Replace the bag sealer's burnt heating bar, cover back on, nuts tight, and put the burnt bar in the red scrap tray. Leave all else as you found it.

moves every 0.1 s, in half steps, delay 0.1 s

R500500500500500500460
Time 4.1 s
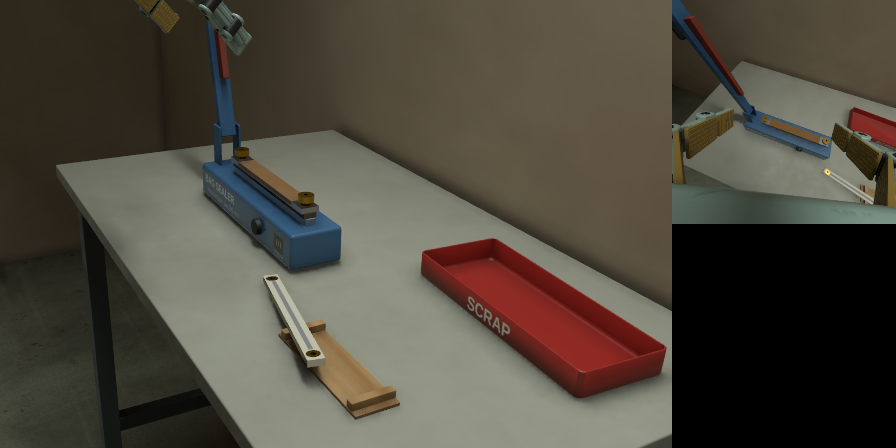C524 R452557556549572549569503427176e363406456

R504508504498498502460
R513518509494496506460
R525536515491496513460
R537552518487492517460
R547564515481490521460
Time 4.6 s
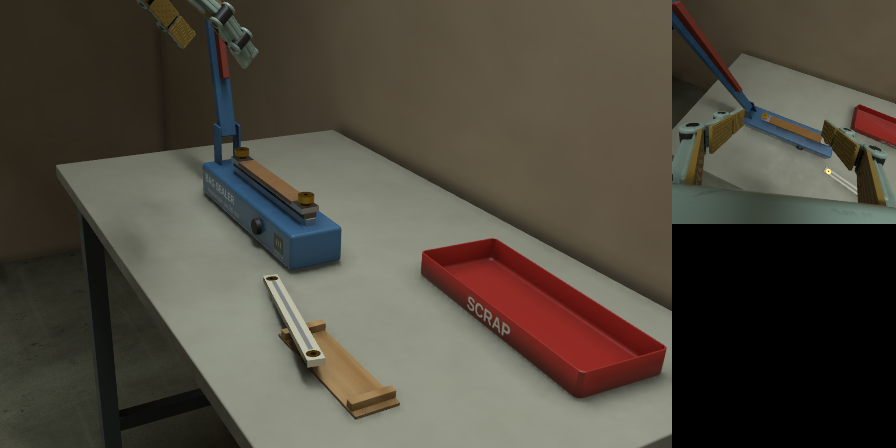C524 R456563558543577547571503429139e367408458

R556570507477490523460
R560570492475492524460
R565572476473494524460
R568570460473494524460
R571566446471496522471
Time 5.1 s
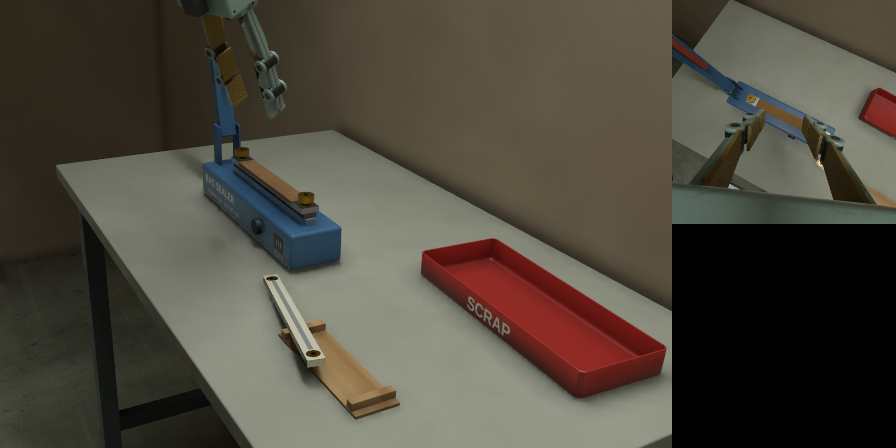C524 R472582556521593529575504435067e388422470

R570560434471496520500
R568554424469498520500
R562544424471500516500
R543530445479502509500
R522514469488502503500
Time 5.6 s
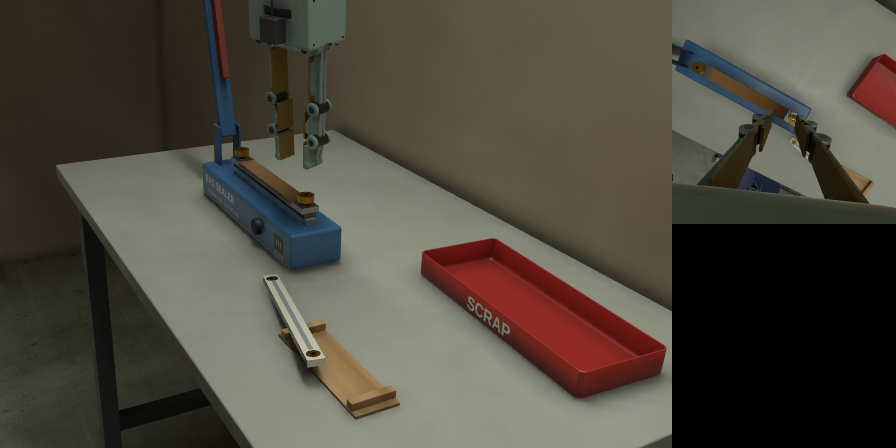C524 R490596538501600505577502436045e412441476

R509506485492500500500
R504502494
hold
hold
hold
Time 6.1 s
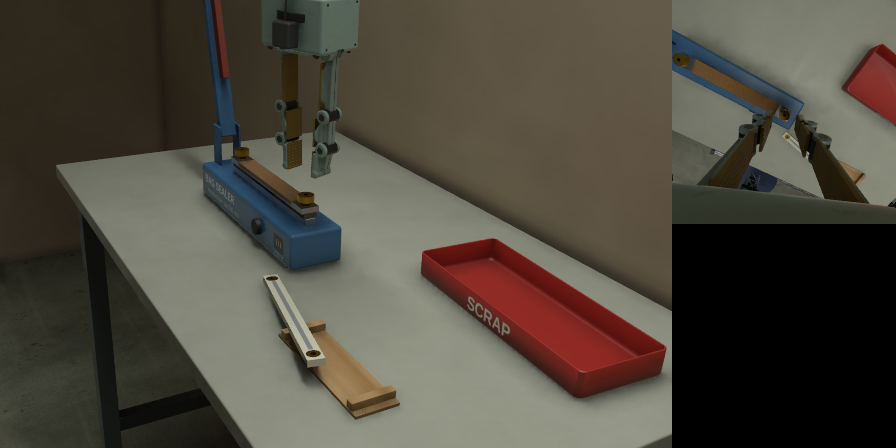C524 R492597535500600500576500436045e416445477

R500508500
R500516500
R500530498
R500540498
R500544498
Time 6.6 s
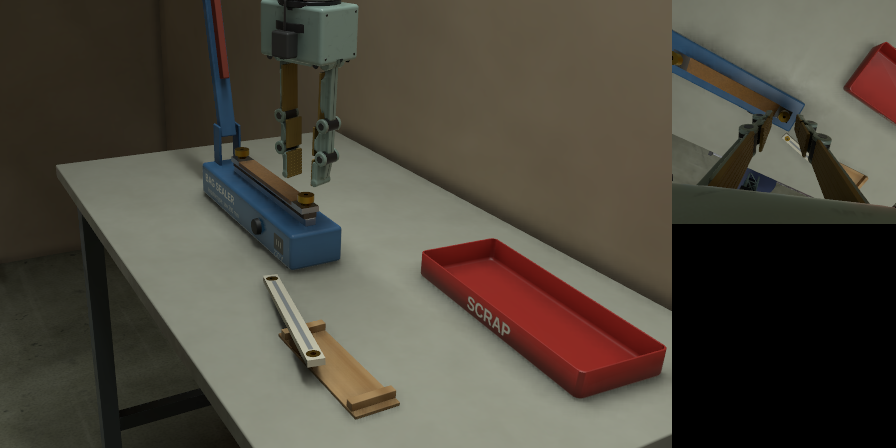C524 R492602535500600500576500436045e417446477

R500542500
R500528500
R500518500
R500508500
hold
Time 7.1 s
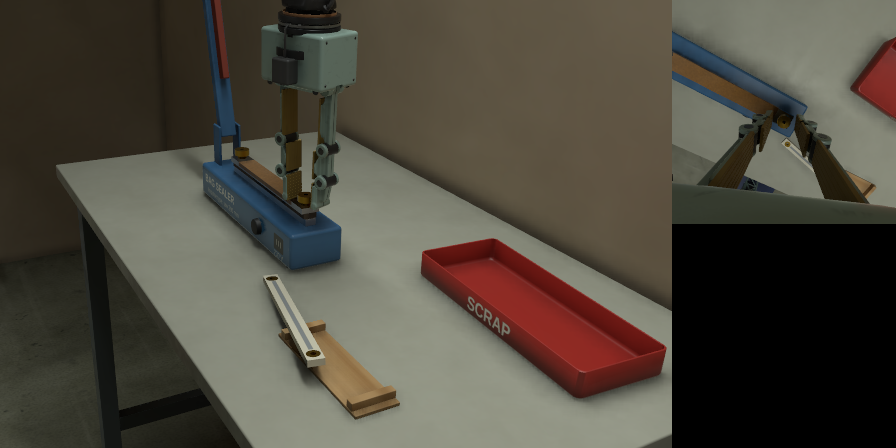C524 R492610535500600500576500436045e420450480

hold
R500500500500500500460
R500500500500500500460
R500500500500500500460
hold
R500500500500500500466
hold
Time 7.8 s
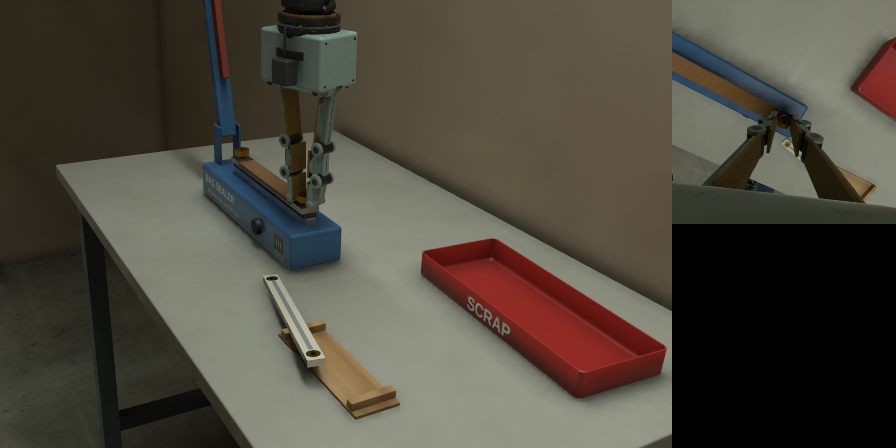C524 R492610535500600500576500436024e420450480

hold
hold
R500500500500466500500
R500500500500432500500
R500500500500418500500
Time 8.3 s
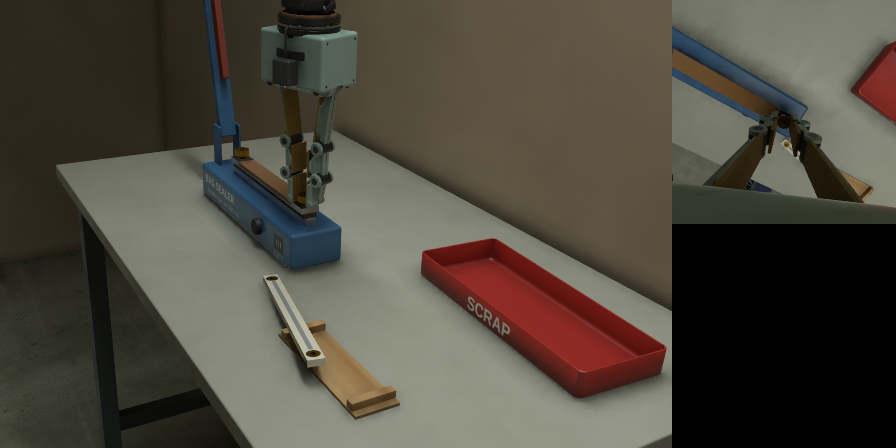C524 R492610535500600500582500443023e420450480

R500500500500418500500
R500500500500418500500
R500500500500418500500
R500500500500418500500
R500500500500418500500
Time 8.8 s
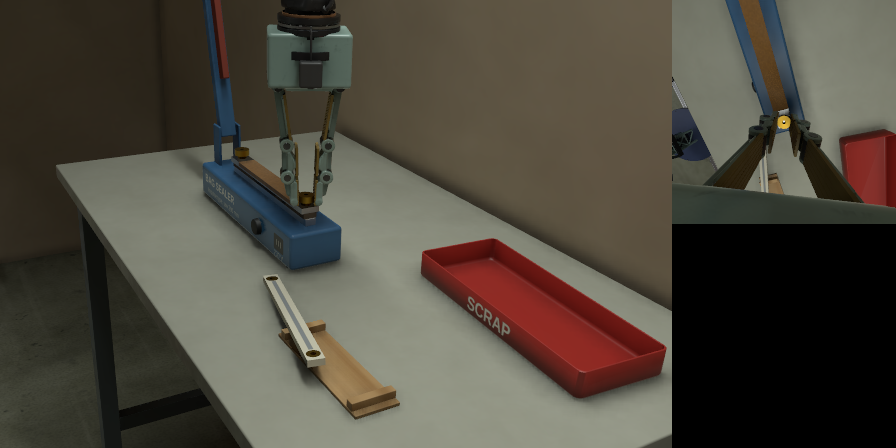C524 R492610535500600500599500517023e420450480

R500502500500418500500
R500502500500420500500
R500502500500420500500
R500502500500418500500
R500502500500418500500
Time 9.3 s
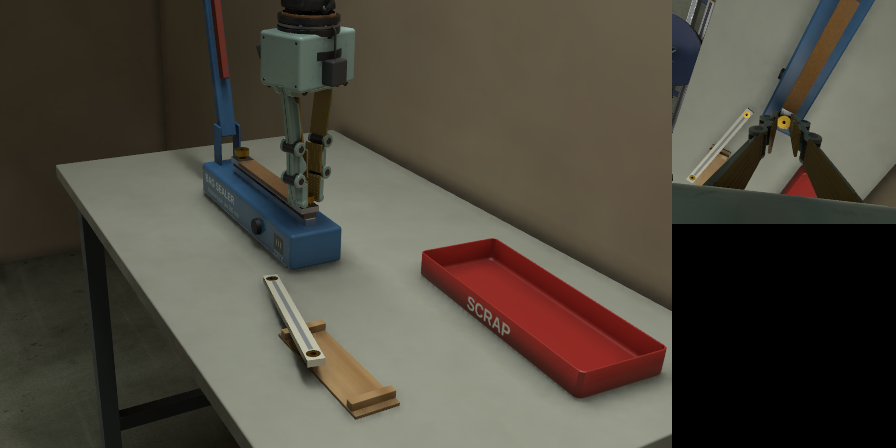C524 R492610535500600500559500581023e420450480

R500502500500418500500
R500502500500418500500
R500502500500418500500
R500502500500418500500
R500502500500418500500
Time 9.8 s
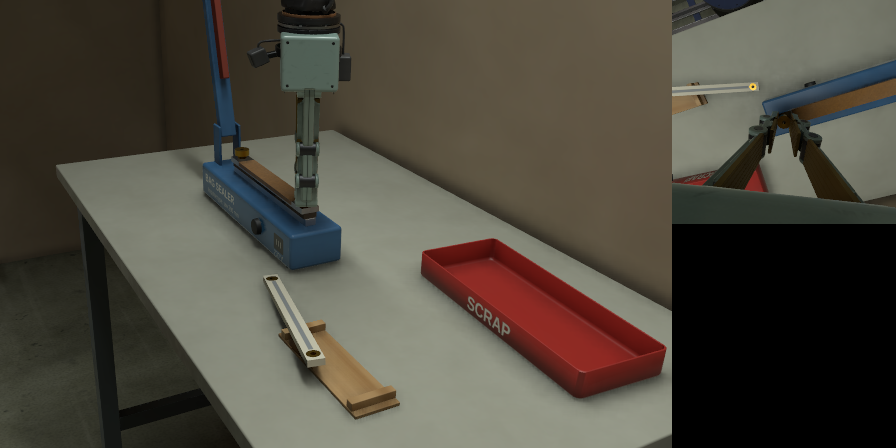C524 R492610535500600500485500599023e420450479

R500502500500418500500
R500502500500418500500
R500502500500418500500
R500502500500418500500
R500502500500418500500
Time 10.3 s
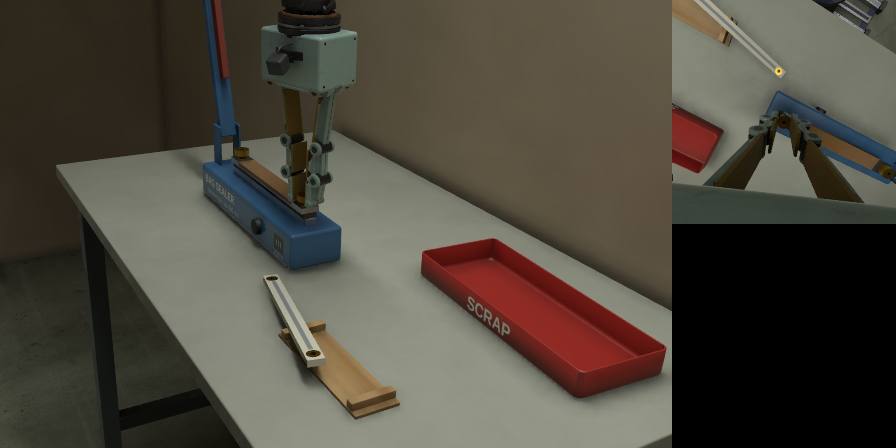C524 R492610535500600500420500560023e420450479

R500502500500418500500
R500502500500418500500
R500502500500418500500
R500502500500418500500
R500502500500418500500
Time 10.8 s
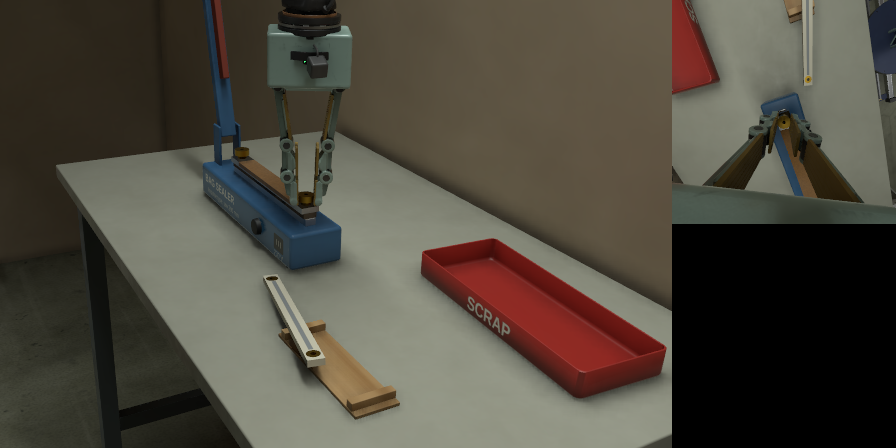C524 R492610535500600500401500487023e420450480

R500502500500420500500
R500502500500418500500
R500502500500418500500
R500502500500418500500
R500502500500418500500
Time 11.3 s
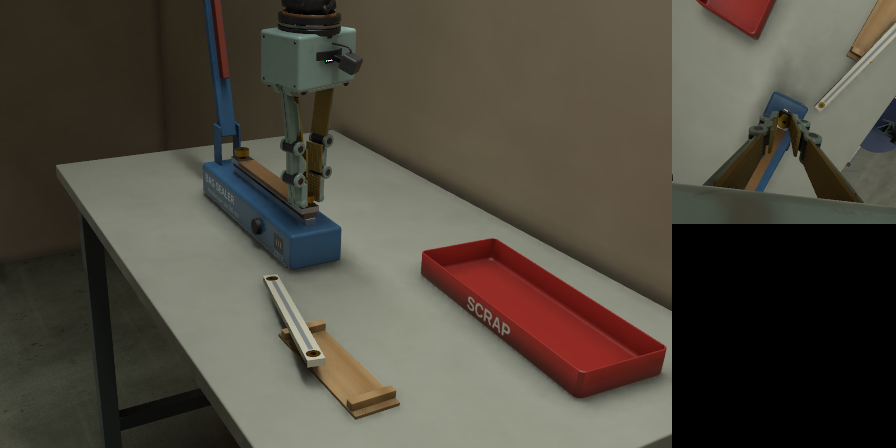C524 R492610535500600500438500422023e420450480

R500502500500418500500
R500502500500418500500
R500502500500418500500
R500502500500418500500
R500502500500430500511
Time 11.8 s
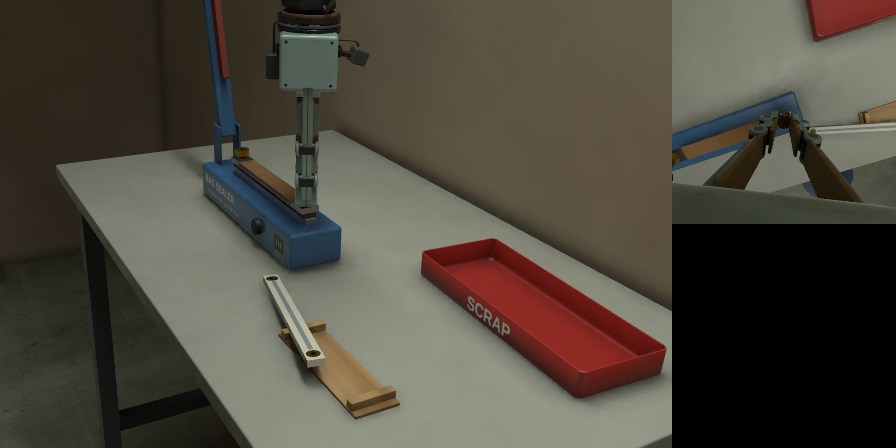C524 R492610535500600500511500401023e420450480

R500502500500462500500
R500500500500502500500
R500500500500542500500
R500498500500570500500
R500500500500582500500
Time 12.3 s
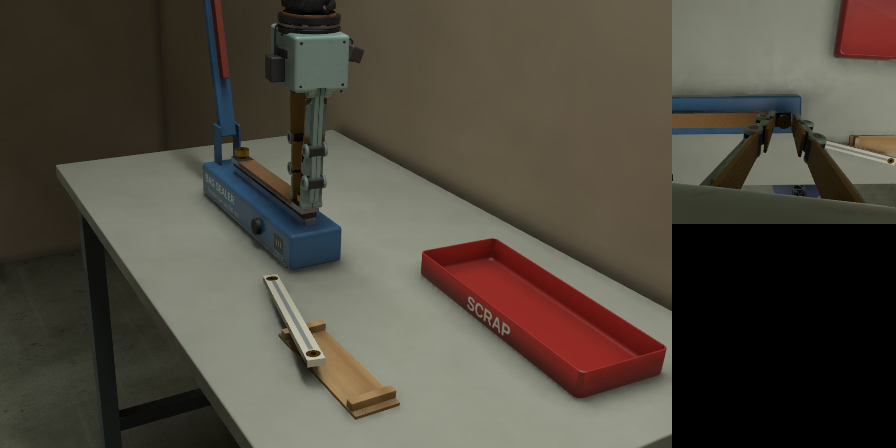C524 R492610535500600500529500404034e420450480

R500500500500582500500
R500500500500582500500
R500500500500582500500
R500500500500582500500
R500500500500582500500
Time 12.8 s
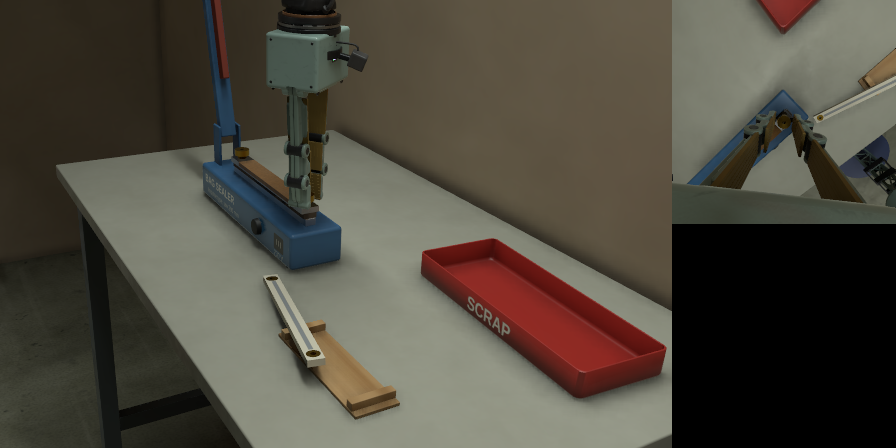C524 R492610535500600500454500411034e420450480

R500500500500580500500
R500500500500580500500
R500500500500582500500
R500500500500582500500
R500500500500580500500
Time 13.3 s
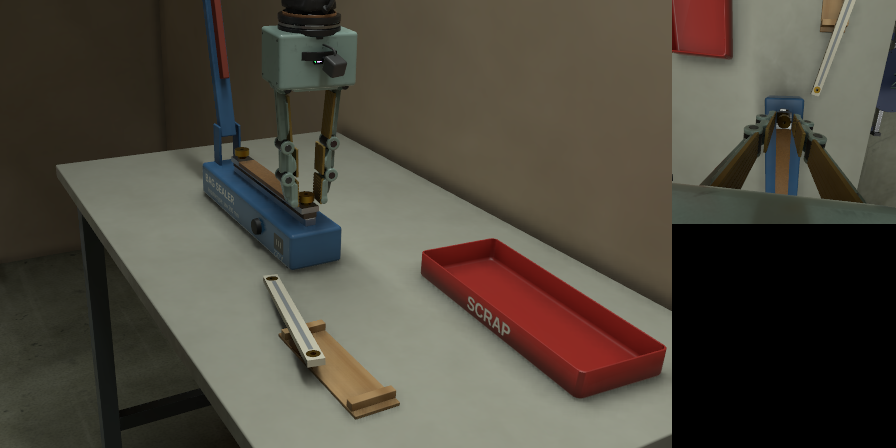C524 R492610535500600500405500468034e420450480

R500500500500580500500
R500500500500582500500
R500500500500582500500
R500500500500582500500
R500500500500580500500
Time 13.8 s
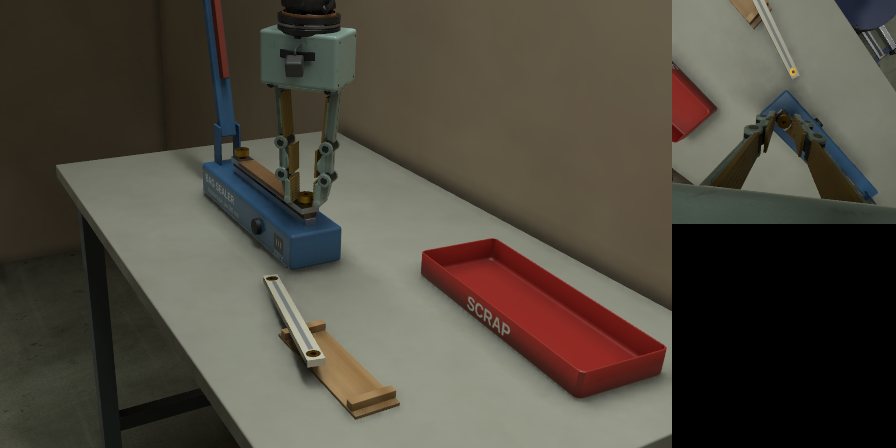C524 R492610535500600500410500543034e420450479

R500500500500580500500
R500500500500582500500
R500500500500582500500
R500500500500582500500
R500500500500580500500
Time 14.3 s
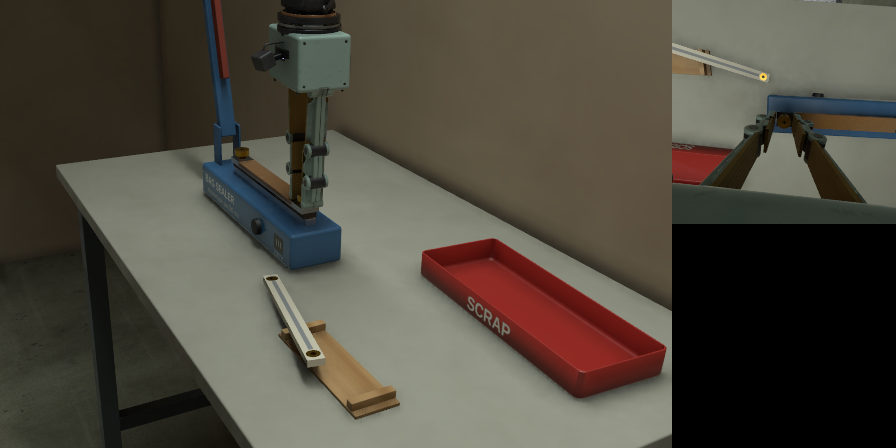C524 R492610535500600500465500594034e420450480

R500500500500580500500
R500500500500582500500
R500500500500582500500
R500500500500580500500
R500500500502580500500
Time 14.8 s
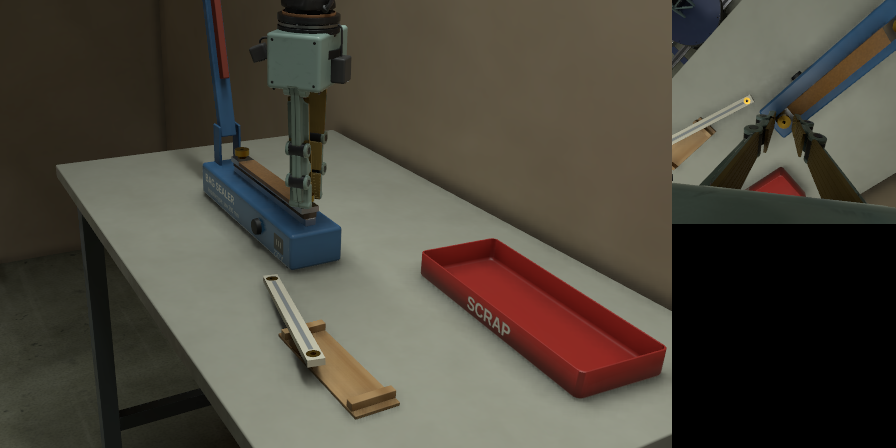C524 R492610535500600500540500591034e420450480

R500500500502582500500
R500500500500582500500
R500500500500582500500
R498500500500580500500
R500500500500580500500
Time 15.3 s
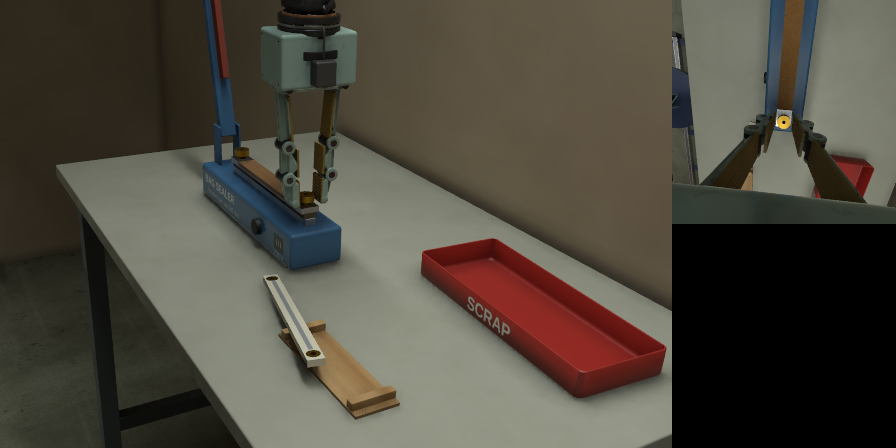C524 R492610535500600500593500538034e419450480

R500500500500582500500
R500500500500582500500
R500500500500582500500
R500502500500580500500
R500502500500566500466
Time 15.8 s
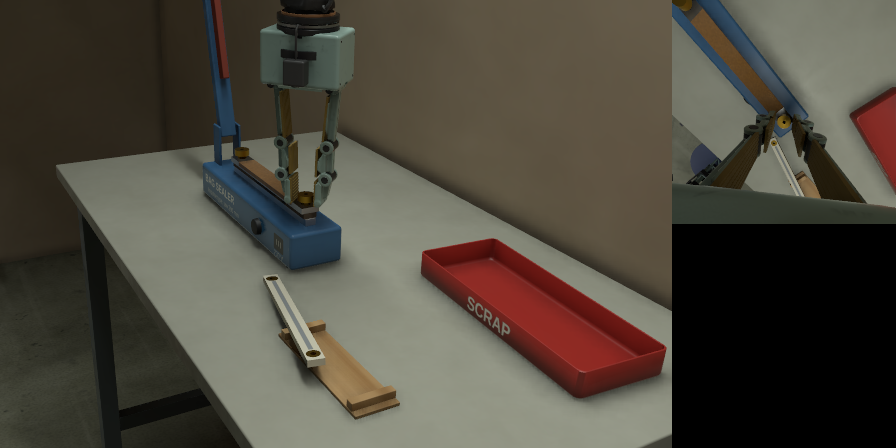C524 R492610535500600500593500462034e419450480

R500498500500536500500
R500498500500512500500
R500500500
hold
hold
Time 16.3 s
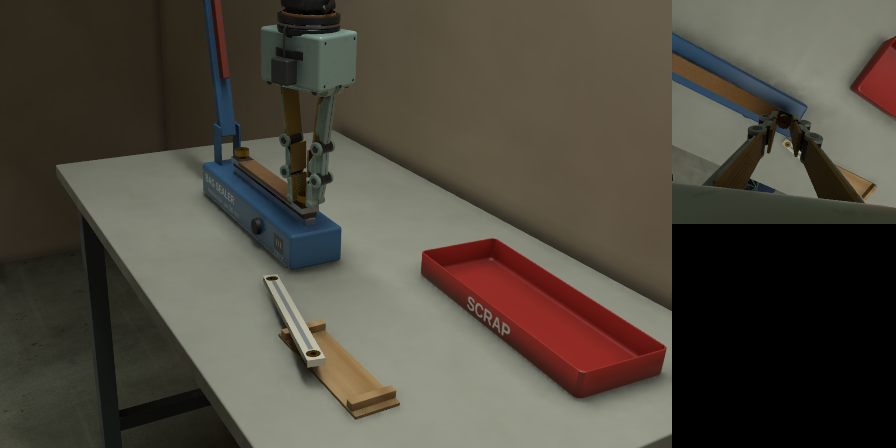C524 R492610535500600500576500435025e420450480

hold
hold
R500500500500466500500
R500500500500430500500
R500500500500416500500
R500500500500418500500
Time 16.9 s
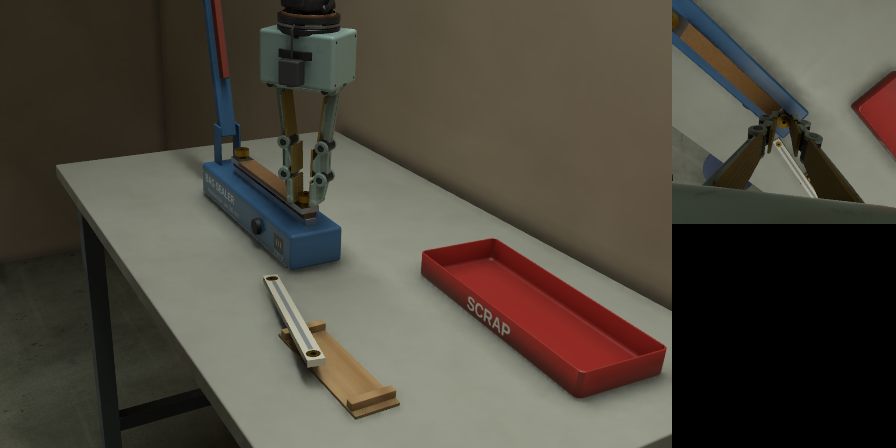C524 R492610535500600500593500464024e420450480

R500500500500418500500
R500500500500418500500
R500500500500416500500
R500500500500416500500
R500500500500416500500
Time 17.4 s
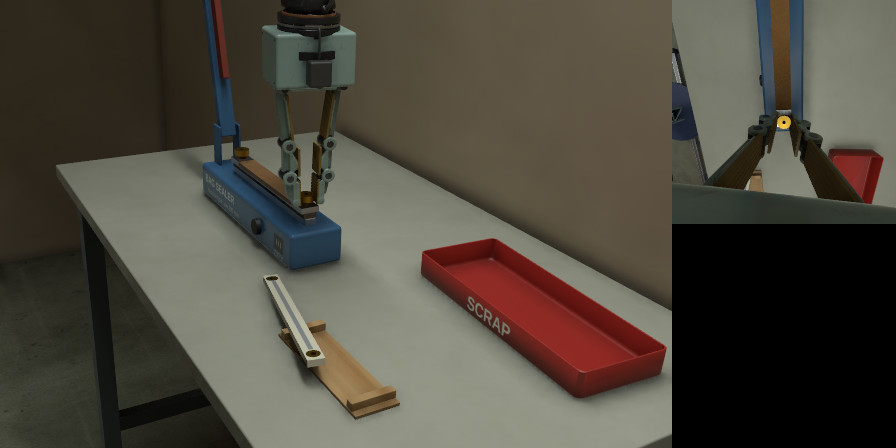C524 R492610535500600500591500540024e420450479

R500500500500418500500
R500500500500418500500
R500500500500418500500
R500500500500416500500
R500500500500416500500
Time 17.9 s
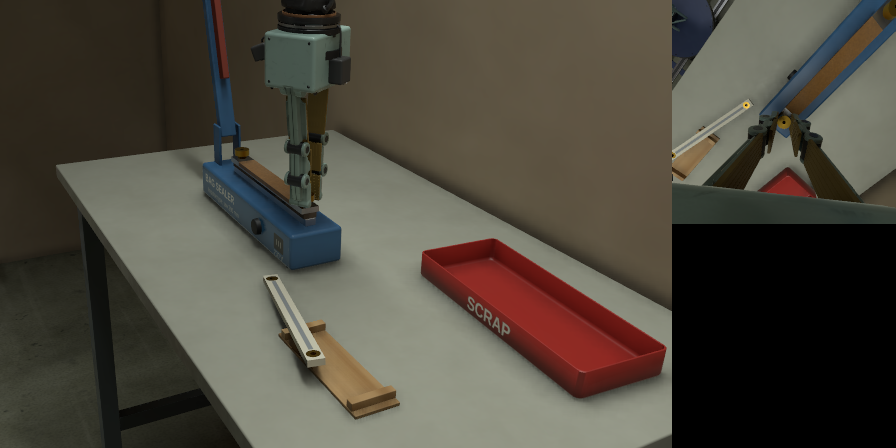C524 R492610535500600500537500593024e420450479

R500500500500416500500
R500500500500418500500
R500502500500418500500
R500502500500416500500
R500502500500416500500
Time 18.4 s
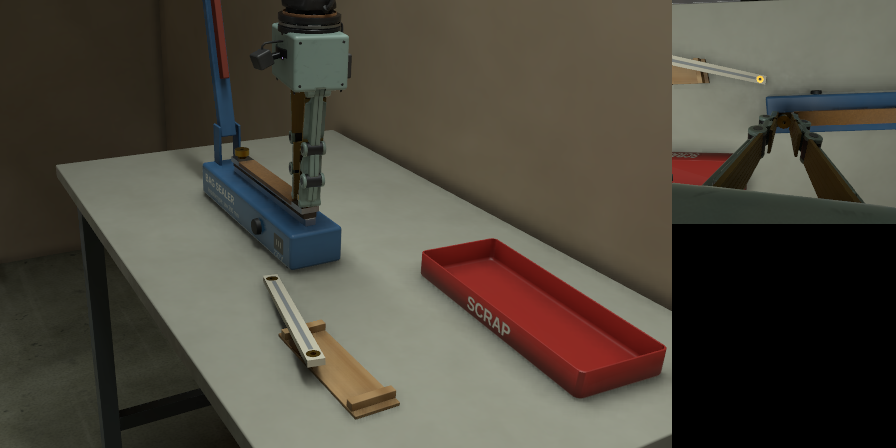C524 R492610535500600500460500592024e420450479

R500502500500418500500
R500502500500418500500
R500502500500418500500
R500502500500416500500
R500502500500416500500
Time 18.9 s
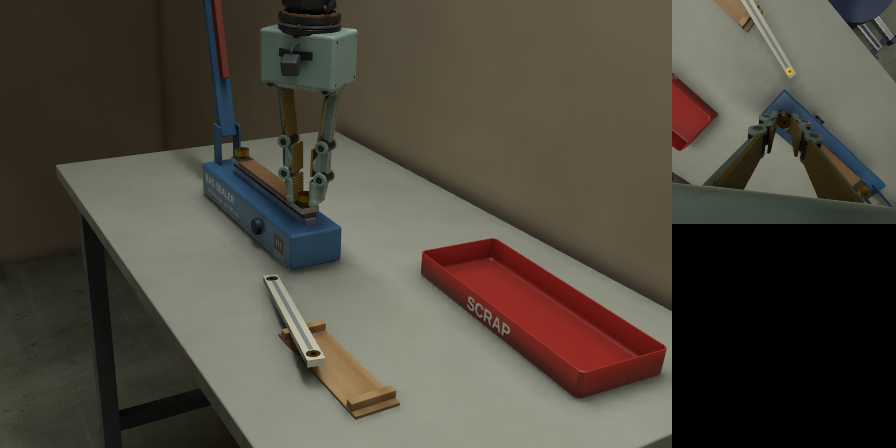C524 R492610535500600500407500537024e420450480

R500502500500416500500
R500502500500416500500
R500502500500418500500
R500502500500418500500
R500502500500416500500
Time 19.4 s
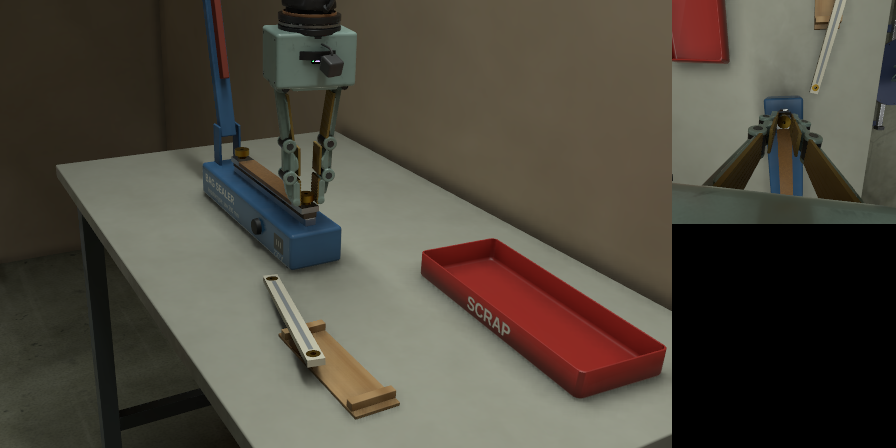C524 R492610535500600500408500460024e420450480

R500502500500416500500
R500502500500418500500
R500502500500418500500
R500502500500416500500
R500502500500434500510
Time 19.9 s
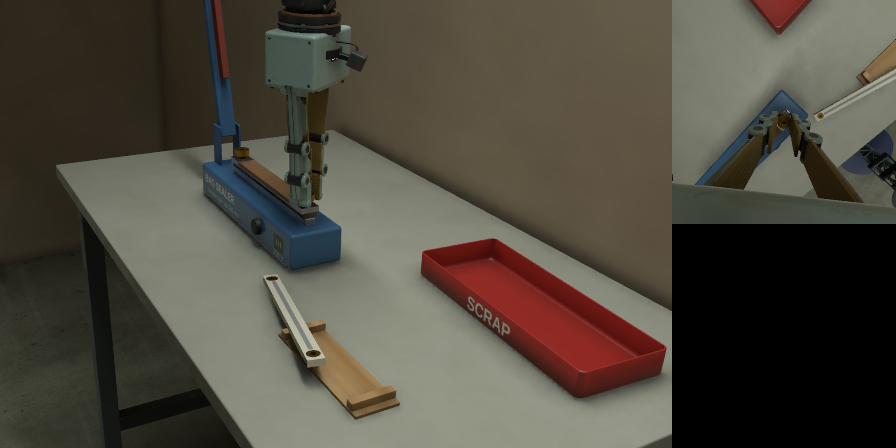C524 R492610535500600500464500407024e420450480

R500500500500468500500
R500500500500510500500
R500500500500550500500
R500500500500576500500
R500500500500584500500
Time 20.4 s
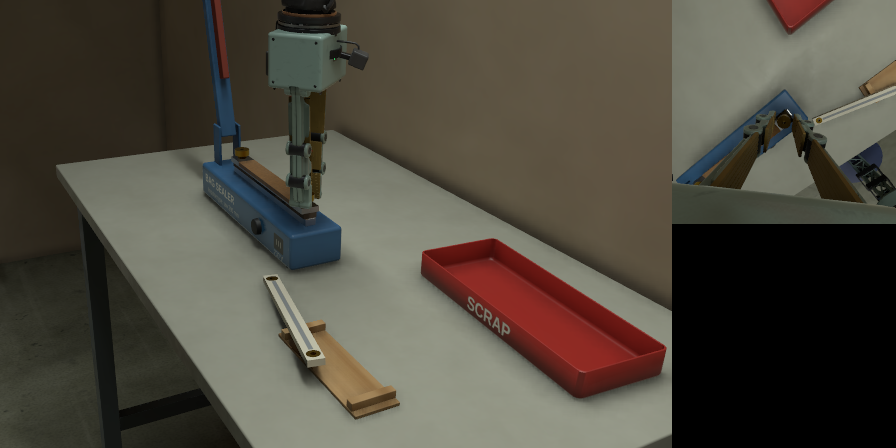C524 R492610535500600500462500407035e420450480

R500500500500584500500
R500500500500582500500
R500500500500582500500
R500500500500582500500
R500500500500582500500
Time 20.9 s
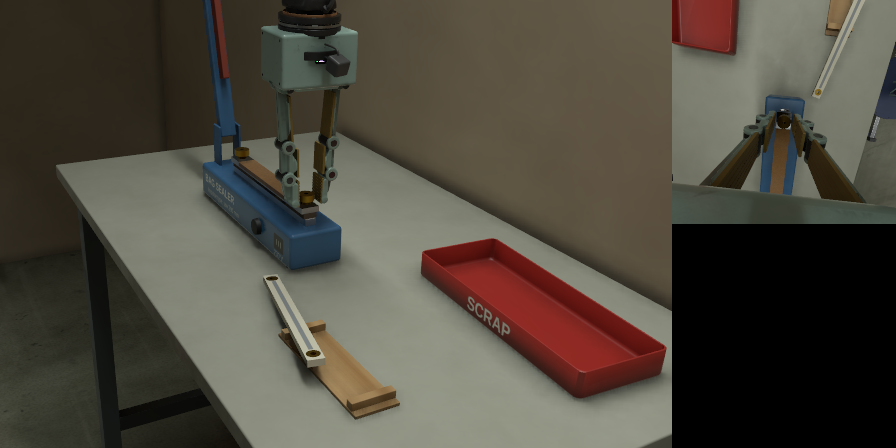C524 R492610535500600500408500462035e420450480

R500500500500582500500
R500500500500582500500
R500500500500582500500
R500500500500582500500
R500500500500582500500
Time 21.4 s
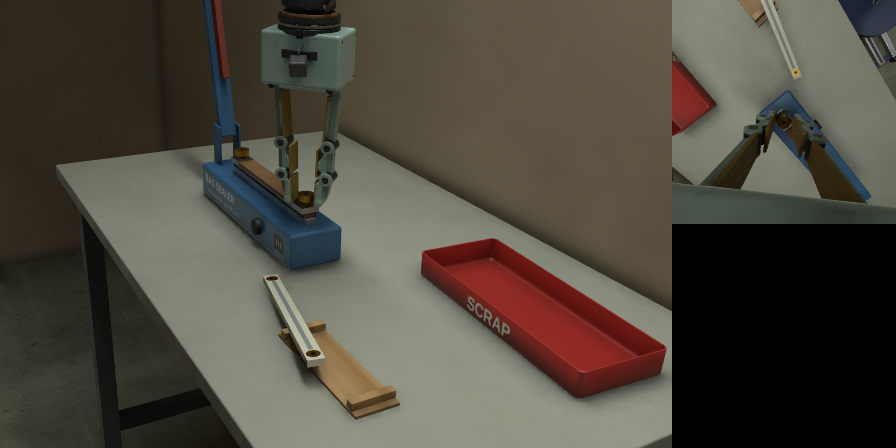C524 R492610535500600500407500537035e420450479

R500500500500584500500
R500500500500582500500
R500500500500582500500
R500500500500582500500
R500500500500582500500
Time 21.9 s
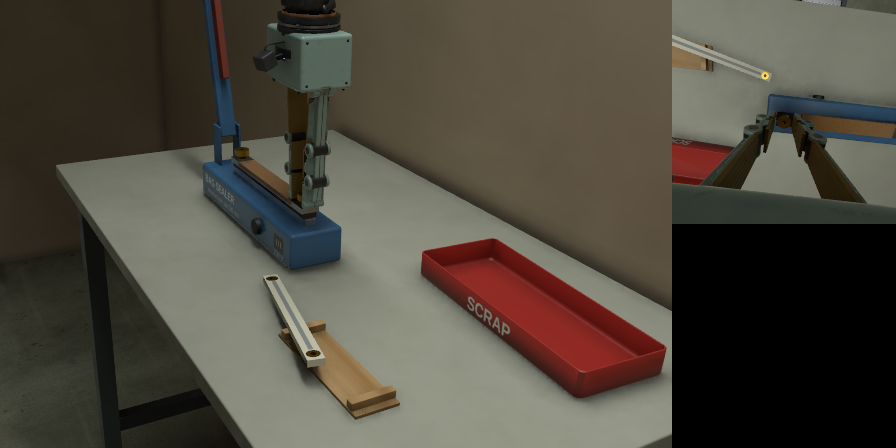C524 R492610535500600500461500592035e420450479

R500500500500582500500
R500500500500582500500
R500500500500582500500
R500500500500584500500
R500500500500584500500
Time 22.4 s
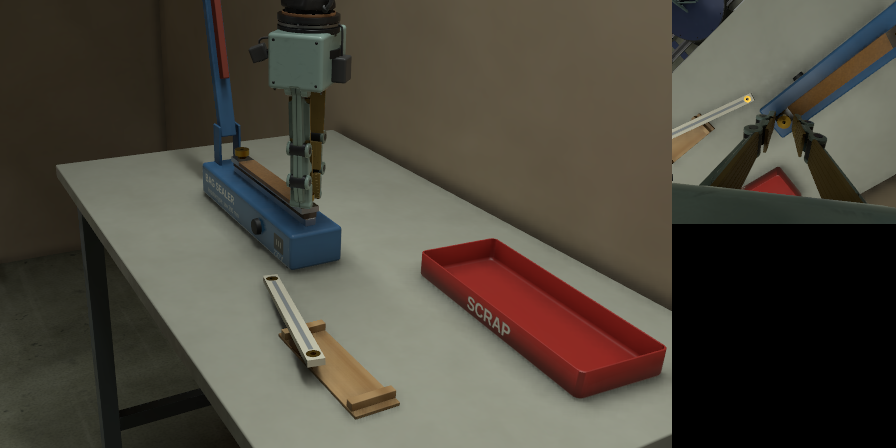C524 R492610535500600500536500593035e419450480

R500500500500582500500
R500500500500582500500
R500500500500582500500
R500500500502582500500
R500500500502582500500
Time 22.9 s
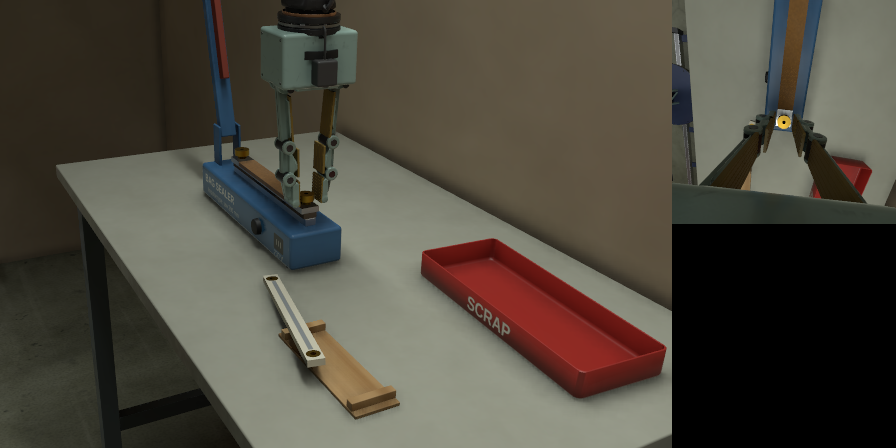C524 R492610535500600500591500541035e420450480

R500500500500582500500
R500500500500582500500
R498500500500582500500
R500500500500584500500
R500500500500580500466
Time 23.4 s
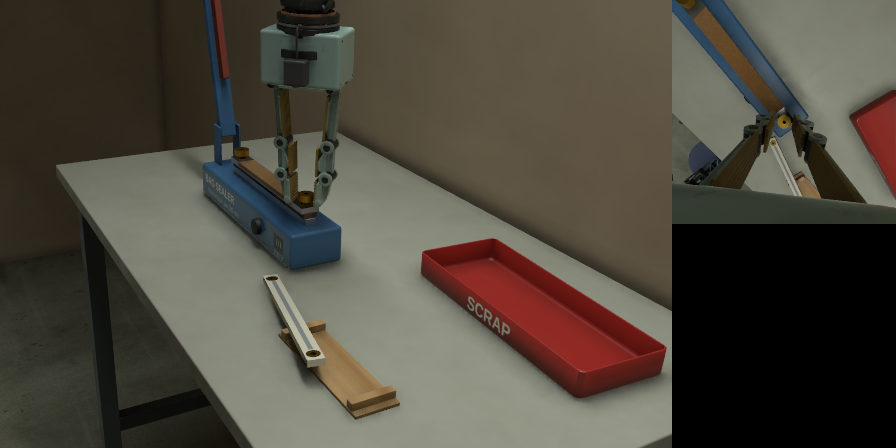C524 R492610535500600500593500465035e419450479

R500500500500556500500
R500498500500524500500
R500500500500506500500
R500502500
hold
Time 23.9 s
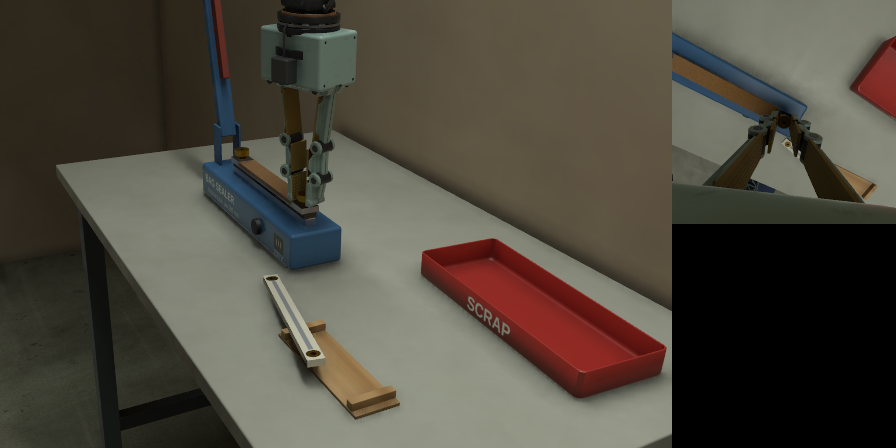C524 R492610535500600500576500435024e419450479

hold
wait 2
R500502500500464500500
R500502500500430500500
R500502500500418500500
R500502500500416500500
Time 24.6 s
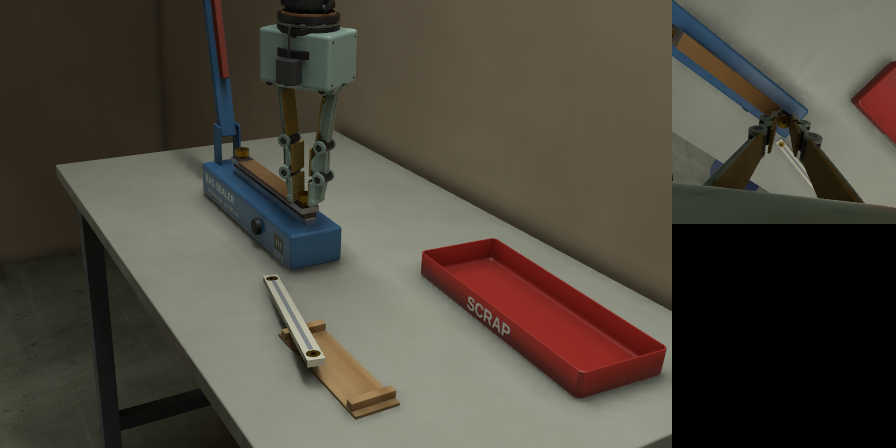C524 R492610535500600500590500456023e419450479

R500502500500416500500
R500502500500416500500
R500502500500416500500
R500502500500416500500
R500502500500416500500
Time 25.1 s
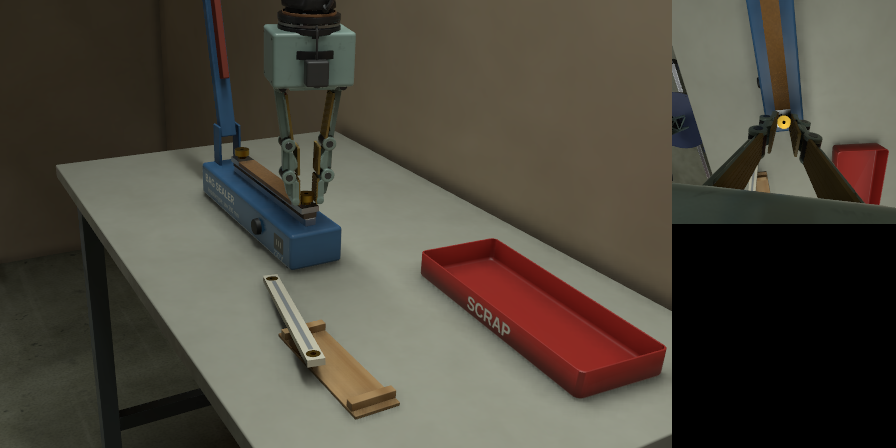C524 R492610535500600500595500533023e420450479

R500502500500416498500
R500502500500416498500
R500500500500416500500
R500500500498418500500
R500500500498418500500
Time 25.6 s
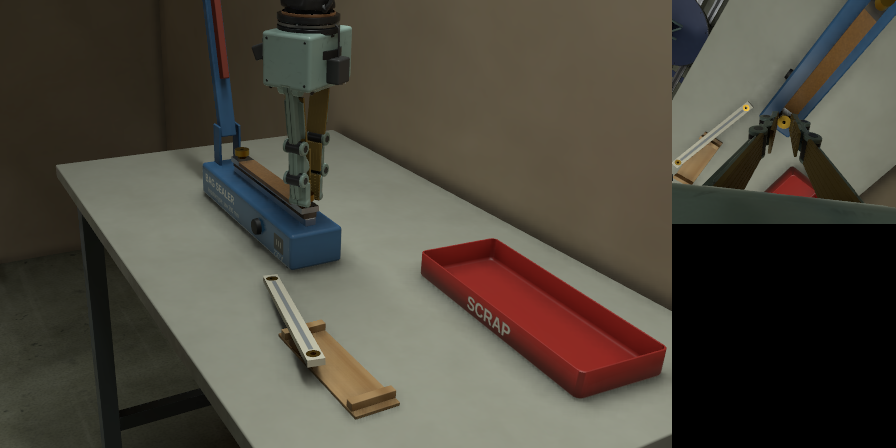C524 R492610535500600500543500590023e419450479

R500500500500416500500
R500500500500416500500
R500500500500418500500
R500500500500418500500
R500500500500416500500
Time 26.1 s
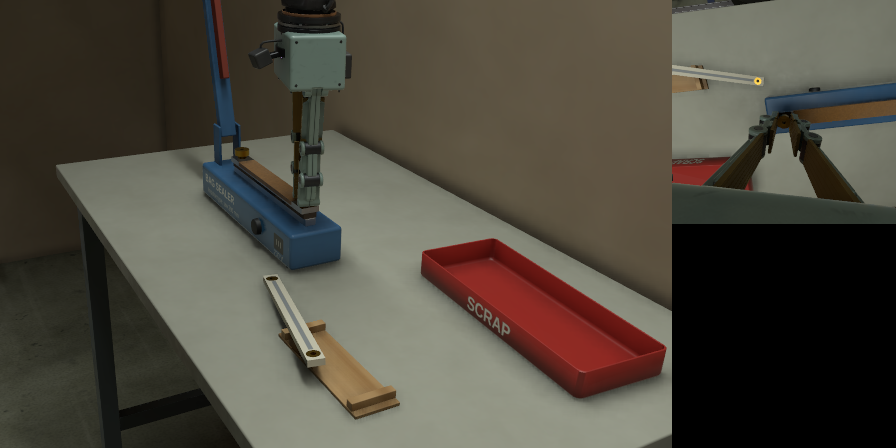C524 R492610535500600500467500594023e420450479

R500500500500416500500
R500500500500418500500
R500500500500418500500
R500500500500416500500
R500500500500416500500
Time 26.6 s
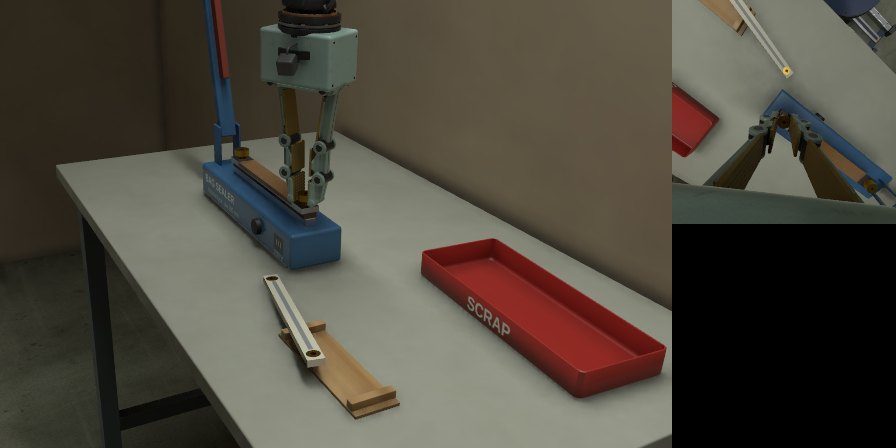C524 R492610535500600500410500544023e420450479

R500500500500418498500
R500502500500418498500
R500502500500416500500
R500502500500416500500
R500502500500416500500
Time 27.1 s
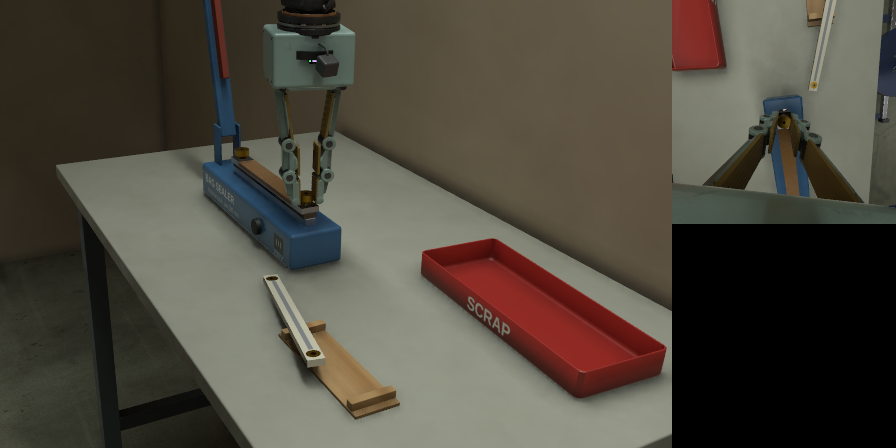C524 R492610535500600500406500467023e420450479

R500502500500418500500
R500502500500418500500
R500502500500418500500
R500502500500416500500
R500500500500432500511
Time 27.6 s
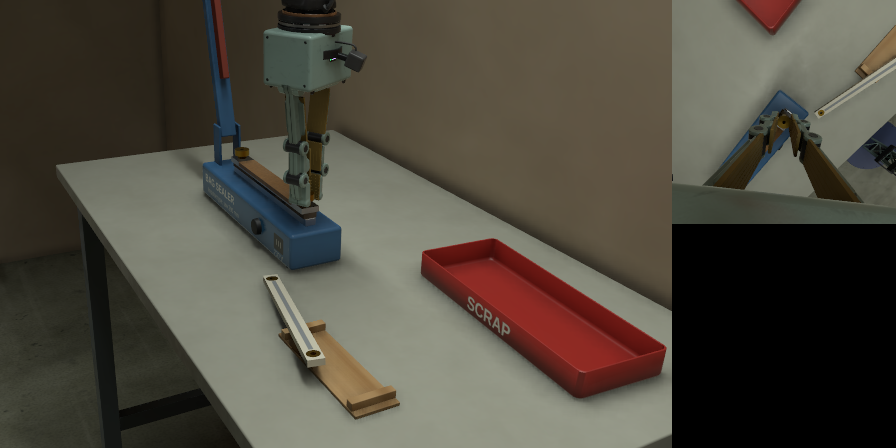C524 R492610535500600500456500410023e420450479

hold
R500500500500512500500
R500498500500550498500
R500500500500574500500
R500500500500584500500
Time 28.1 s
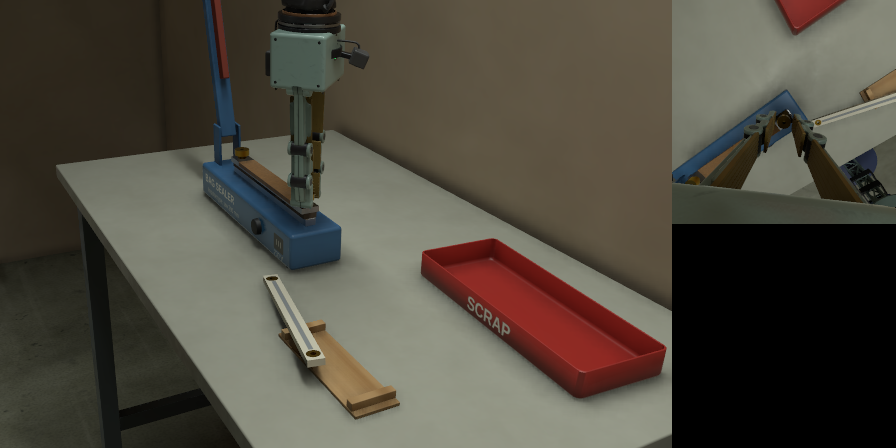C524 R492610535500600500469500405034e419450480

R500500500500584500500
R498500500500582500500
R500500500500582500500
R502500500500582500500
R500500500500582500500
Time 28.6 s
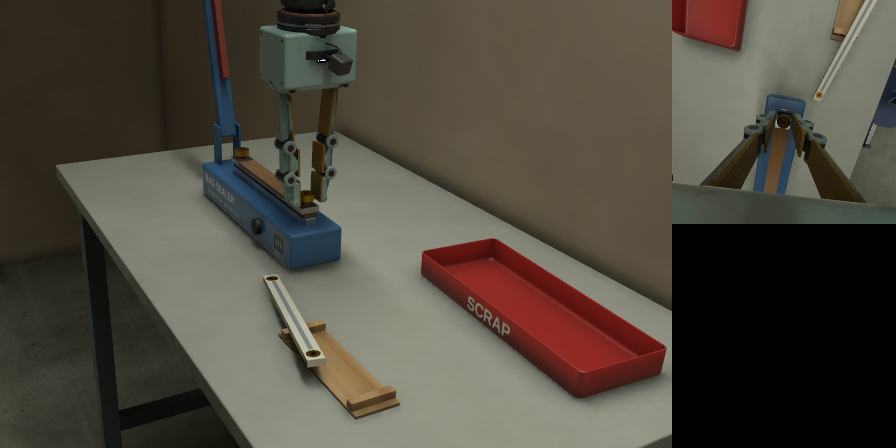C524 R492610535500600500411500454034e419450479

R500500500500582500500
R500500500500582500500
R500500500500582500500
R500500500500584500500
R500500500500582500500
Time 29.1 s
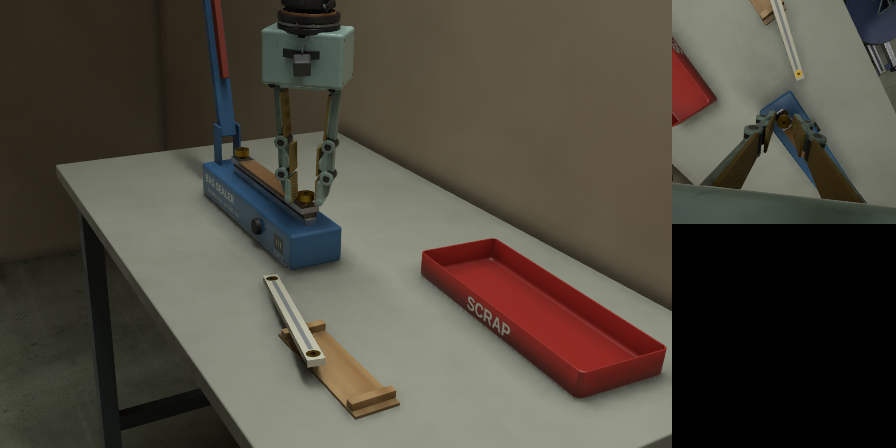C524 R492609535500600500405500530034e419450479

R500500500500582500500
R500500500500582500500
R500500500500582500500
R500500500500582500500
R500500500500582500500
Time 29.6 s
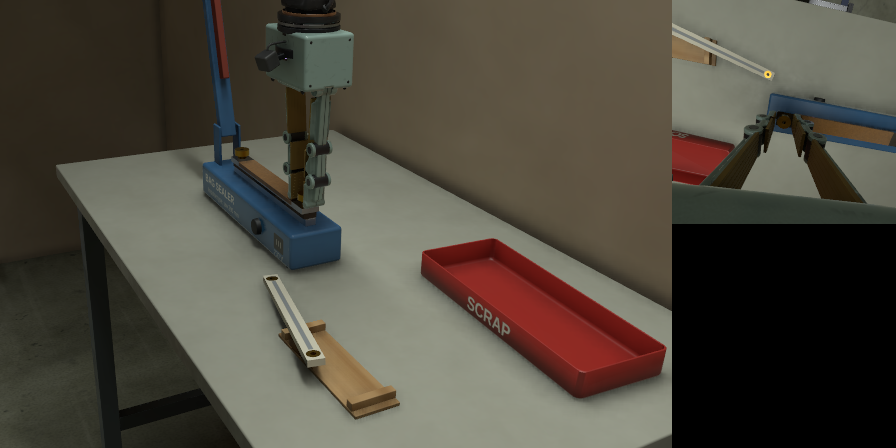C524 R492610535500600500453500589034e419450479

R500500500500582500500
R500500500500582500500
R500500500500584500500
R500502500500582500500
R500500500500582500500
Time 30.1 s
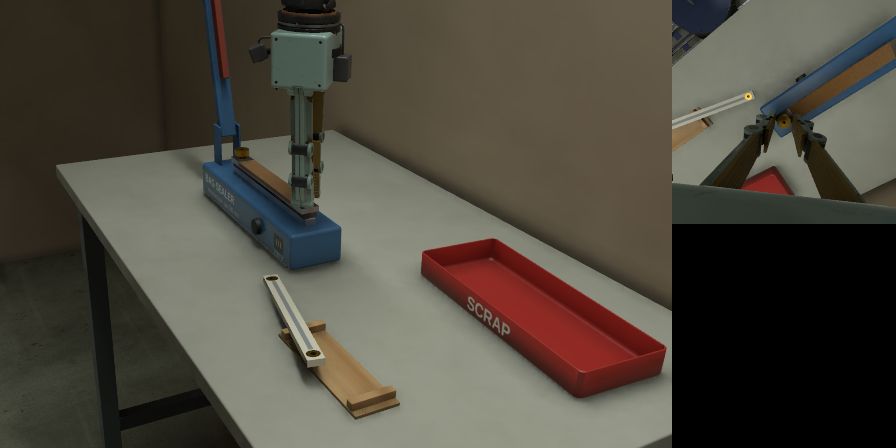C524 R492610535500600500529500596034e419450480

R500500500502582500500
R500500500500582500500
R500498500500582500500
R500500502500584500500
R500500498500584500500
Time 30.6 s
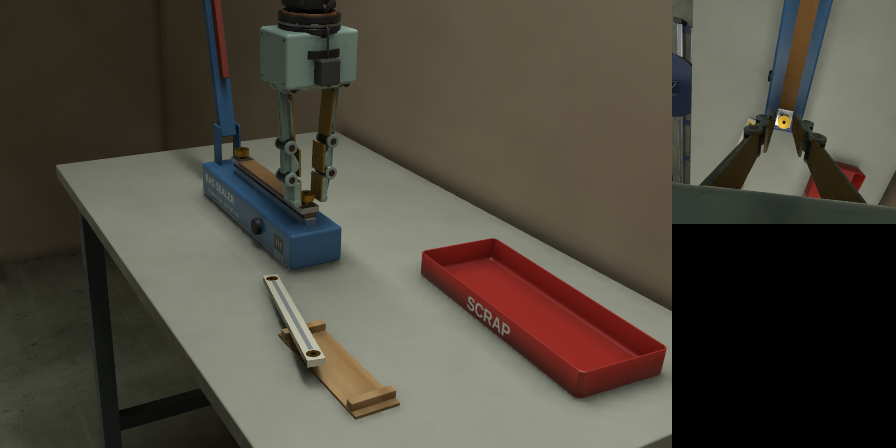C524 R492610535500600500588500548034e419450479

R500500500500582500500
R500500500500582500500
R500500500500582500500
R500500500500582500500
R500500500500580500466
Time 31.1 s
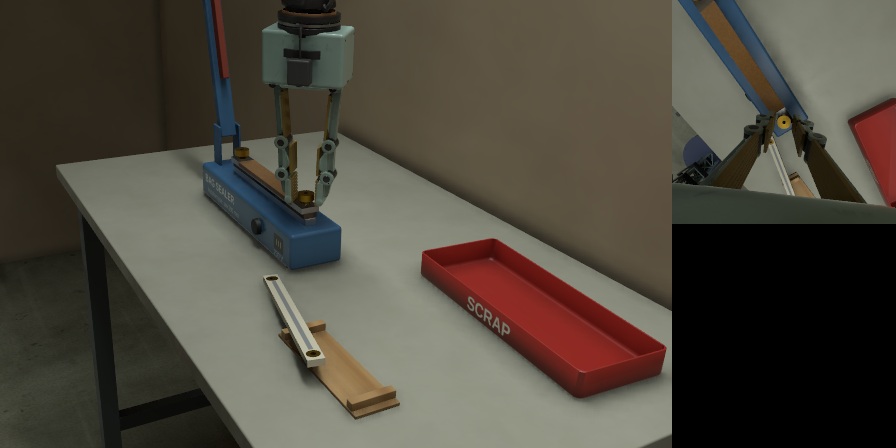C524 R492609535500600500596500472034e420450479

R500500500500556500500
R500500500500524500500
R500500500500506500500
hold
hold
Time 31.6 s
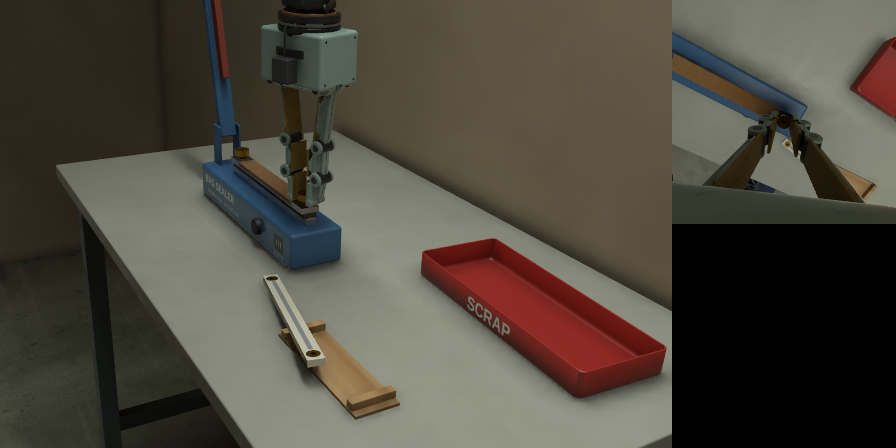C524 R492610535500600500576500435024e420450479

hold
hold
R500500500500466500500
R500500500500430500500
R500500500500416500500
R500500500500418500500
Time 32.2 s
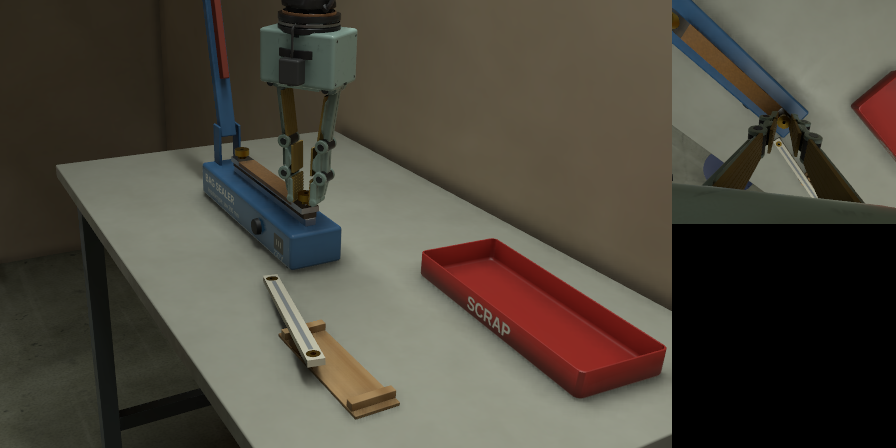C524 R492610535500600500593500464024e420450479

R500500500500418500500
R500500500500416500500
R500500500500416500500
R500500500500418500500
R500500500500418500500
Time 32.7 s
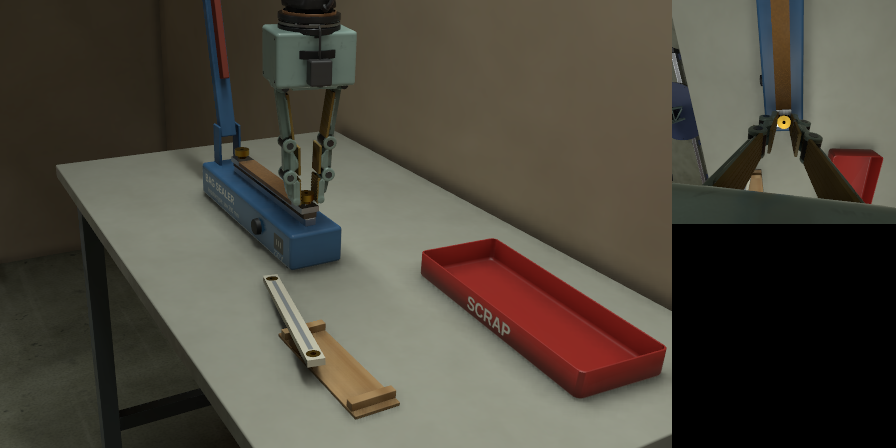C524 R492609535500600500592500540024e419450479

R500500500500416500500
R500500500500416500500
R500500500500416500500
R500500500500416500500
R500500500500418500500
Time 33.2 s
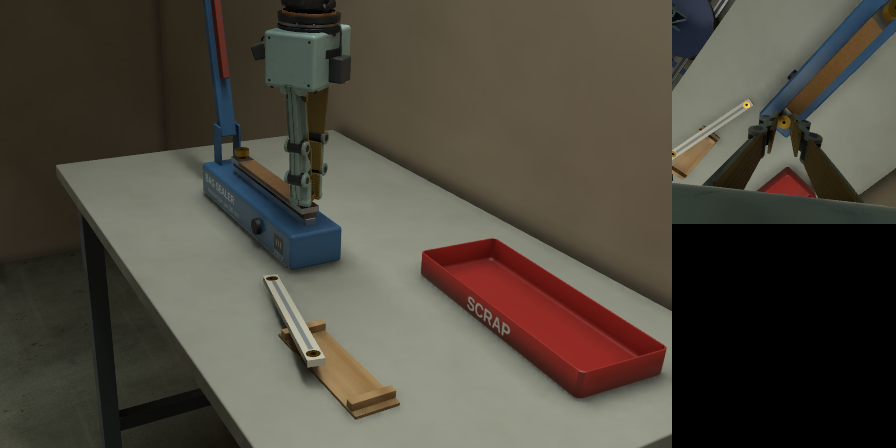C524 R492609535500600500536500593024e419450479

R500500500500418500500
R500500500500418500500
R500500500500416500500
R500500500500416500500
R500500500500416500500
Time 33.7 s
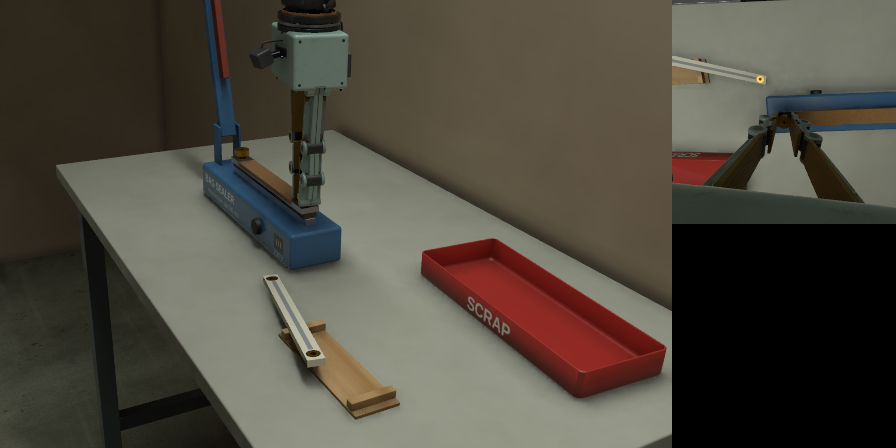C524 R492609535500600500460500592024e419450479

R500500500500418500500
R500500500500418500500
R500500500500416500500
R500502500500416500500
R500502500500416500500
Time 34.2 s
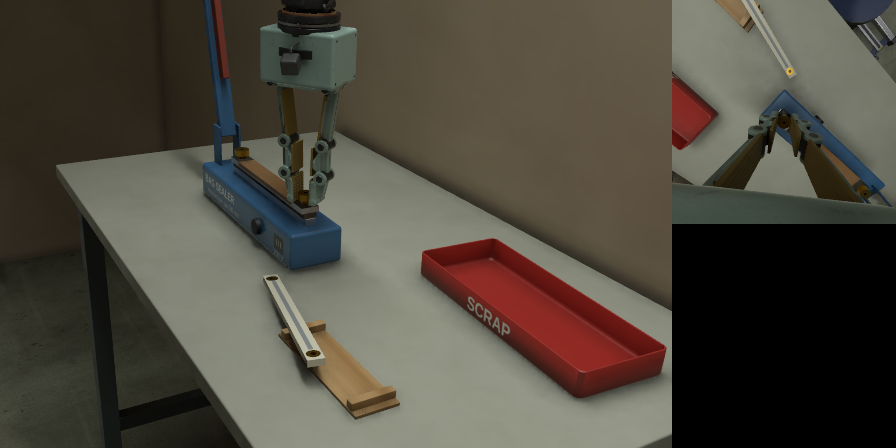C524 R492609535500600500407500536024e419450479

R500502500500418500500
R500502500500418500500
R500502500500418500500
R500502500500416500500
R500502500500416500500
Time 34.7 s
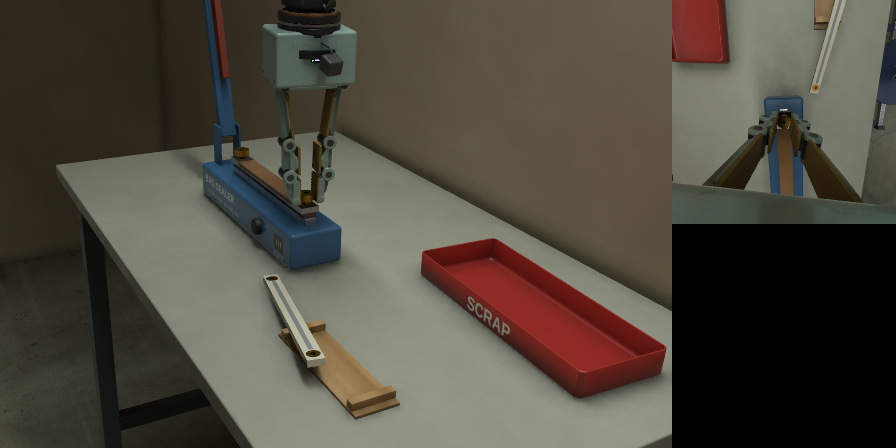C524 R492609535500600500408500460024e419450479

R500502500500418500500
R500502500500418500500
R500502500500416500500
R500502500500416500500
R500502500500434500510
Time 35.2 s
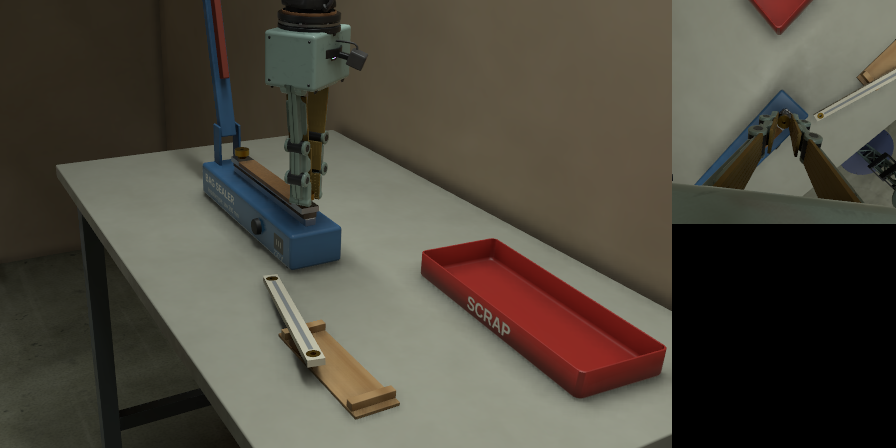C524 R492609535500600500464500407024e419450479

R500500500
R500500500500510500500
R500498500500550500500
R500500500500576500500
R500500500500584500500
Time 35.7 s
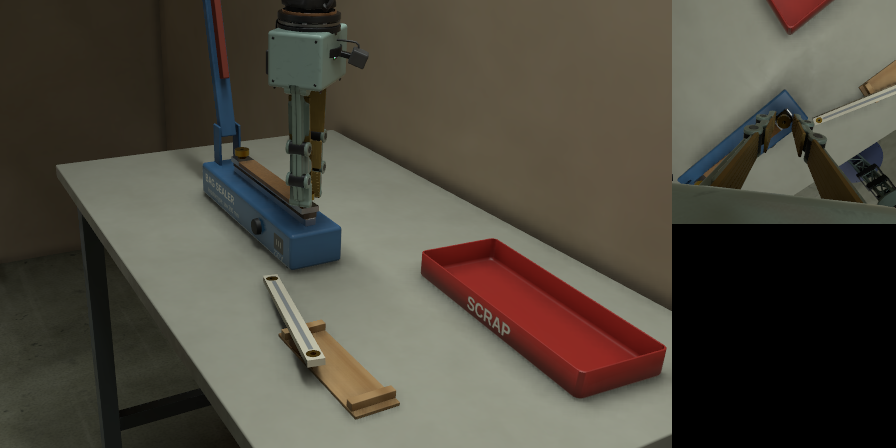C524 R492609535500600500462500408034e419450479

R500500500500582500500
R500500500500582500500
R500500500500582500500
R500500500500582500500
R500500500500584500500
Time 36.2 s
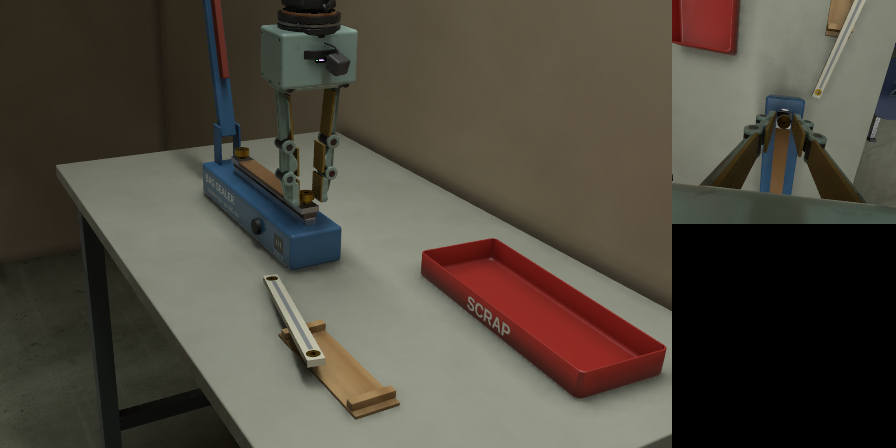C524 R492609535500600500408500461034e419450479

R500500500500582500500
R500500500500582500500
R500500500500582500500
R500500500500582500500
R500500500500582500500
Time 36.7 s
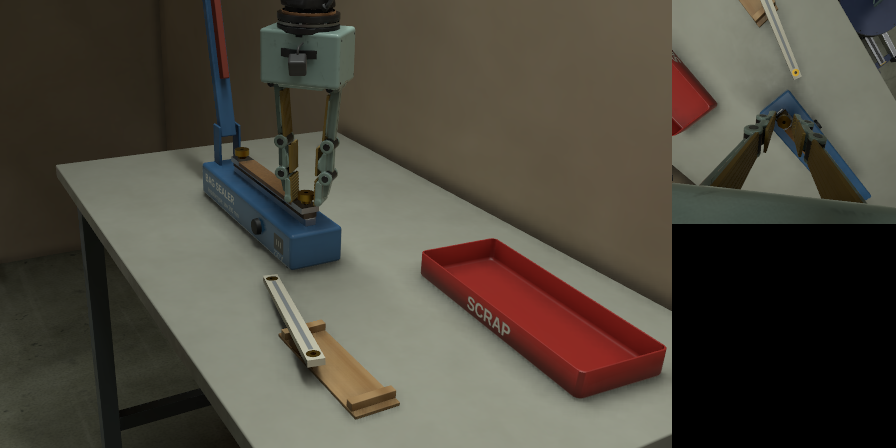C524 R492609535500600500407500538034e419450479

R500500500500582500500
R500500500500582500500
R500500500500582500500
R500500500500582500500
R500500500500582500500
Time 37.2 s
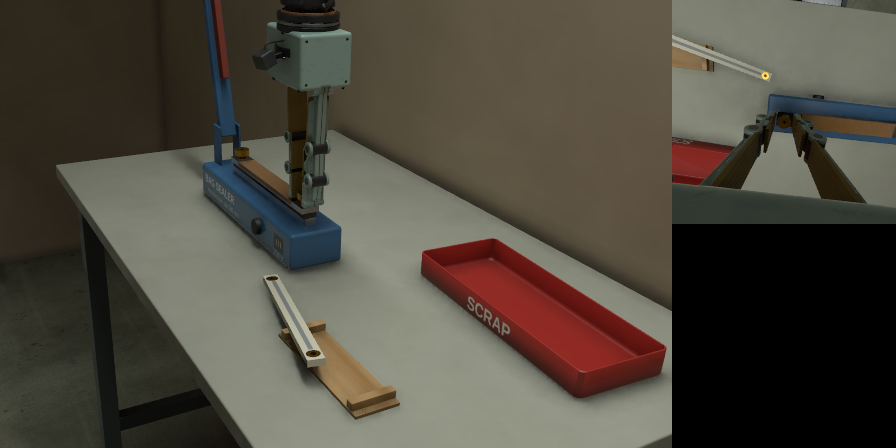C524 R492609535500600500460500592034e419450479

R500500500500584500500
R500500500502582500500
R500500500502582500500
R500500500500582500500
R500500500500582500500
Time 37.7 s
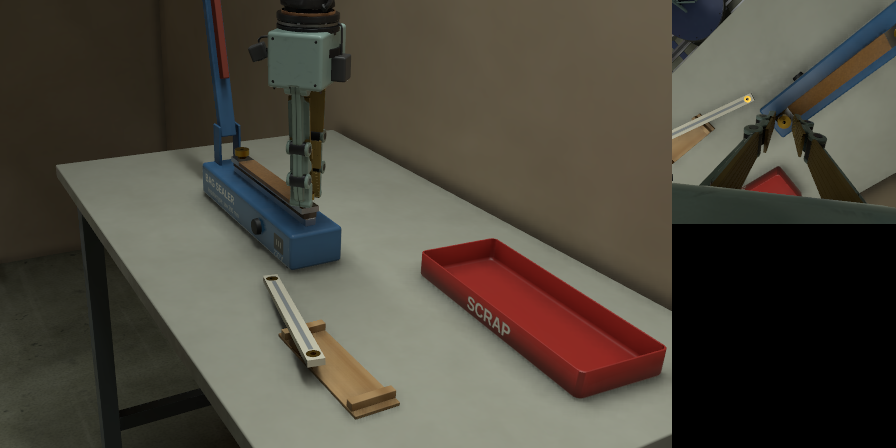C524 R492609535500600500537500593034e419450479

R500500500500582500500
R500500500500582500500
R500500500500582500500
R500502500500582500500
R500500500502582500500
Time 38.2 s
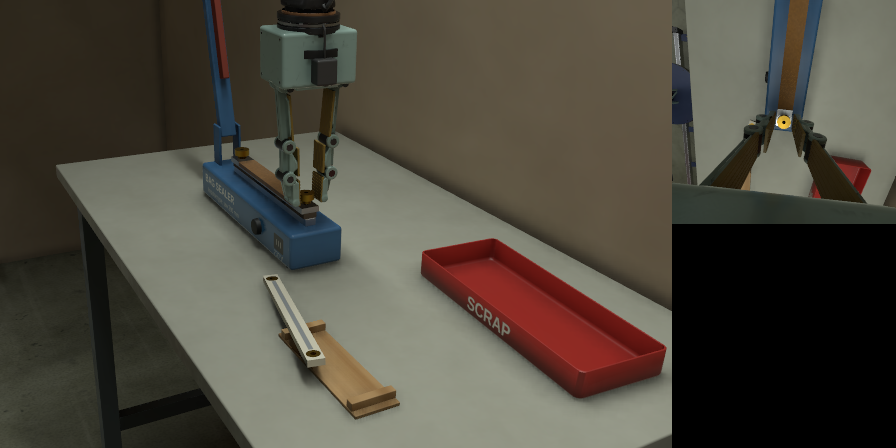C524 R492609535500600500591500541034e419450480

R500500500502582500500
R498498500500584500500
R500500500500582500500
R500502500500582500500
R500500500500580500466
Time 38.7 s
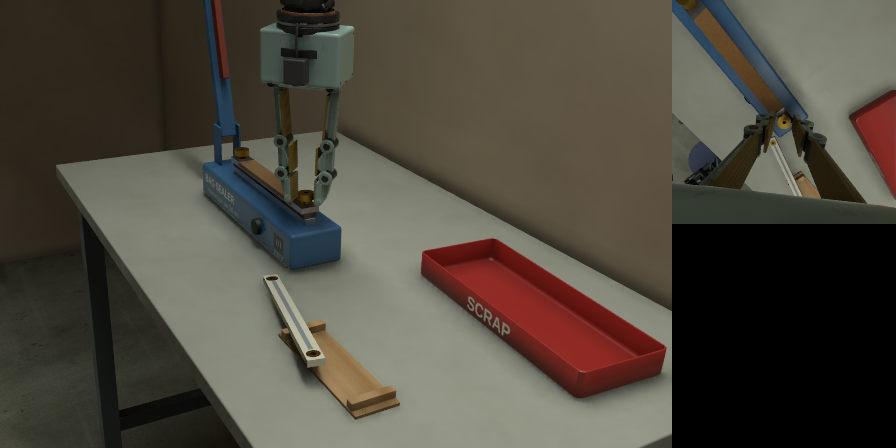C524 R492609535500600500594500465034e419450479

R500500500500556500500
R500500500500526500500
hold
hold
hold
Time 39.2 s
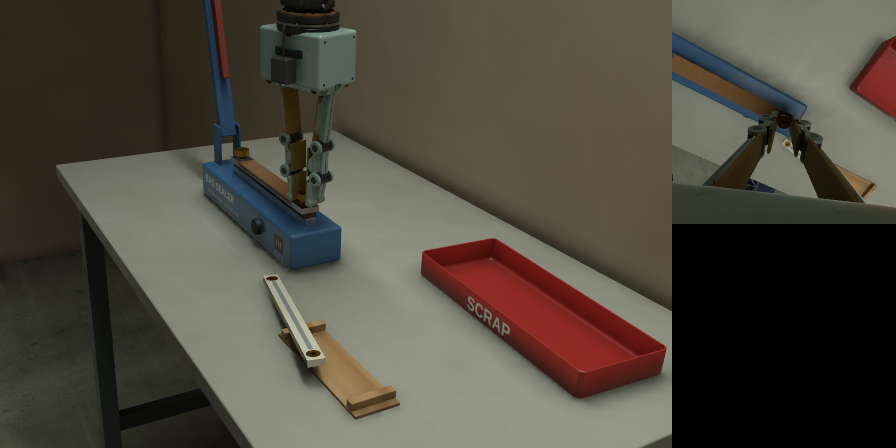C524 R492609535500600500576500435025e419450479

hold
R500496500500488500500
R500494500500474500500
R500494500500452500500
R500494500500432500500
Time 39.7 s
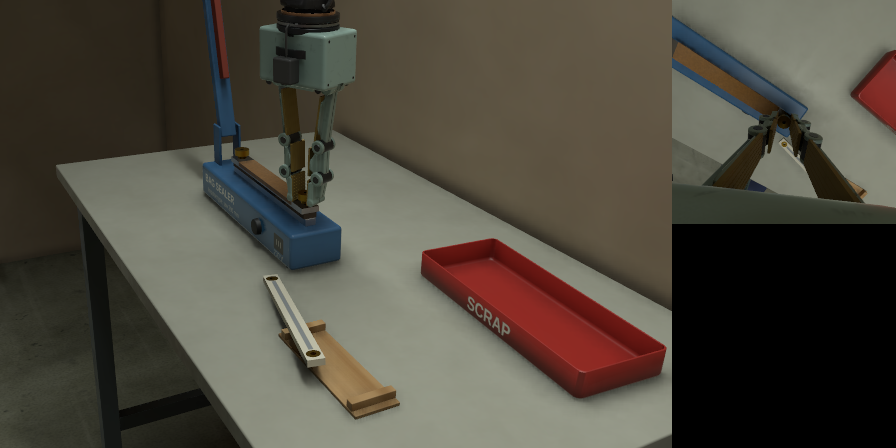C524 R492609535500600500584500446024e419450479

R500494500500422500500
R500494500500420500500
R500494500500420500500
R500494500500420500500
R500494500500420500500
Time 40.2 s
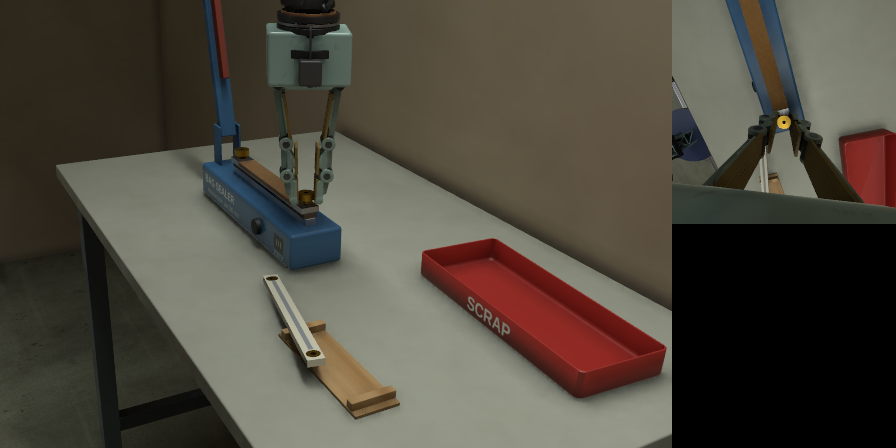C524 R492609535500600500599500517024e419450479

R500494500500420500500
R500494500500420500500
R500494500500420500500
R500494500500422500500
R500494500500422500500
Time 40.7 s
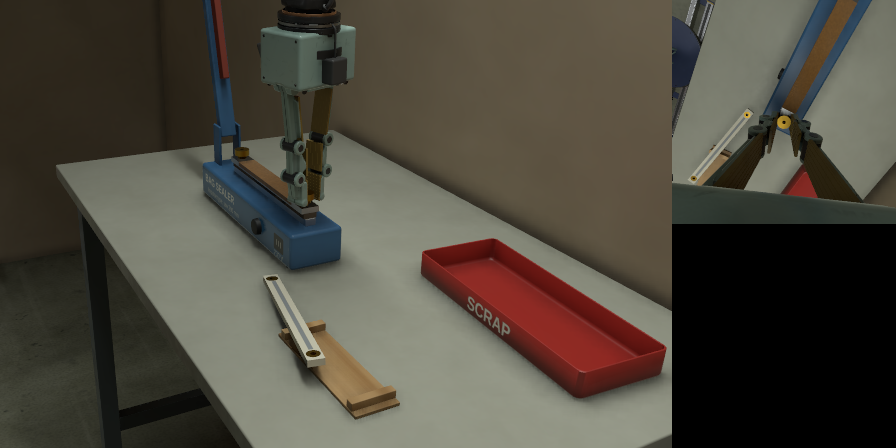C524 R492609535500600500560500580024e419450479

R498494500500420500500
R498494500500420500500
R498494500500420500500
R500494500500420498500
R500494500500420498500
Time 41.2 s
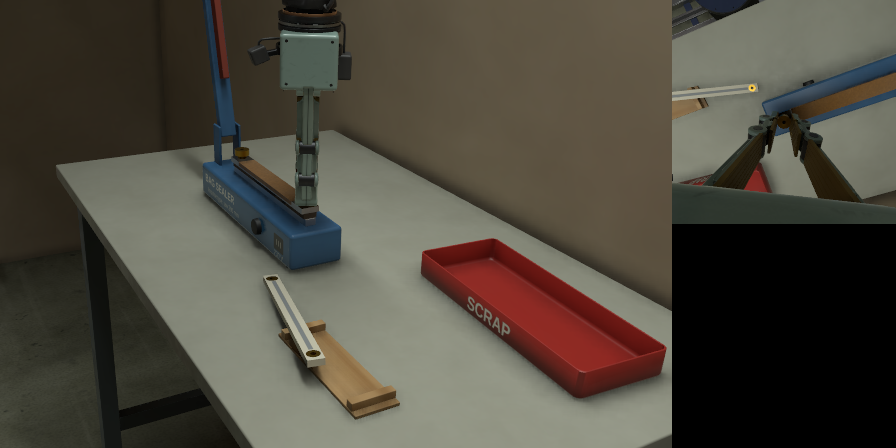C524 R492609535500600500490500599024e419450479

R500494500500420500500
R500494500498420500500
R498494500500420500500
R498494500500422500500
R500494500500422500500
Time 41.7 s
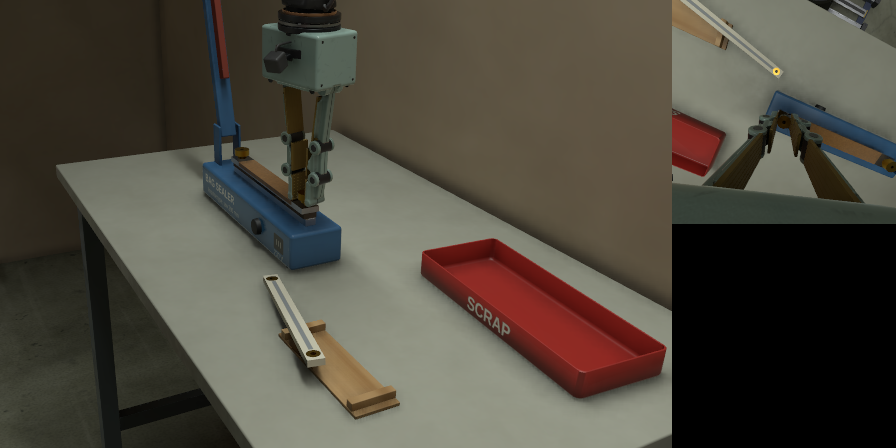C524 R492609535500600500424500565024e419450479

R500494500500420500500
R500494500500420500500
R500494500500420498500
R500494500500420500500
R498500500500420500500
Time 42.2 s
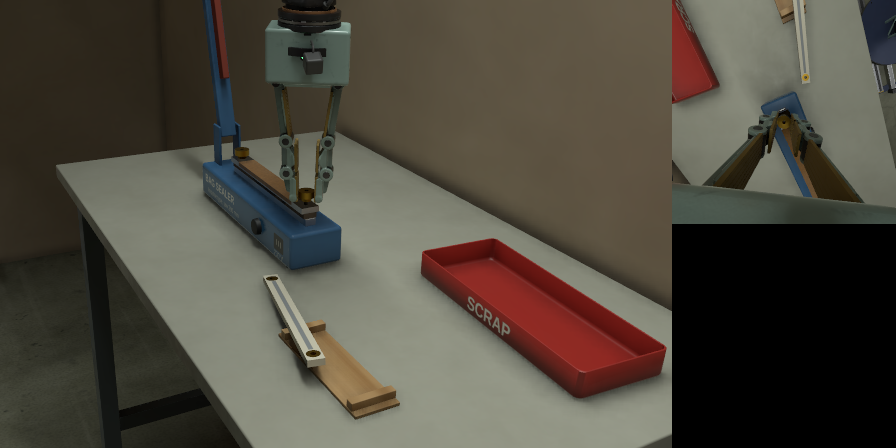C524 R492608535500600500400500496024e419449479

R500504500500420500500
R498500498500422500500
R500500498500442500500
R500500500500474500500
hold
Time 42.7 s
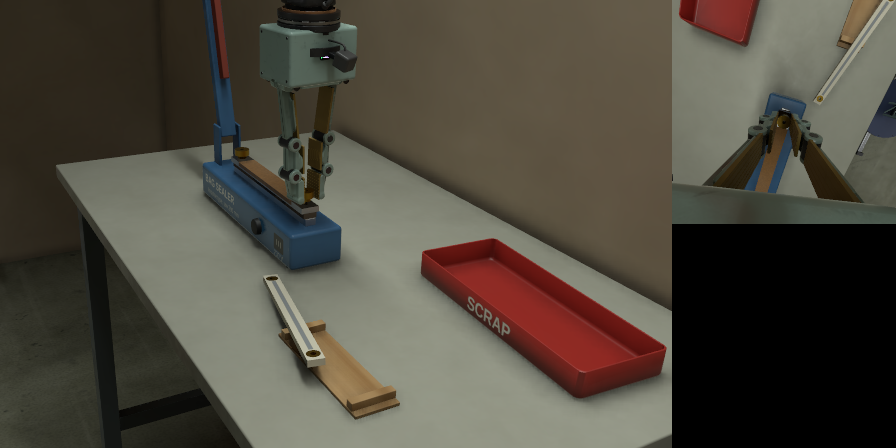C524 R492609535500600500422500437024e419449479

hold
R500498500
R500488500
R500478500
R500470500
R494472500500504500500
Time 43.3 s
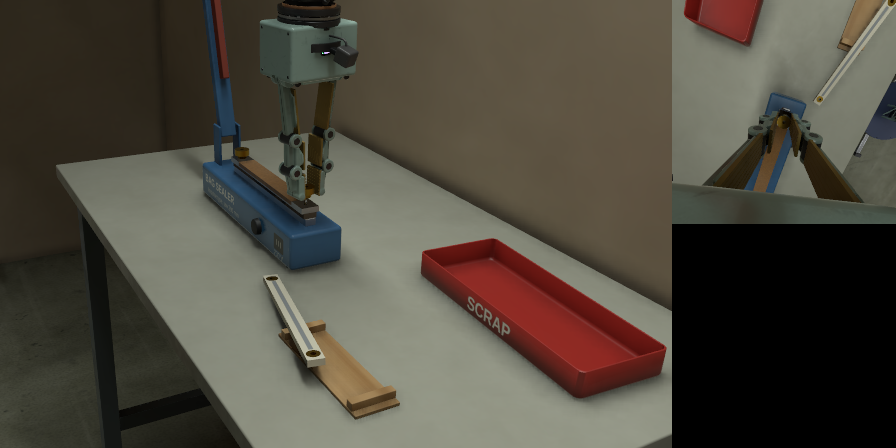C524 R492606535500600500423500437024e418448479

R463488510500528500500
R429508520500556500500
R411520527498568500500
R409522527498570502500
R411528525500570502500
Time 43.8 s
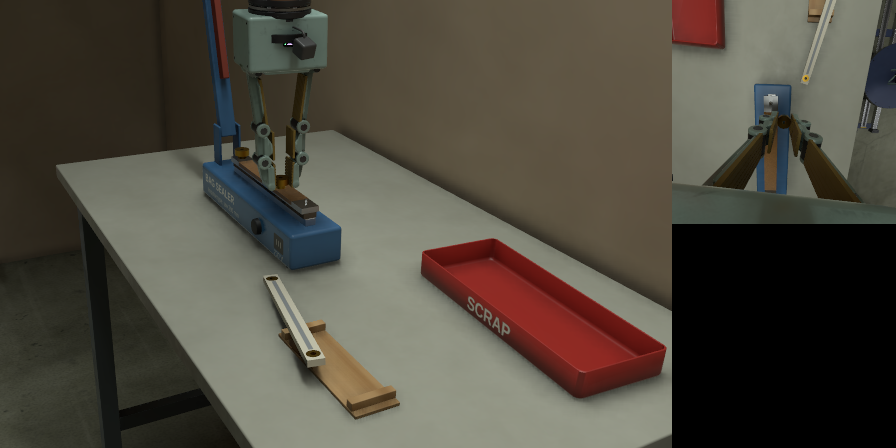C524 R479605538501600500406501467024e411443480

R413532525500572504500
R413532525500572504500
R421538523500572502500
R433550520502572502500
R455564513502566502500
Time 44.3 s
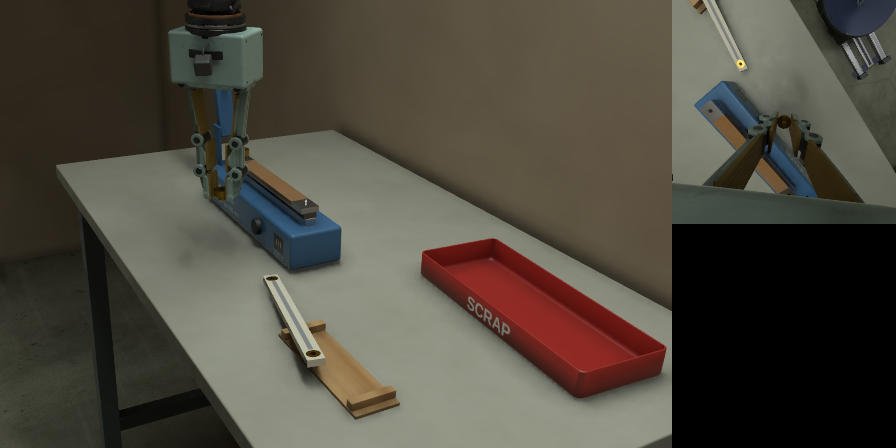C524 R456614545501600499406501533024e401441488

R474576508502558504500
R490572503502538502500
R498556500502516502500
R500532500
R502516500500500500521
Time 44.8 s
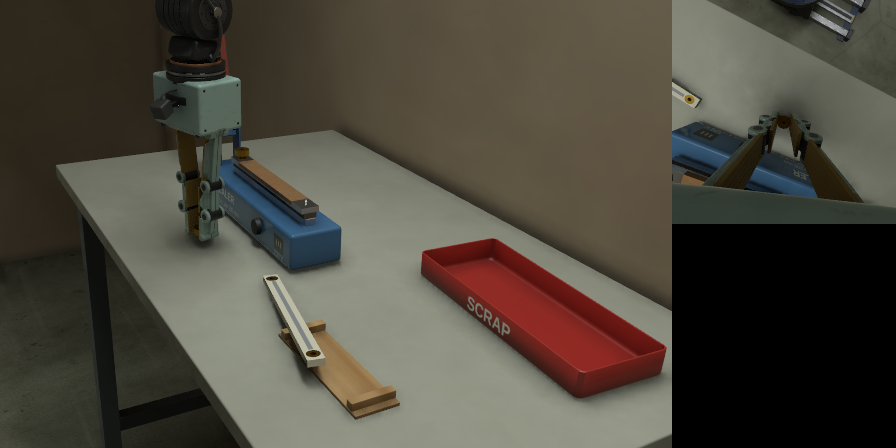C524 R449631547500600500428500569024e404450497

R500504500
R500500500
hold
hold
hold
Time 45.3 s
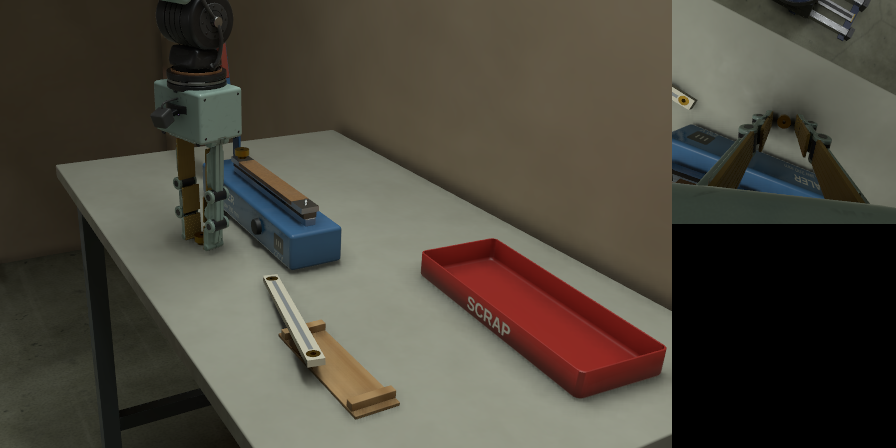C524 R449634547500600500428500569046e405452497

R500486500
R500468500
R500438500
R500418502500506500500
R502412508500534500500
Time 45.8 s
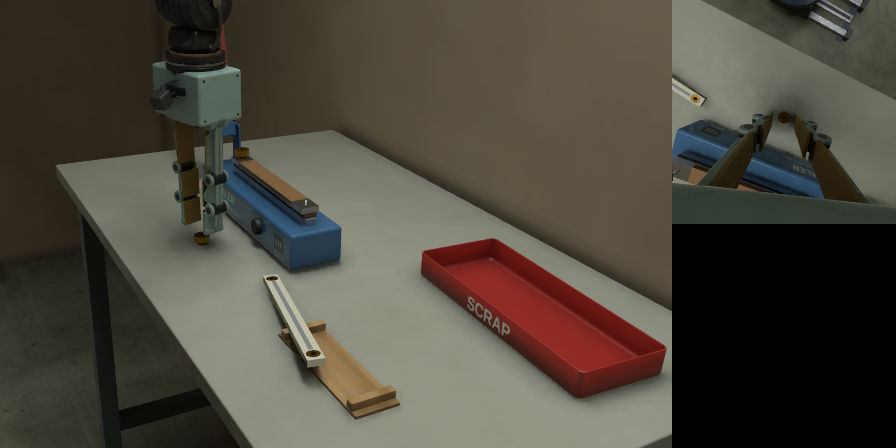C524 R449624547500600500428500570045e402447495

R503420514500564500500
R510436531498578502500
R518450559498580502500
R525468585500578502500
R526480599500576500500
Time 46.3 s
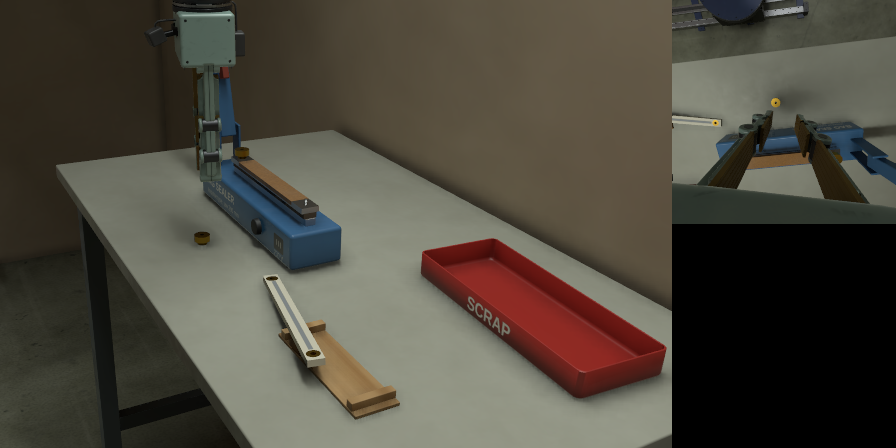C524 R452606556500600500481500598046e396439490

R528482604500576500500
R531486608502576500500
R530488604502572498500
R523490585502558498500
R518496561504542498500
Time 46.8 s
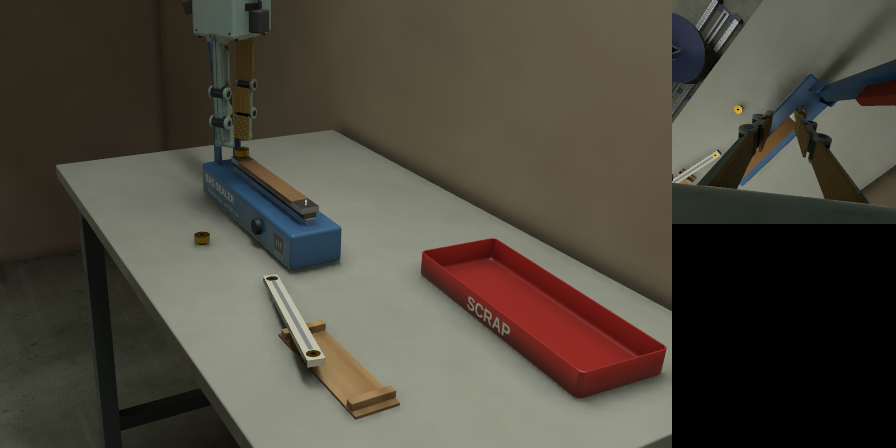C524 R460601583499600498548502588046e399453504

R510498531506522498500
R503500514504508498500
hold
hold
R500500498502500500500
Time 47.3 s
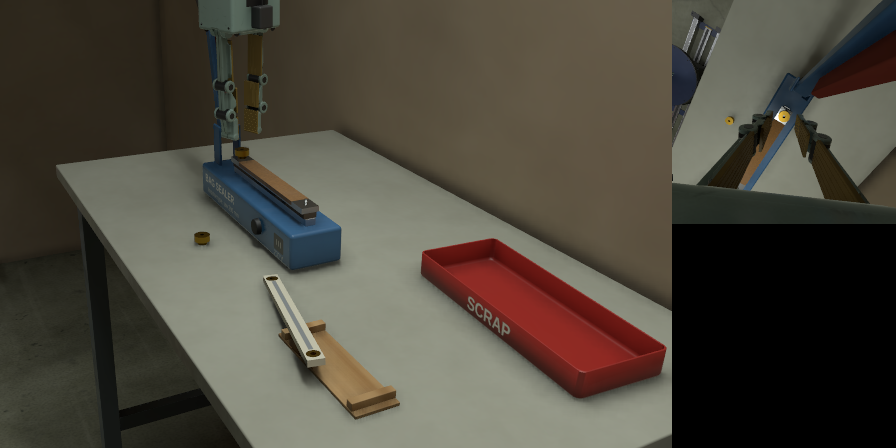C524 R461600590500600499561501580046e399458508

hold
R500502500
R500512500
R502522500
R502536500
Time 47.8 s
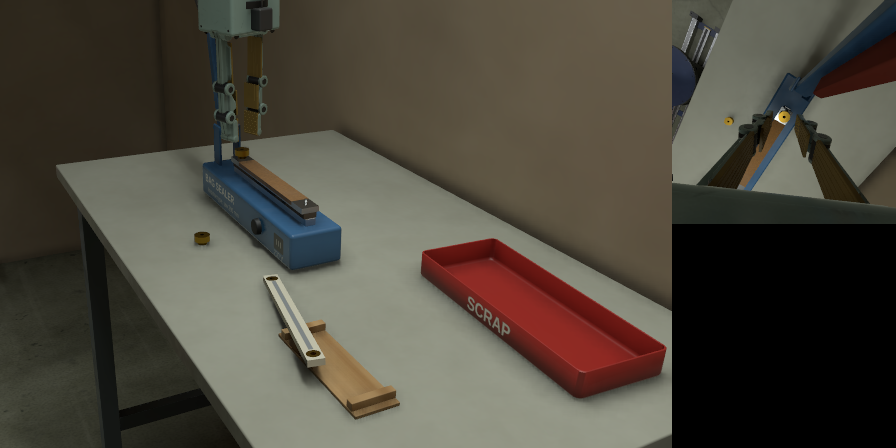C524 R461602589500600500561500580046e399458508

R500542500
R500536500
R500522500
R500510500
hold
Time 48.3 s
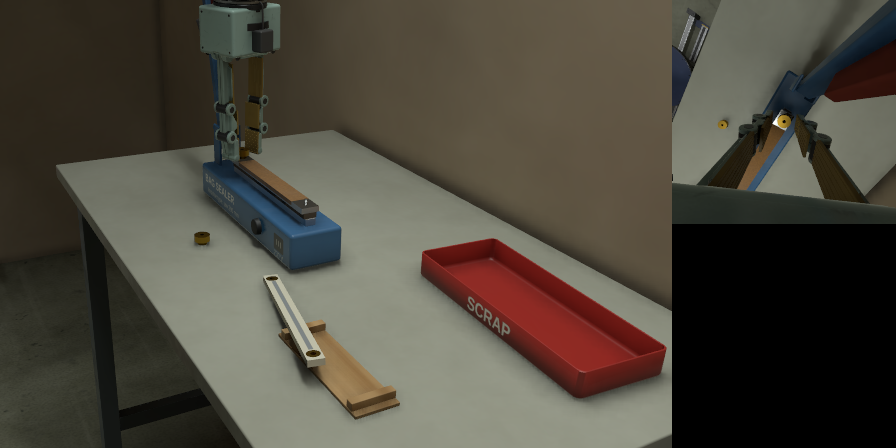C524 R462610589500600500561500580046e401462510

hold
R500498500500500500460
R500500500500500500460
R500500500500500500460
hold
R500500500500500500465
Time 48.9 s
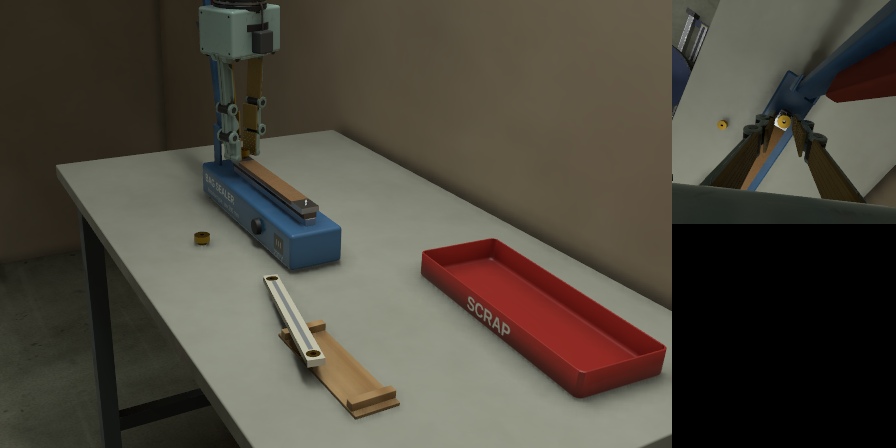C524 R462610589500600500561500580028e401462510

hold
hold
hold
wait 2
R500500500500466500500
R500500500500432500500
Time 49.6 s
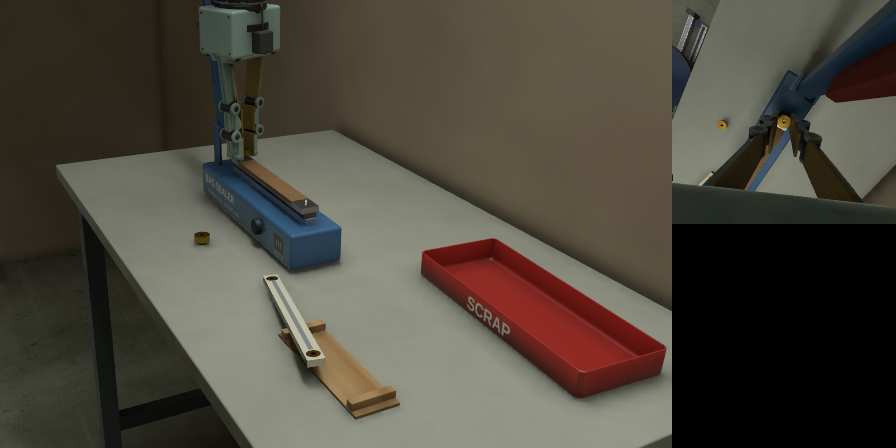C524 R462610589500600500558500581023e401462510

R500500500500420500500
R500500500500418500500
R500500500500418500500
R500500500500420500500
R500500500500420500500
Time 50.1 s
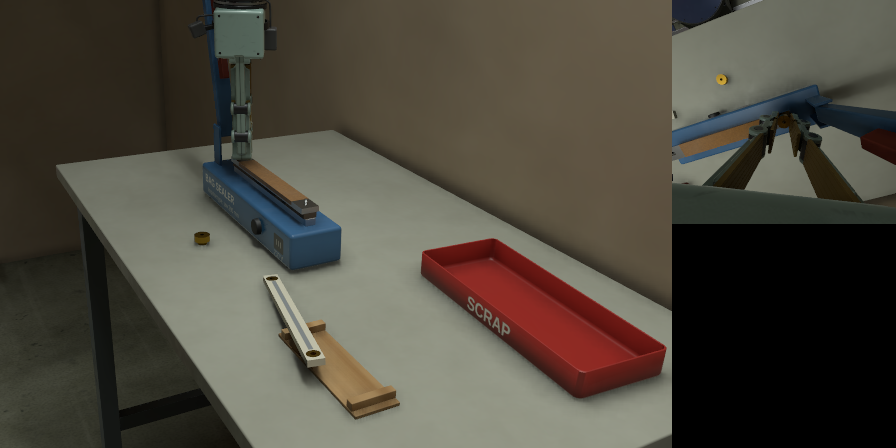C524 R462610589500600500487500599023e401462510

R500500500500418500500
R500500500500418500500
R500500498500418500500
R500500498500420500500
R500500498500420500500
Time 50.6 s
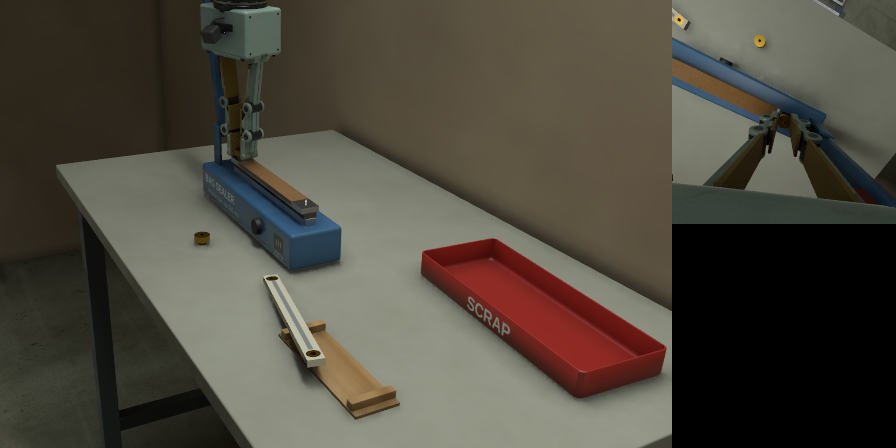C524 R462610590500600500421500562023e401462510

R500500498500420500500
R500500498500418500500
R500500498500418500500
R500500498500420500500
R500500498500420500500
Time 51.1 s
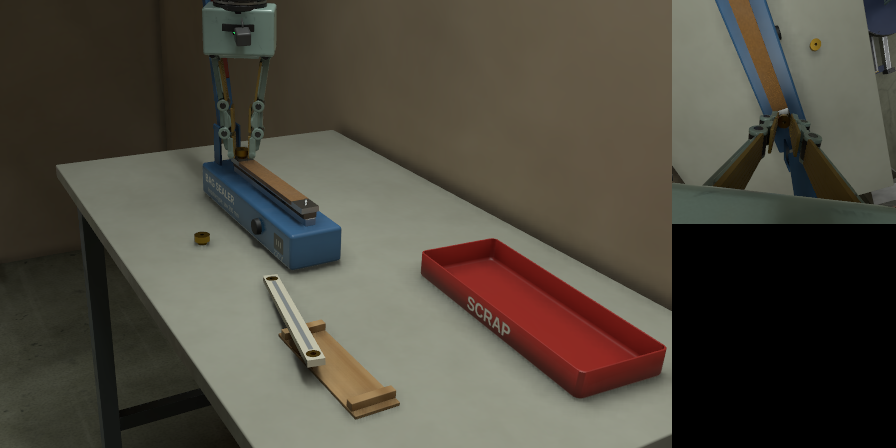C524 R461610590500600500400500490023e401462510

R502500498500418500500
R502500498500418500500
R502500498500420500500
R502500498500420500500
R502500498500420500500
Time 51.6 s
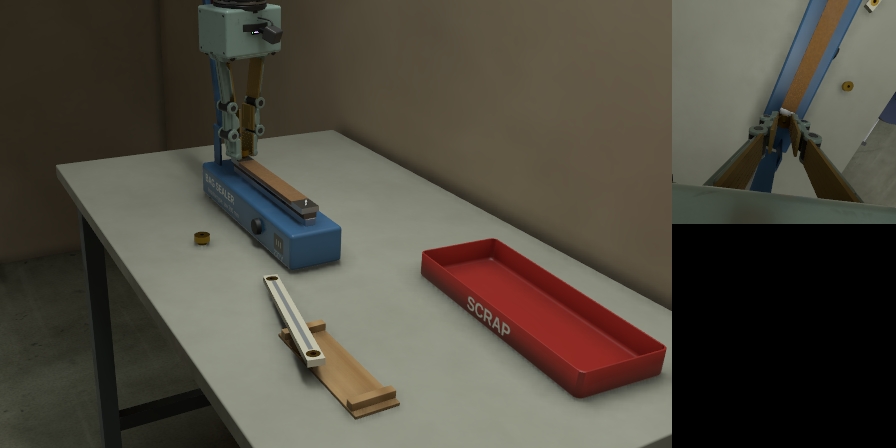C524 R461610590500600500435500424023e401462510

R502500498500420500500
R502500500500418500500
R502500500500418500500
R502500500500420500500
R502502500500420500500
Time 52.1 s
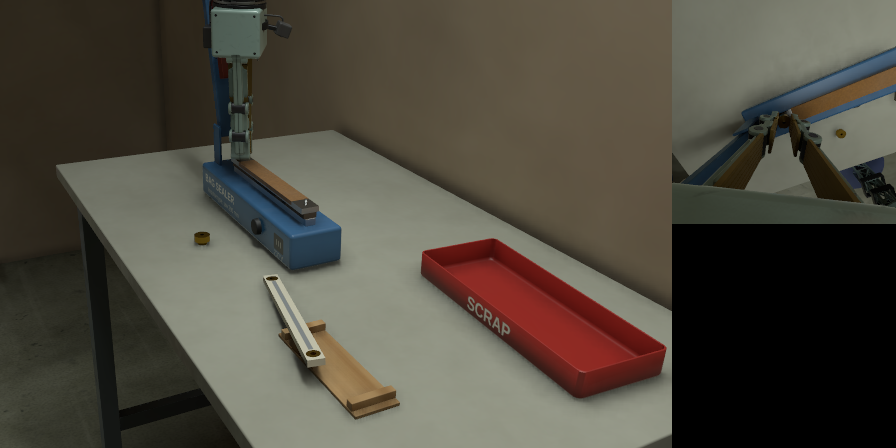C524 R461610589500600500506500400023e401462510

R502502500500420500500
R502502500500418500511
R502500500500442500500
hold
R500498500502518500500
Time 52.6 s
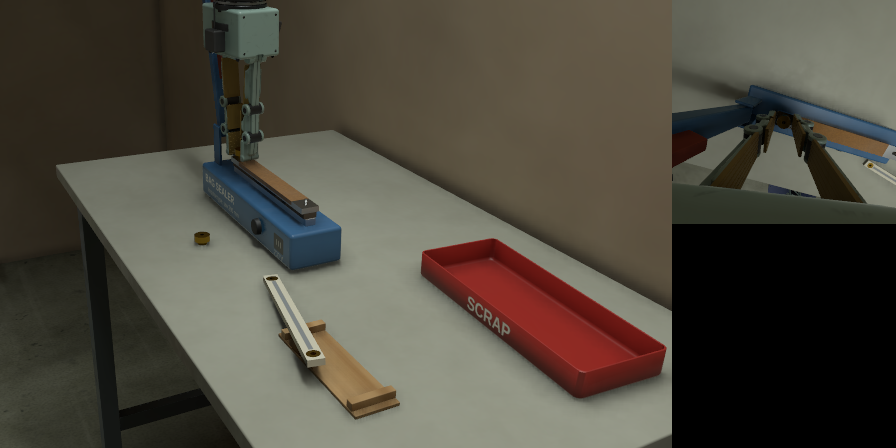C524 R462610589500600500564500423034e401462510

R500500500502556500500
R500500500500576500500
R500500500500580500500
R500500500500580500500
R500500500500580500500
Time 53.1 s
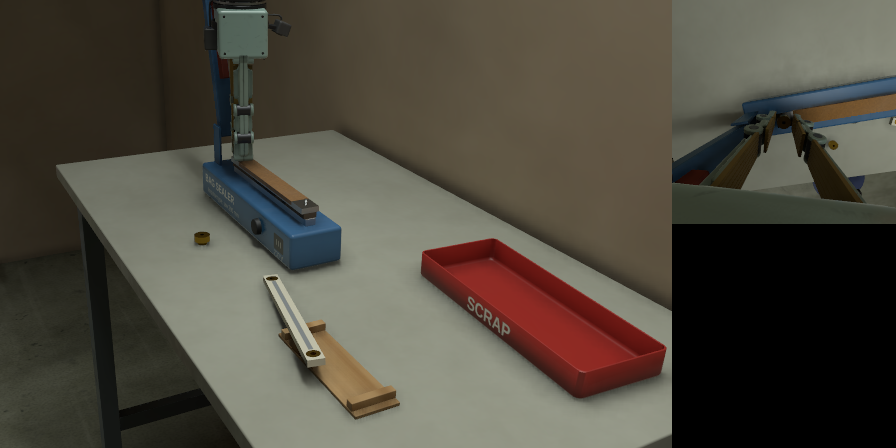C524 R462610589500600500513500401034e401462510

R500500500500580500500
R500500500500582500500
R500498500500580500500
R500500500500580500500
R500500500500580500500
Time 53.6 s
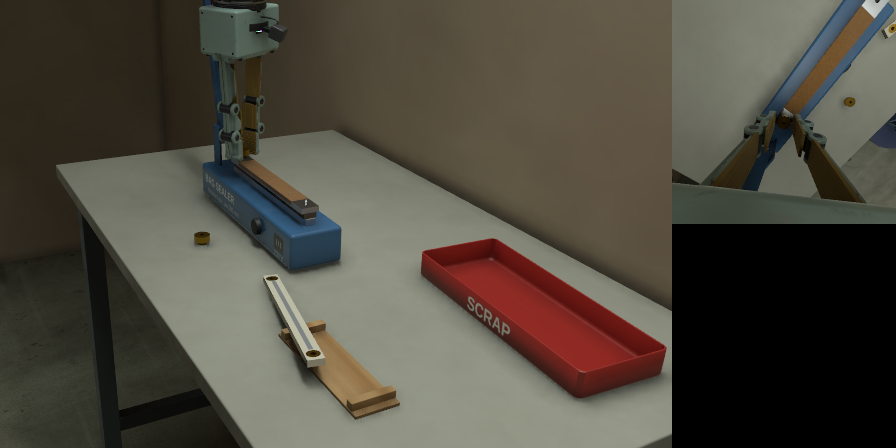C524 R462610589500600500441500420034e401461510

R500500500500580500500
R500502500500580502500
R500500500500580502500
R500500500500580500500
R500500500500580500500
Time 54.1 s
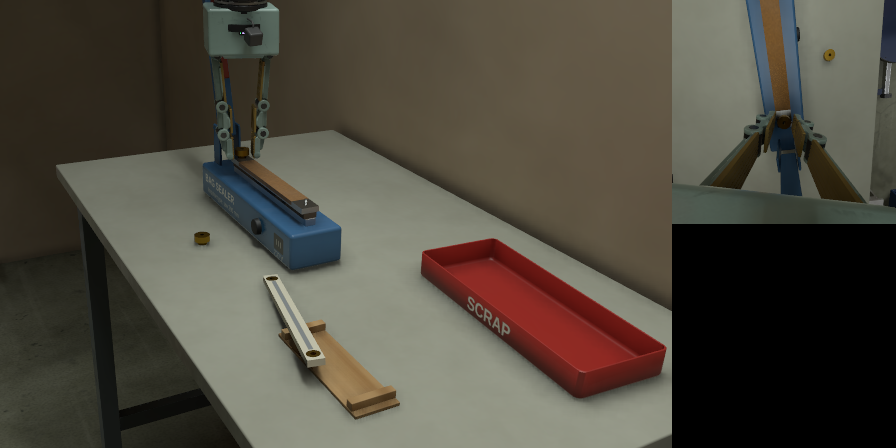C524 R462610589500600500402500483034e401462510

R500500500500580500500
R500500500500580500500
R498500500500580500500
R500500500500580500500
R500500500500580500500
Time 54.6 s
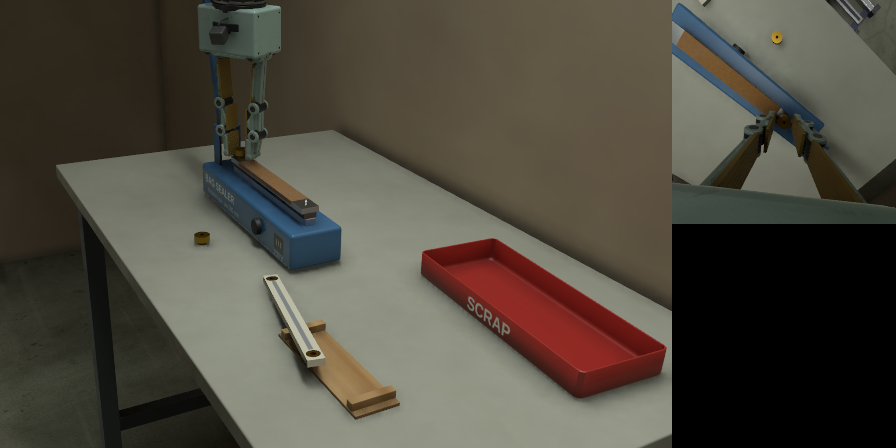C524 R462610589500600500417500555034e401462510

R500500500500580500500
R500500500500580500500
R500500500500580500500
R500500500500580500500
R500500500500580500500
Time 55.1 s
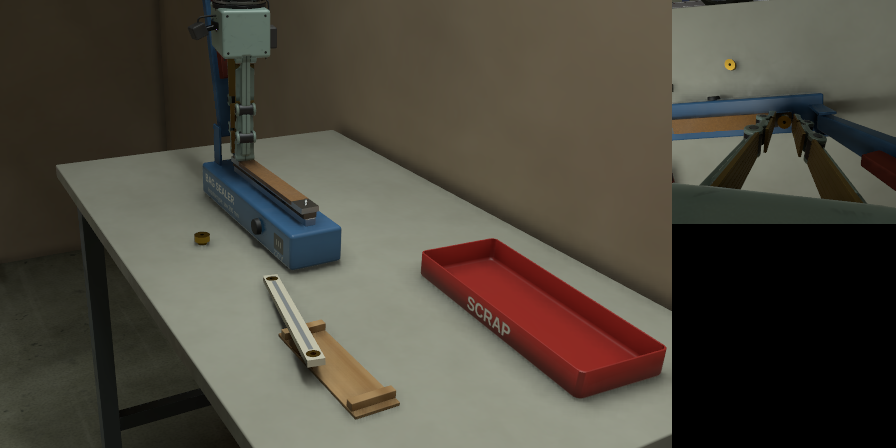C524 R462610589500600500478500597034e401462510

R500500500500580500500
R500500500500580500500
R500500500502580500500
R500500500502570500466
R500500500500542500500
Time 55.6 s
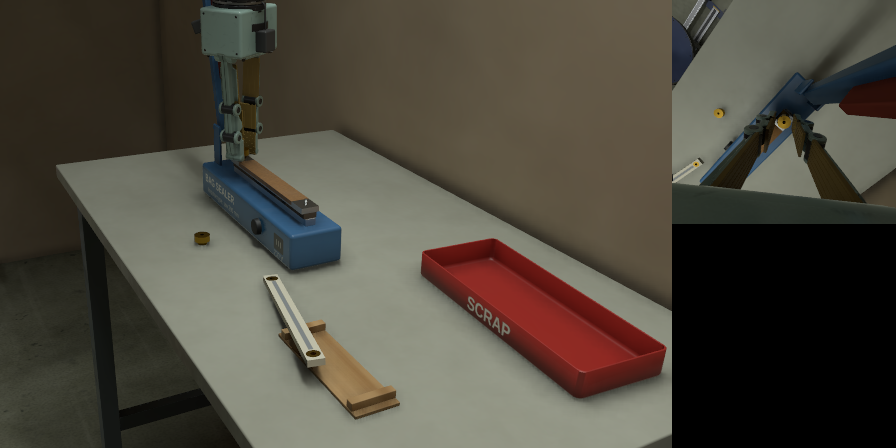C524 R462610589500600500550500586034e401462510

R500500502500516500500
hold
hold
hold
hold
R500500500500466500500
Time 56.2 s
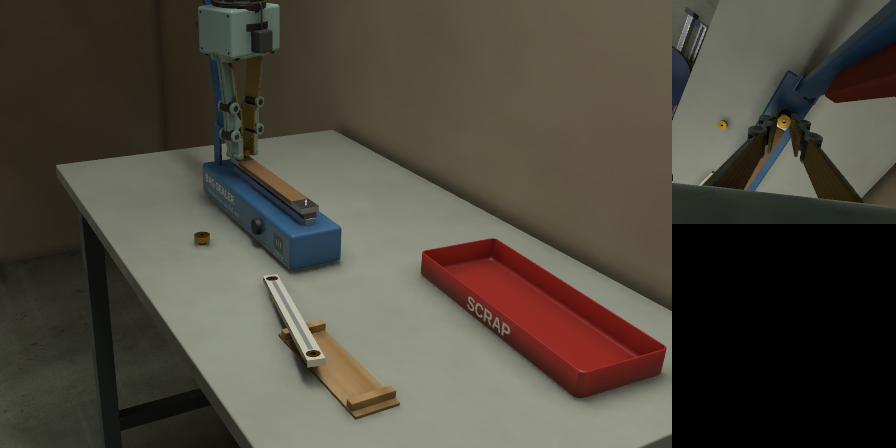C524 R462610589500600500561500579024e401461510

R500500500500432500500
R500500500500418500500
R500500500500420500500
R500500500500420500500
R500500500500418500500
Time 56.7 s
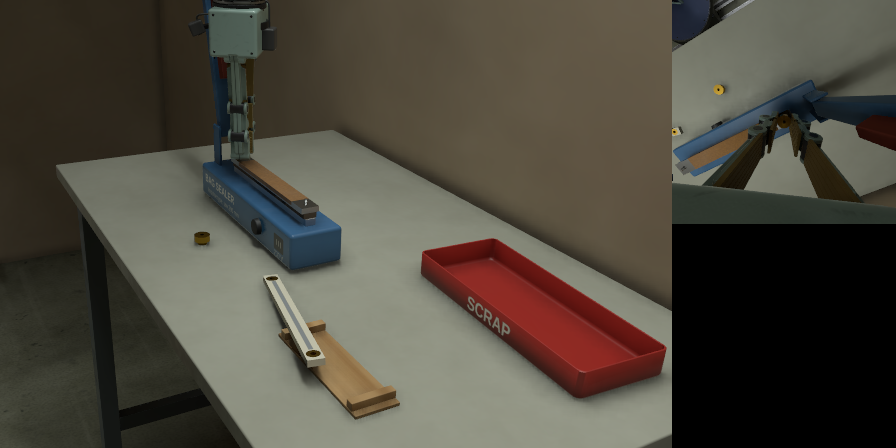C524 R462610589500600500502500600024e401461510

R500502500500418500500
R500502500500420500500
R500502500500420500500
R500502500500420500500
R500502498500418500500
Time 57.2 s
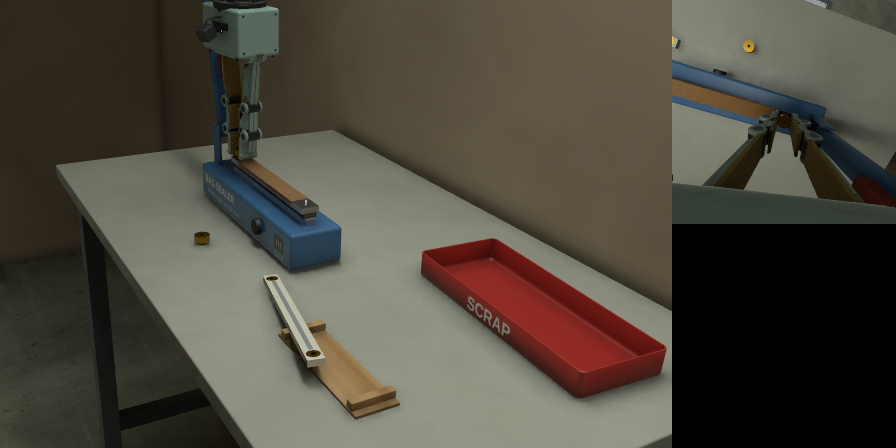C524 R462610590500600500432500574024e401462510

R500502498500418500500
R500502498500420498500
R500502498500420498500
R500502498500418500500
R500502498498418500500
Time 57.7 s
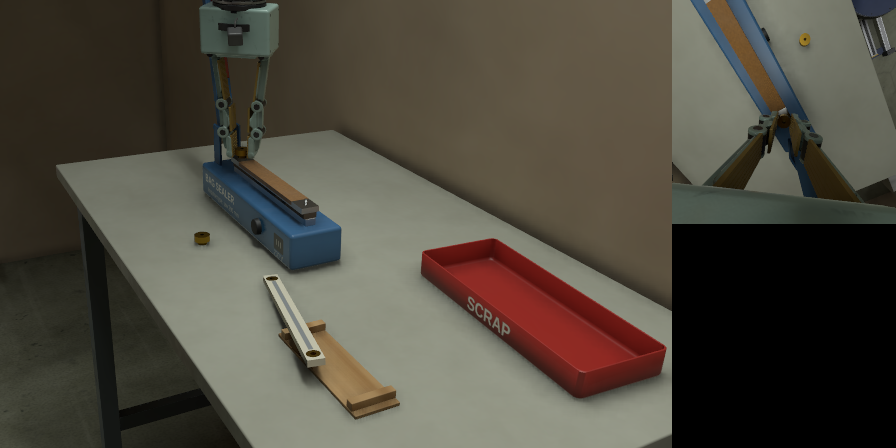C524 R462610590500600501400500506024e401461510

R500502498498418498500
R500502498498420498500
R502502498500420500500
R502502498500420500500
R502502498500418498500
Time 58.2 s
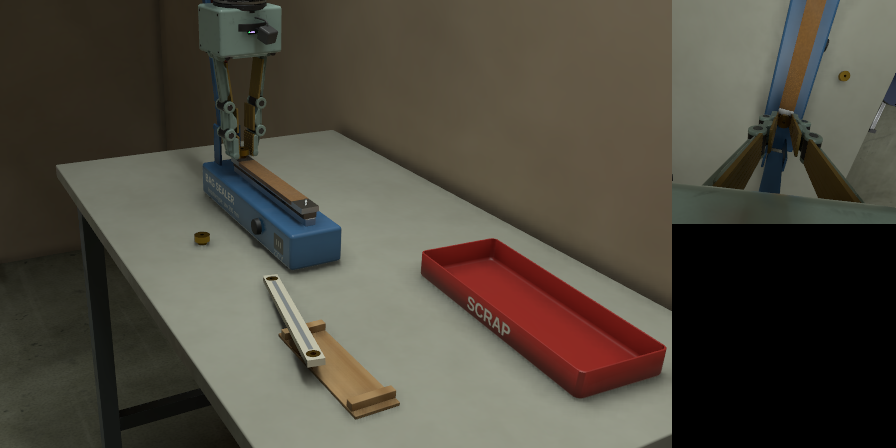C524 R461610590500600500424500435024e401462510

R502502500500418498500
R502502500500420498500
R502502500500420498500
R502502500500418498500
R502502500500418500500
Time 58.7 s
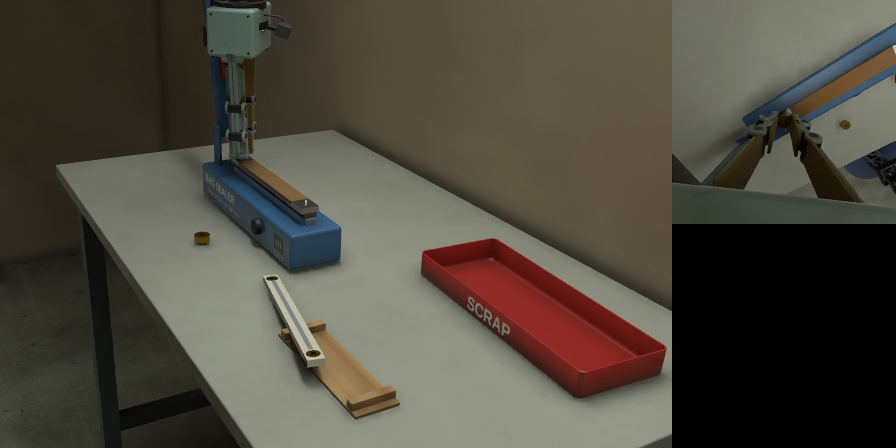C524 R461610589500600500490500400024e401462510

R502502500500420500500
R502502500500420498500
R502502500500420498510
R502502500500442500500
R502500500500476500500
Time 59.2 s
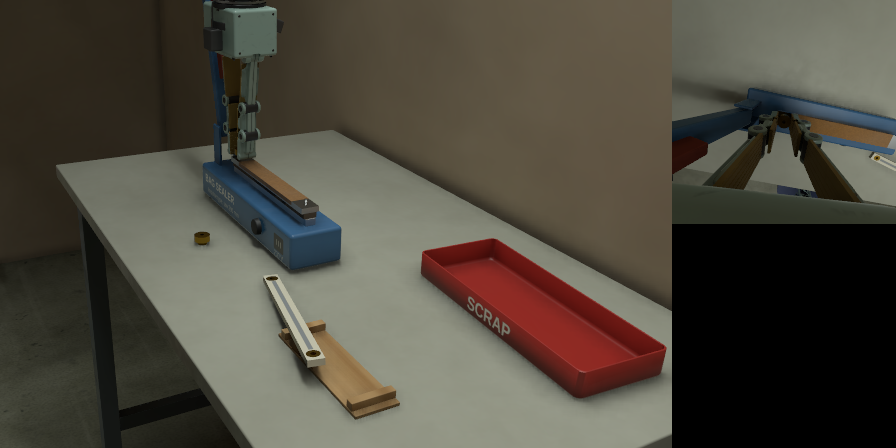C524 R461610589500600500560500420024e401462510

R502500500500518498500
R500498500500556498500
R500500500500576500500
R500500500500582500500
R500500500500582500500
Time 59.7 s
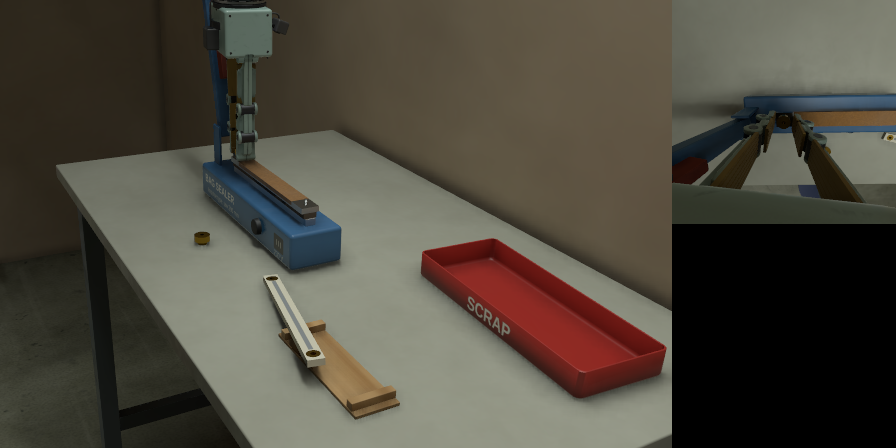C524 R462610589500600500527500404035e401462510

R500500500500580500500
R500500500500580500500
R500500500500580500500
R500500500500580500500
R500500500500580500500
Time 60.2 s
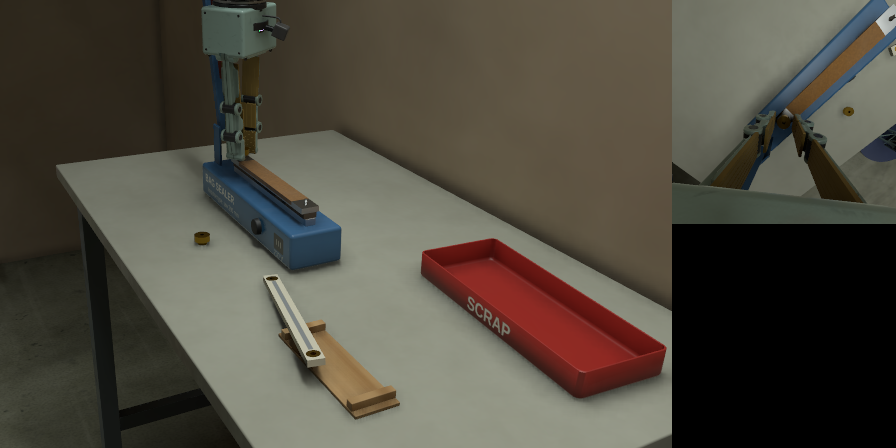C524 R462610589500600500453500411035e401462510

R500500500500580500500
R500500500500580500500
R500500500500580500500
R500500500500580500500
R500500500500580500500
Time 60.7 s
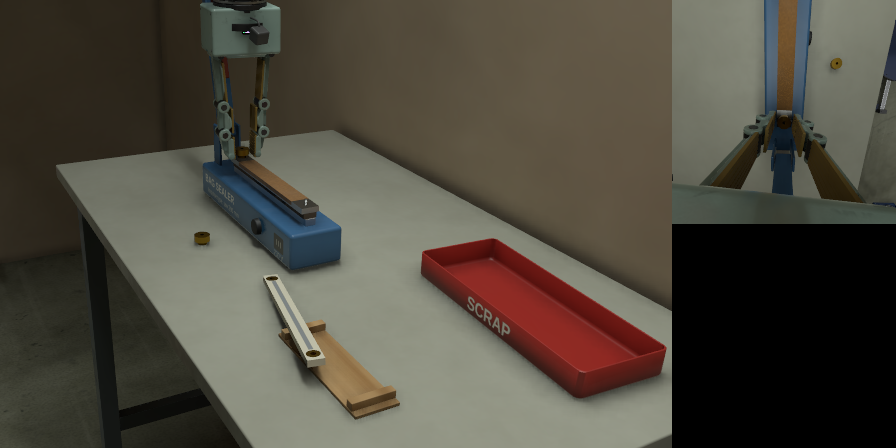C524 R462610589500600500405500468035e401462510

R500500500500580500500
R500500500500580500500
R500500500502580500500
R500502500500580500500
R500500500500580500500
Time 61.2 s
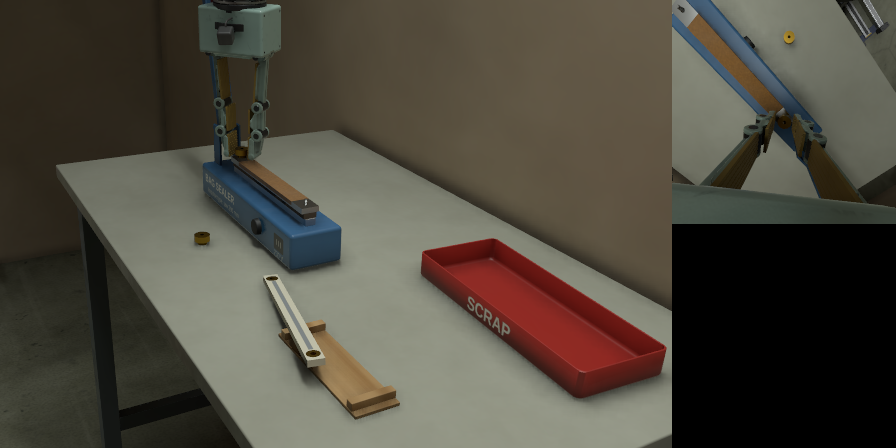C524 R462610589500600500409500542035e401461510

R500500502500580500500
R498498500500580500500
R500500500500580500500
R500502500500580500500
R500500500500580500500
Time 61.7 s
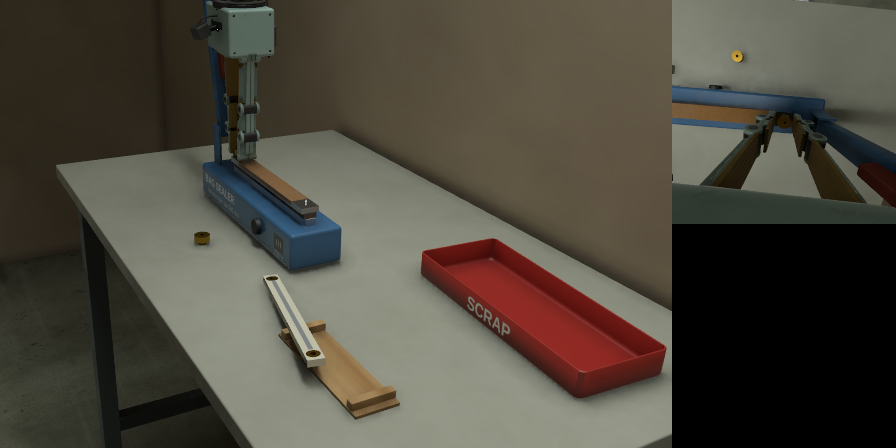C524 R462610589500600500463500593035e401462510

R500500500500580500500
R500500500502580500500
R500500500502580500500
R500498500500580500500
R500500500500572500466
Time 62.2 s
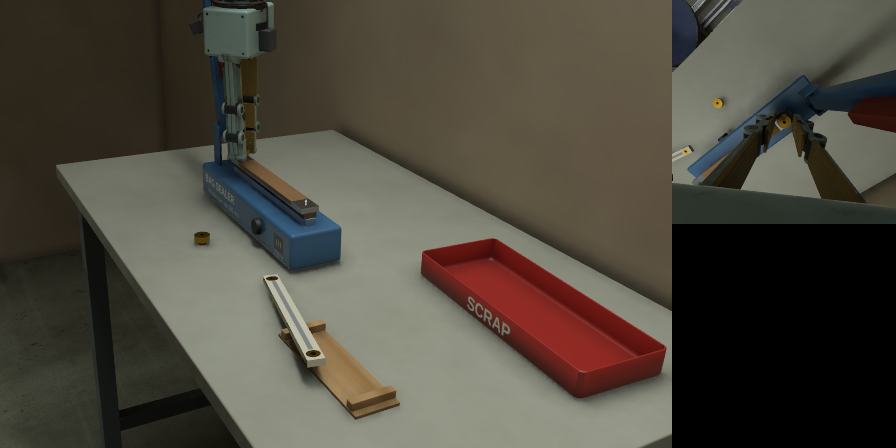C524 R462610589500600500537500593035e401461510

R500502500500544500500
R500500500500516500500
hold
R500500500
hold
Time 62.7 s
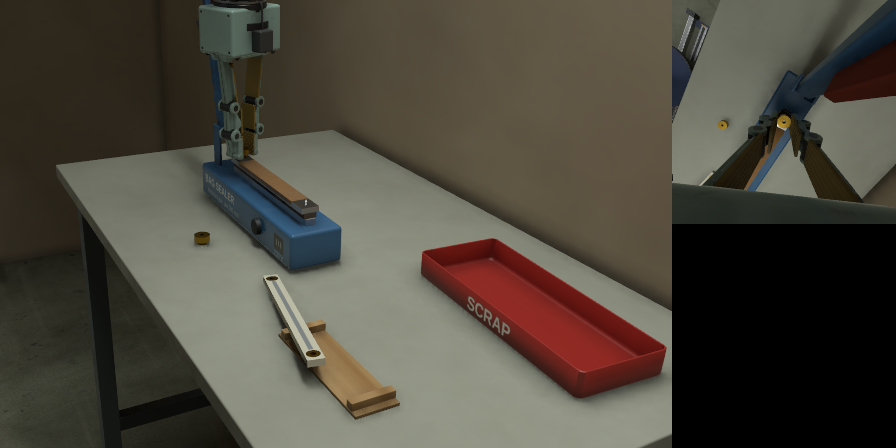C524 R462610589500600500561500579024e401462510

hold
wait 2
R500500500500466500500
R500500500500432500500
R500500500500420500500
R500500500500420500500
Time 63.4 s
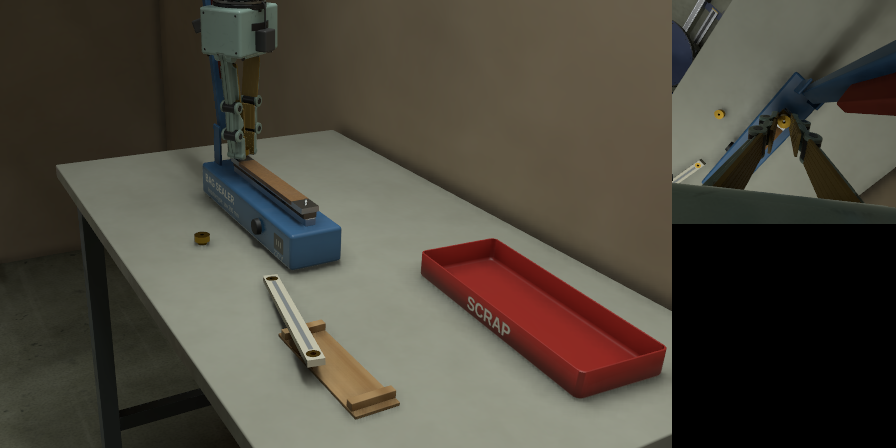C524 R462610589500600500539500592024e401462510

R500500500500418500500
R500500500500418500500
R500500500500418500500
R500500500500420500500
R500500500500420500500
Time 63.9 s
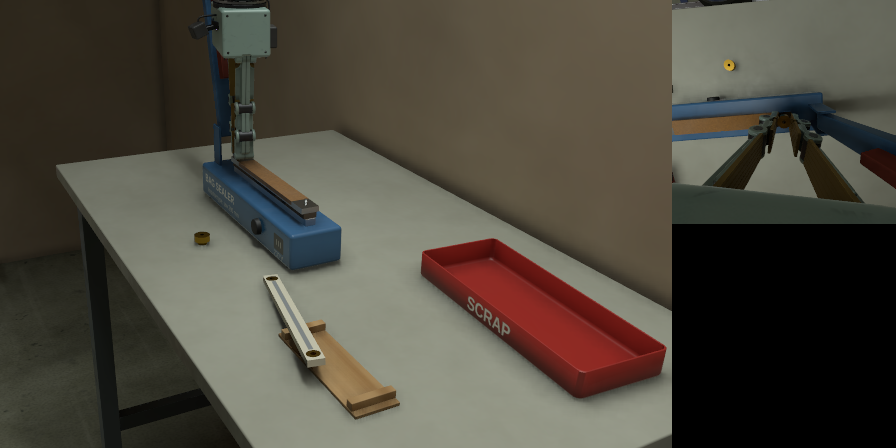C524 R462610589500600500464500593024e401462510

R500500498500418500500
R500500498500418500500
R500500498500420500500
R500500498500420500500
R500500498500418500500
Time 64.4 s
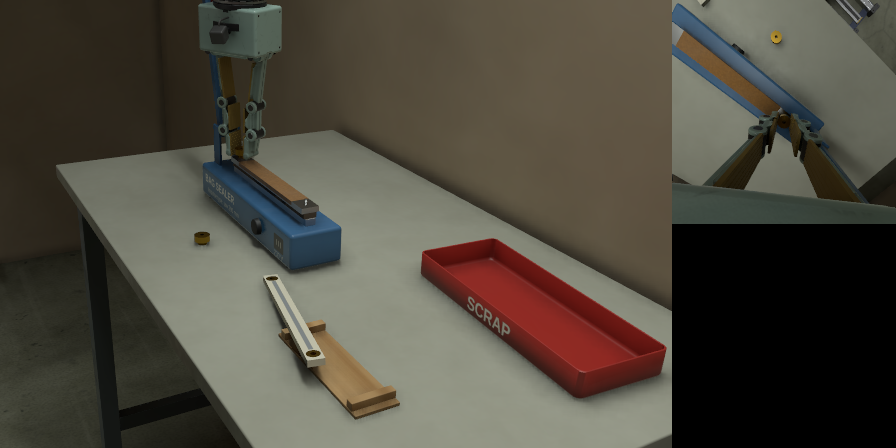C524 R462610590500600500410500543024e401462510

R500500498500418500500
R500500498500418500500
R500500498500420498500
R500500498500420498500
R502500498498418500500
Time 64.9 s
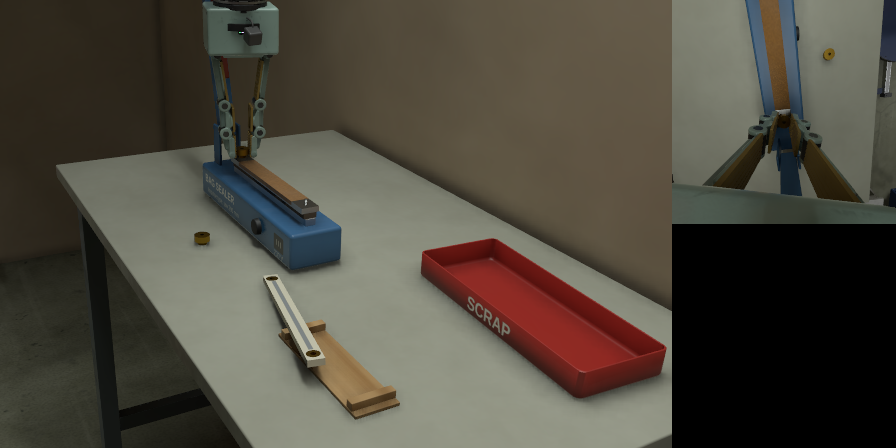C524 R461610590500600501405500468024e401461510

R502500498498418500500
R502500498500420500500
R502500500500420498500
R502500500500418498500
R502500500500418500500
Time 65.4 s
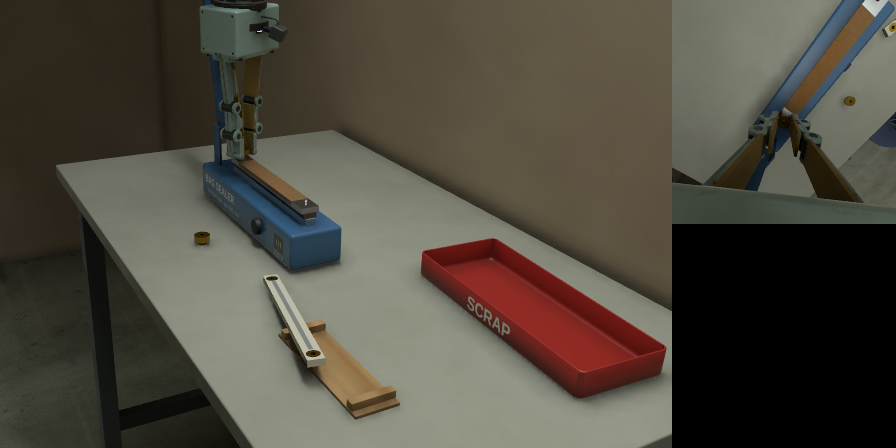C524 R461610589500600501453500411023e401461510

R502500500500420500500
R500500500500420500500
R500500500500420498500
R500500500500418498500
R500500500500420498511
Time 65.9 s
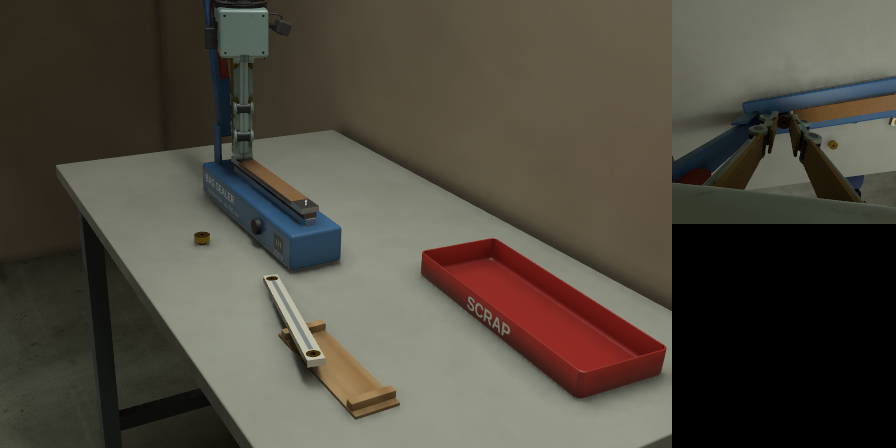C524 R462610589500600500528500404023e401462510

R500500500500442500500
hold
R502498500500518500500
R500498500500556500500
R500500500500576500500
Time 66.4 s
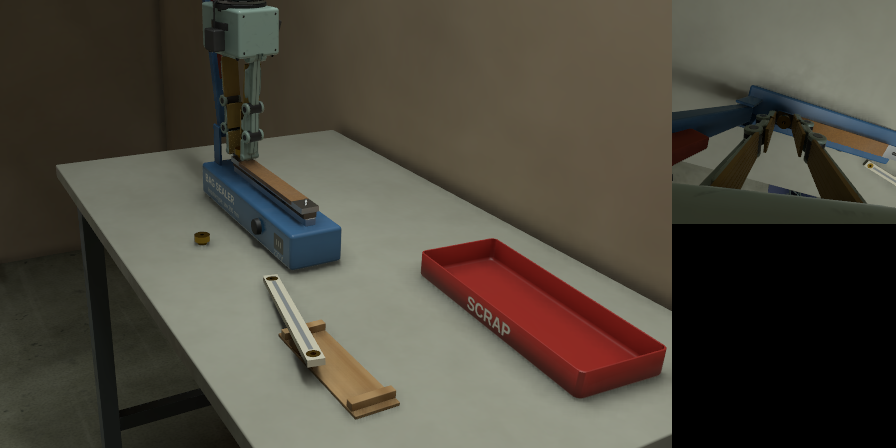C524 R462610589500600500560500420034e401461510

R500502500500582500500
R500500500500582500500
R500500500500580500500
R500500500500580500500
R500500500500580500500
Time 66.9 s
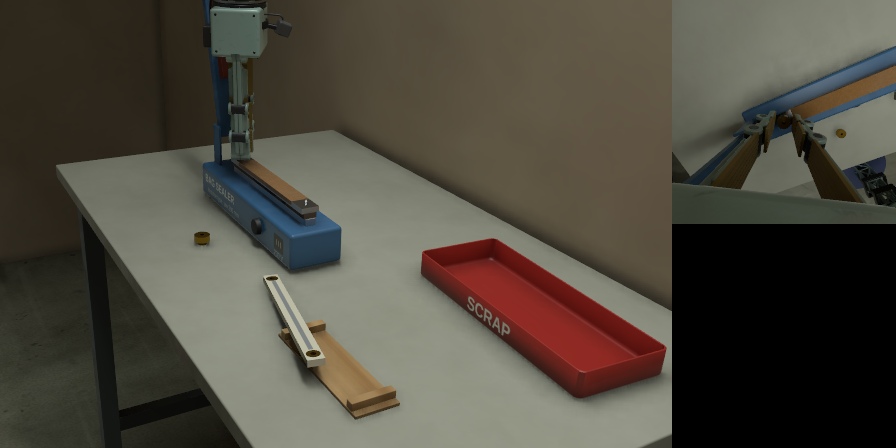C524 R462610589500600500489500401034e401461510

R500500500500580500500
R500500500500580500500
R500500500500580500500
R500500500500580500500
R500500500500580500500
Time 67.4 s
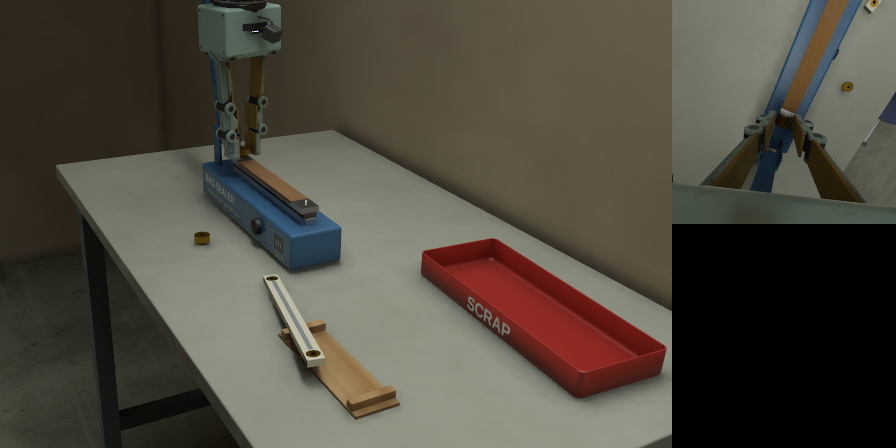C524 R462610589500600500424500435034e401461510

R500500500500580500500
R500500500500580500500
R500500500500580500500
R500500500500580500500
R500500500502580500500
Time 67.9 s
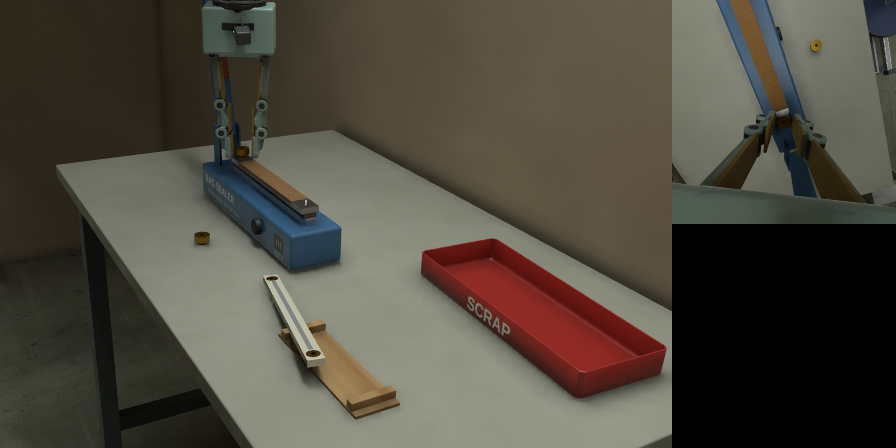C524 R462610589500600500400500505034e401462510

R500500500502580500500
R500500500500580502500
R500500500500580502500
R500500500500580500500
R498500500500580500500
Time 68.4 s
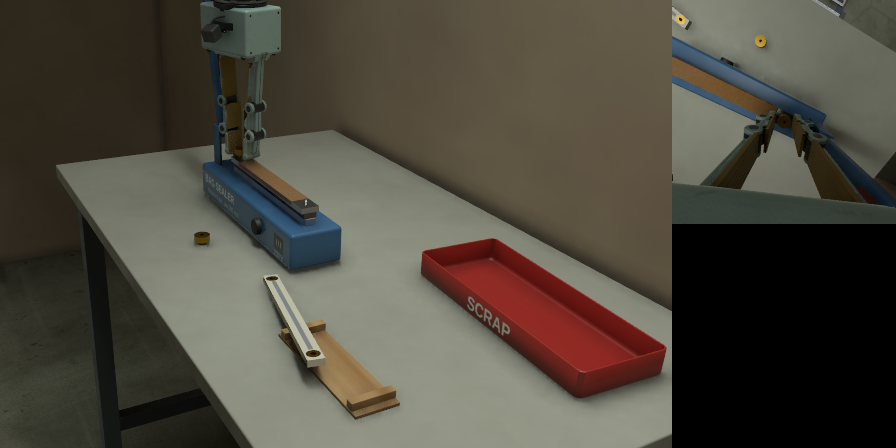C524 R462610589500600500431500573034e401462510

R500500500500580500500
R500500500500580500500
R500500500500580500500
R500500500500580500500
R500500500500580500500
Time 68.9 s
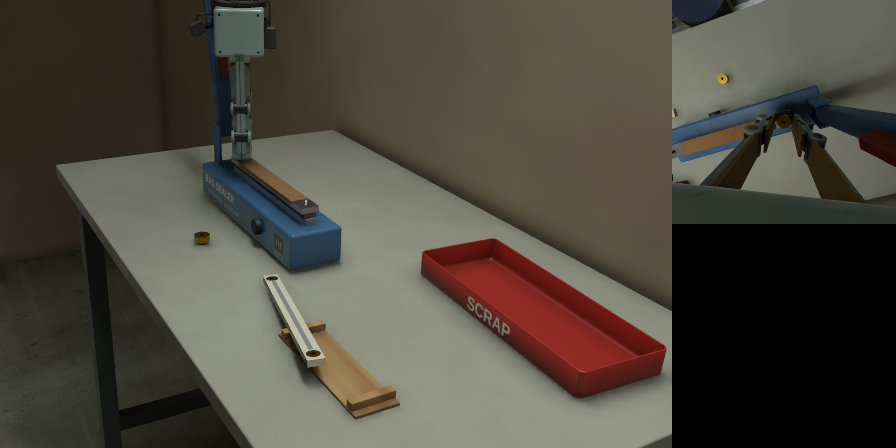C524 R462610589500600500500500600034e401461510

R500500500500580500500
R500500500500570500466
R500500500500542500500
R500498500500516500500
hold
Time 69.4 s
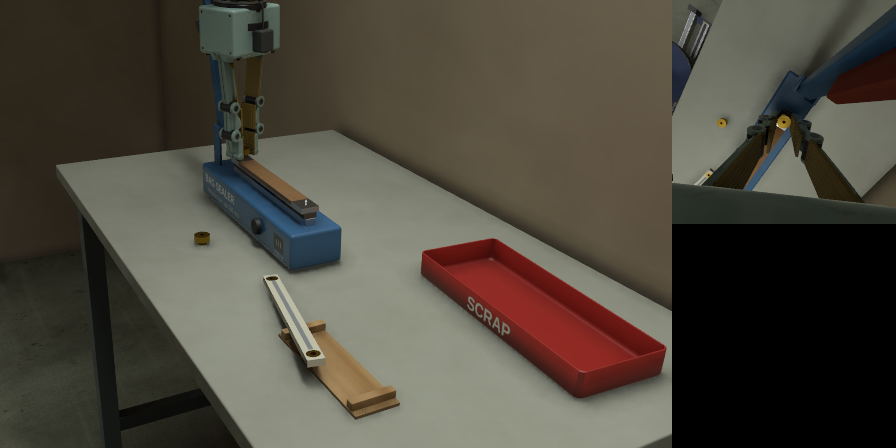C524 R462610589500600500560500580025e401462510

hold
hold
hold
R500498500500466500500
R500498500500432500500
R500498500500418500500
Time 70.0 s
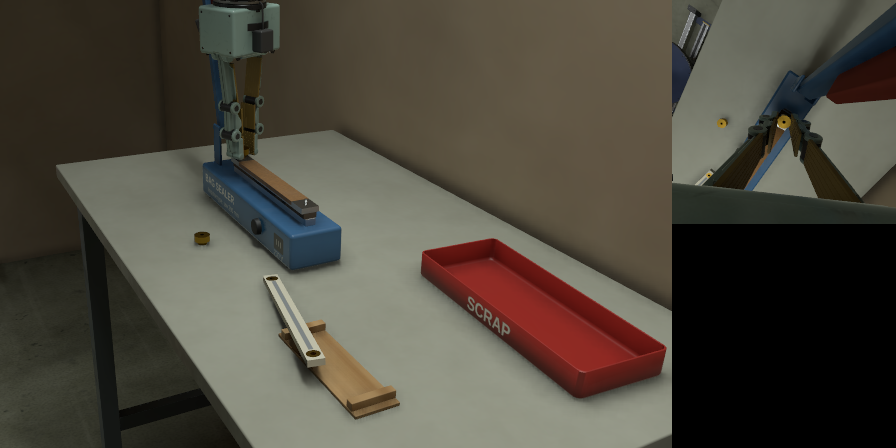C524 R462610589500600500553500585024e401462510

R500498500500418500500
R500500500500420500500
R500500500500420500500
R500500500500420500500
R500500500500418500500
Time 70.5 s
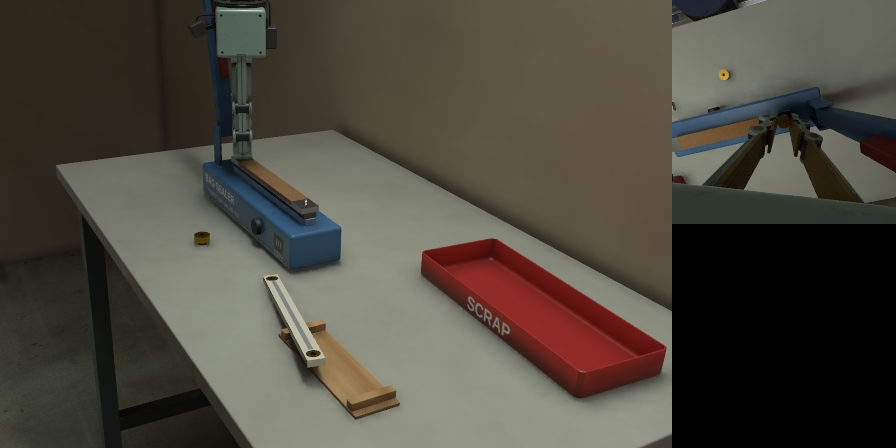C524 R462610589500600500479500598024e401462510

R500500500500418500500
R500500498500420500500
R500500498500420500500
R500500498500418500500
R500500498500418500500
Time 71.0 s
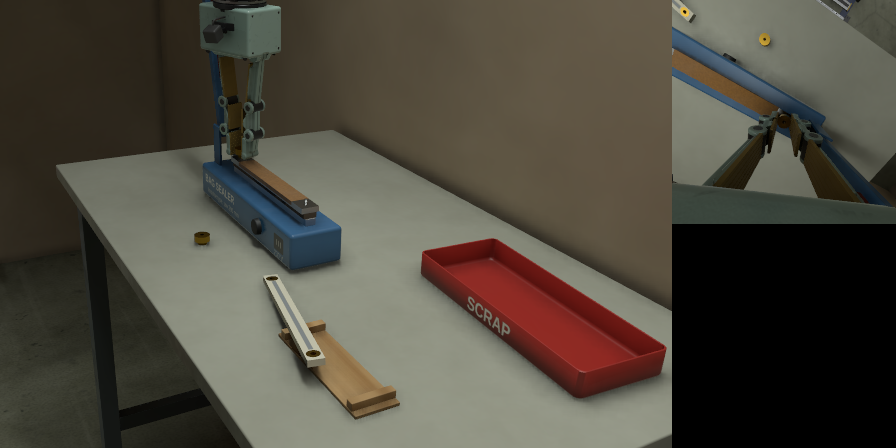C524 R462610590500600500417500556024e401462510

R500500498500420500500
R500500498500420500500
R500500498500418500500
R500500498500418500500
R502500498500418498500
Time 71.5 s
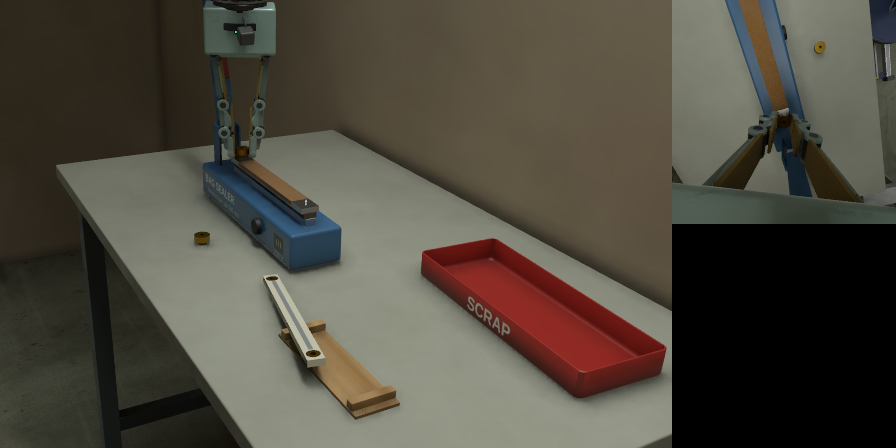C524 R461610590500600500401500483024e401462510

R502500498500420498500
R502500498500420500500
R502500498500418498500
R502500498500418498500
R502500500500420498500
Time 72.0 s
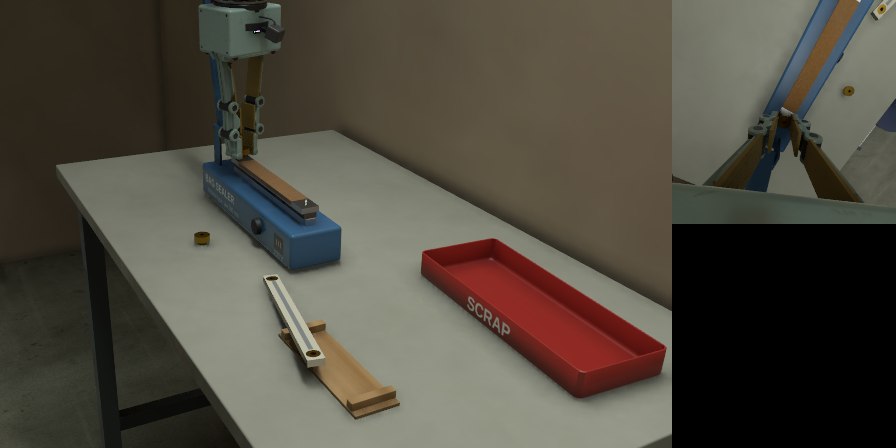C524 R461610590500600500441500419024e401461510

R502500500500420500500
R502500500500418498500
R502500500500418498500
R502500500500420498500
R502500500500420500500
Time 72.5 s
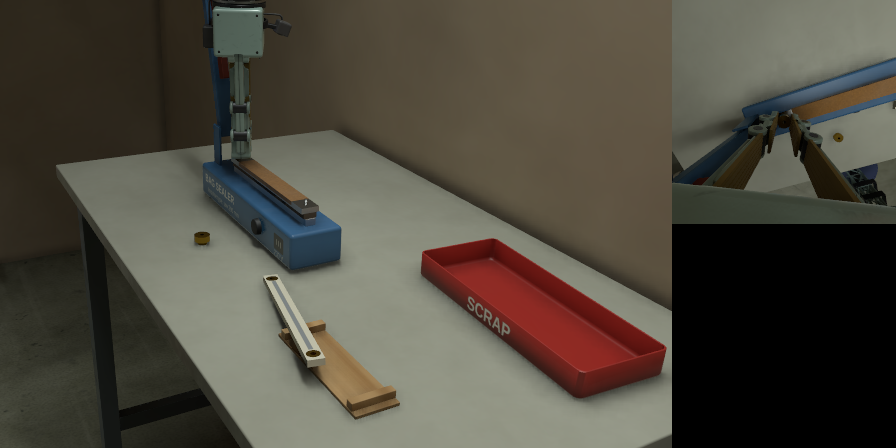C524 R461610589500600500513500401024e401462510

R502500500500420500510
R502500500500442500500
hold
R502498500500518500500
R500498500500556500500
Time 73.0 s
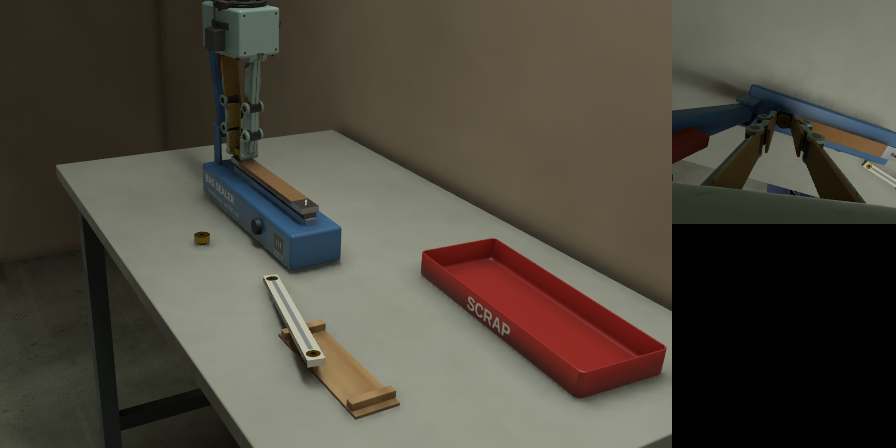C524 R462610589500600500564500423035e401462510

R500500500500576500500
R500502500500582500500
R500500500500582500500
R500500500500580500500
R500500500500580500500
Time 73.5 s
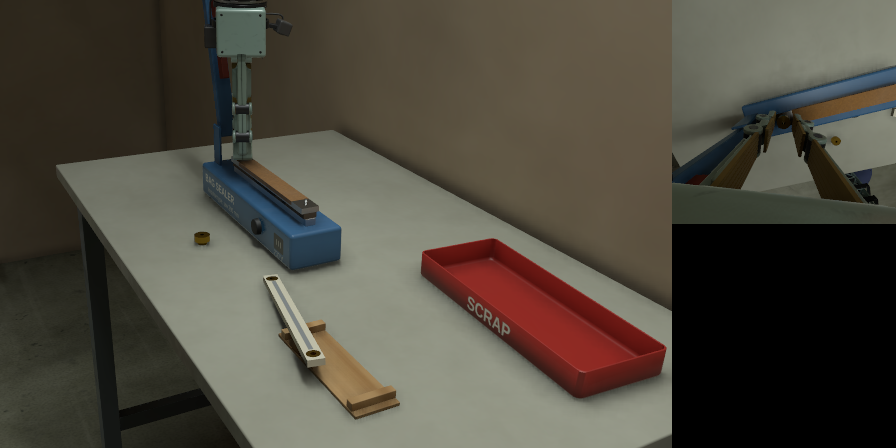C524 R462610589500600500504500400034e401461510

R500500500500580500500
R500500500500580500500
R500500500500580500500
R500500500500580500500
R498500500500580500500
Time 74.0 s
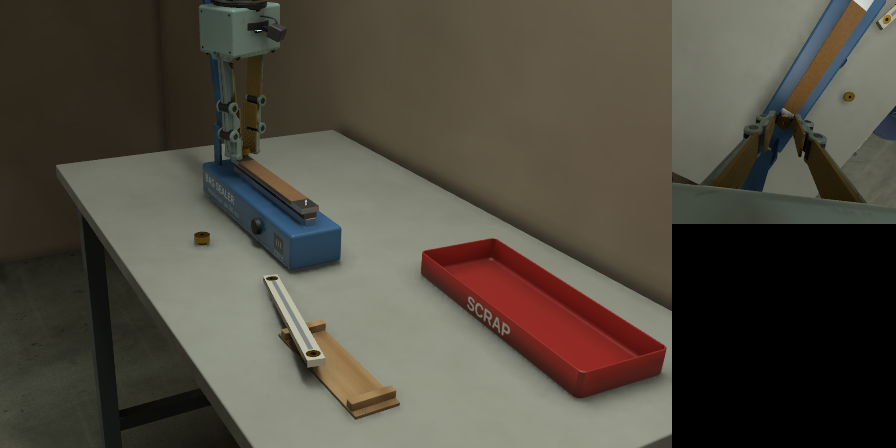C524 R462610589500600500435500424034e401461510

R500500500500580500500
R500500500500580500500
R500500500500580500500
R500500500500580500500
R500500500500580500500
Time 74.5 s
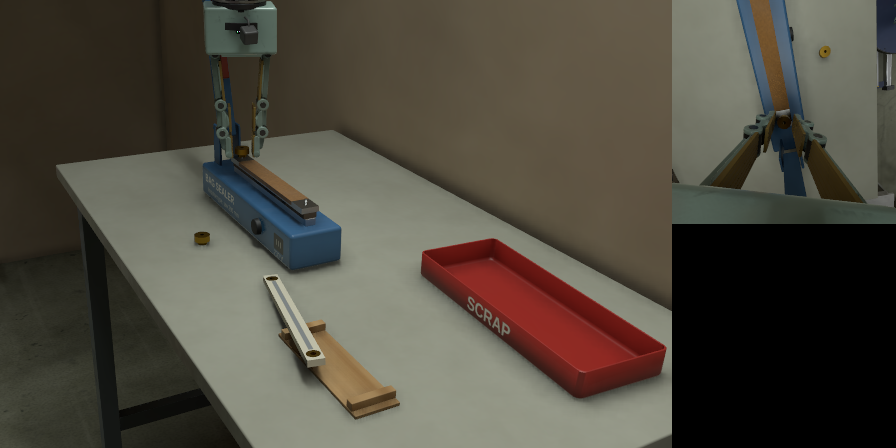C524 R462609589500600500400500490034e401461510

R500500500500580500500
R500500500500580500500
R500500500500580502500
R500500500500580502500
R500500500500580500500
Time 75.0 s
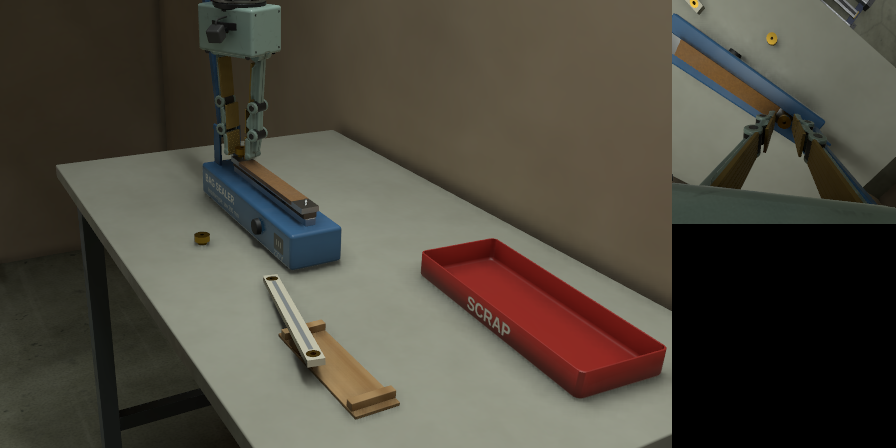C524 R462609589500600500421500561034e401461510

R500500500500580500500
R500500500500580500500
R500500500500580500500
R500500500500580500500
R500500500500580500500
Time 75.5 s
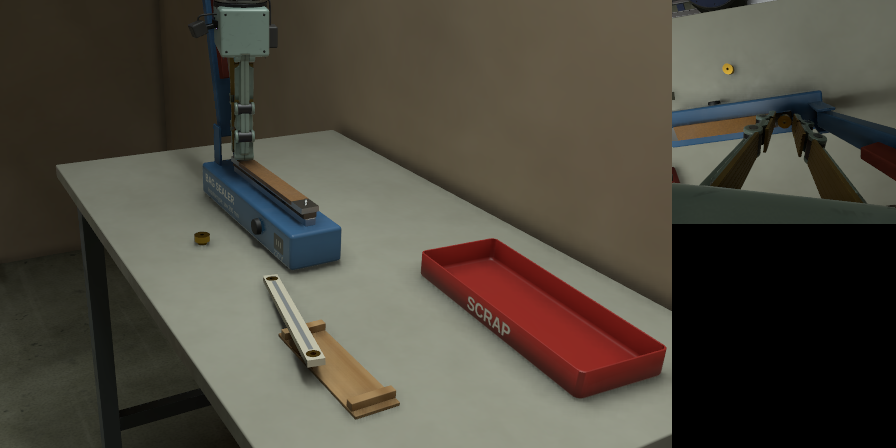C524 R462610589500600500485500599034e401462510

R500500500500580500500
R500500500500580500500
R500500500500572500466
R500500502500542500500
R500500500500516500500
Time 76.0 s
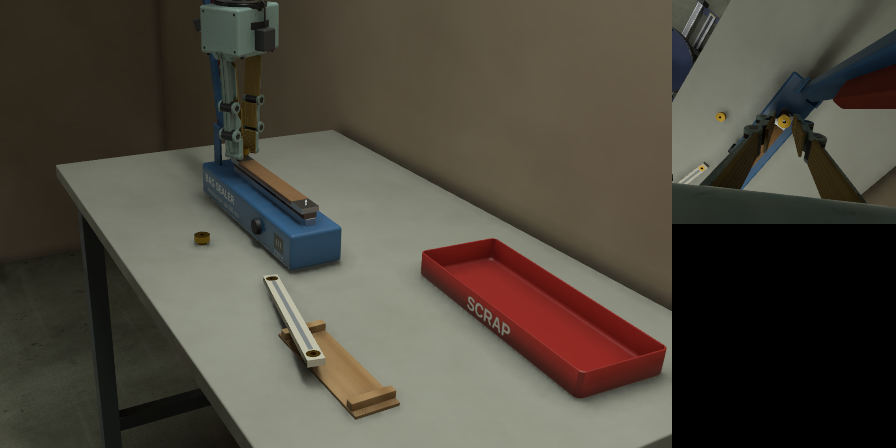C524 R462609589500600500555500583034e401462510

hold
R500500500
hold
hold
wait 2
R500500500500466500500
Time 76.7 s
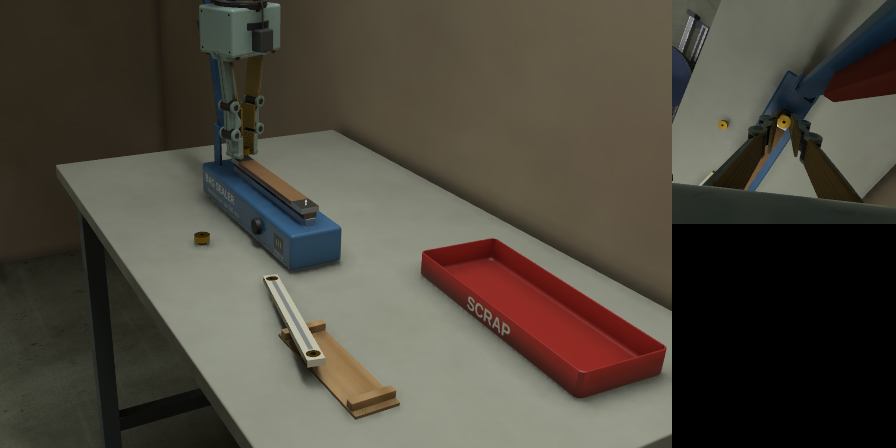C524 R462610589500600500561500579024e401462510

R500500500500432500500
R500500500500418500500
R500500500500418500500
R500500500500420500500
R500500500500420500500
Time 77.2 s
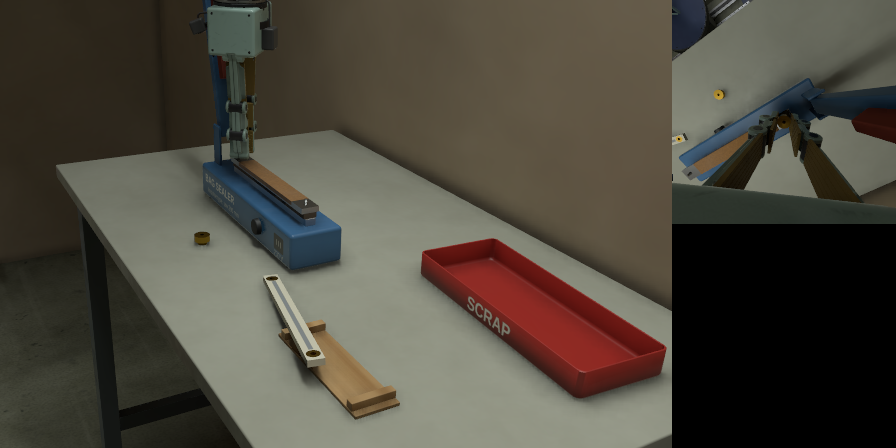C524 R462610589500600500510500600024e401462510

R500500500500420500500
R500500500500418500500
R500500500500418500500
R500500498500420500500
R500500498500420500500
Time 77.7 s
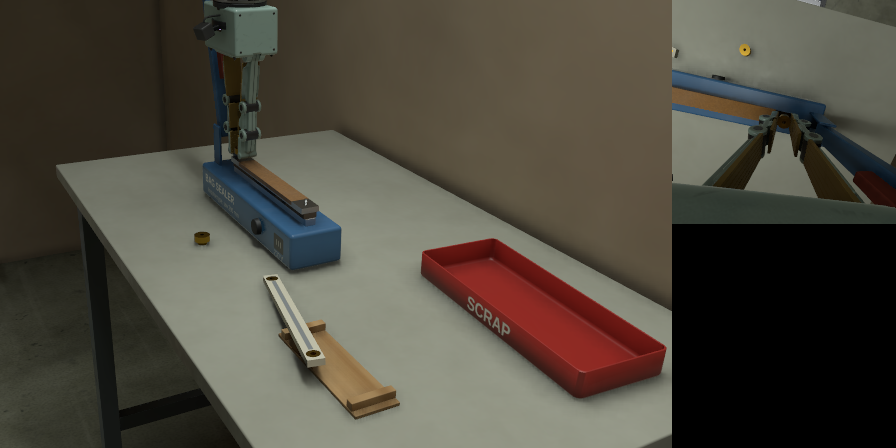C524 R462610590500600500438500578024e401462510

R500500498500418500500
R500500498500418500500
R500500498500420500500
R500500498500420500500
R500500498500420500500
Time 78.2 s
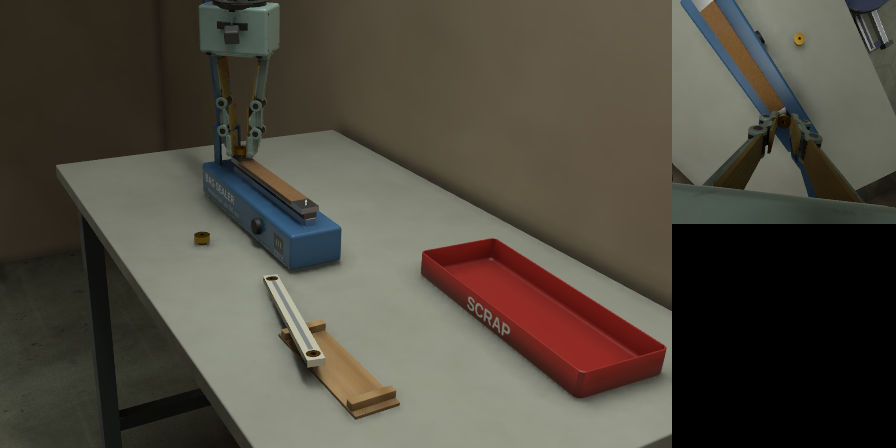C524 R462609590500600500401500514024e401461510

R500500498500418500500
R502500498500418500500
R502500498500420500500
R502500498500420500500
R502500500500418500500
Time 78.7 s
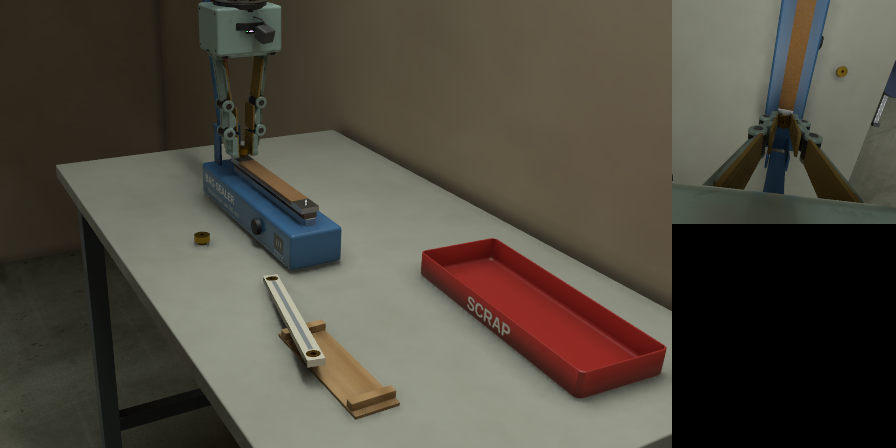C524 R461609590500600500419500441024e401461510

R502500500500418500500
R502500500500420498500
R502500500500420498500
R502500500500418500500
R502500500500420500500
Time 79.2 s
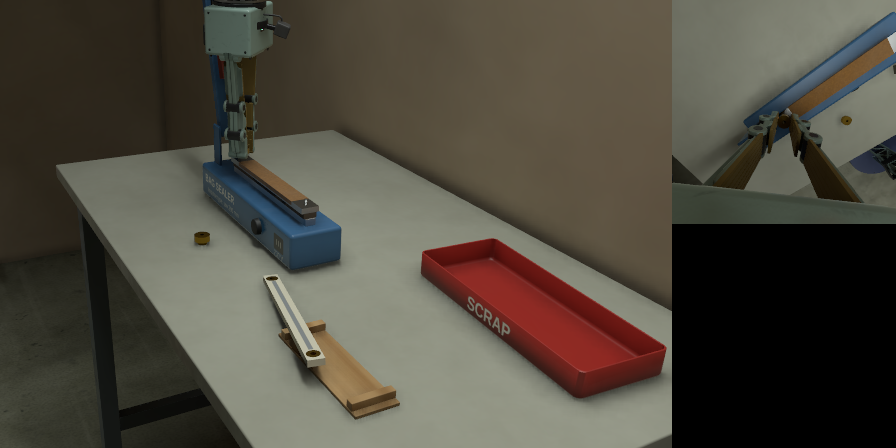C524 R461609589500600500483500402024e401461510

R502500500500420498500
R502500500500420498500
R502500500500418500510
R502500500500440500500
hold
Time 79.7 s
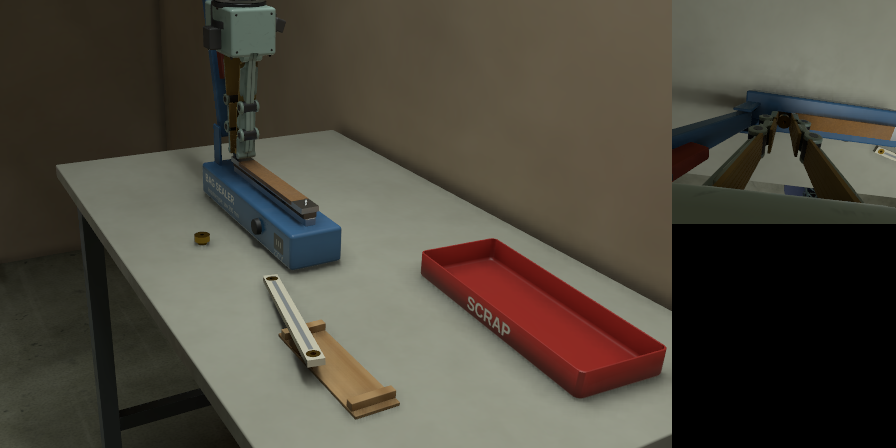C524 R461609589500600500556500417024e401461510

R502500500500520500500
R500500500500560500500
R500500500500580500500
R498498500500584500500
R500500500500584500500
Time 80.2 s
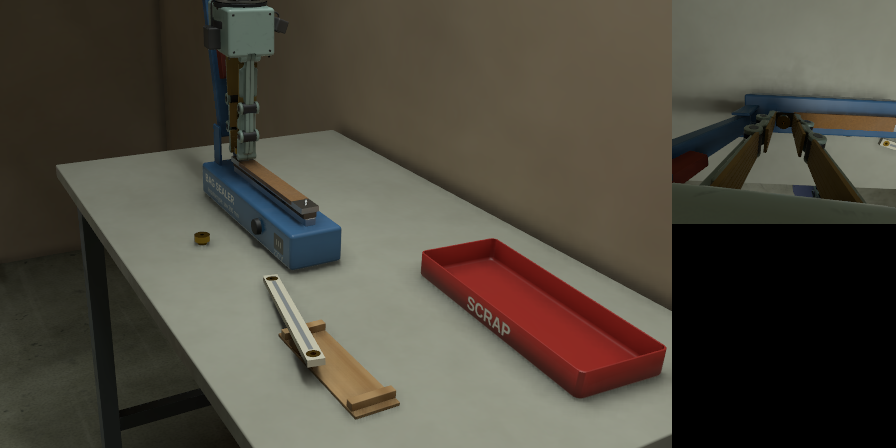C524 R462609589500600500533500406034e401461510

R500500500500582500500
R500500500500582500500
R500500500500584500500
R500500500500584500500
R500500500500582500500
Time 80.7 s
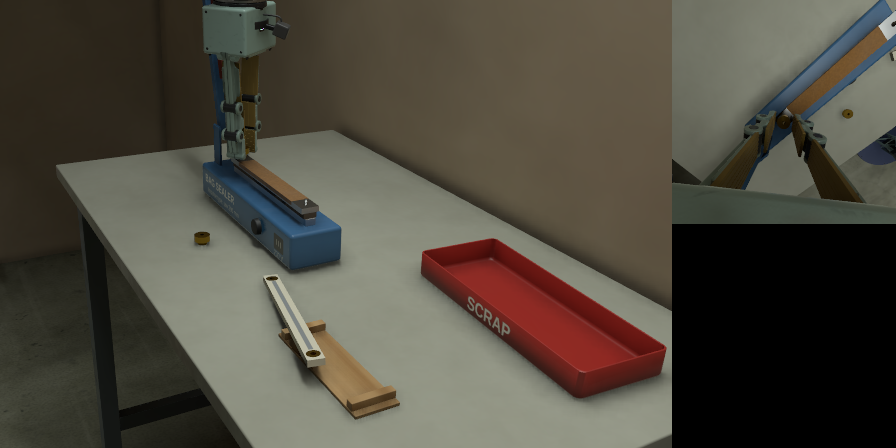C524 R462609589500600500457500410034e401461510

R500500500500582500500
R500500500500584500500
R500500500500584500500
R500500500500582500500
R500500500500582500500
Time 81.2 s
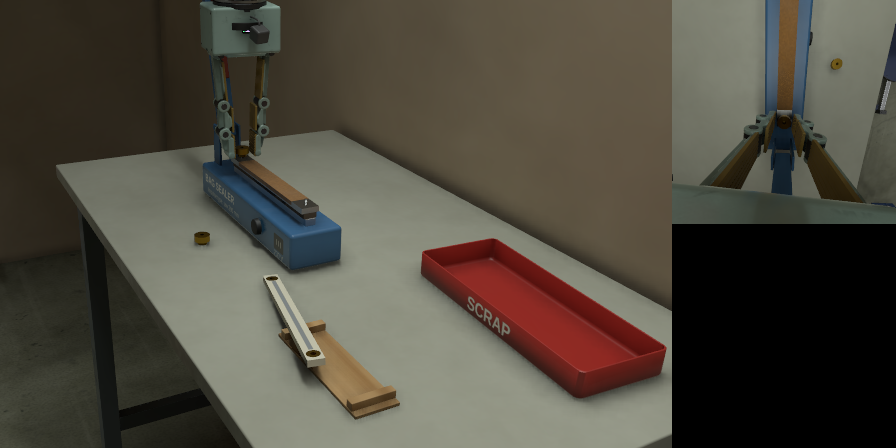C524 R462609589500600500405500467034e401461510

R500500500500582500500
R500500500500582500500
R500500500500584500500
R500500500500584500500
R500500500500582500500
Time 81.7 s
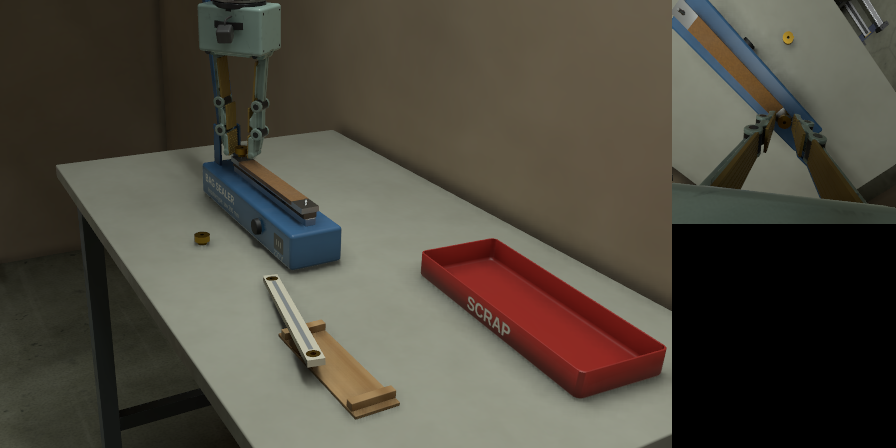C524 R462609589500600500410500544034e401461510

R500500500500582500500
R500500500502582500500
R500500500502584500500
R500500500500582502466
R500502500500562502500
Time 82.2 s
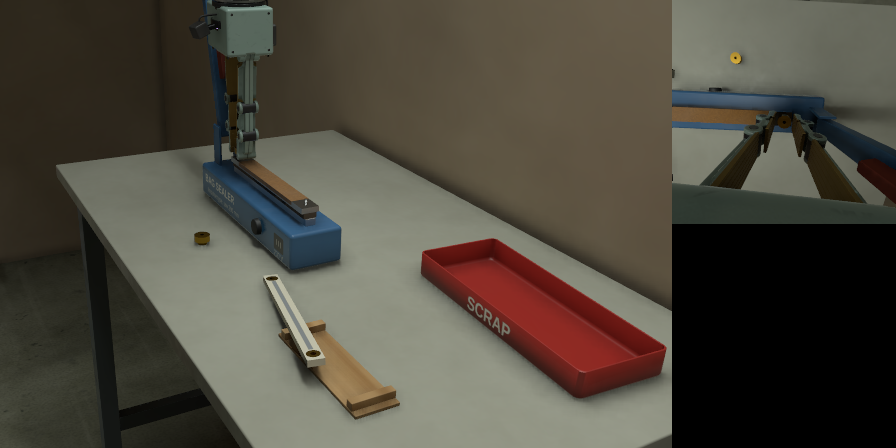C524 R462609589501600500467500594034e401461510

R500500500500532500500
hold
hold
hold
hold
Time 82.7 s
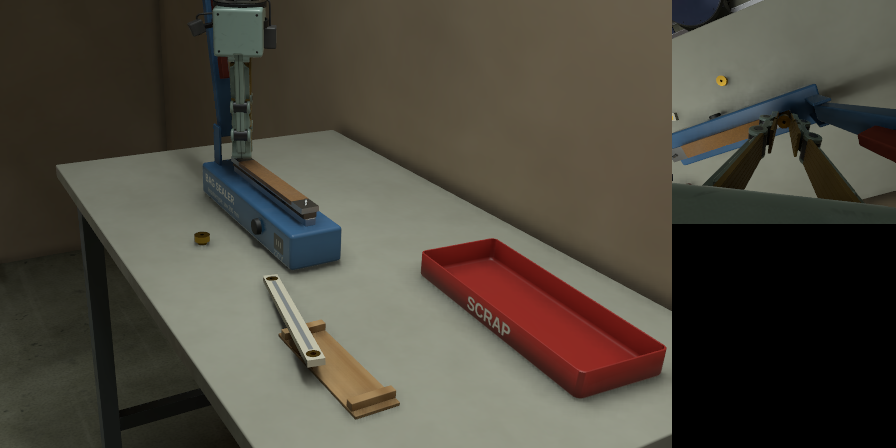C524 R462609589500600500496500600023e401461510

R500496500500488500500
R500494500500474500500
R500492500500450500500
R500492500500430500500
R500492500500420500500
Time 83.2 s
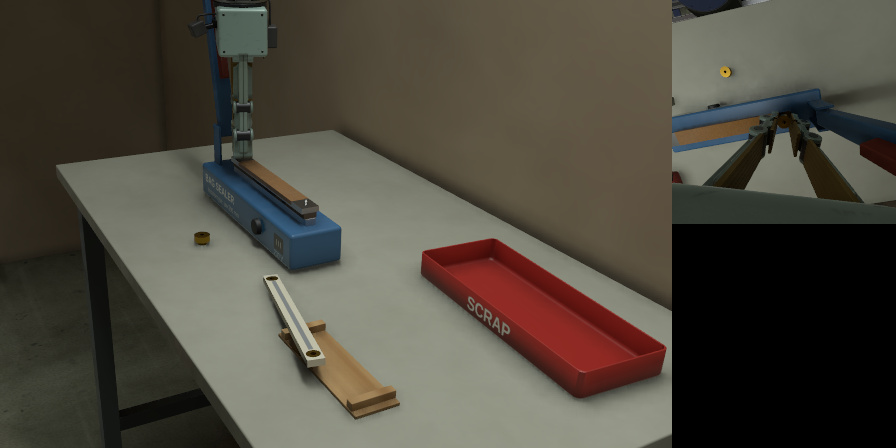C524 R462609589500600500476500597023e401461510

R500492498500418500500
R500492498500418498500
R500492498500418498500
R500492498500418500500
R500492498500420500500
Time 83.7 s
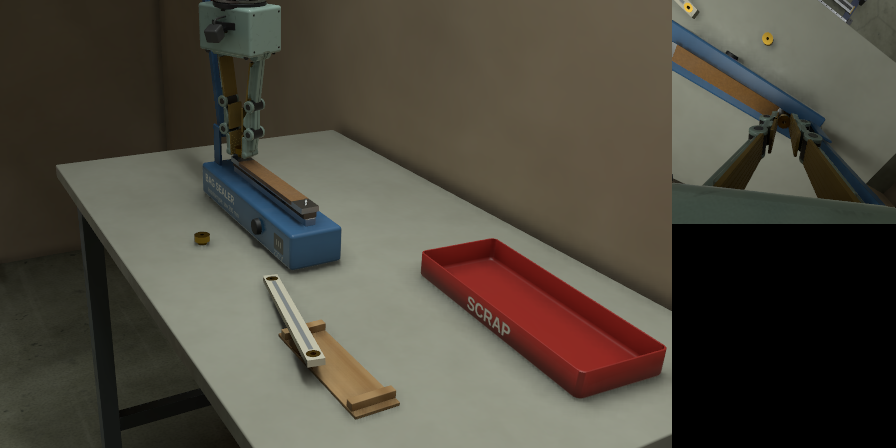C524 R462609590500600500415500553023e401461510

R500494498500418498500
R500494498500418500500
R500494498498418500500
R500494498500418498500
R500494498500418498500
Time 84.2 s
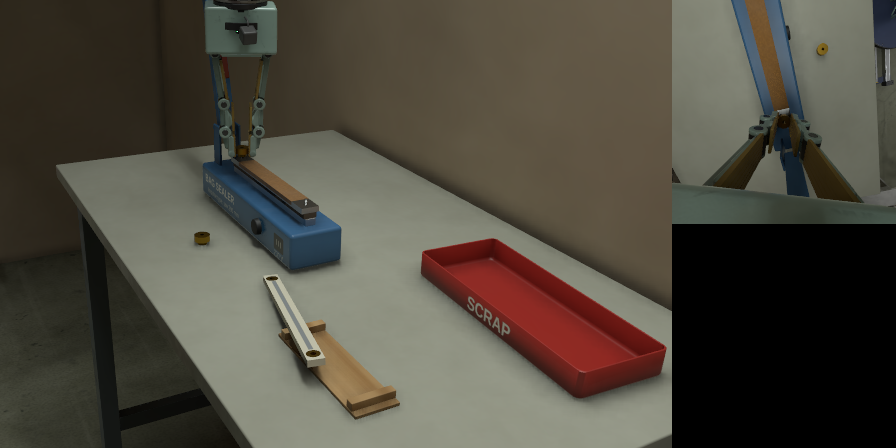C524 R461609590500600500402500479023e401461510

R502494498500418498500
R502494498500418498500
R502494498500418498500
R502494500500418498500
R502494500500418498500
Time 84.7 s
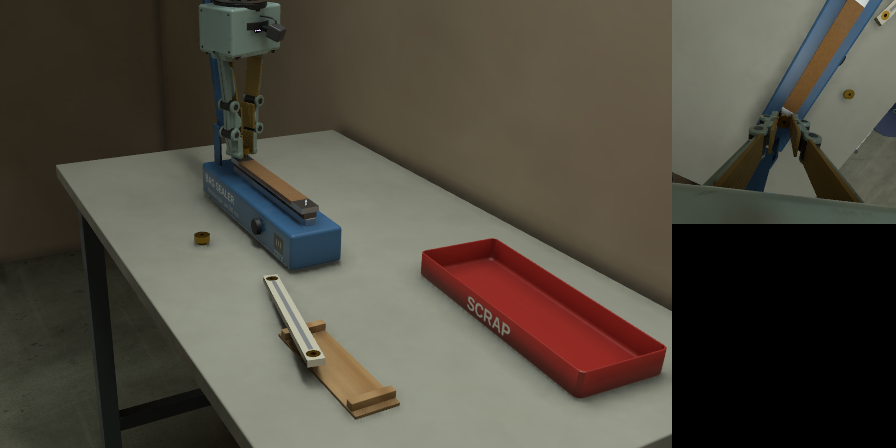C524 R461609590500600500445500417023e401461510

R502494500500418498500
R502494500500418498500
R502494500500418498500
R502494500500420498500
R502496500500420498500
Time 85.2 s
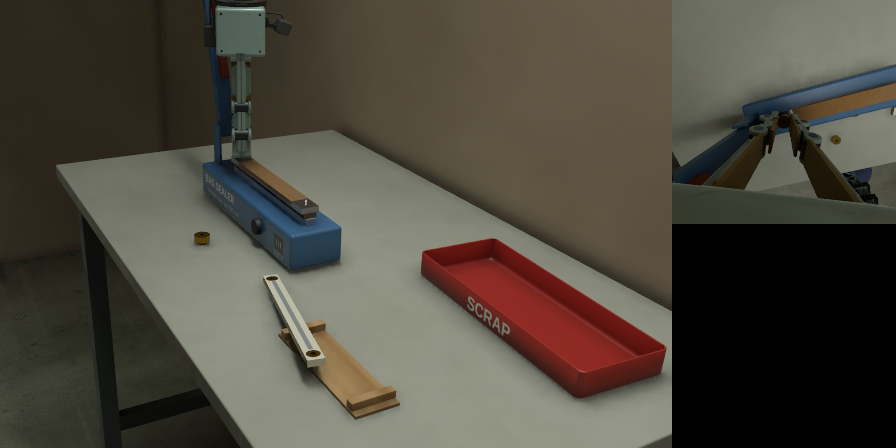C524 R461609589500600500519500402023e401461510

R500500500500424500500
R500502500500452502500
hold
R500500500500498500500
hold
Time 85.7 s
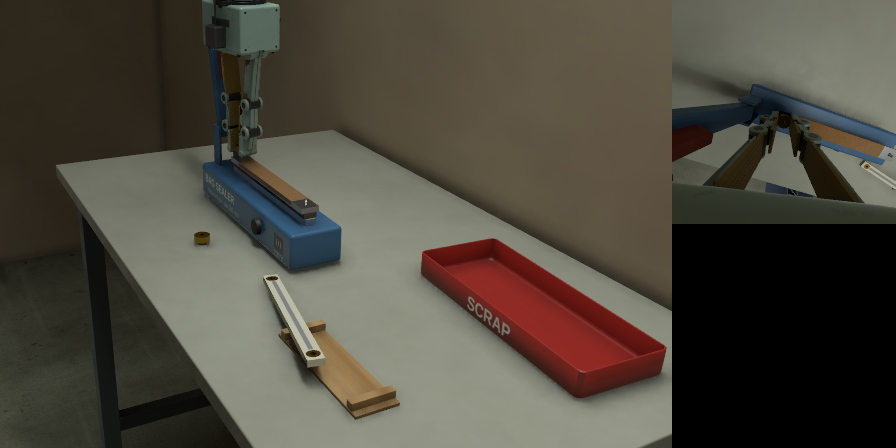C524 R462608589500600500565500424023e401461510

R500498500
R500490500
R500478500
R500468500
R498468498500506500500
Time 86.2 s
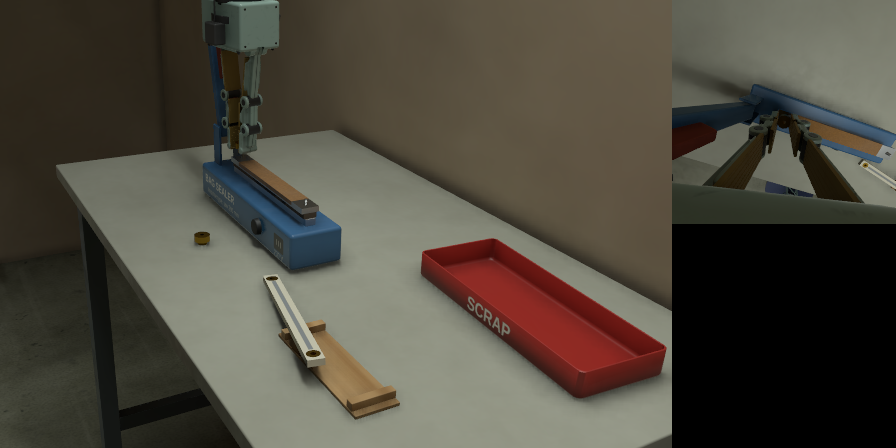C524 R462606589500600500565500424023e401460509

R483482489500534500500
R469502480500562500500
R461512476500576500500
R461516476500578502500
R461520476498580502500
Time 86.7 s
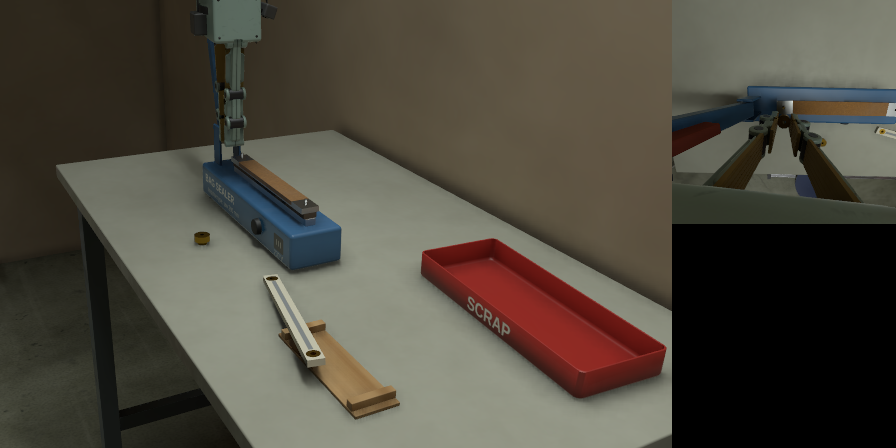C524 R456604586501600501531500405023e397454506

R463524478498580502500
R461520478498578502500
R463518478500576502500
R461520476500576500500
R461522476498576502500
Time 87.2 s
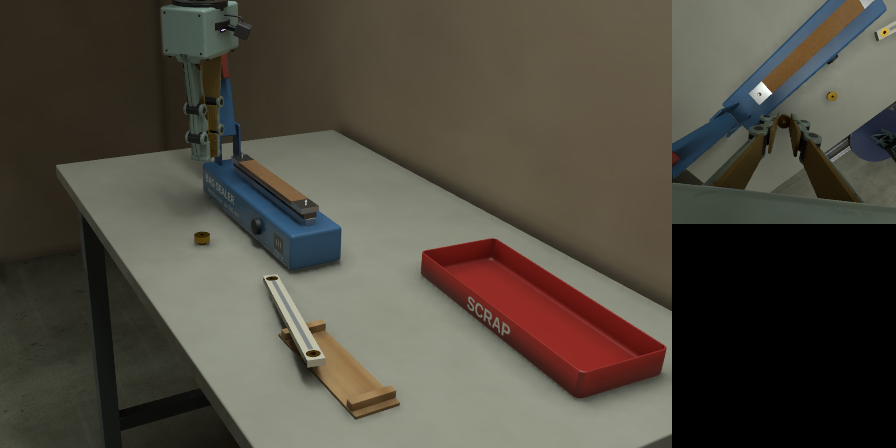C524 R446609580500600501459501409023e393449505

R463522478498578502500
R469524480498578502500
R471528482500580502500
R479538487500582500500
R488544493500580500500
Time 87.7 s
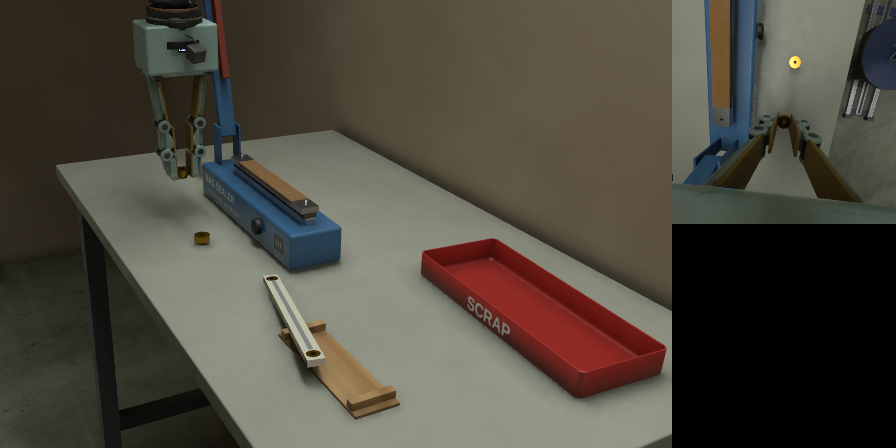C524 R436616574500600500408501460023e389447505

R496552498500570502500
R500556500500558502500
R502554502500534500500
R500544500500512500500
R500526500
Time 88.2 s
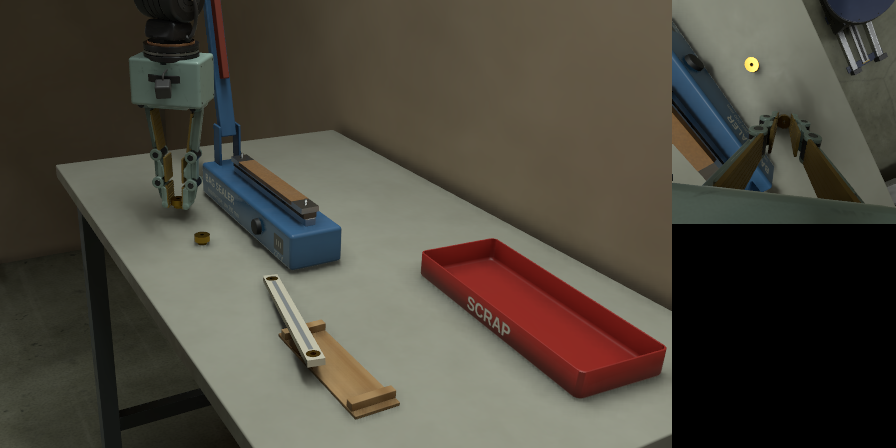C524 R435630573499600499401500517023e393455510

R500512500502500498522
hold
R498502500
hold
hold
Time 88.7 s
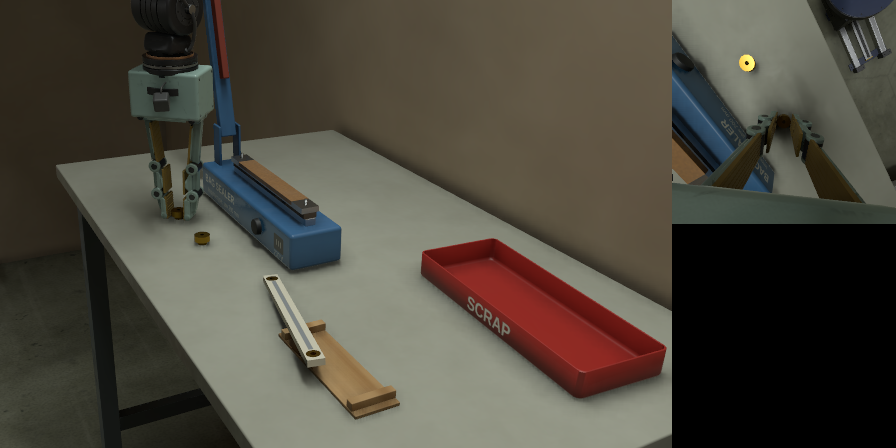C524 R435634573500600500402500518035e393457512

hold
hold
hold
R500486500
R500470500
R500448498
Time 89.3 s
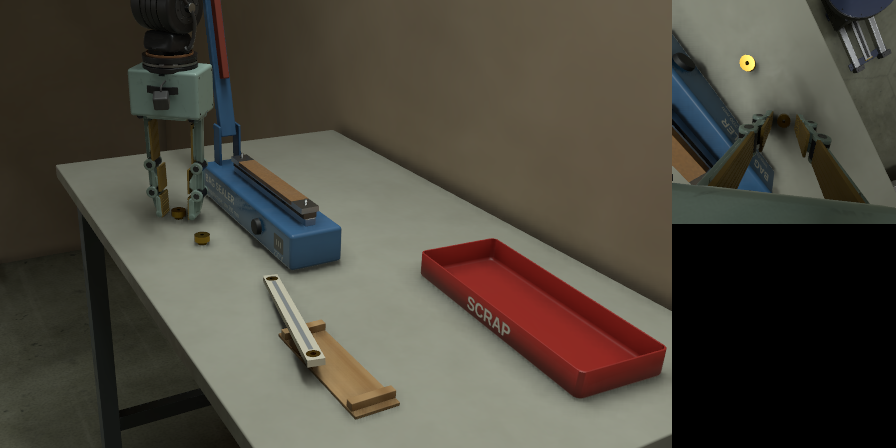C524 R435632573500600500402500518045e393456511

R502434498500508502509
R506432498506544506500
R512440497511582511500
R528456492511596515500
R543466489509592517500
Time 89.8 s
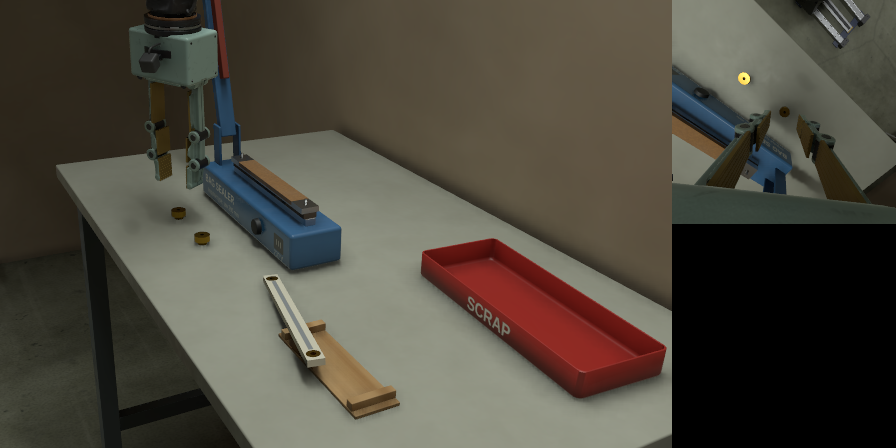C524 R437616573497600506417494555054e391446503

R555478487509586517500
R559480484509584519500
R561480482507582522500
R563482482505582522500
R561482484503582524500
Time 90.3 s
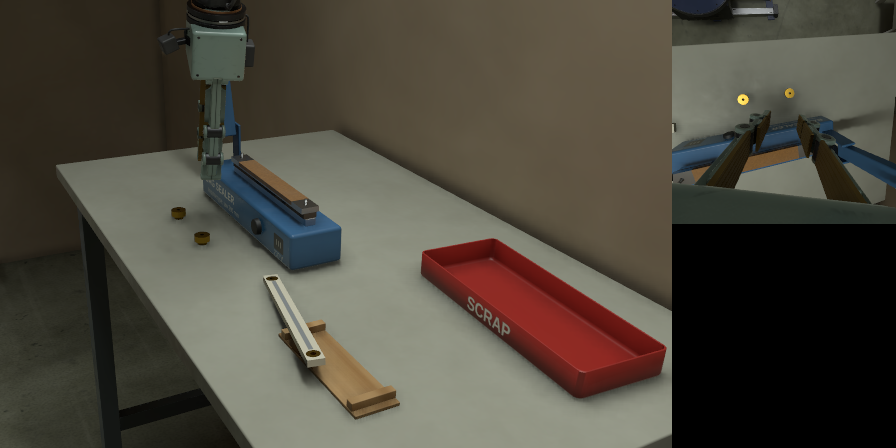C524 R452609569489598518485480597054e401444492

R559482484504580526500
R561482484502580528500
R561482482502580530500
R559482482500578530500
R555484485500572530500
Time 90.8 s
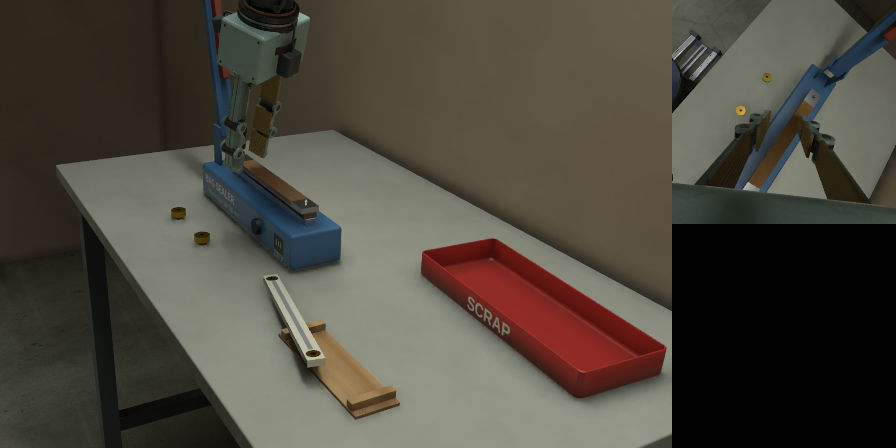C524 R468604564483594530561486578054e413447483

R543486489499556524500
R530492492499538518500
R514494495501520510500
R508500498500508502500
R502500500
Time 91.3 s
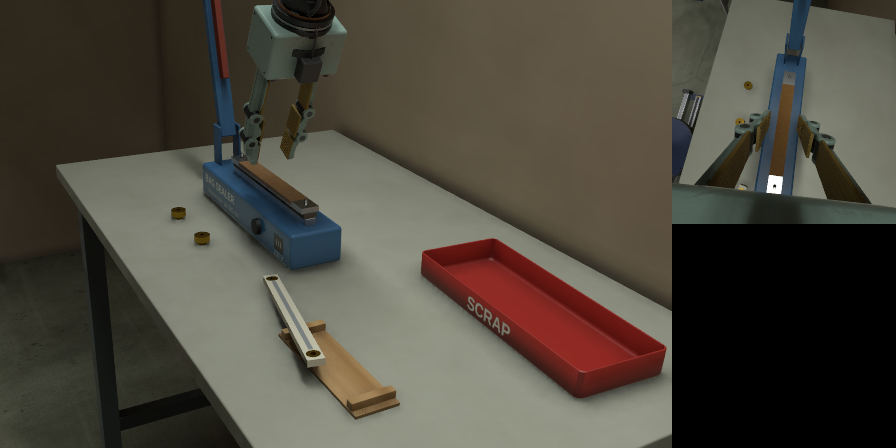C524 R477602562479591536587500549054e421450478

hold
hold
hold
R498510500
R498522500
R500536500
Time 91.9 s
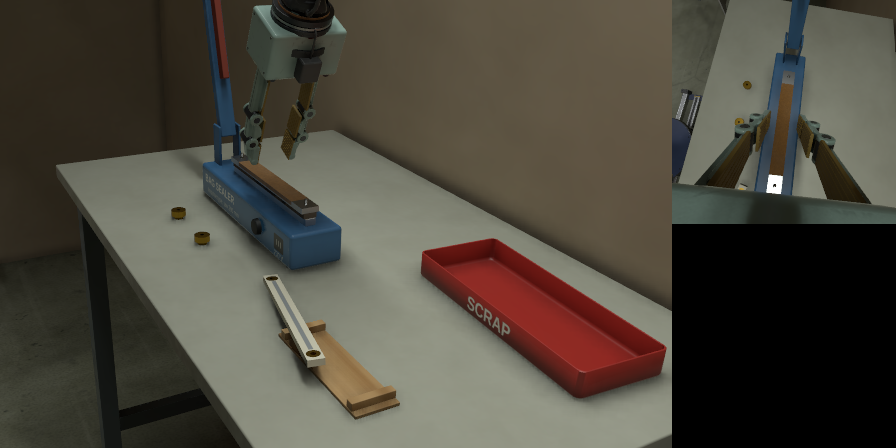C524 R477602562480591536587500549054e421450478

R500542500
R500536500
R500524500
R500512500
hold
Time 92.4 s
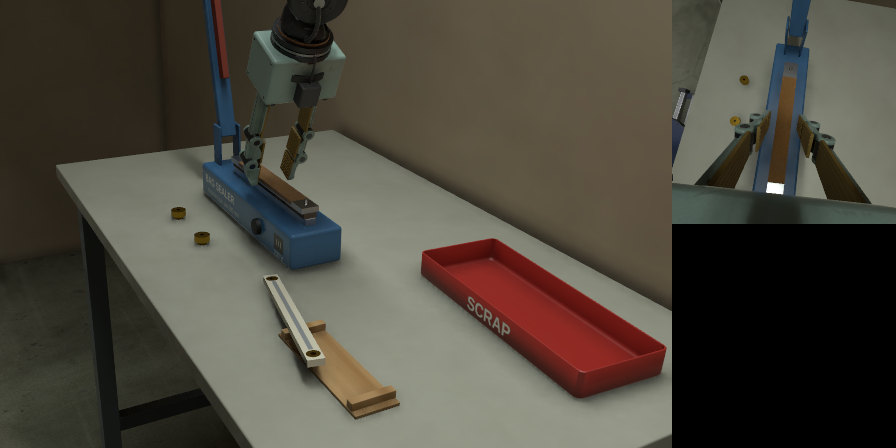C524 R477611562480591536587500549054e424454480

hold
R500498500500500500460
R500500500500500500460
R500500500500500500460
R500500500500500500460
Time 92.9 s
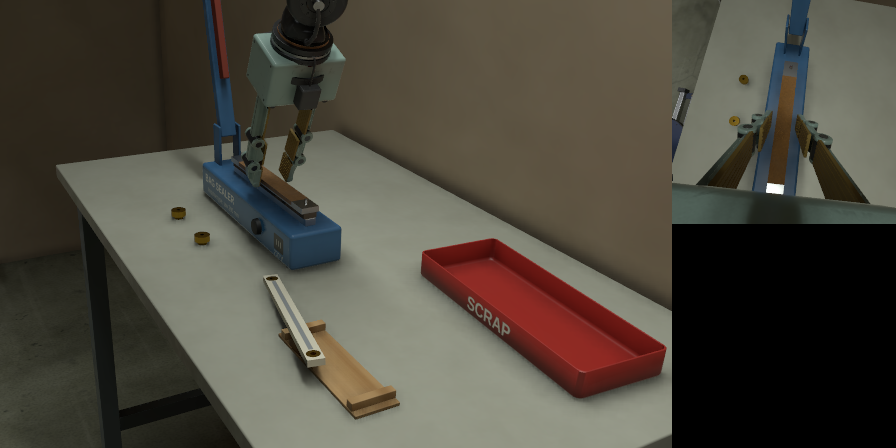C524 R477612562480591536587500549041e424455480

hold
hold
hold
hold
R500488500
R500474500
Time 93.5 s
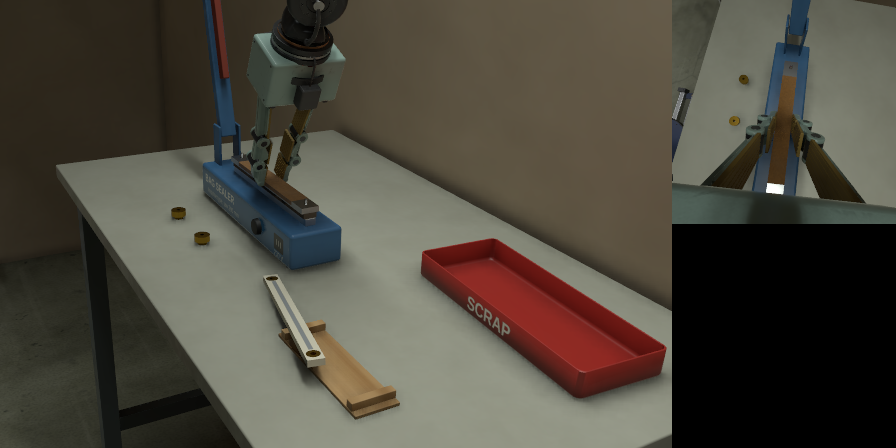C524 R477612562480591536587500549029e424455480

R500458500
R506456502
R539476510
R573504520
R594534524
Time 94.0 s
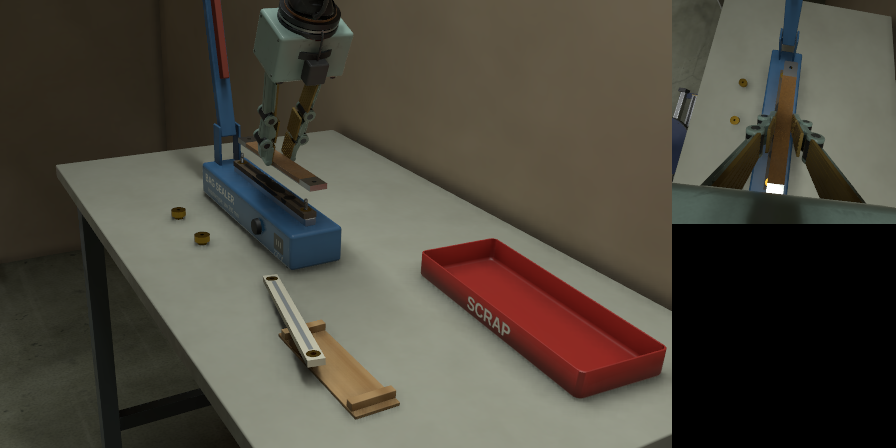C524 R482603564480591535587500549029e422452478

R596548524
R590558523
R575566522
R549578515
R527584508
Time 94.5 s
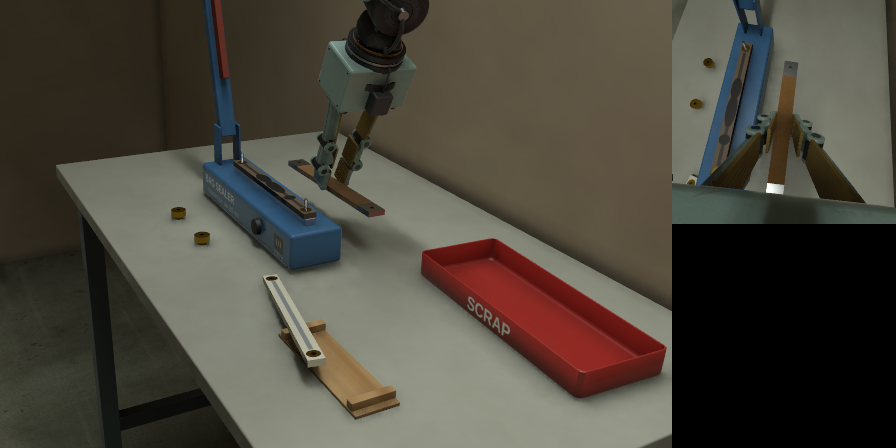C524 R504617569478591535587502550029e438476484

R510576501
R504556498
R500534498
R500516500500502498517
R500504500
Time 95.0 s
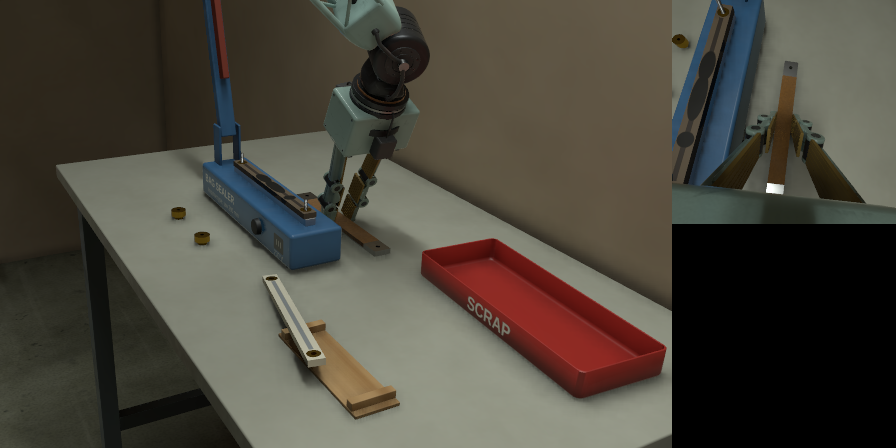C524 R506633570480591536587500549029e443487486

hold
hold
hold
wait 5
R500488500
R500470500
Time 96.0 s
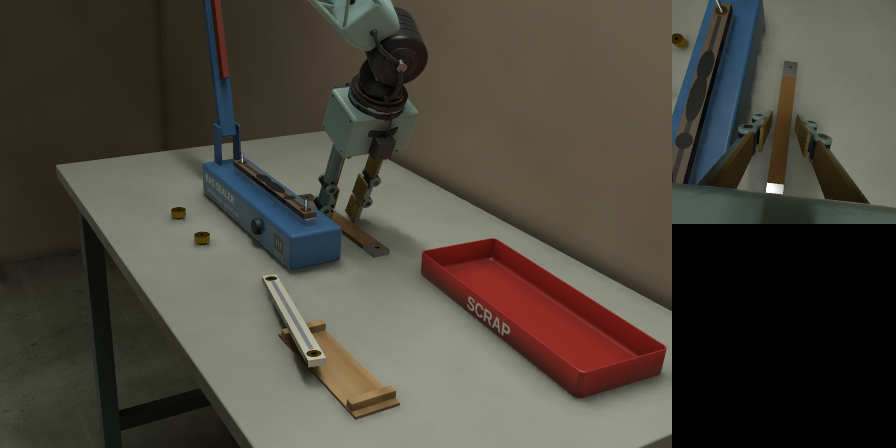C524 R506633570480591536588500548047e443487486

R500442500
R498422498
R486412495
R469416492498498500500
R443438485
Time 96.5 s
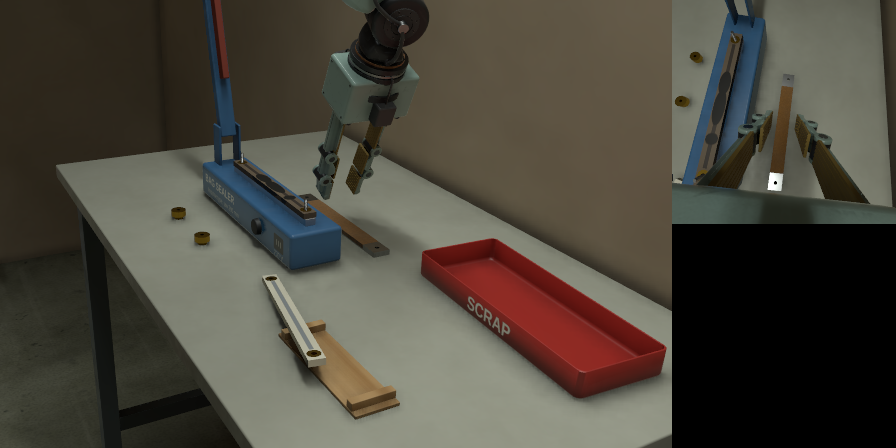C524 R505617570481591537588499548047e439476483

R417458479
R402472476498500502500
R404478476
R425484480496498502500
R447490485
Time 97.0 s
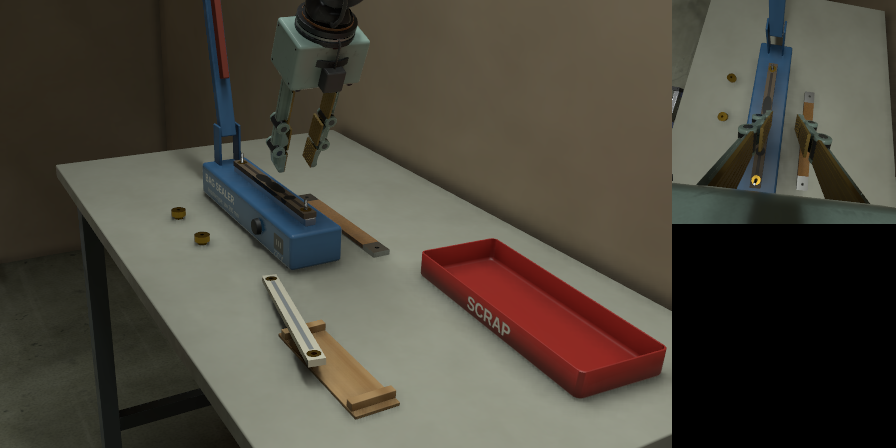C524 R484605564482591537588498548047e425455479

R472496494
R488500499
hold
hold
hold
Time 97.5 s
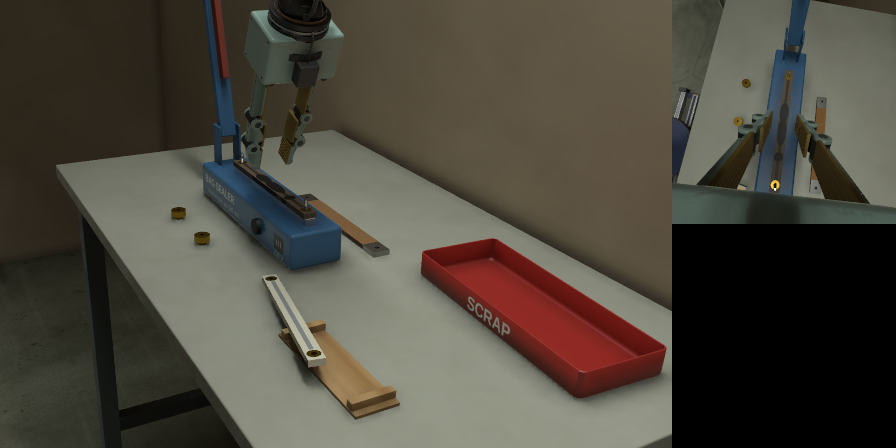C524 R477604562481592535587499549047e420450478

R502510500
R500520500
R500536500
R500542500
R502538500
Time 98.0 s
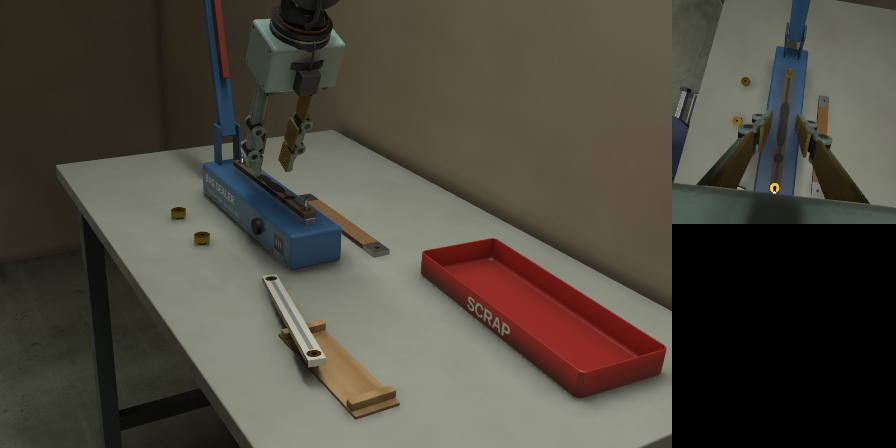C524 R477608562480592535587500549047e422453480

R500526500
hold
R500502500
hold
R500500500498500498460
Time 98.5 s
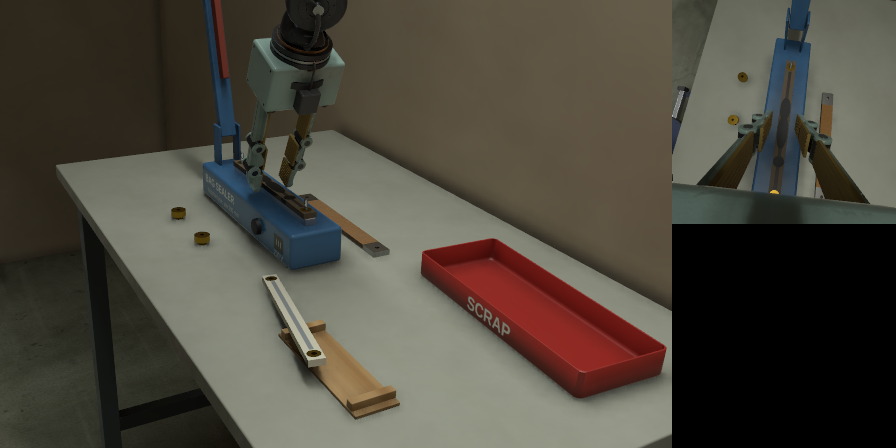C524 R477614562480592535587500549047e424456481

R500500500500500500460
R500498500500500500460
R502500500500500500461
hold
R500500500
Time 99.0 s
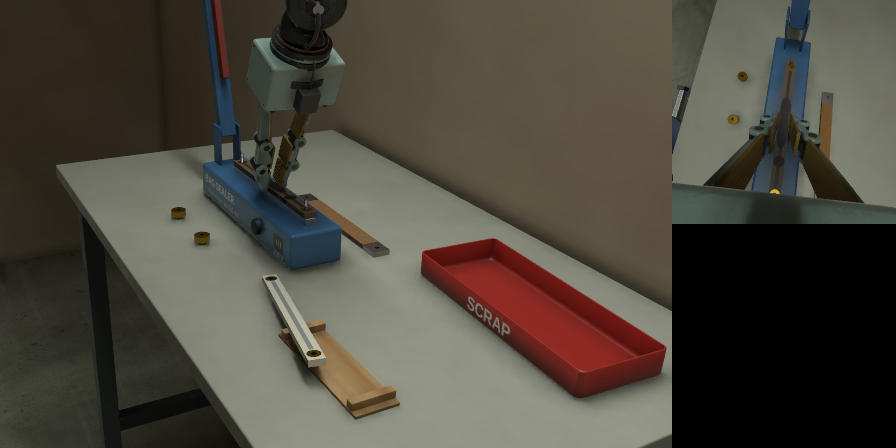C524 R477614562481592535587500549022e424456481

hold
hold
R500500500
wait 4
R500486500
R500472500
R500450500
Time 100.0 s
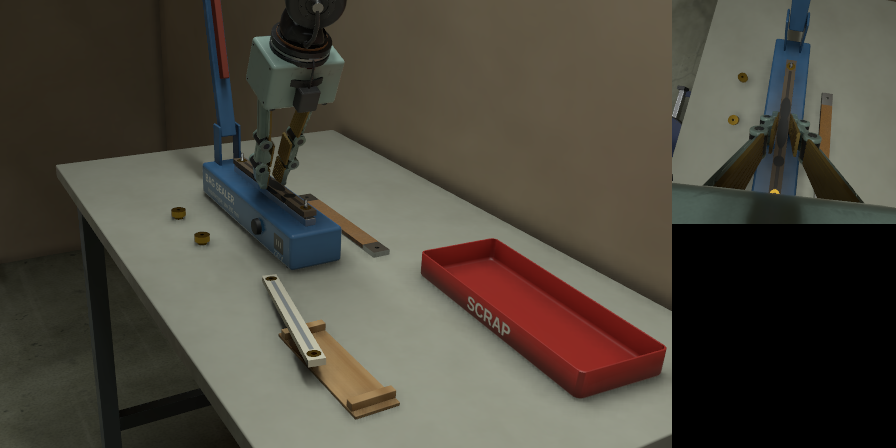C524 R477612562481592535587500549021e424455481

R504440496
R529450476
R561470454
R582496439500502502500
R590508430
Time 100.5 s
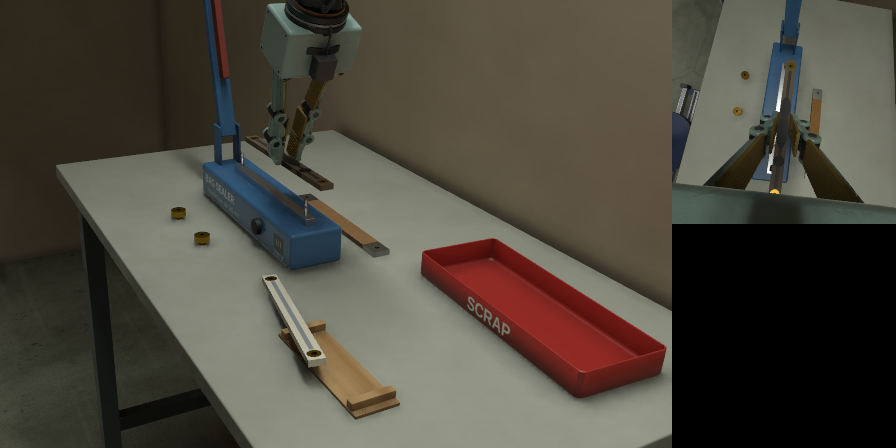C524 R485601556481592534587500549021e423450475

R590512430
R590512430500502498500
R590512432500504498500
R592510430
R590512430
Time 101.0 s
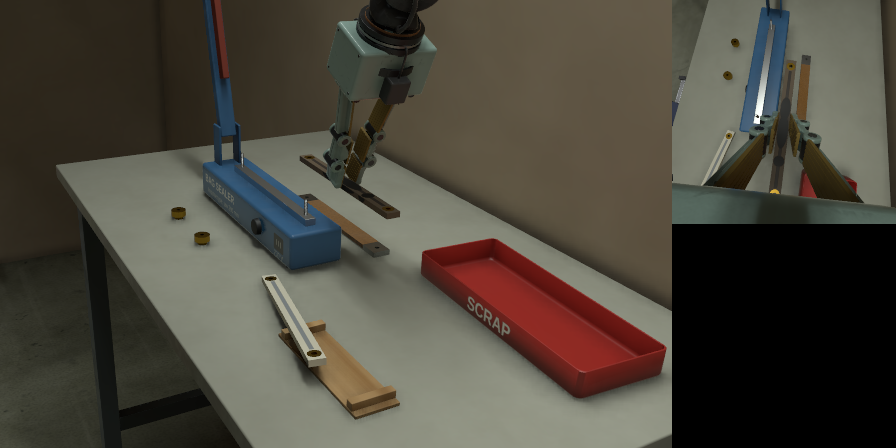C524 R510604537481592535588501547021e437459465

R590510430500502498500
R590512430
R590512430500502498500
R590512432
R590512432500504498500
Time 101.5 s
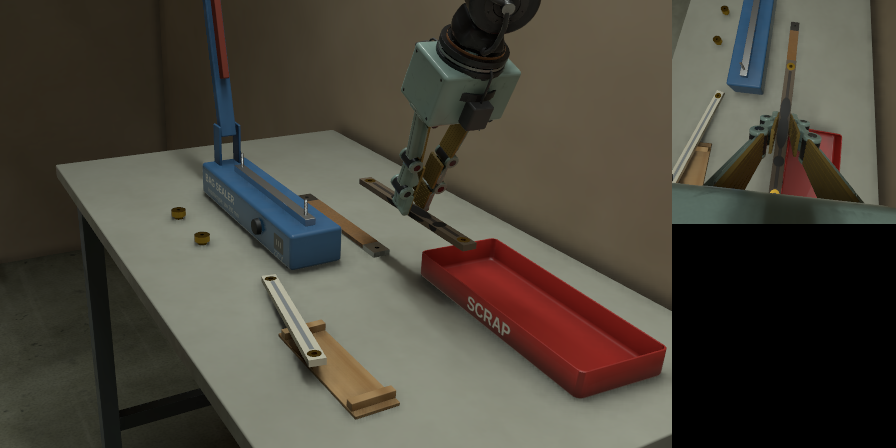C524 R534607518480592535589501546021e451472454

R590510432
R590512432
R590512432502504496500
R588514435
R579522441
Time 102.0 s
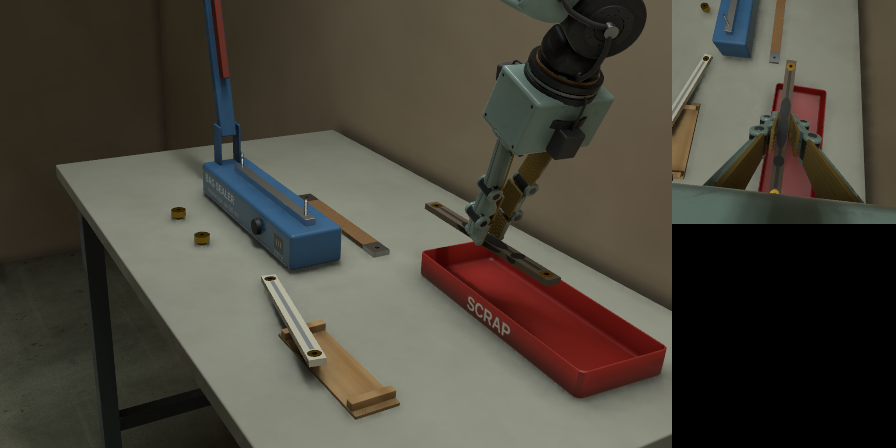C524 R558609500481592535589501545021e465491443

R565532454500502498500
R540538472
R519536489
R506524498
R502510502500502498500
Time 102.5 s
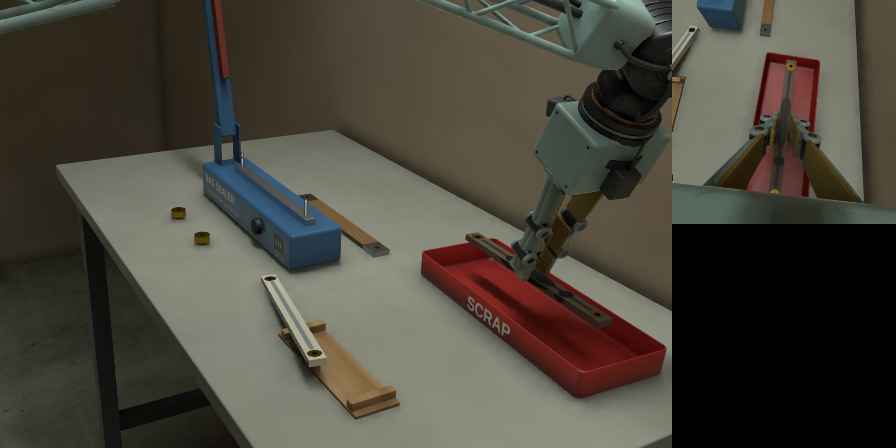C524 R571618491482592536590501544021e474511437

hold
hold
hold
hold
R500508498
R502520496500502500500
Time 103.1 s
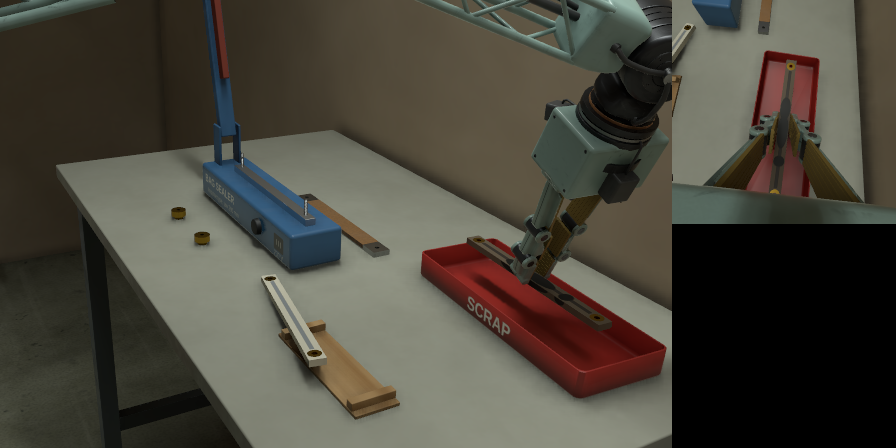C524 R571618491483592536590500543021e474510437

R502538496
R500550498
R500552500
R500542500
R502524500
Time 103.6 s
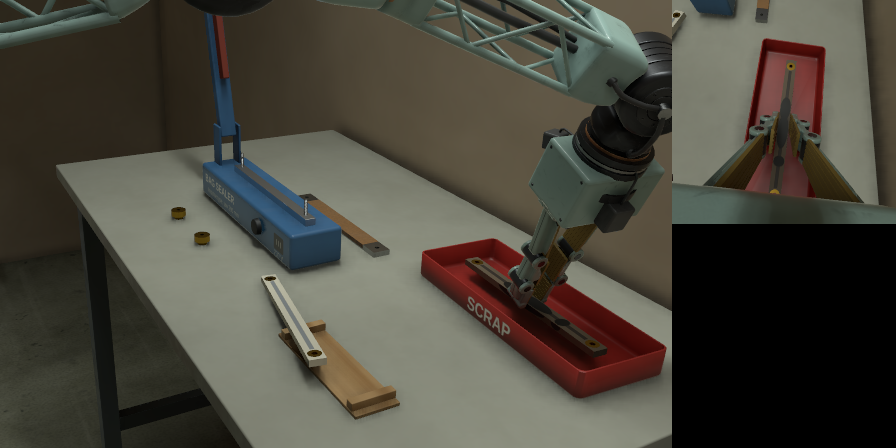C524 R571628490483592536590500543021e475516436

R500512500500502498517
hold
R500500498500500500500
hold
R500502500
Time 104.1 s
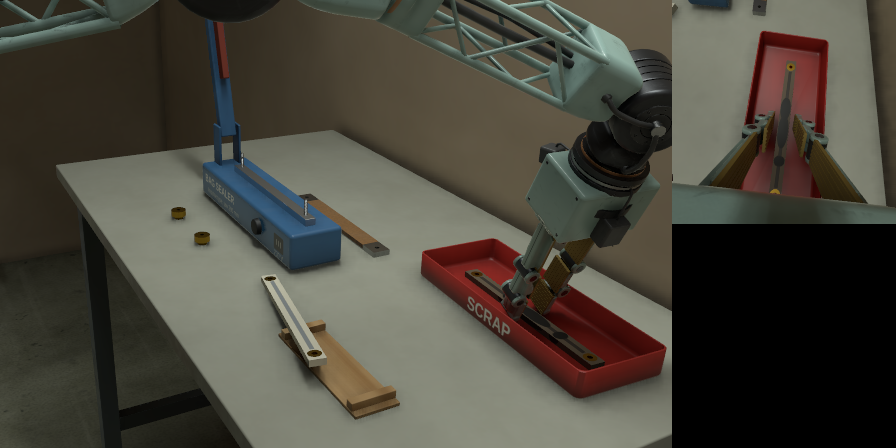C524 R571632490483592536591500542038e475517436

hold
hold
hold
R500490500
R500476500
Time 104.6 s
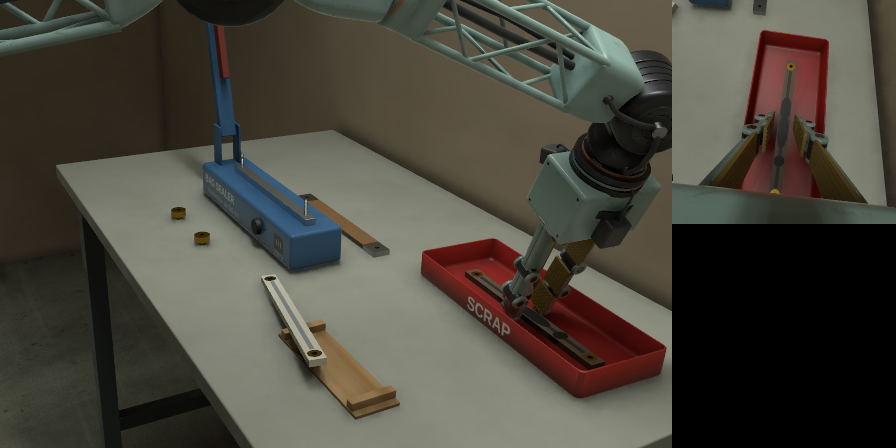C524 R571632490483592536591500542038e475517436

R500452500
R500438500
R500434500
R494446500500500500508
R470468498
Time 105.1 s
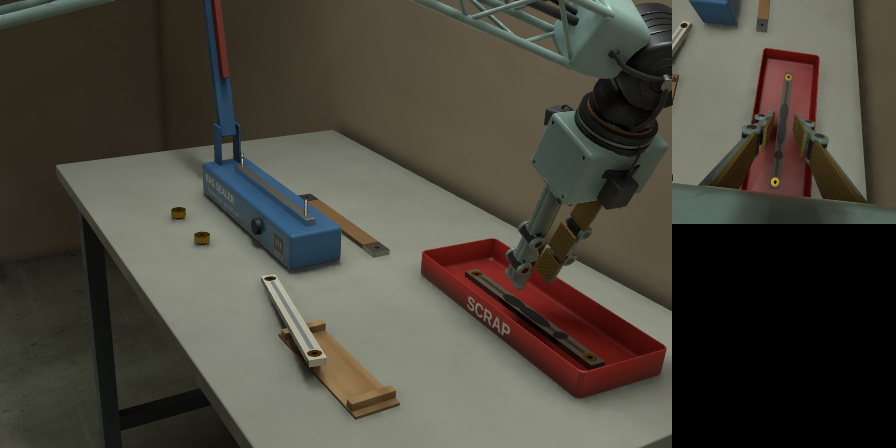C524 R571618490484592536591499542038e474510436

R442486495500502502500
R427494492502504502500
R417496491502506502500
R405498492500506502500
R397500492500504502500
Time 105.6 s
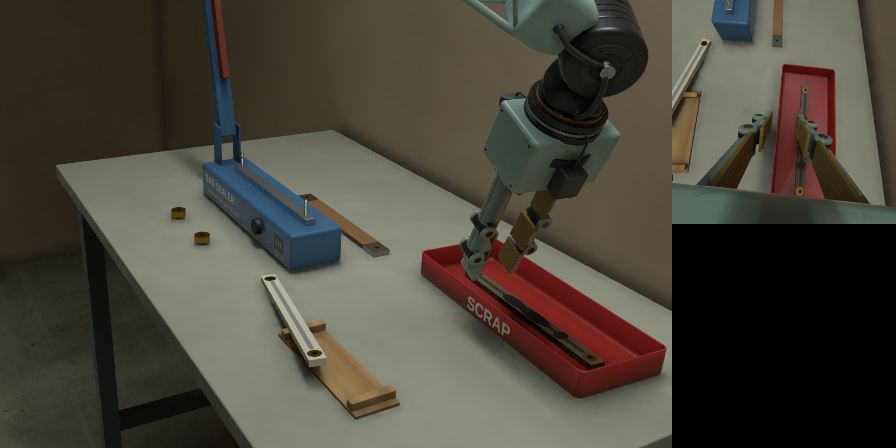C524 R554615489485591539592499538046e465486434

R395502492500504502500
R397502490500504504500
R397502492500504506500
R397502492500504506500
R397502492
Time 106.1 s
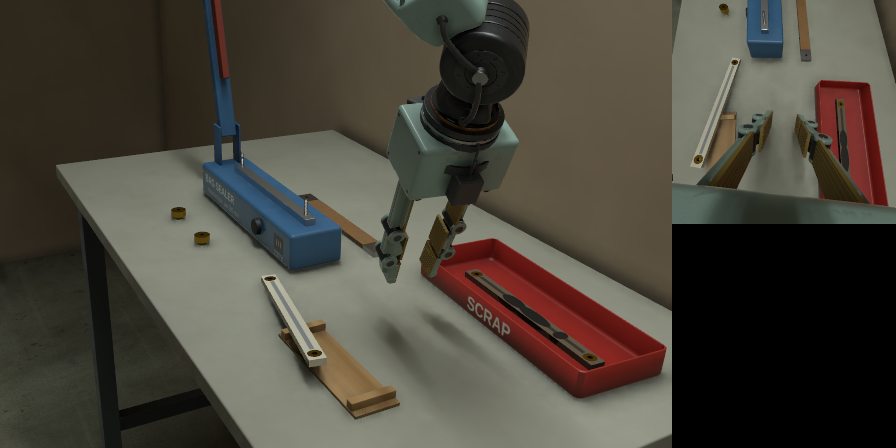C524 R526616486488590542595498533046e452462432

R397504494500502504500
R397504494500504506500
R399502494500504506500
R407502494500502506500
R426502496500502506500
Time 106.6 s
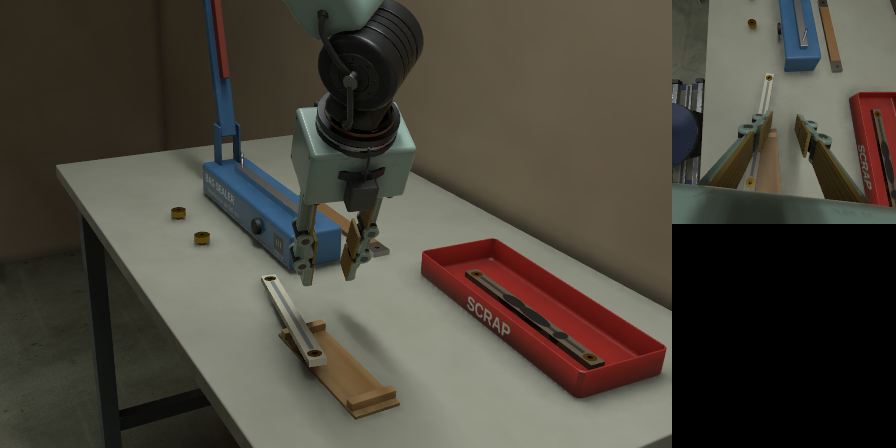C524 R498617484489589544596498528046e440447431

R450502497
R472502500
R488500501
hold
R500502502500500502500
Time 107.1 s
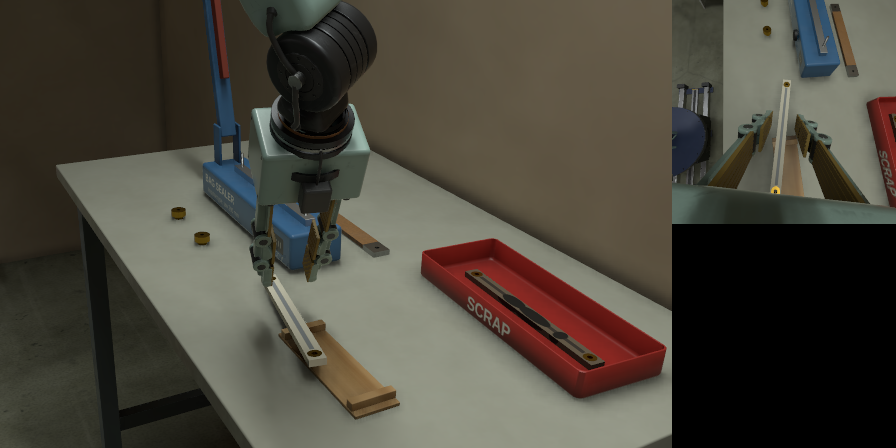C524 R488617483488589544596499527046e435443431

hold
hold
hold
R500506500496498498500
R500516500492498498500
R500528502488498497500
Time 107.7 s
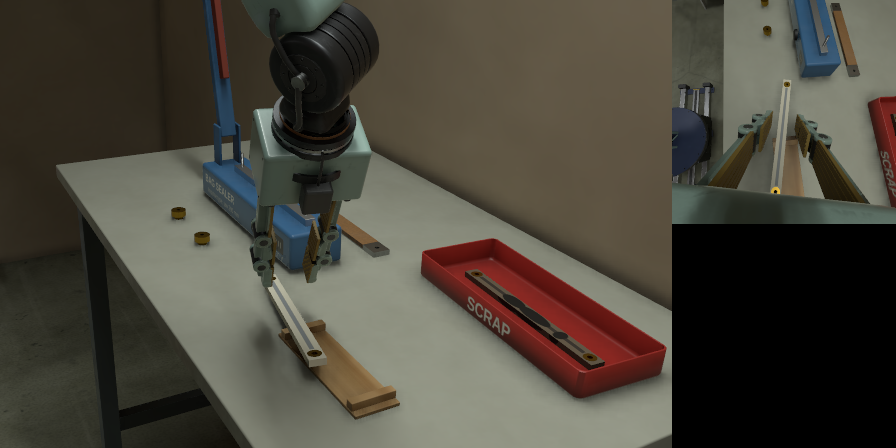C524 R488618483488589543596500527046e436443432

R502538502486498495500
R500540502490498497500
R500538500
R500528498
R500516500
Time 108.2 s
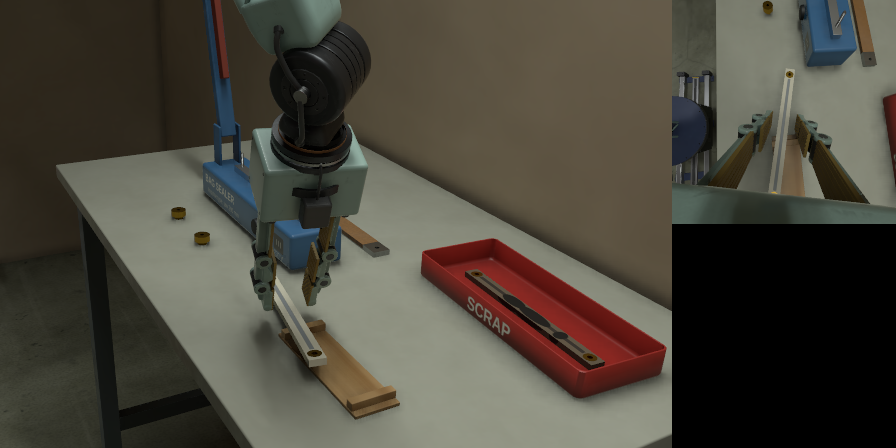C524 R488627483489593535596500529046e439448437

R500508500
hold
hold
R500498500500500500460
R500500500500500500460
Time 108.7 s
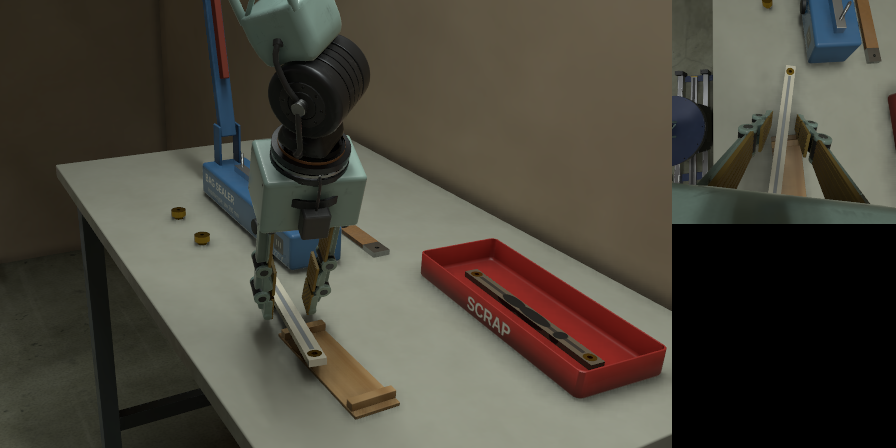C524 R488630483489593535596500529046e440449437

R500500500500500500460
R500500500500500500460
R500500500500500500471
hold
hold
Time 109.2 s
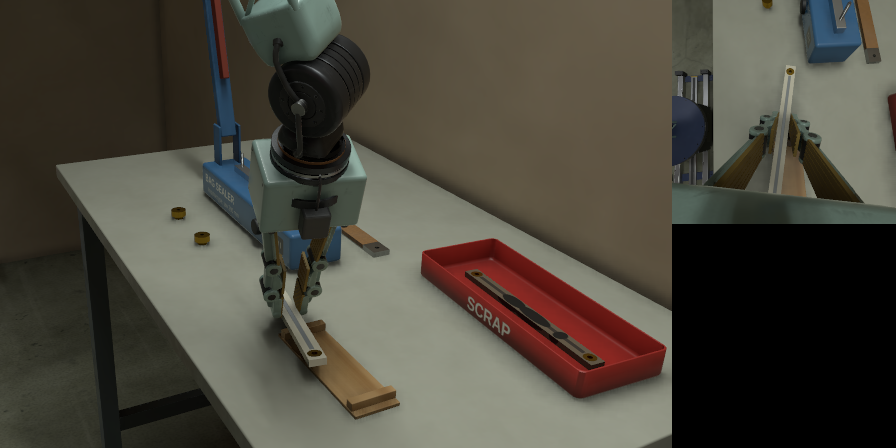C524 R488630483489593535596500529021e440449437

hold
R500486500
R500470500
R500444500
R500426506
R494426532500496502500
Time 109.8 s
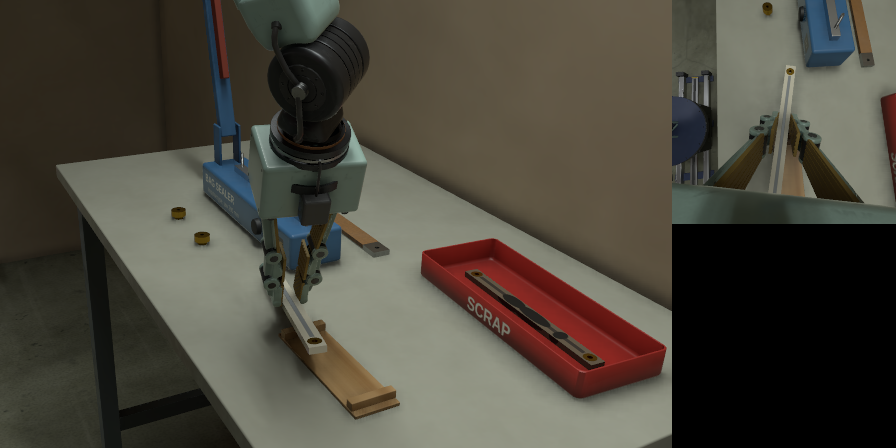C524 R488623483490593535596500528021e436445436

R490440567502490502500
R486462597504488504500
R485476609504490504500
R485484613506492502500
R483484613508492502500
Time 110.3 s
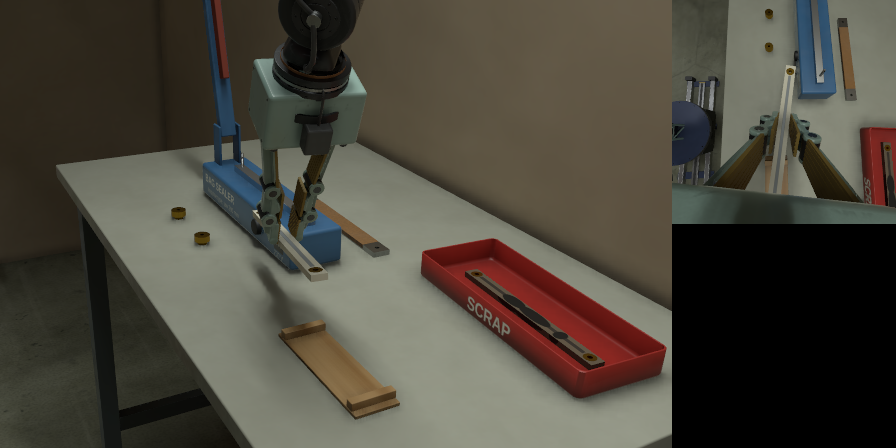C524 R485609502486593535594501535021e428439445

R483480613508492502500
R485482615508492502500
R485482615508492502500
R483482615508494502500
R483482615508494502500
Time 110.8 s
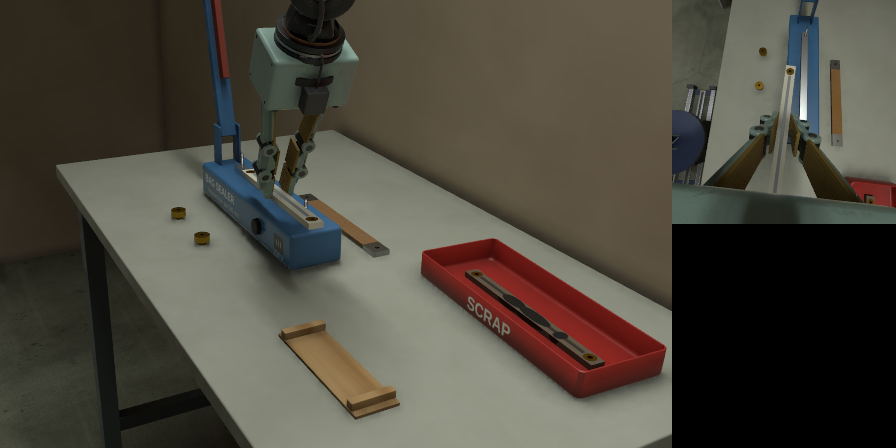C524 R481604532481591536590502543021e424443461

R485484613510494499500
R486494605510494499500
R487506591508494502500
R493516555
R499524518
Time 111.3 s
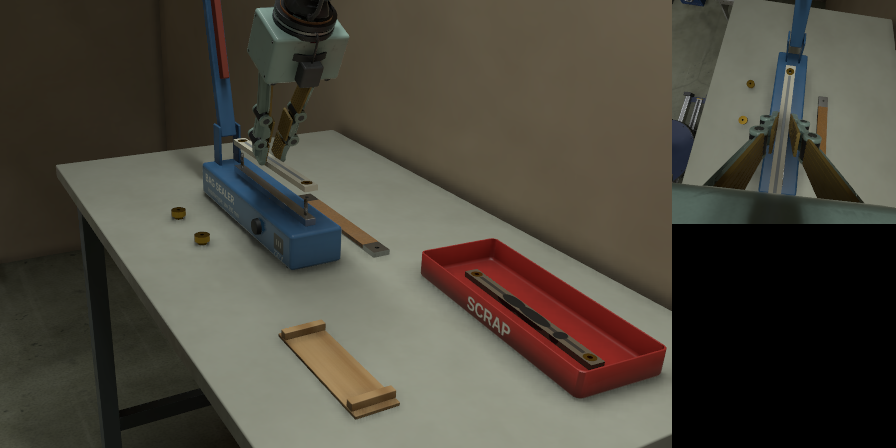C524 R476602561478590538587501549021e422450476

R500516498
R502510496
hold
hold
R500500500
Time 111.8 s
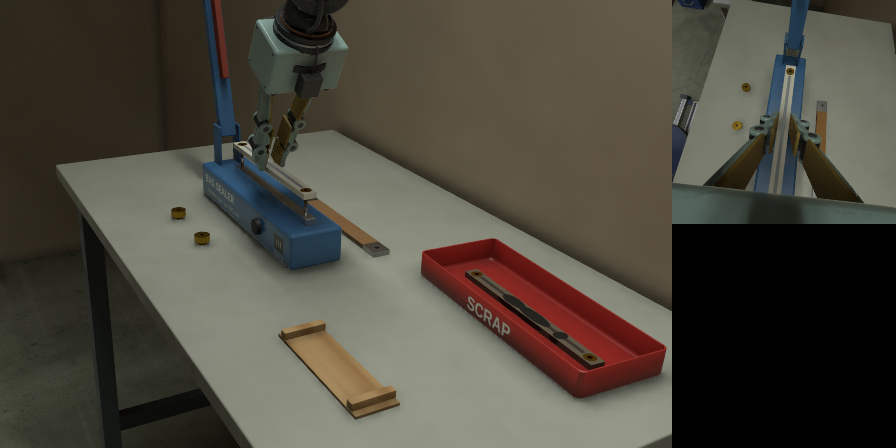C524 R476606563477589540587500549021e423452477

hold
hold
R500502500
R500506500
R500508500
R500510500
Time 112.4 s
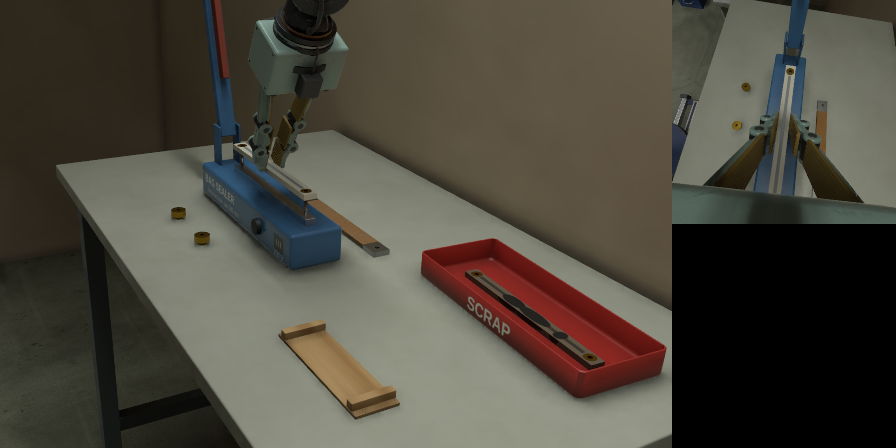C524 R476606563477589540587500549021e424453478

R500512500
R500512500500500498500
R500512500
R500510500
R500512500
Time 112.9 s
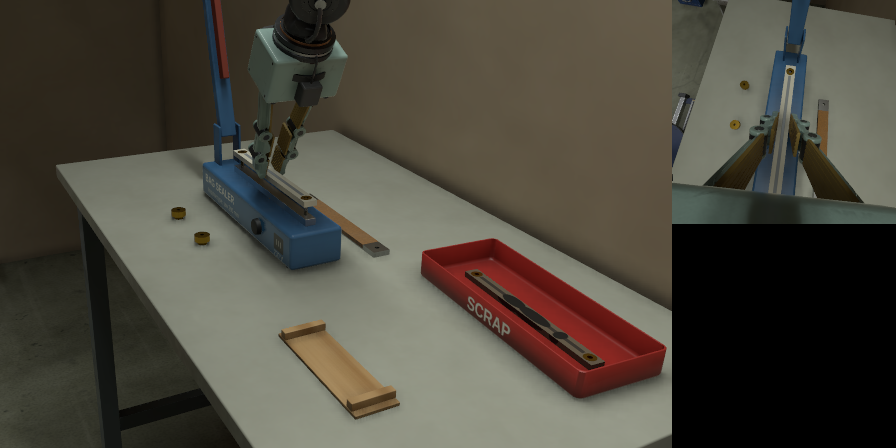C524 R476609563478589540587500549021e424454479

R500510498
R500510500
R500510500
R500512500
R500510500
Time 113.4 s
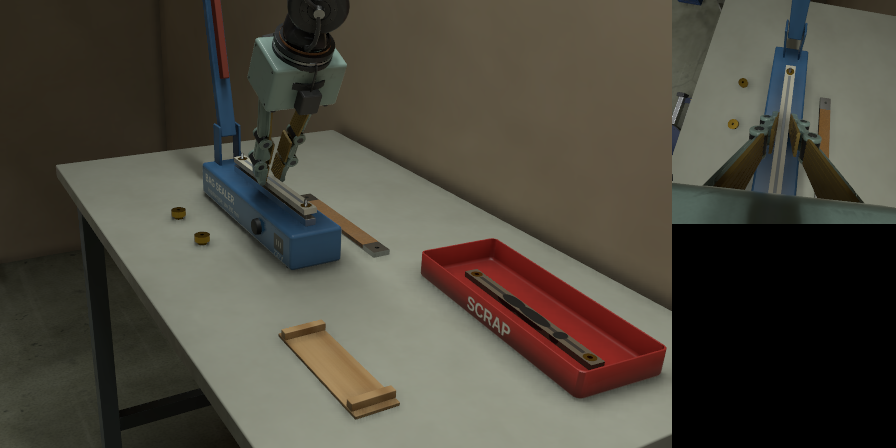C524 R476612563478589540587500549021e425456479

R500506500
R500502500
hold
hold
R500502500500500500517
hold
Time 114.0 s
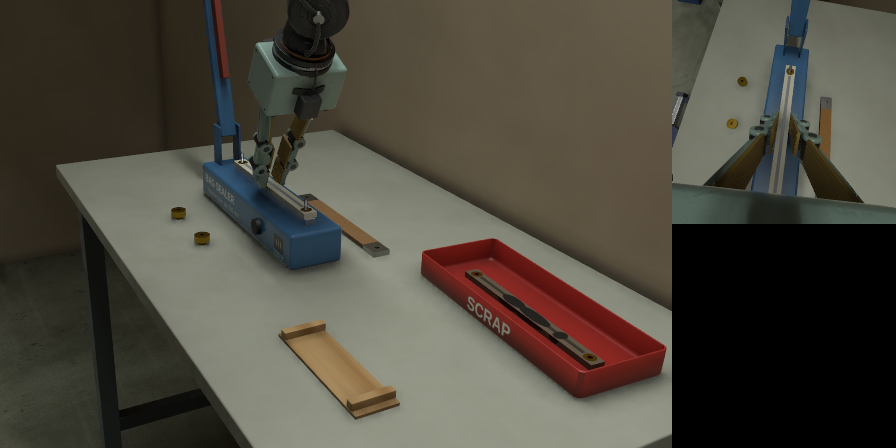C524 R476614563478589540587500549021e426457480

hold
hold
hold
R500492500
R500480500
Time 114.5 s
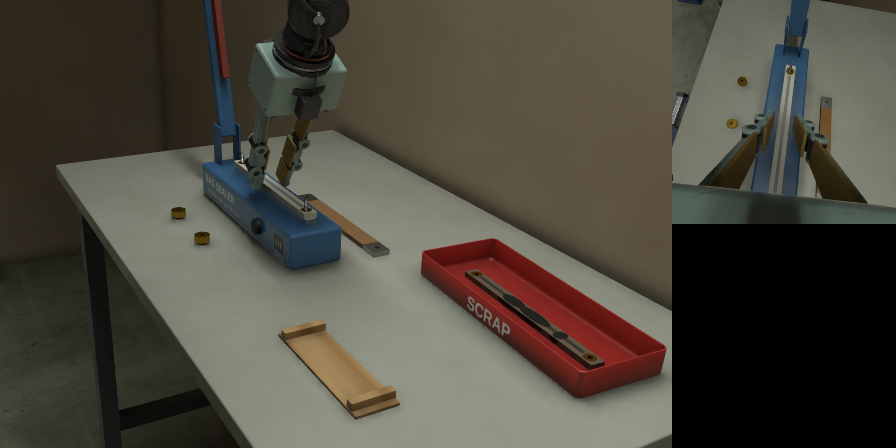C524 R476614563478589540587500549039e426457480

R498466500
R500458500500500500516
R535468508
R589492519498500500500
R620516527496498500500
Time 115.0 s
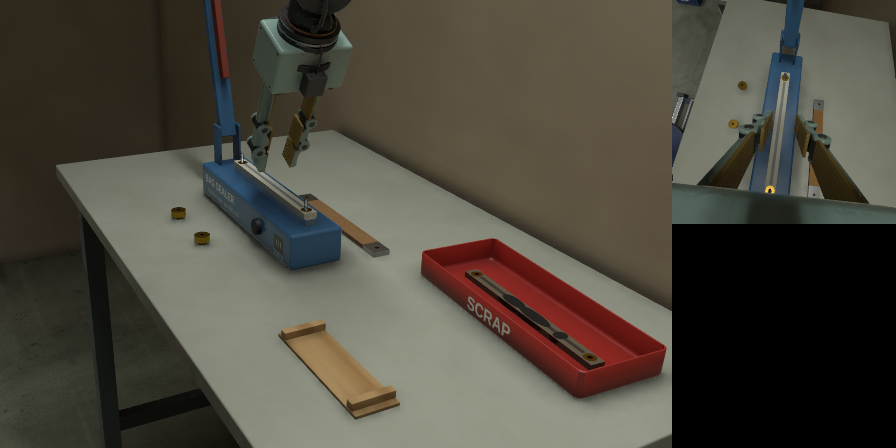C524 R481605564479589540587499549051e424453478

R616526527
R592538523500502496500
R565560516
R535566510502502494500
R516558503
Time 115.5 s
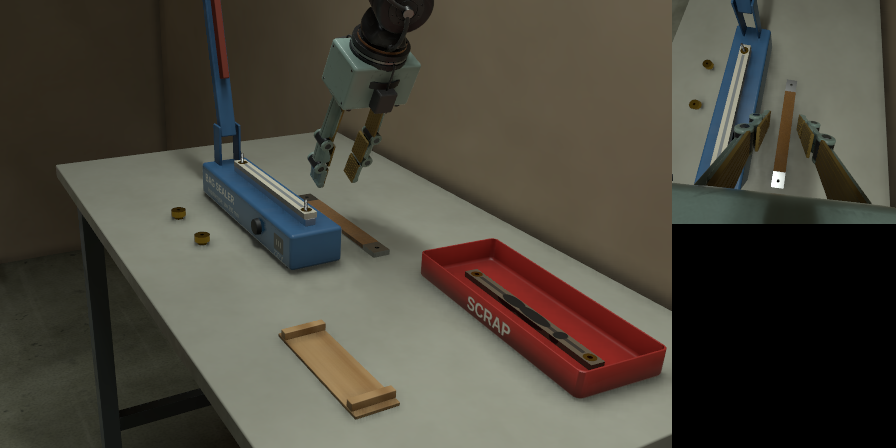C524 R505616570478591536587502550054e439476483

R504538500500502496500
R502520500
hold
R500500500
hold
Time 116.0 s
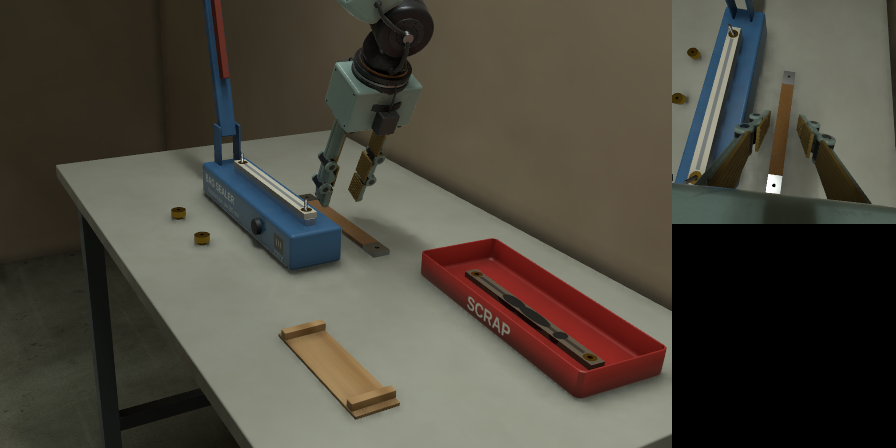C524 R506623570479591536587500549054e441482485

hold
R500502500
R498510502
R496520504500502500500
R496536504
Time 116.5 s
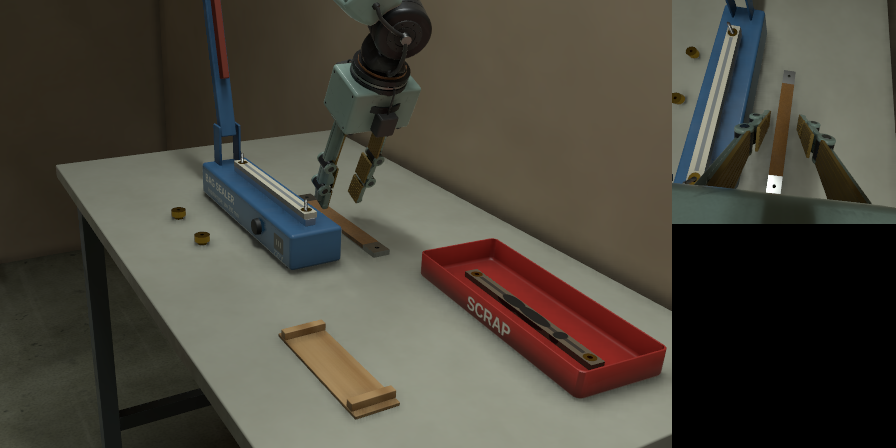C524 R506624570480591536587500549054e441482485

R500544500
R502540500
R500524500
R500508500
hold
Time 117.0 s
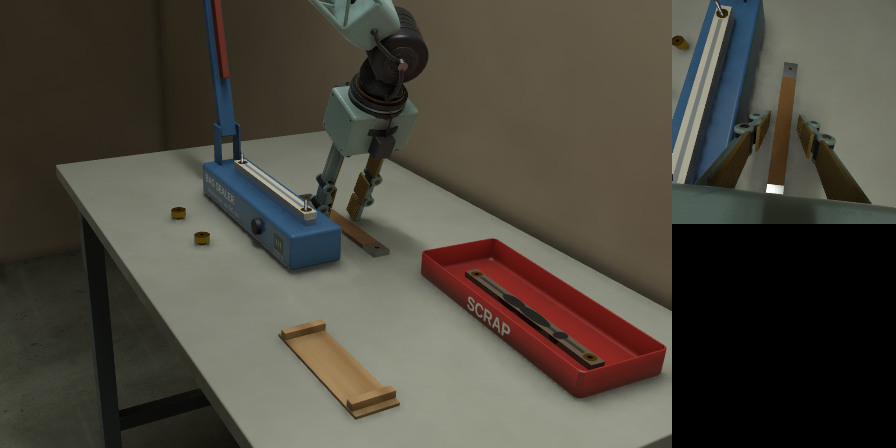C524 R506633571480591536588500548054e443487486

hold
R500500500500500500460
R500500500500500500460
R500500500500500500460
R500500500500500500460
R500500500500500500470
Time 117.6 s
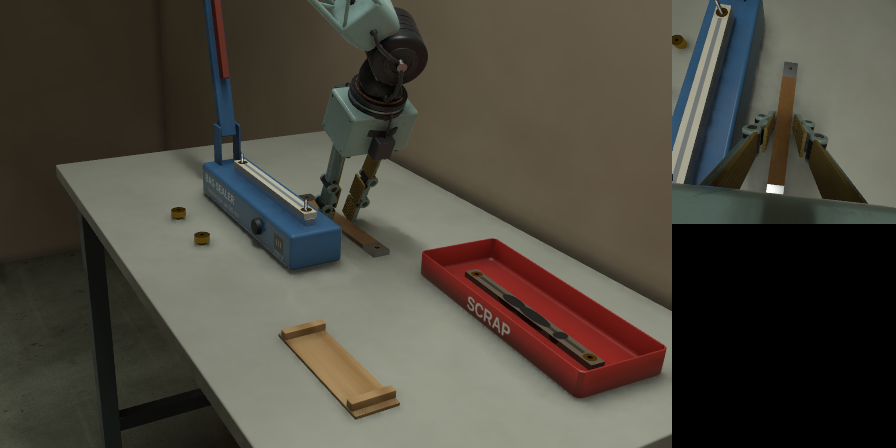C524 R506633570480591536588500548030e443487486

hold
hold
hold
R500490500
R500474500
R500448500
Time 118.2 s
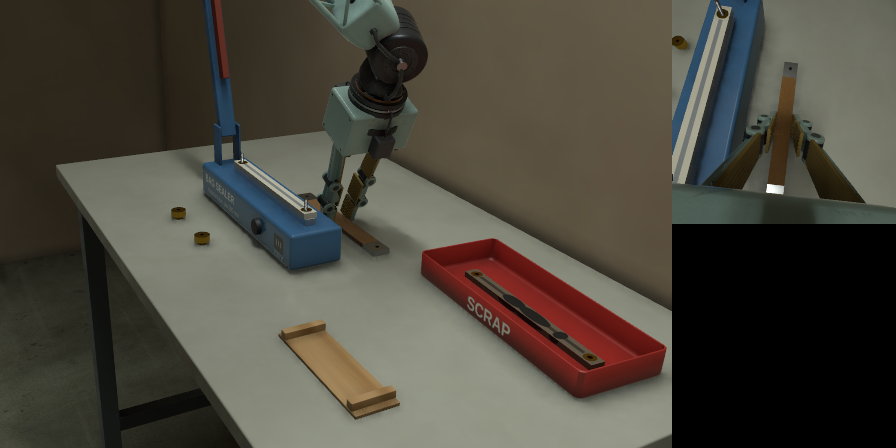C524 R506632571480591536588500548029e443486486

R498428498
R482422493
R463424490
R439434486
R423442479
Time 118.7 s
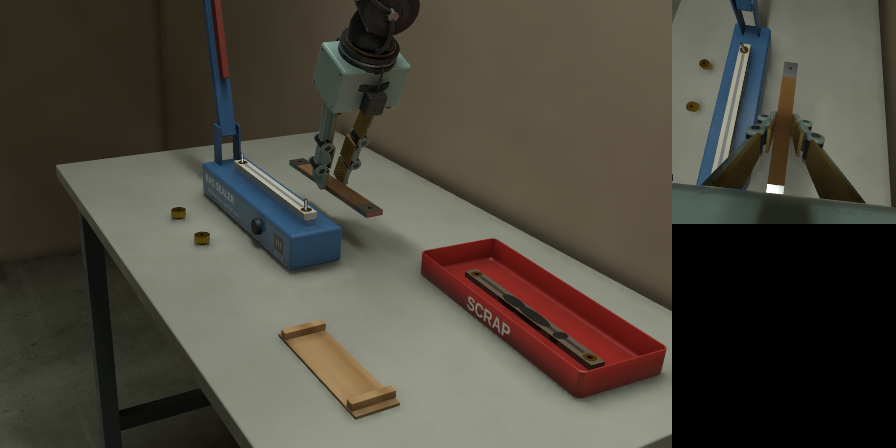C524 R501613569481591537588499548029e437473483

R412450477
R412456477
R425474480
R443494485498496504500
R468512494
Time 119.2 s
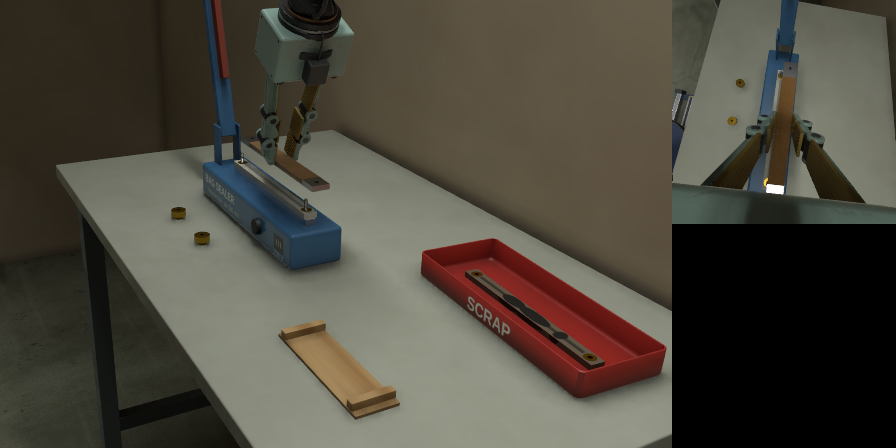C524 R479603563482591537588498548029e422451478

R488518499
R500514500
R502508500
hold
hold
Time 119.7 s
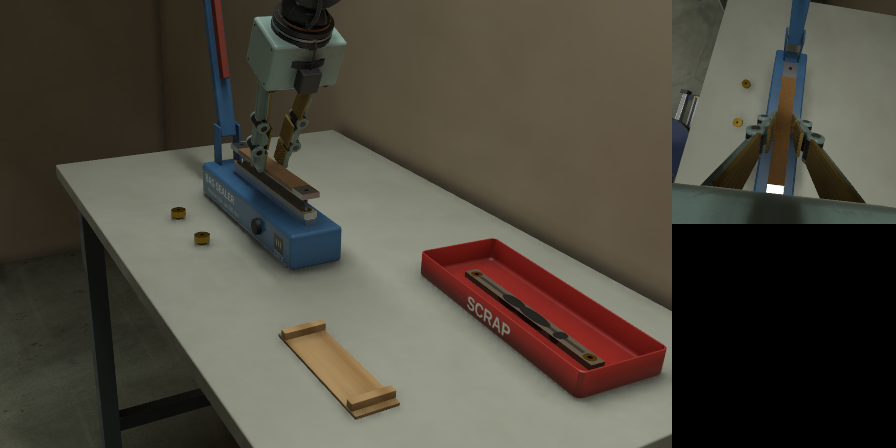C524 R477606562479591536587500549029e422452479

hold
hold
R500502500
R500504500
R500508500
R500510500
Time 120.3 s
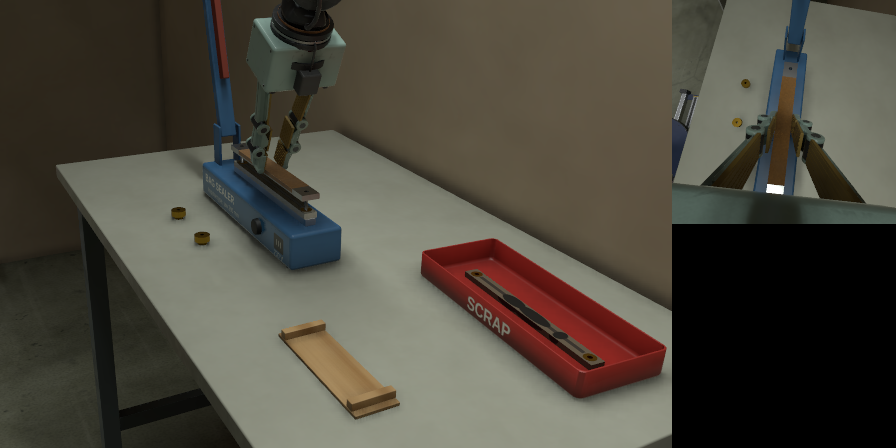C524 R477606562480591536587500549029e422452479

R500512500
R500512500
R500512500
R500510500
R500510500
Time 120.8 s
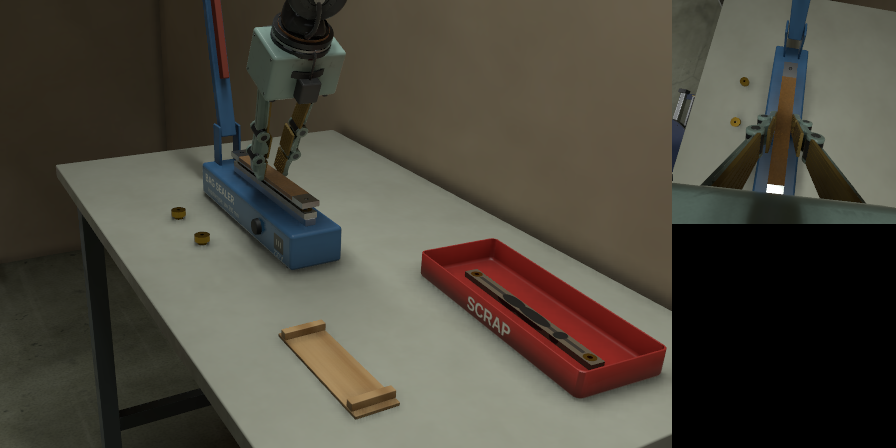C524 R477610563480591536587500549029e423453479

R500510500
R500510500
hold
hold
R500502500500502500516
hold
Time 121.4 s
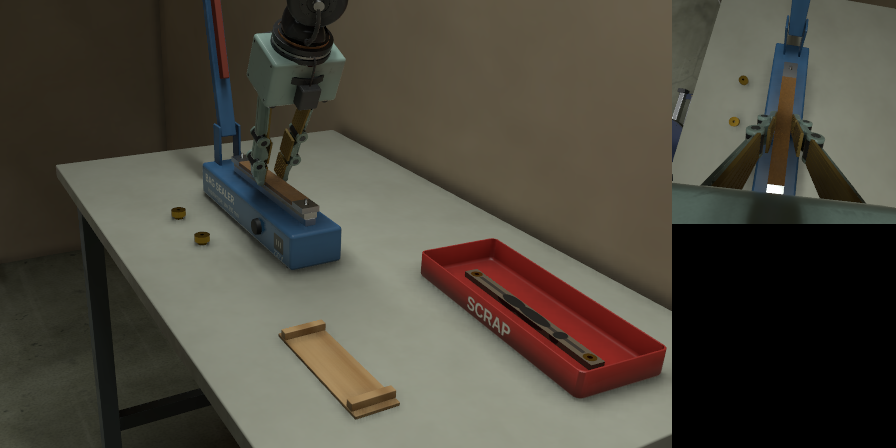C524 R477612563480591536587500549029e424455480

R500502500500500500500
hold
hold
hold
R500496500
R500484500
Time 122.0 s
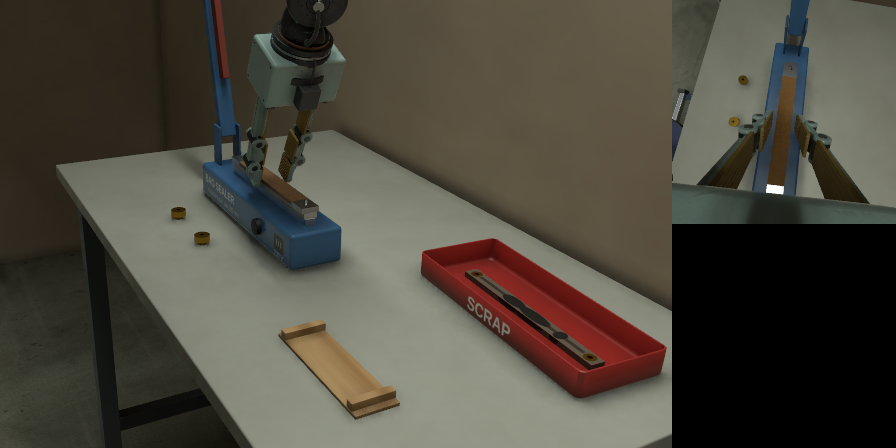C524 R477612562480591536587500548046e424455480

R500472500
R498462500
R490464503500488496500
R465480510501456480500
R441500516502426466500
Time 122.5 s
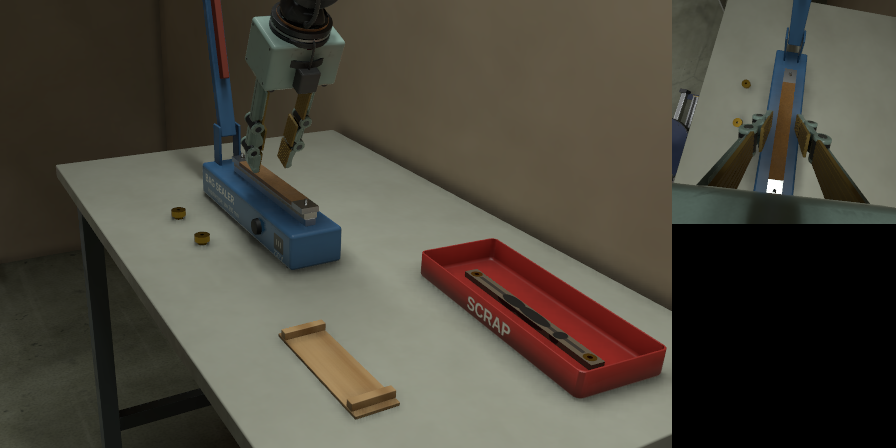C524 R476605563480591536586499551046e421451479

R431514518500418464500
R437516516498422468500
R439518516496422470500
R437520516496422472500
R439520518495422476500
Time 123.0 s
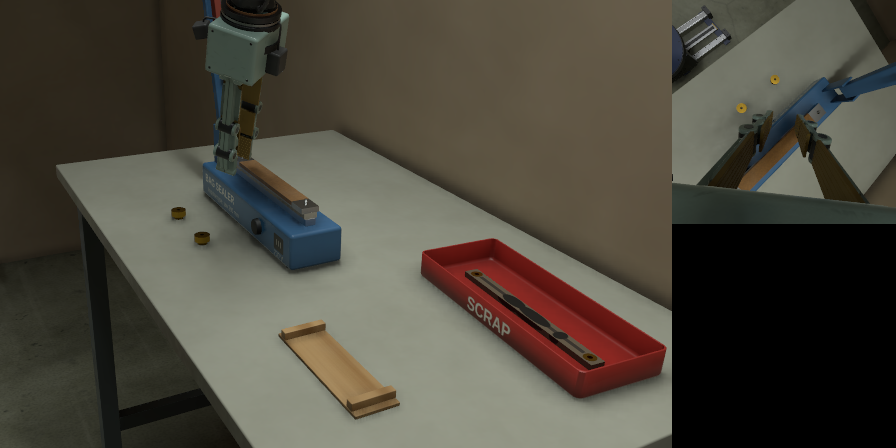C524 R459607567487596525528480594046e408445486

R439520516495420478500
R439518516493420480500
R439518516491420481500
R443522517491420483500
R451528513491422487500
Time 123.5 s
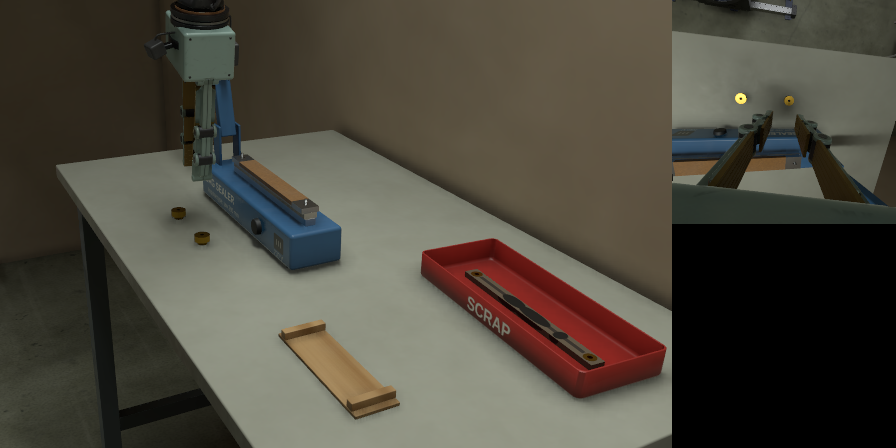C524 R443612571493599512452486586046e396444496

R466538508489424489500
R482542505489432491500
R492538502492448494500
R498526500494466496500
R500514500498484498500
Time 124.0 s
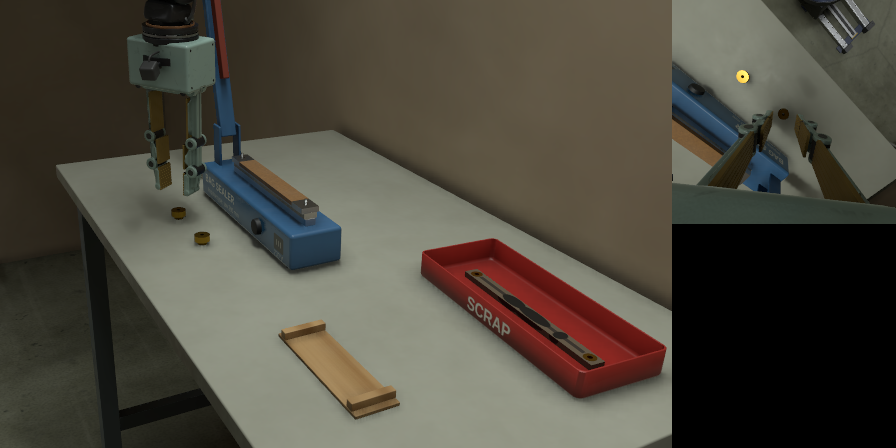C524 R435622573499600501408499539046e391450506

R500506500
R500500498500500500500
hold
R500500502
hold
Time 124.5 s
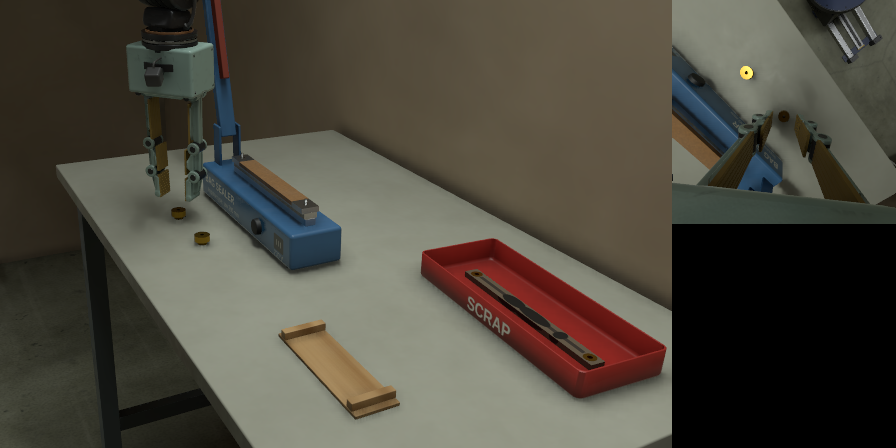C524 R435624573500600500405500532046e391451508

hold
R500510500
R500520500
R502536500
R500542500
R500538500
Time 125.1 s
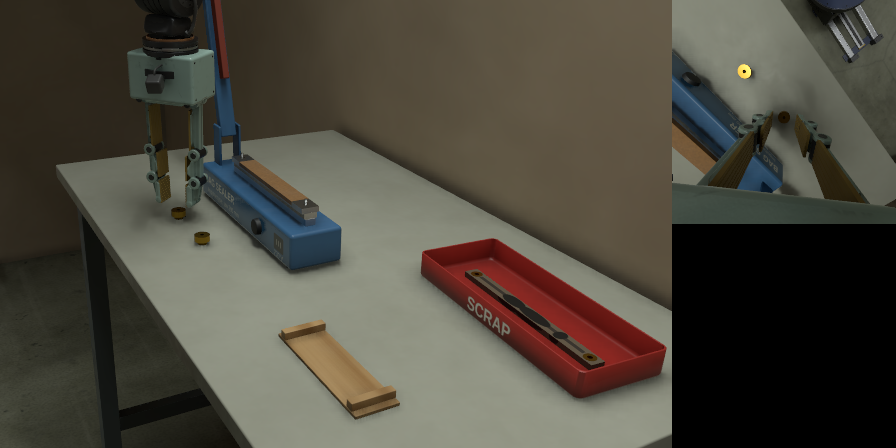C524 R435628573500600500405500532046e392454510

R500524500
R500510500
hold
hold
R500500498500500500460
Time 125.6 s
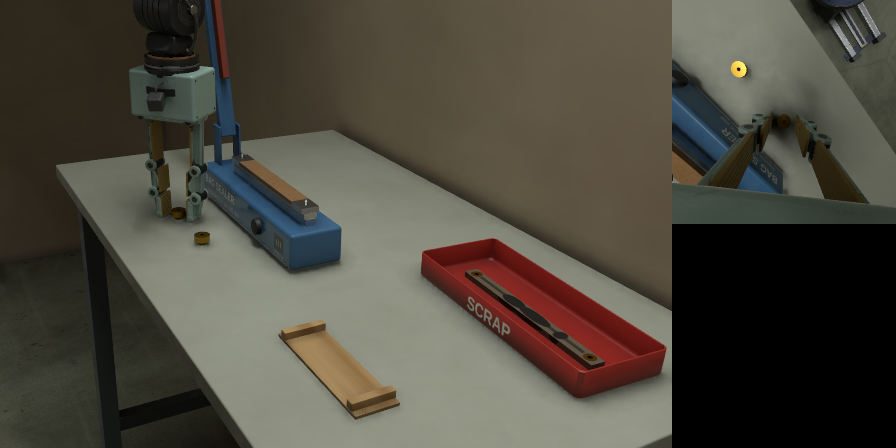C524 R435634573500600500405500532046e394457512

R500500498500500500460
R500500500500500500460
R500500500500500500460
R500500500
hold
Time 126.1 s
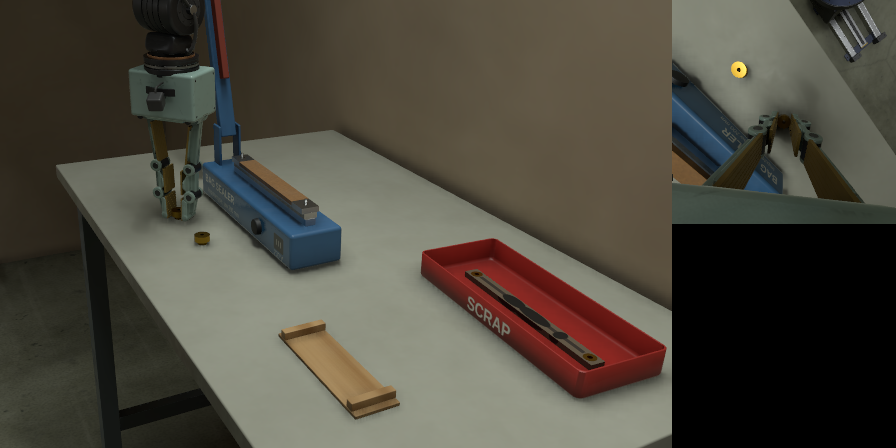C524 R435634573500600500405500532024e394457512

hold
hold
R500488500
R500472500500496500500
R500454500500484500500
R500442500500466500500
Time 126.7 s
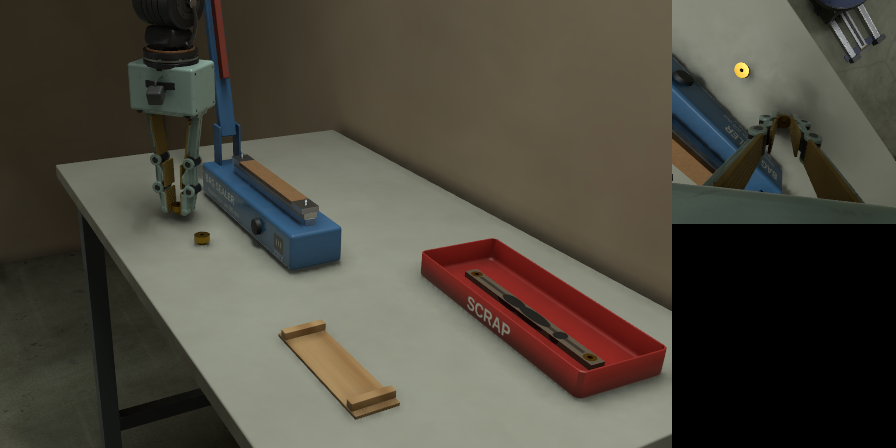C524 R435630573500600500404500529024e393455511

R500442500500444500500
R502446502500428500500
R510456505498422500500
R517464511498420500500
R527472516498420500500
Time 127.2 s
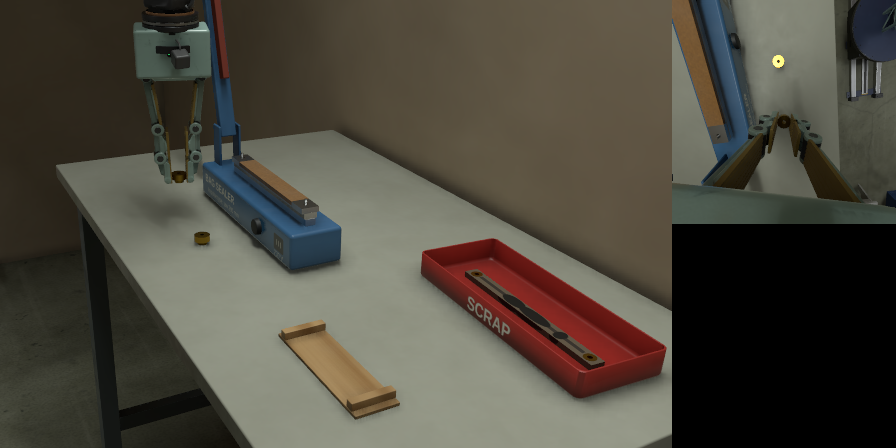C524 R436616574500600500404500470024e389447505

R533476520500420500500
R537478522500420500500
R537480522502420500500
R537482524502422498500
R537480524502420498500
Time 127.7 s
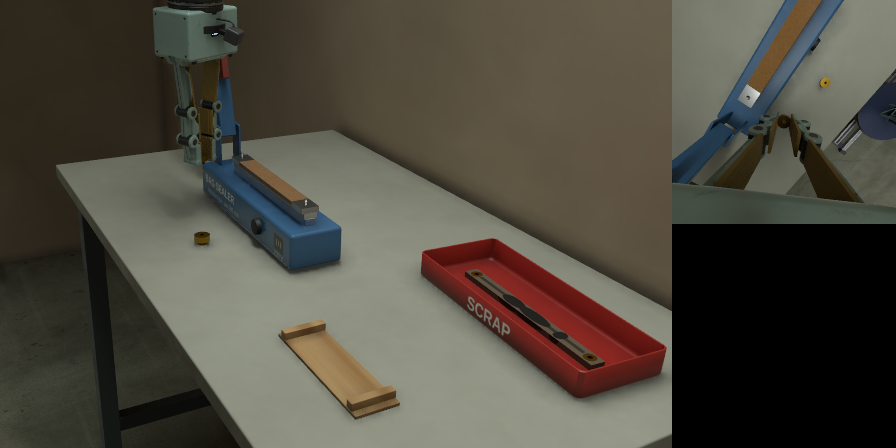C524 R445609579499600500451499413024e392450505

R535478522500420498500
R537478522500420500500
R537480522502420500500
R537480522502420500500
R535486522502424498500
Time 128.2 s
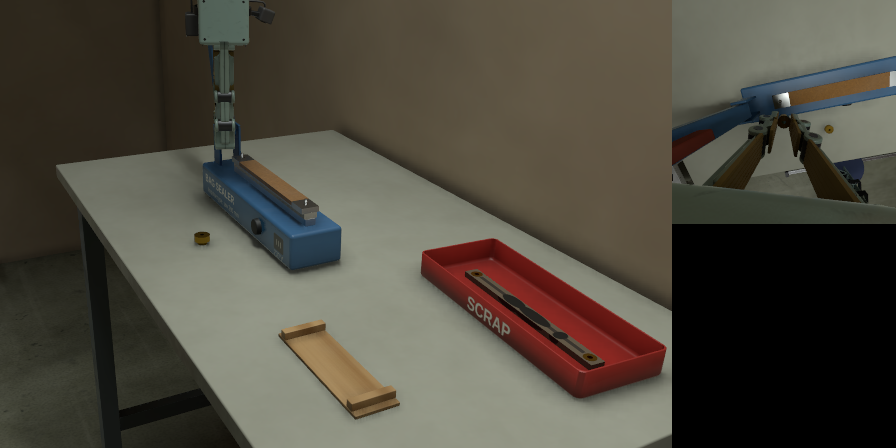C524 R455604586499600499524500403024e396454507

R533496520502430498500
R525510515502446498500
R512520507502474498500
R502522504
R498512500
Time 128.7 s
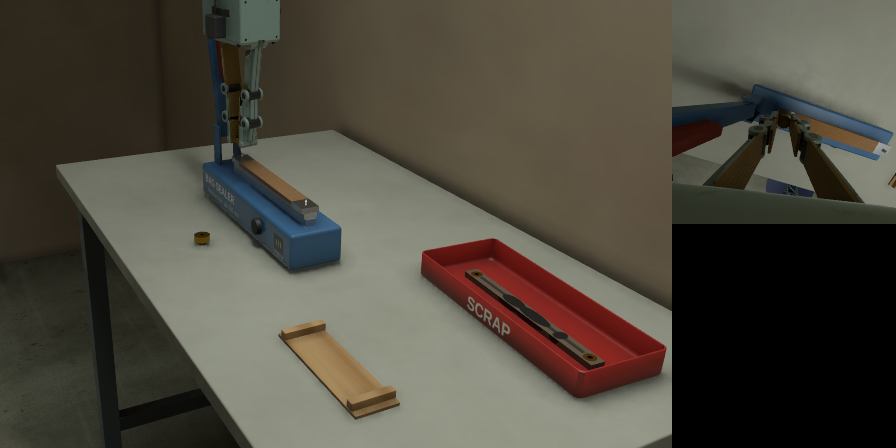C524 R462605589500600500565500424023e400459509

R498504500500500500500
R500500500
hold
hold
hold
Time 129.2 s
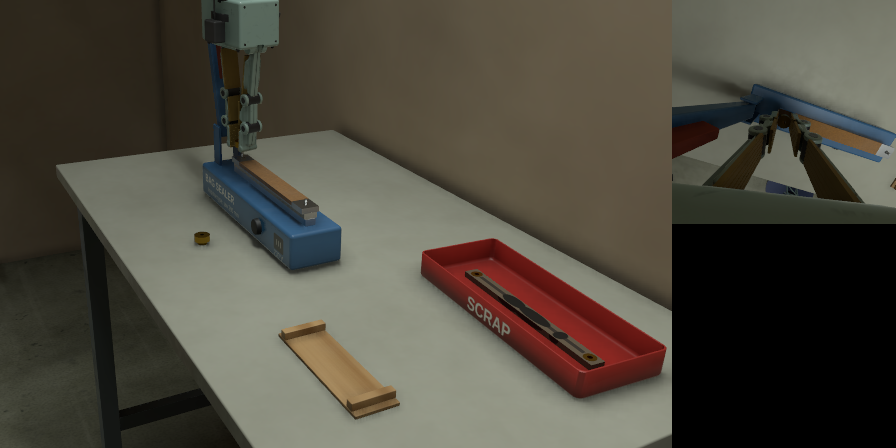C524 R461606589500600500565500424023e401460509

R500502500
R500504500
R500508500
R500510500
R500512500
R500510500
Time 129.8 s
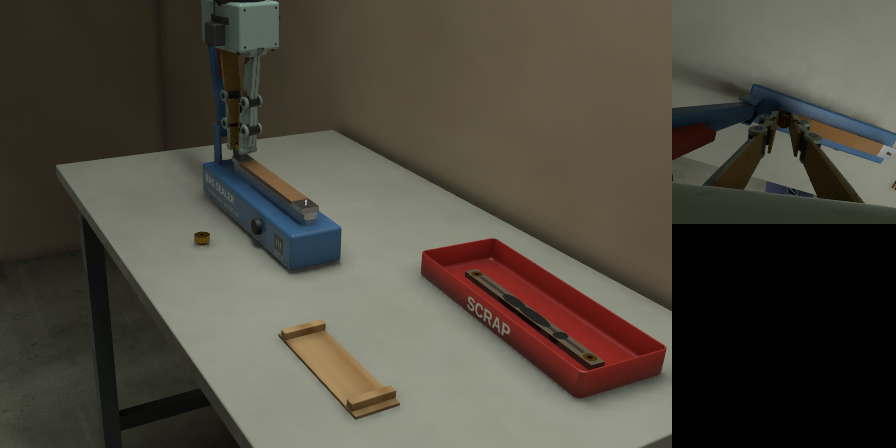C524 R461608589500600500565500424023e401461510

R500508500
hold
hold
R500502500500534500500
R500502500500568500500
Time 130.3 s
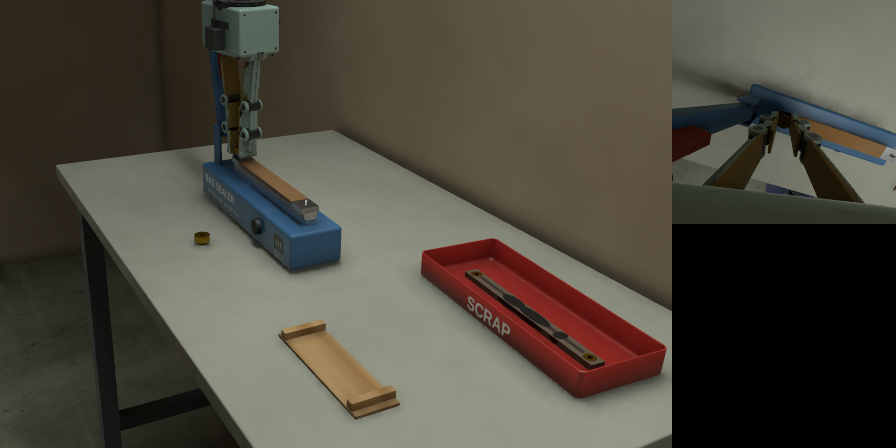C524 R461609589500600500565500424023e401461510

R500502500500580500500
R500502500500580500500
R500502500500580500500
R500502500500582500500
R500502500500582500500
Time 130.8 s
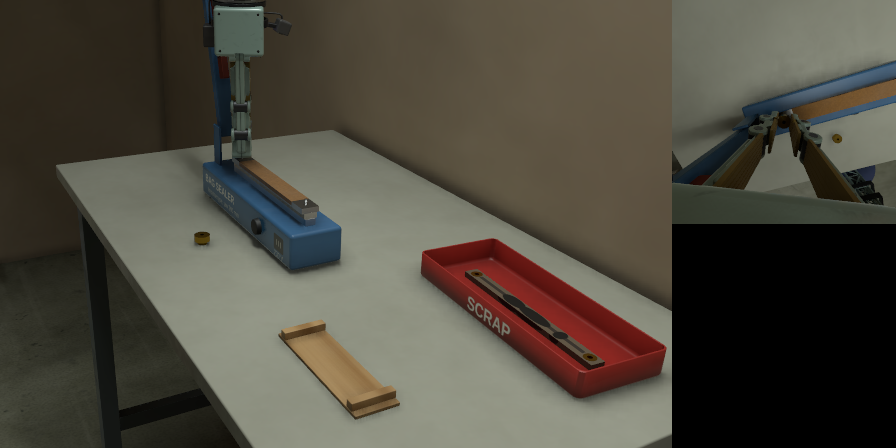C524 R461609589500600500500500400023e401461510

R500502500500580500500
R500502498500580500500
R500502498500582500500
R500502498500582500500
R500502498500580500500
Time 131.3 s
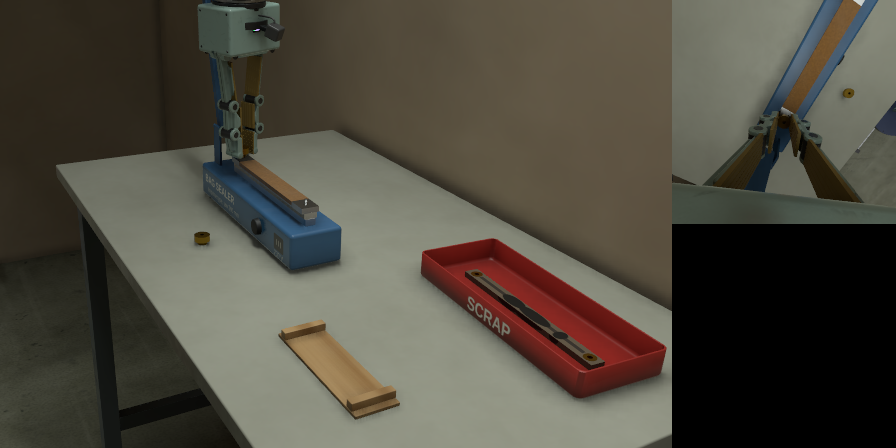C524 R461609590500600500431500428023e401461510

R500502498500580500500
R500500498500582500500
R500500498500582500500
R500500498500580502500
R500500498500580500500
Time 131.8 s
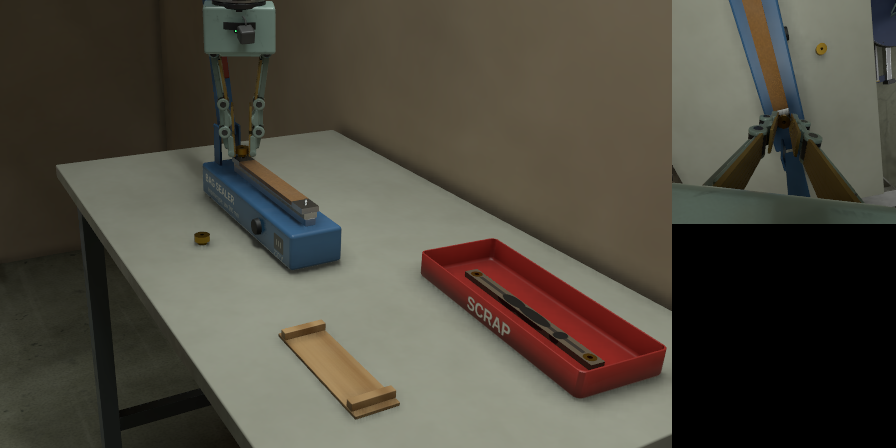C524 R461609590500600500400500496023e401461510

R500500498500582500500
R500500498500582500500
R500500498500582502500
R500500498500580500500
R500500498500580500500
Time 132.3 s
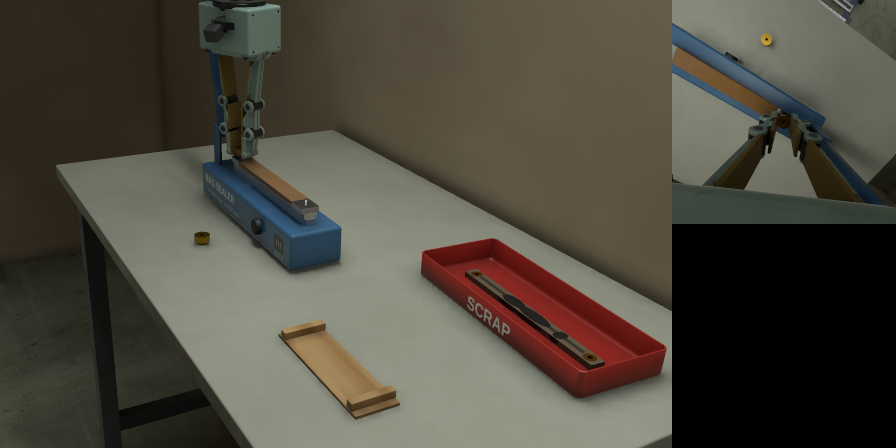C524 R462609590500600500425500567023e401461510

R500500498500580500500
R500500498500580502500
R500500498500582500500
R500500498500582500500
R498500498500580500500
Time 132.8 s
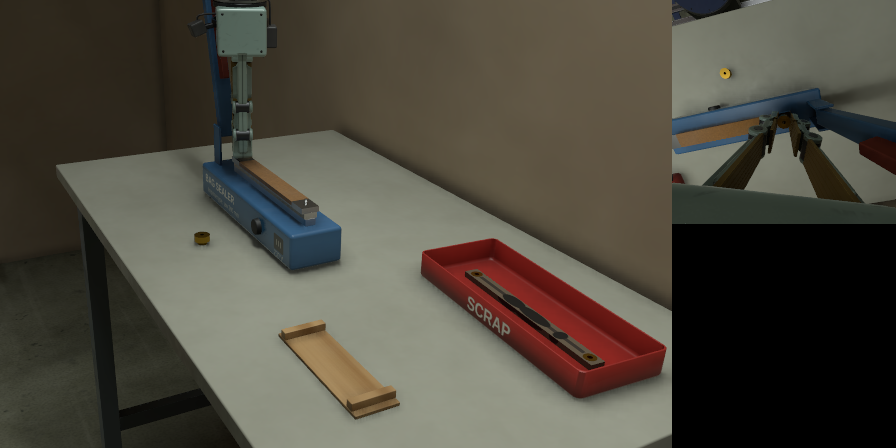C524 R462609589500600500492500600023e401462510

R500500498502580500500
R500500500502580500511
R500500500500558502500
hold
R500498500500482500500
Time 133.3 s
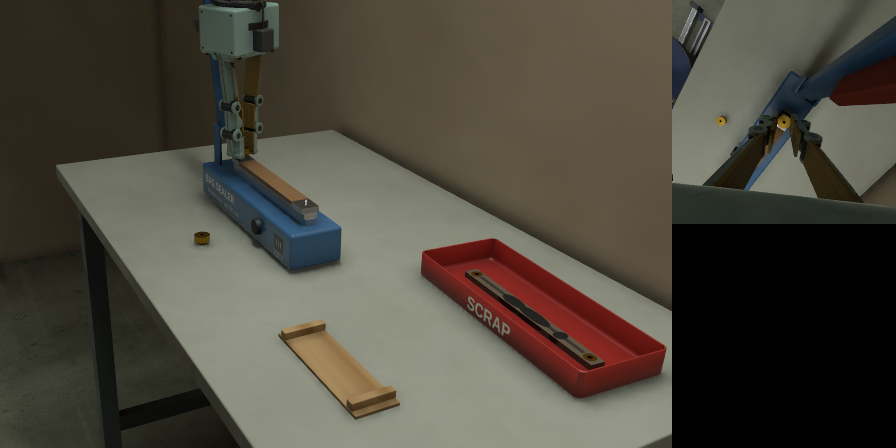C524 R462610589500600500558500581028e401461510

R500498500500444498500
R500500500500424500500
R500500500500420500500
R500500500500420500500
R498500500500420500500
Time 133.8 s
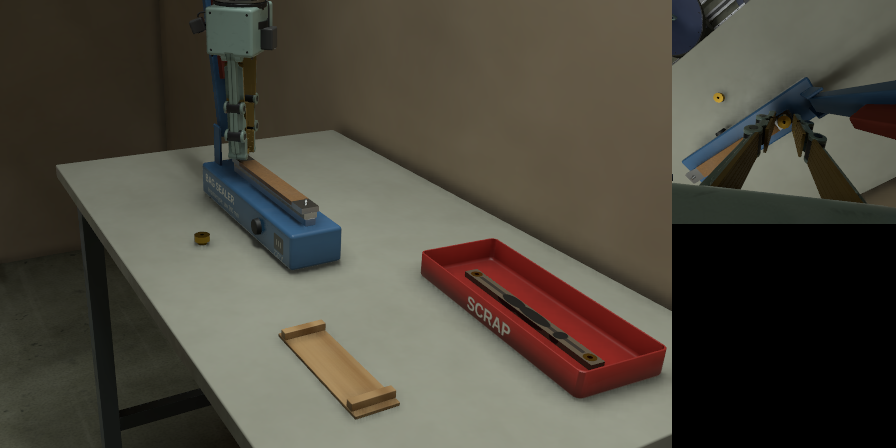C524 R462609589500600500514500599034e401461510

R500502500500418500500
R500500500500418500500
R500498500500420500500
R500500500500422500500
R500500500500420500500
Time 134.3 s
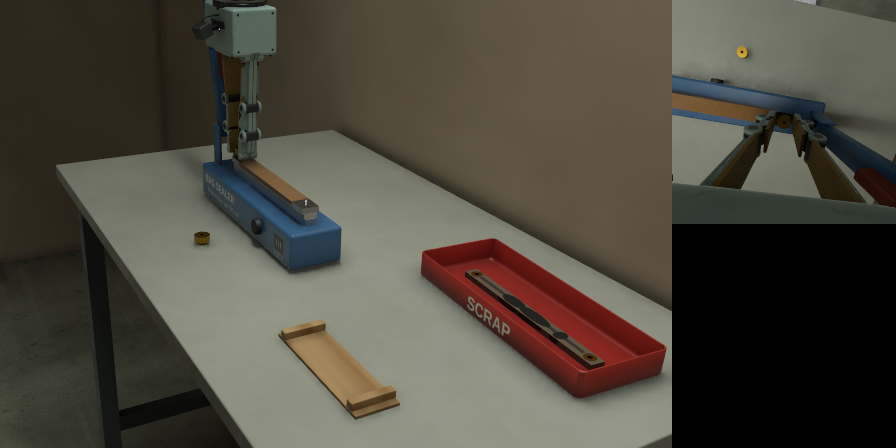C524 R461609589500600500442500581034e401461510

R500500500500420500500
R500500500500420498500
R500500500500420498500
R500500500500420500500
R500500500500420500500
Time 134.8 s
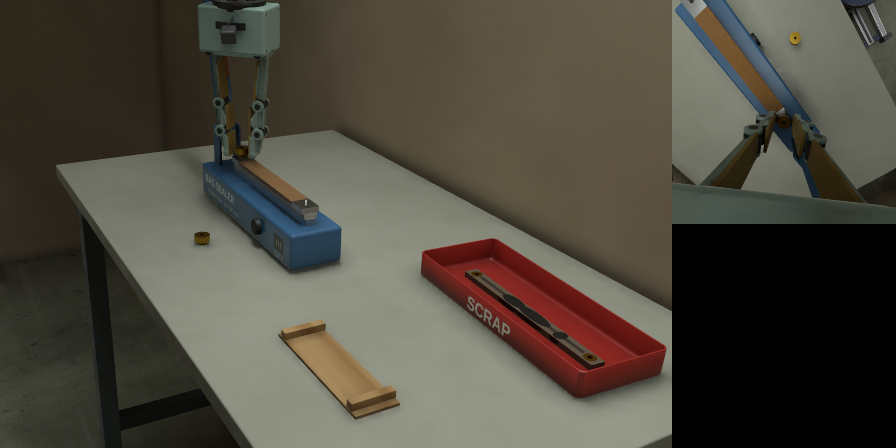C524 R461609589500600500402500519034e401461510

R500500500500420500500
R500500500500420500500
R500500500500420500500
R500500500500420500500
R500500500500420500500
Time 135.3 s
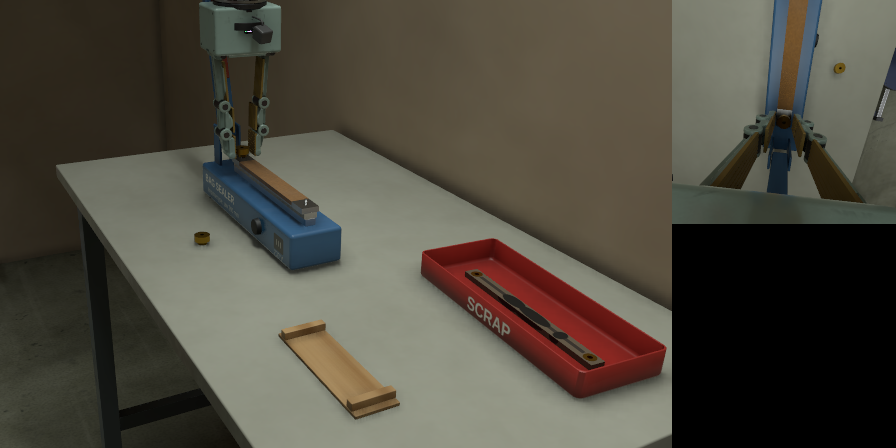C524 R462609589500600500416500446034e401461510

R500500500500420500500
R500500500500420500500
R500500500500420498500
R500502500500420498500
R500500500500420500500
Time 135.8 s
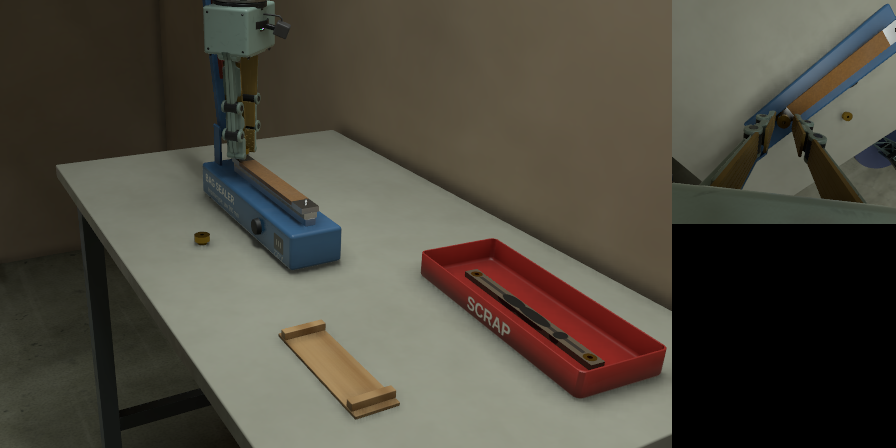C524 R462609589500600500476500403034e401461510

R500498500500420500500
R500500500500420500500
R500500500500420500500
R500500500500430500466
R500500500500458500500
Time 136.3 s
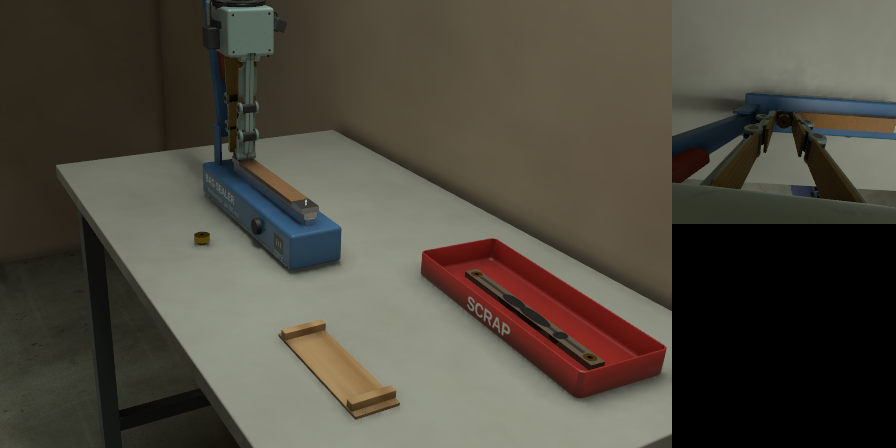C524 R461609589500600500549500413034e401461510

R500500500500484500500
hold
hold
hold
hold
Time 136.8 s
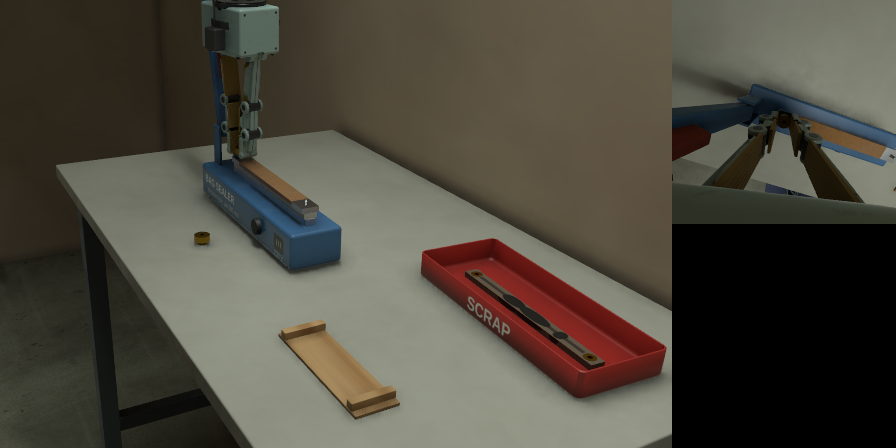C524 R461609589500600500565500424024e401461510

R500500500500534500500
R500500500500568500500
R500500500500580500500
R500500500500580500500
R500500500500582500500
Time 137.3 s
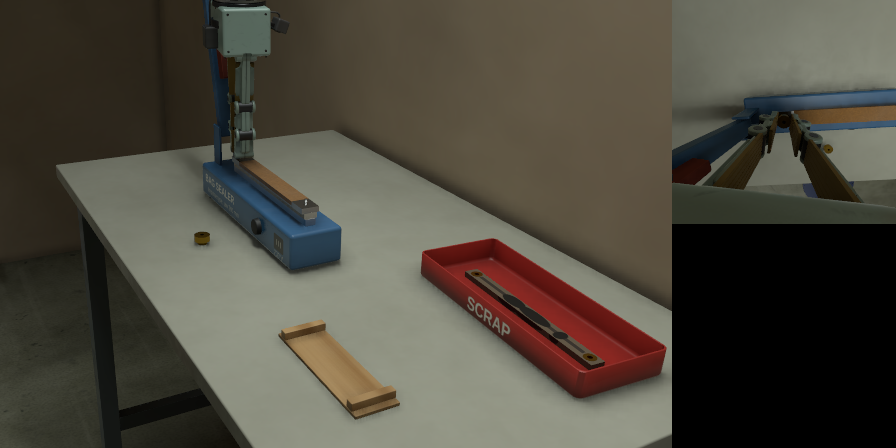C524 R461609589500600500523500403024e401461510

R500500500500582500500
R500500500500582500500
R500500500500580500500
R500500500500580500500
R500500500500582500500
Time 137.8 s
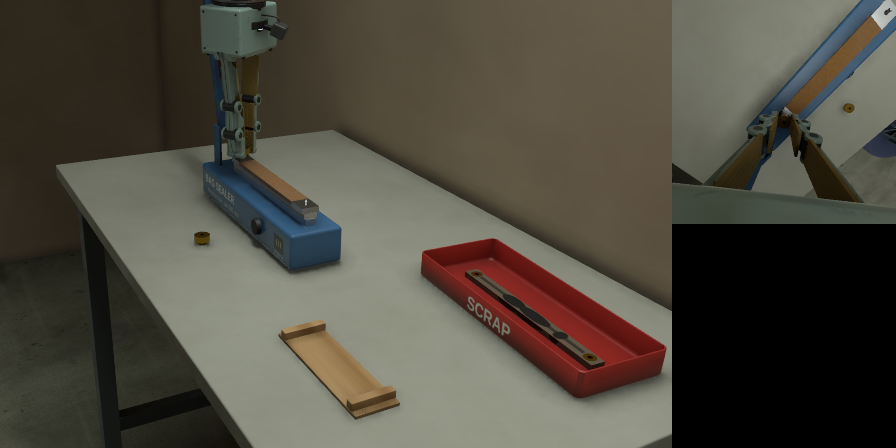C524 R461609589500600500449500414024e401461510

R500500500500582500500
R500500500500580500500
R500500498500580500500
R500500498500582500500
R500500498500582500500
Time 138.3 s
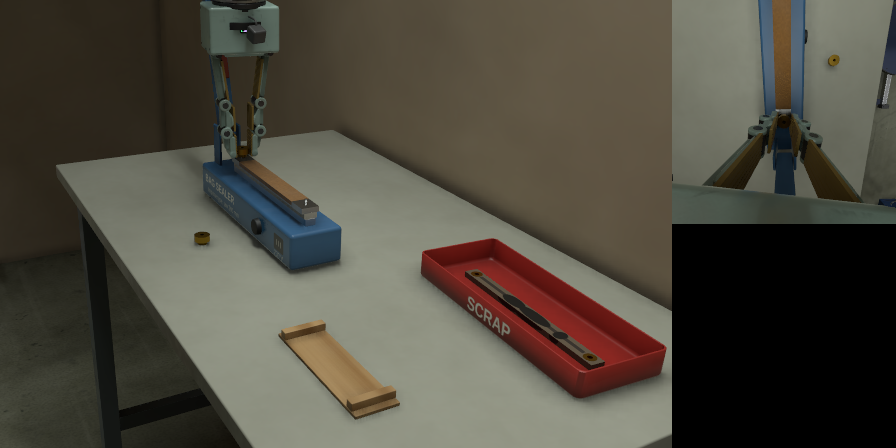C524 R461609590500600500404500473024e401461510

R500500500500582500500
R500500500502580500500
R500500498502580500500
R500500498500582500500
R500500500500582502500
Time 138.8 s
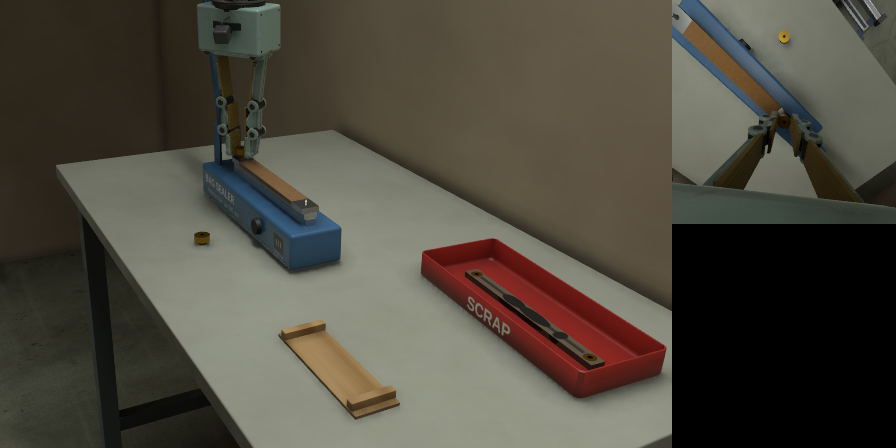C524 R462609589501600501412500547024e401461510

R500500500500580502500
R500500500500580500500
R500500500500580500500
R500500500500582502500
R500500500500582502500
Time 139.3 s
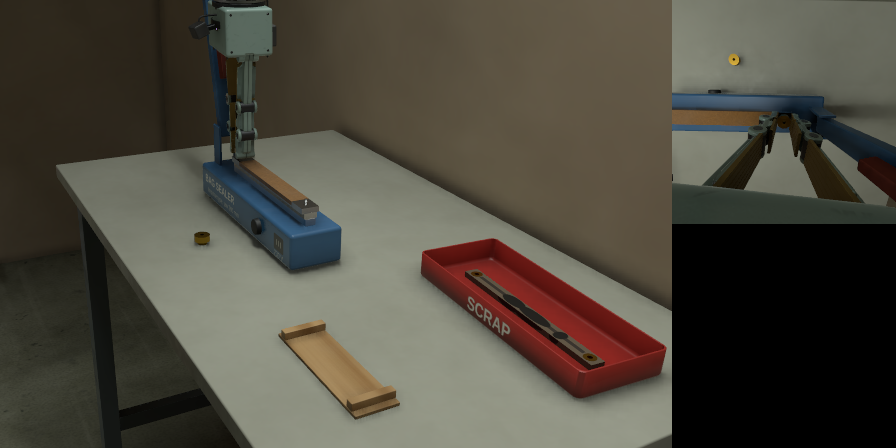C524 R462609589500600500469500595024e401461510

R500500500500580500500
R500500500500580500500
R500500500500580500500
R500500500500582500510
R500500500500558500500
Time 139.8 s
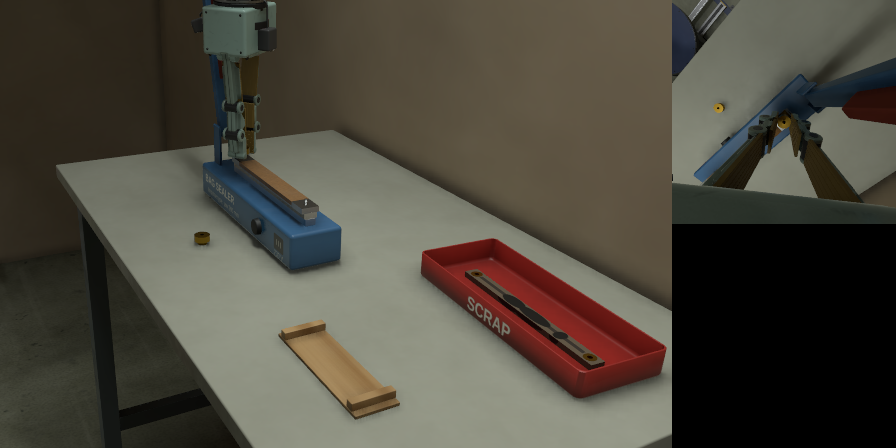C524 R462610589500600500544500590024e401462510

hold
R500500500500482500500
R500500500500444500500
R498500500500424500500
R498500500500420500500
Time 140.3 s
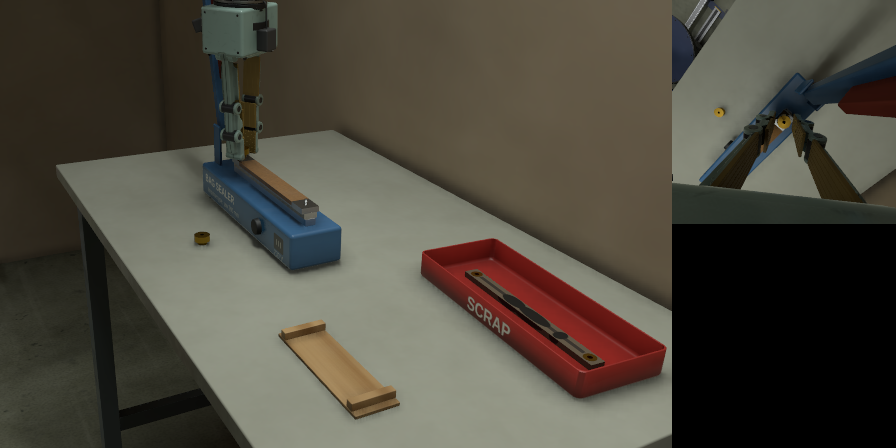C524 R462610589500600500536500593035e401462510

R500500500500420500500
R502500500500418500500
R500500500500420500500
R500500500500420500500
R500500500500420500500
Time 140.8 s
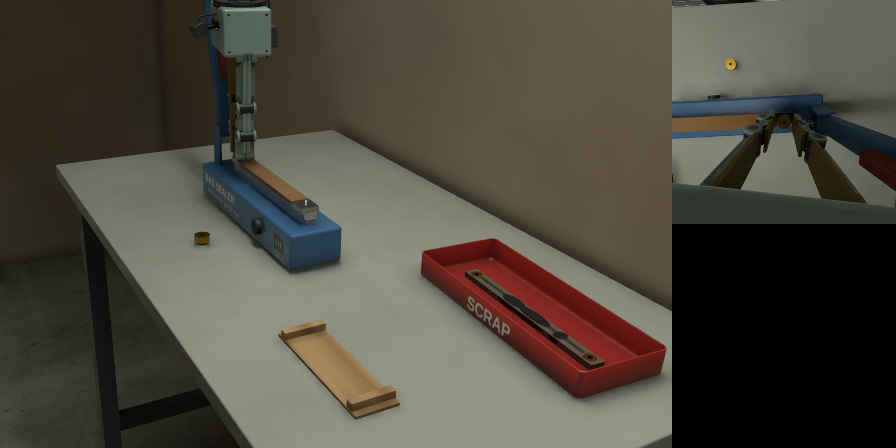C524 R461610589500600500462500593035e401462510

R500500500500420500500
R500500500500420500500
R500500500500420500500
R500500500500420500500
R500500500500420500500
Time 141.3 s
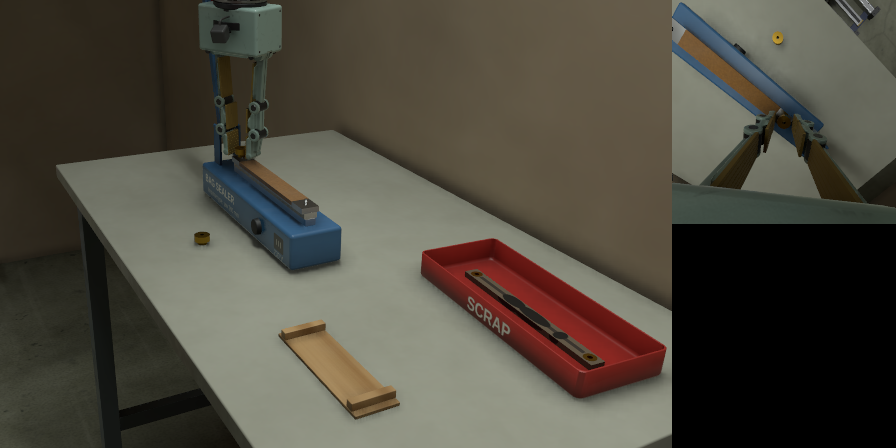C524 R462609589500600500409500541035e401462510

R500500500500420500500
R500500500500420500500
R500500500500420500500
R500500500500420500500
R500500500500420500500
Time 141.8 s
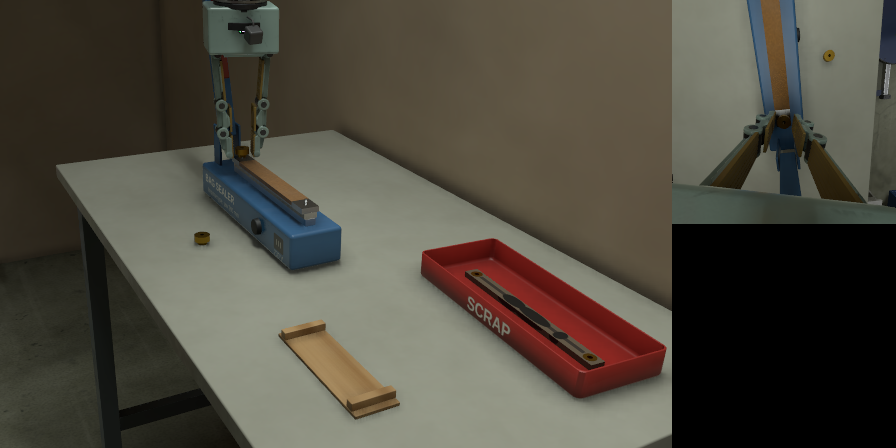C524 R462609589500600500406500467035e401462510

R500500500502420500500
R500500500502420500500
R500500500500420498500
R500500500500420498500
R500500500500420500500
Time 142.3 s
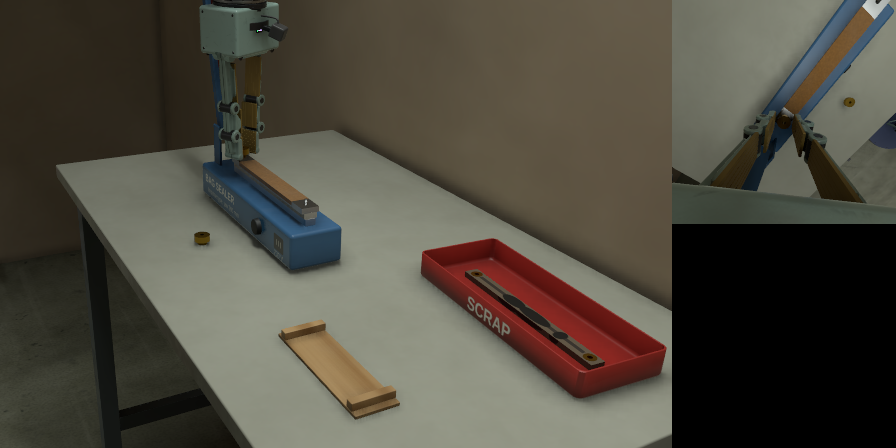C524 R462610589500600500454500411035e401461510

R500500500500420500500
R500502500500420500500
R498500500500420500500
R500498500500420500500
R500500500500420500500
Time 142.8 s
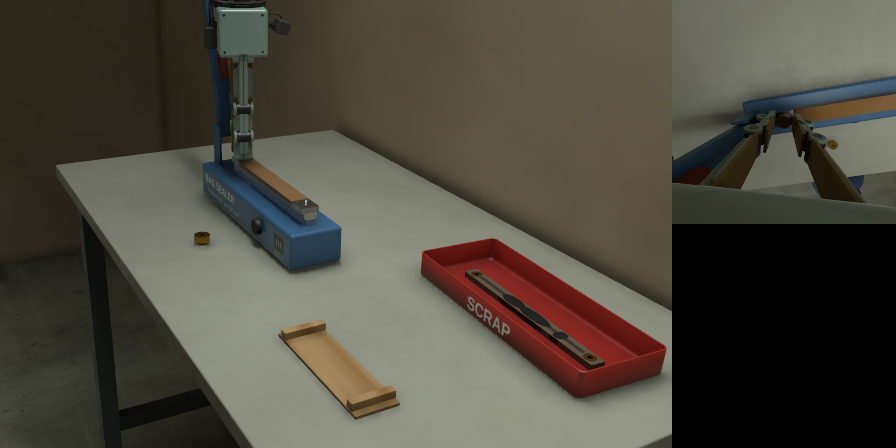C524 R461610589500600500528500404035e401461510

R500500500500428500466
R500500500500456500500
R500500500500484500500
hold
hold
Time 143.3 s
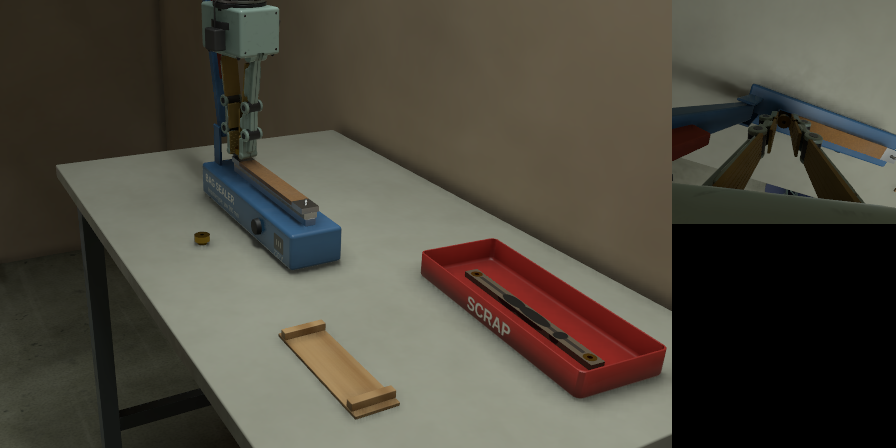C524 R461610589500600500566500425024e401461510

hold
hold
R500500500500534500500
R500500500500568500500
R500500500500582500500
R500500500500582500500
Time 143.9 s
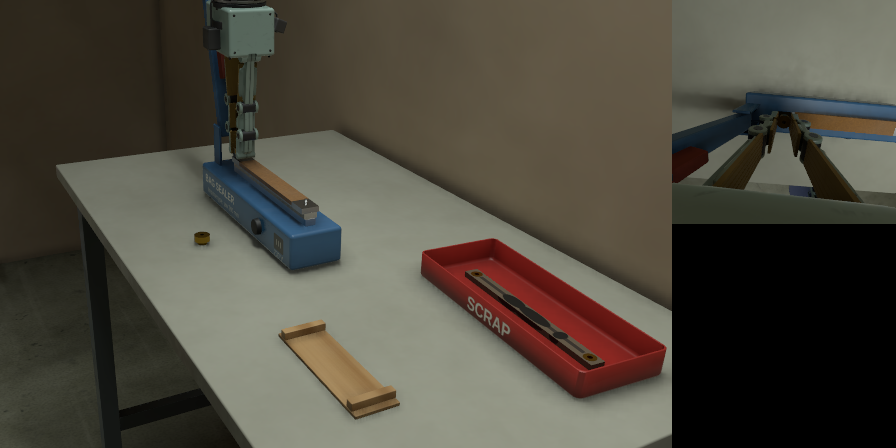C524 R461610589500600500538500407024e401461510

R500500500500580500500
R500500500500580500500
R500500500500580500500
R500500500500582500500
R500500500500582500500
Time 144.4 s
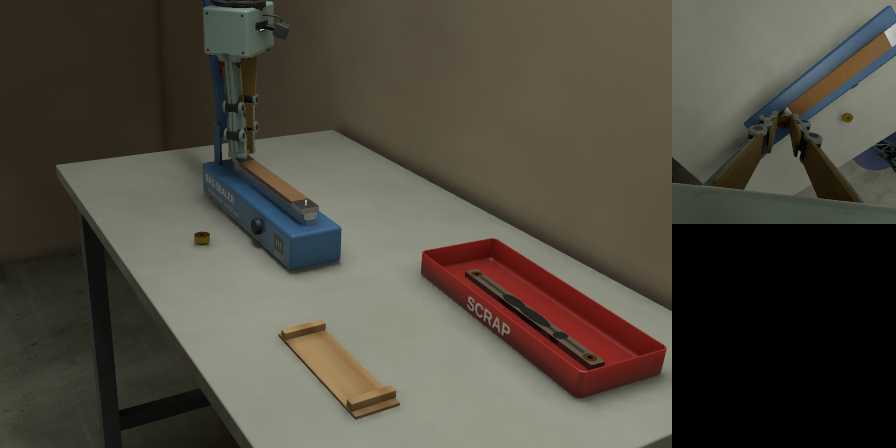C524 R461610589500600500463500407024e401461510

R500500500500580500500
R500500500500580500500
R500500500500580500500
R500500498500582500500
R500500498500582500500
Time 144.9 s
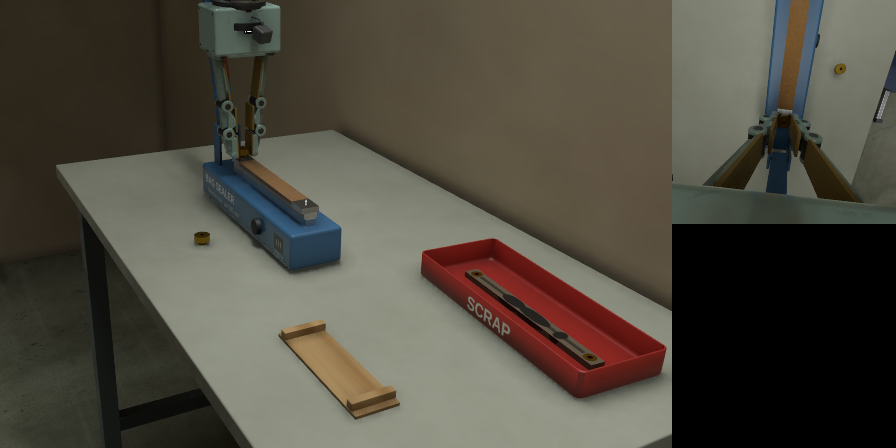C524 R461610590500600500409500459024e401461510

R500500498500580500500
R500500500500580500500
R500500498500582500500
R500500498502582500500
R500500498502580500500
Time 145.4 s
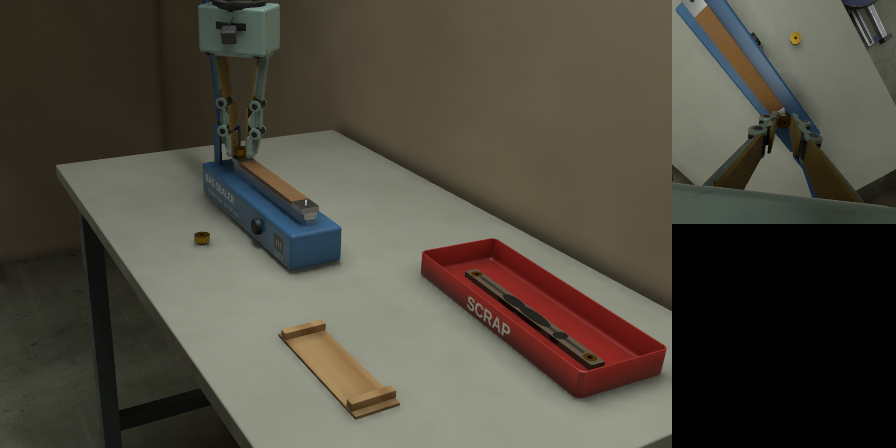C524 R462610590500600500406500534024e401462510

R500500500500580500500
R500500500498582502500
R500498500500582502500
R500498498502580500500
R500498498502580500500
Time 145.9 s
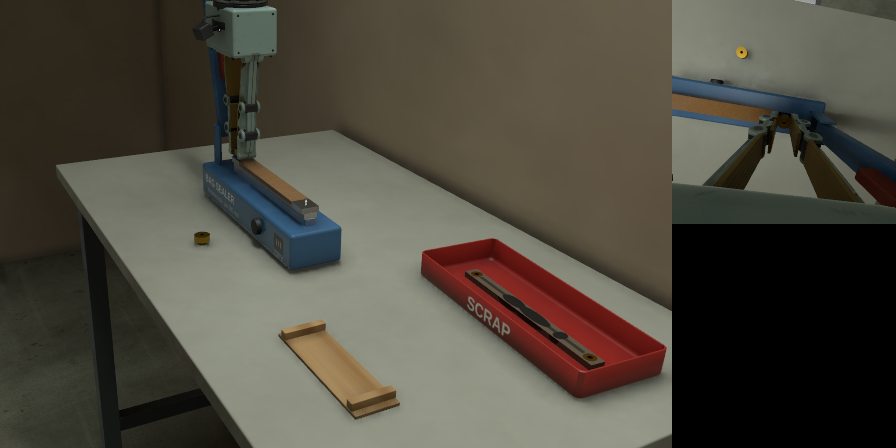C524 R462610589500600500456500590024e401462510

R500498500500580500500
R500498500500582502500
R500498500500582502500
R500498500500580500500
R500498500500580500510
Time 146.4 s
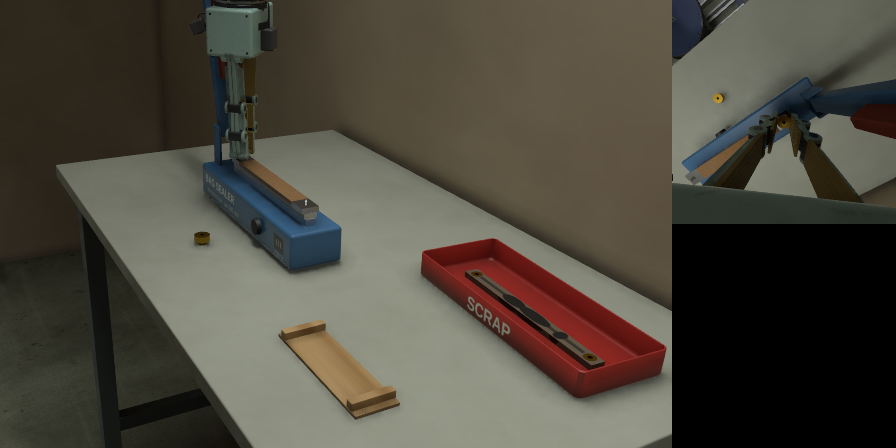C524 R462610589500600500530500595023e401462510

R500498500500558500500
R500500500
R498500500500482500500
R500502500500444500500
R500500500500424500500
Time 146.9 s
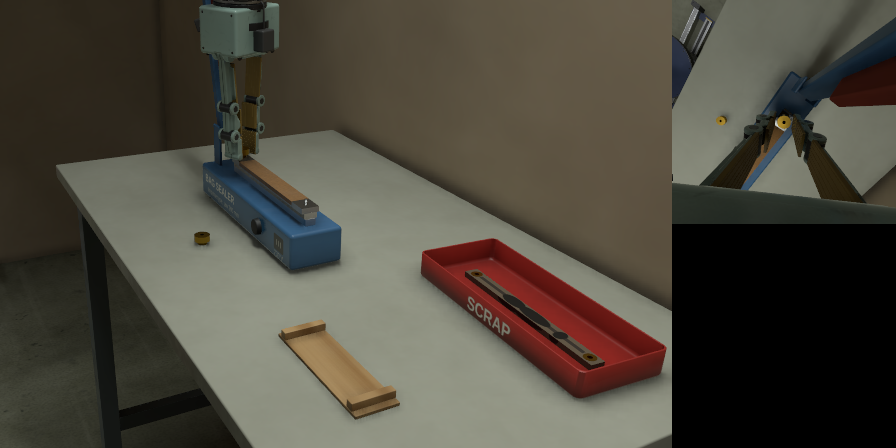C524 R461610589500600500550500587034e401462510

R500500500500418500500
R500500500500420500500
R500500500500420500500
R500500500500420500500
R500500500500420500500
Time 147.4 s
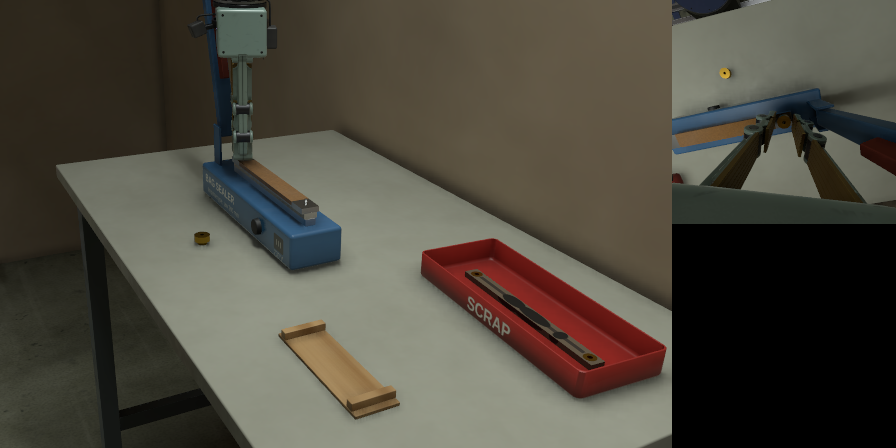C524 R462610589500600500476500597034e401462510

R500500500500420500500
R500500500500420500500
R500500500500420500500
R500500500500420500500
R500500500500420500500
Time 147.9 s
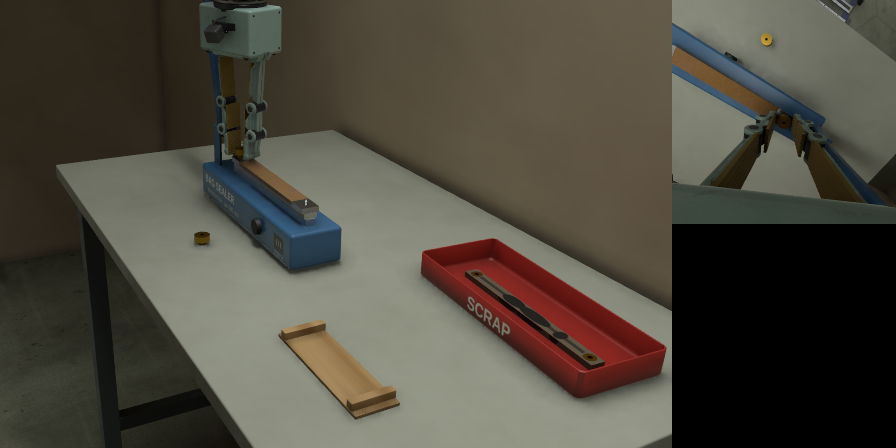C524 R462610589500600500416500554034e401462510

R500500500500420500500
R500500500500420500500
R500500500500420500500
R500500500500420500500
R500500500500420500500
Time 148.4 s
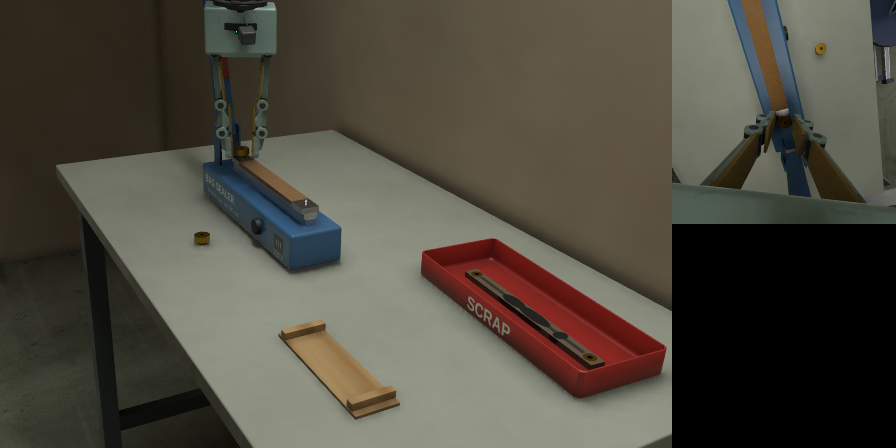C524 R462610589500600500402500482034e401462510

R500500500500420500500
R500500500502420500500
R500500500502420500500
R500500500500420498500
R500500500500420498500
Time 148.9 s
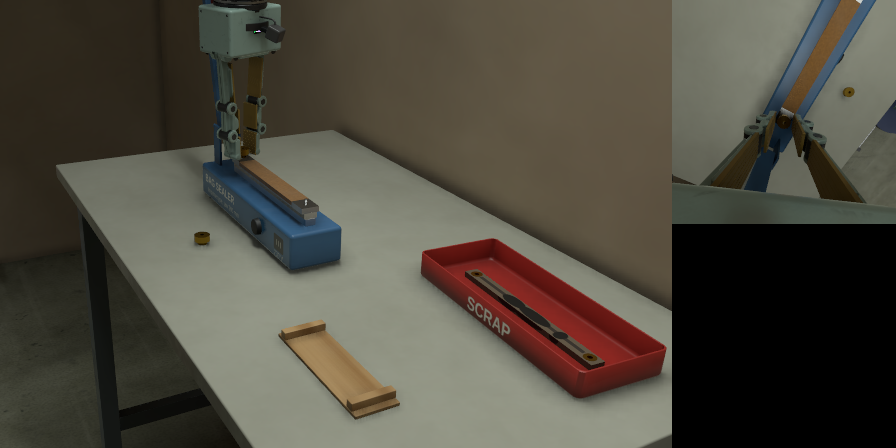C524 R462610589500600500441500419034e401462510

R498500500500420500500
R500500498500420500500
R500500500500420500500
R500500500500420500500
R500500500500420500500
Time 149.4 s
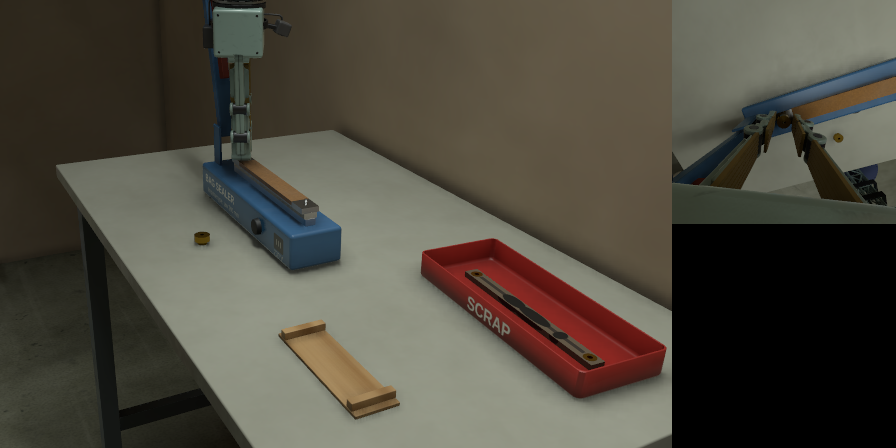C524 R461610589500600500513500401034e401461510

R500500500500420500500
R500500500500430500466
R500500500500458500500
R500500500500484500500
hold
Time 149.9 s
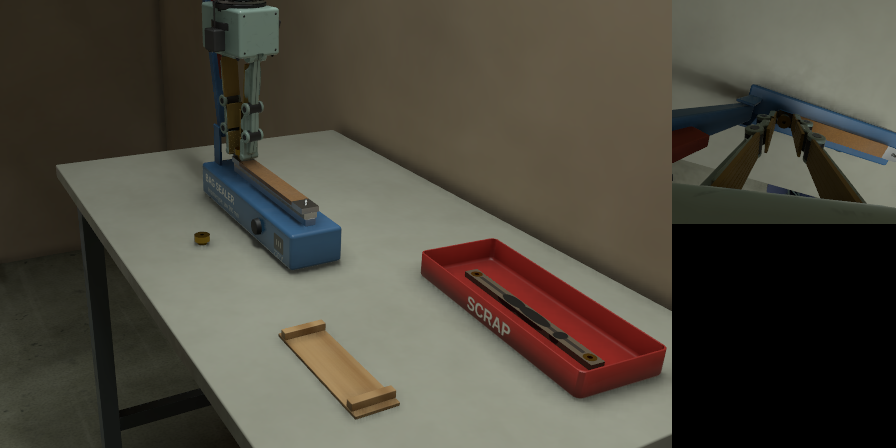C524 R461610589500600500565500424026e401461510

hold
hold
hold
R500500500500534500500
R500500500500568500500
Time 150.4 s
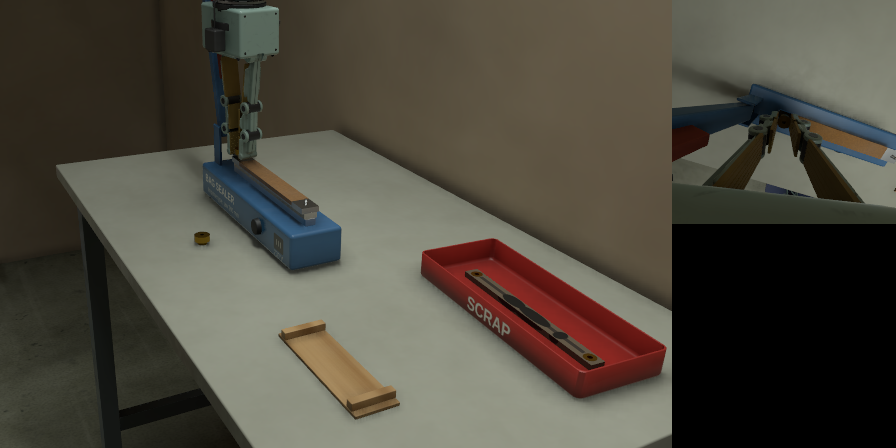C524 R461610589500600500563500422023e401461510

R500500500500582500500
R500500500500582500500
R500500500500580500500
R500500500500580500500
R500500500500582500500
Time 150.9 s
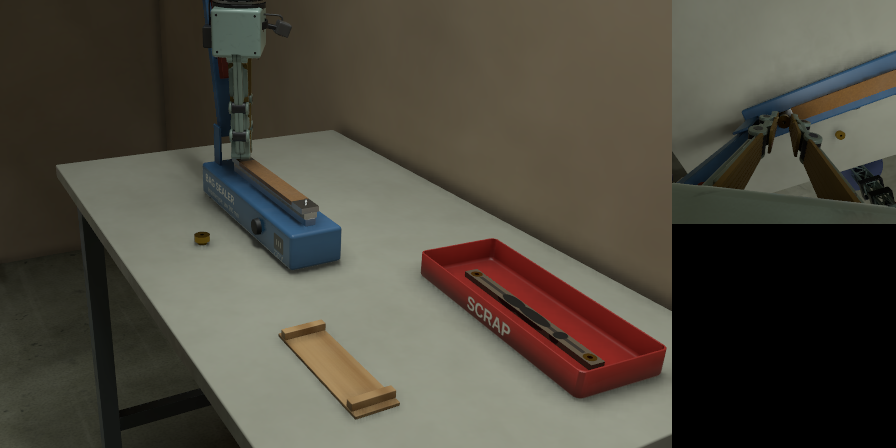C524 R461610589500600500493500400023e401461510

R500500500500582500500
R500500500500580500500
R500500500500580500500
R500500500500582500500
R500500498500582500500
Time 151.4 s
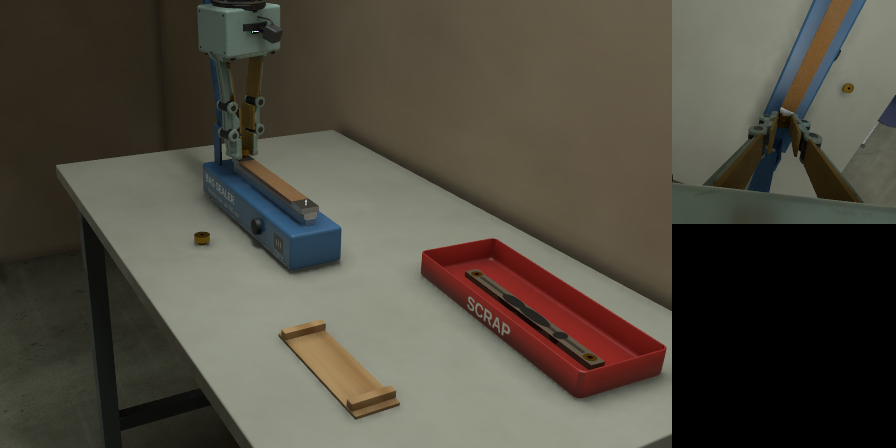C524 R461610590500600500426500433023e401462510

R500500498500580500500
R500500498500580500500
R500498498500582500500
R500498498500582500500
R500498498500582500500
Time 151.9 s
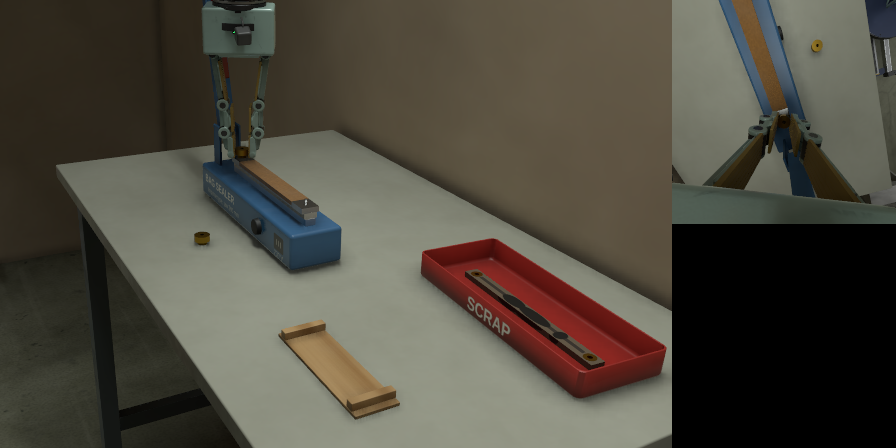C524 R462610590500600500400500504023e401462510

R500498498500580500500
R500498498502580500500
R500498498502580500500
R500498498500582500500
R500498500500582502500
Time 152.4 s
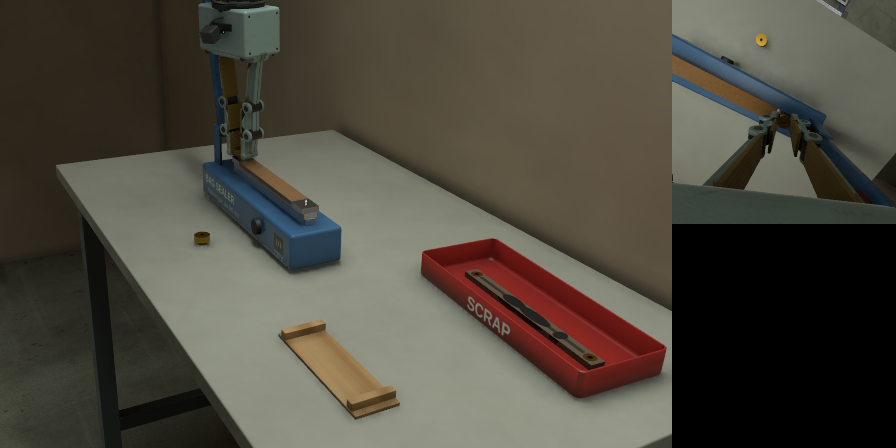C524 R462610590501600500430500572023e401461510

R500498500500580502500
R500498498500580500500
R500498498500580500500
R498498500500582500500
R498498500500582500500
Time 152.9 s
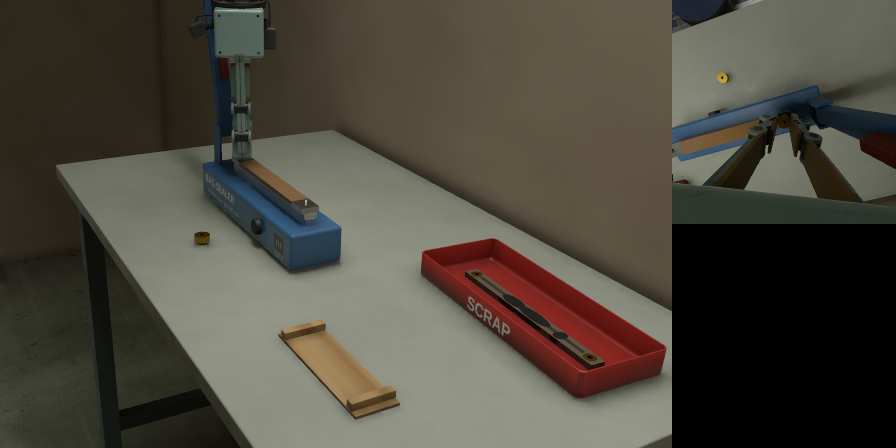C524 R462610589500600500499500600023e401462510

R500498500500580500500
R500498500502580500510
R500498500502558500500
hold
R500500500500482500500
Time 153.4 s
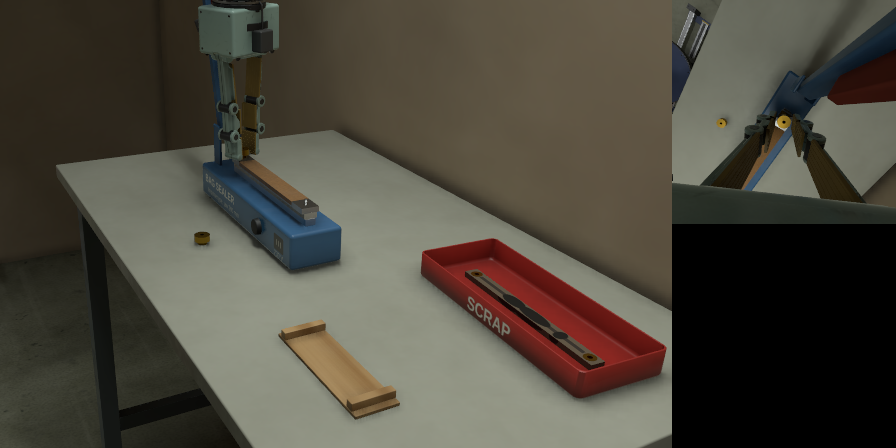C524 R462610589501600500560499580034e401461510

R500502500500444500500
R500502500500424500500
R500500500500418500500
R500500500500418500500
R500500500500420500500
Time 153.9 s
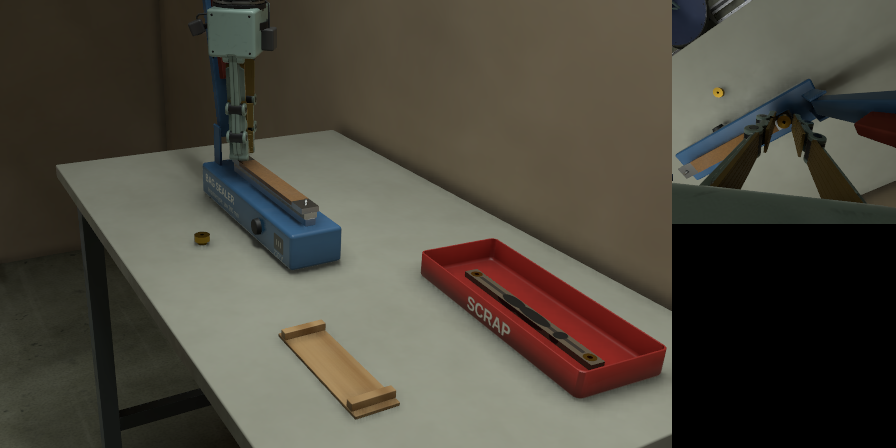C524 R462610589500600501506499600034e401461510

R500500500498420500500
R500500500498420500500
R498500500500420500500
R500500500500420500500
R500500500500420500500
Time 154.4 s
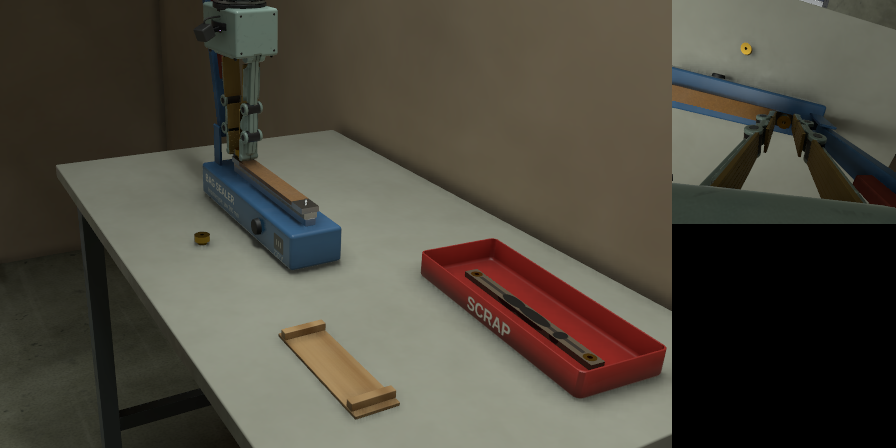C524 R461610589500600500436500577034e401462510

R500502500500420500500
R500500498500420500500
R500498500500420500500
R500500500500420500500
R500500500500420500500
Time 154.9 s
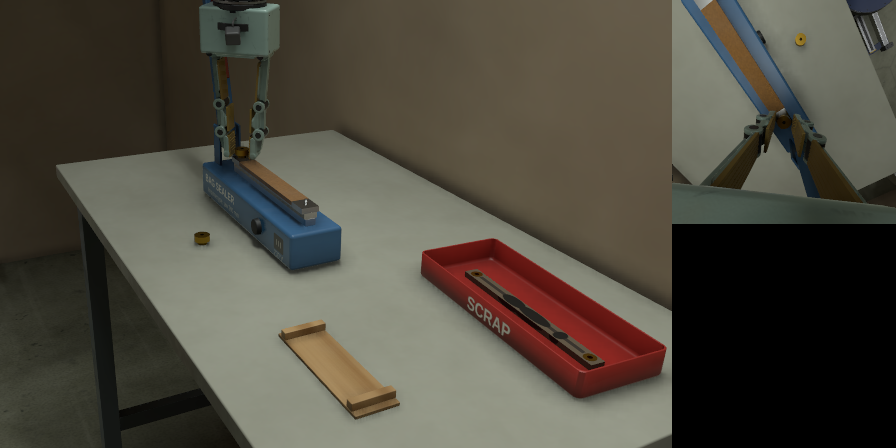C524 R462610589500600500401500512034e401462510

R500500500500420500500
R500500500500420500500
R500500500500418500500
R500500500500420500500
R500500500500420500500
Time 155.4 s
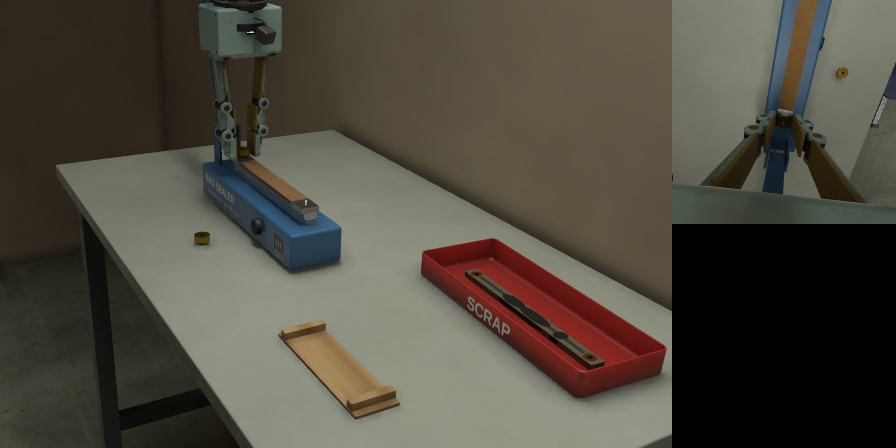C524 R462610589500600500420500440034e401462510

R500500500500420500500
R500500500500420500500
R500500500500420500500
R500500500500420500500
R500500500500420500500
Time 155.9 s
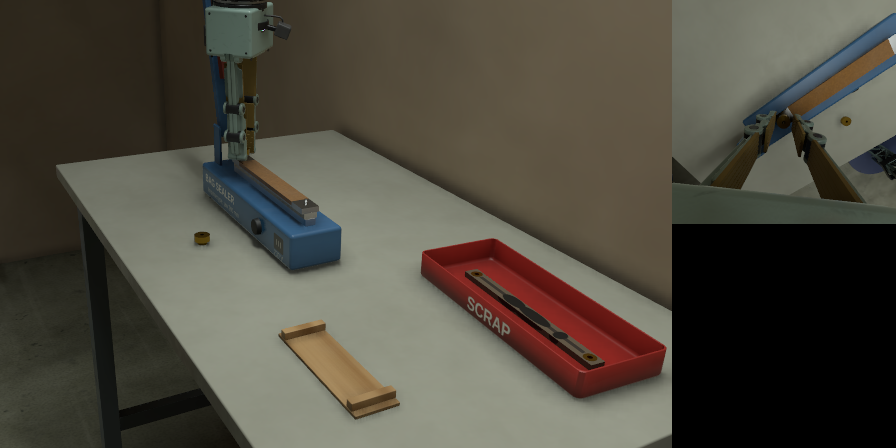C524 R462610589500600500483500401034e401462510

R500500500502420500500
R500500500502420500500
R500500500500420500500
R500500500500430500466
R500500500500458500500
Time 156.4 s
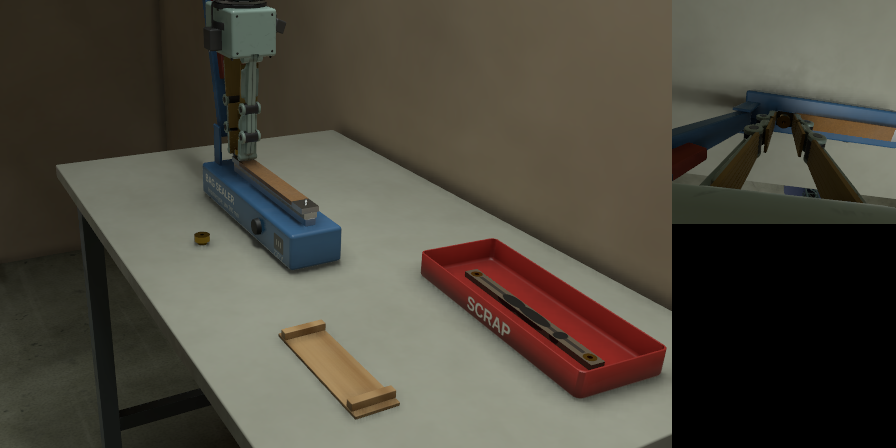C524 R462610589500600500555500417034e401462510

R500500500500484500500
hold
hold
hold
hold
R500500500500534500500
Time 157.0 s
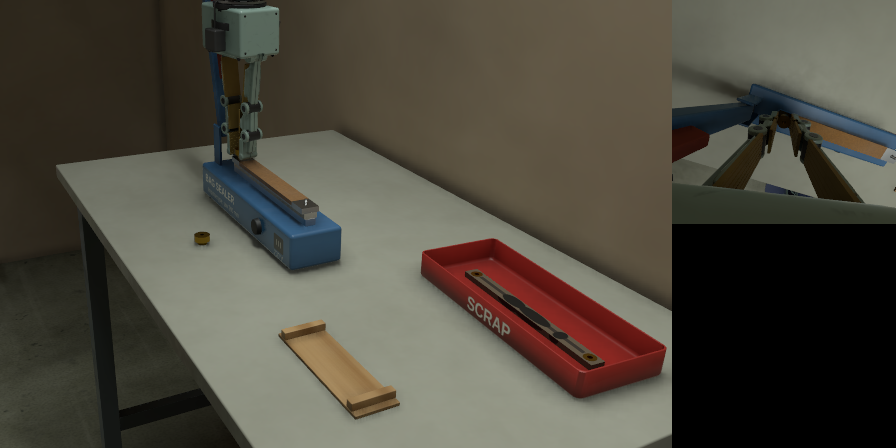C524 R461610589500600500565500424024e401462510

R500500500500568500500
R500500500500582500500
R500500500500582500500
R500500500500580500500
R500500500500580500500
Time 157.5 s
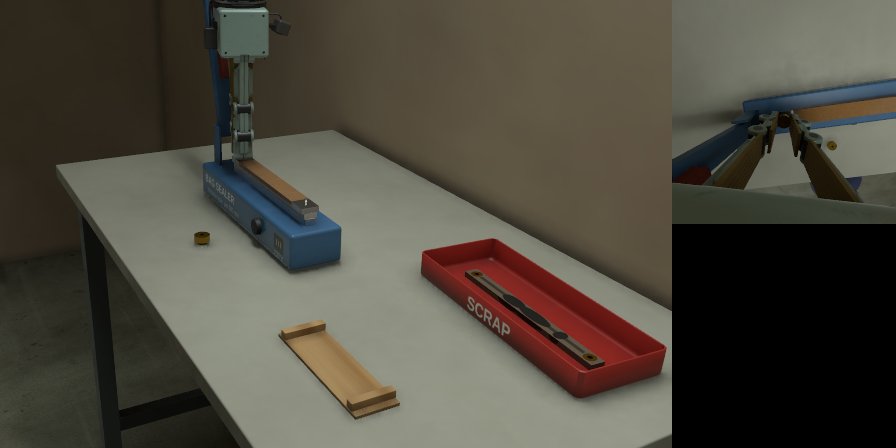C524 R461610589500600500515500401024e401462510

R500500500500580500500
R500500500500582500500
R500500500500582500500
R500500500500580500500
R500500500500580500500
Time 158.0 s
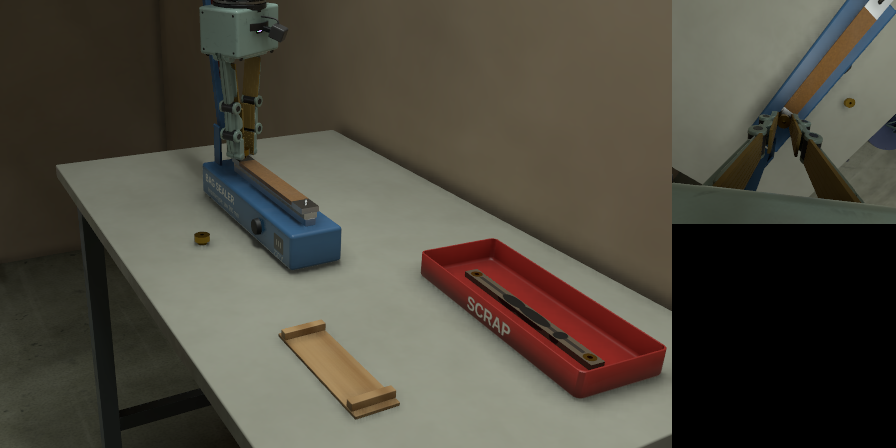C524 R461610590500600500442500418024e401462510

R500500500500580500500
R500500498500580500500
R500500498500582500500
R500500498500582500500
R500500498500582500500
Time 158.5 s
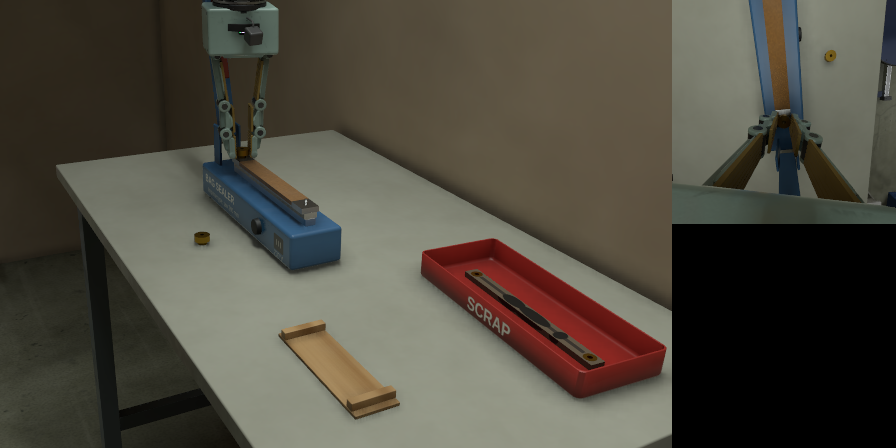C524 R461610590500600500402500481024e401462510

R500500498500582500500
R500500498500580500500
R500500498500580500500
R500500498500580500500
R500500498500580500500
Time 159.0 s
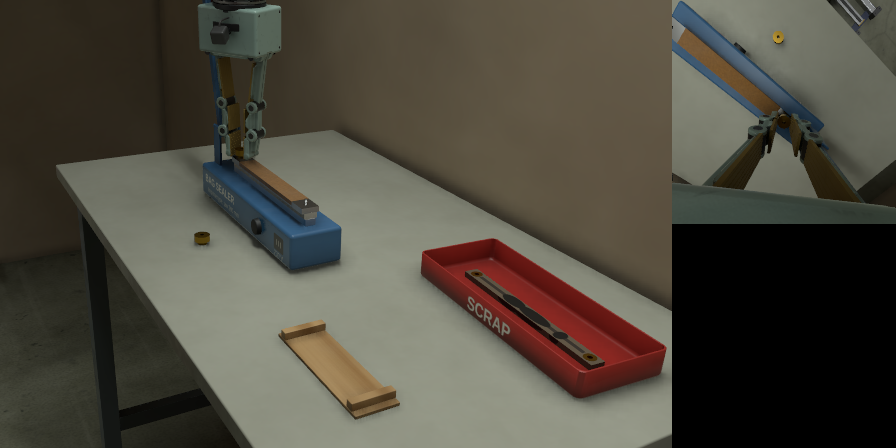C524 R462610590500600500416500554024e401462510

R500500498500582500500
R500500498500582500500
R500500500500582500500
R500500500500582500500
R500500500502580500500
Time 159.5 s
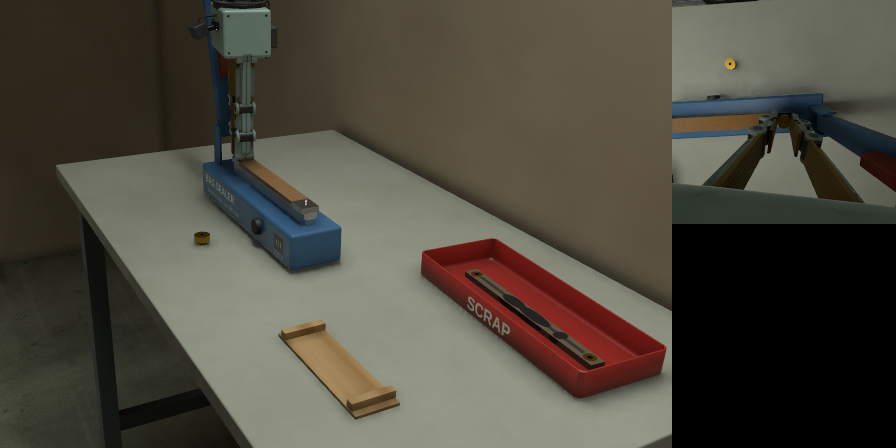C524 R462610589500600500477500597024e401462510

R500500500502580500500
R500500500500580500500
R500500500500580500510
R500500500500558500500
hold
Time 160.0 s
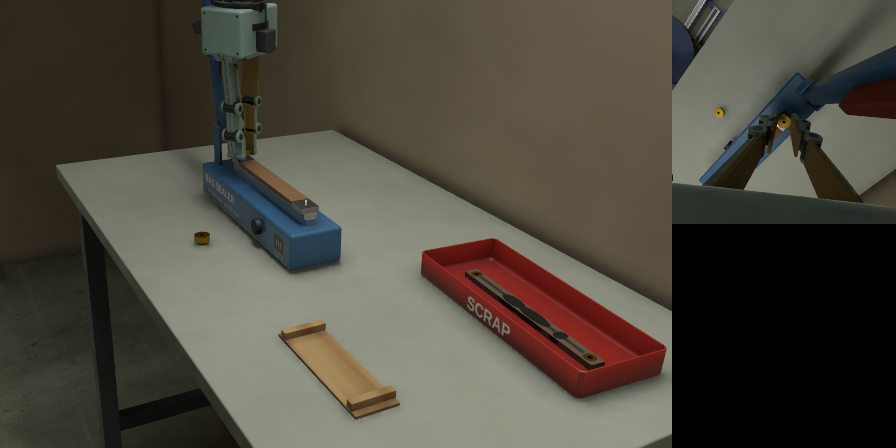C524 R462610589500600500550500586024e401462510

R500500500500482500500
R500500500500444500500
R500500500500424500500
R500500500500420500500
R500500500500418500500
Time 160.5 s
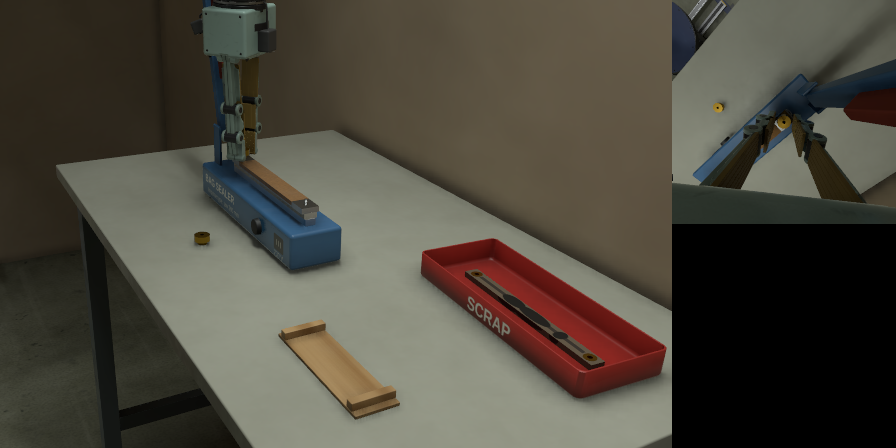C524 R462610589500600500529500596035e401462510

R500500500500420500500
R500500500500420500500
R500500500500420500500
R500500500500420500500
R500500500500420500500
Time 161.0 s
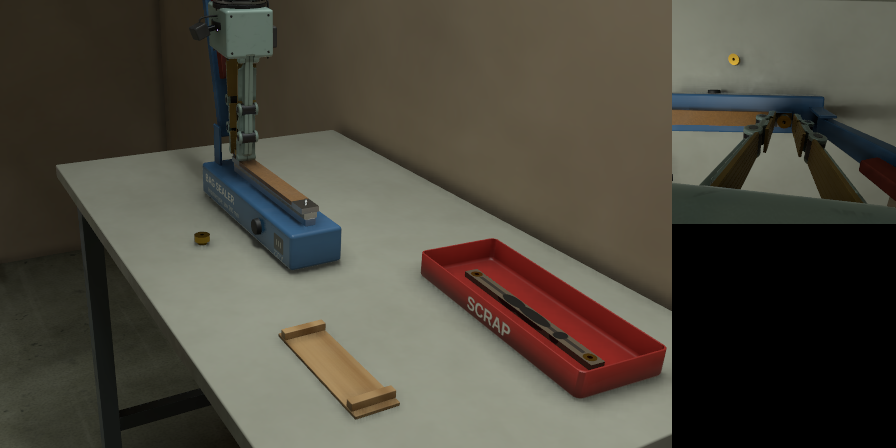C524 R462610589500600500455500589035e401462510

R500500500500420500500
R500500500500420500500
R500500500500420500500
R498500500500420500500
R500500500500420500500
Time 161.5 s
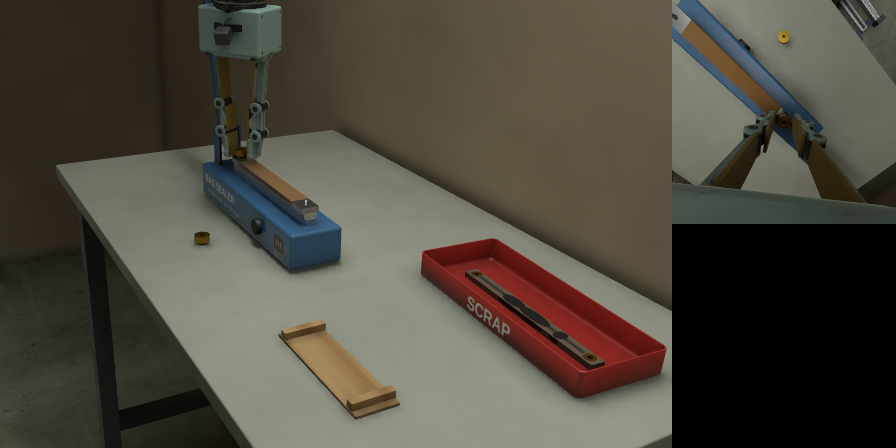C524 R462610589500600500406500534035e401462510

R500500500500420500500
R500500500500420500500
R500500500500420500500
R500500500500420498500
R500500500500420498500
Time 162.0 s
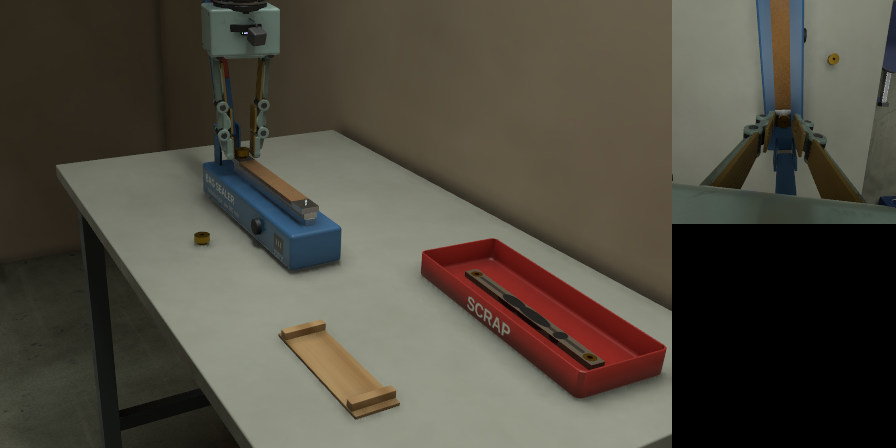C524 R461610589500600500408500460035e401462510

R498500500500420500500
R500500500500420500500
R500500500500420500500
R500500500500420500500
R500500500500420500500
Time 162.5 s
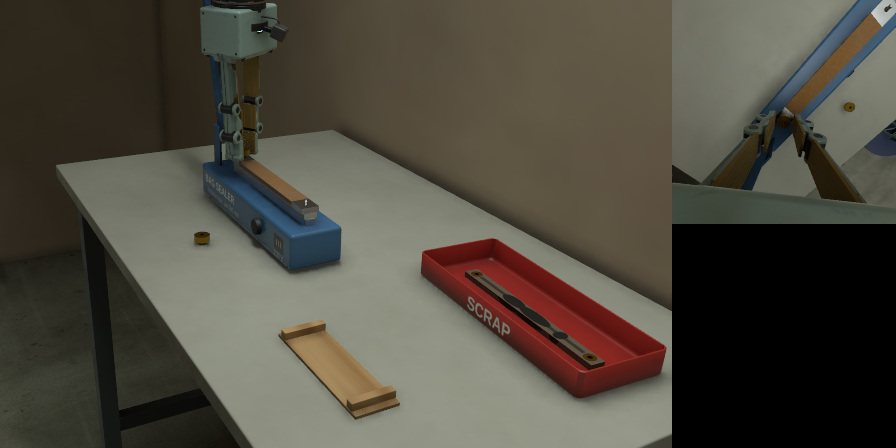C524 R461610589500600500461500408035e401462510

R500500500500420500500
R500500500500420500500
R500500500500420500500
R500500500500420500500
R500500500500428500466
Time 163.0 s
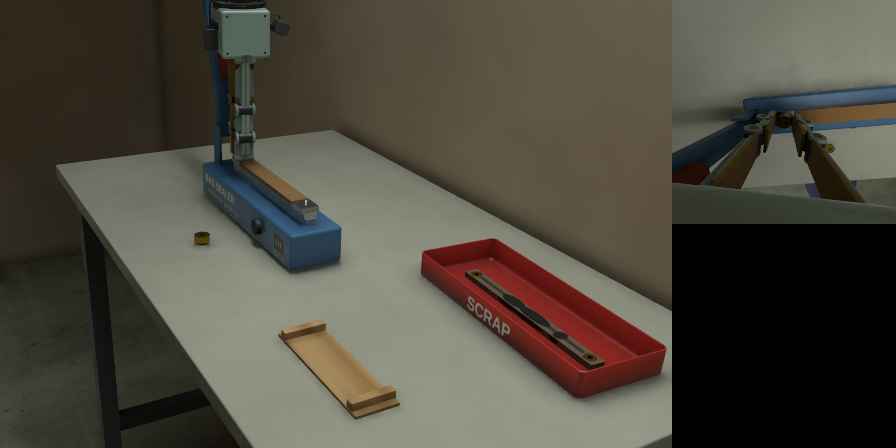C524 R461610589500600500535500406035e401462510

R500500500500458500500
R500500500500484500500
hold
hold
hold
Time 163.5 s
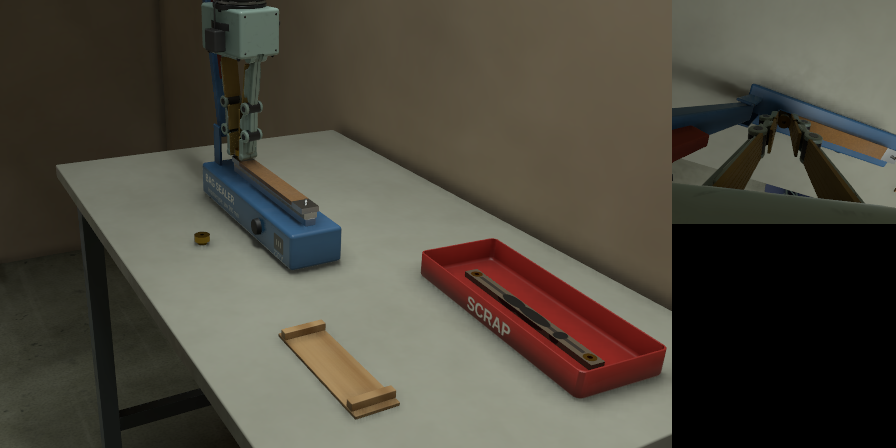C524 R461610589500600500566500424024e401462510

hold
R500500500500532500500
R500500500500566500500
R500500500500578500500
R500500500500574500500
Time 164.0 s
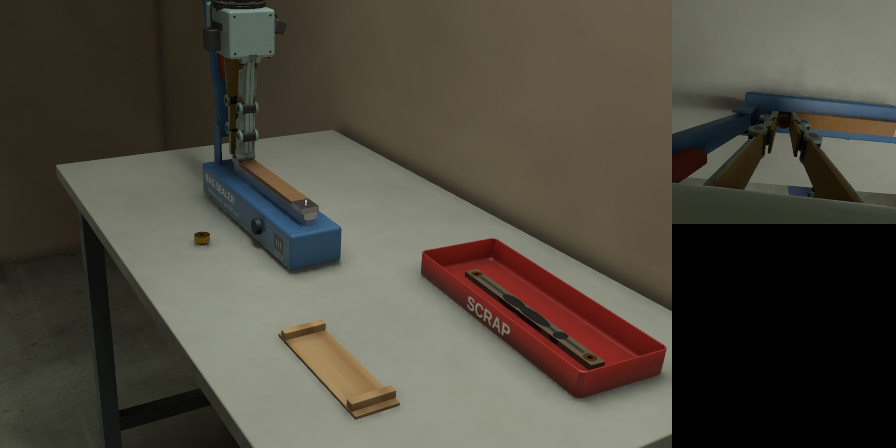C524 R461610589500600500539500408023e401462510

R500500500500556500500
R500500500500536500500
R500500500500526500500
R500500500500526500500
R500500500500526500500
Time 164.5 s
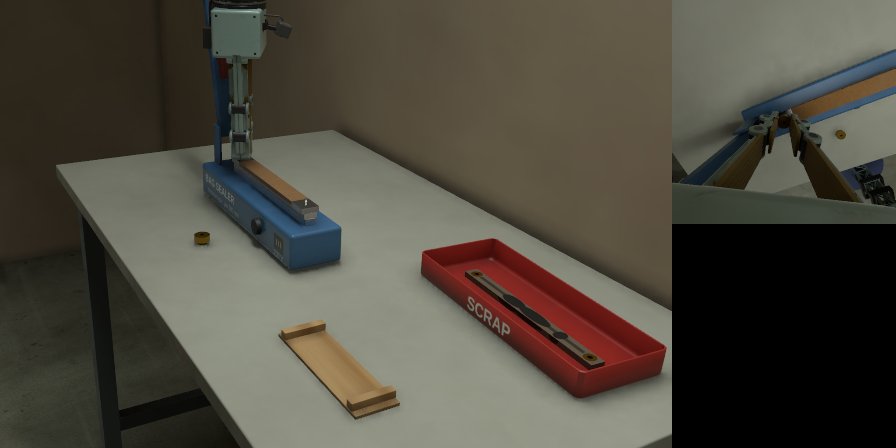C524 R461610589500600500497500400023e401462510

R500500500500528500500
R500500500500546500500
R500500500500564500500
R500500500500554500500
R500500500500536500500
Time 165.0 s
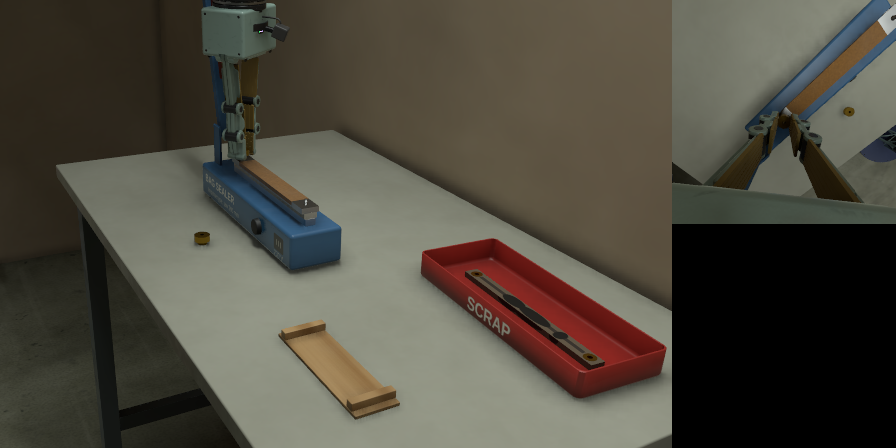C524 R461610590500600500456500410023e401462510

R500500500500486500500
hold
hold
hold
hold
R500500500500528500500
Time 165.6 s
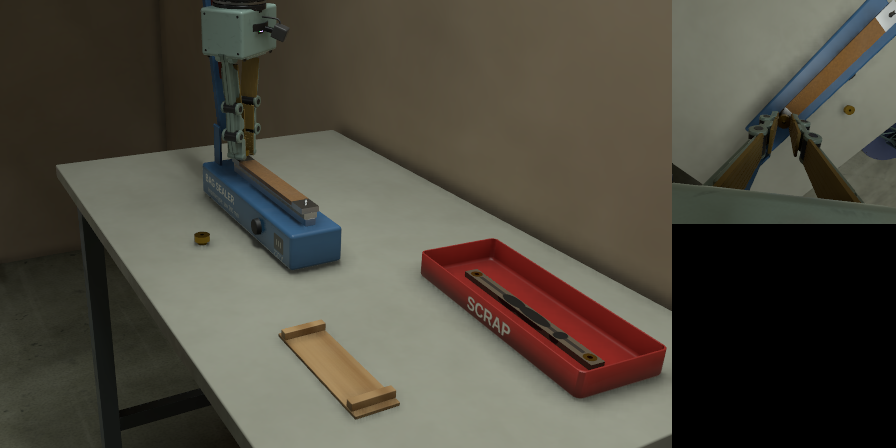C524 R461610590500600500459500409023e401462510

R500500500500552500500
R500500500500540500500
hold
R500500500500502500500
hold
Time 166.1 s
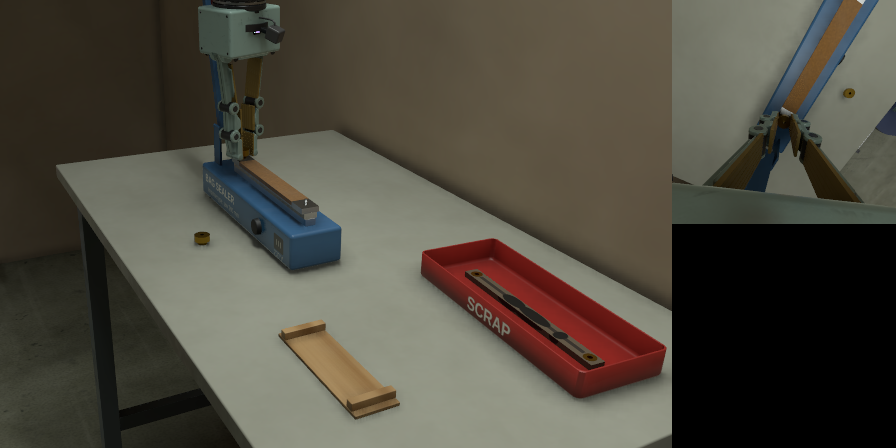C524 R461610590500600500437500423023e401462510

R500500500500504500500
R500500500500528500500
R500500500500552500500
R500500500500564500500
R500500500500566500500
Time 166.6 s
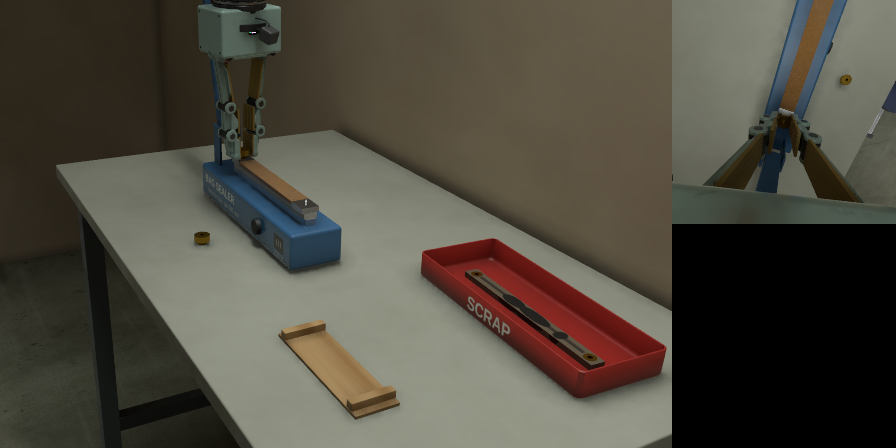C524 R461610590500600500419500442023e401462510

R500500500500566500500
R500500500500566500500
R500500500500566500500
R500500500500564500500
R500500500500564500500
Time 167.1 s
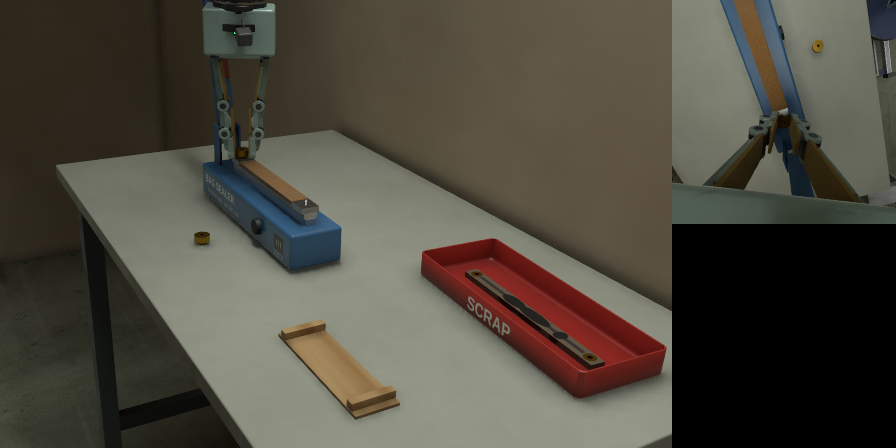C524 R462610590500600500400500501023e401462510

R500500500500564500500
R500500500500556500500
R500500500500546500500
R500500500500542500500
R500500500500542500500
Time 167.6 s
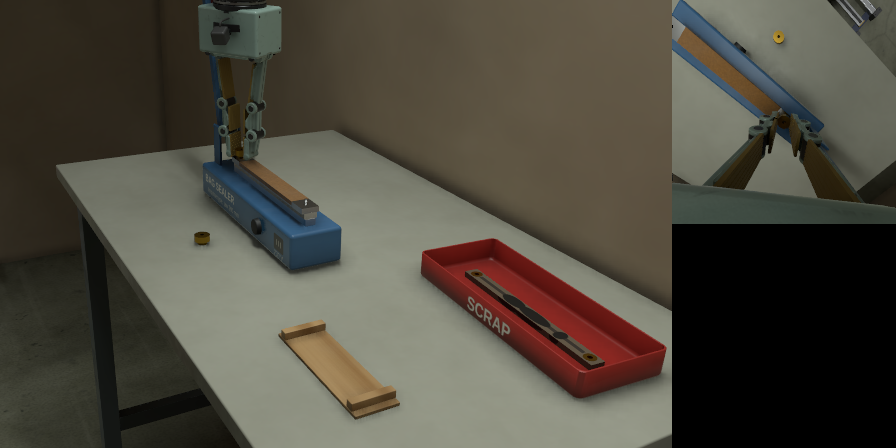C524 R462610590500600500414500550023e401462510

R498500500500542500500
R498500500500542500500
R498500500500542500500
R500500500500542500500
R500500500500542500500
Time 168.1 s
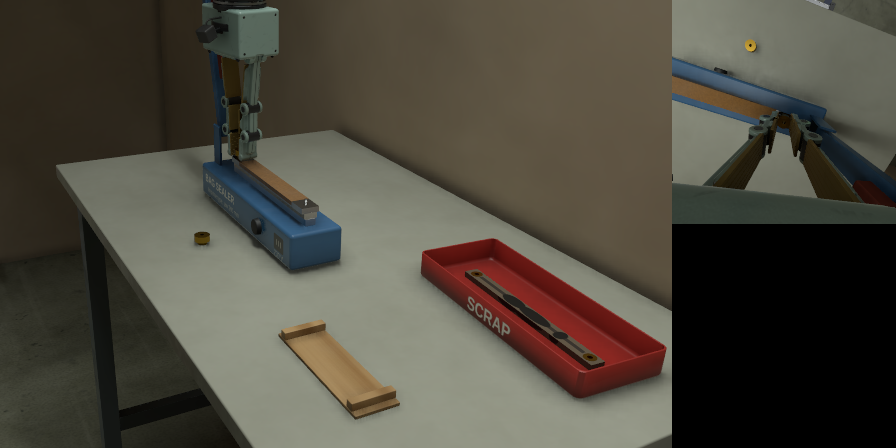C524 R462610590500600500439500580023e401462510

R500500500500544500500
R498500500500544500500
R498500500500544500500
R498500500500546500500
R500500500500546500500
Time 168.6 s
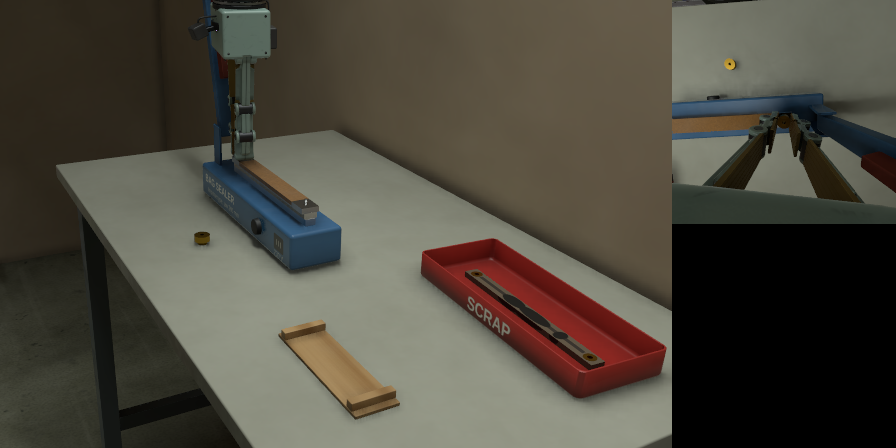C524 R462610589500600500474500596023e401462510

R500500500500546500500
R500498500500544500500
R500498500500534500500
R500498500500524500500
R500498500500518500500
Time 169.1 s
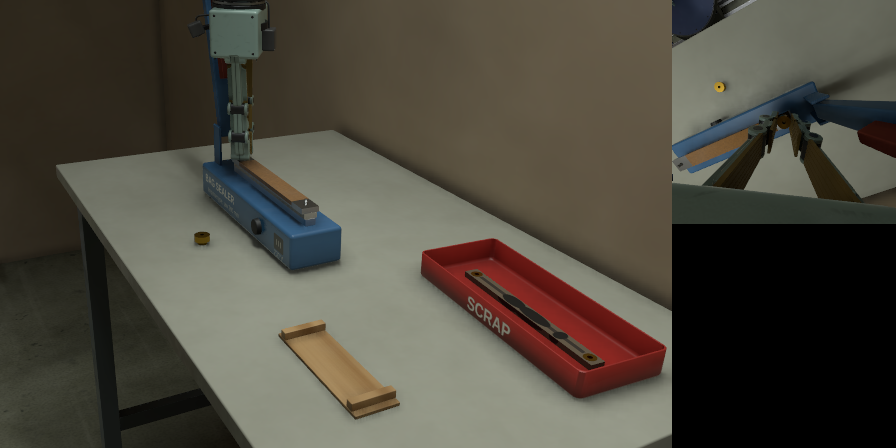C524 R461610589500600500507500600024e401462510

R500498500500516500500
R500498500500516500500
R500498500500520500500
R500498500500530500500
R500498500500536500500
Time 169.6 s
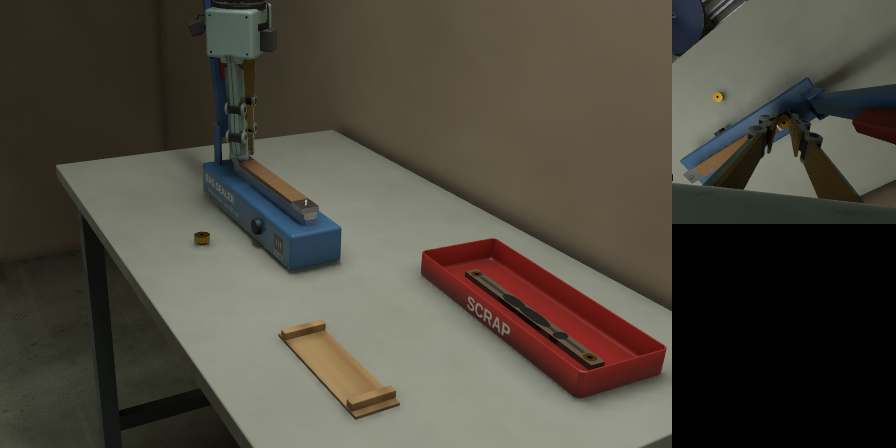C524 R461610589500600500523500597024e401462510

R500498500500524500500
hold
R500498500502502500500
hold
hold
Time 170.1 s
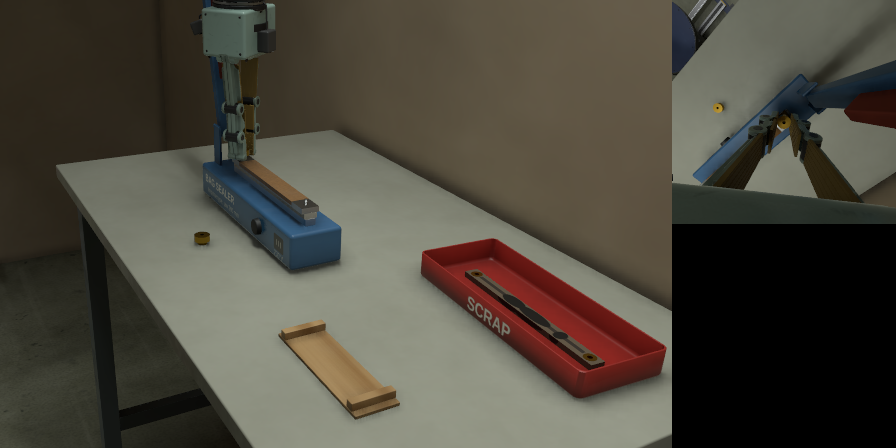C524 R461610589500600500537500593024e401462510

R500498500500500500500
hold
R500498500500500500510
R500498500500496500500
R500498500500478500500
R500500500500446500500
R500502500500424500500
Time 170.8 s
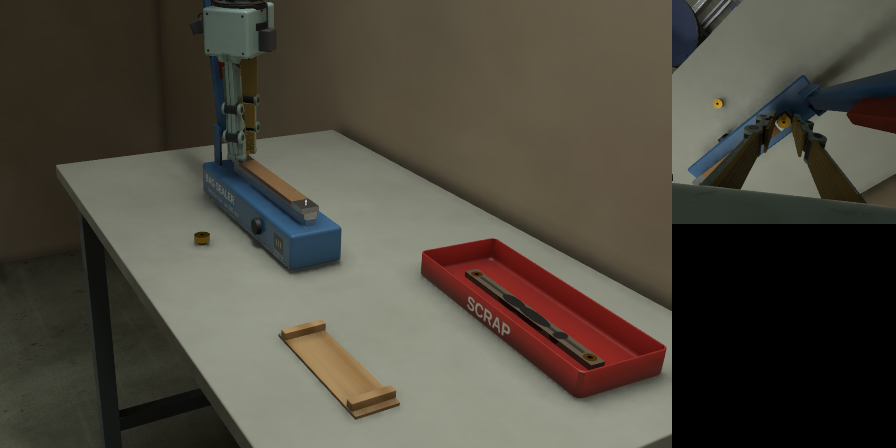C524 R462610590500600500525500597034e401462510

R500502498500418500500
R500500498500418500500
R500500500500418500500
R500500502500420500500
R500500500500418500500
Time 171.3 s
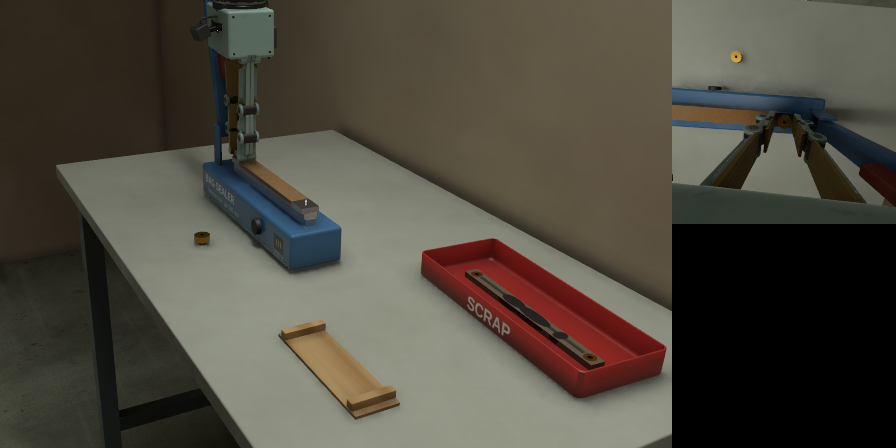C524 R462610589500600500450500587034e401462510

R500500500500418500500
R500500500500418500500
R500500500500418500500
R500500500500418500500
R500500500500418500500
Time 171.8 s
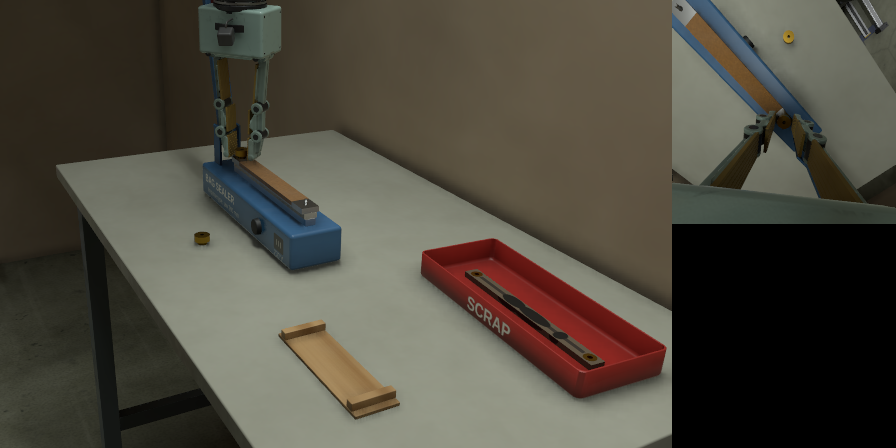C524 R462610589500600500404500527034e401462510

R500502500500418500500
R500500500500418500500
R500498500500418498500
R500500500500418498500
R498500500500418500500
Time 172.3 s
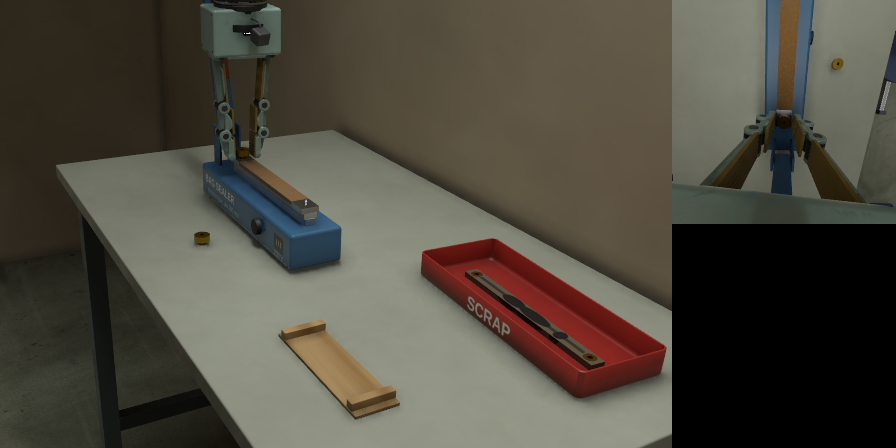C524 R462610589500600500412500452034e401462510

R500500500500418500500
R500500500500418500500
R500500500500418500500
R500500500500420500500
R500500500500420500500
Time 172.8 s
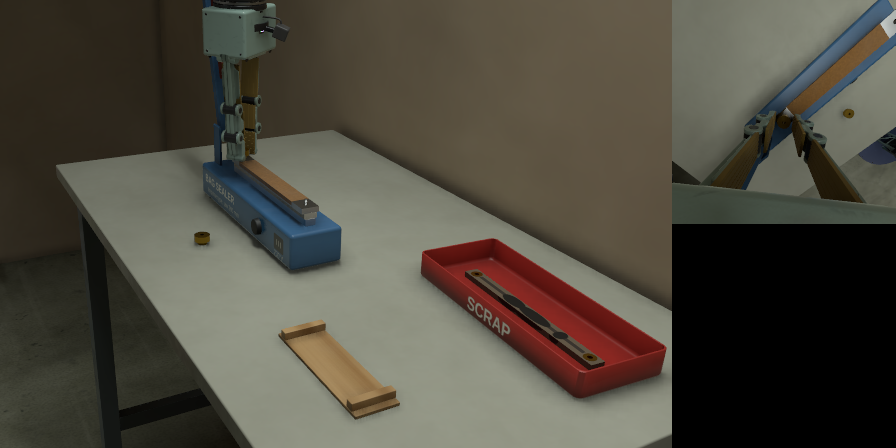C524 R462610589500600500471500404034e401462510

R500500500500418500500
R500502500500436500466
R500500500500466500500
hold
R500500500500498500500
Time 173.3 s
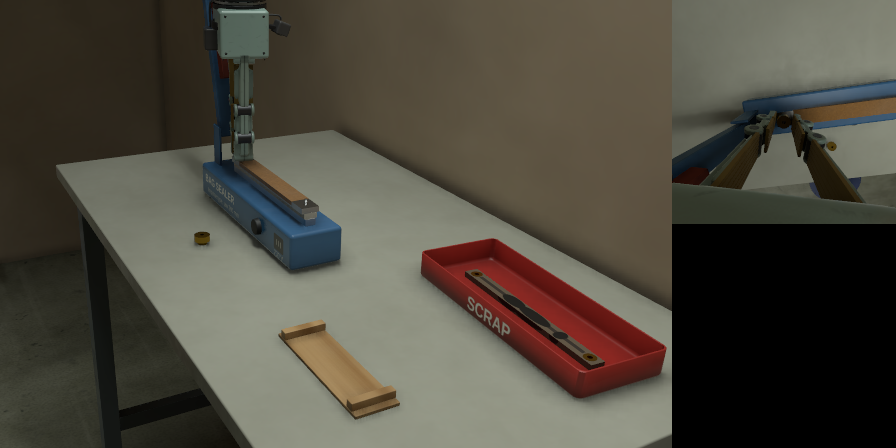C524 R462610589500600500524500403028e401462510

hold
hold
hold
hold
R500500500500518500500
R500500500500536500500
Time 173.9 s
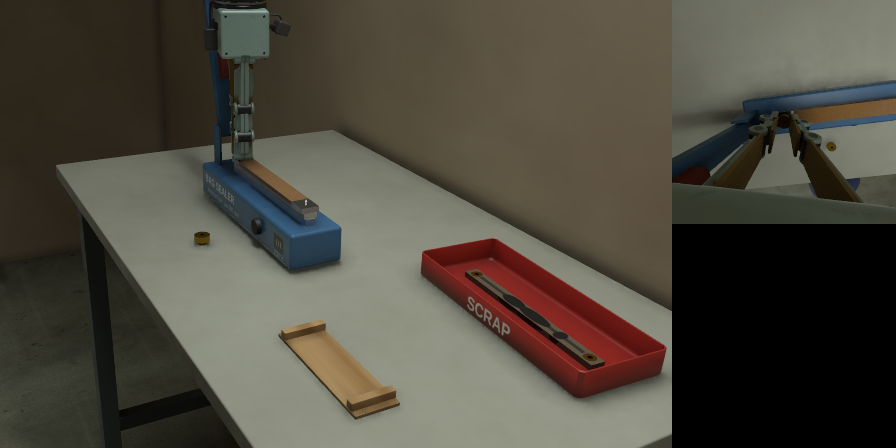C524 R462610589500600500523500403023e401462510

R500500500500546500500
R500500500500486500500
hold
hold
hold
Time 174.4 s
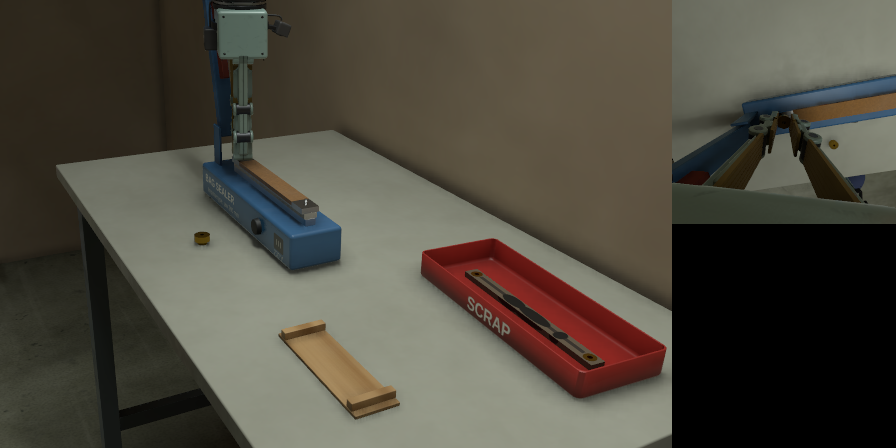C524 R462610589500600500519500402023e401462510

hold
R500498500500528500500
R500498500500552500500
R500498500500544500500
hold
hold
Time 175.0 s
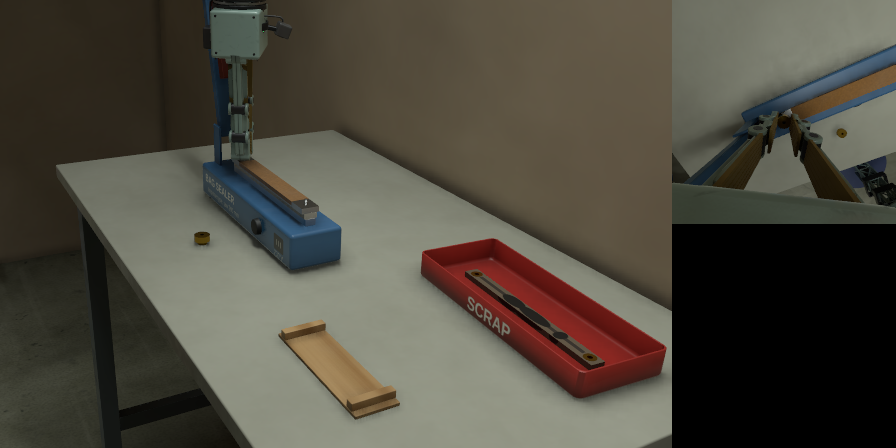C524 R461610589500600500495500400024e401462510

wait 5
R500498500500502500521
hold
hold
hold
R500500500
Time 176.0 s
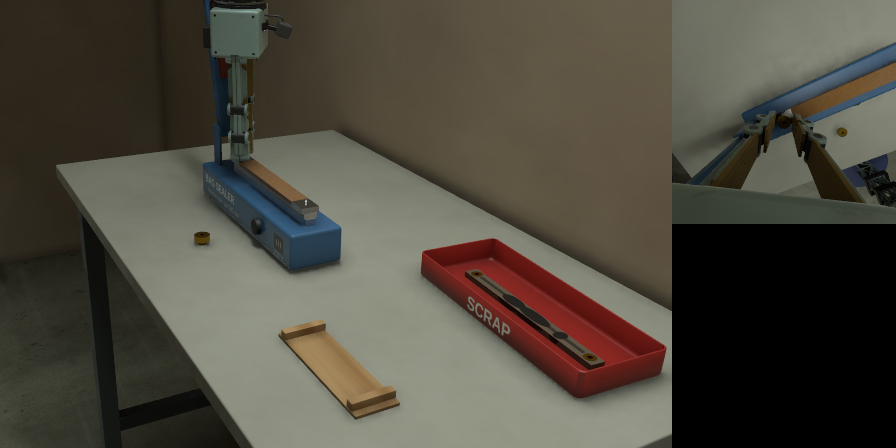C524 R462610589500600500494500400041e401462510

hold
R500494500
R500484500
R500470500
R500460500
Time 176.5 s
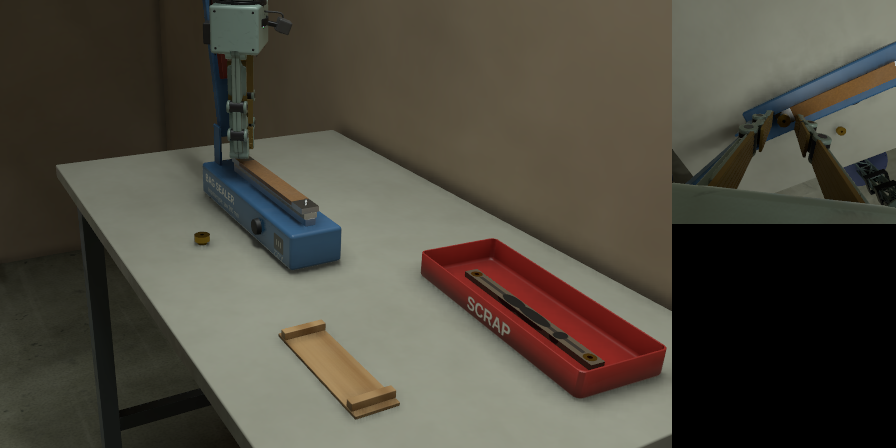C524 R461608589500600500494500400045e401461510

R493464476500498500500
R480480431500492500500
R472498400500488500500
R472508394500488502500
R472516398498488502500
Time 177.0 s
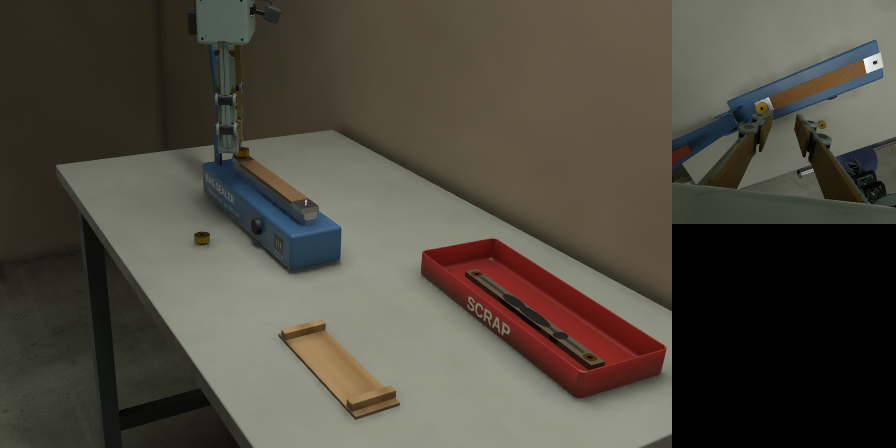C524 R457602574501600501500501400045e398449501

R472518398496488502500
R474522405496488502500
R479532417496488502500
R484550441496488502500
R490568467496490500500
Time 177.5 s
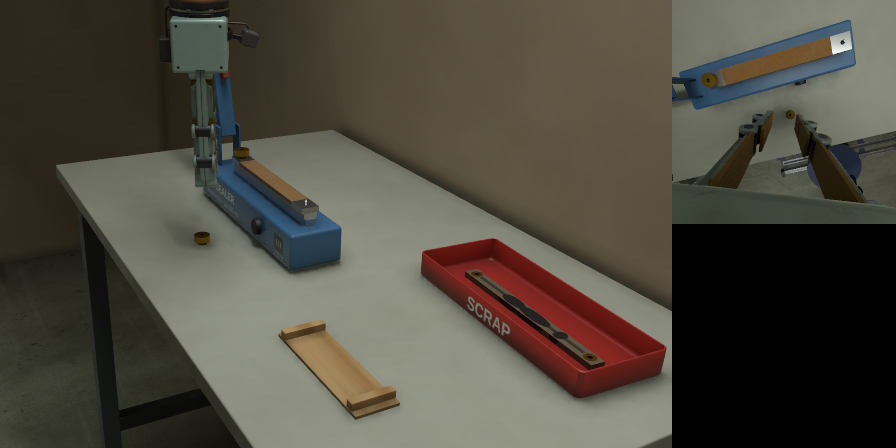C524 R451609550500600502512502401045e396438489

R497570484496492500500
R500554494496494500500
R500530498498496500500
R500514502
R500504500
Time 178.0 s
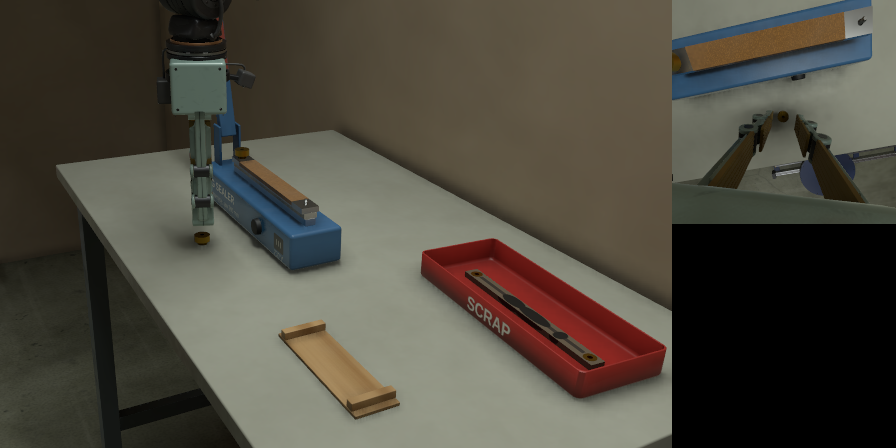C524 R450623547500600500518500402045e401445493

hold
hold
hold
R496510502
R494522502
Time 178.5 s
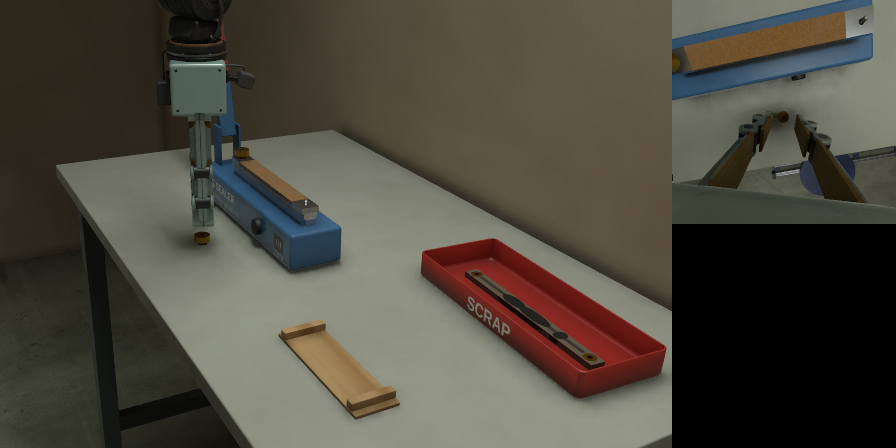C524 R450623547500600500518500402045e401445493

R496536500
R500544500502500500500
R500538500
R500524500
R500510500
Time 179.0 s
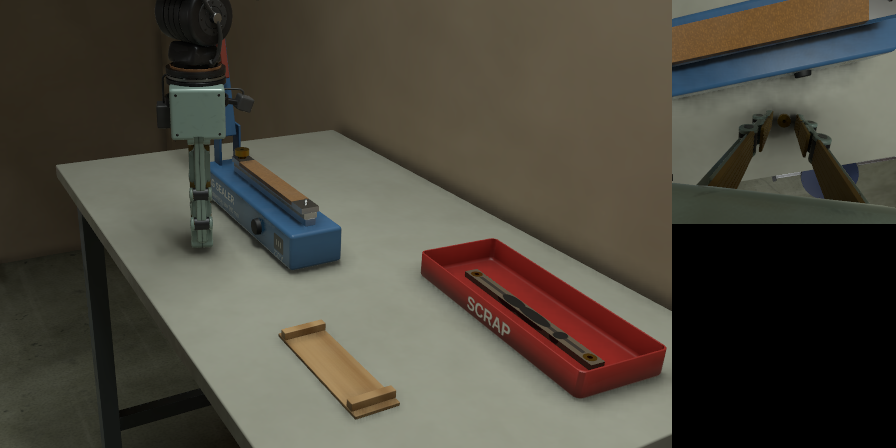C524 R449633547500600500518500402045e404451497

hold
hold
R500498500500500500460
R500500500500500500460
R500500500500500500460
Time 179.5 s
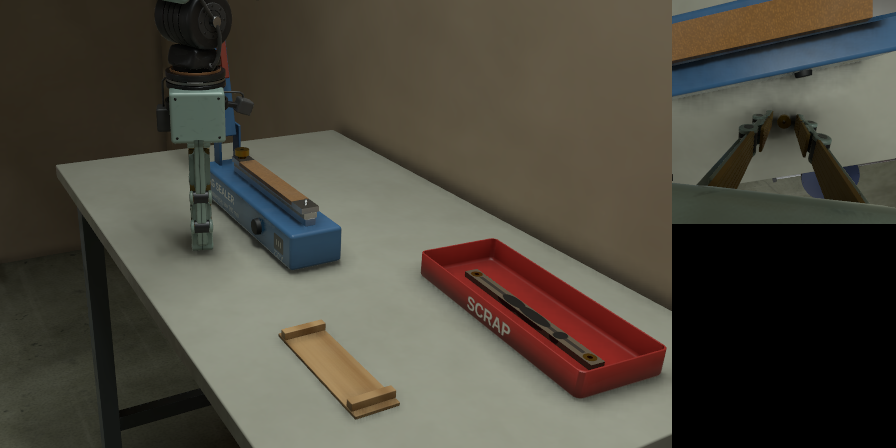C524 R449633547500600500518500402045e405451497

R500500500500500500460
R500500500500500500468
hold
hold
hold
R500488500
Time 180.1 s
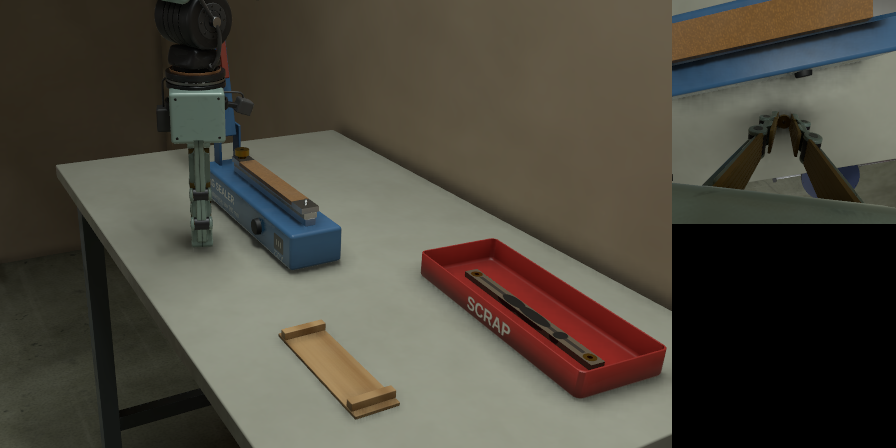C524 R449634547500600500518500402024e405451497

R500472500
R498448500
R502430498500498500500
R520422493498492502500
R543428487498486502500
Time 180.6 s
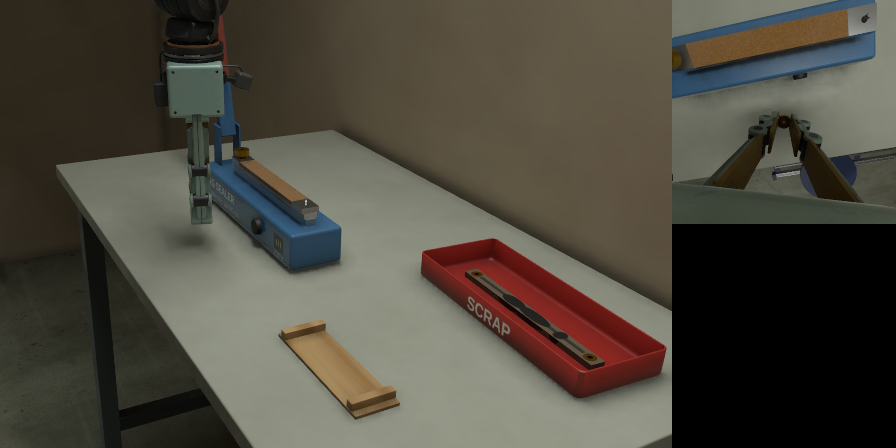C524 R450621547501600501519501402024e401445493

R569446482498484502500
R585456477500484500500
R597464474500486500500
R599466472500486498500
R599468472500486498500
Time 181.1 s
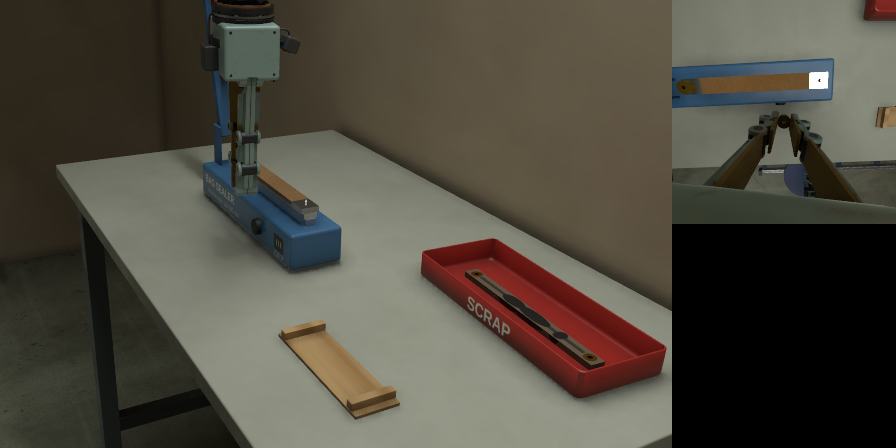C524 R470607541499600500533501405024e406442484

R595472472500486498500
R585486477500488496500
R565502482500490496500
R535514490
R512520497
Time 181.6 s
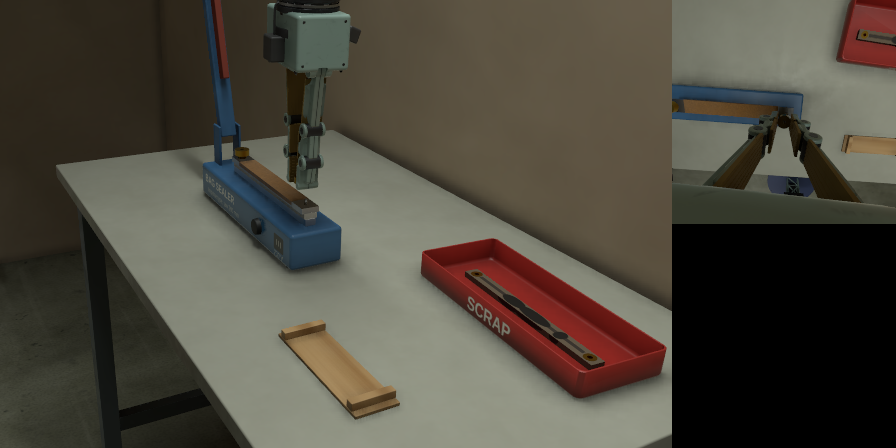C524 R491603535498600501543501410024e417447478

R500514500
R500506500
R500502500
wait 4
R498502500
hold
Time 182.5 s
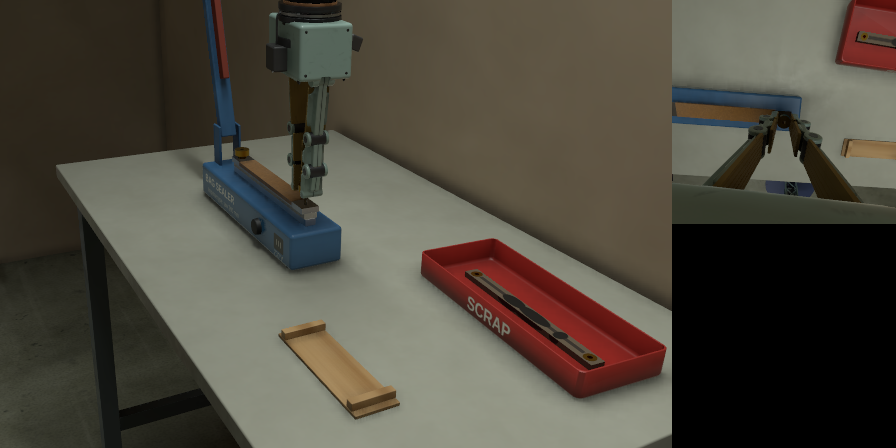C524 R492606535500600500543500410024e418448478

hold
hold
hold
R500502500
R500506500
R502510500
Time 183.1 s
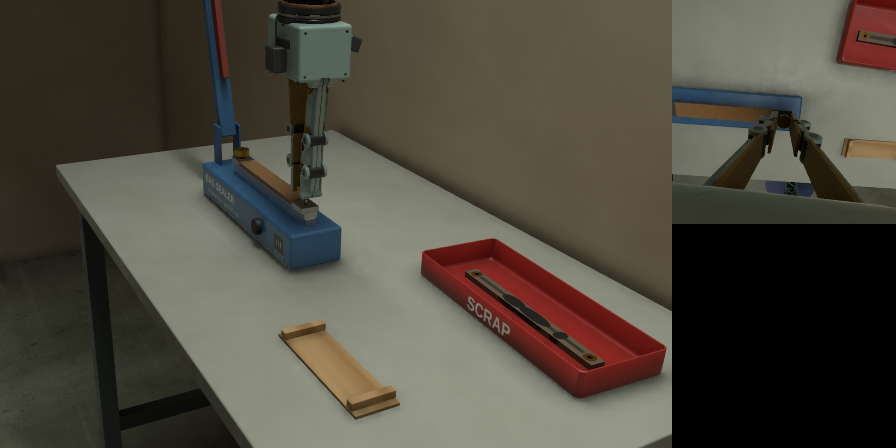C524 R492607535500600500543500410024e418448479

R502510498
R500510498
R500510500
R500508500
hold
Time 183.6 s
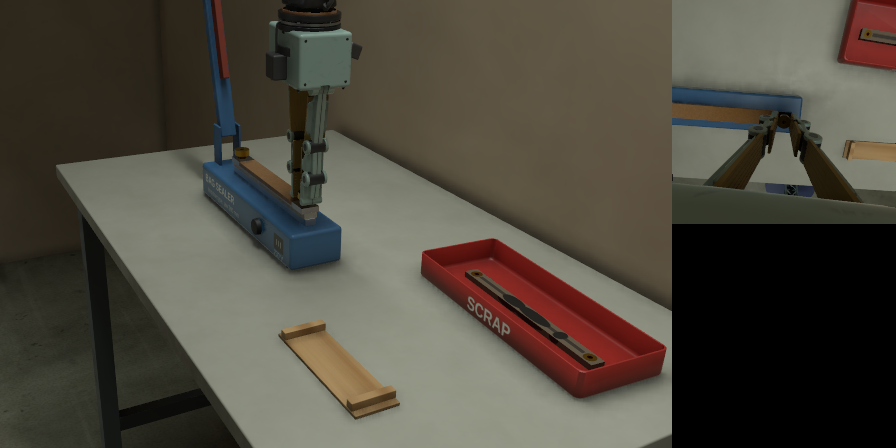C524 R492609535500600500543500410023e419450479

hold
R500502500498534500500
R500502500498570500500
R500502500500582500500
R500502500500582500500
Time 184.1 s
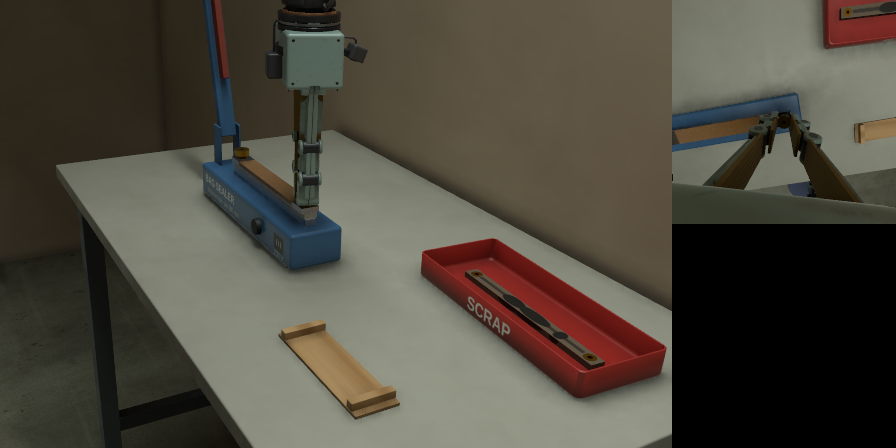C524 R492609535500600500511500401023e419450480

R500502500500582500500
R500502500500582500500
R500502500500582500500
R500502500500582500500
R500502500500582500500
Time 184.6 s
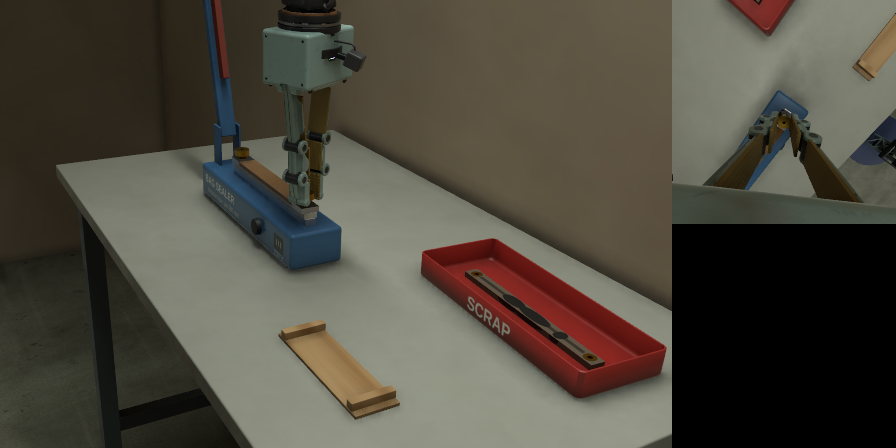C524 R492609535500600500439500421023e419450479

R500502500500582500500
R500502500500582500500
R500502500500582500500
R500502500500582500500
R500502500500582500500
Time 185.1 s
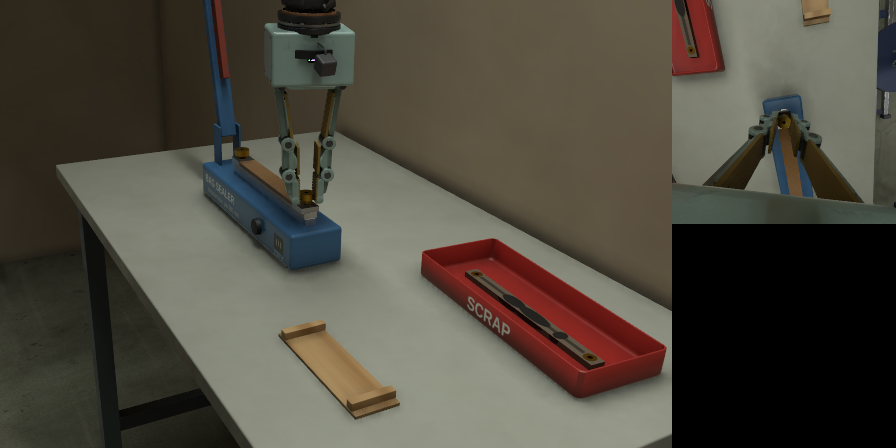C524 R492609535500600500401500487023e419450479

R500502500500582500500
R500502500500582500500
R500502500500582500500
R500502500500582500500
R500502500500582500500
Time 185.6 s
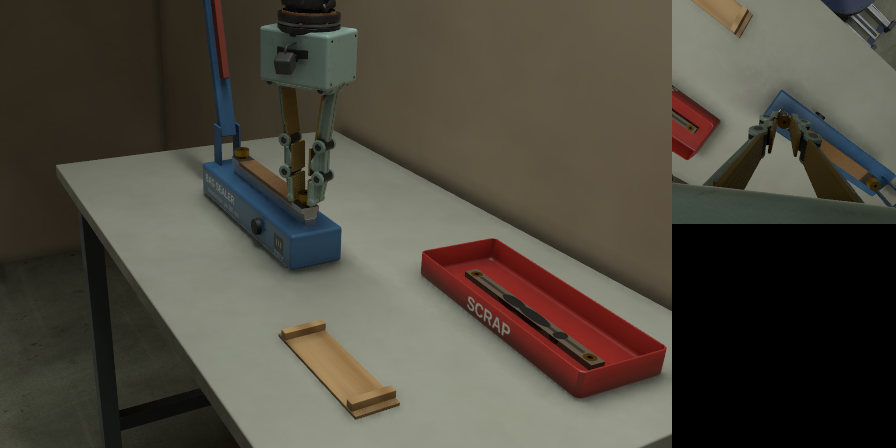C524 R492609535500600500420500560023e419450479

R500502500500582500500
R500502500500582500500
R500502500500582500500
R500500500500582500500
R500500500500582500500
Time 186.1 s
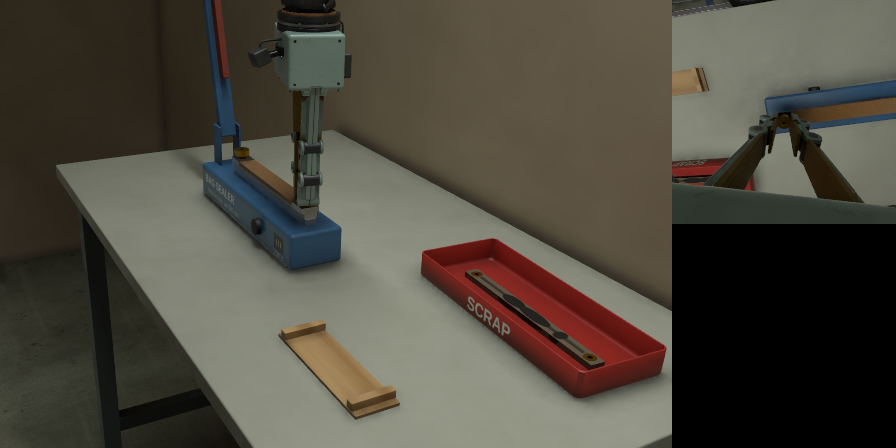C524 R492609535500600500484500599023e419450480

R500500500500582500500
R500500500500582500500
R500500500500582500500
R500500500500582500500
R500500500500582500500
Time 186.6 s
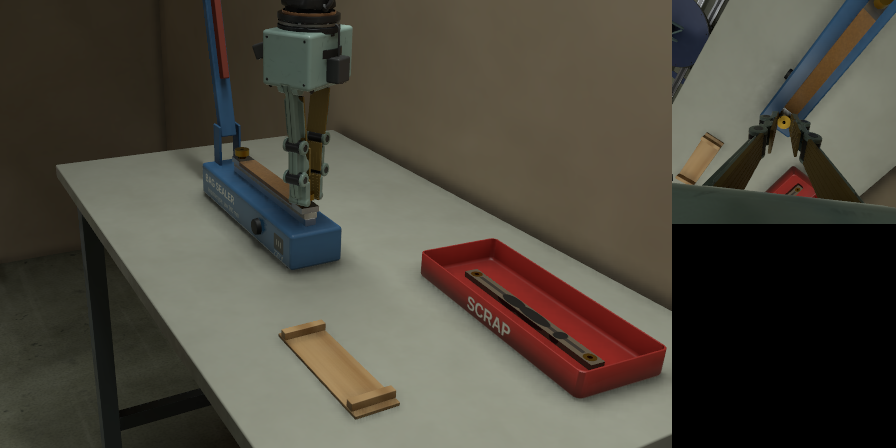C524 R492609535500600500558500581023e419450480

R500500500500580500500
R500500500500582500500
R500500500500582500500
R500500500500582500500
R500500500500582500500
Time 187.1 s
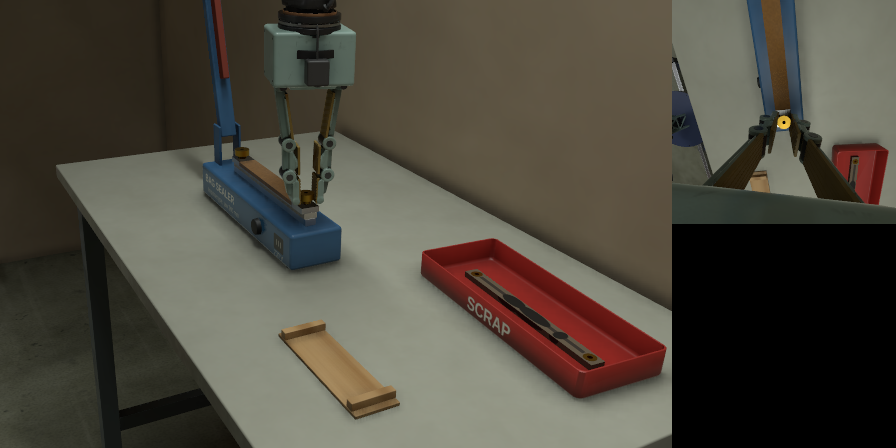C524 R492609535500600500598500518023e420450480

R500500500500580500500
R500500500500582500500
R500500500500582498500
R500500500500572500511
R500500500500540500500
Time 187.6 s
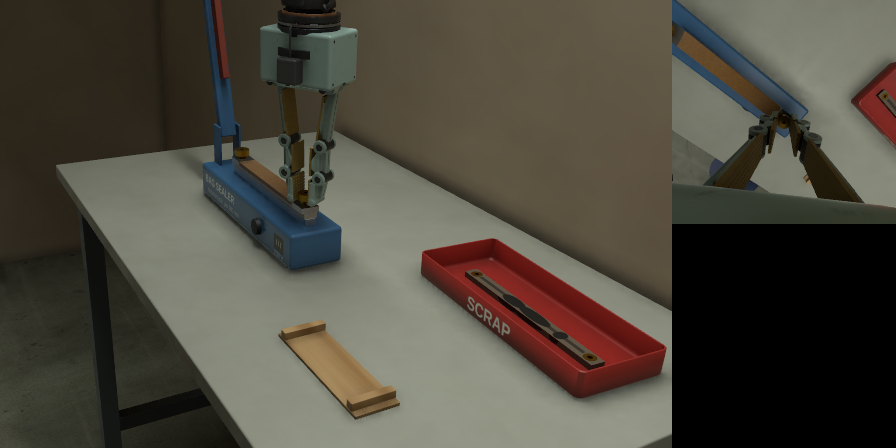C524 R492610535500600500583500445023e420450480

R500500500500500500500
R500500500500456500500
R500500500500428500500
R500500500500418500500
R500500500500418500500
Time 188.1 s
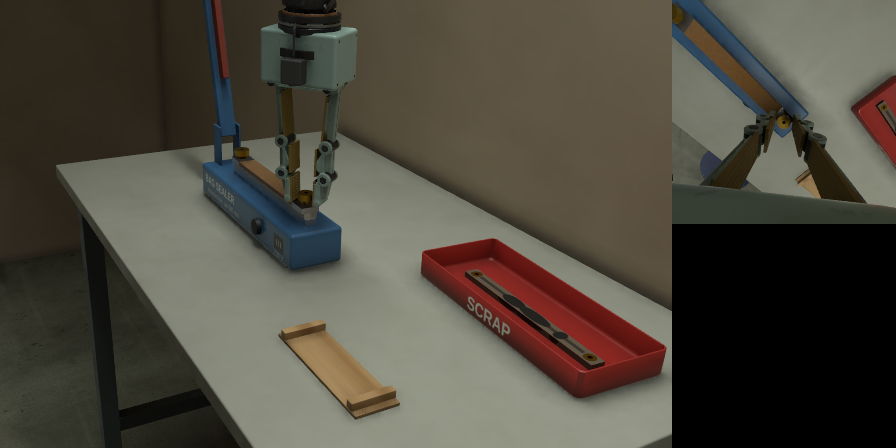C524 R492610535500600500595500468034e420450479

R500500500500418500500
R500500500500418500500
R500500500500418500500
R500502500500420500500
R500500500500420500500
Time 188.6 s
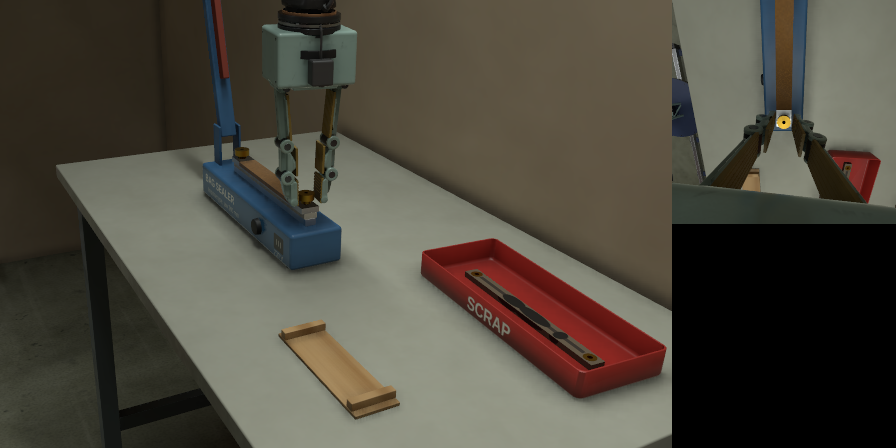C524 R492610535500600500590500543034e419450480

R500500500500418500500
R500500500500418500500
R500500500500420500500
R500500500500420500500
R500500500500418500500
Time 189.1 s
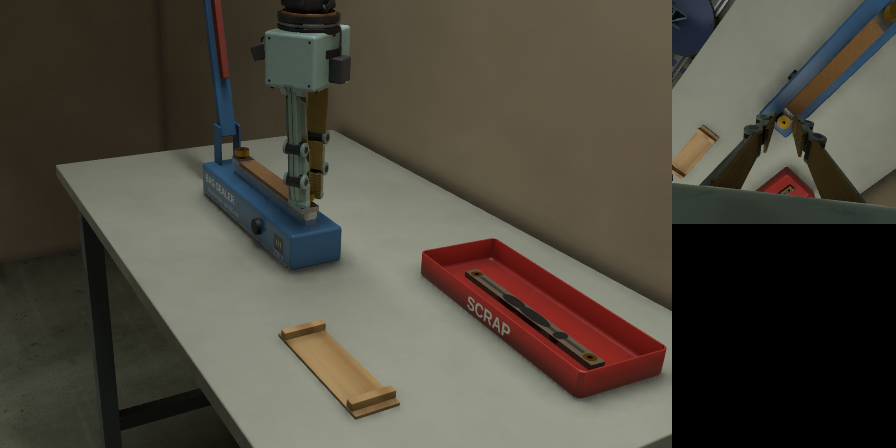C524 R492610535500600500535500594034e419450480

R500500500500418500500
R500500500500420500500
R500500500500418500500
R500500500500418500500
R500500500500420500500
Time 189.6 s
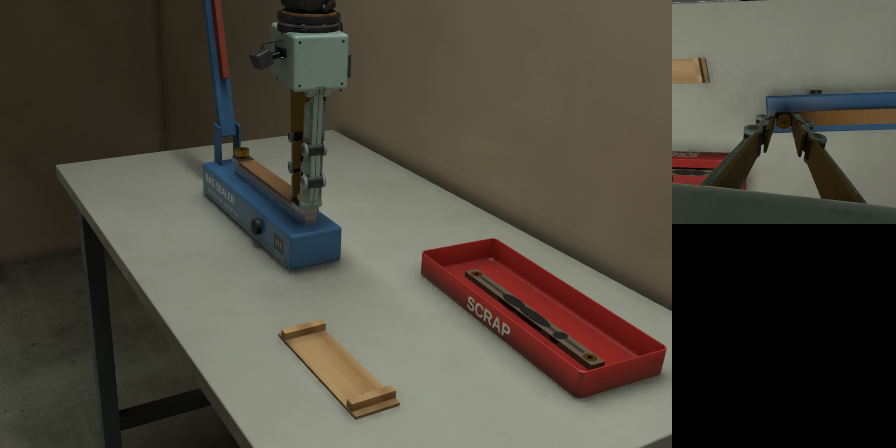C524 R492610535500600500460500592034e419450479

R500500500500418500500
R500500500500418500500
R500500498500420500500
R500500500500420500500
R500500500500418500500
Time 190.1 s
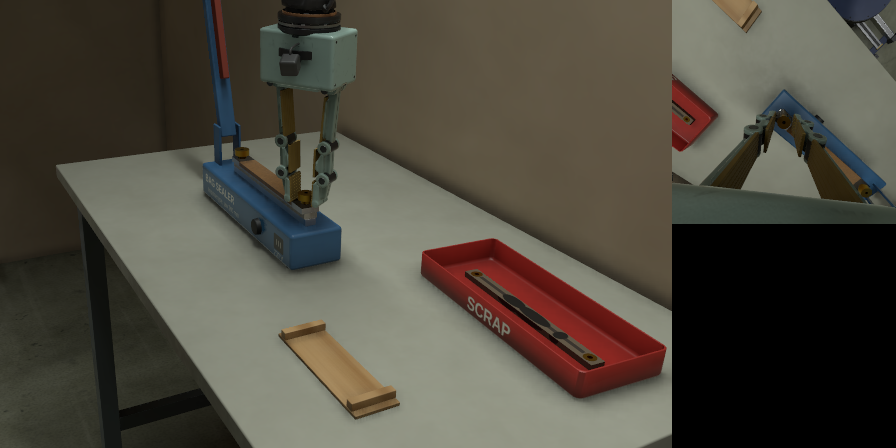C524 R492610535500600500408500538034e420450479

R500500500500418500500
R500500500500418500500
R500500500500420500500
R500500500500420500500
R500500500500418498500
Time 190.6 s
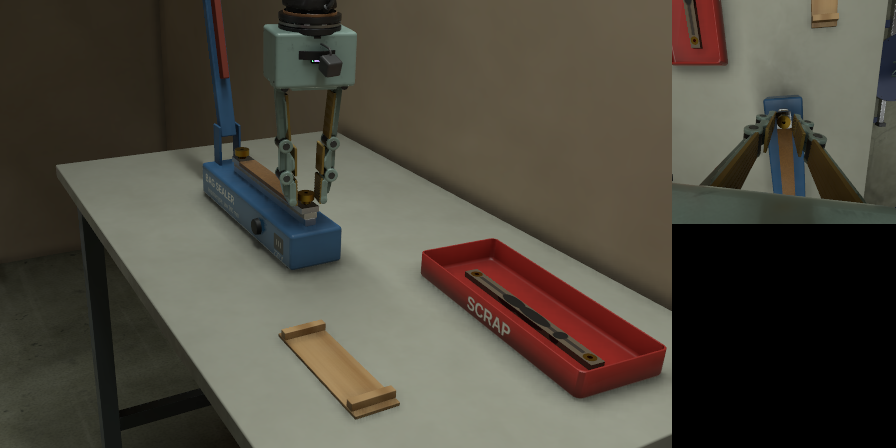C524 R492610535499600500407500463034e420450479

R500500500500418498500
R500500500500420500500
R500500500500420500500
R500500500500418500500
R500500500500418500500
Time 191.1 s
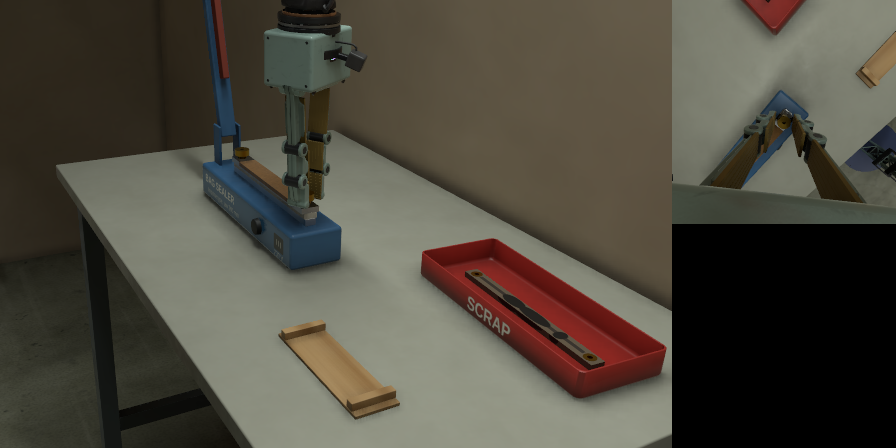C524 R492610535500600500459500409034e419450479

R500500500500420500500
R500500500500420500500
R500500500500418500500
R500500500500432500466
R500500500500464500500
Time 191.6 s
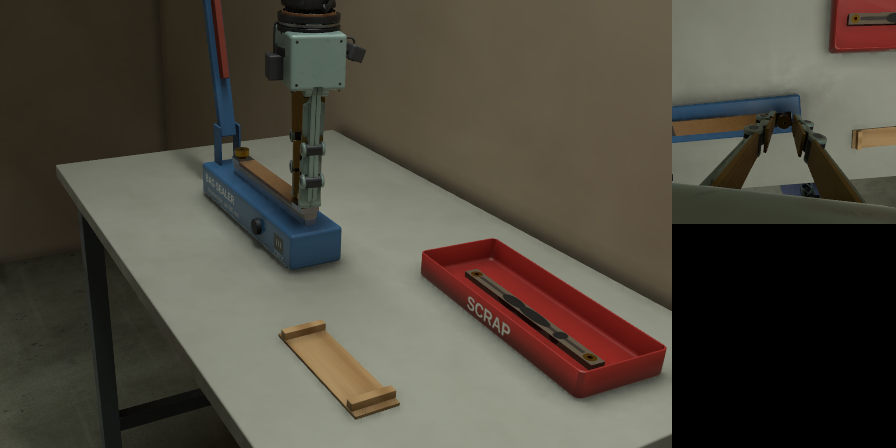C524 R492610535500600500533500406034e419450479

R500498500500488500500
hold
hold
hold
hold
R500502500500534500500
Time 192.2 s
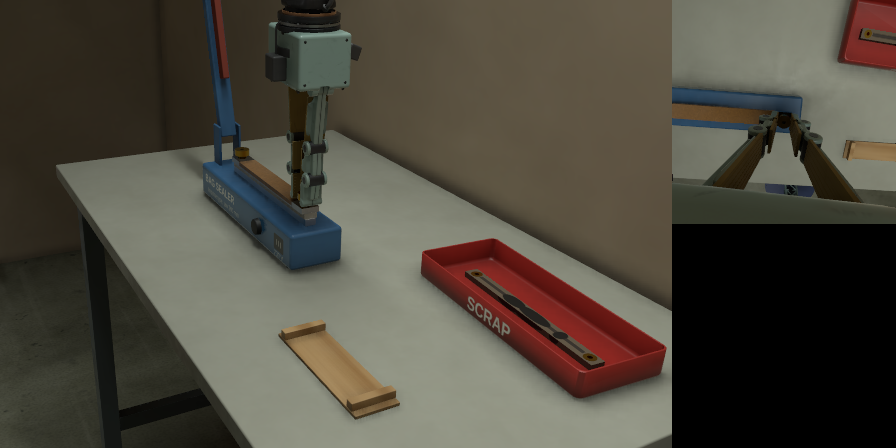C524 R492609535500600500543500410024e419450479

R500502500500568500500
R500502500500582500500
R500502500500582500500
R500500500500582500500
R500500500500582500500
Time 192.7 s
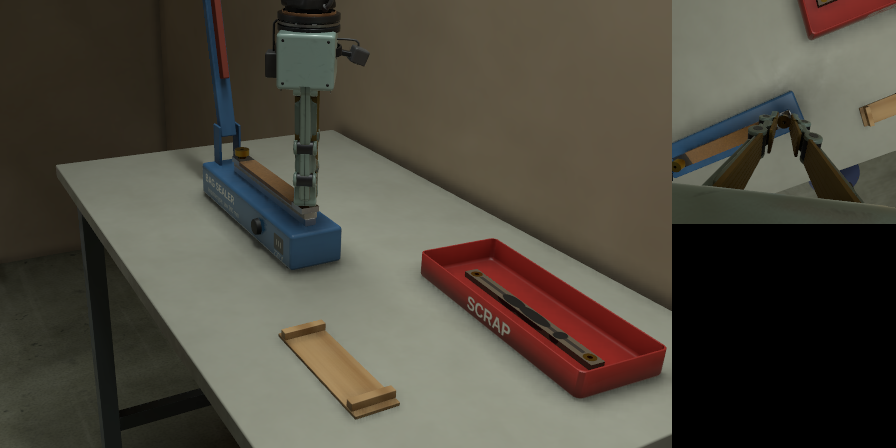C524 R492609535500600500488500401024e419450479

R500500500500582500500
R500500500500582500500
R500500500500582500500
R500500500500582500500
R500500500500582500500
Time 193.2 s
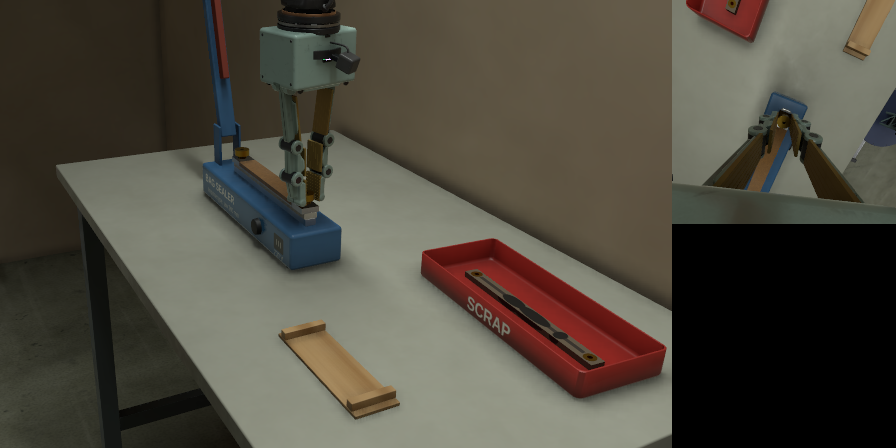C524 R492609535500600500422500438024e419450479

R500500500500582500500
R500500500500582500500
R500500500500582500500
R500500500500582500500
R500500500500582500500
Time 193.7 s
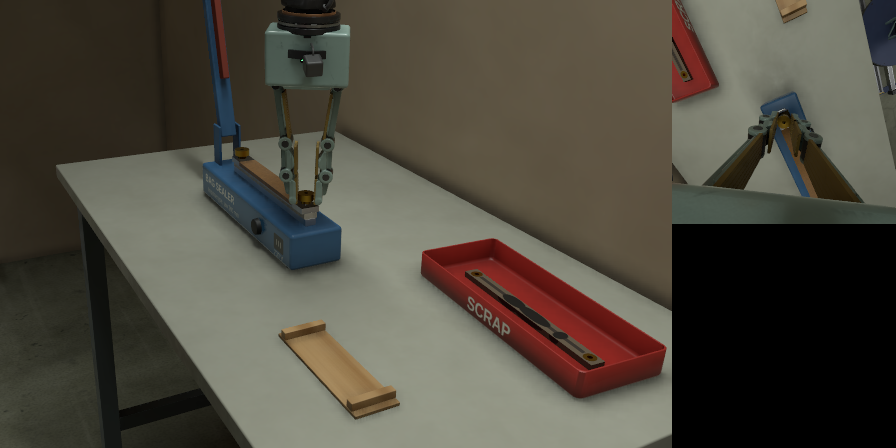C524 R492610535500600500401500510024e419450480

R500500500500582500500
R500500500500582500500
R500500500500582500500
R500500500500582500500
R500500500500582500500
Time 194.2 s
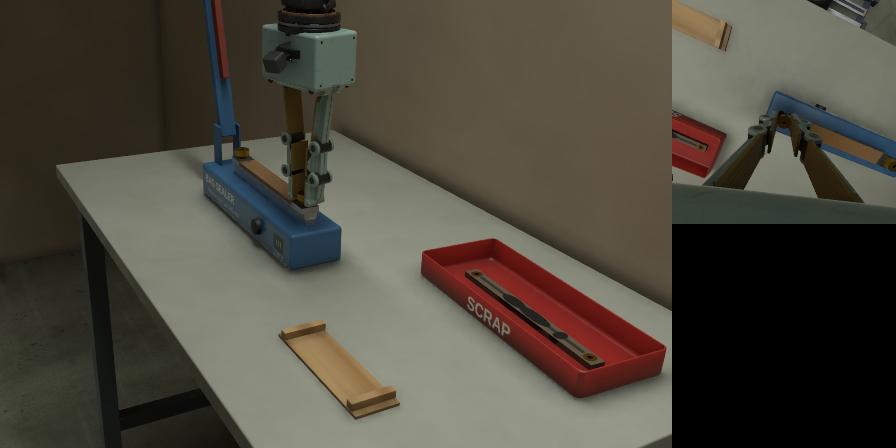C524 R492610535500600500436500577024e419450480

R500500500500582500500
R500500500500582500500
R500500500500580500500
R500500500500582500500
R500500500500582500500
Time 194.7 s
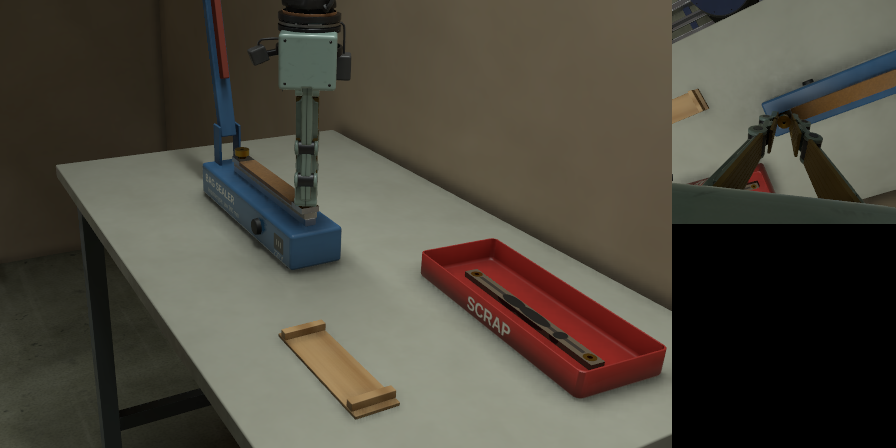C524 R492610535500600500508500600024e420450480

R500500500500582500500
R500500500500582500500
R500500500500582500500
R500500500500582500500
R500500500500582500500
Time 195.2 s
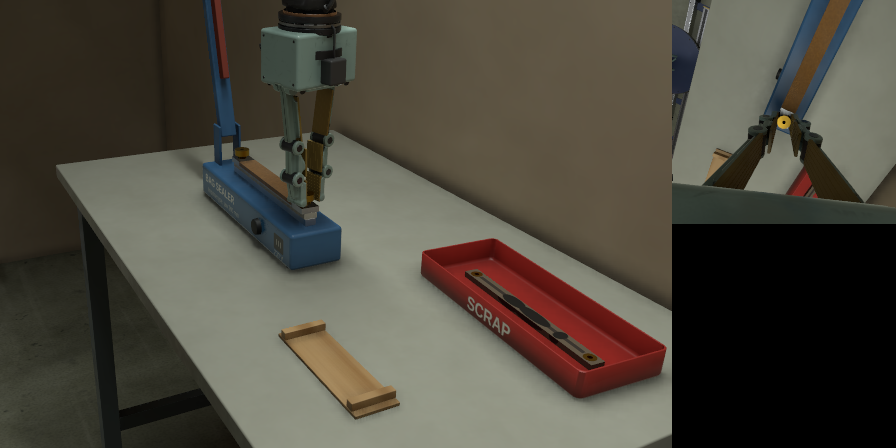C524 R492610535500600500576500566024e420450479

R500500500500582500500
R500500500500582500500
R500500500500582500500
R500500500500582500500
R500500500500582500500
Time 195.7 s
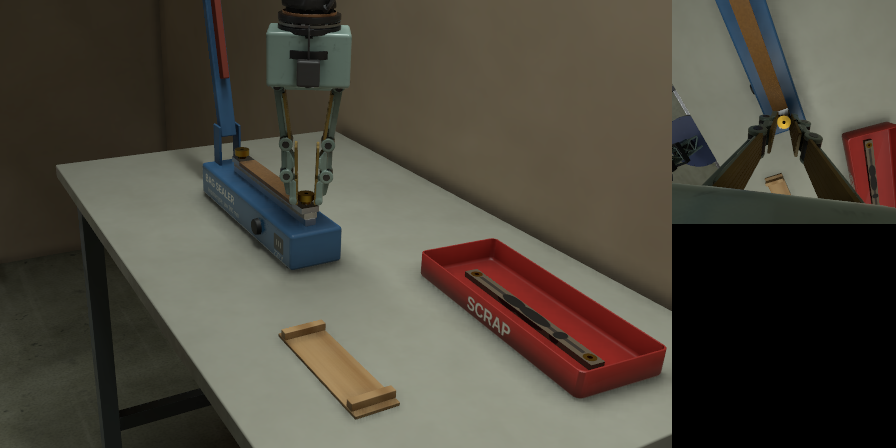C524 R492610535500600500600500494024e420450479

R500500500500582500500
R500500500500570500510
R500500500500538500500
R500500500500500500500
R500500500500458500500
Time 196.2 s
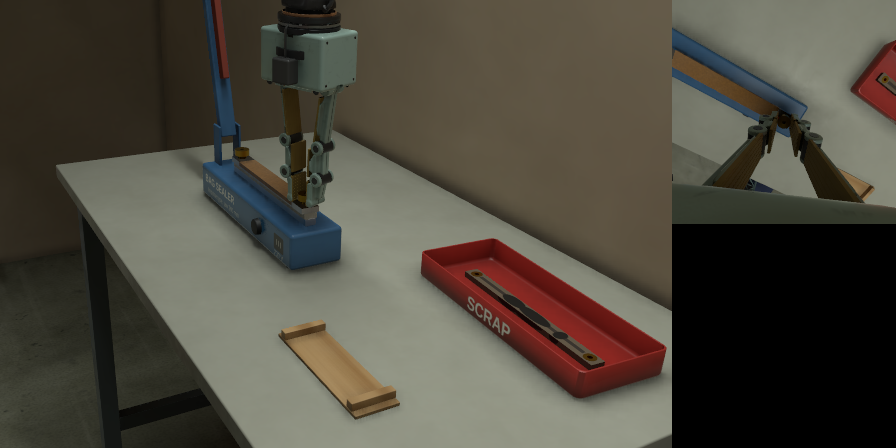C524 R492610535500600500577500436028e420450479

R500500500500428500500
R500502500500418500500
R500500500500418500500
R500500500500418500500
R500500500500418500500
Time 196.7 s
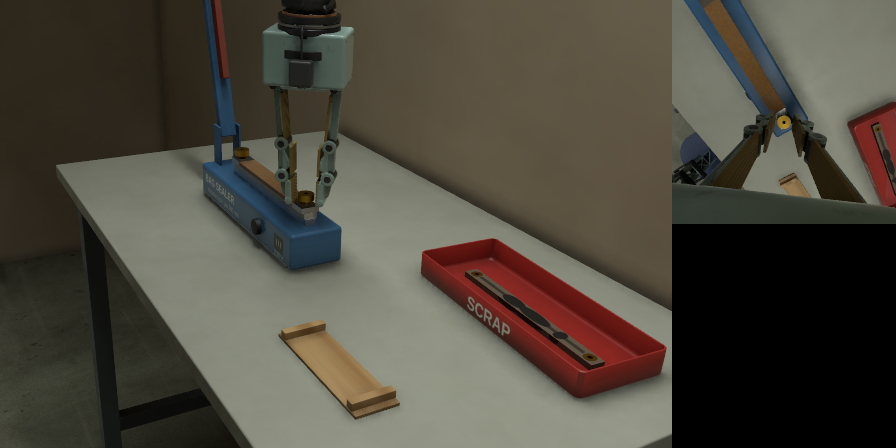C524 R492610535500600500600500490034e420450479

R500500500500418500500
R500500500500420500500
R500500500500420500500
R500500500500418500500
R500500500500418500500
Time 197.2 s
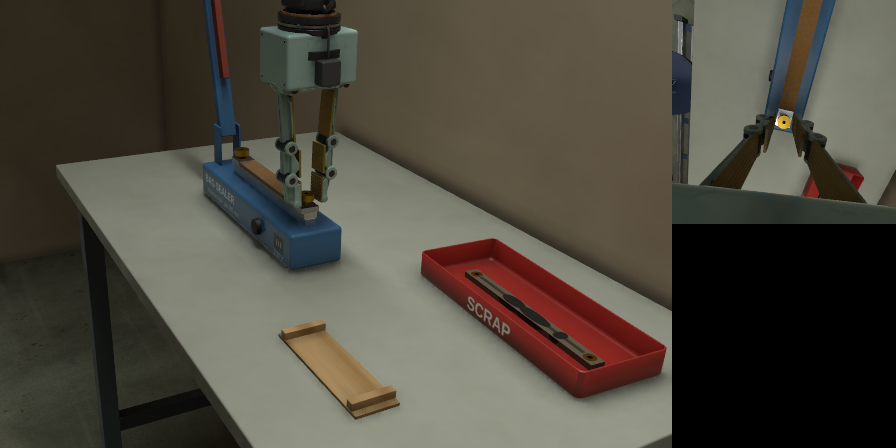C524 R492610535500600500578500562034e420450479

R500500500500418500500
R500500500500420500500
R500500500500420500500
R500500500500418500500
R500500500500418500500
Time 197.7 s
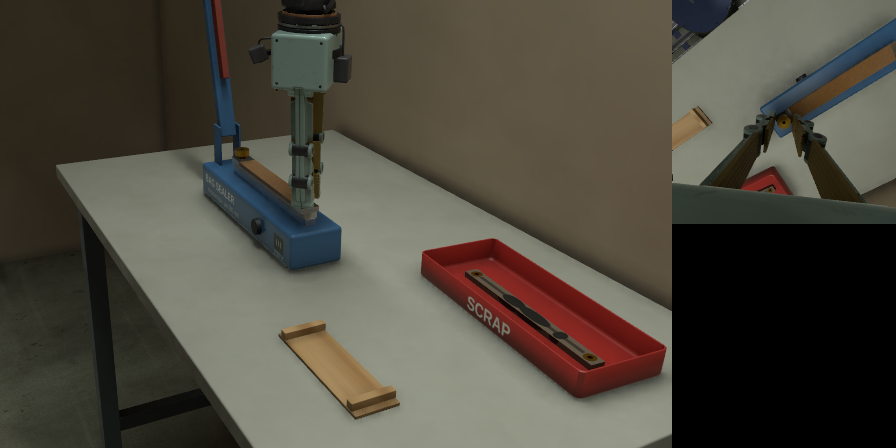C524 R492610535500600500513500599034e420450479

R500500500500420500500
R500500500500418500500
R500500500500418500500
R500500500500420500500
R500500500500420500500
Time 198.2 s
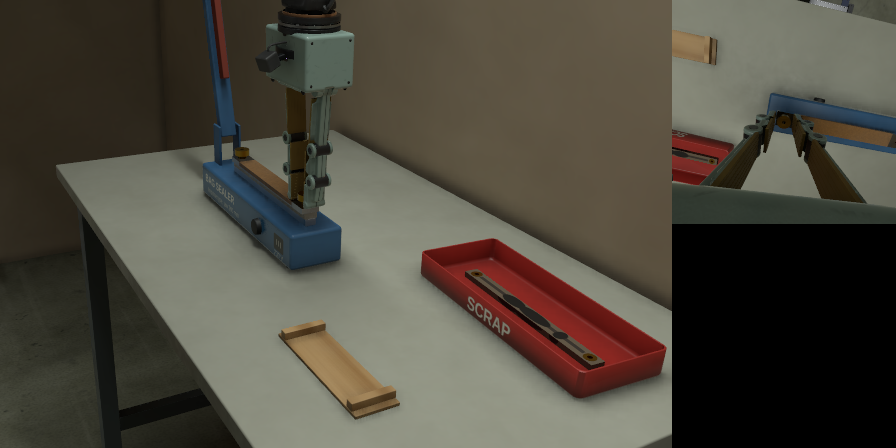C524 R492610535500600500440500580034e420450479

R500500500500418500500
R500500500500418500500
R500500500500420500500
R500500500500420500500
R500500500500418500500
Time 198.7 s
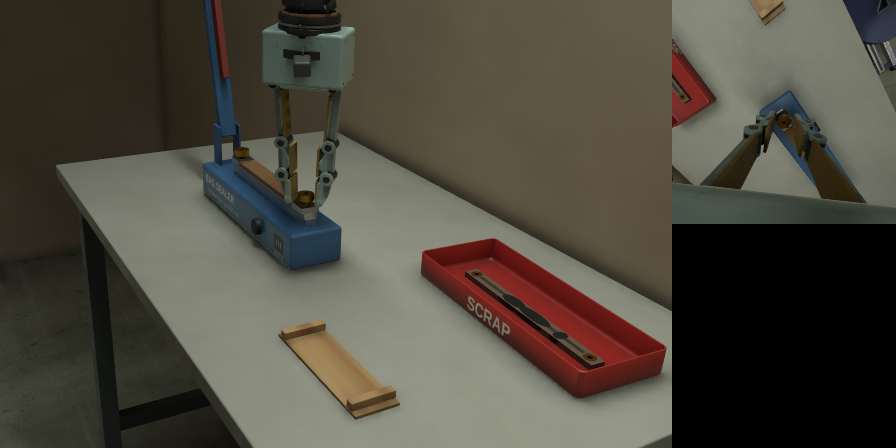C524 R492610535500600500401500516034e420450479

R500500500500418500500
R500500500500418500500
R500500500500418500500
R500500500500420500500
R500500500500420500500
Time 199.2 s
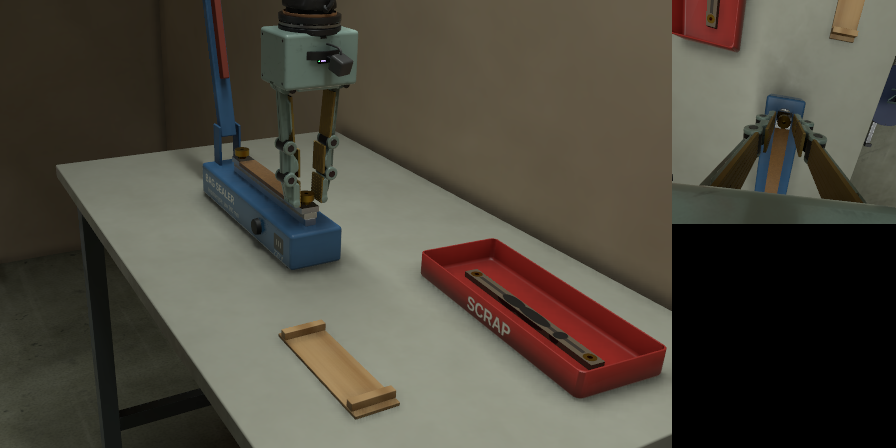C524 R492610535500600500418500442034e420450480

R500500500500418500500
R500500500500418500500
R500500500502420500500
R500500500502420500500
R500500498500418500500
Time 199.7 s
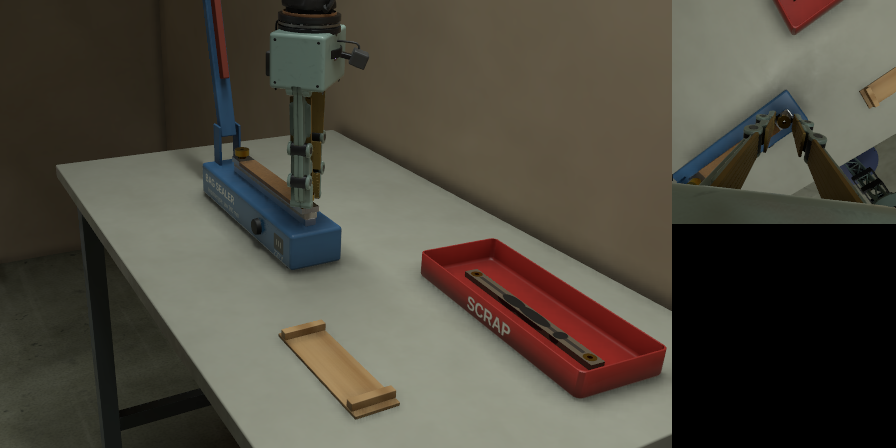C524 R492610535500600500481500402034e420450480

R500500500500418500500
R500500500500434500466
R500500500500464500500
R500500500500488500500
R500500500500498500500
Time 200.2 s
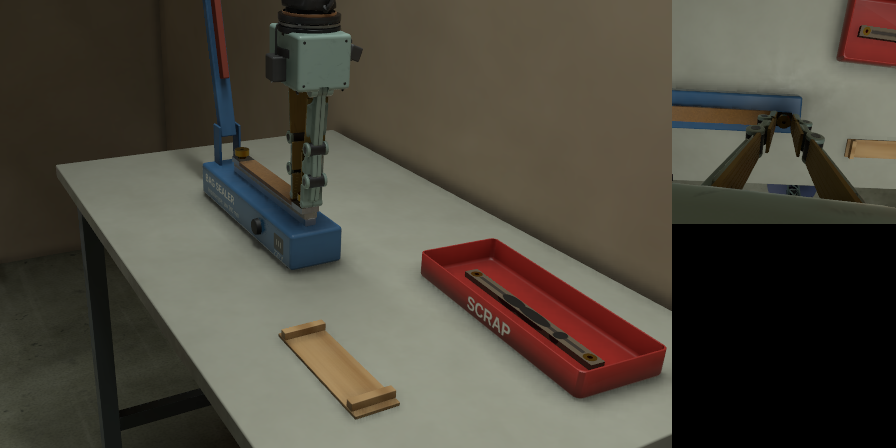C524 R492610535500600500542500409025e420450479

hold
hold
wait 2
R500500500500534500500
R500500500500570500500
R500500500500582500500
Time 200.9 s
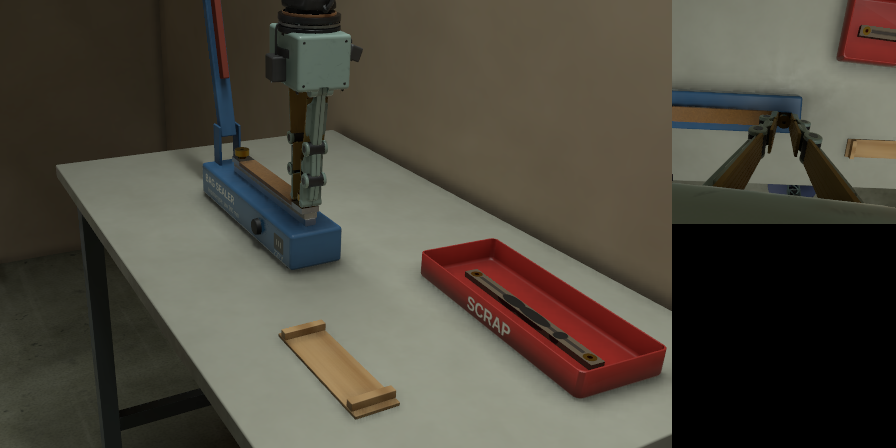C524 R492610535500600500534500406024e420450479

R500500500500582500500
R500500500500582500500
R500500500500582500500
R500500500500582500500
R500500500500582500500
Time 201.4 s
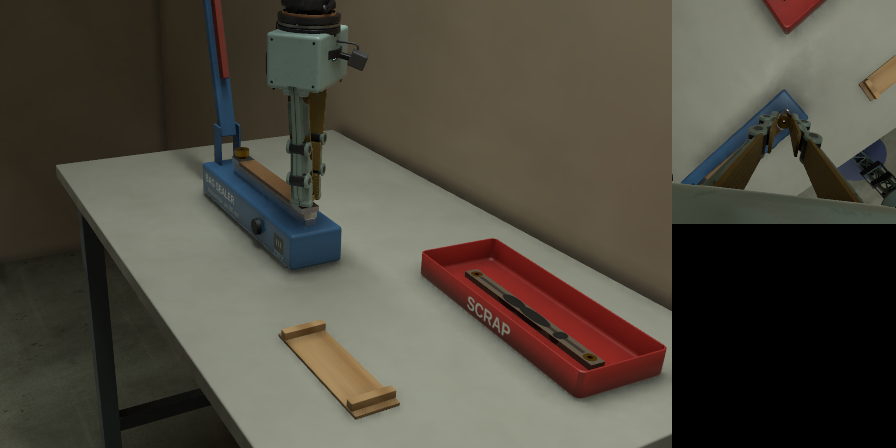C524 R492610535500600500458500409024e420450479

R500500500500582500500
R500500500500580500500
R500500500500582500500
R500500500500582500500
R500500500500582500500
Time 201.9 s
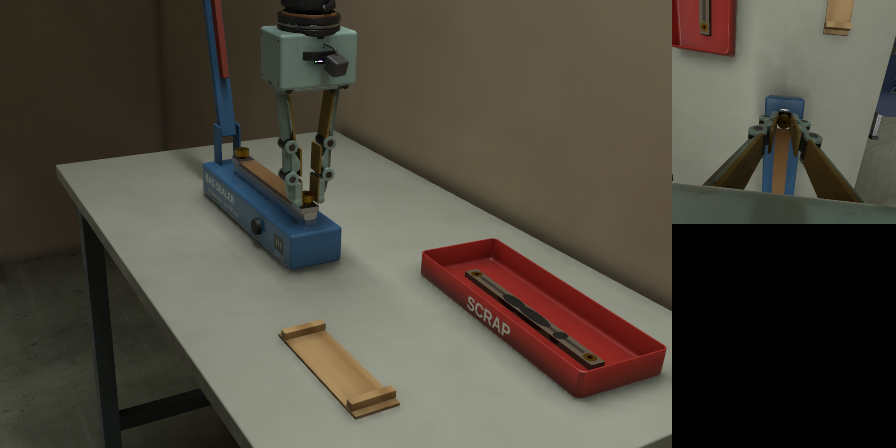C524 R492610535500600500407500464024e420450479

R500500500500582500500
R500500500500582500500
R500500500500582500500
R500500500500582500500
R500500500500582500500
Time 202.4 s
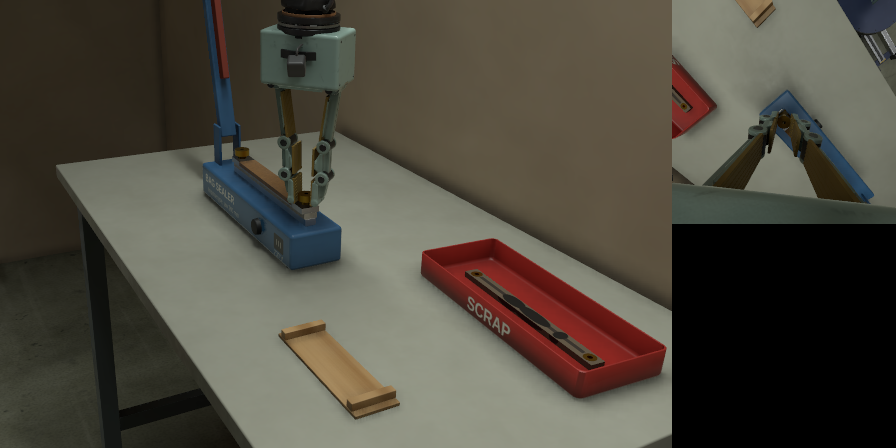C524 R492610535500600500408500540024e420450480

R500500500500582500500
R500500500500582500500
R500500500500582500500
R500500500500582500500
R500500500500582500500
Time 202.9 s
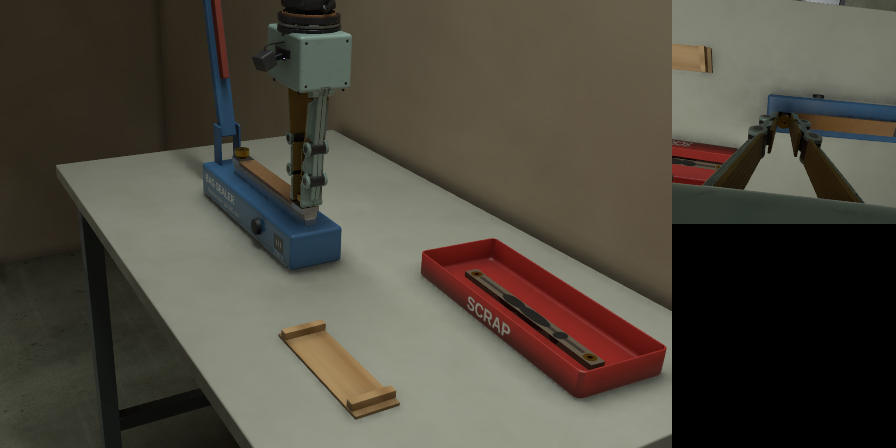C524 R492610535500600500462500593024e420450480

R500500500500582500500
R500500500500582500500
R500500500500582500500
R500500500500582500500
R500500500500582500500
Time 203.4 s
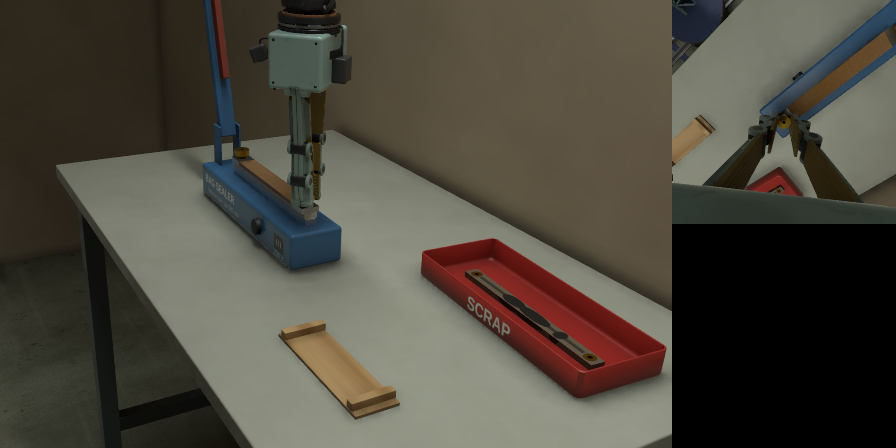C524 R492610535500600500538500593024e420450480

R500500500500582500500
R500500500500582500500
R500500500500582500500
R500500500500582500500
R500498500500582500500
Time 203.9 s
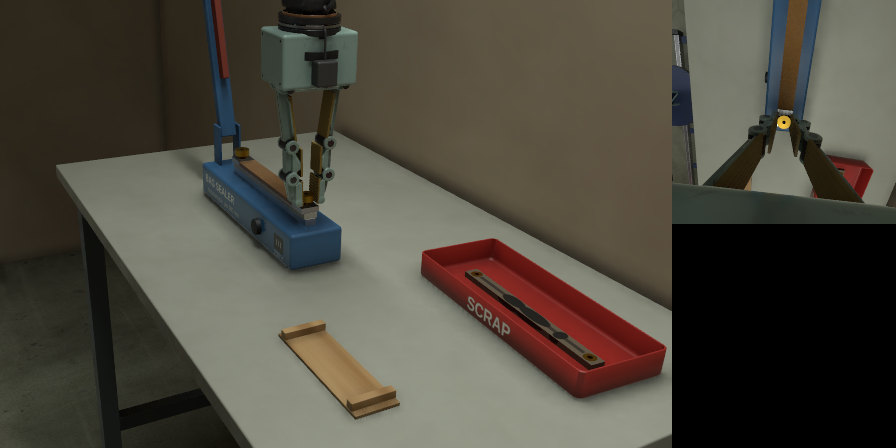C524 R492610535500600500592500540024e420450480

R500498500500582500500
R500498500500582500500
R500498500500582500500
R500498500500582500500
R500498500500572500510
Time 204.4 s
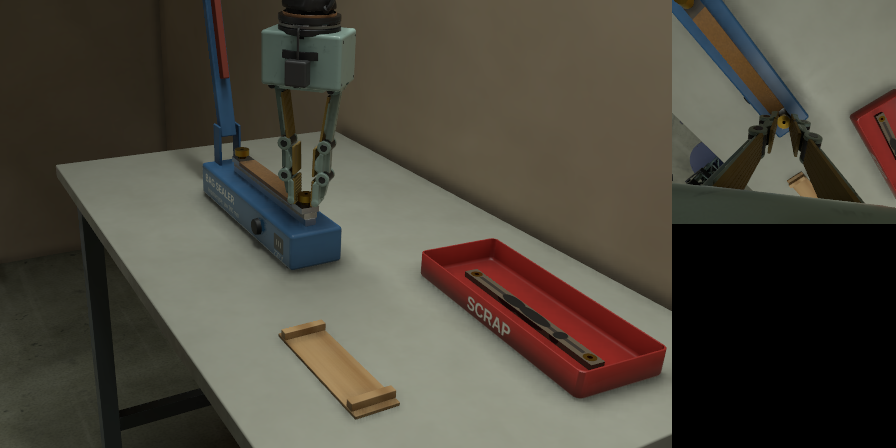C524 R492610535500600500593500464024e420450480

R500500500500538500500
R500500500500498500500
R500500500500456500500
R500500500500430500500
R500500500500420500500
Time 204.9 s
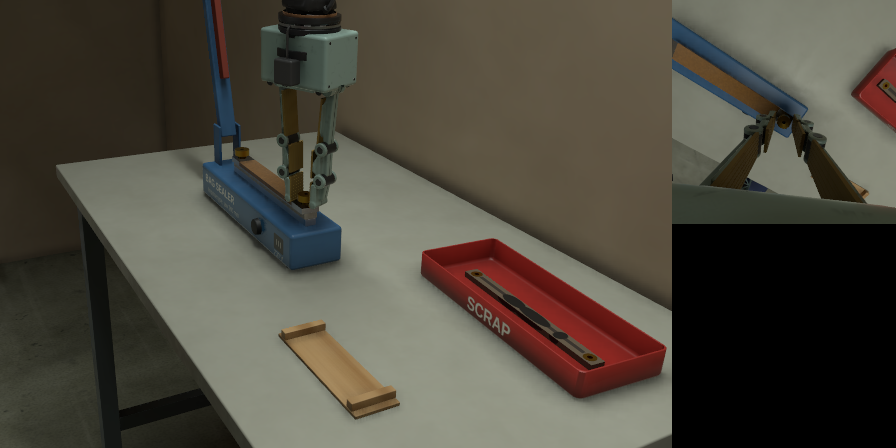C524 R492610535500600500585500447034e420450479

R500500500500418500500
R500502500500418500500
R500502500500418500500
R500500500500418500500
R500498500500418500500
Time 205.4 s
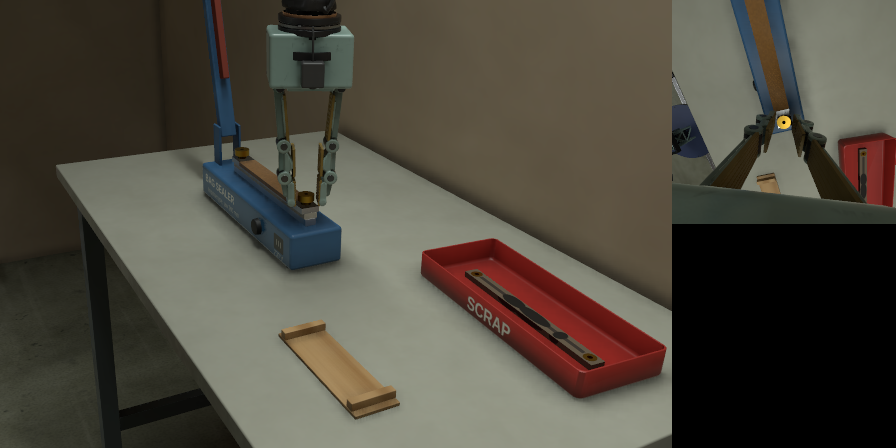C524 R492610535500600500598500521034e420450480

R500500500500418500500
R500500500500418500500
R500500500500420500500
R500500500500420500500
R500500500500418500500
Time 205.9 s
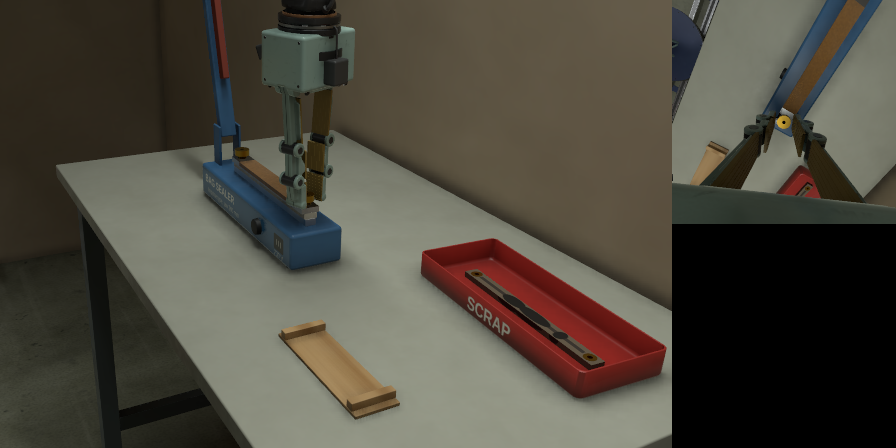C524 R492610535500600500556500583034e420450480

R500500500500418500500
R500500500500418500500
R500500500500420500500
R500500500500420500500
R500500500500418500500
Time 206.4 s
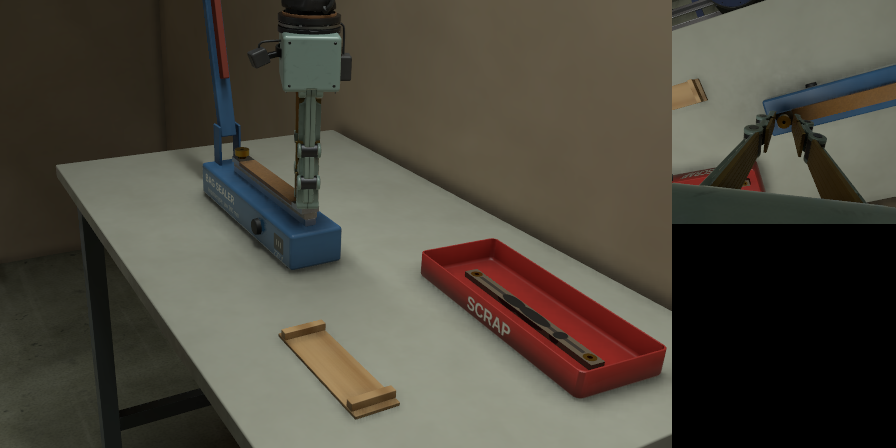C524 R492610535500600500482500598034e420450480

R500500500500418500500
R500500500500420500500
R500500500500420500500
R500502500500418500500
R500500500500418500500
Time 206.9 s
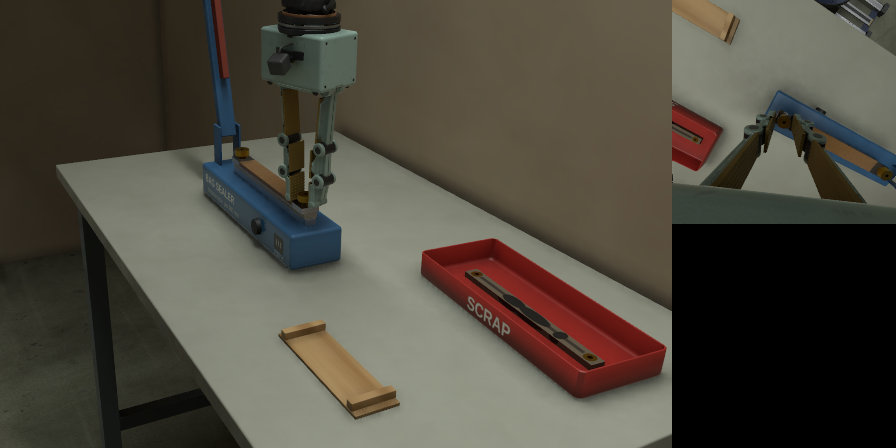C524 R492610535500600500419500558034e420450480

R500498500500420500500
R500500500500420500500
R500502500500418500500
R500500500500418500500
R500500500500420500500
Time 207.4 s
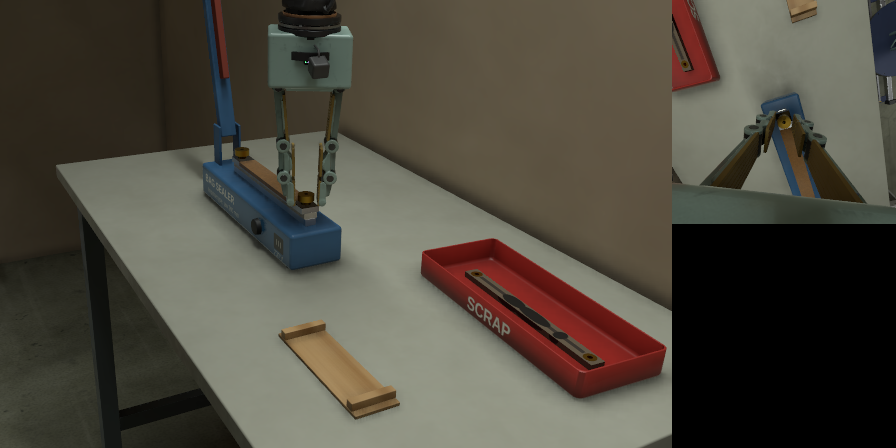C524 R492610535500600500401500485034e420450480

R500500500500420500500
R500500500500418500500
R500500500500418500500
R500500500500418500500
R500500500500418500500
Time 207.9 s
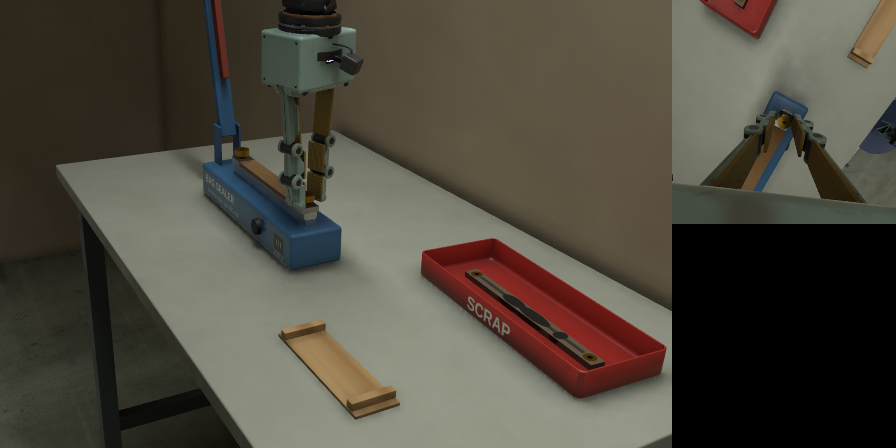C524 R492610535500600500439500420034e420450480

R500500500500420500500
R500500500500420500500
R500500500500420500500
R500500500502418500500
R500500500502432500466
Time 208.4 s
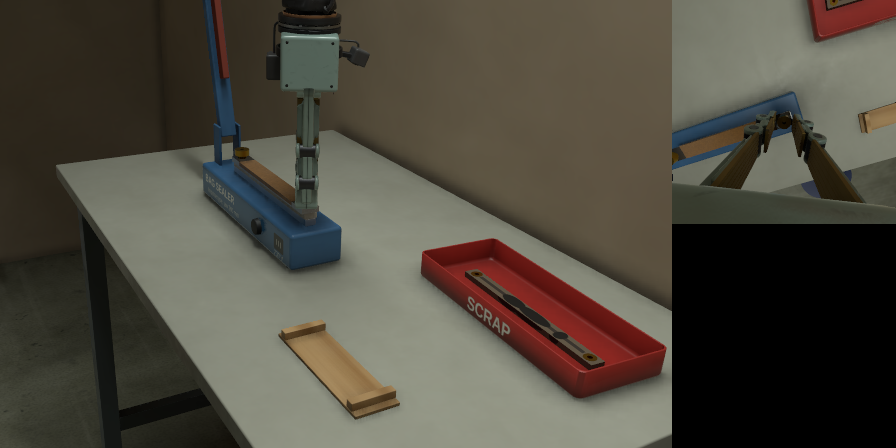C524 R492610535500600499512499401034e420450480

R500500498500464500500
R500500500500488500500
hold
hold
hold
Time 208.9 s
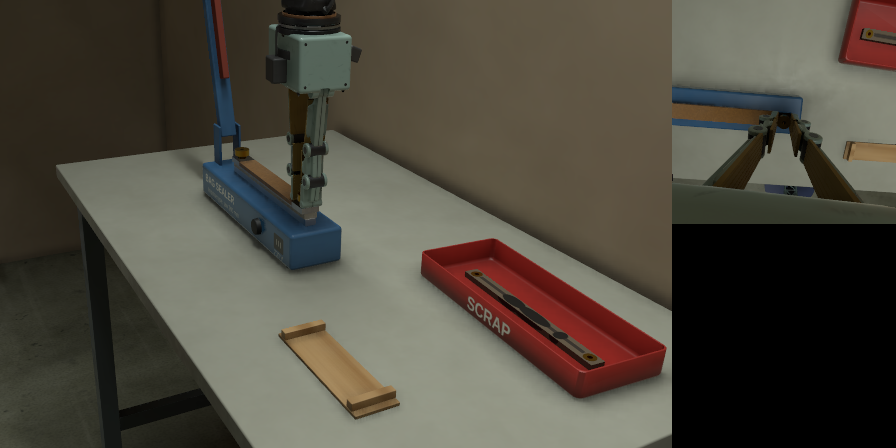C524 R492610535500600500543500410024e420450480

hold
R500498500500536500500
R500498500500570500500
R500498500500582500500
R500498500500582500500
R500498500500582500500
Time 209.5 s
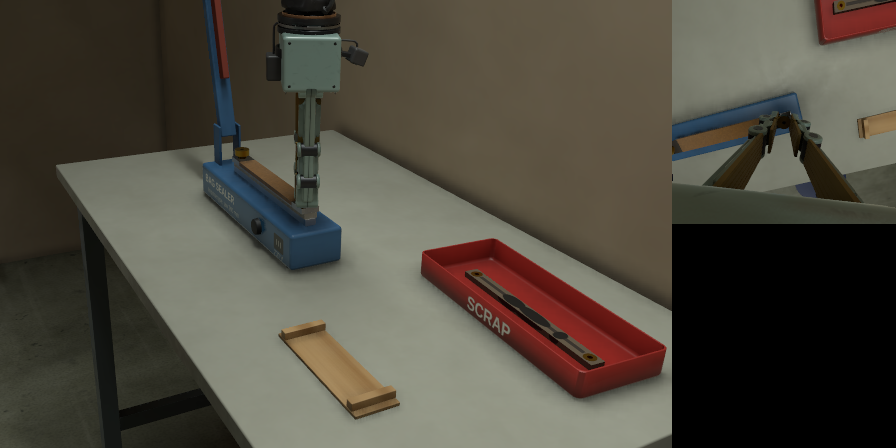C524 R492610535500600500503500400024e420450480

R500498500500582500500
R500498500500582500500
R500498500500580500500
R500498500500582500500
R500498500500582500500
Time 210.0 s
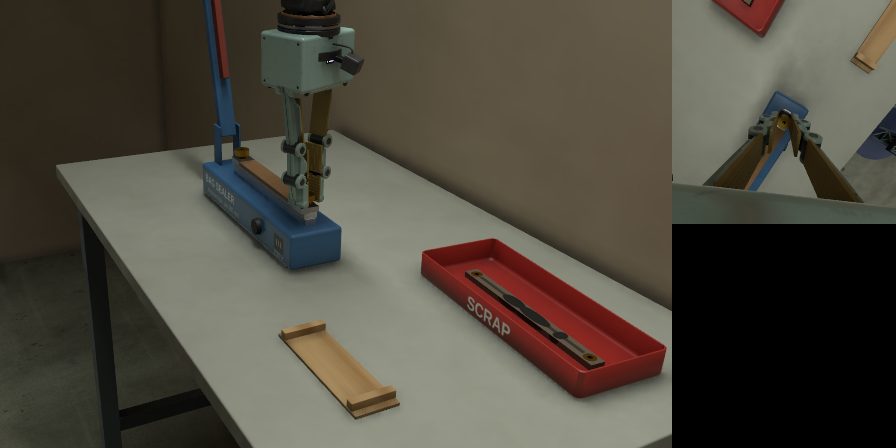C524 R492610535500600500433500426024e420450480

R500498500500582500500
R500498500500582500500
R500498500500582500500
R500498500500582500500
R500498500500582500500
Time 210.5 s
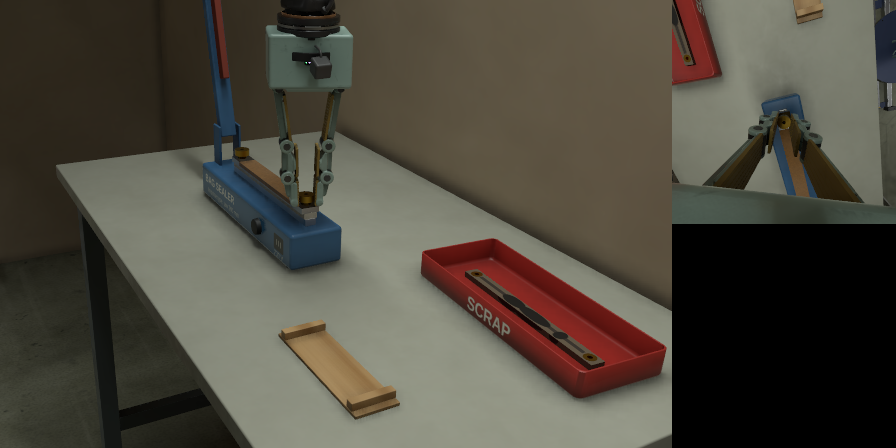C524 R492610535500600500400500495024e420450480

R500498500500582500500
R500498500500582500500
R500498500500582500500
R500498500500582500500
R500498500500582500500
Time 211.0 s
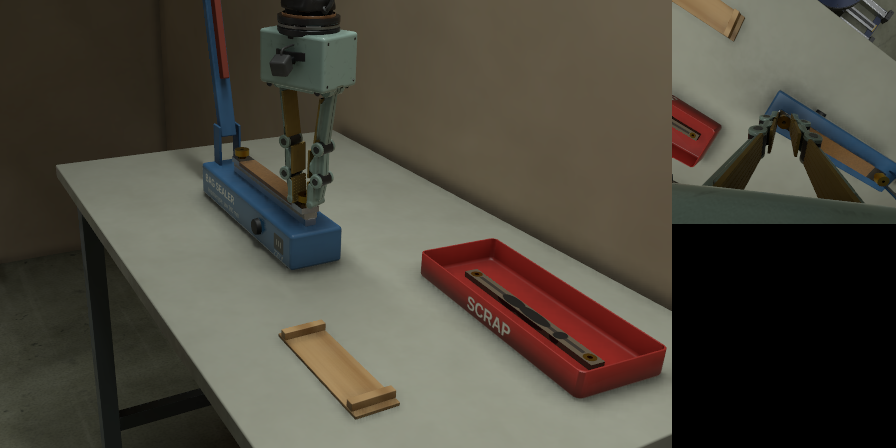C524 R492610535500600500425500566024e420450480

R500498500500582500500
R500498500500582500500
R500498500500582500500
R500498500500582500500
R500498500500582500500
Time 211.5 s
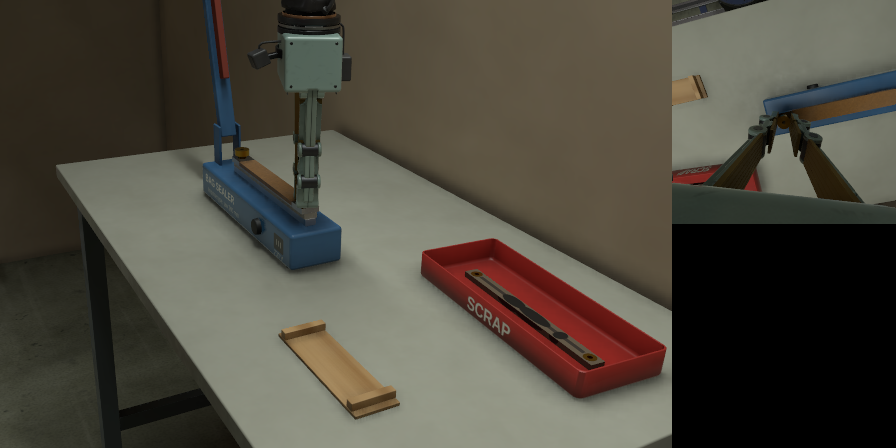C524 R492610535500600500493500600024e420450480

R500498500500582500500
R500498500500582500500
R500498500500582500500
R500498500500582500500
R500498500500582500500
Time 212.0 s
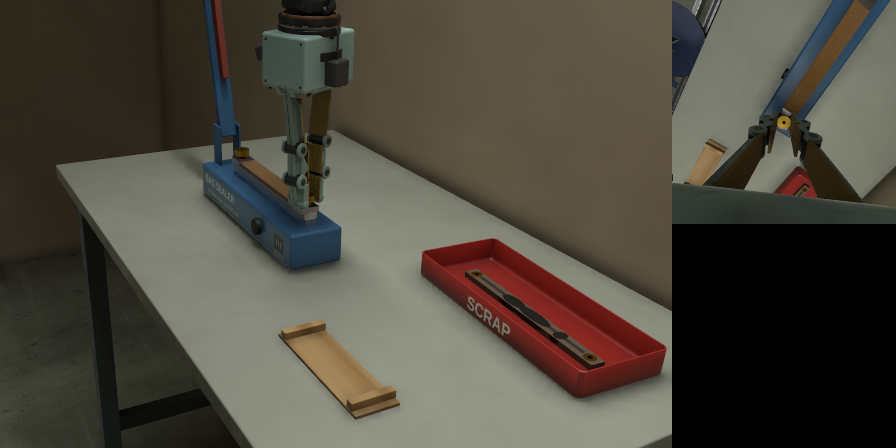C524 R492610535500600500564500576024e420450480

R500498500500582500500
R500498500500582500500
R500498500500580500500
R500498500500582500500
R500498500500582500500
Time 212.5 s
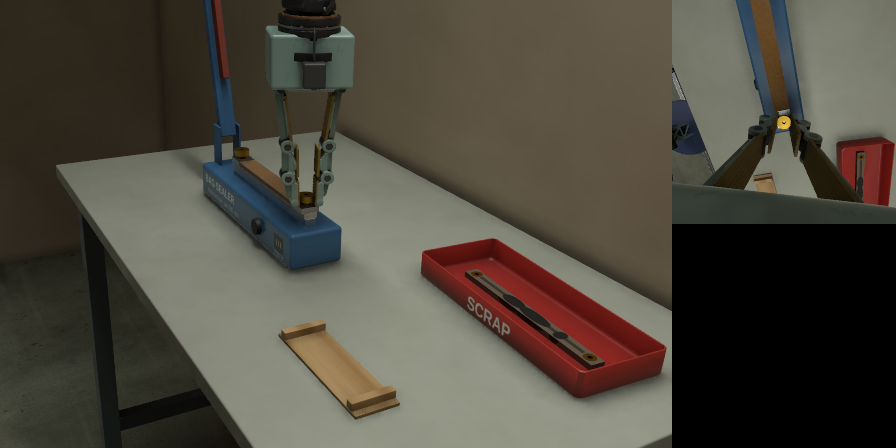C524 R492610535500600500600500510024e420450480

R500498500500582500500
R500498500500582500500
R500498500500572500510
R500498500500538500500
R500498500500498500500
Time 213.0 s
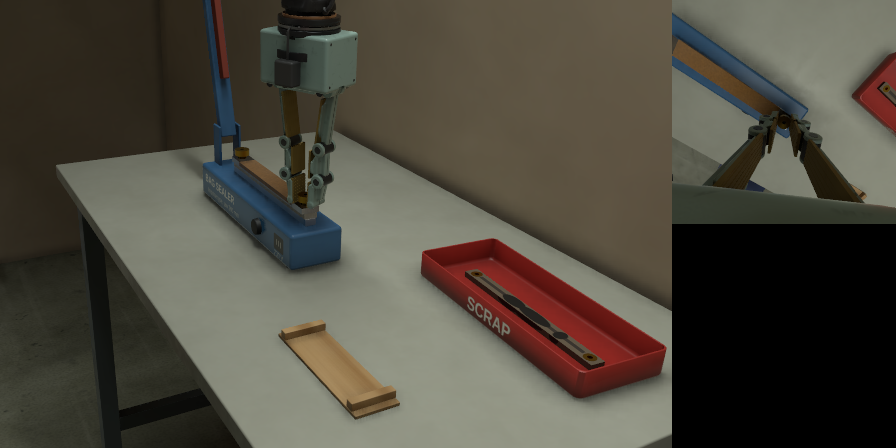C524 R492610535500600500579500439025e420450480

R500502500500456500500
R500502500500428500500
R500500500500418500500
R500500500500418500500
R500500500500418500500
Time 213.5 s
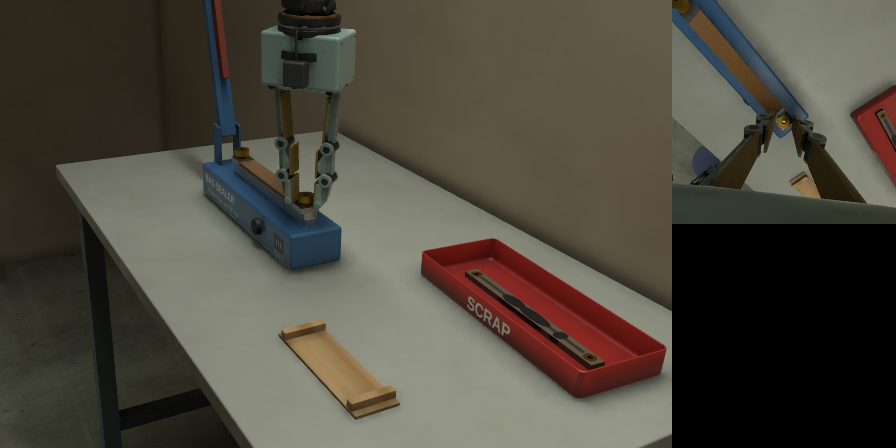C524 R492610535500600500597500475034e420450480

R500500500500418500500
R500500498500418500500
R500500500500420500500
R500500500500420500500
R500500500500418500500
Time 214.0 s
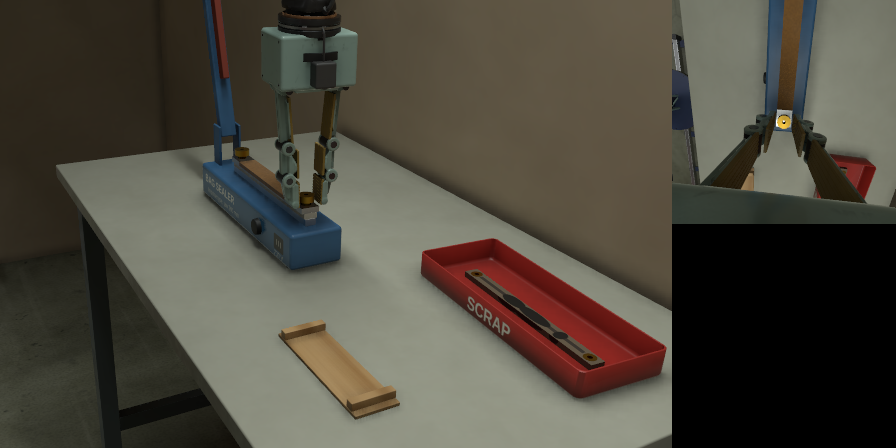C524 R492610535500600500587500550034e420450479

R500500500500418500500
R500500500500418500500
R500500500500418500500
R500500500500420500500
R500500500500420500500
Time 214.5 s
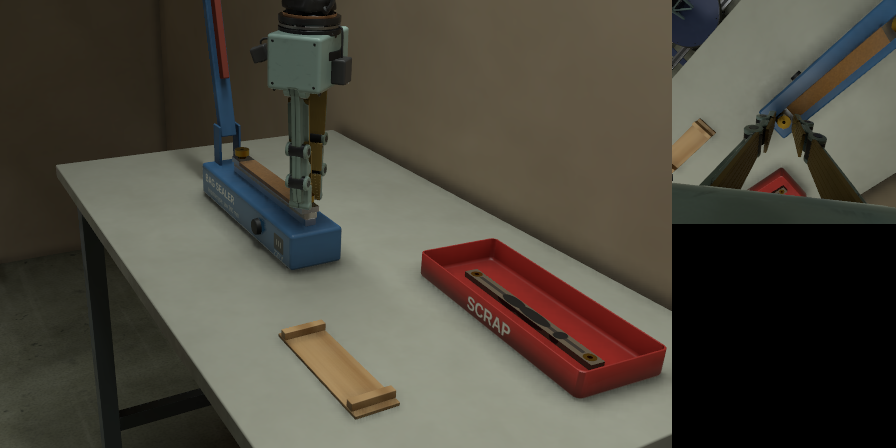C524 R492610535500600500527500596034e420450479

R500500500500418500500
R500500500500418500500
R500500500500420500500
R500500500500420500500
R500500500500418500500
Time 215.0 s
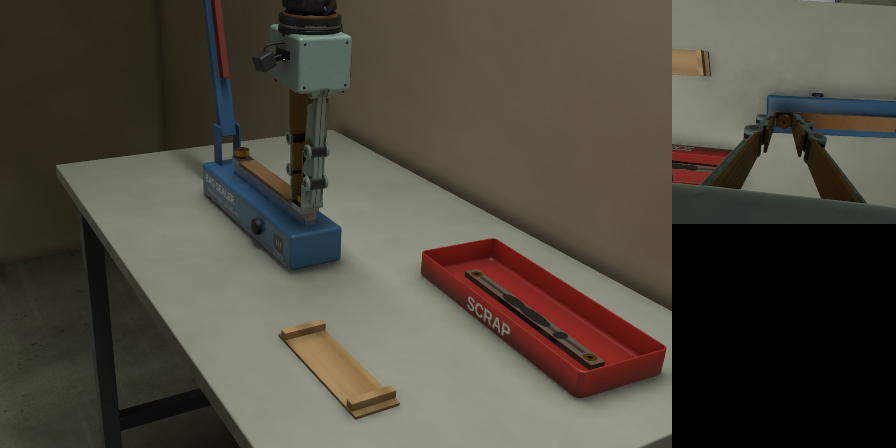C524 R492610535500600500453500588034e420450480

R500500500500418500500
R500500500500420500500
R500500500500418500500
R500500500500428500466
R500500500500458500500
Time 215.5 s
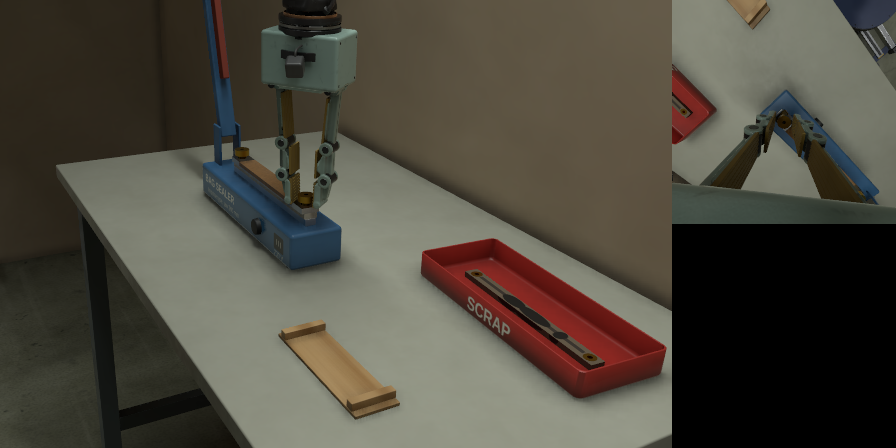C524 R492610535499600500405500530034e420450480

R500500500500484500500
hold
hold
hold
hold
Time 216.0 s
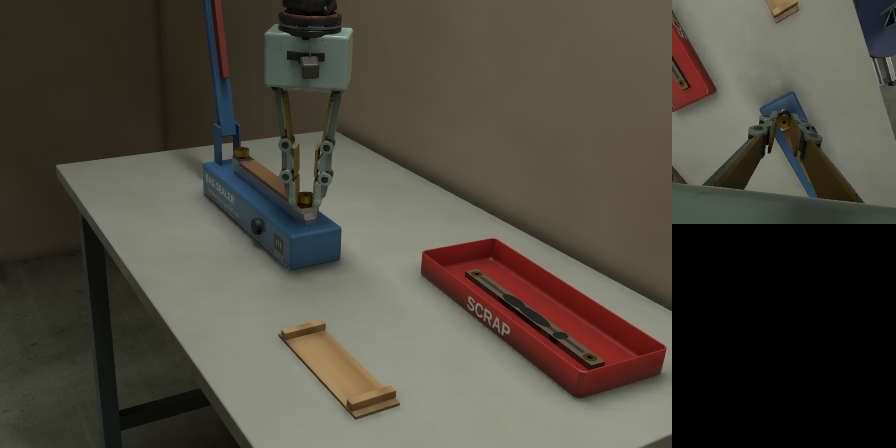C524 R492610535499600500401499510023e420451480

hold
hold
R500500500500530498500
R500500500500560498500
R500500500500572500500
R500500500500572500500
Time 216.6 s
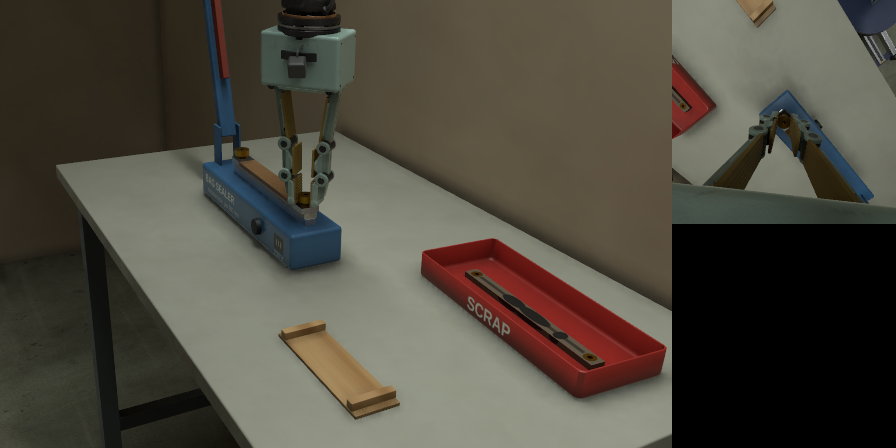C524 R492610535500600500408500538023e420450480

R500500500500572500500
R500500500500572500500
R500500500500572500500
R500500500500572500500
R500500500500570500500
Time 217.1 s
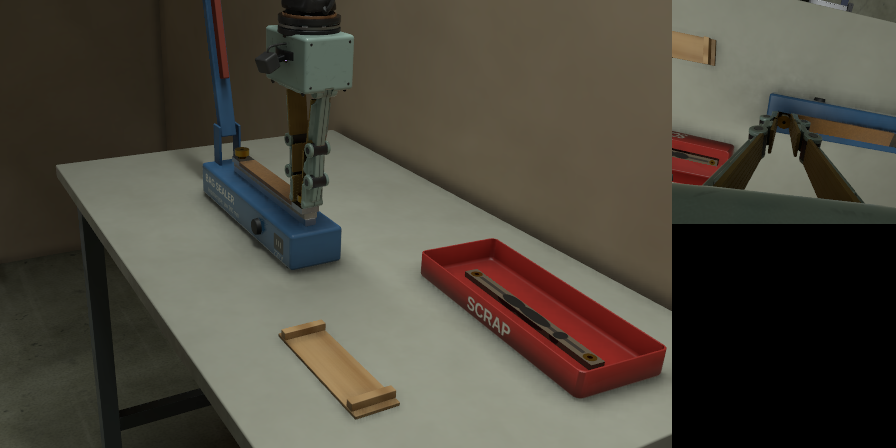C524 R492610535500600500453500588023e420450480

R500500500500570500500
R500500500500572500500
R500500500500570500500
R500500500500560500500
R500500500500550500500
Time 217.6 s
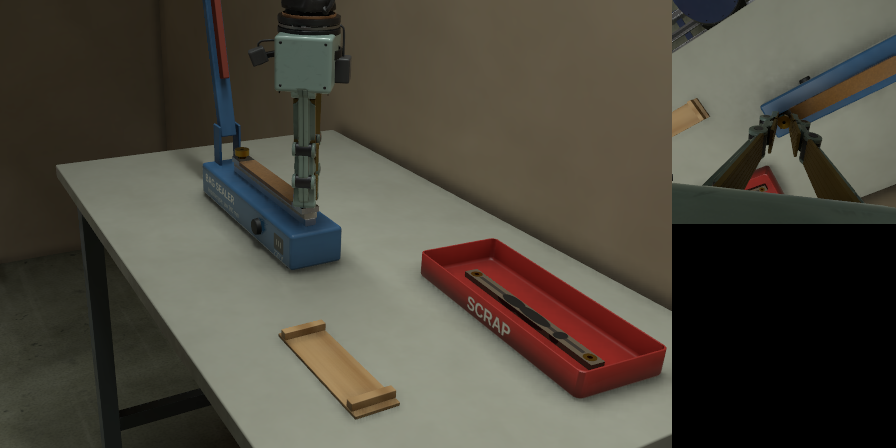C524 R492610535500600500516500599023e420450480

R500500500500546500500
R500500500500546500500
R500500500500544500500
R500500500500546500500
R500500500500546500500
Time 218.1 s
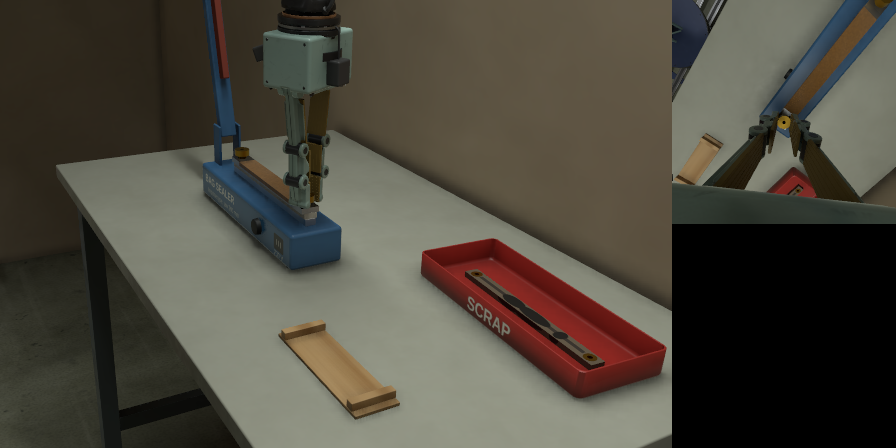C524 R492610535500600500555500583023e420450480

R500500500500544500500
R500500500500536500500
R500500500500494500500
hold
hold
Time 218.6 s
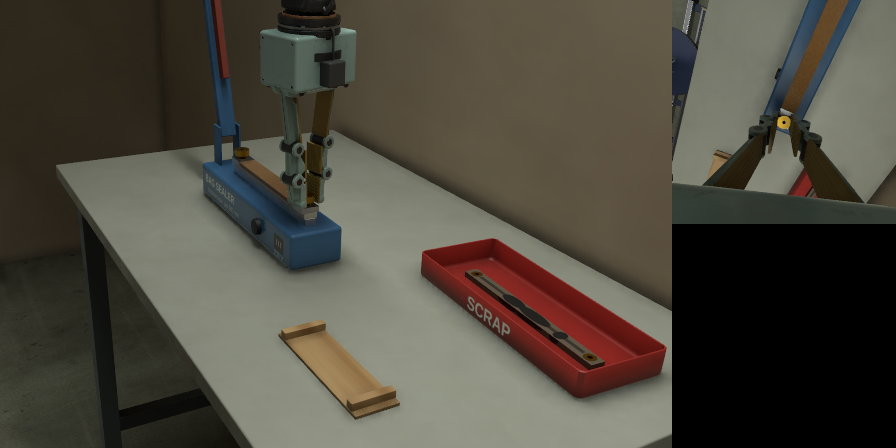C524 R492610535500600500570500572023e420450480

hold
hold
R500500500500524500500
R500500500500550500500
R500500500500542500500
hold
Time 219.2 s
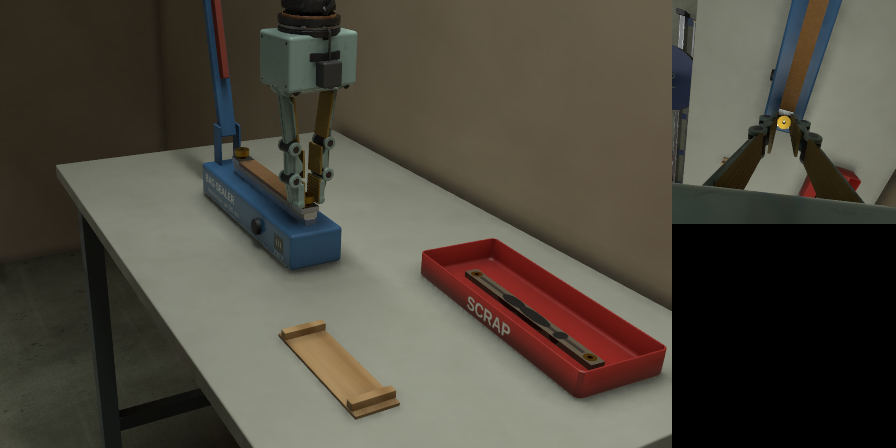C524 R492610535500600500582500557024e420450480

R500500500500506500500
hold
R500500500500504500521
hold
hold
hold
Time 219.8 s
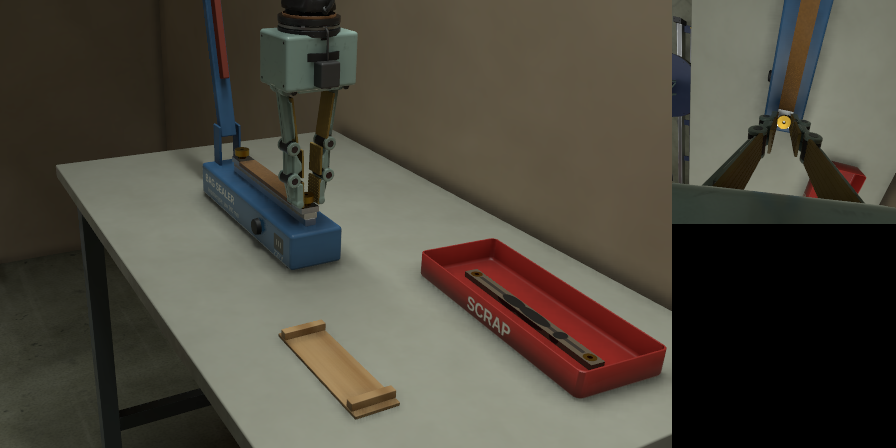C524 R492610535500600500584500554028e420450480

hold
R500500500500502500500
R500498500
R500488500
R500474500
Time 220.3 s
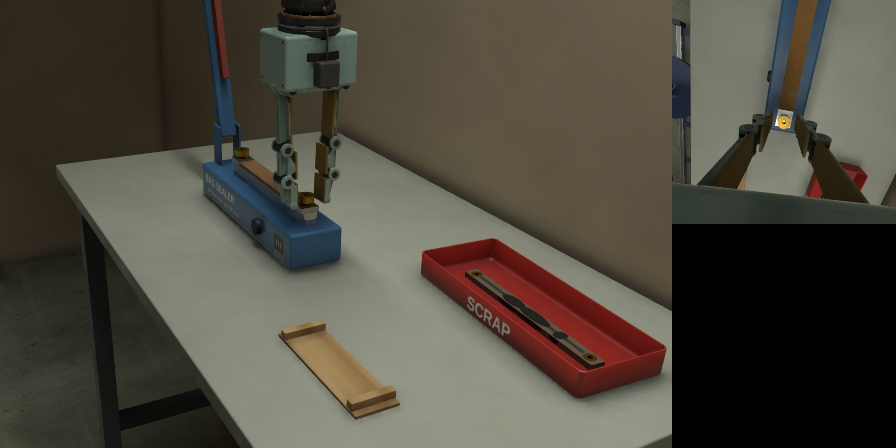C524 R492610535500600500585500553045e420450480

R500454500
R498438498502500498540
R481430485506500492540
R462432470511500485540
R452432463517500481540
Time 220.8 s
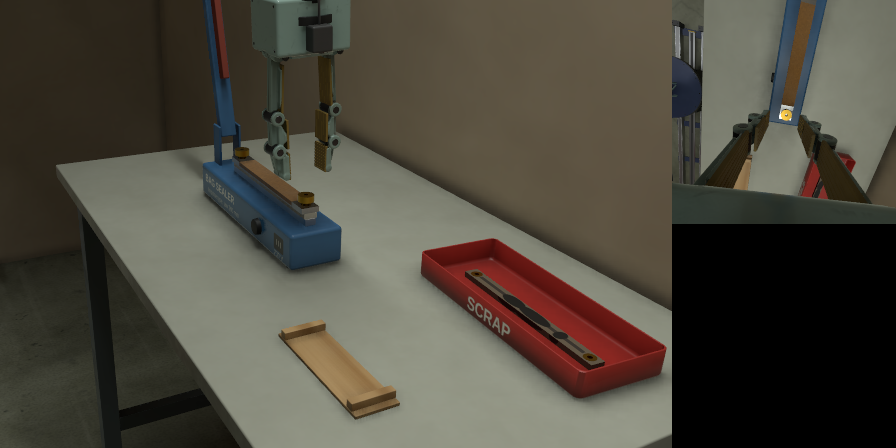C524 R489596533504600503585495553065e413441475

R452432461517500479540
R450430461517500479540
R450432463515500481540
R456440465513500483540
R468458476509500489540
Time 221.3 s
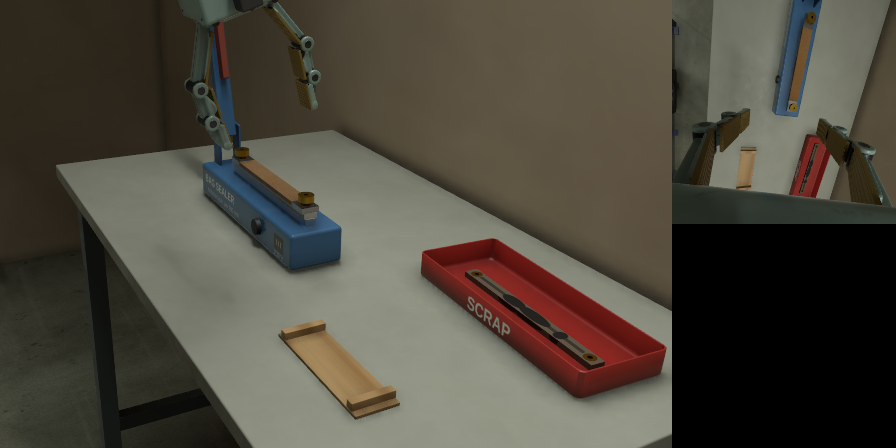C524 R476577522525595520581468550137e390417456

R483476487504500494532
R494490494
hold
hold
R502502502500500502500
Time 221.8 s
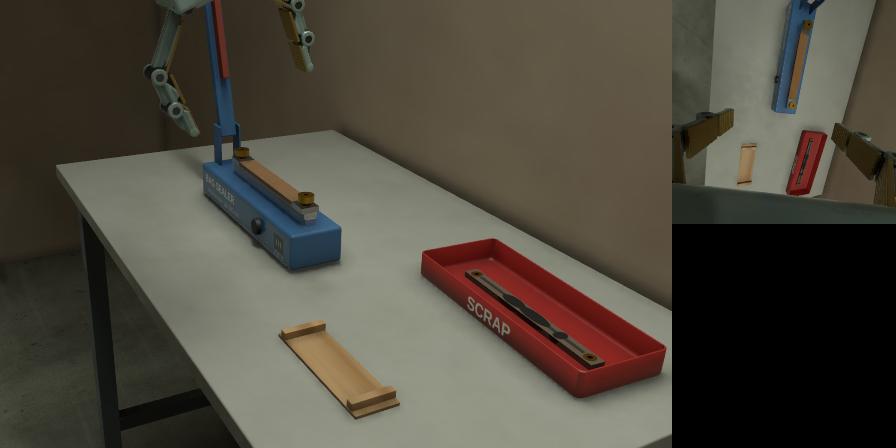C524 R472573520530593523579463549176e381411450

hold
hold
hold
hold
hold
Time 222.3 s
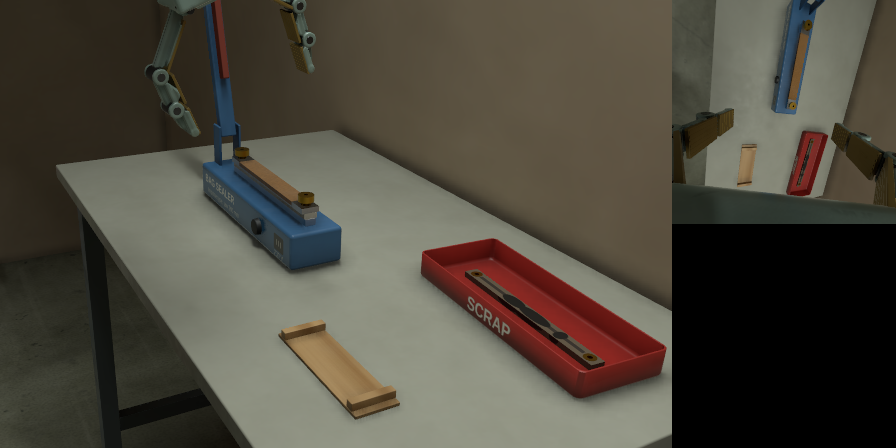C524 R473573520529593523579463548176e381411450

hold
hold
hold
hold
hold
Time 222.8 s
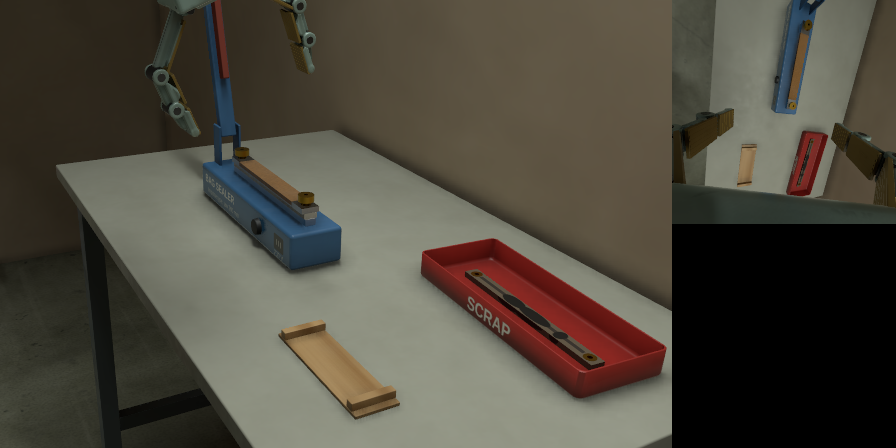C524 R473573520529593523579463548176e381411450

done
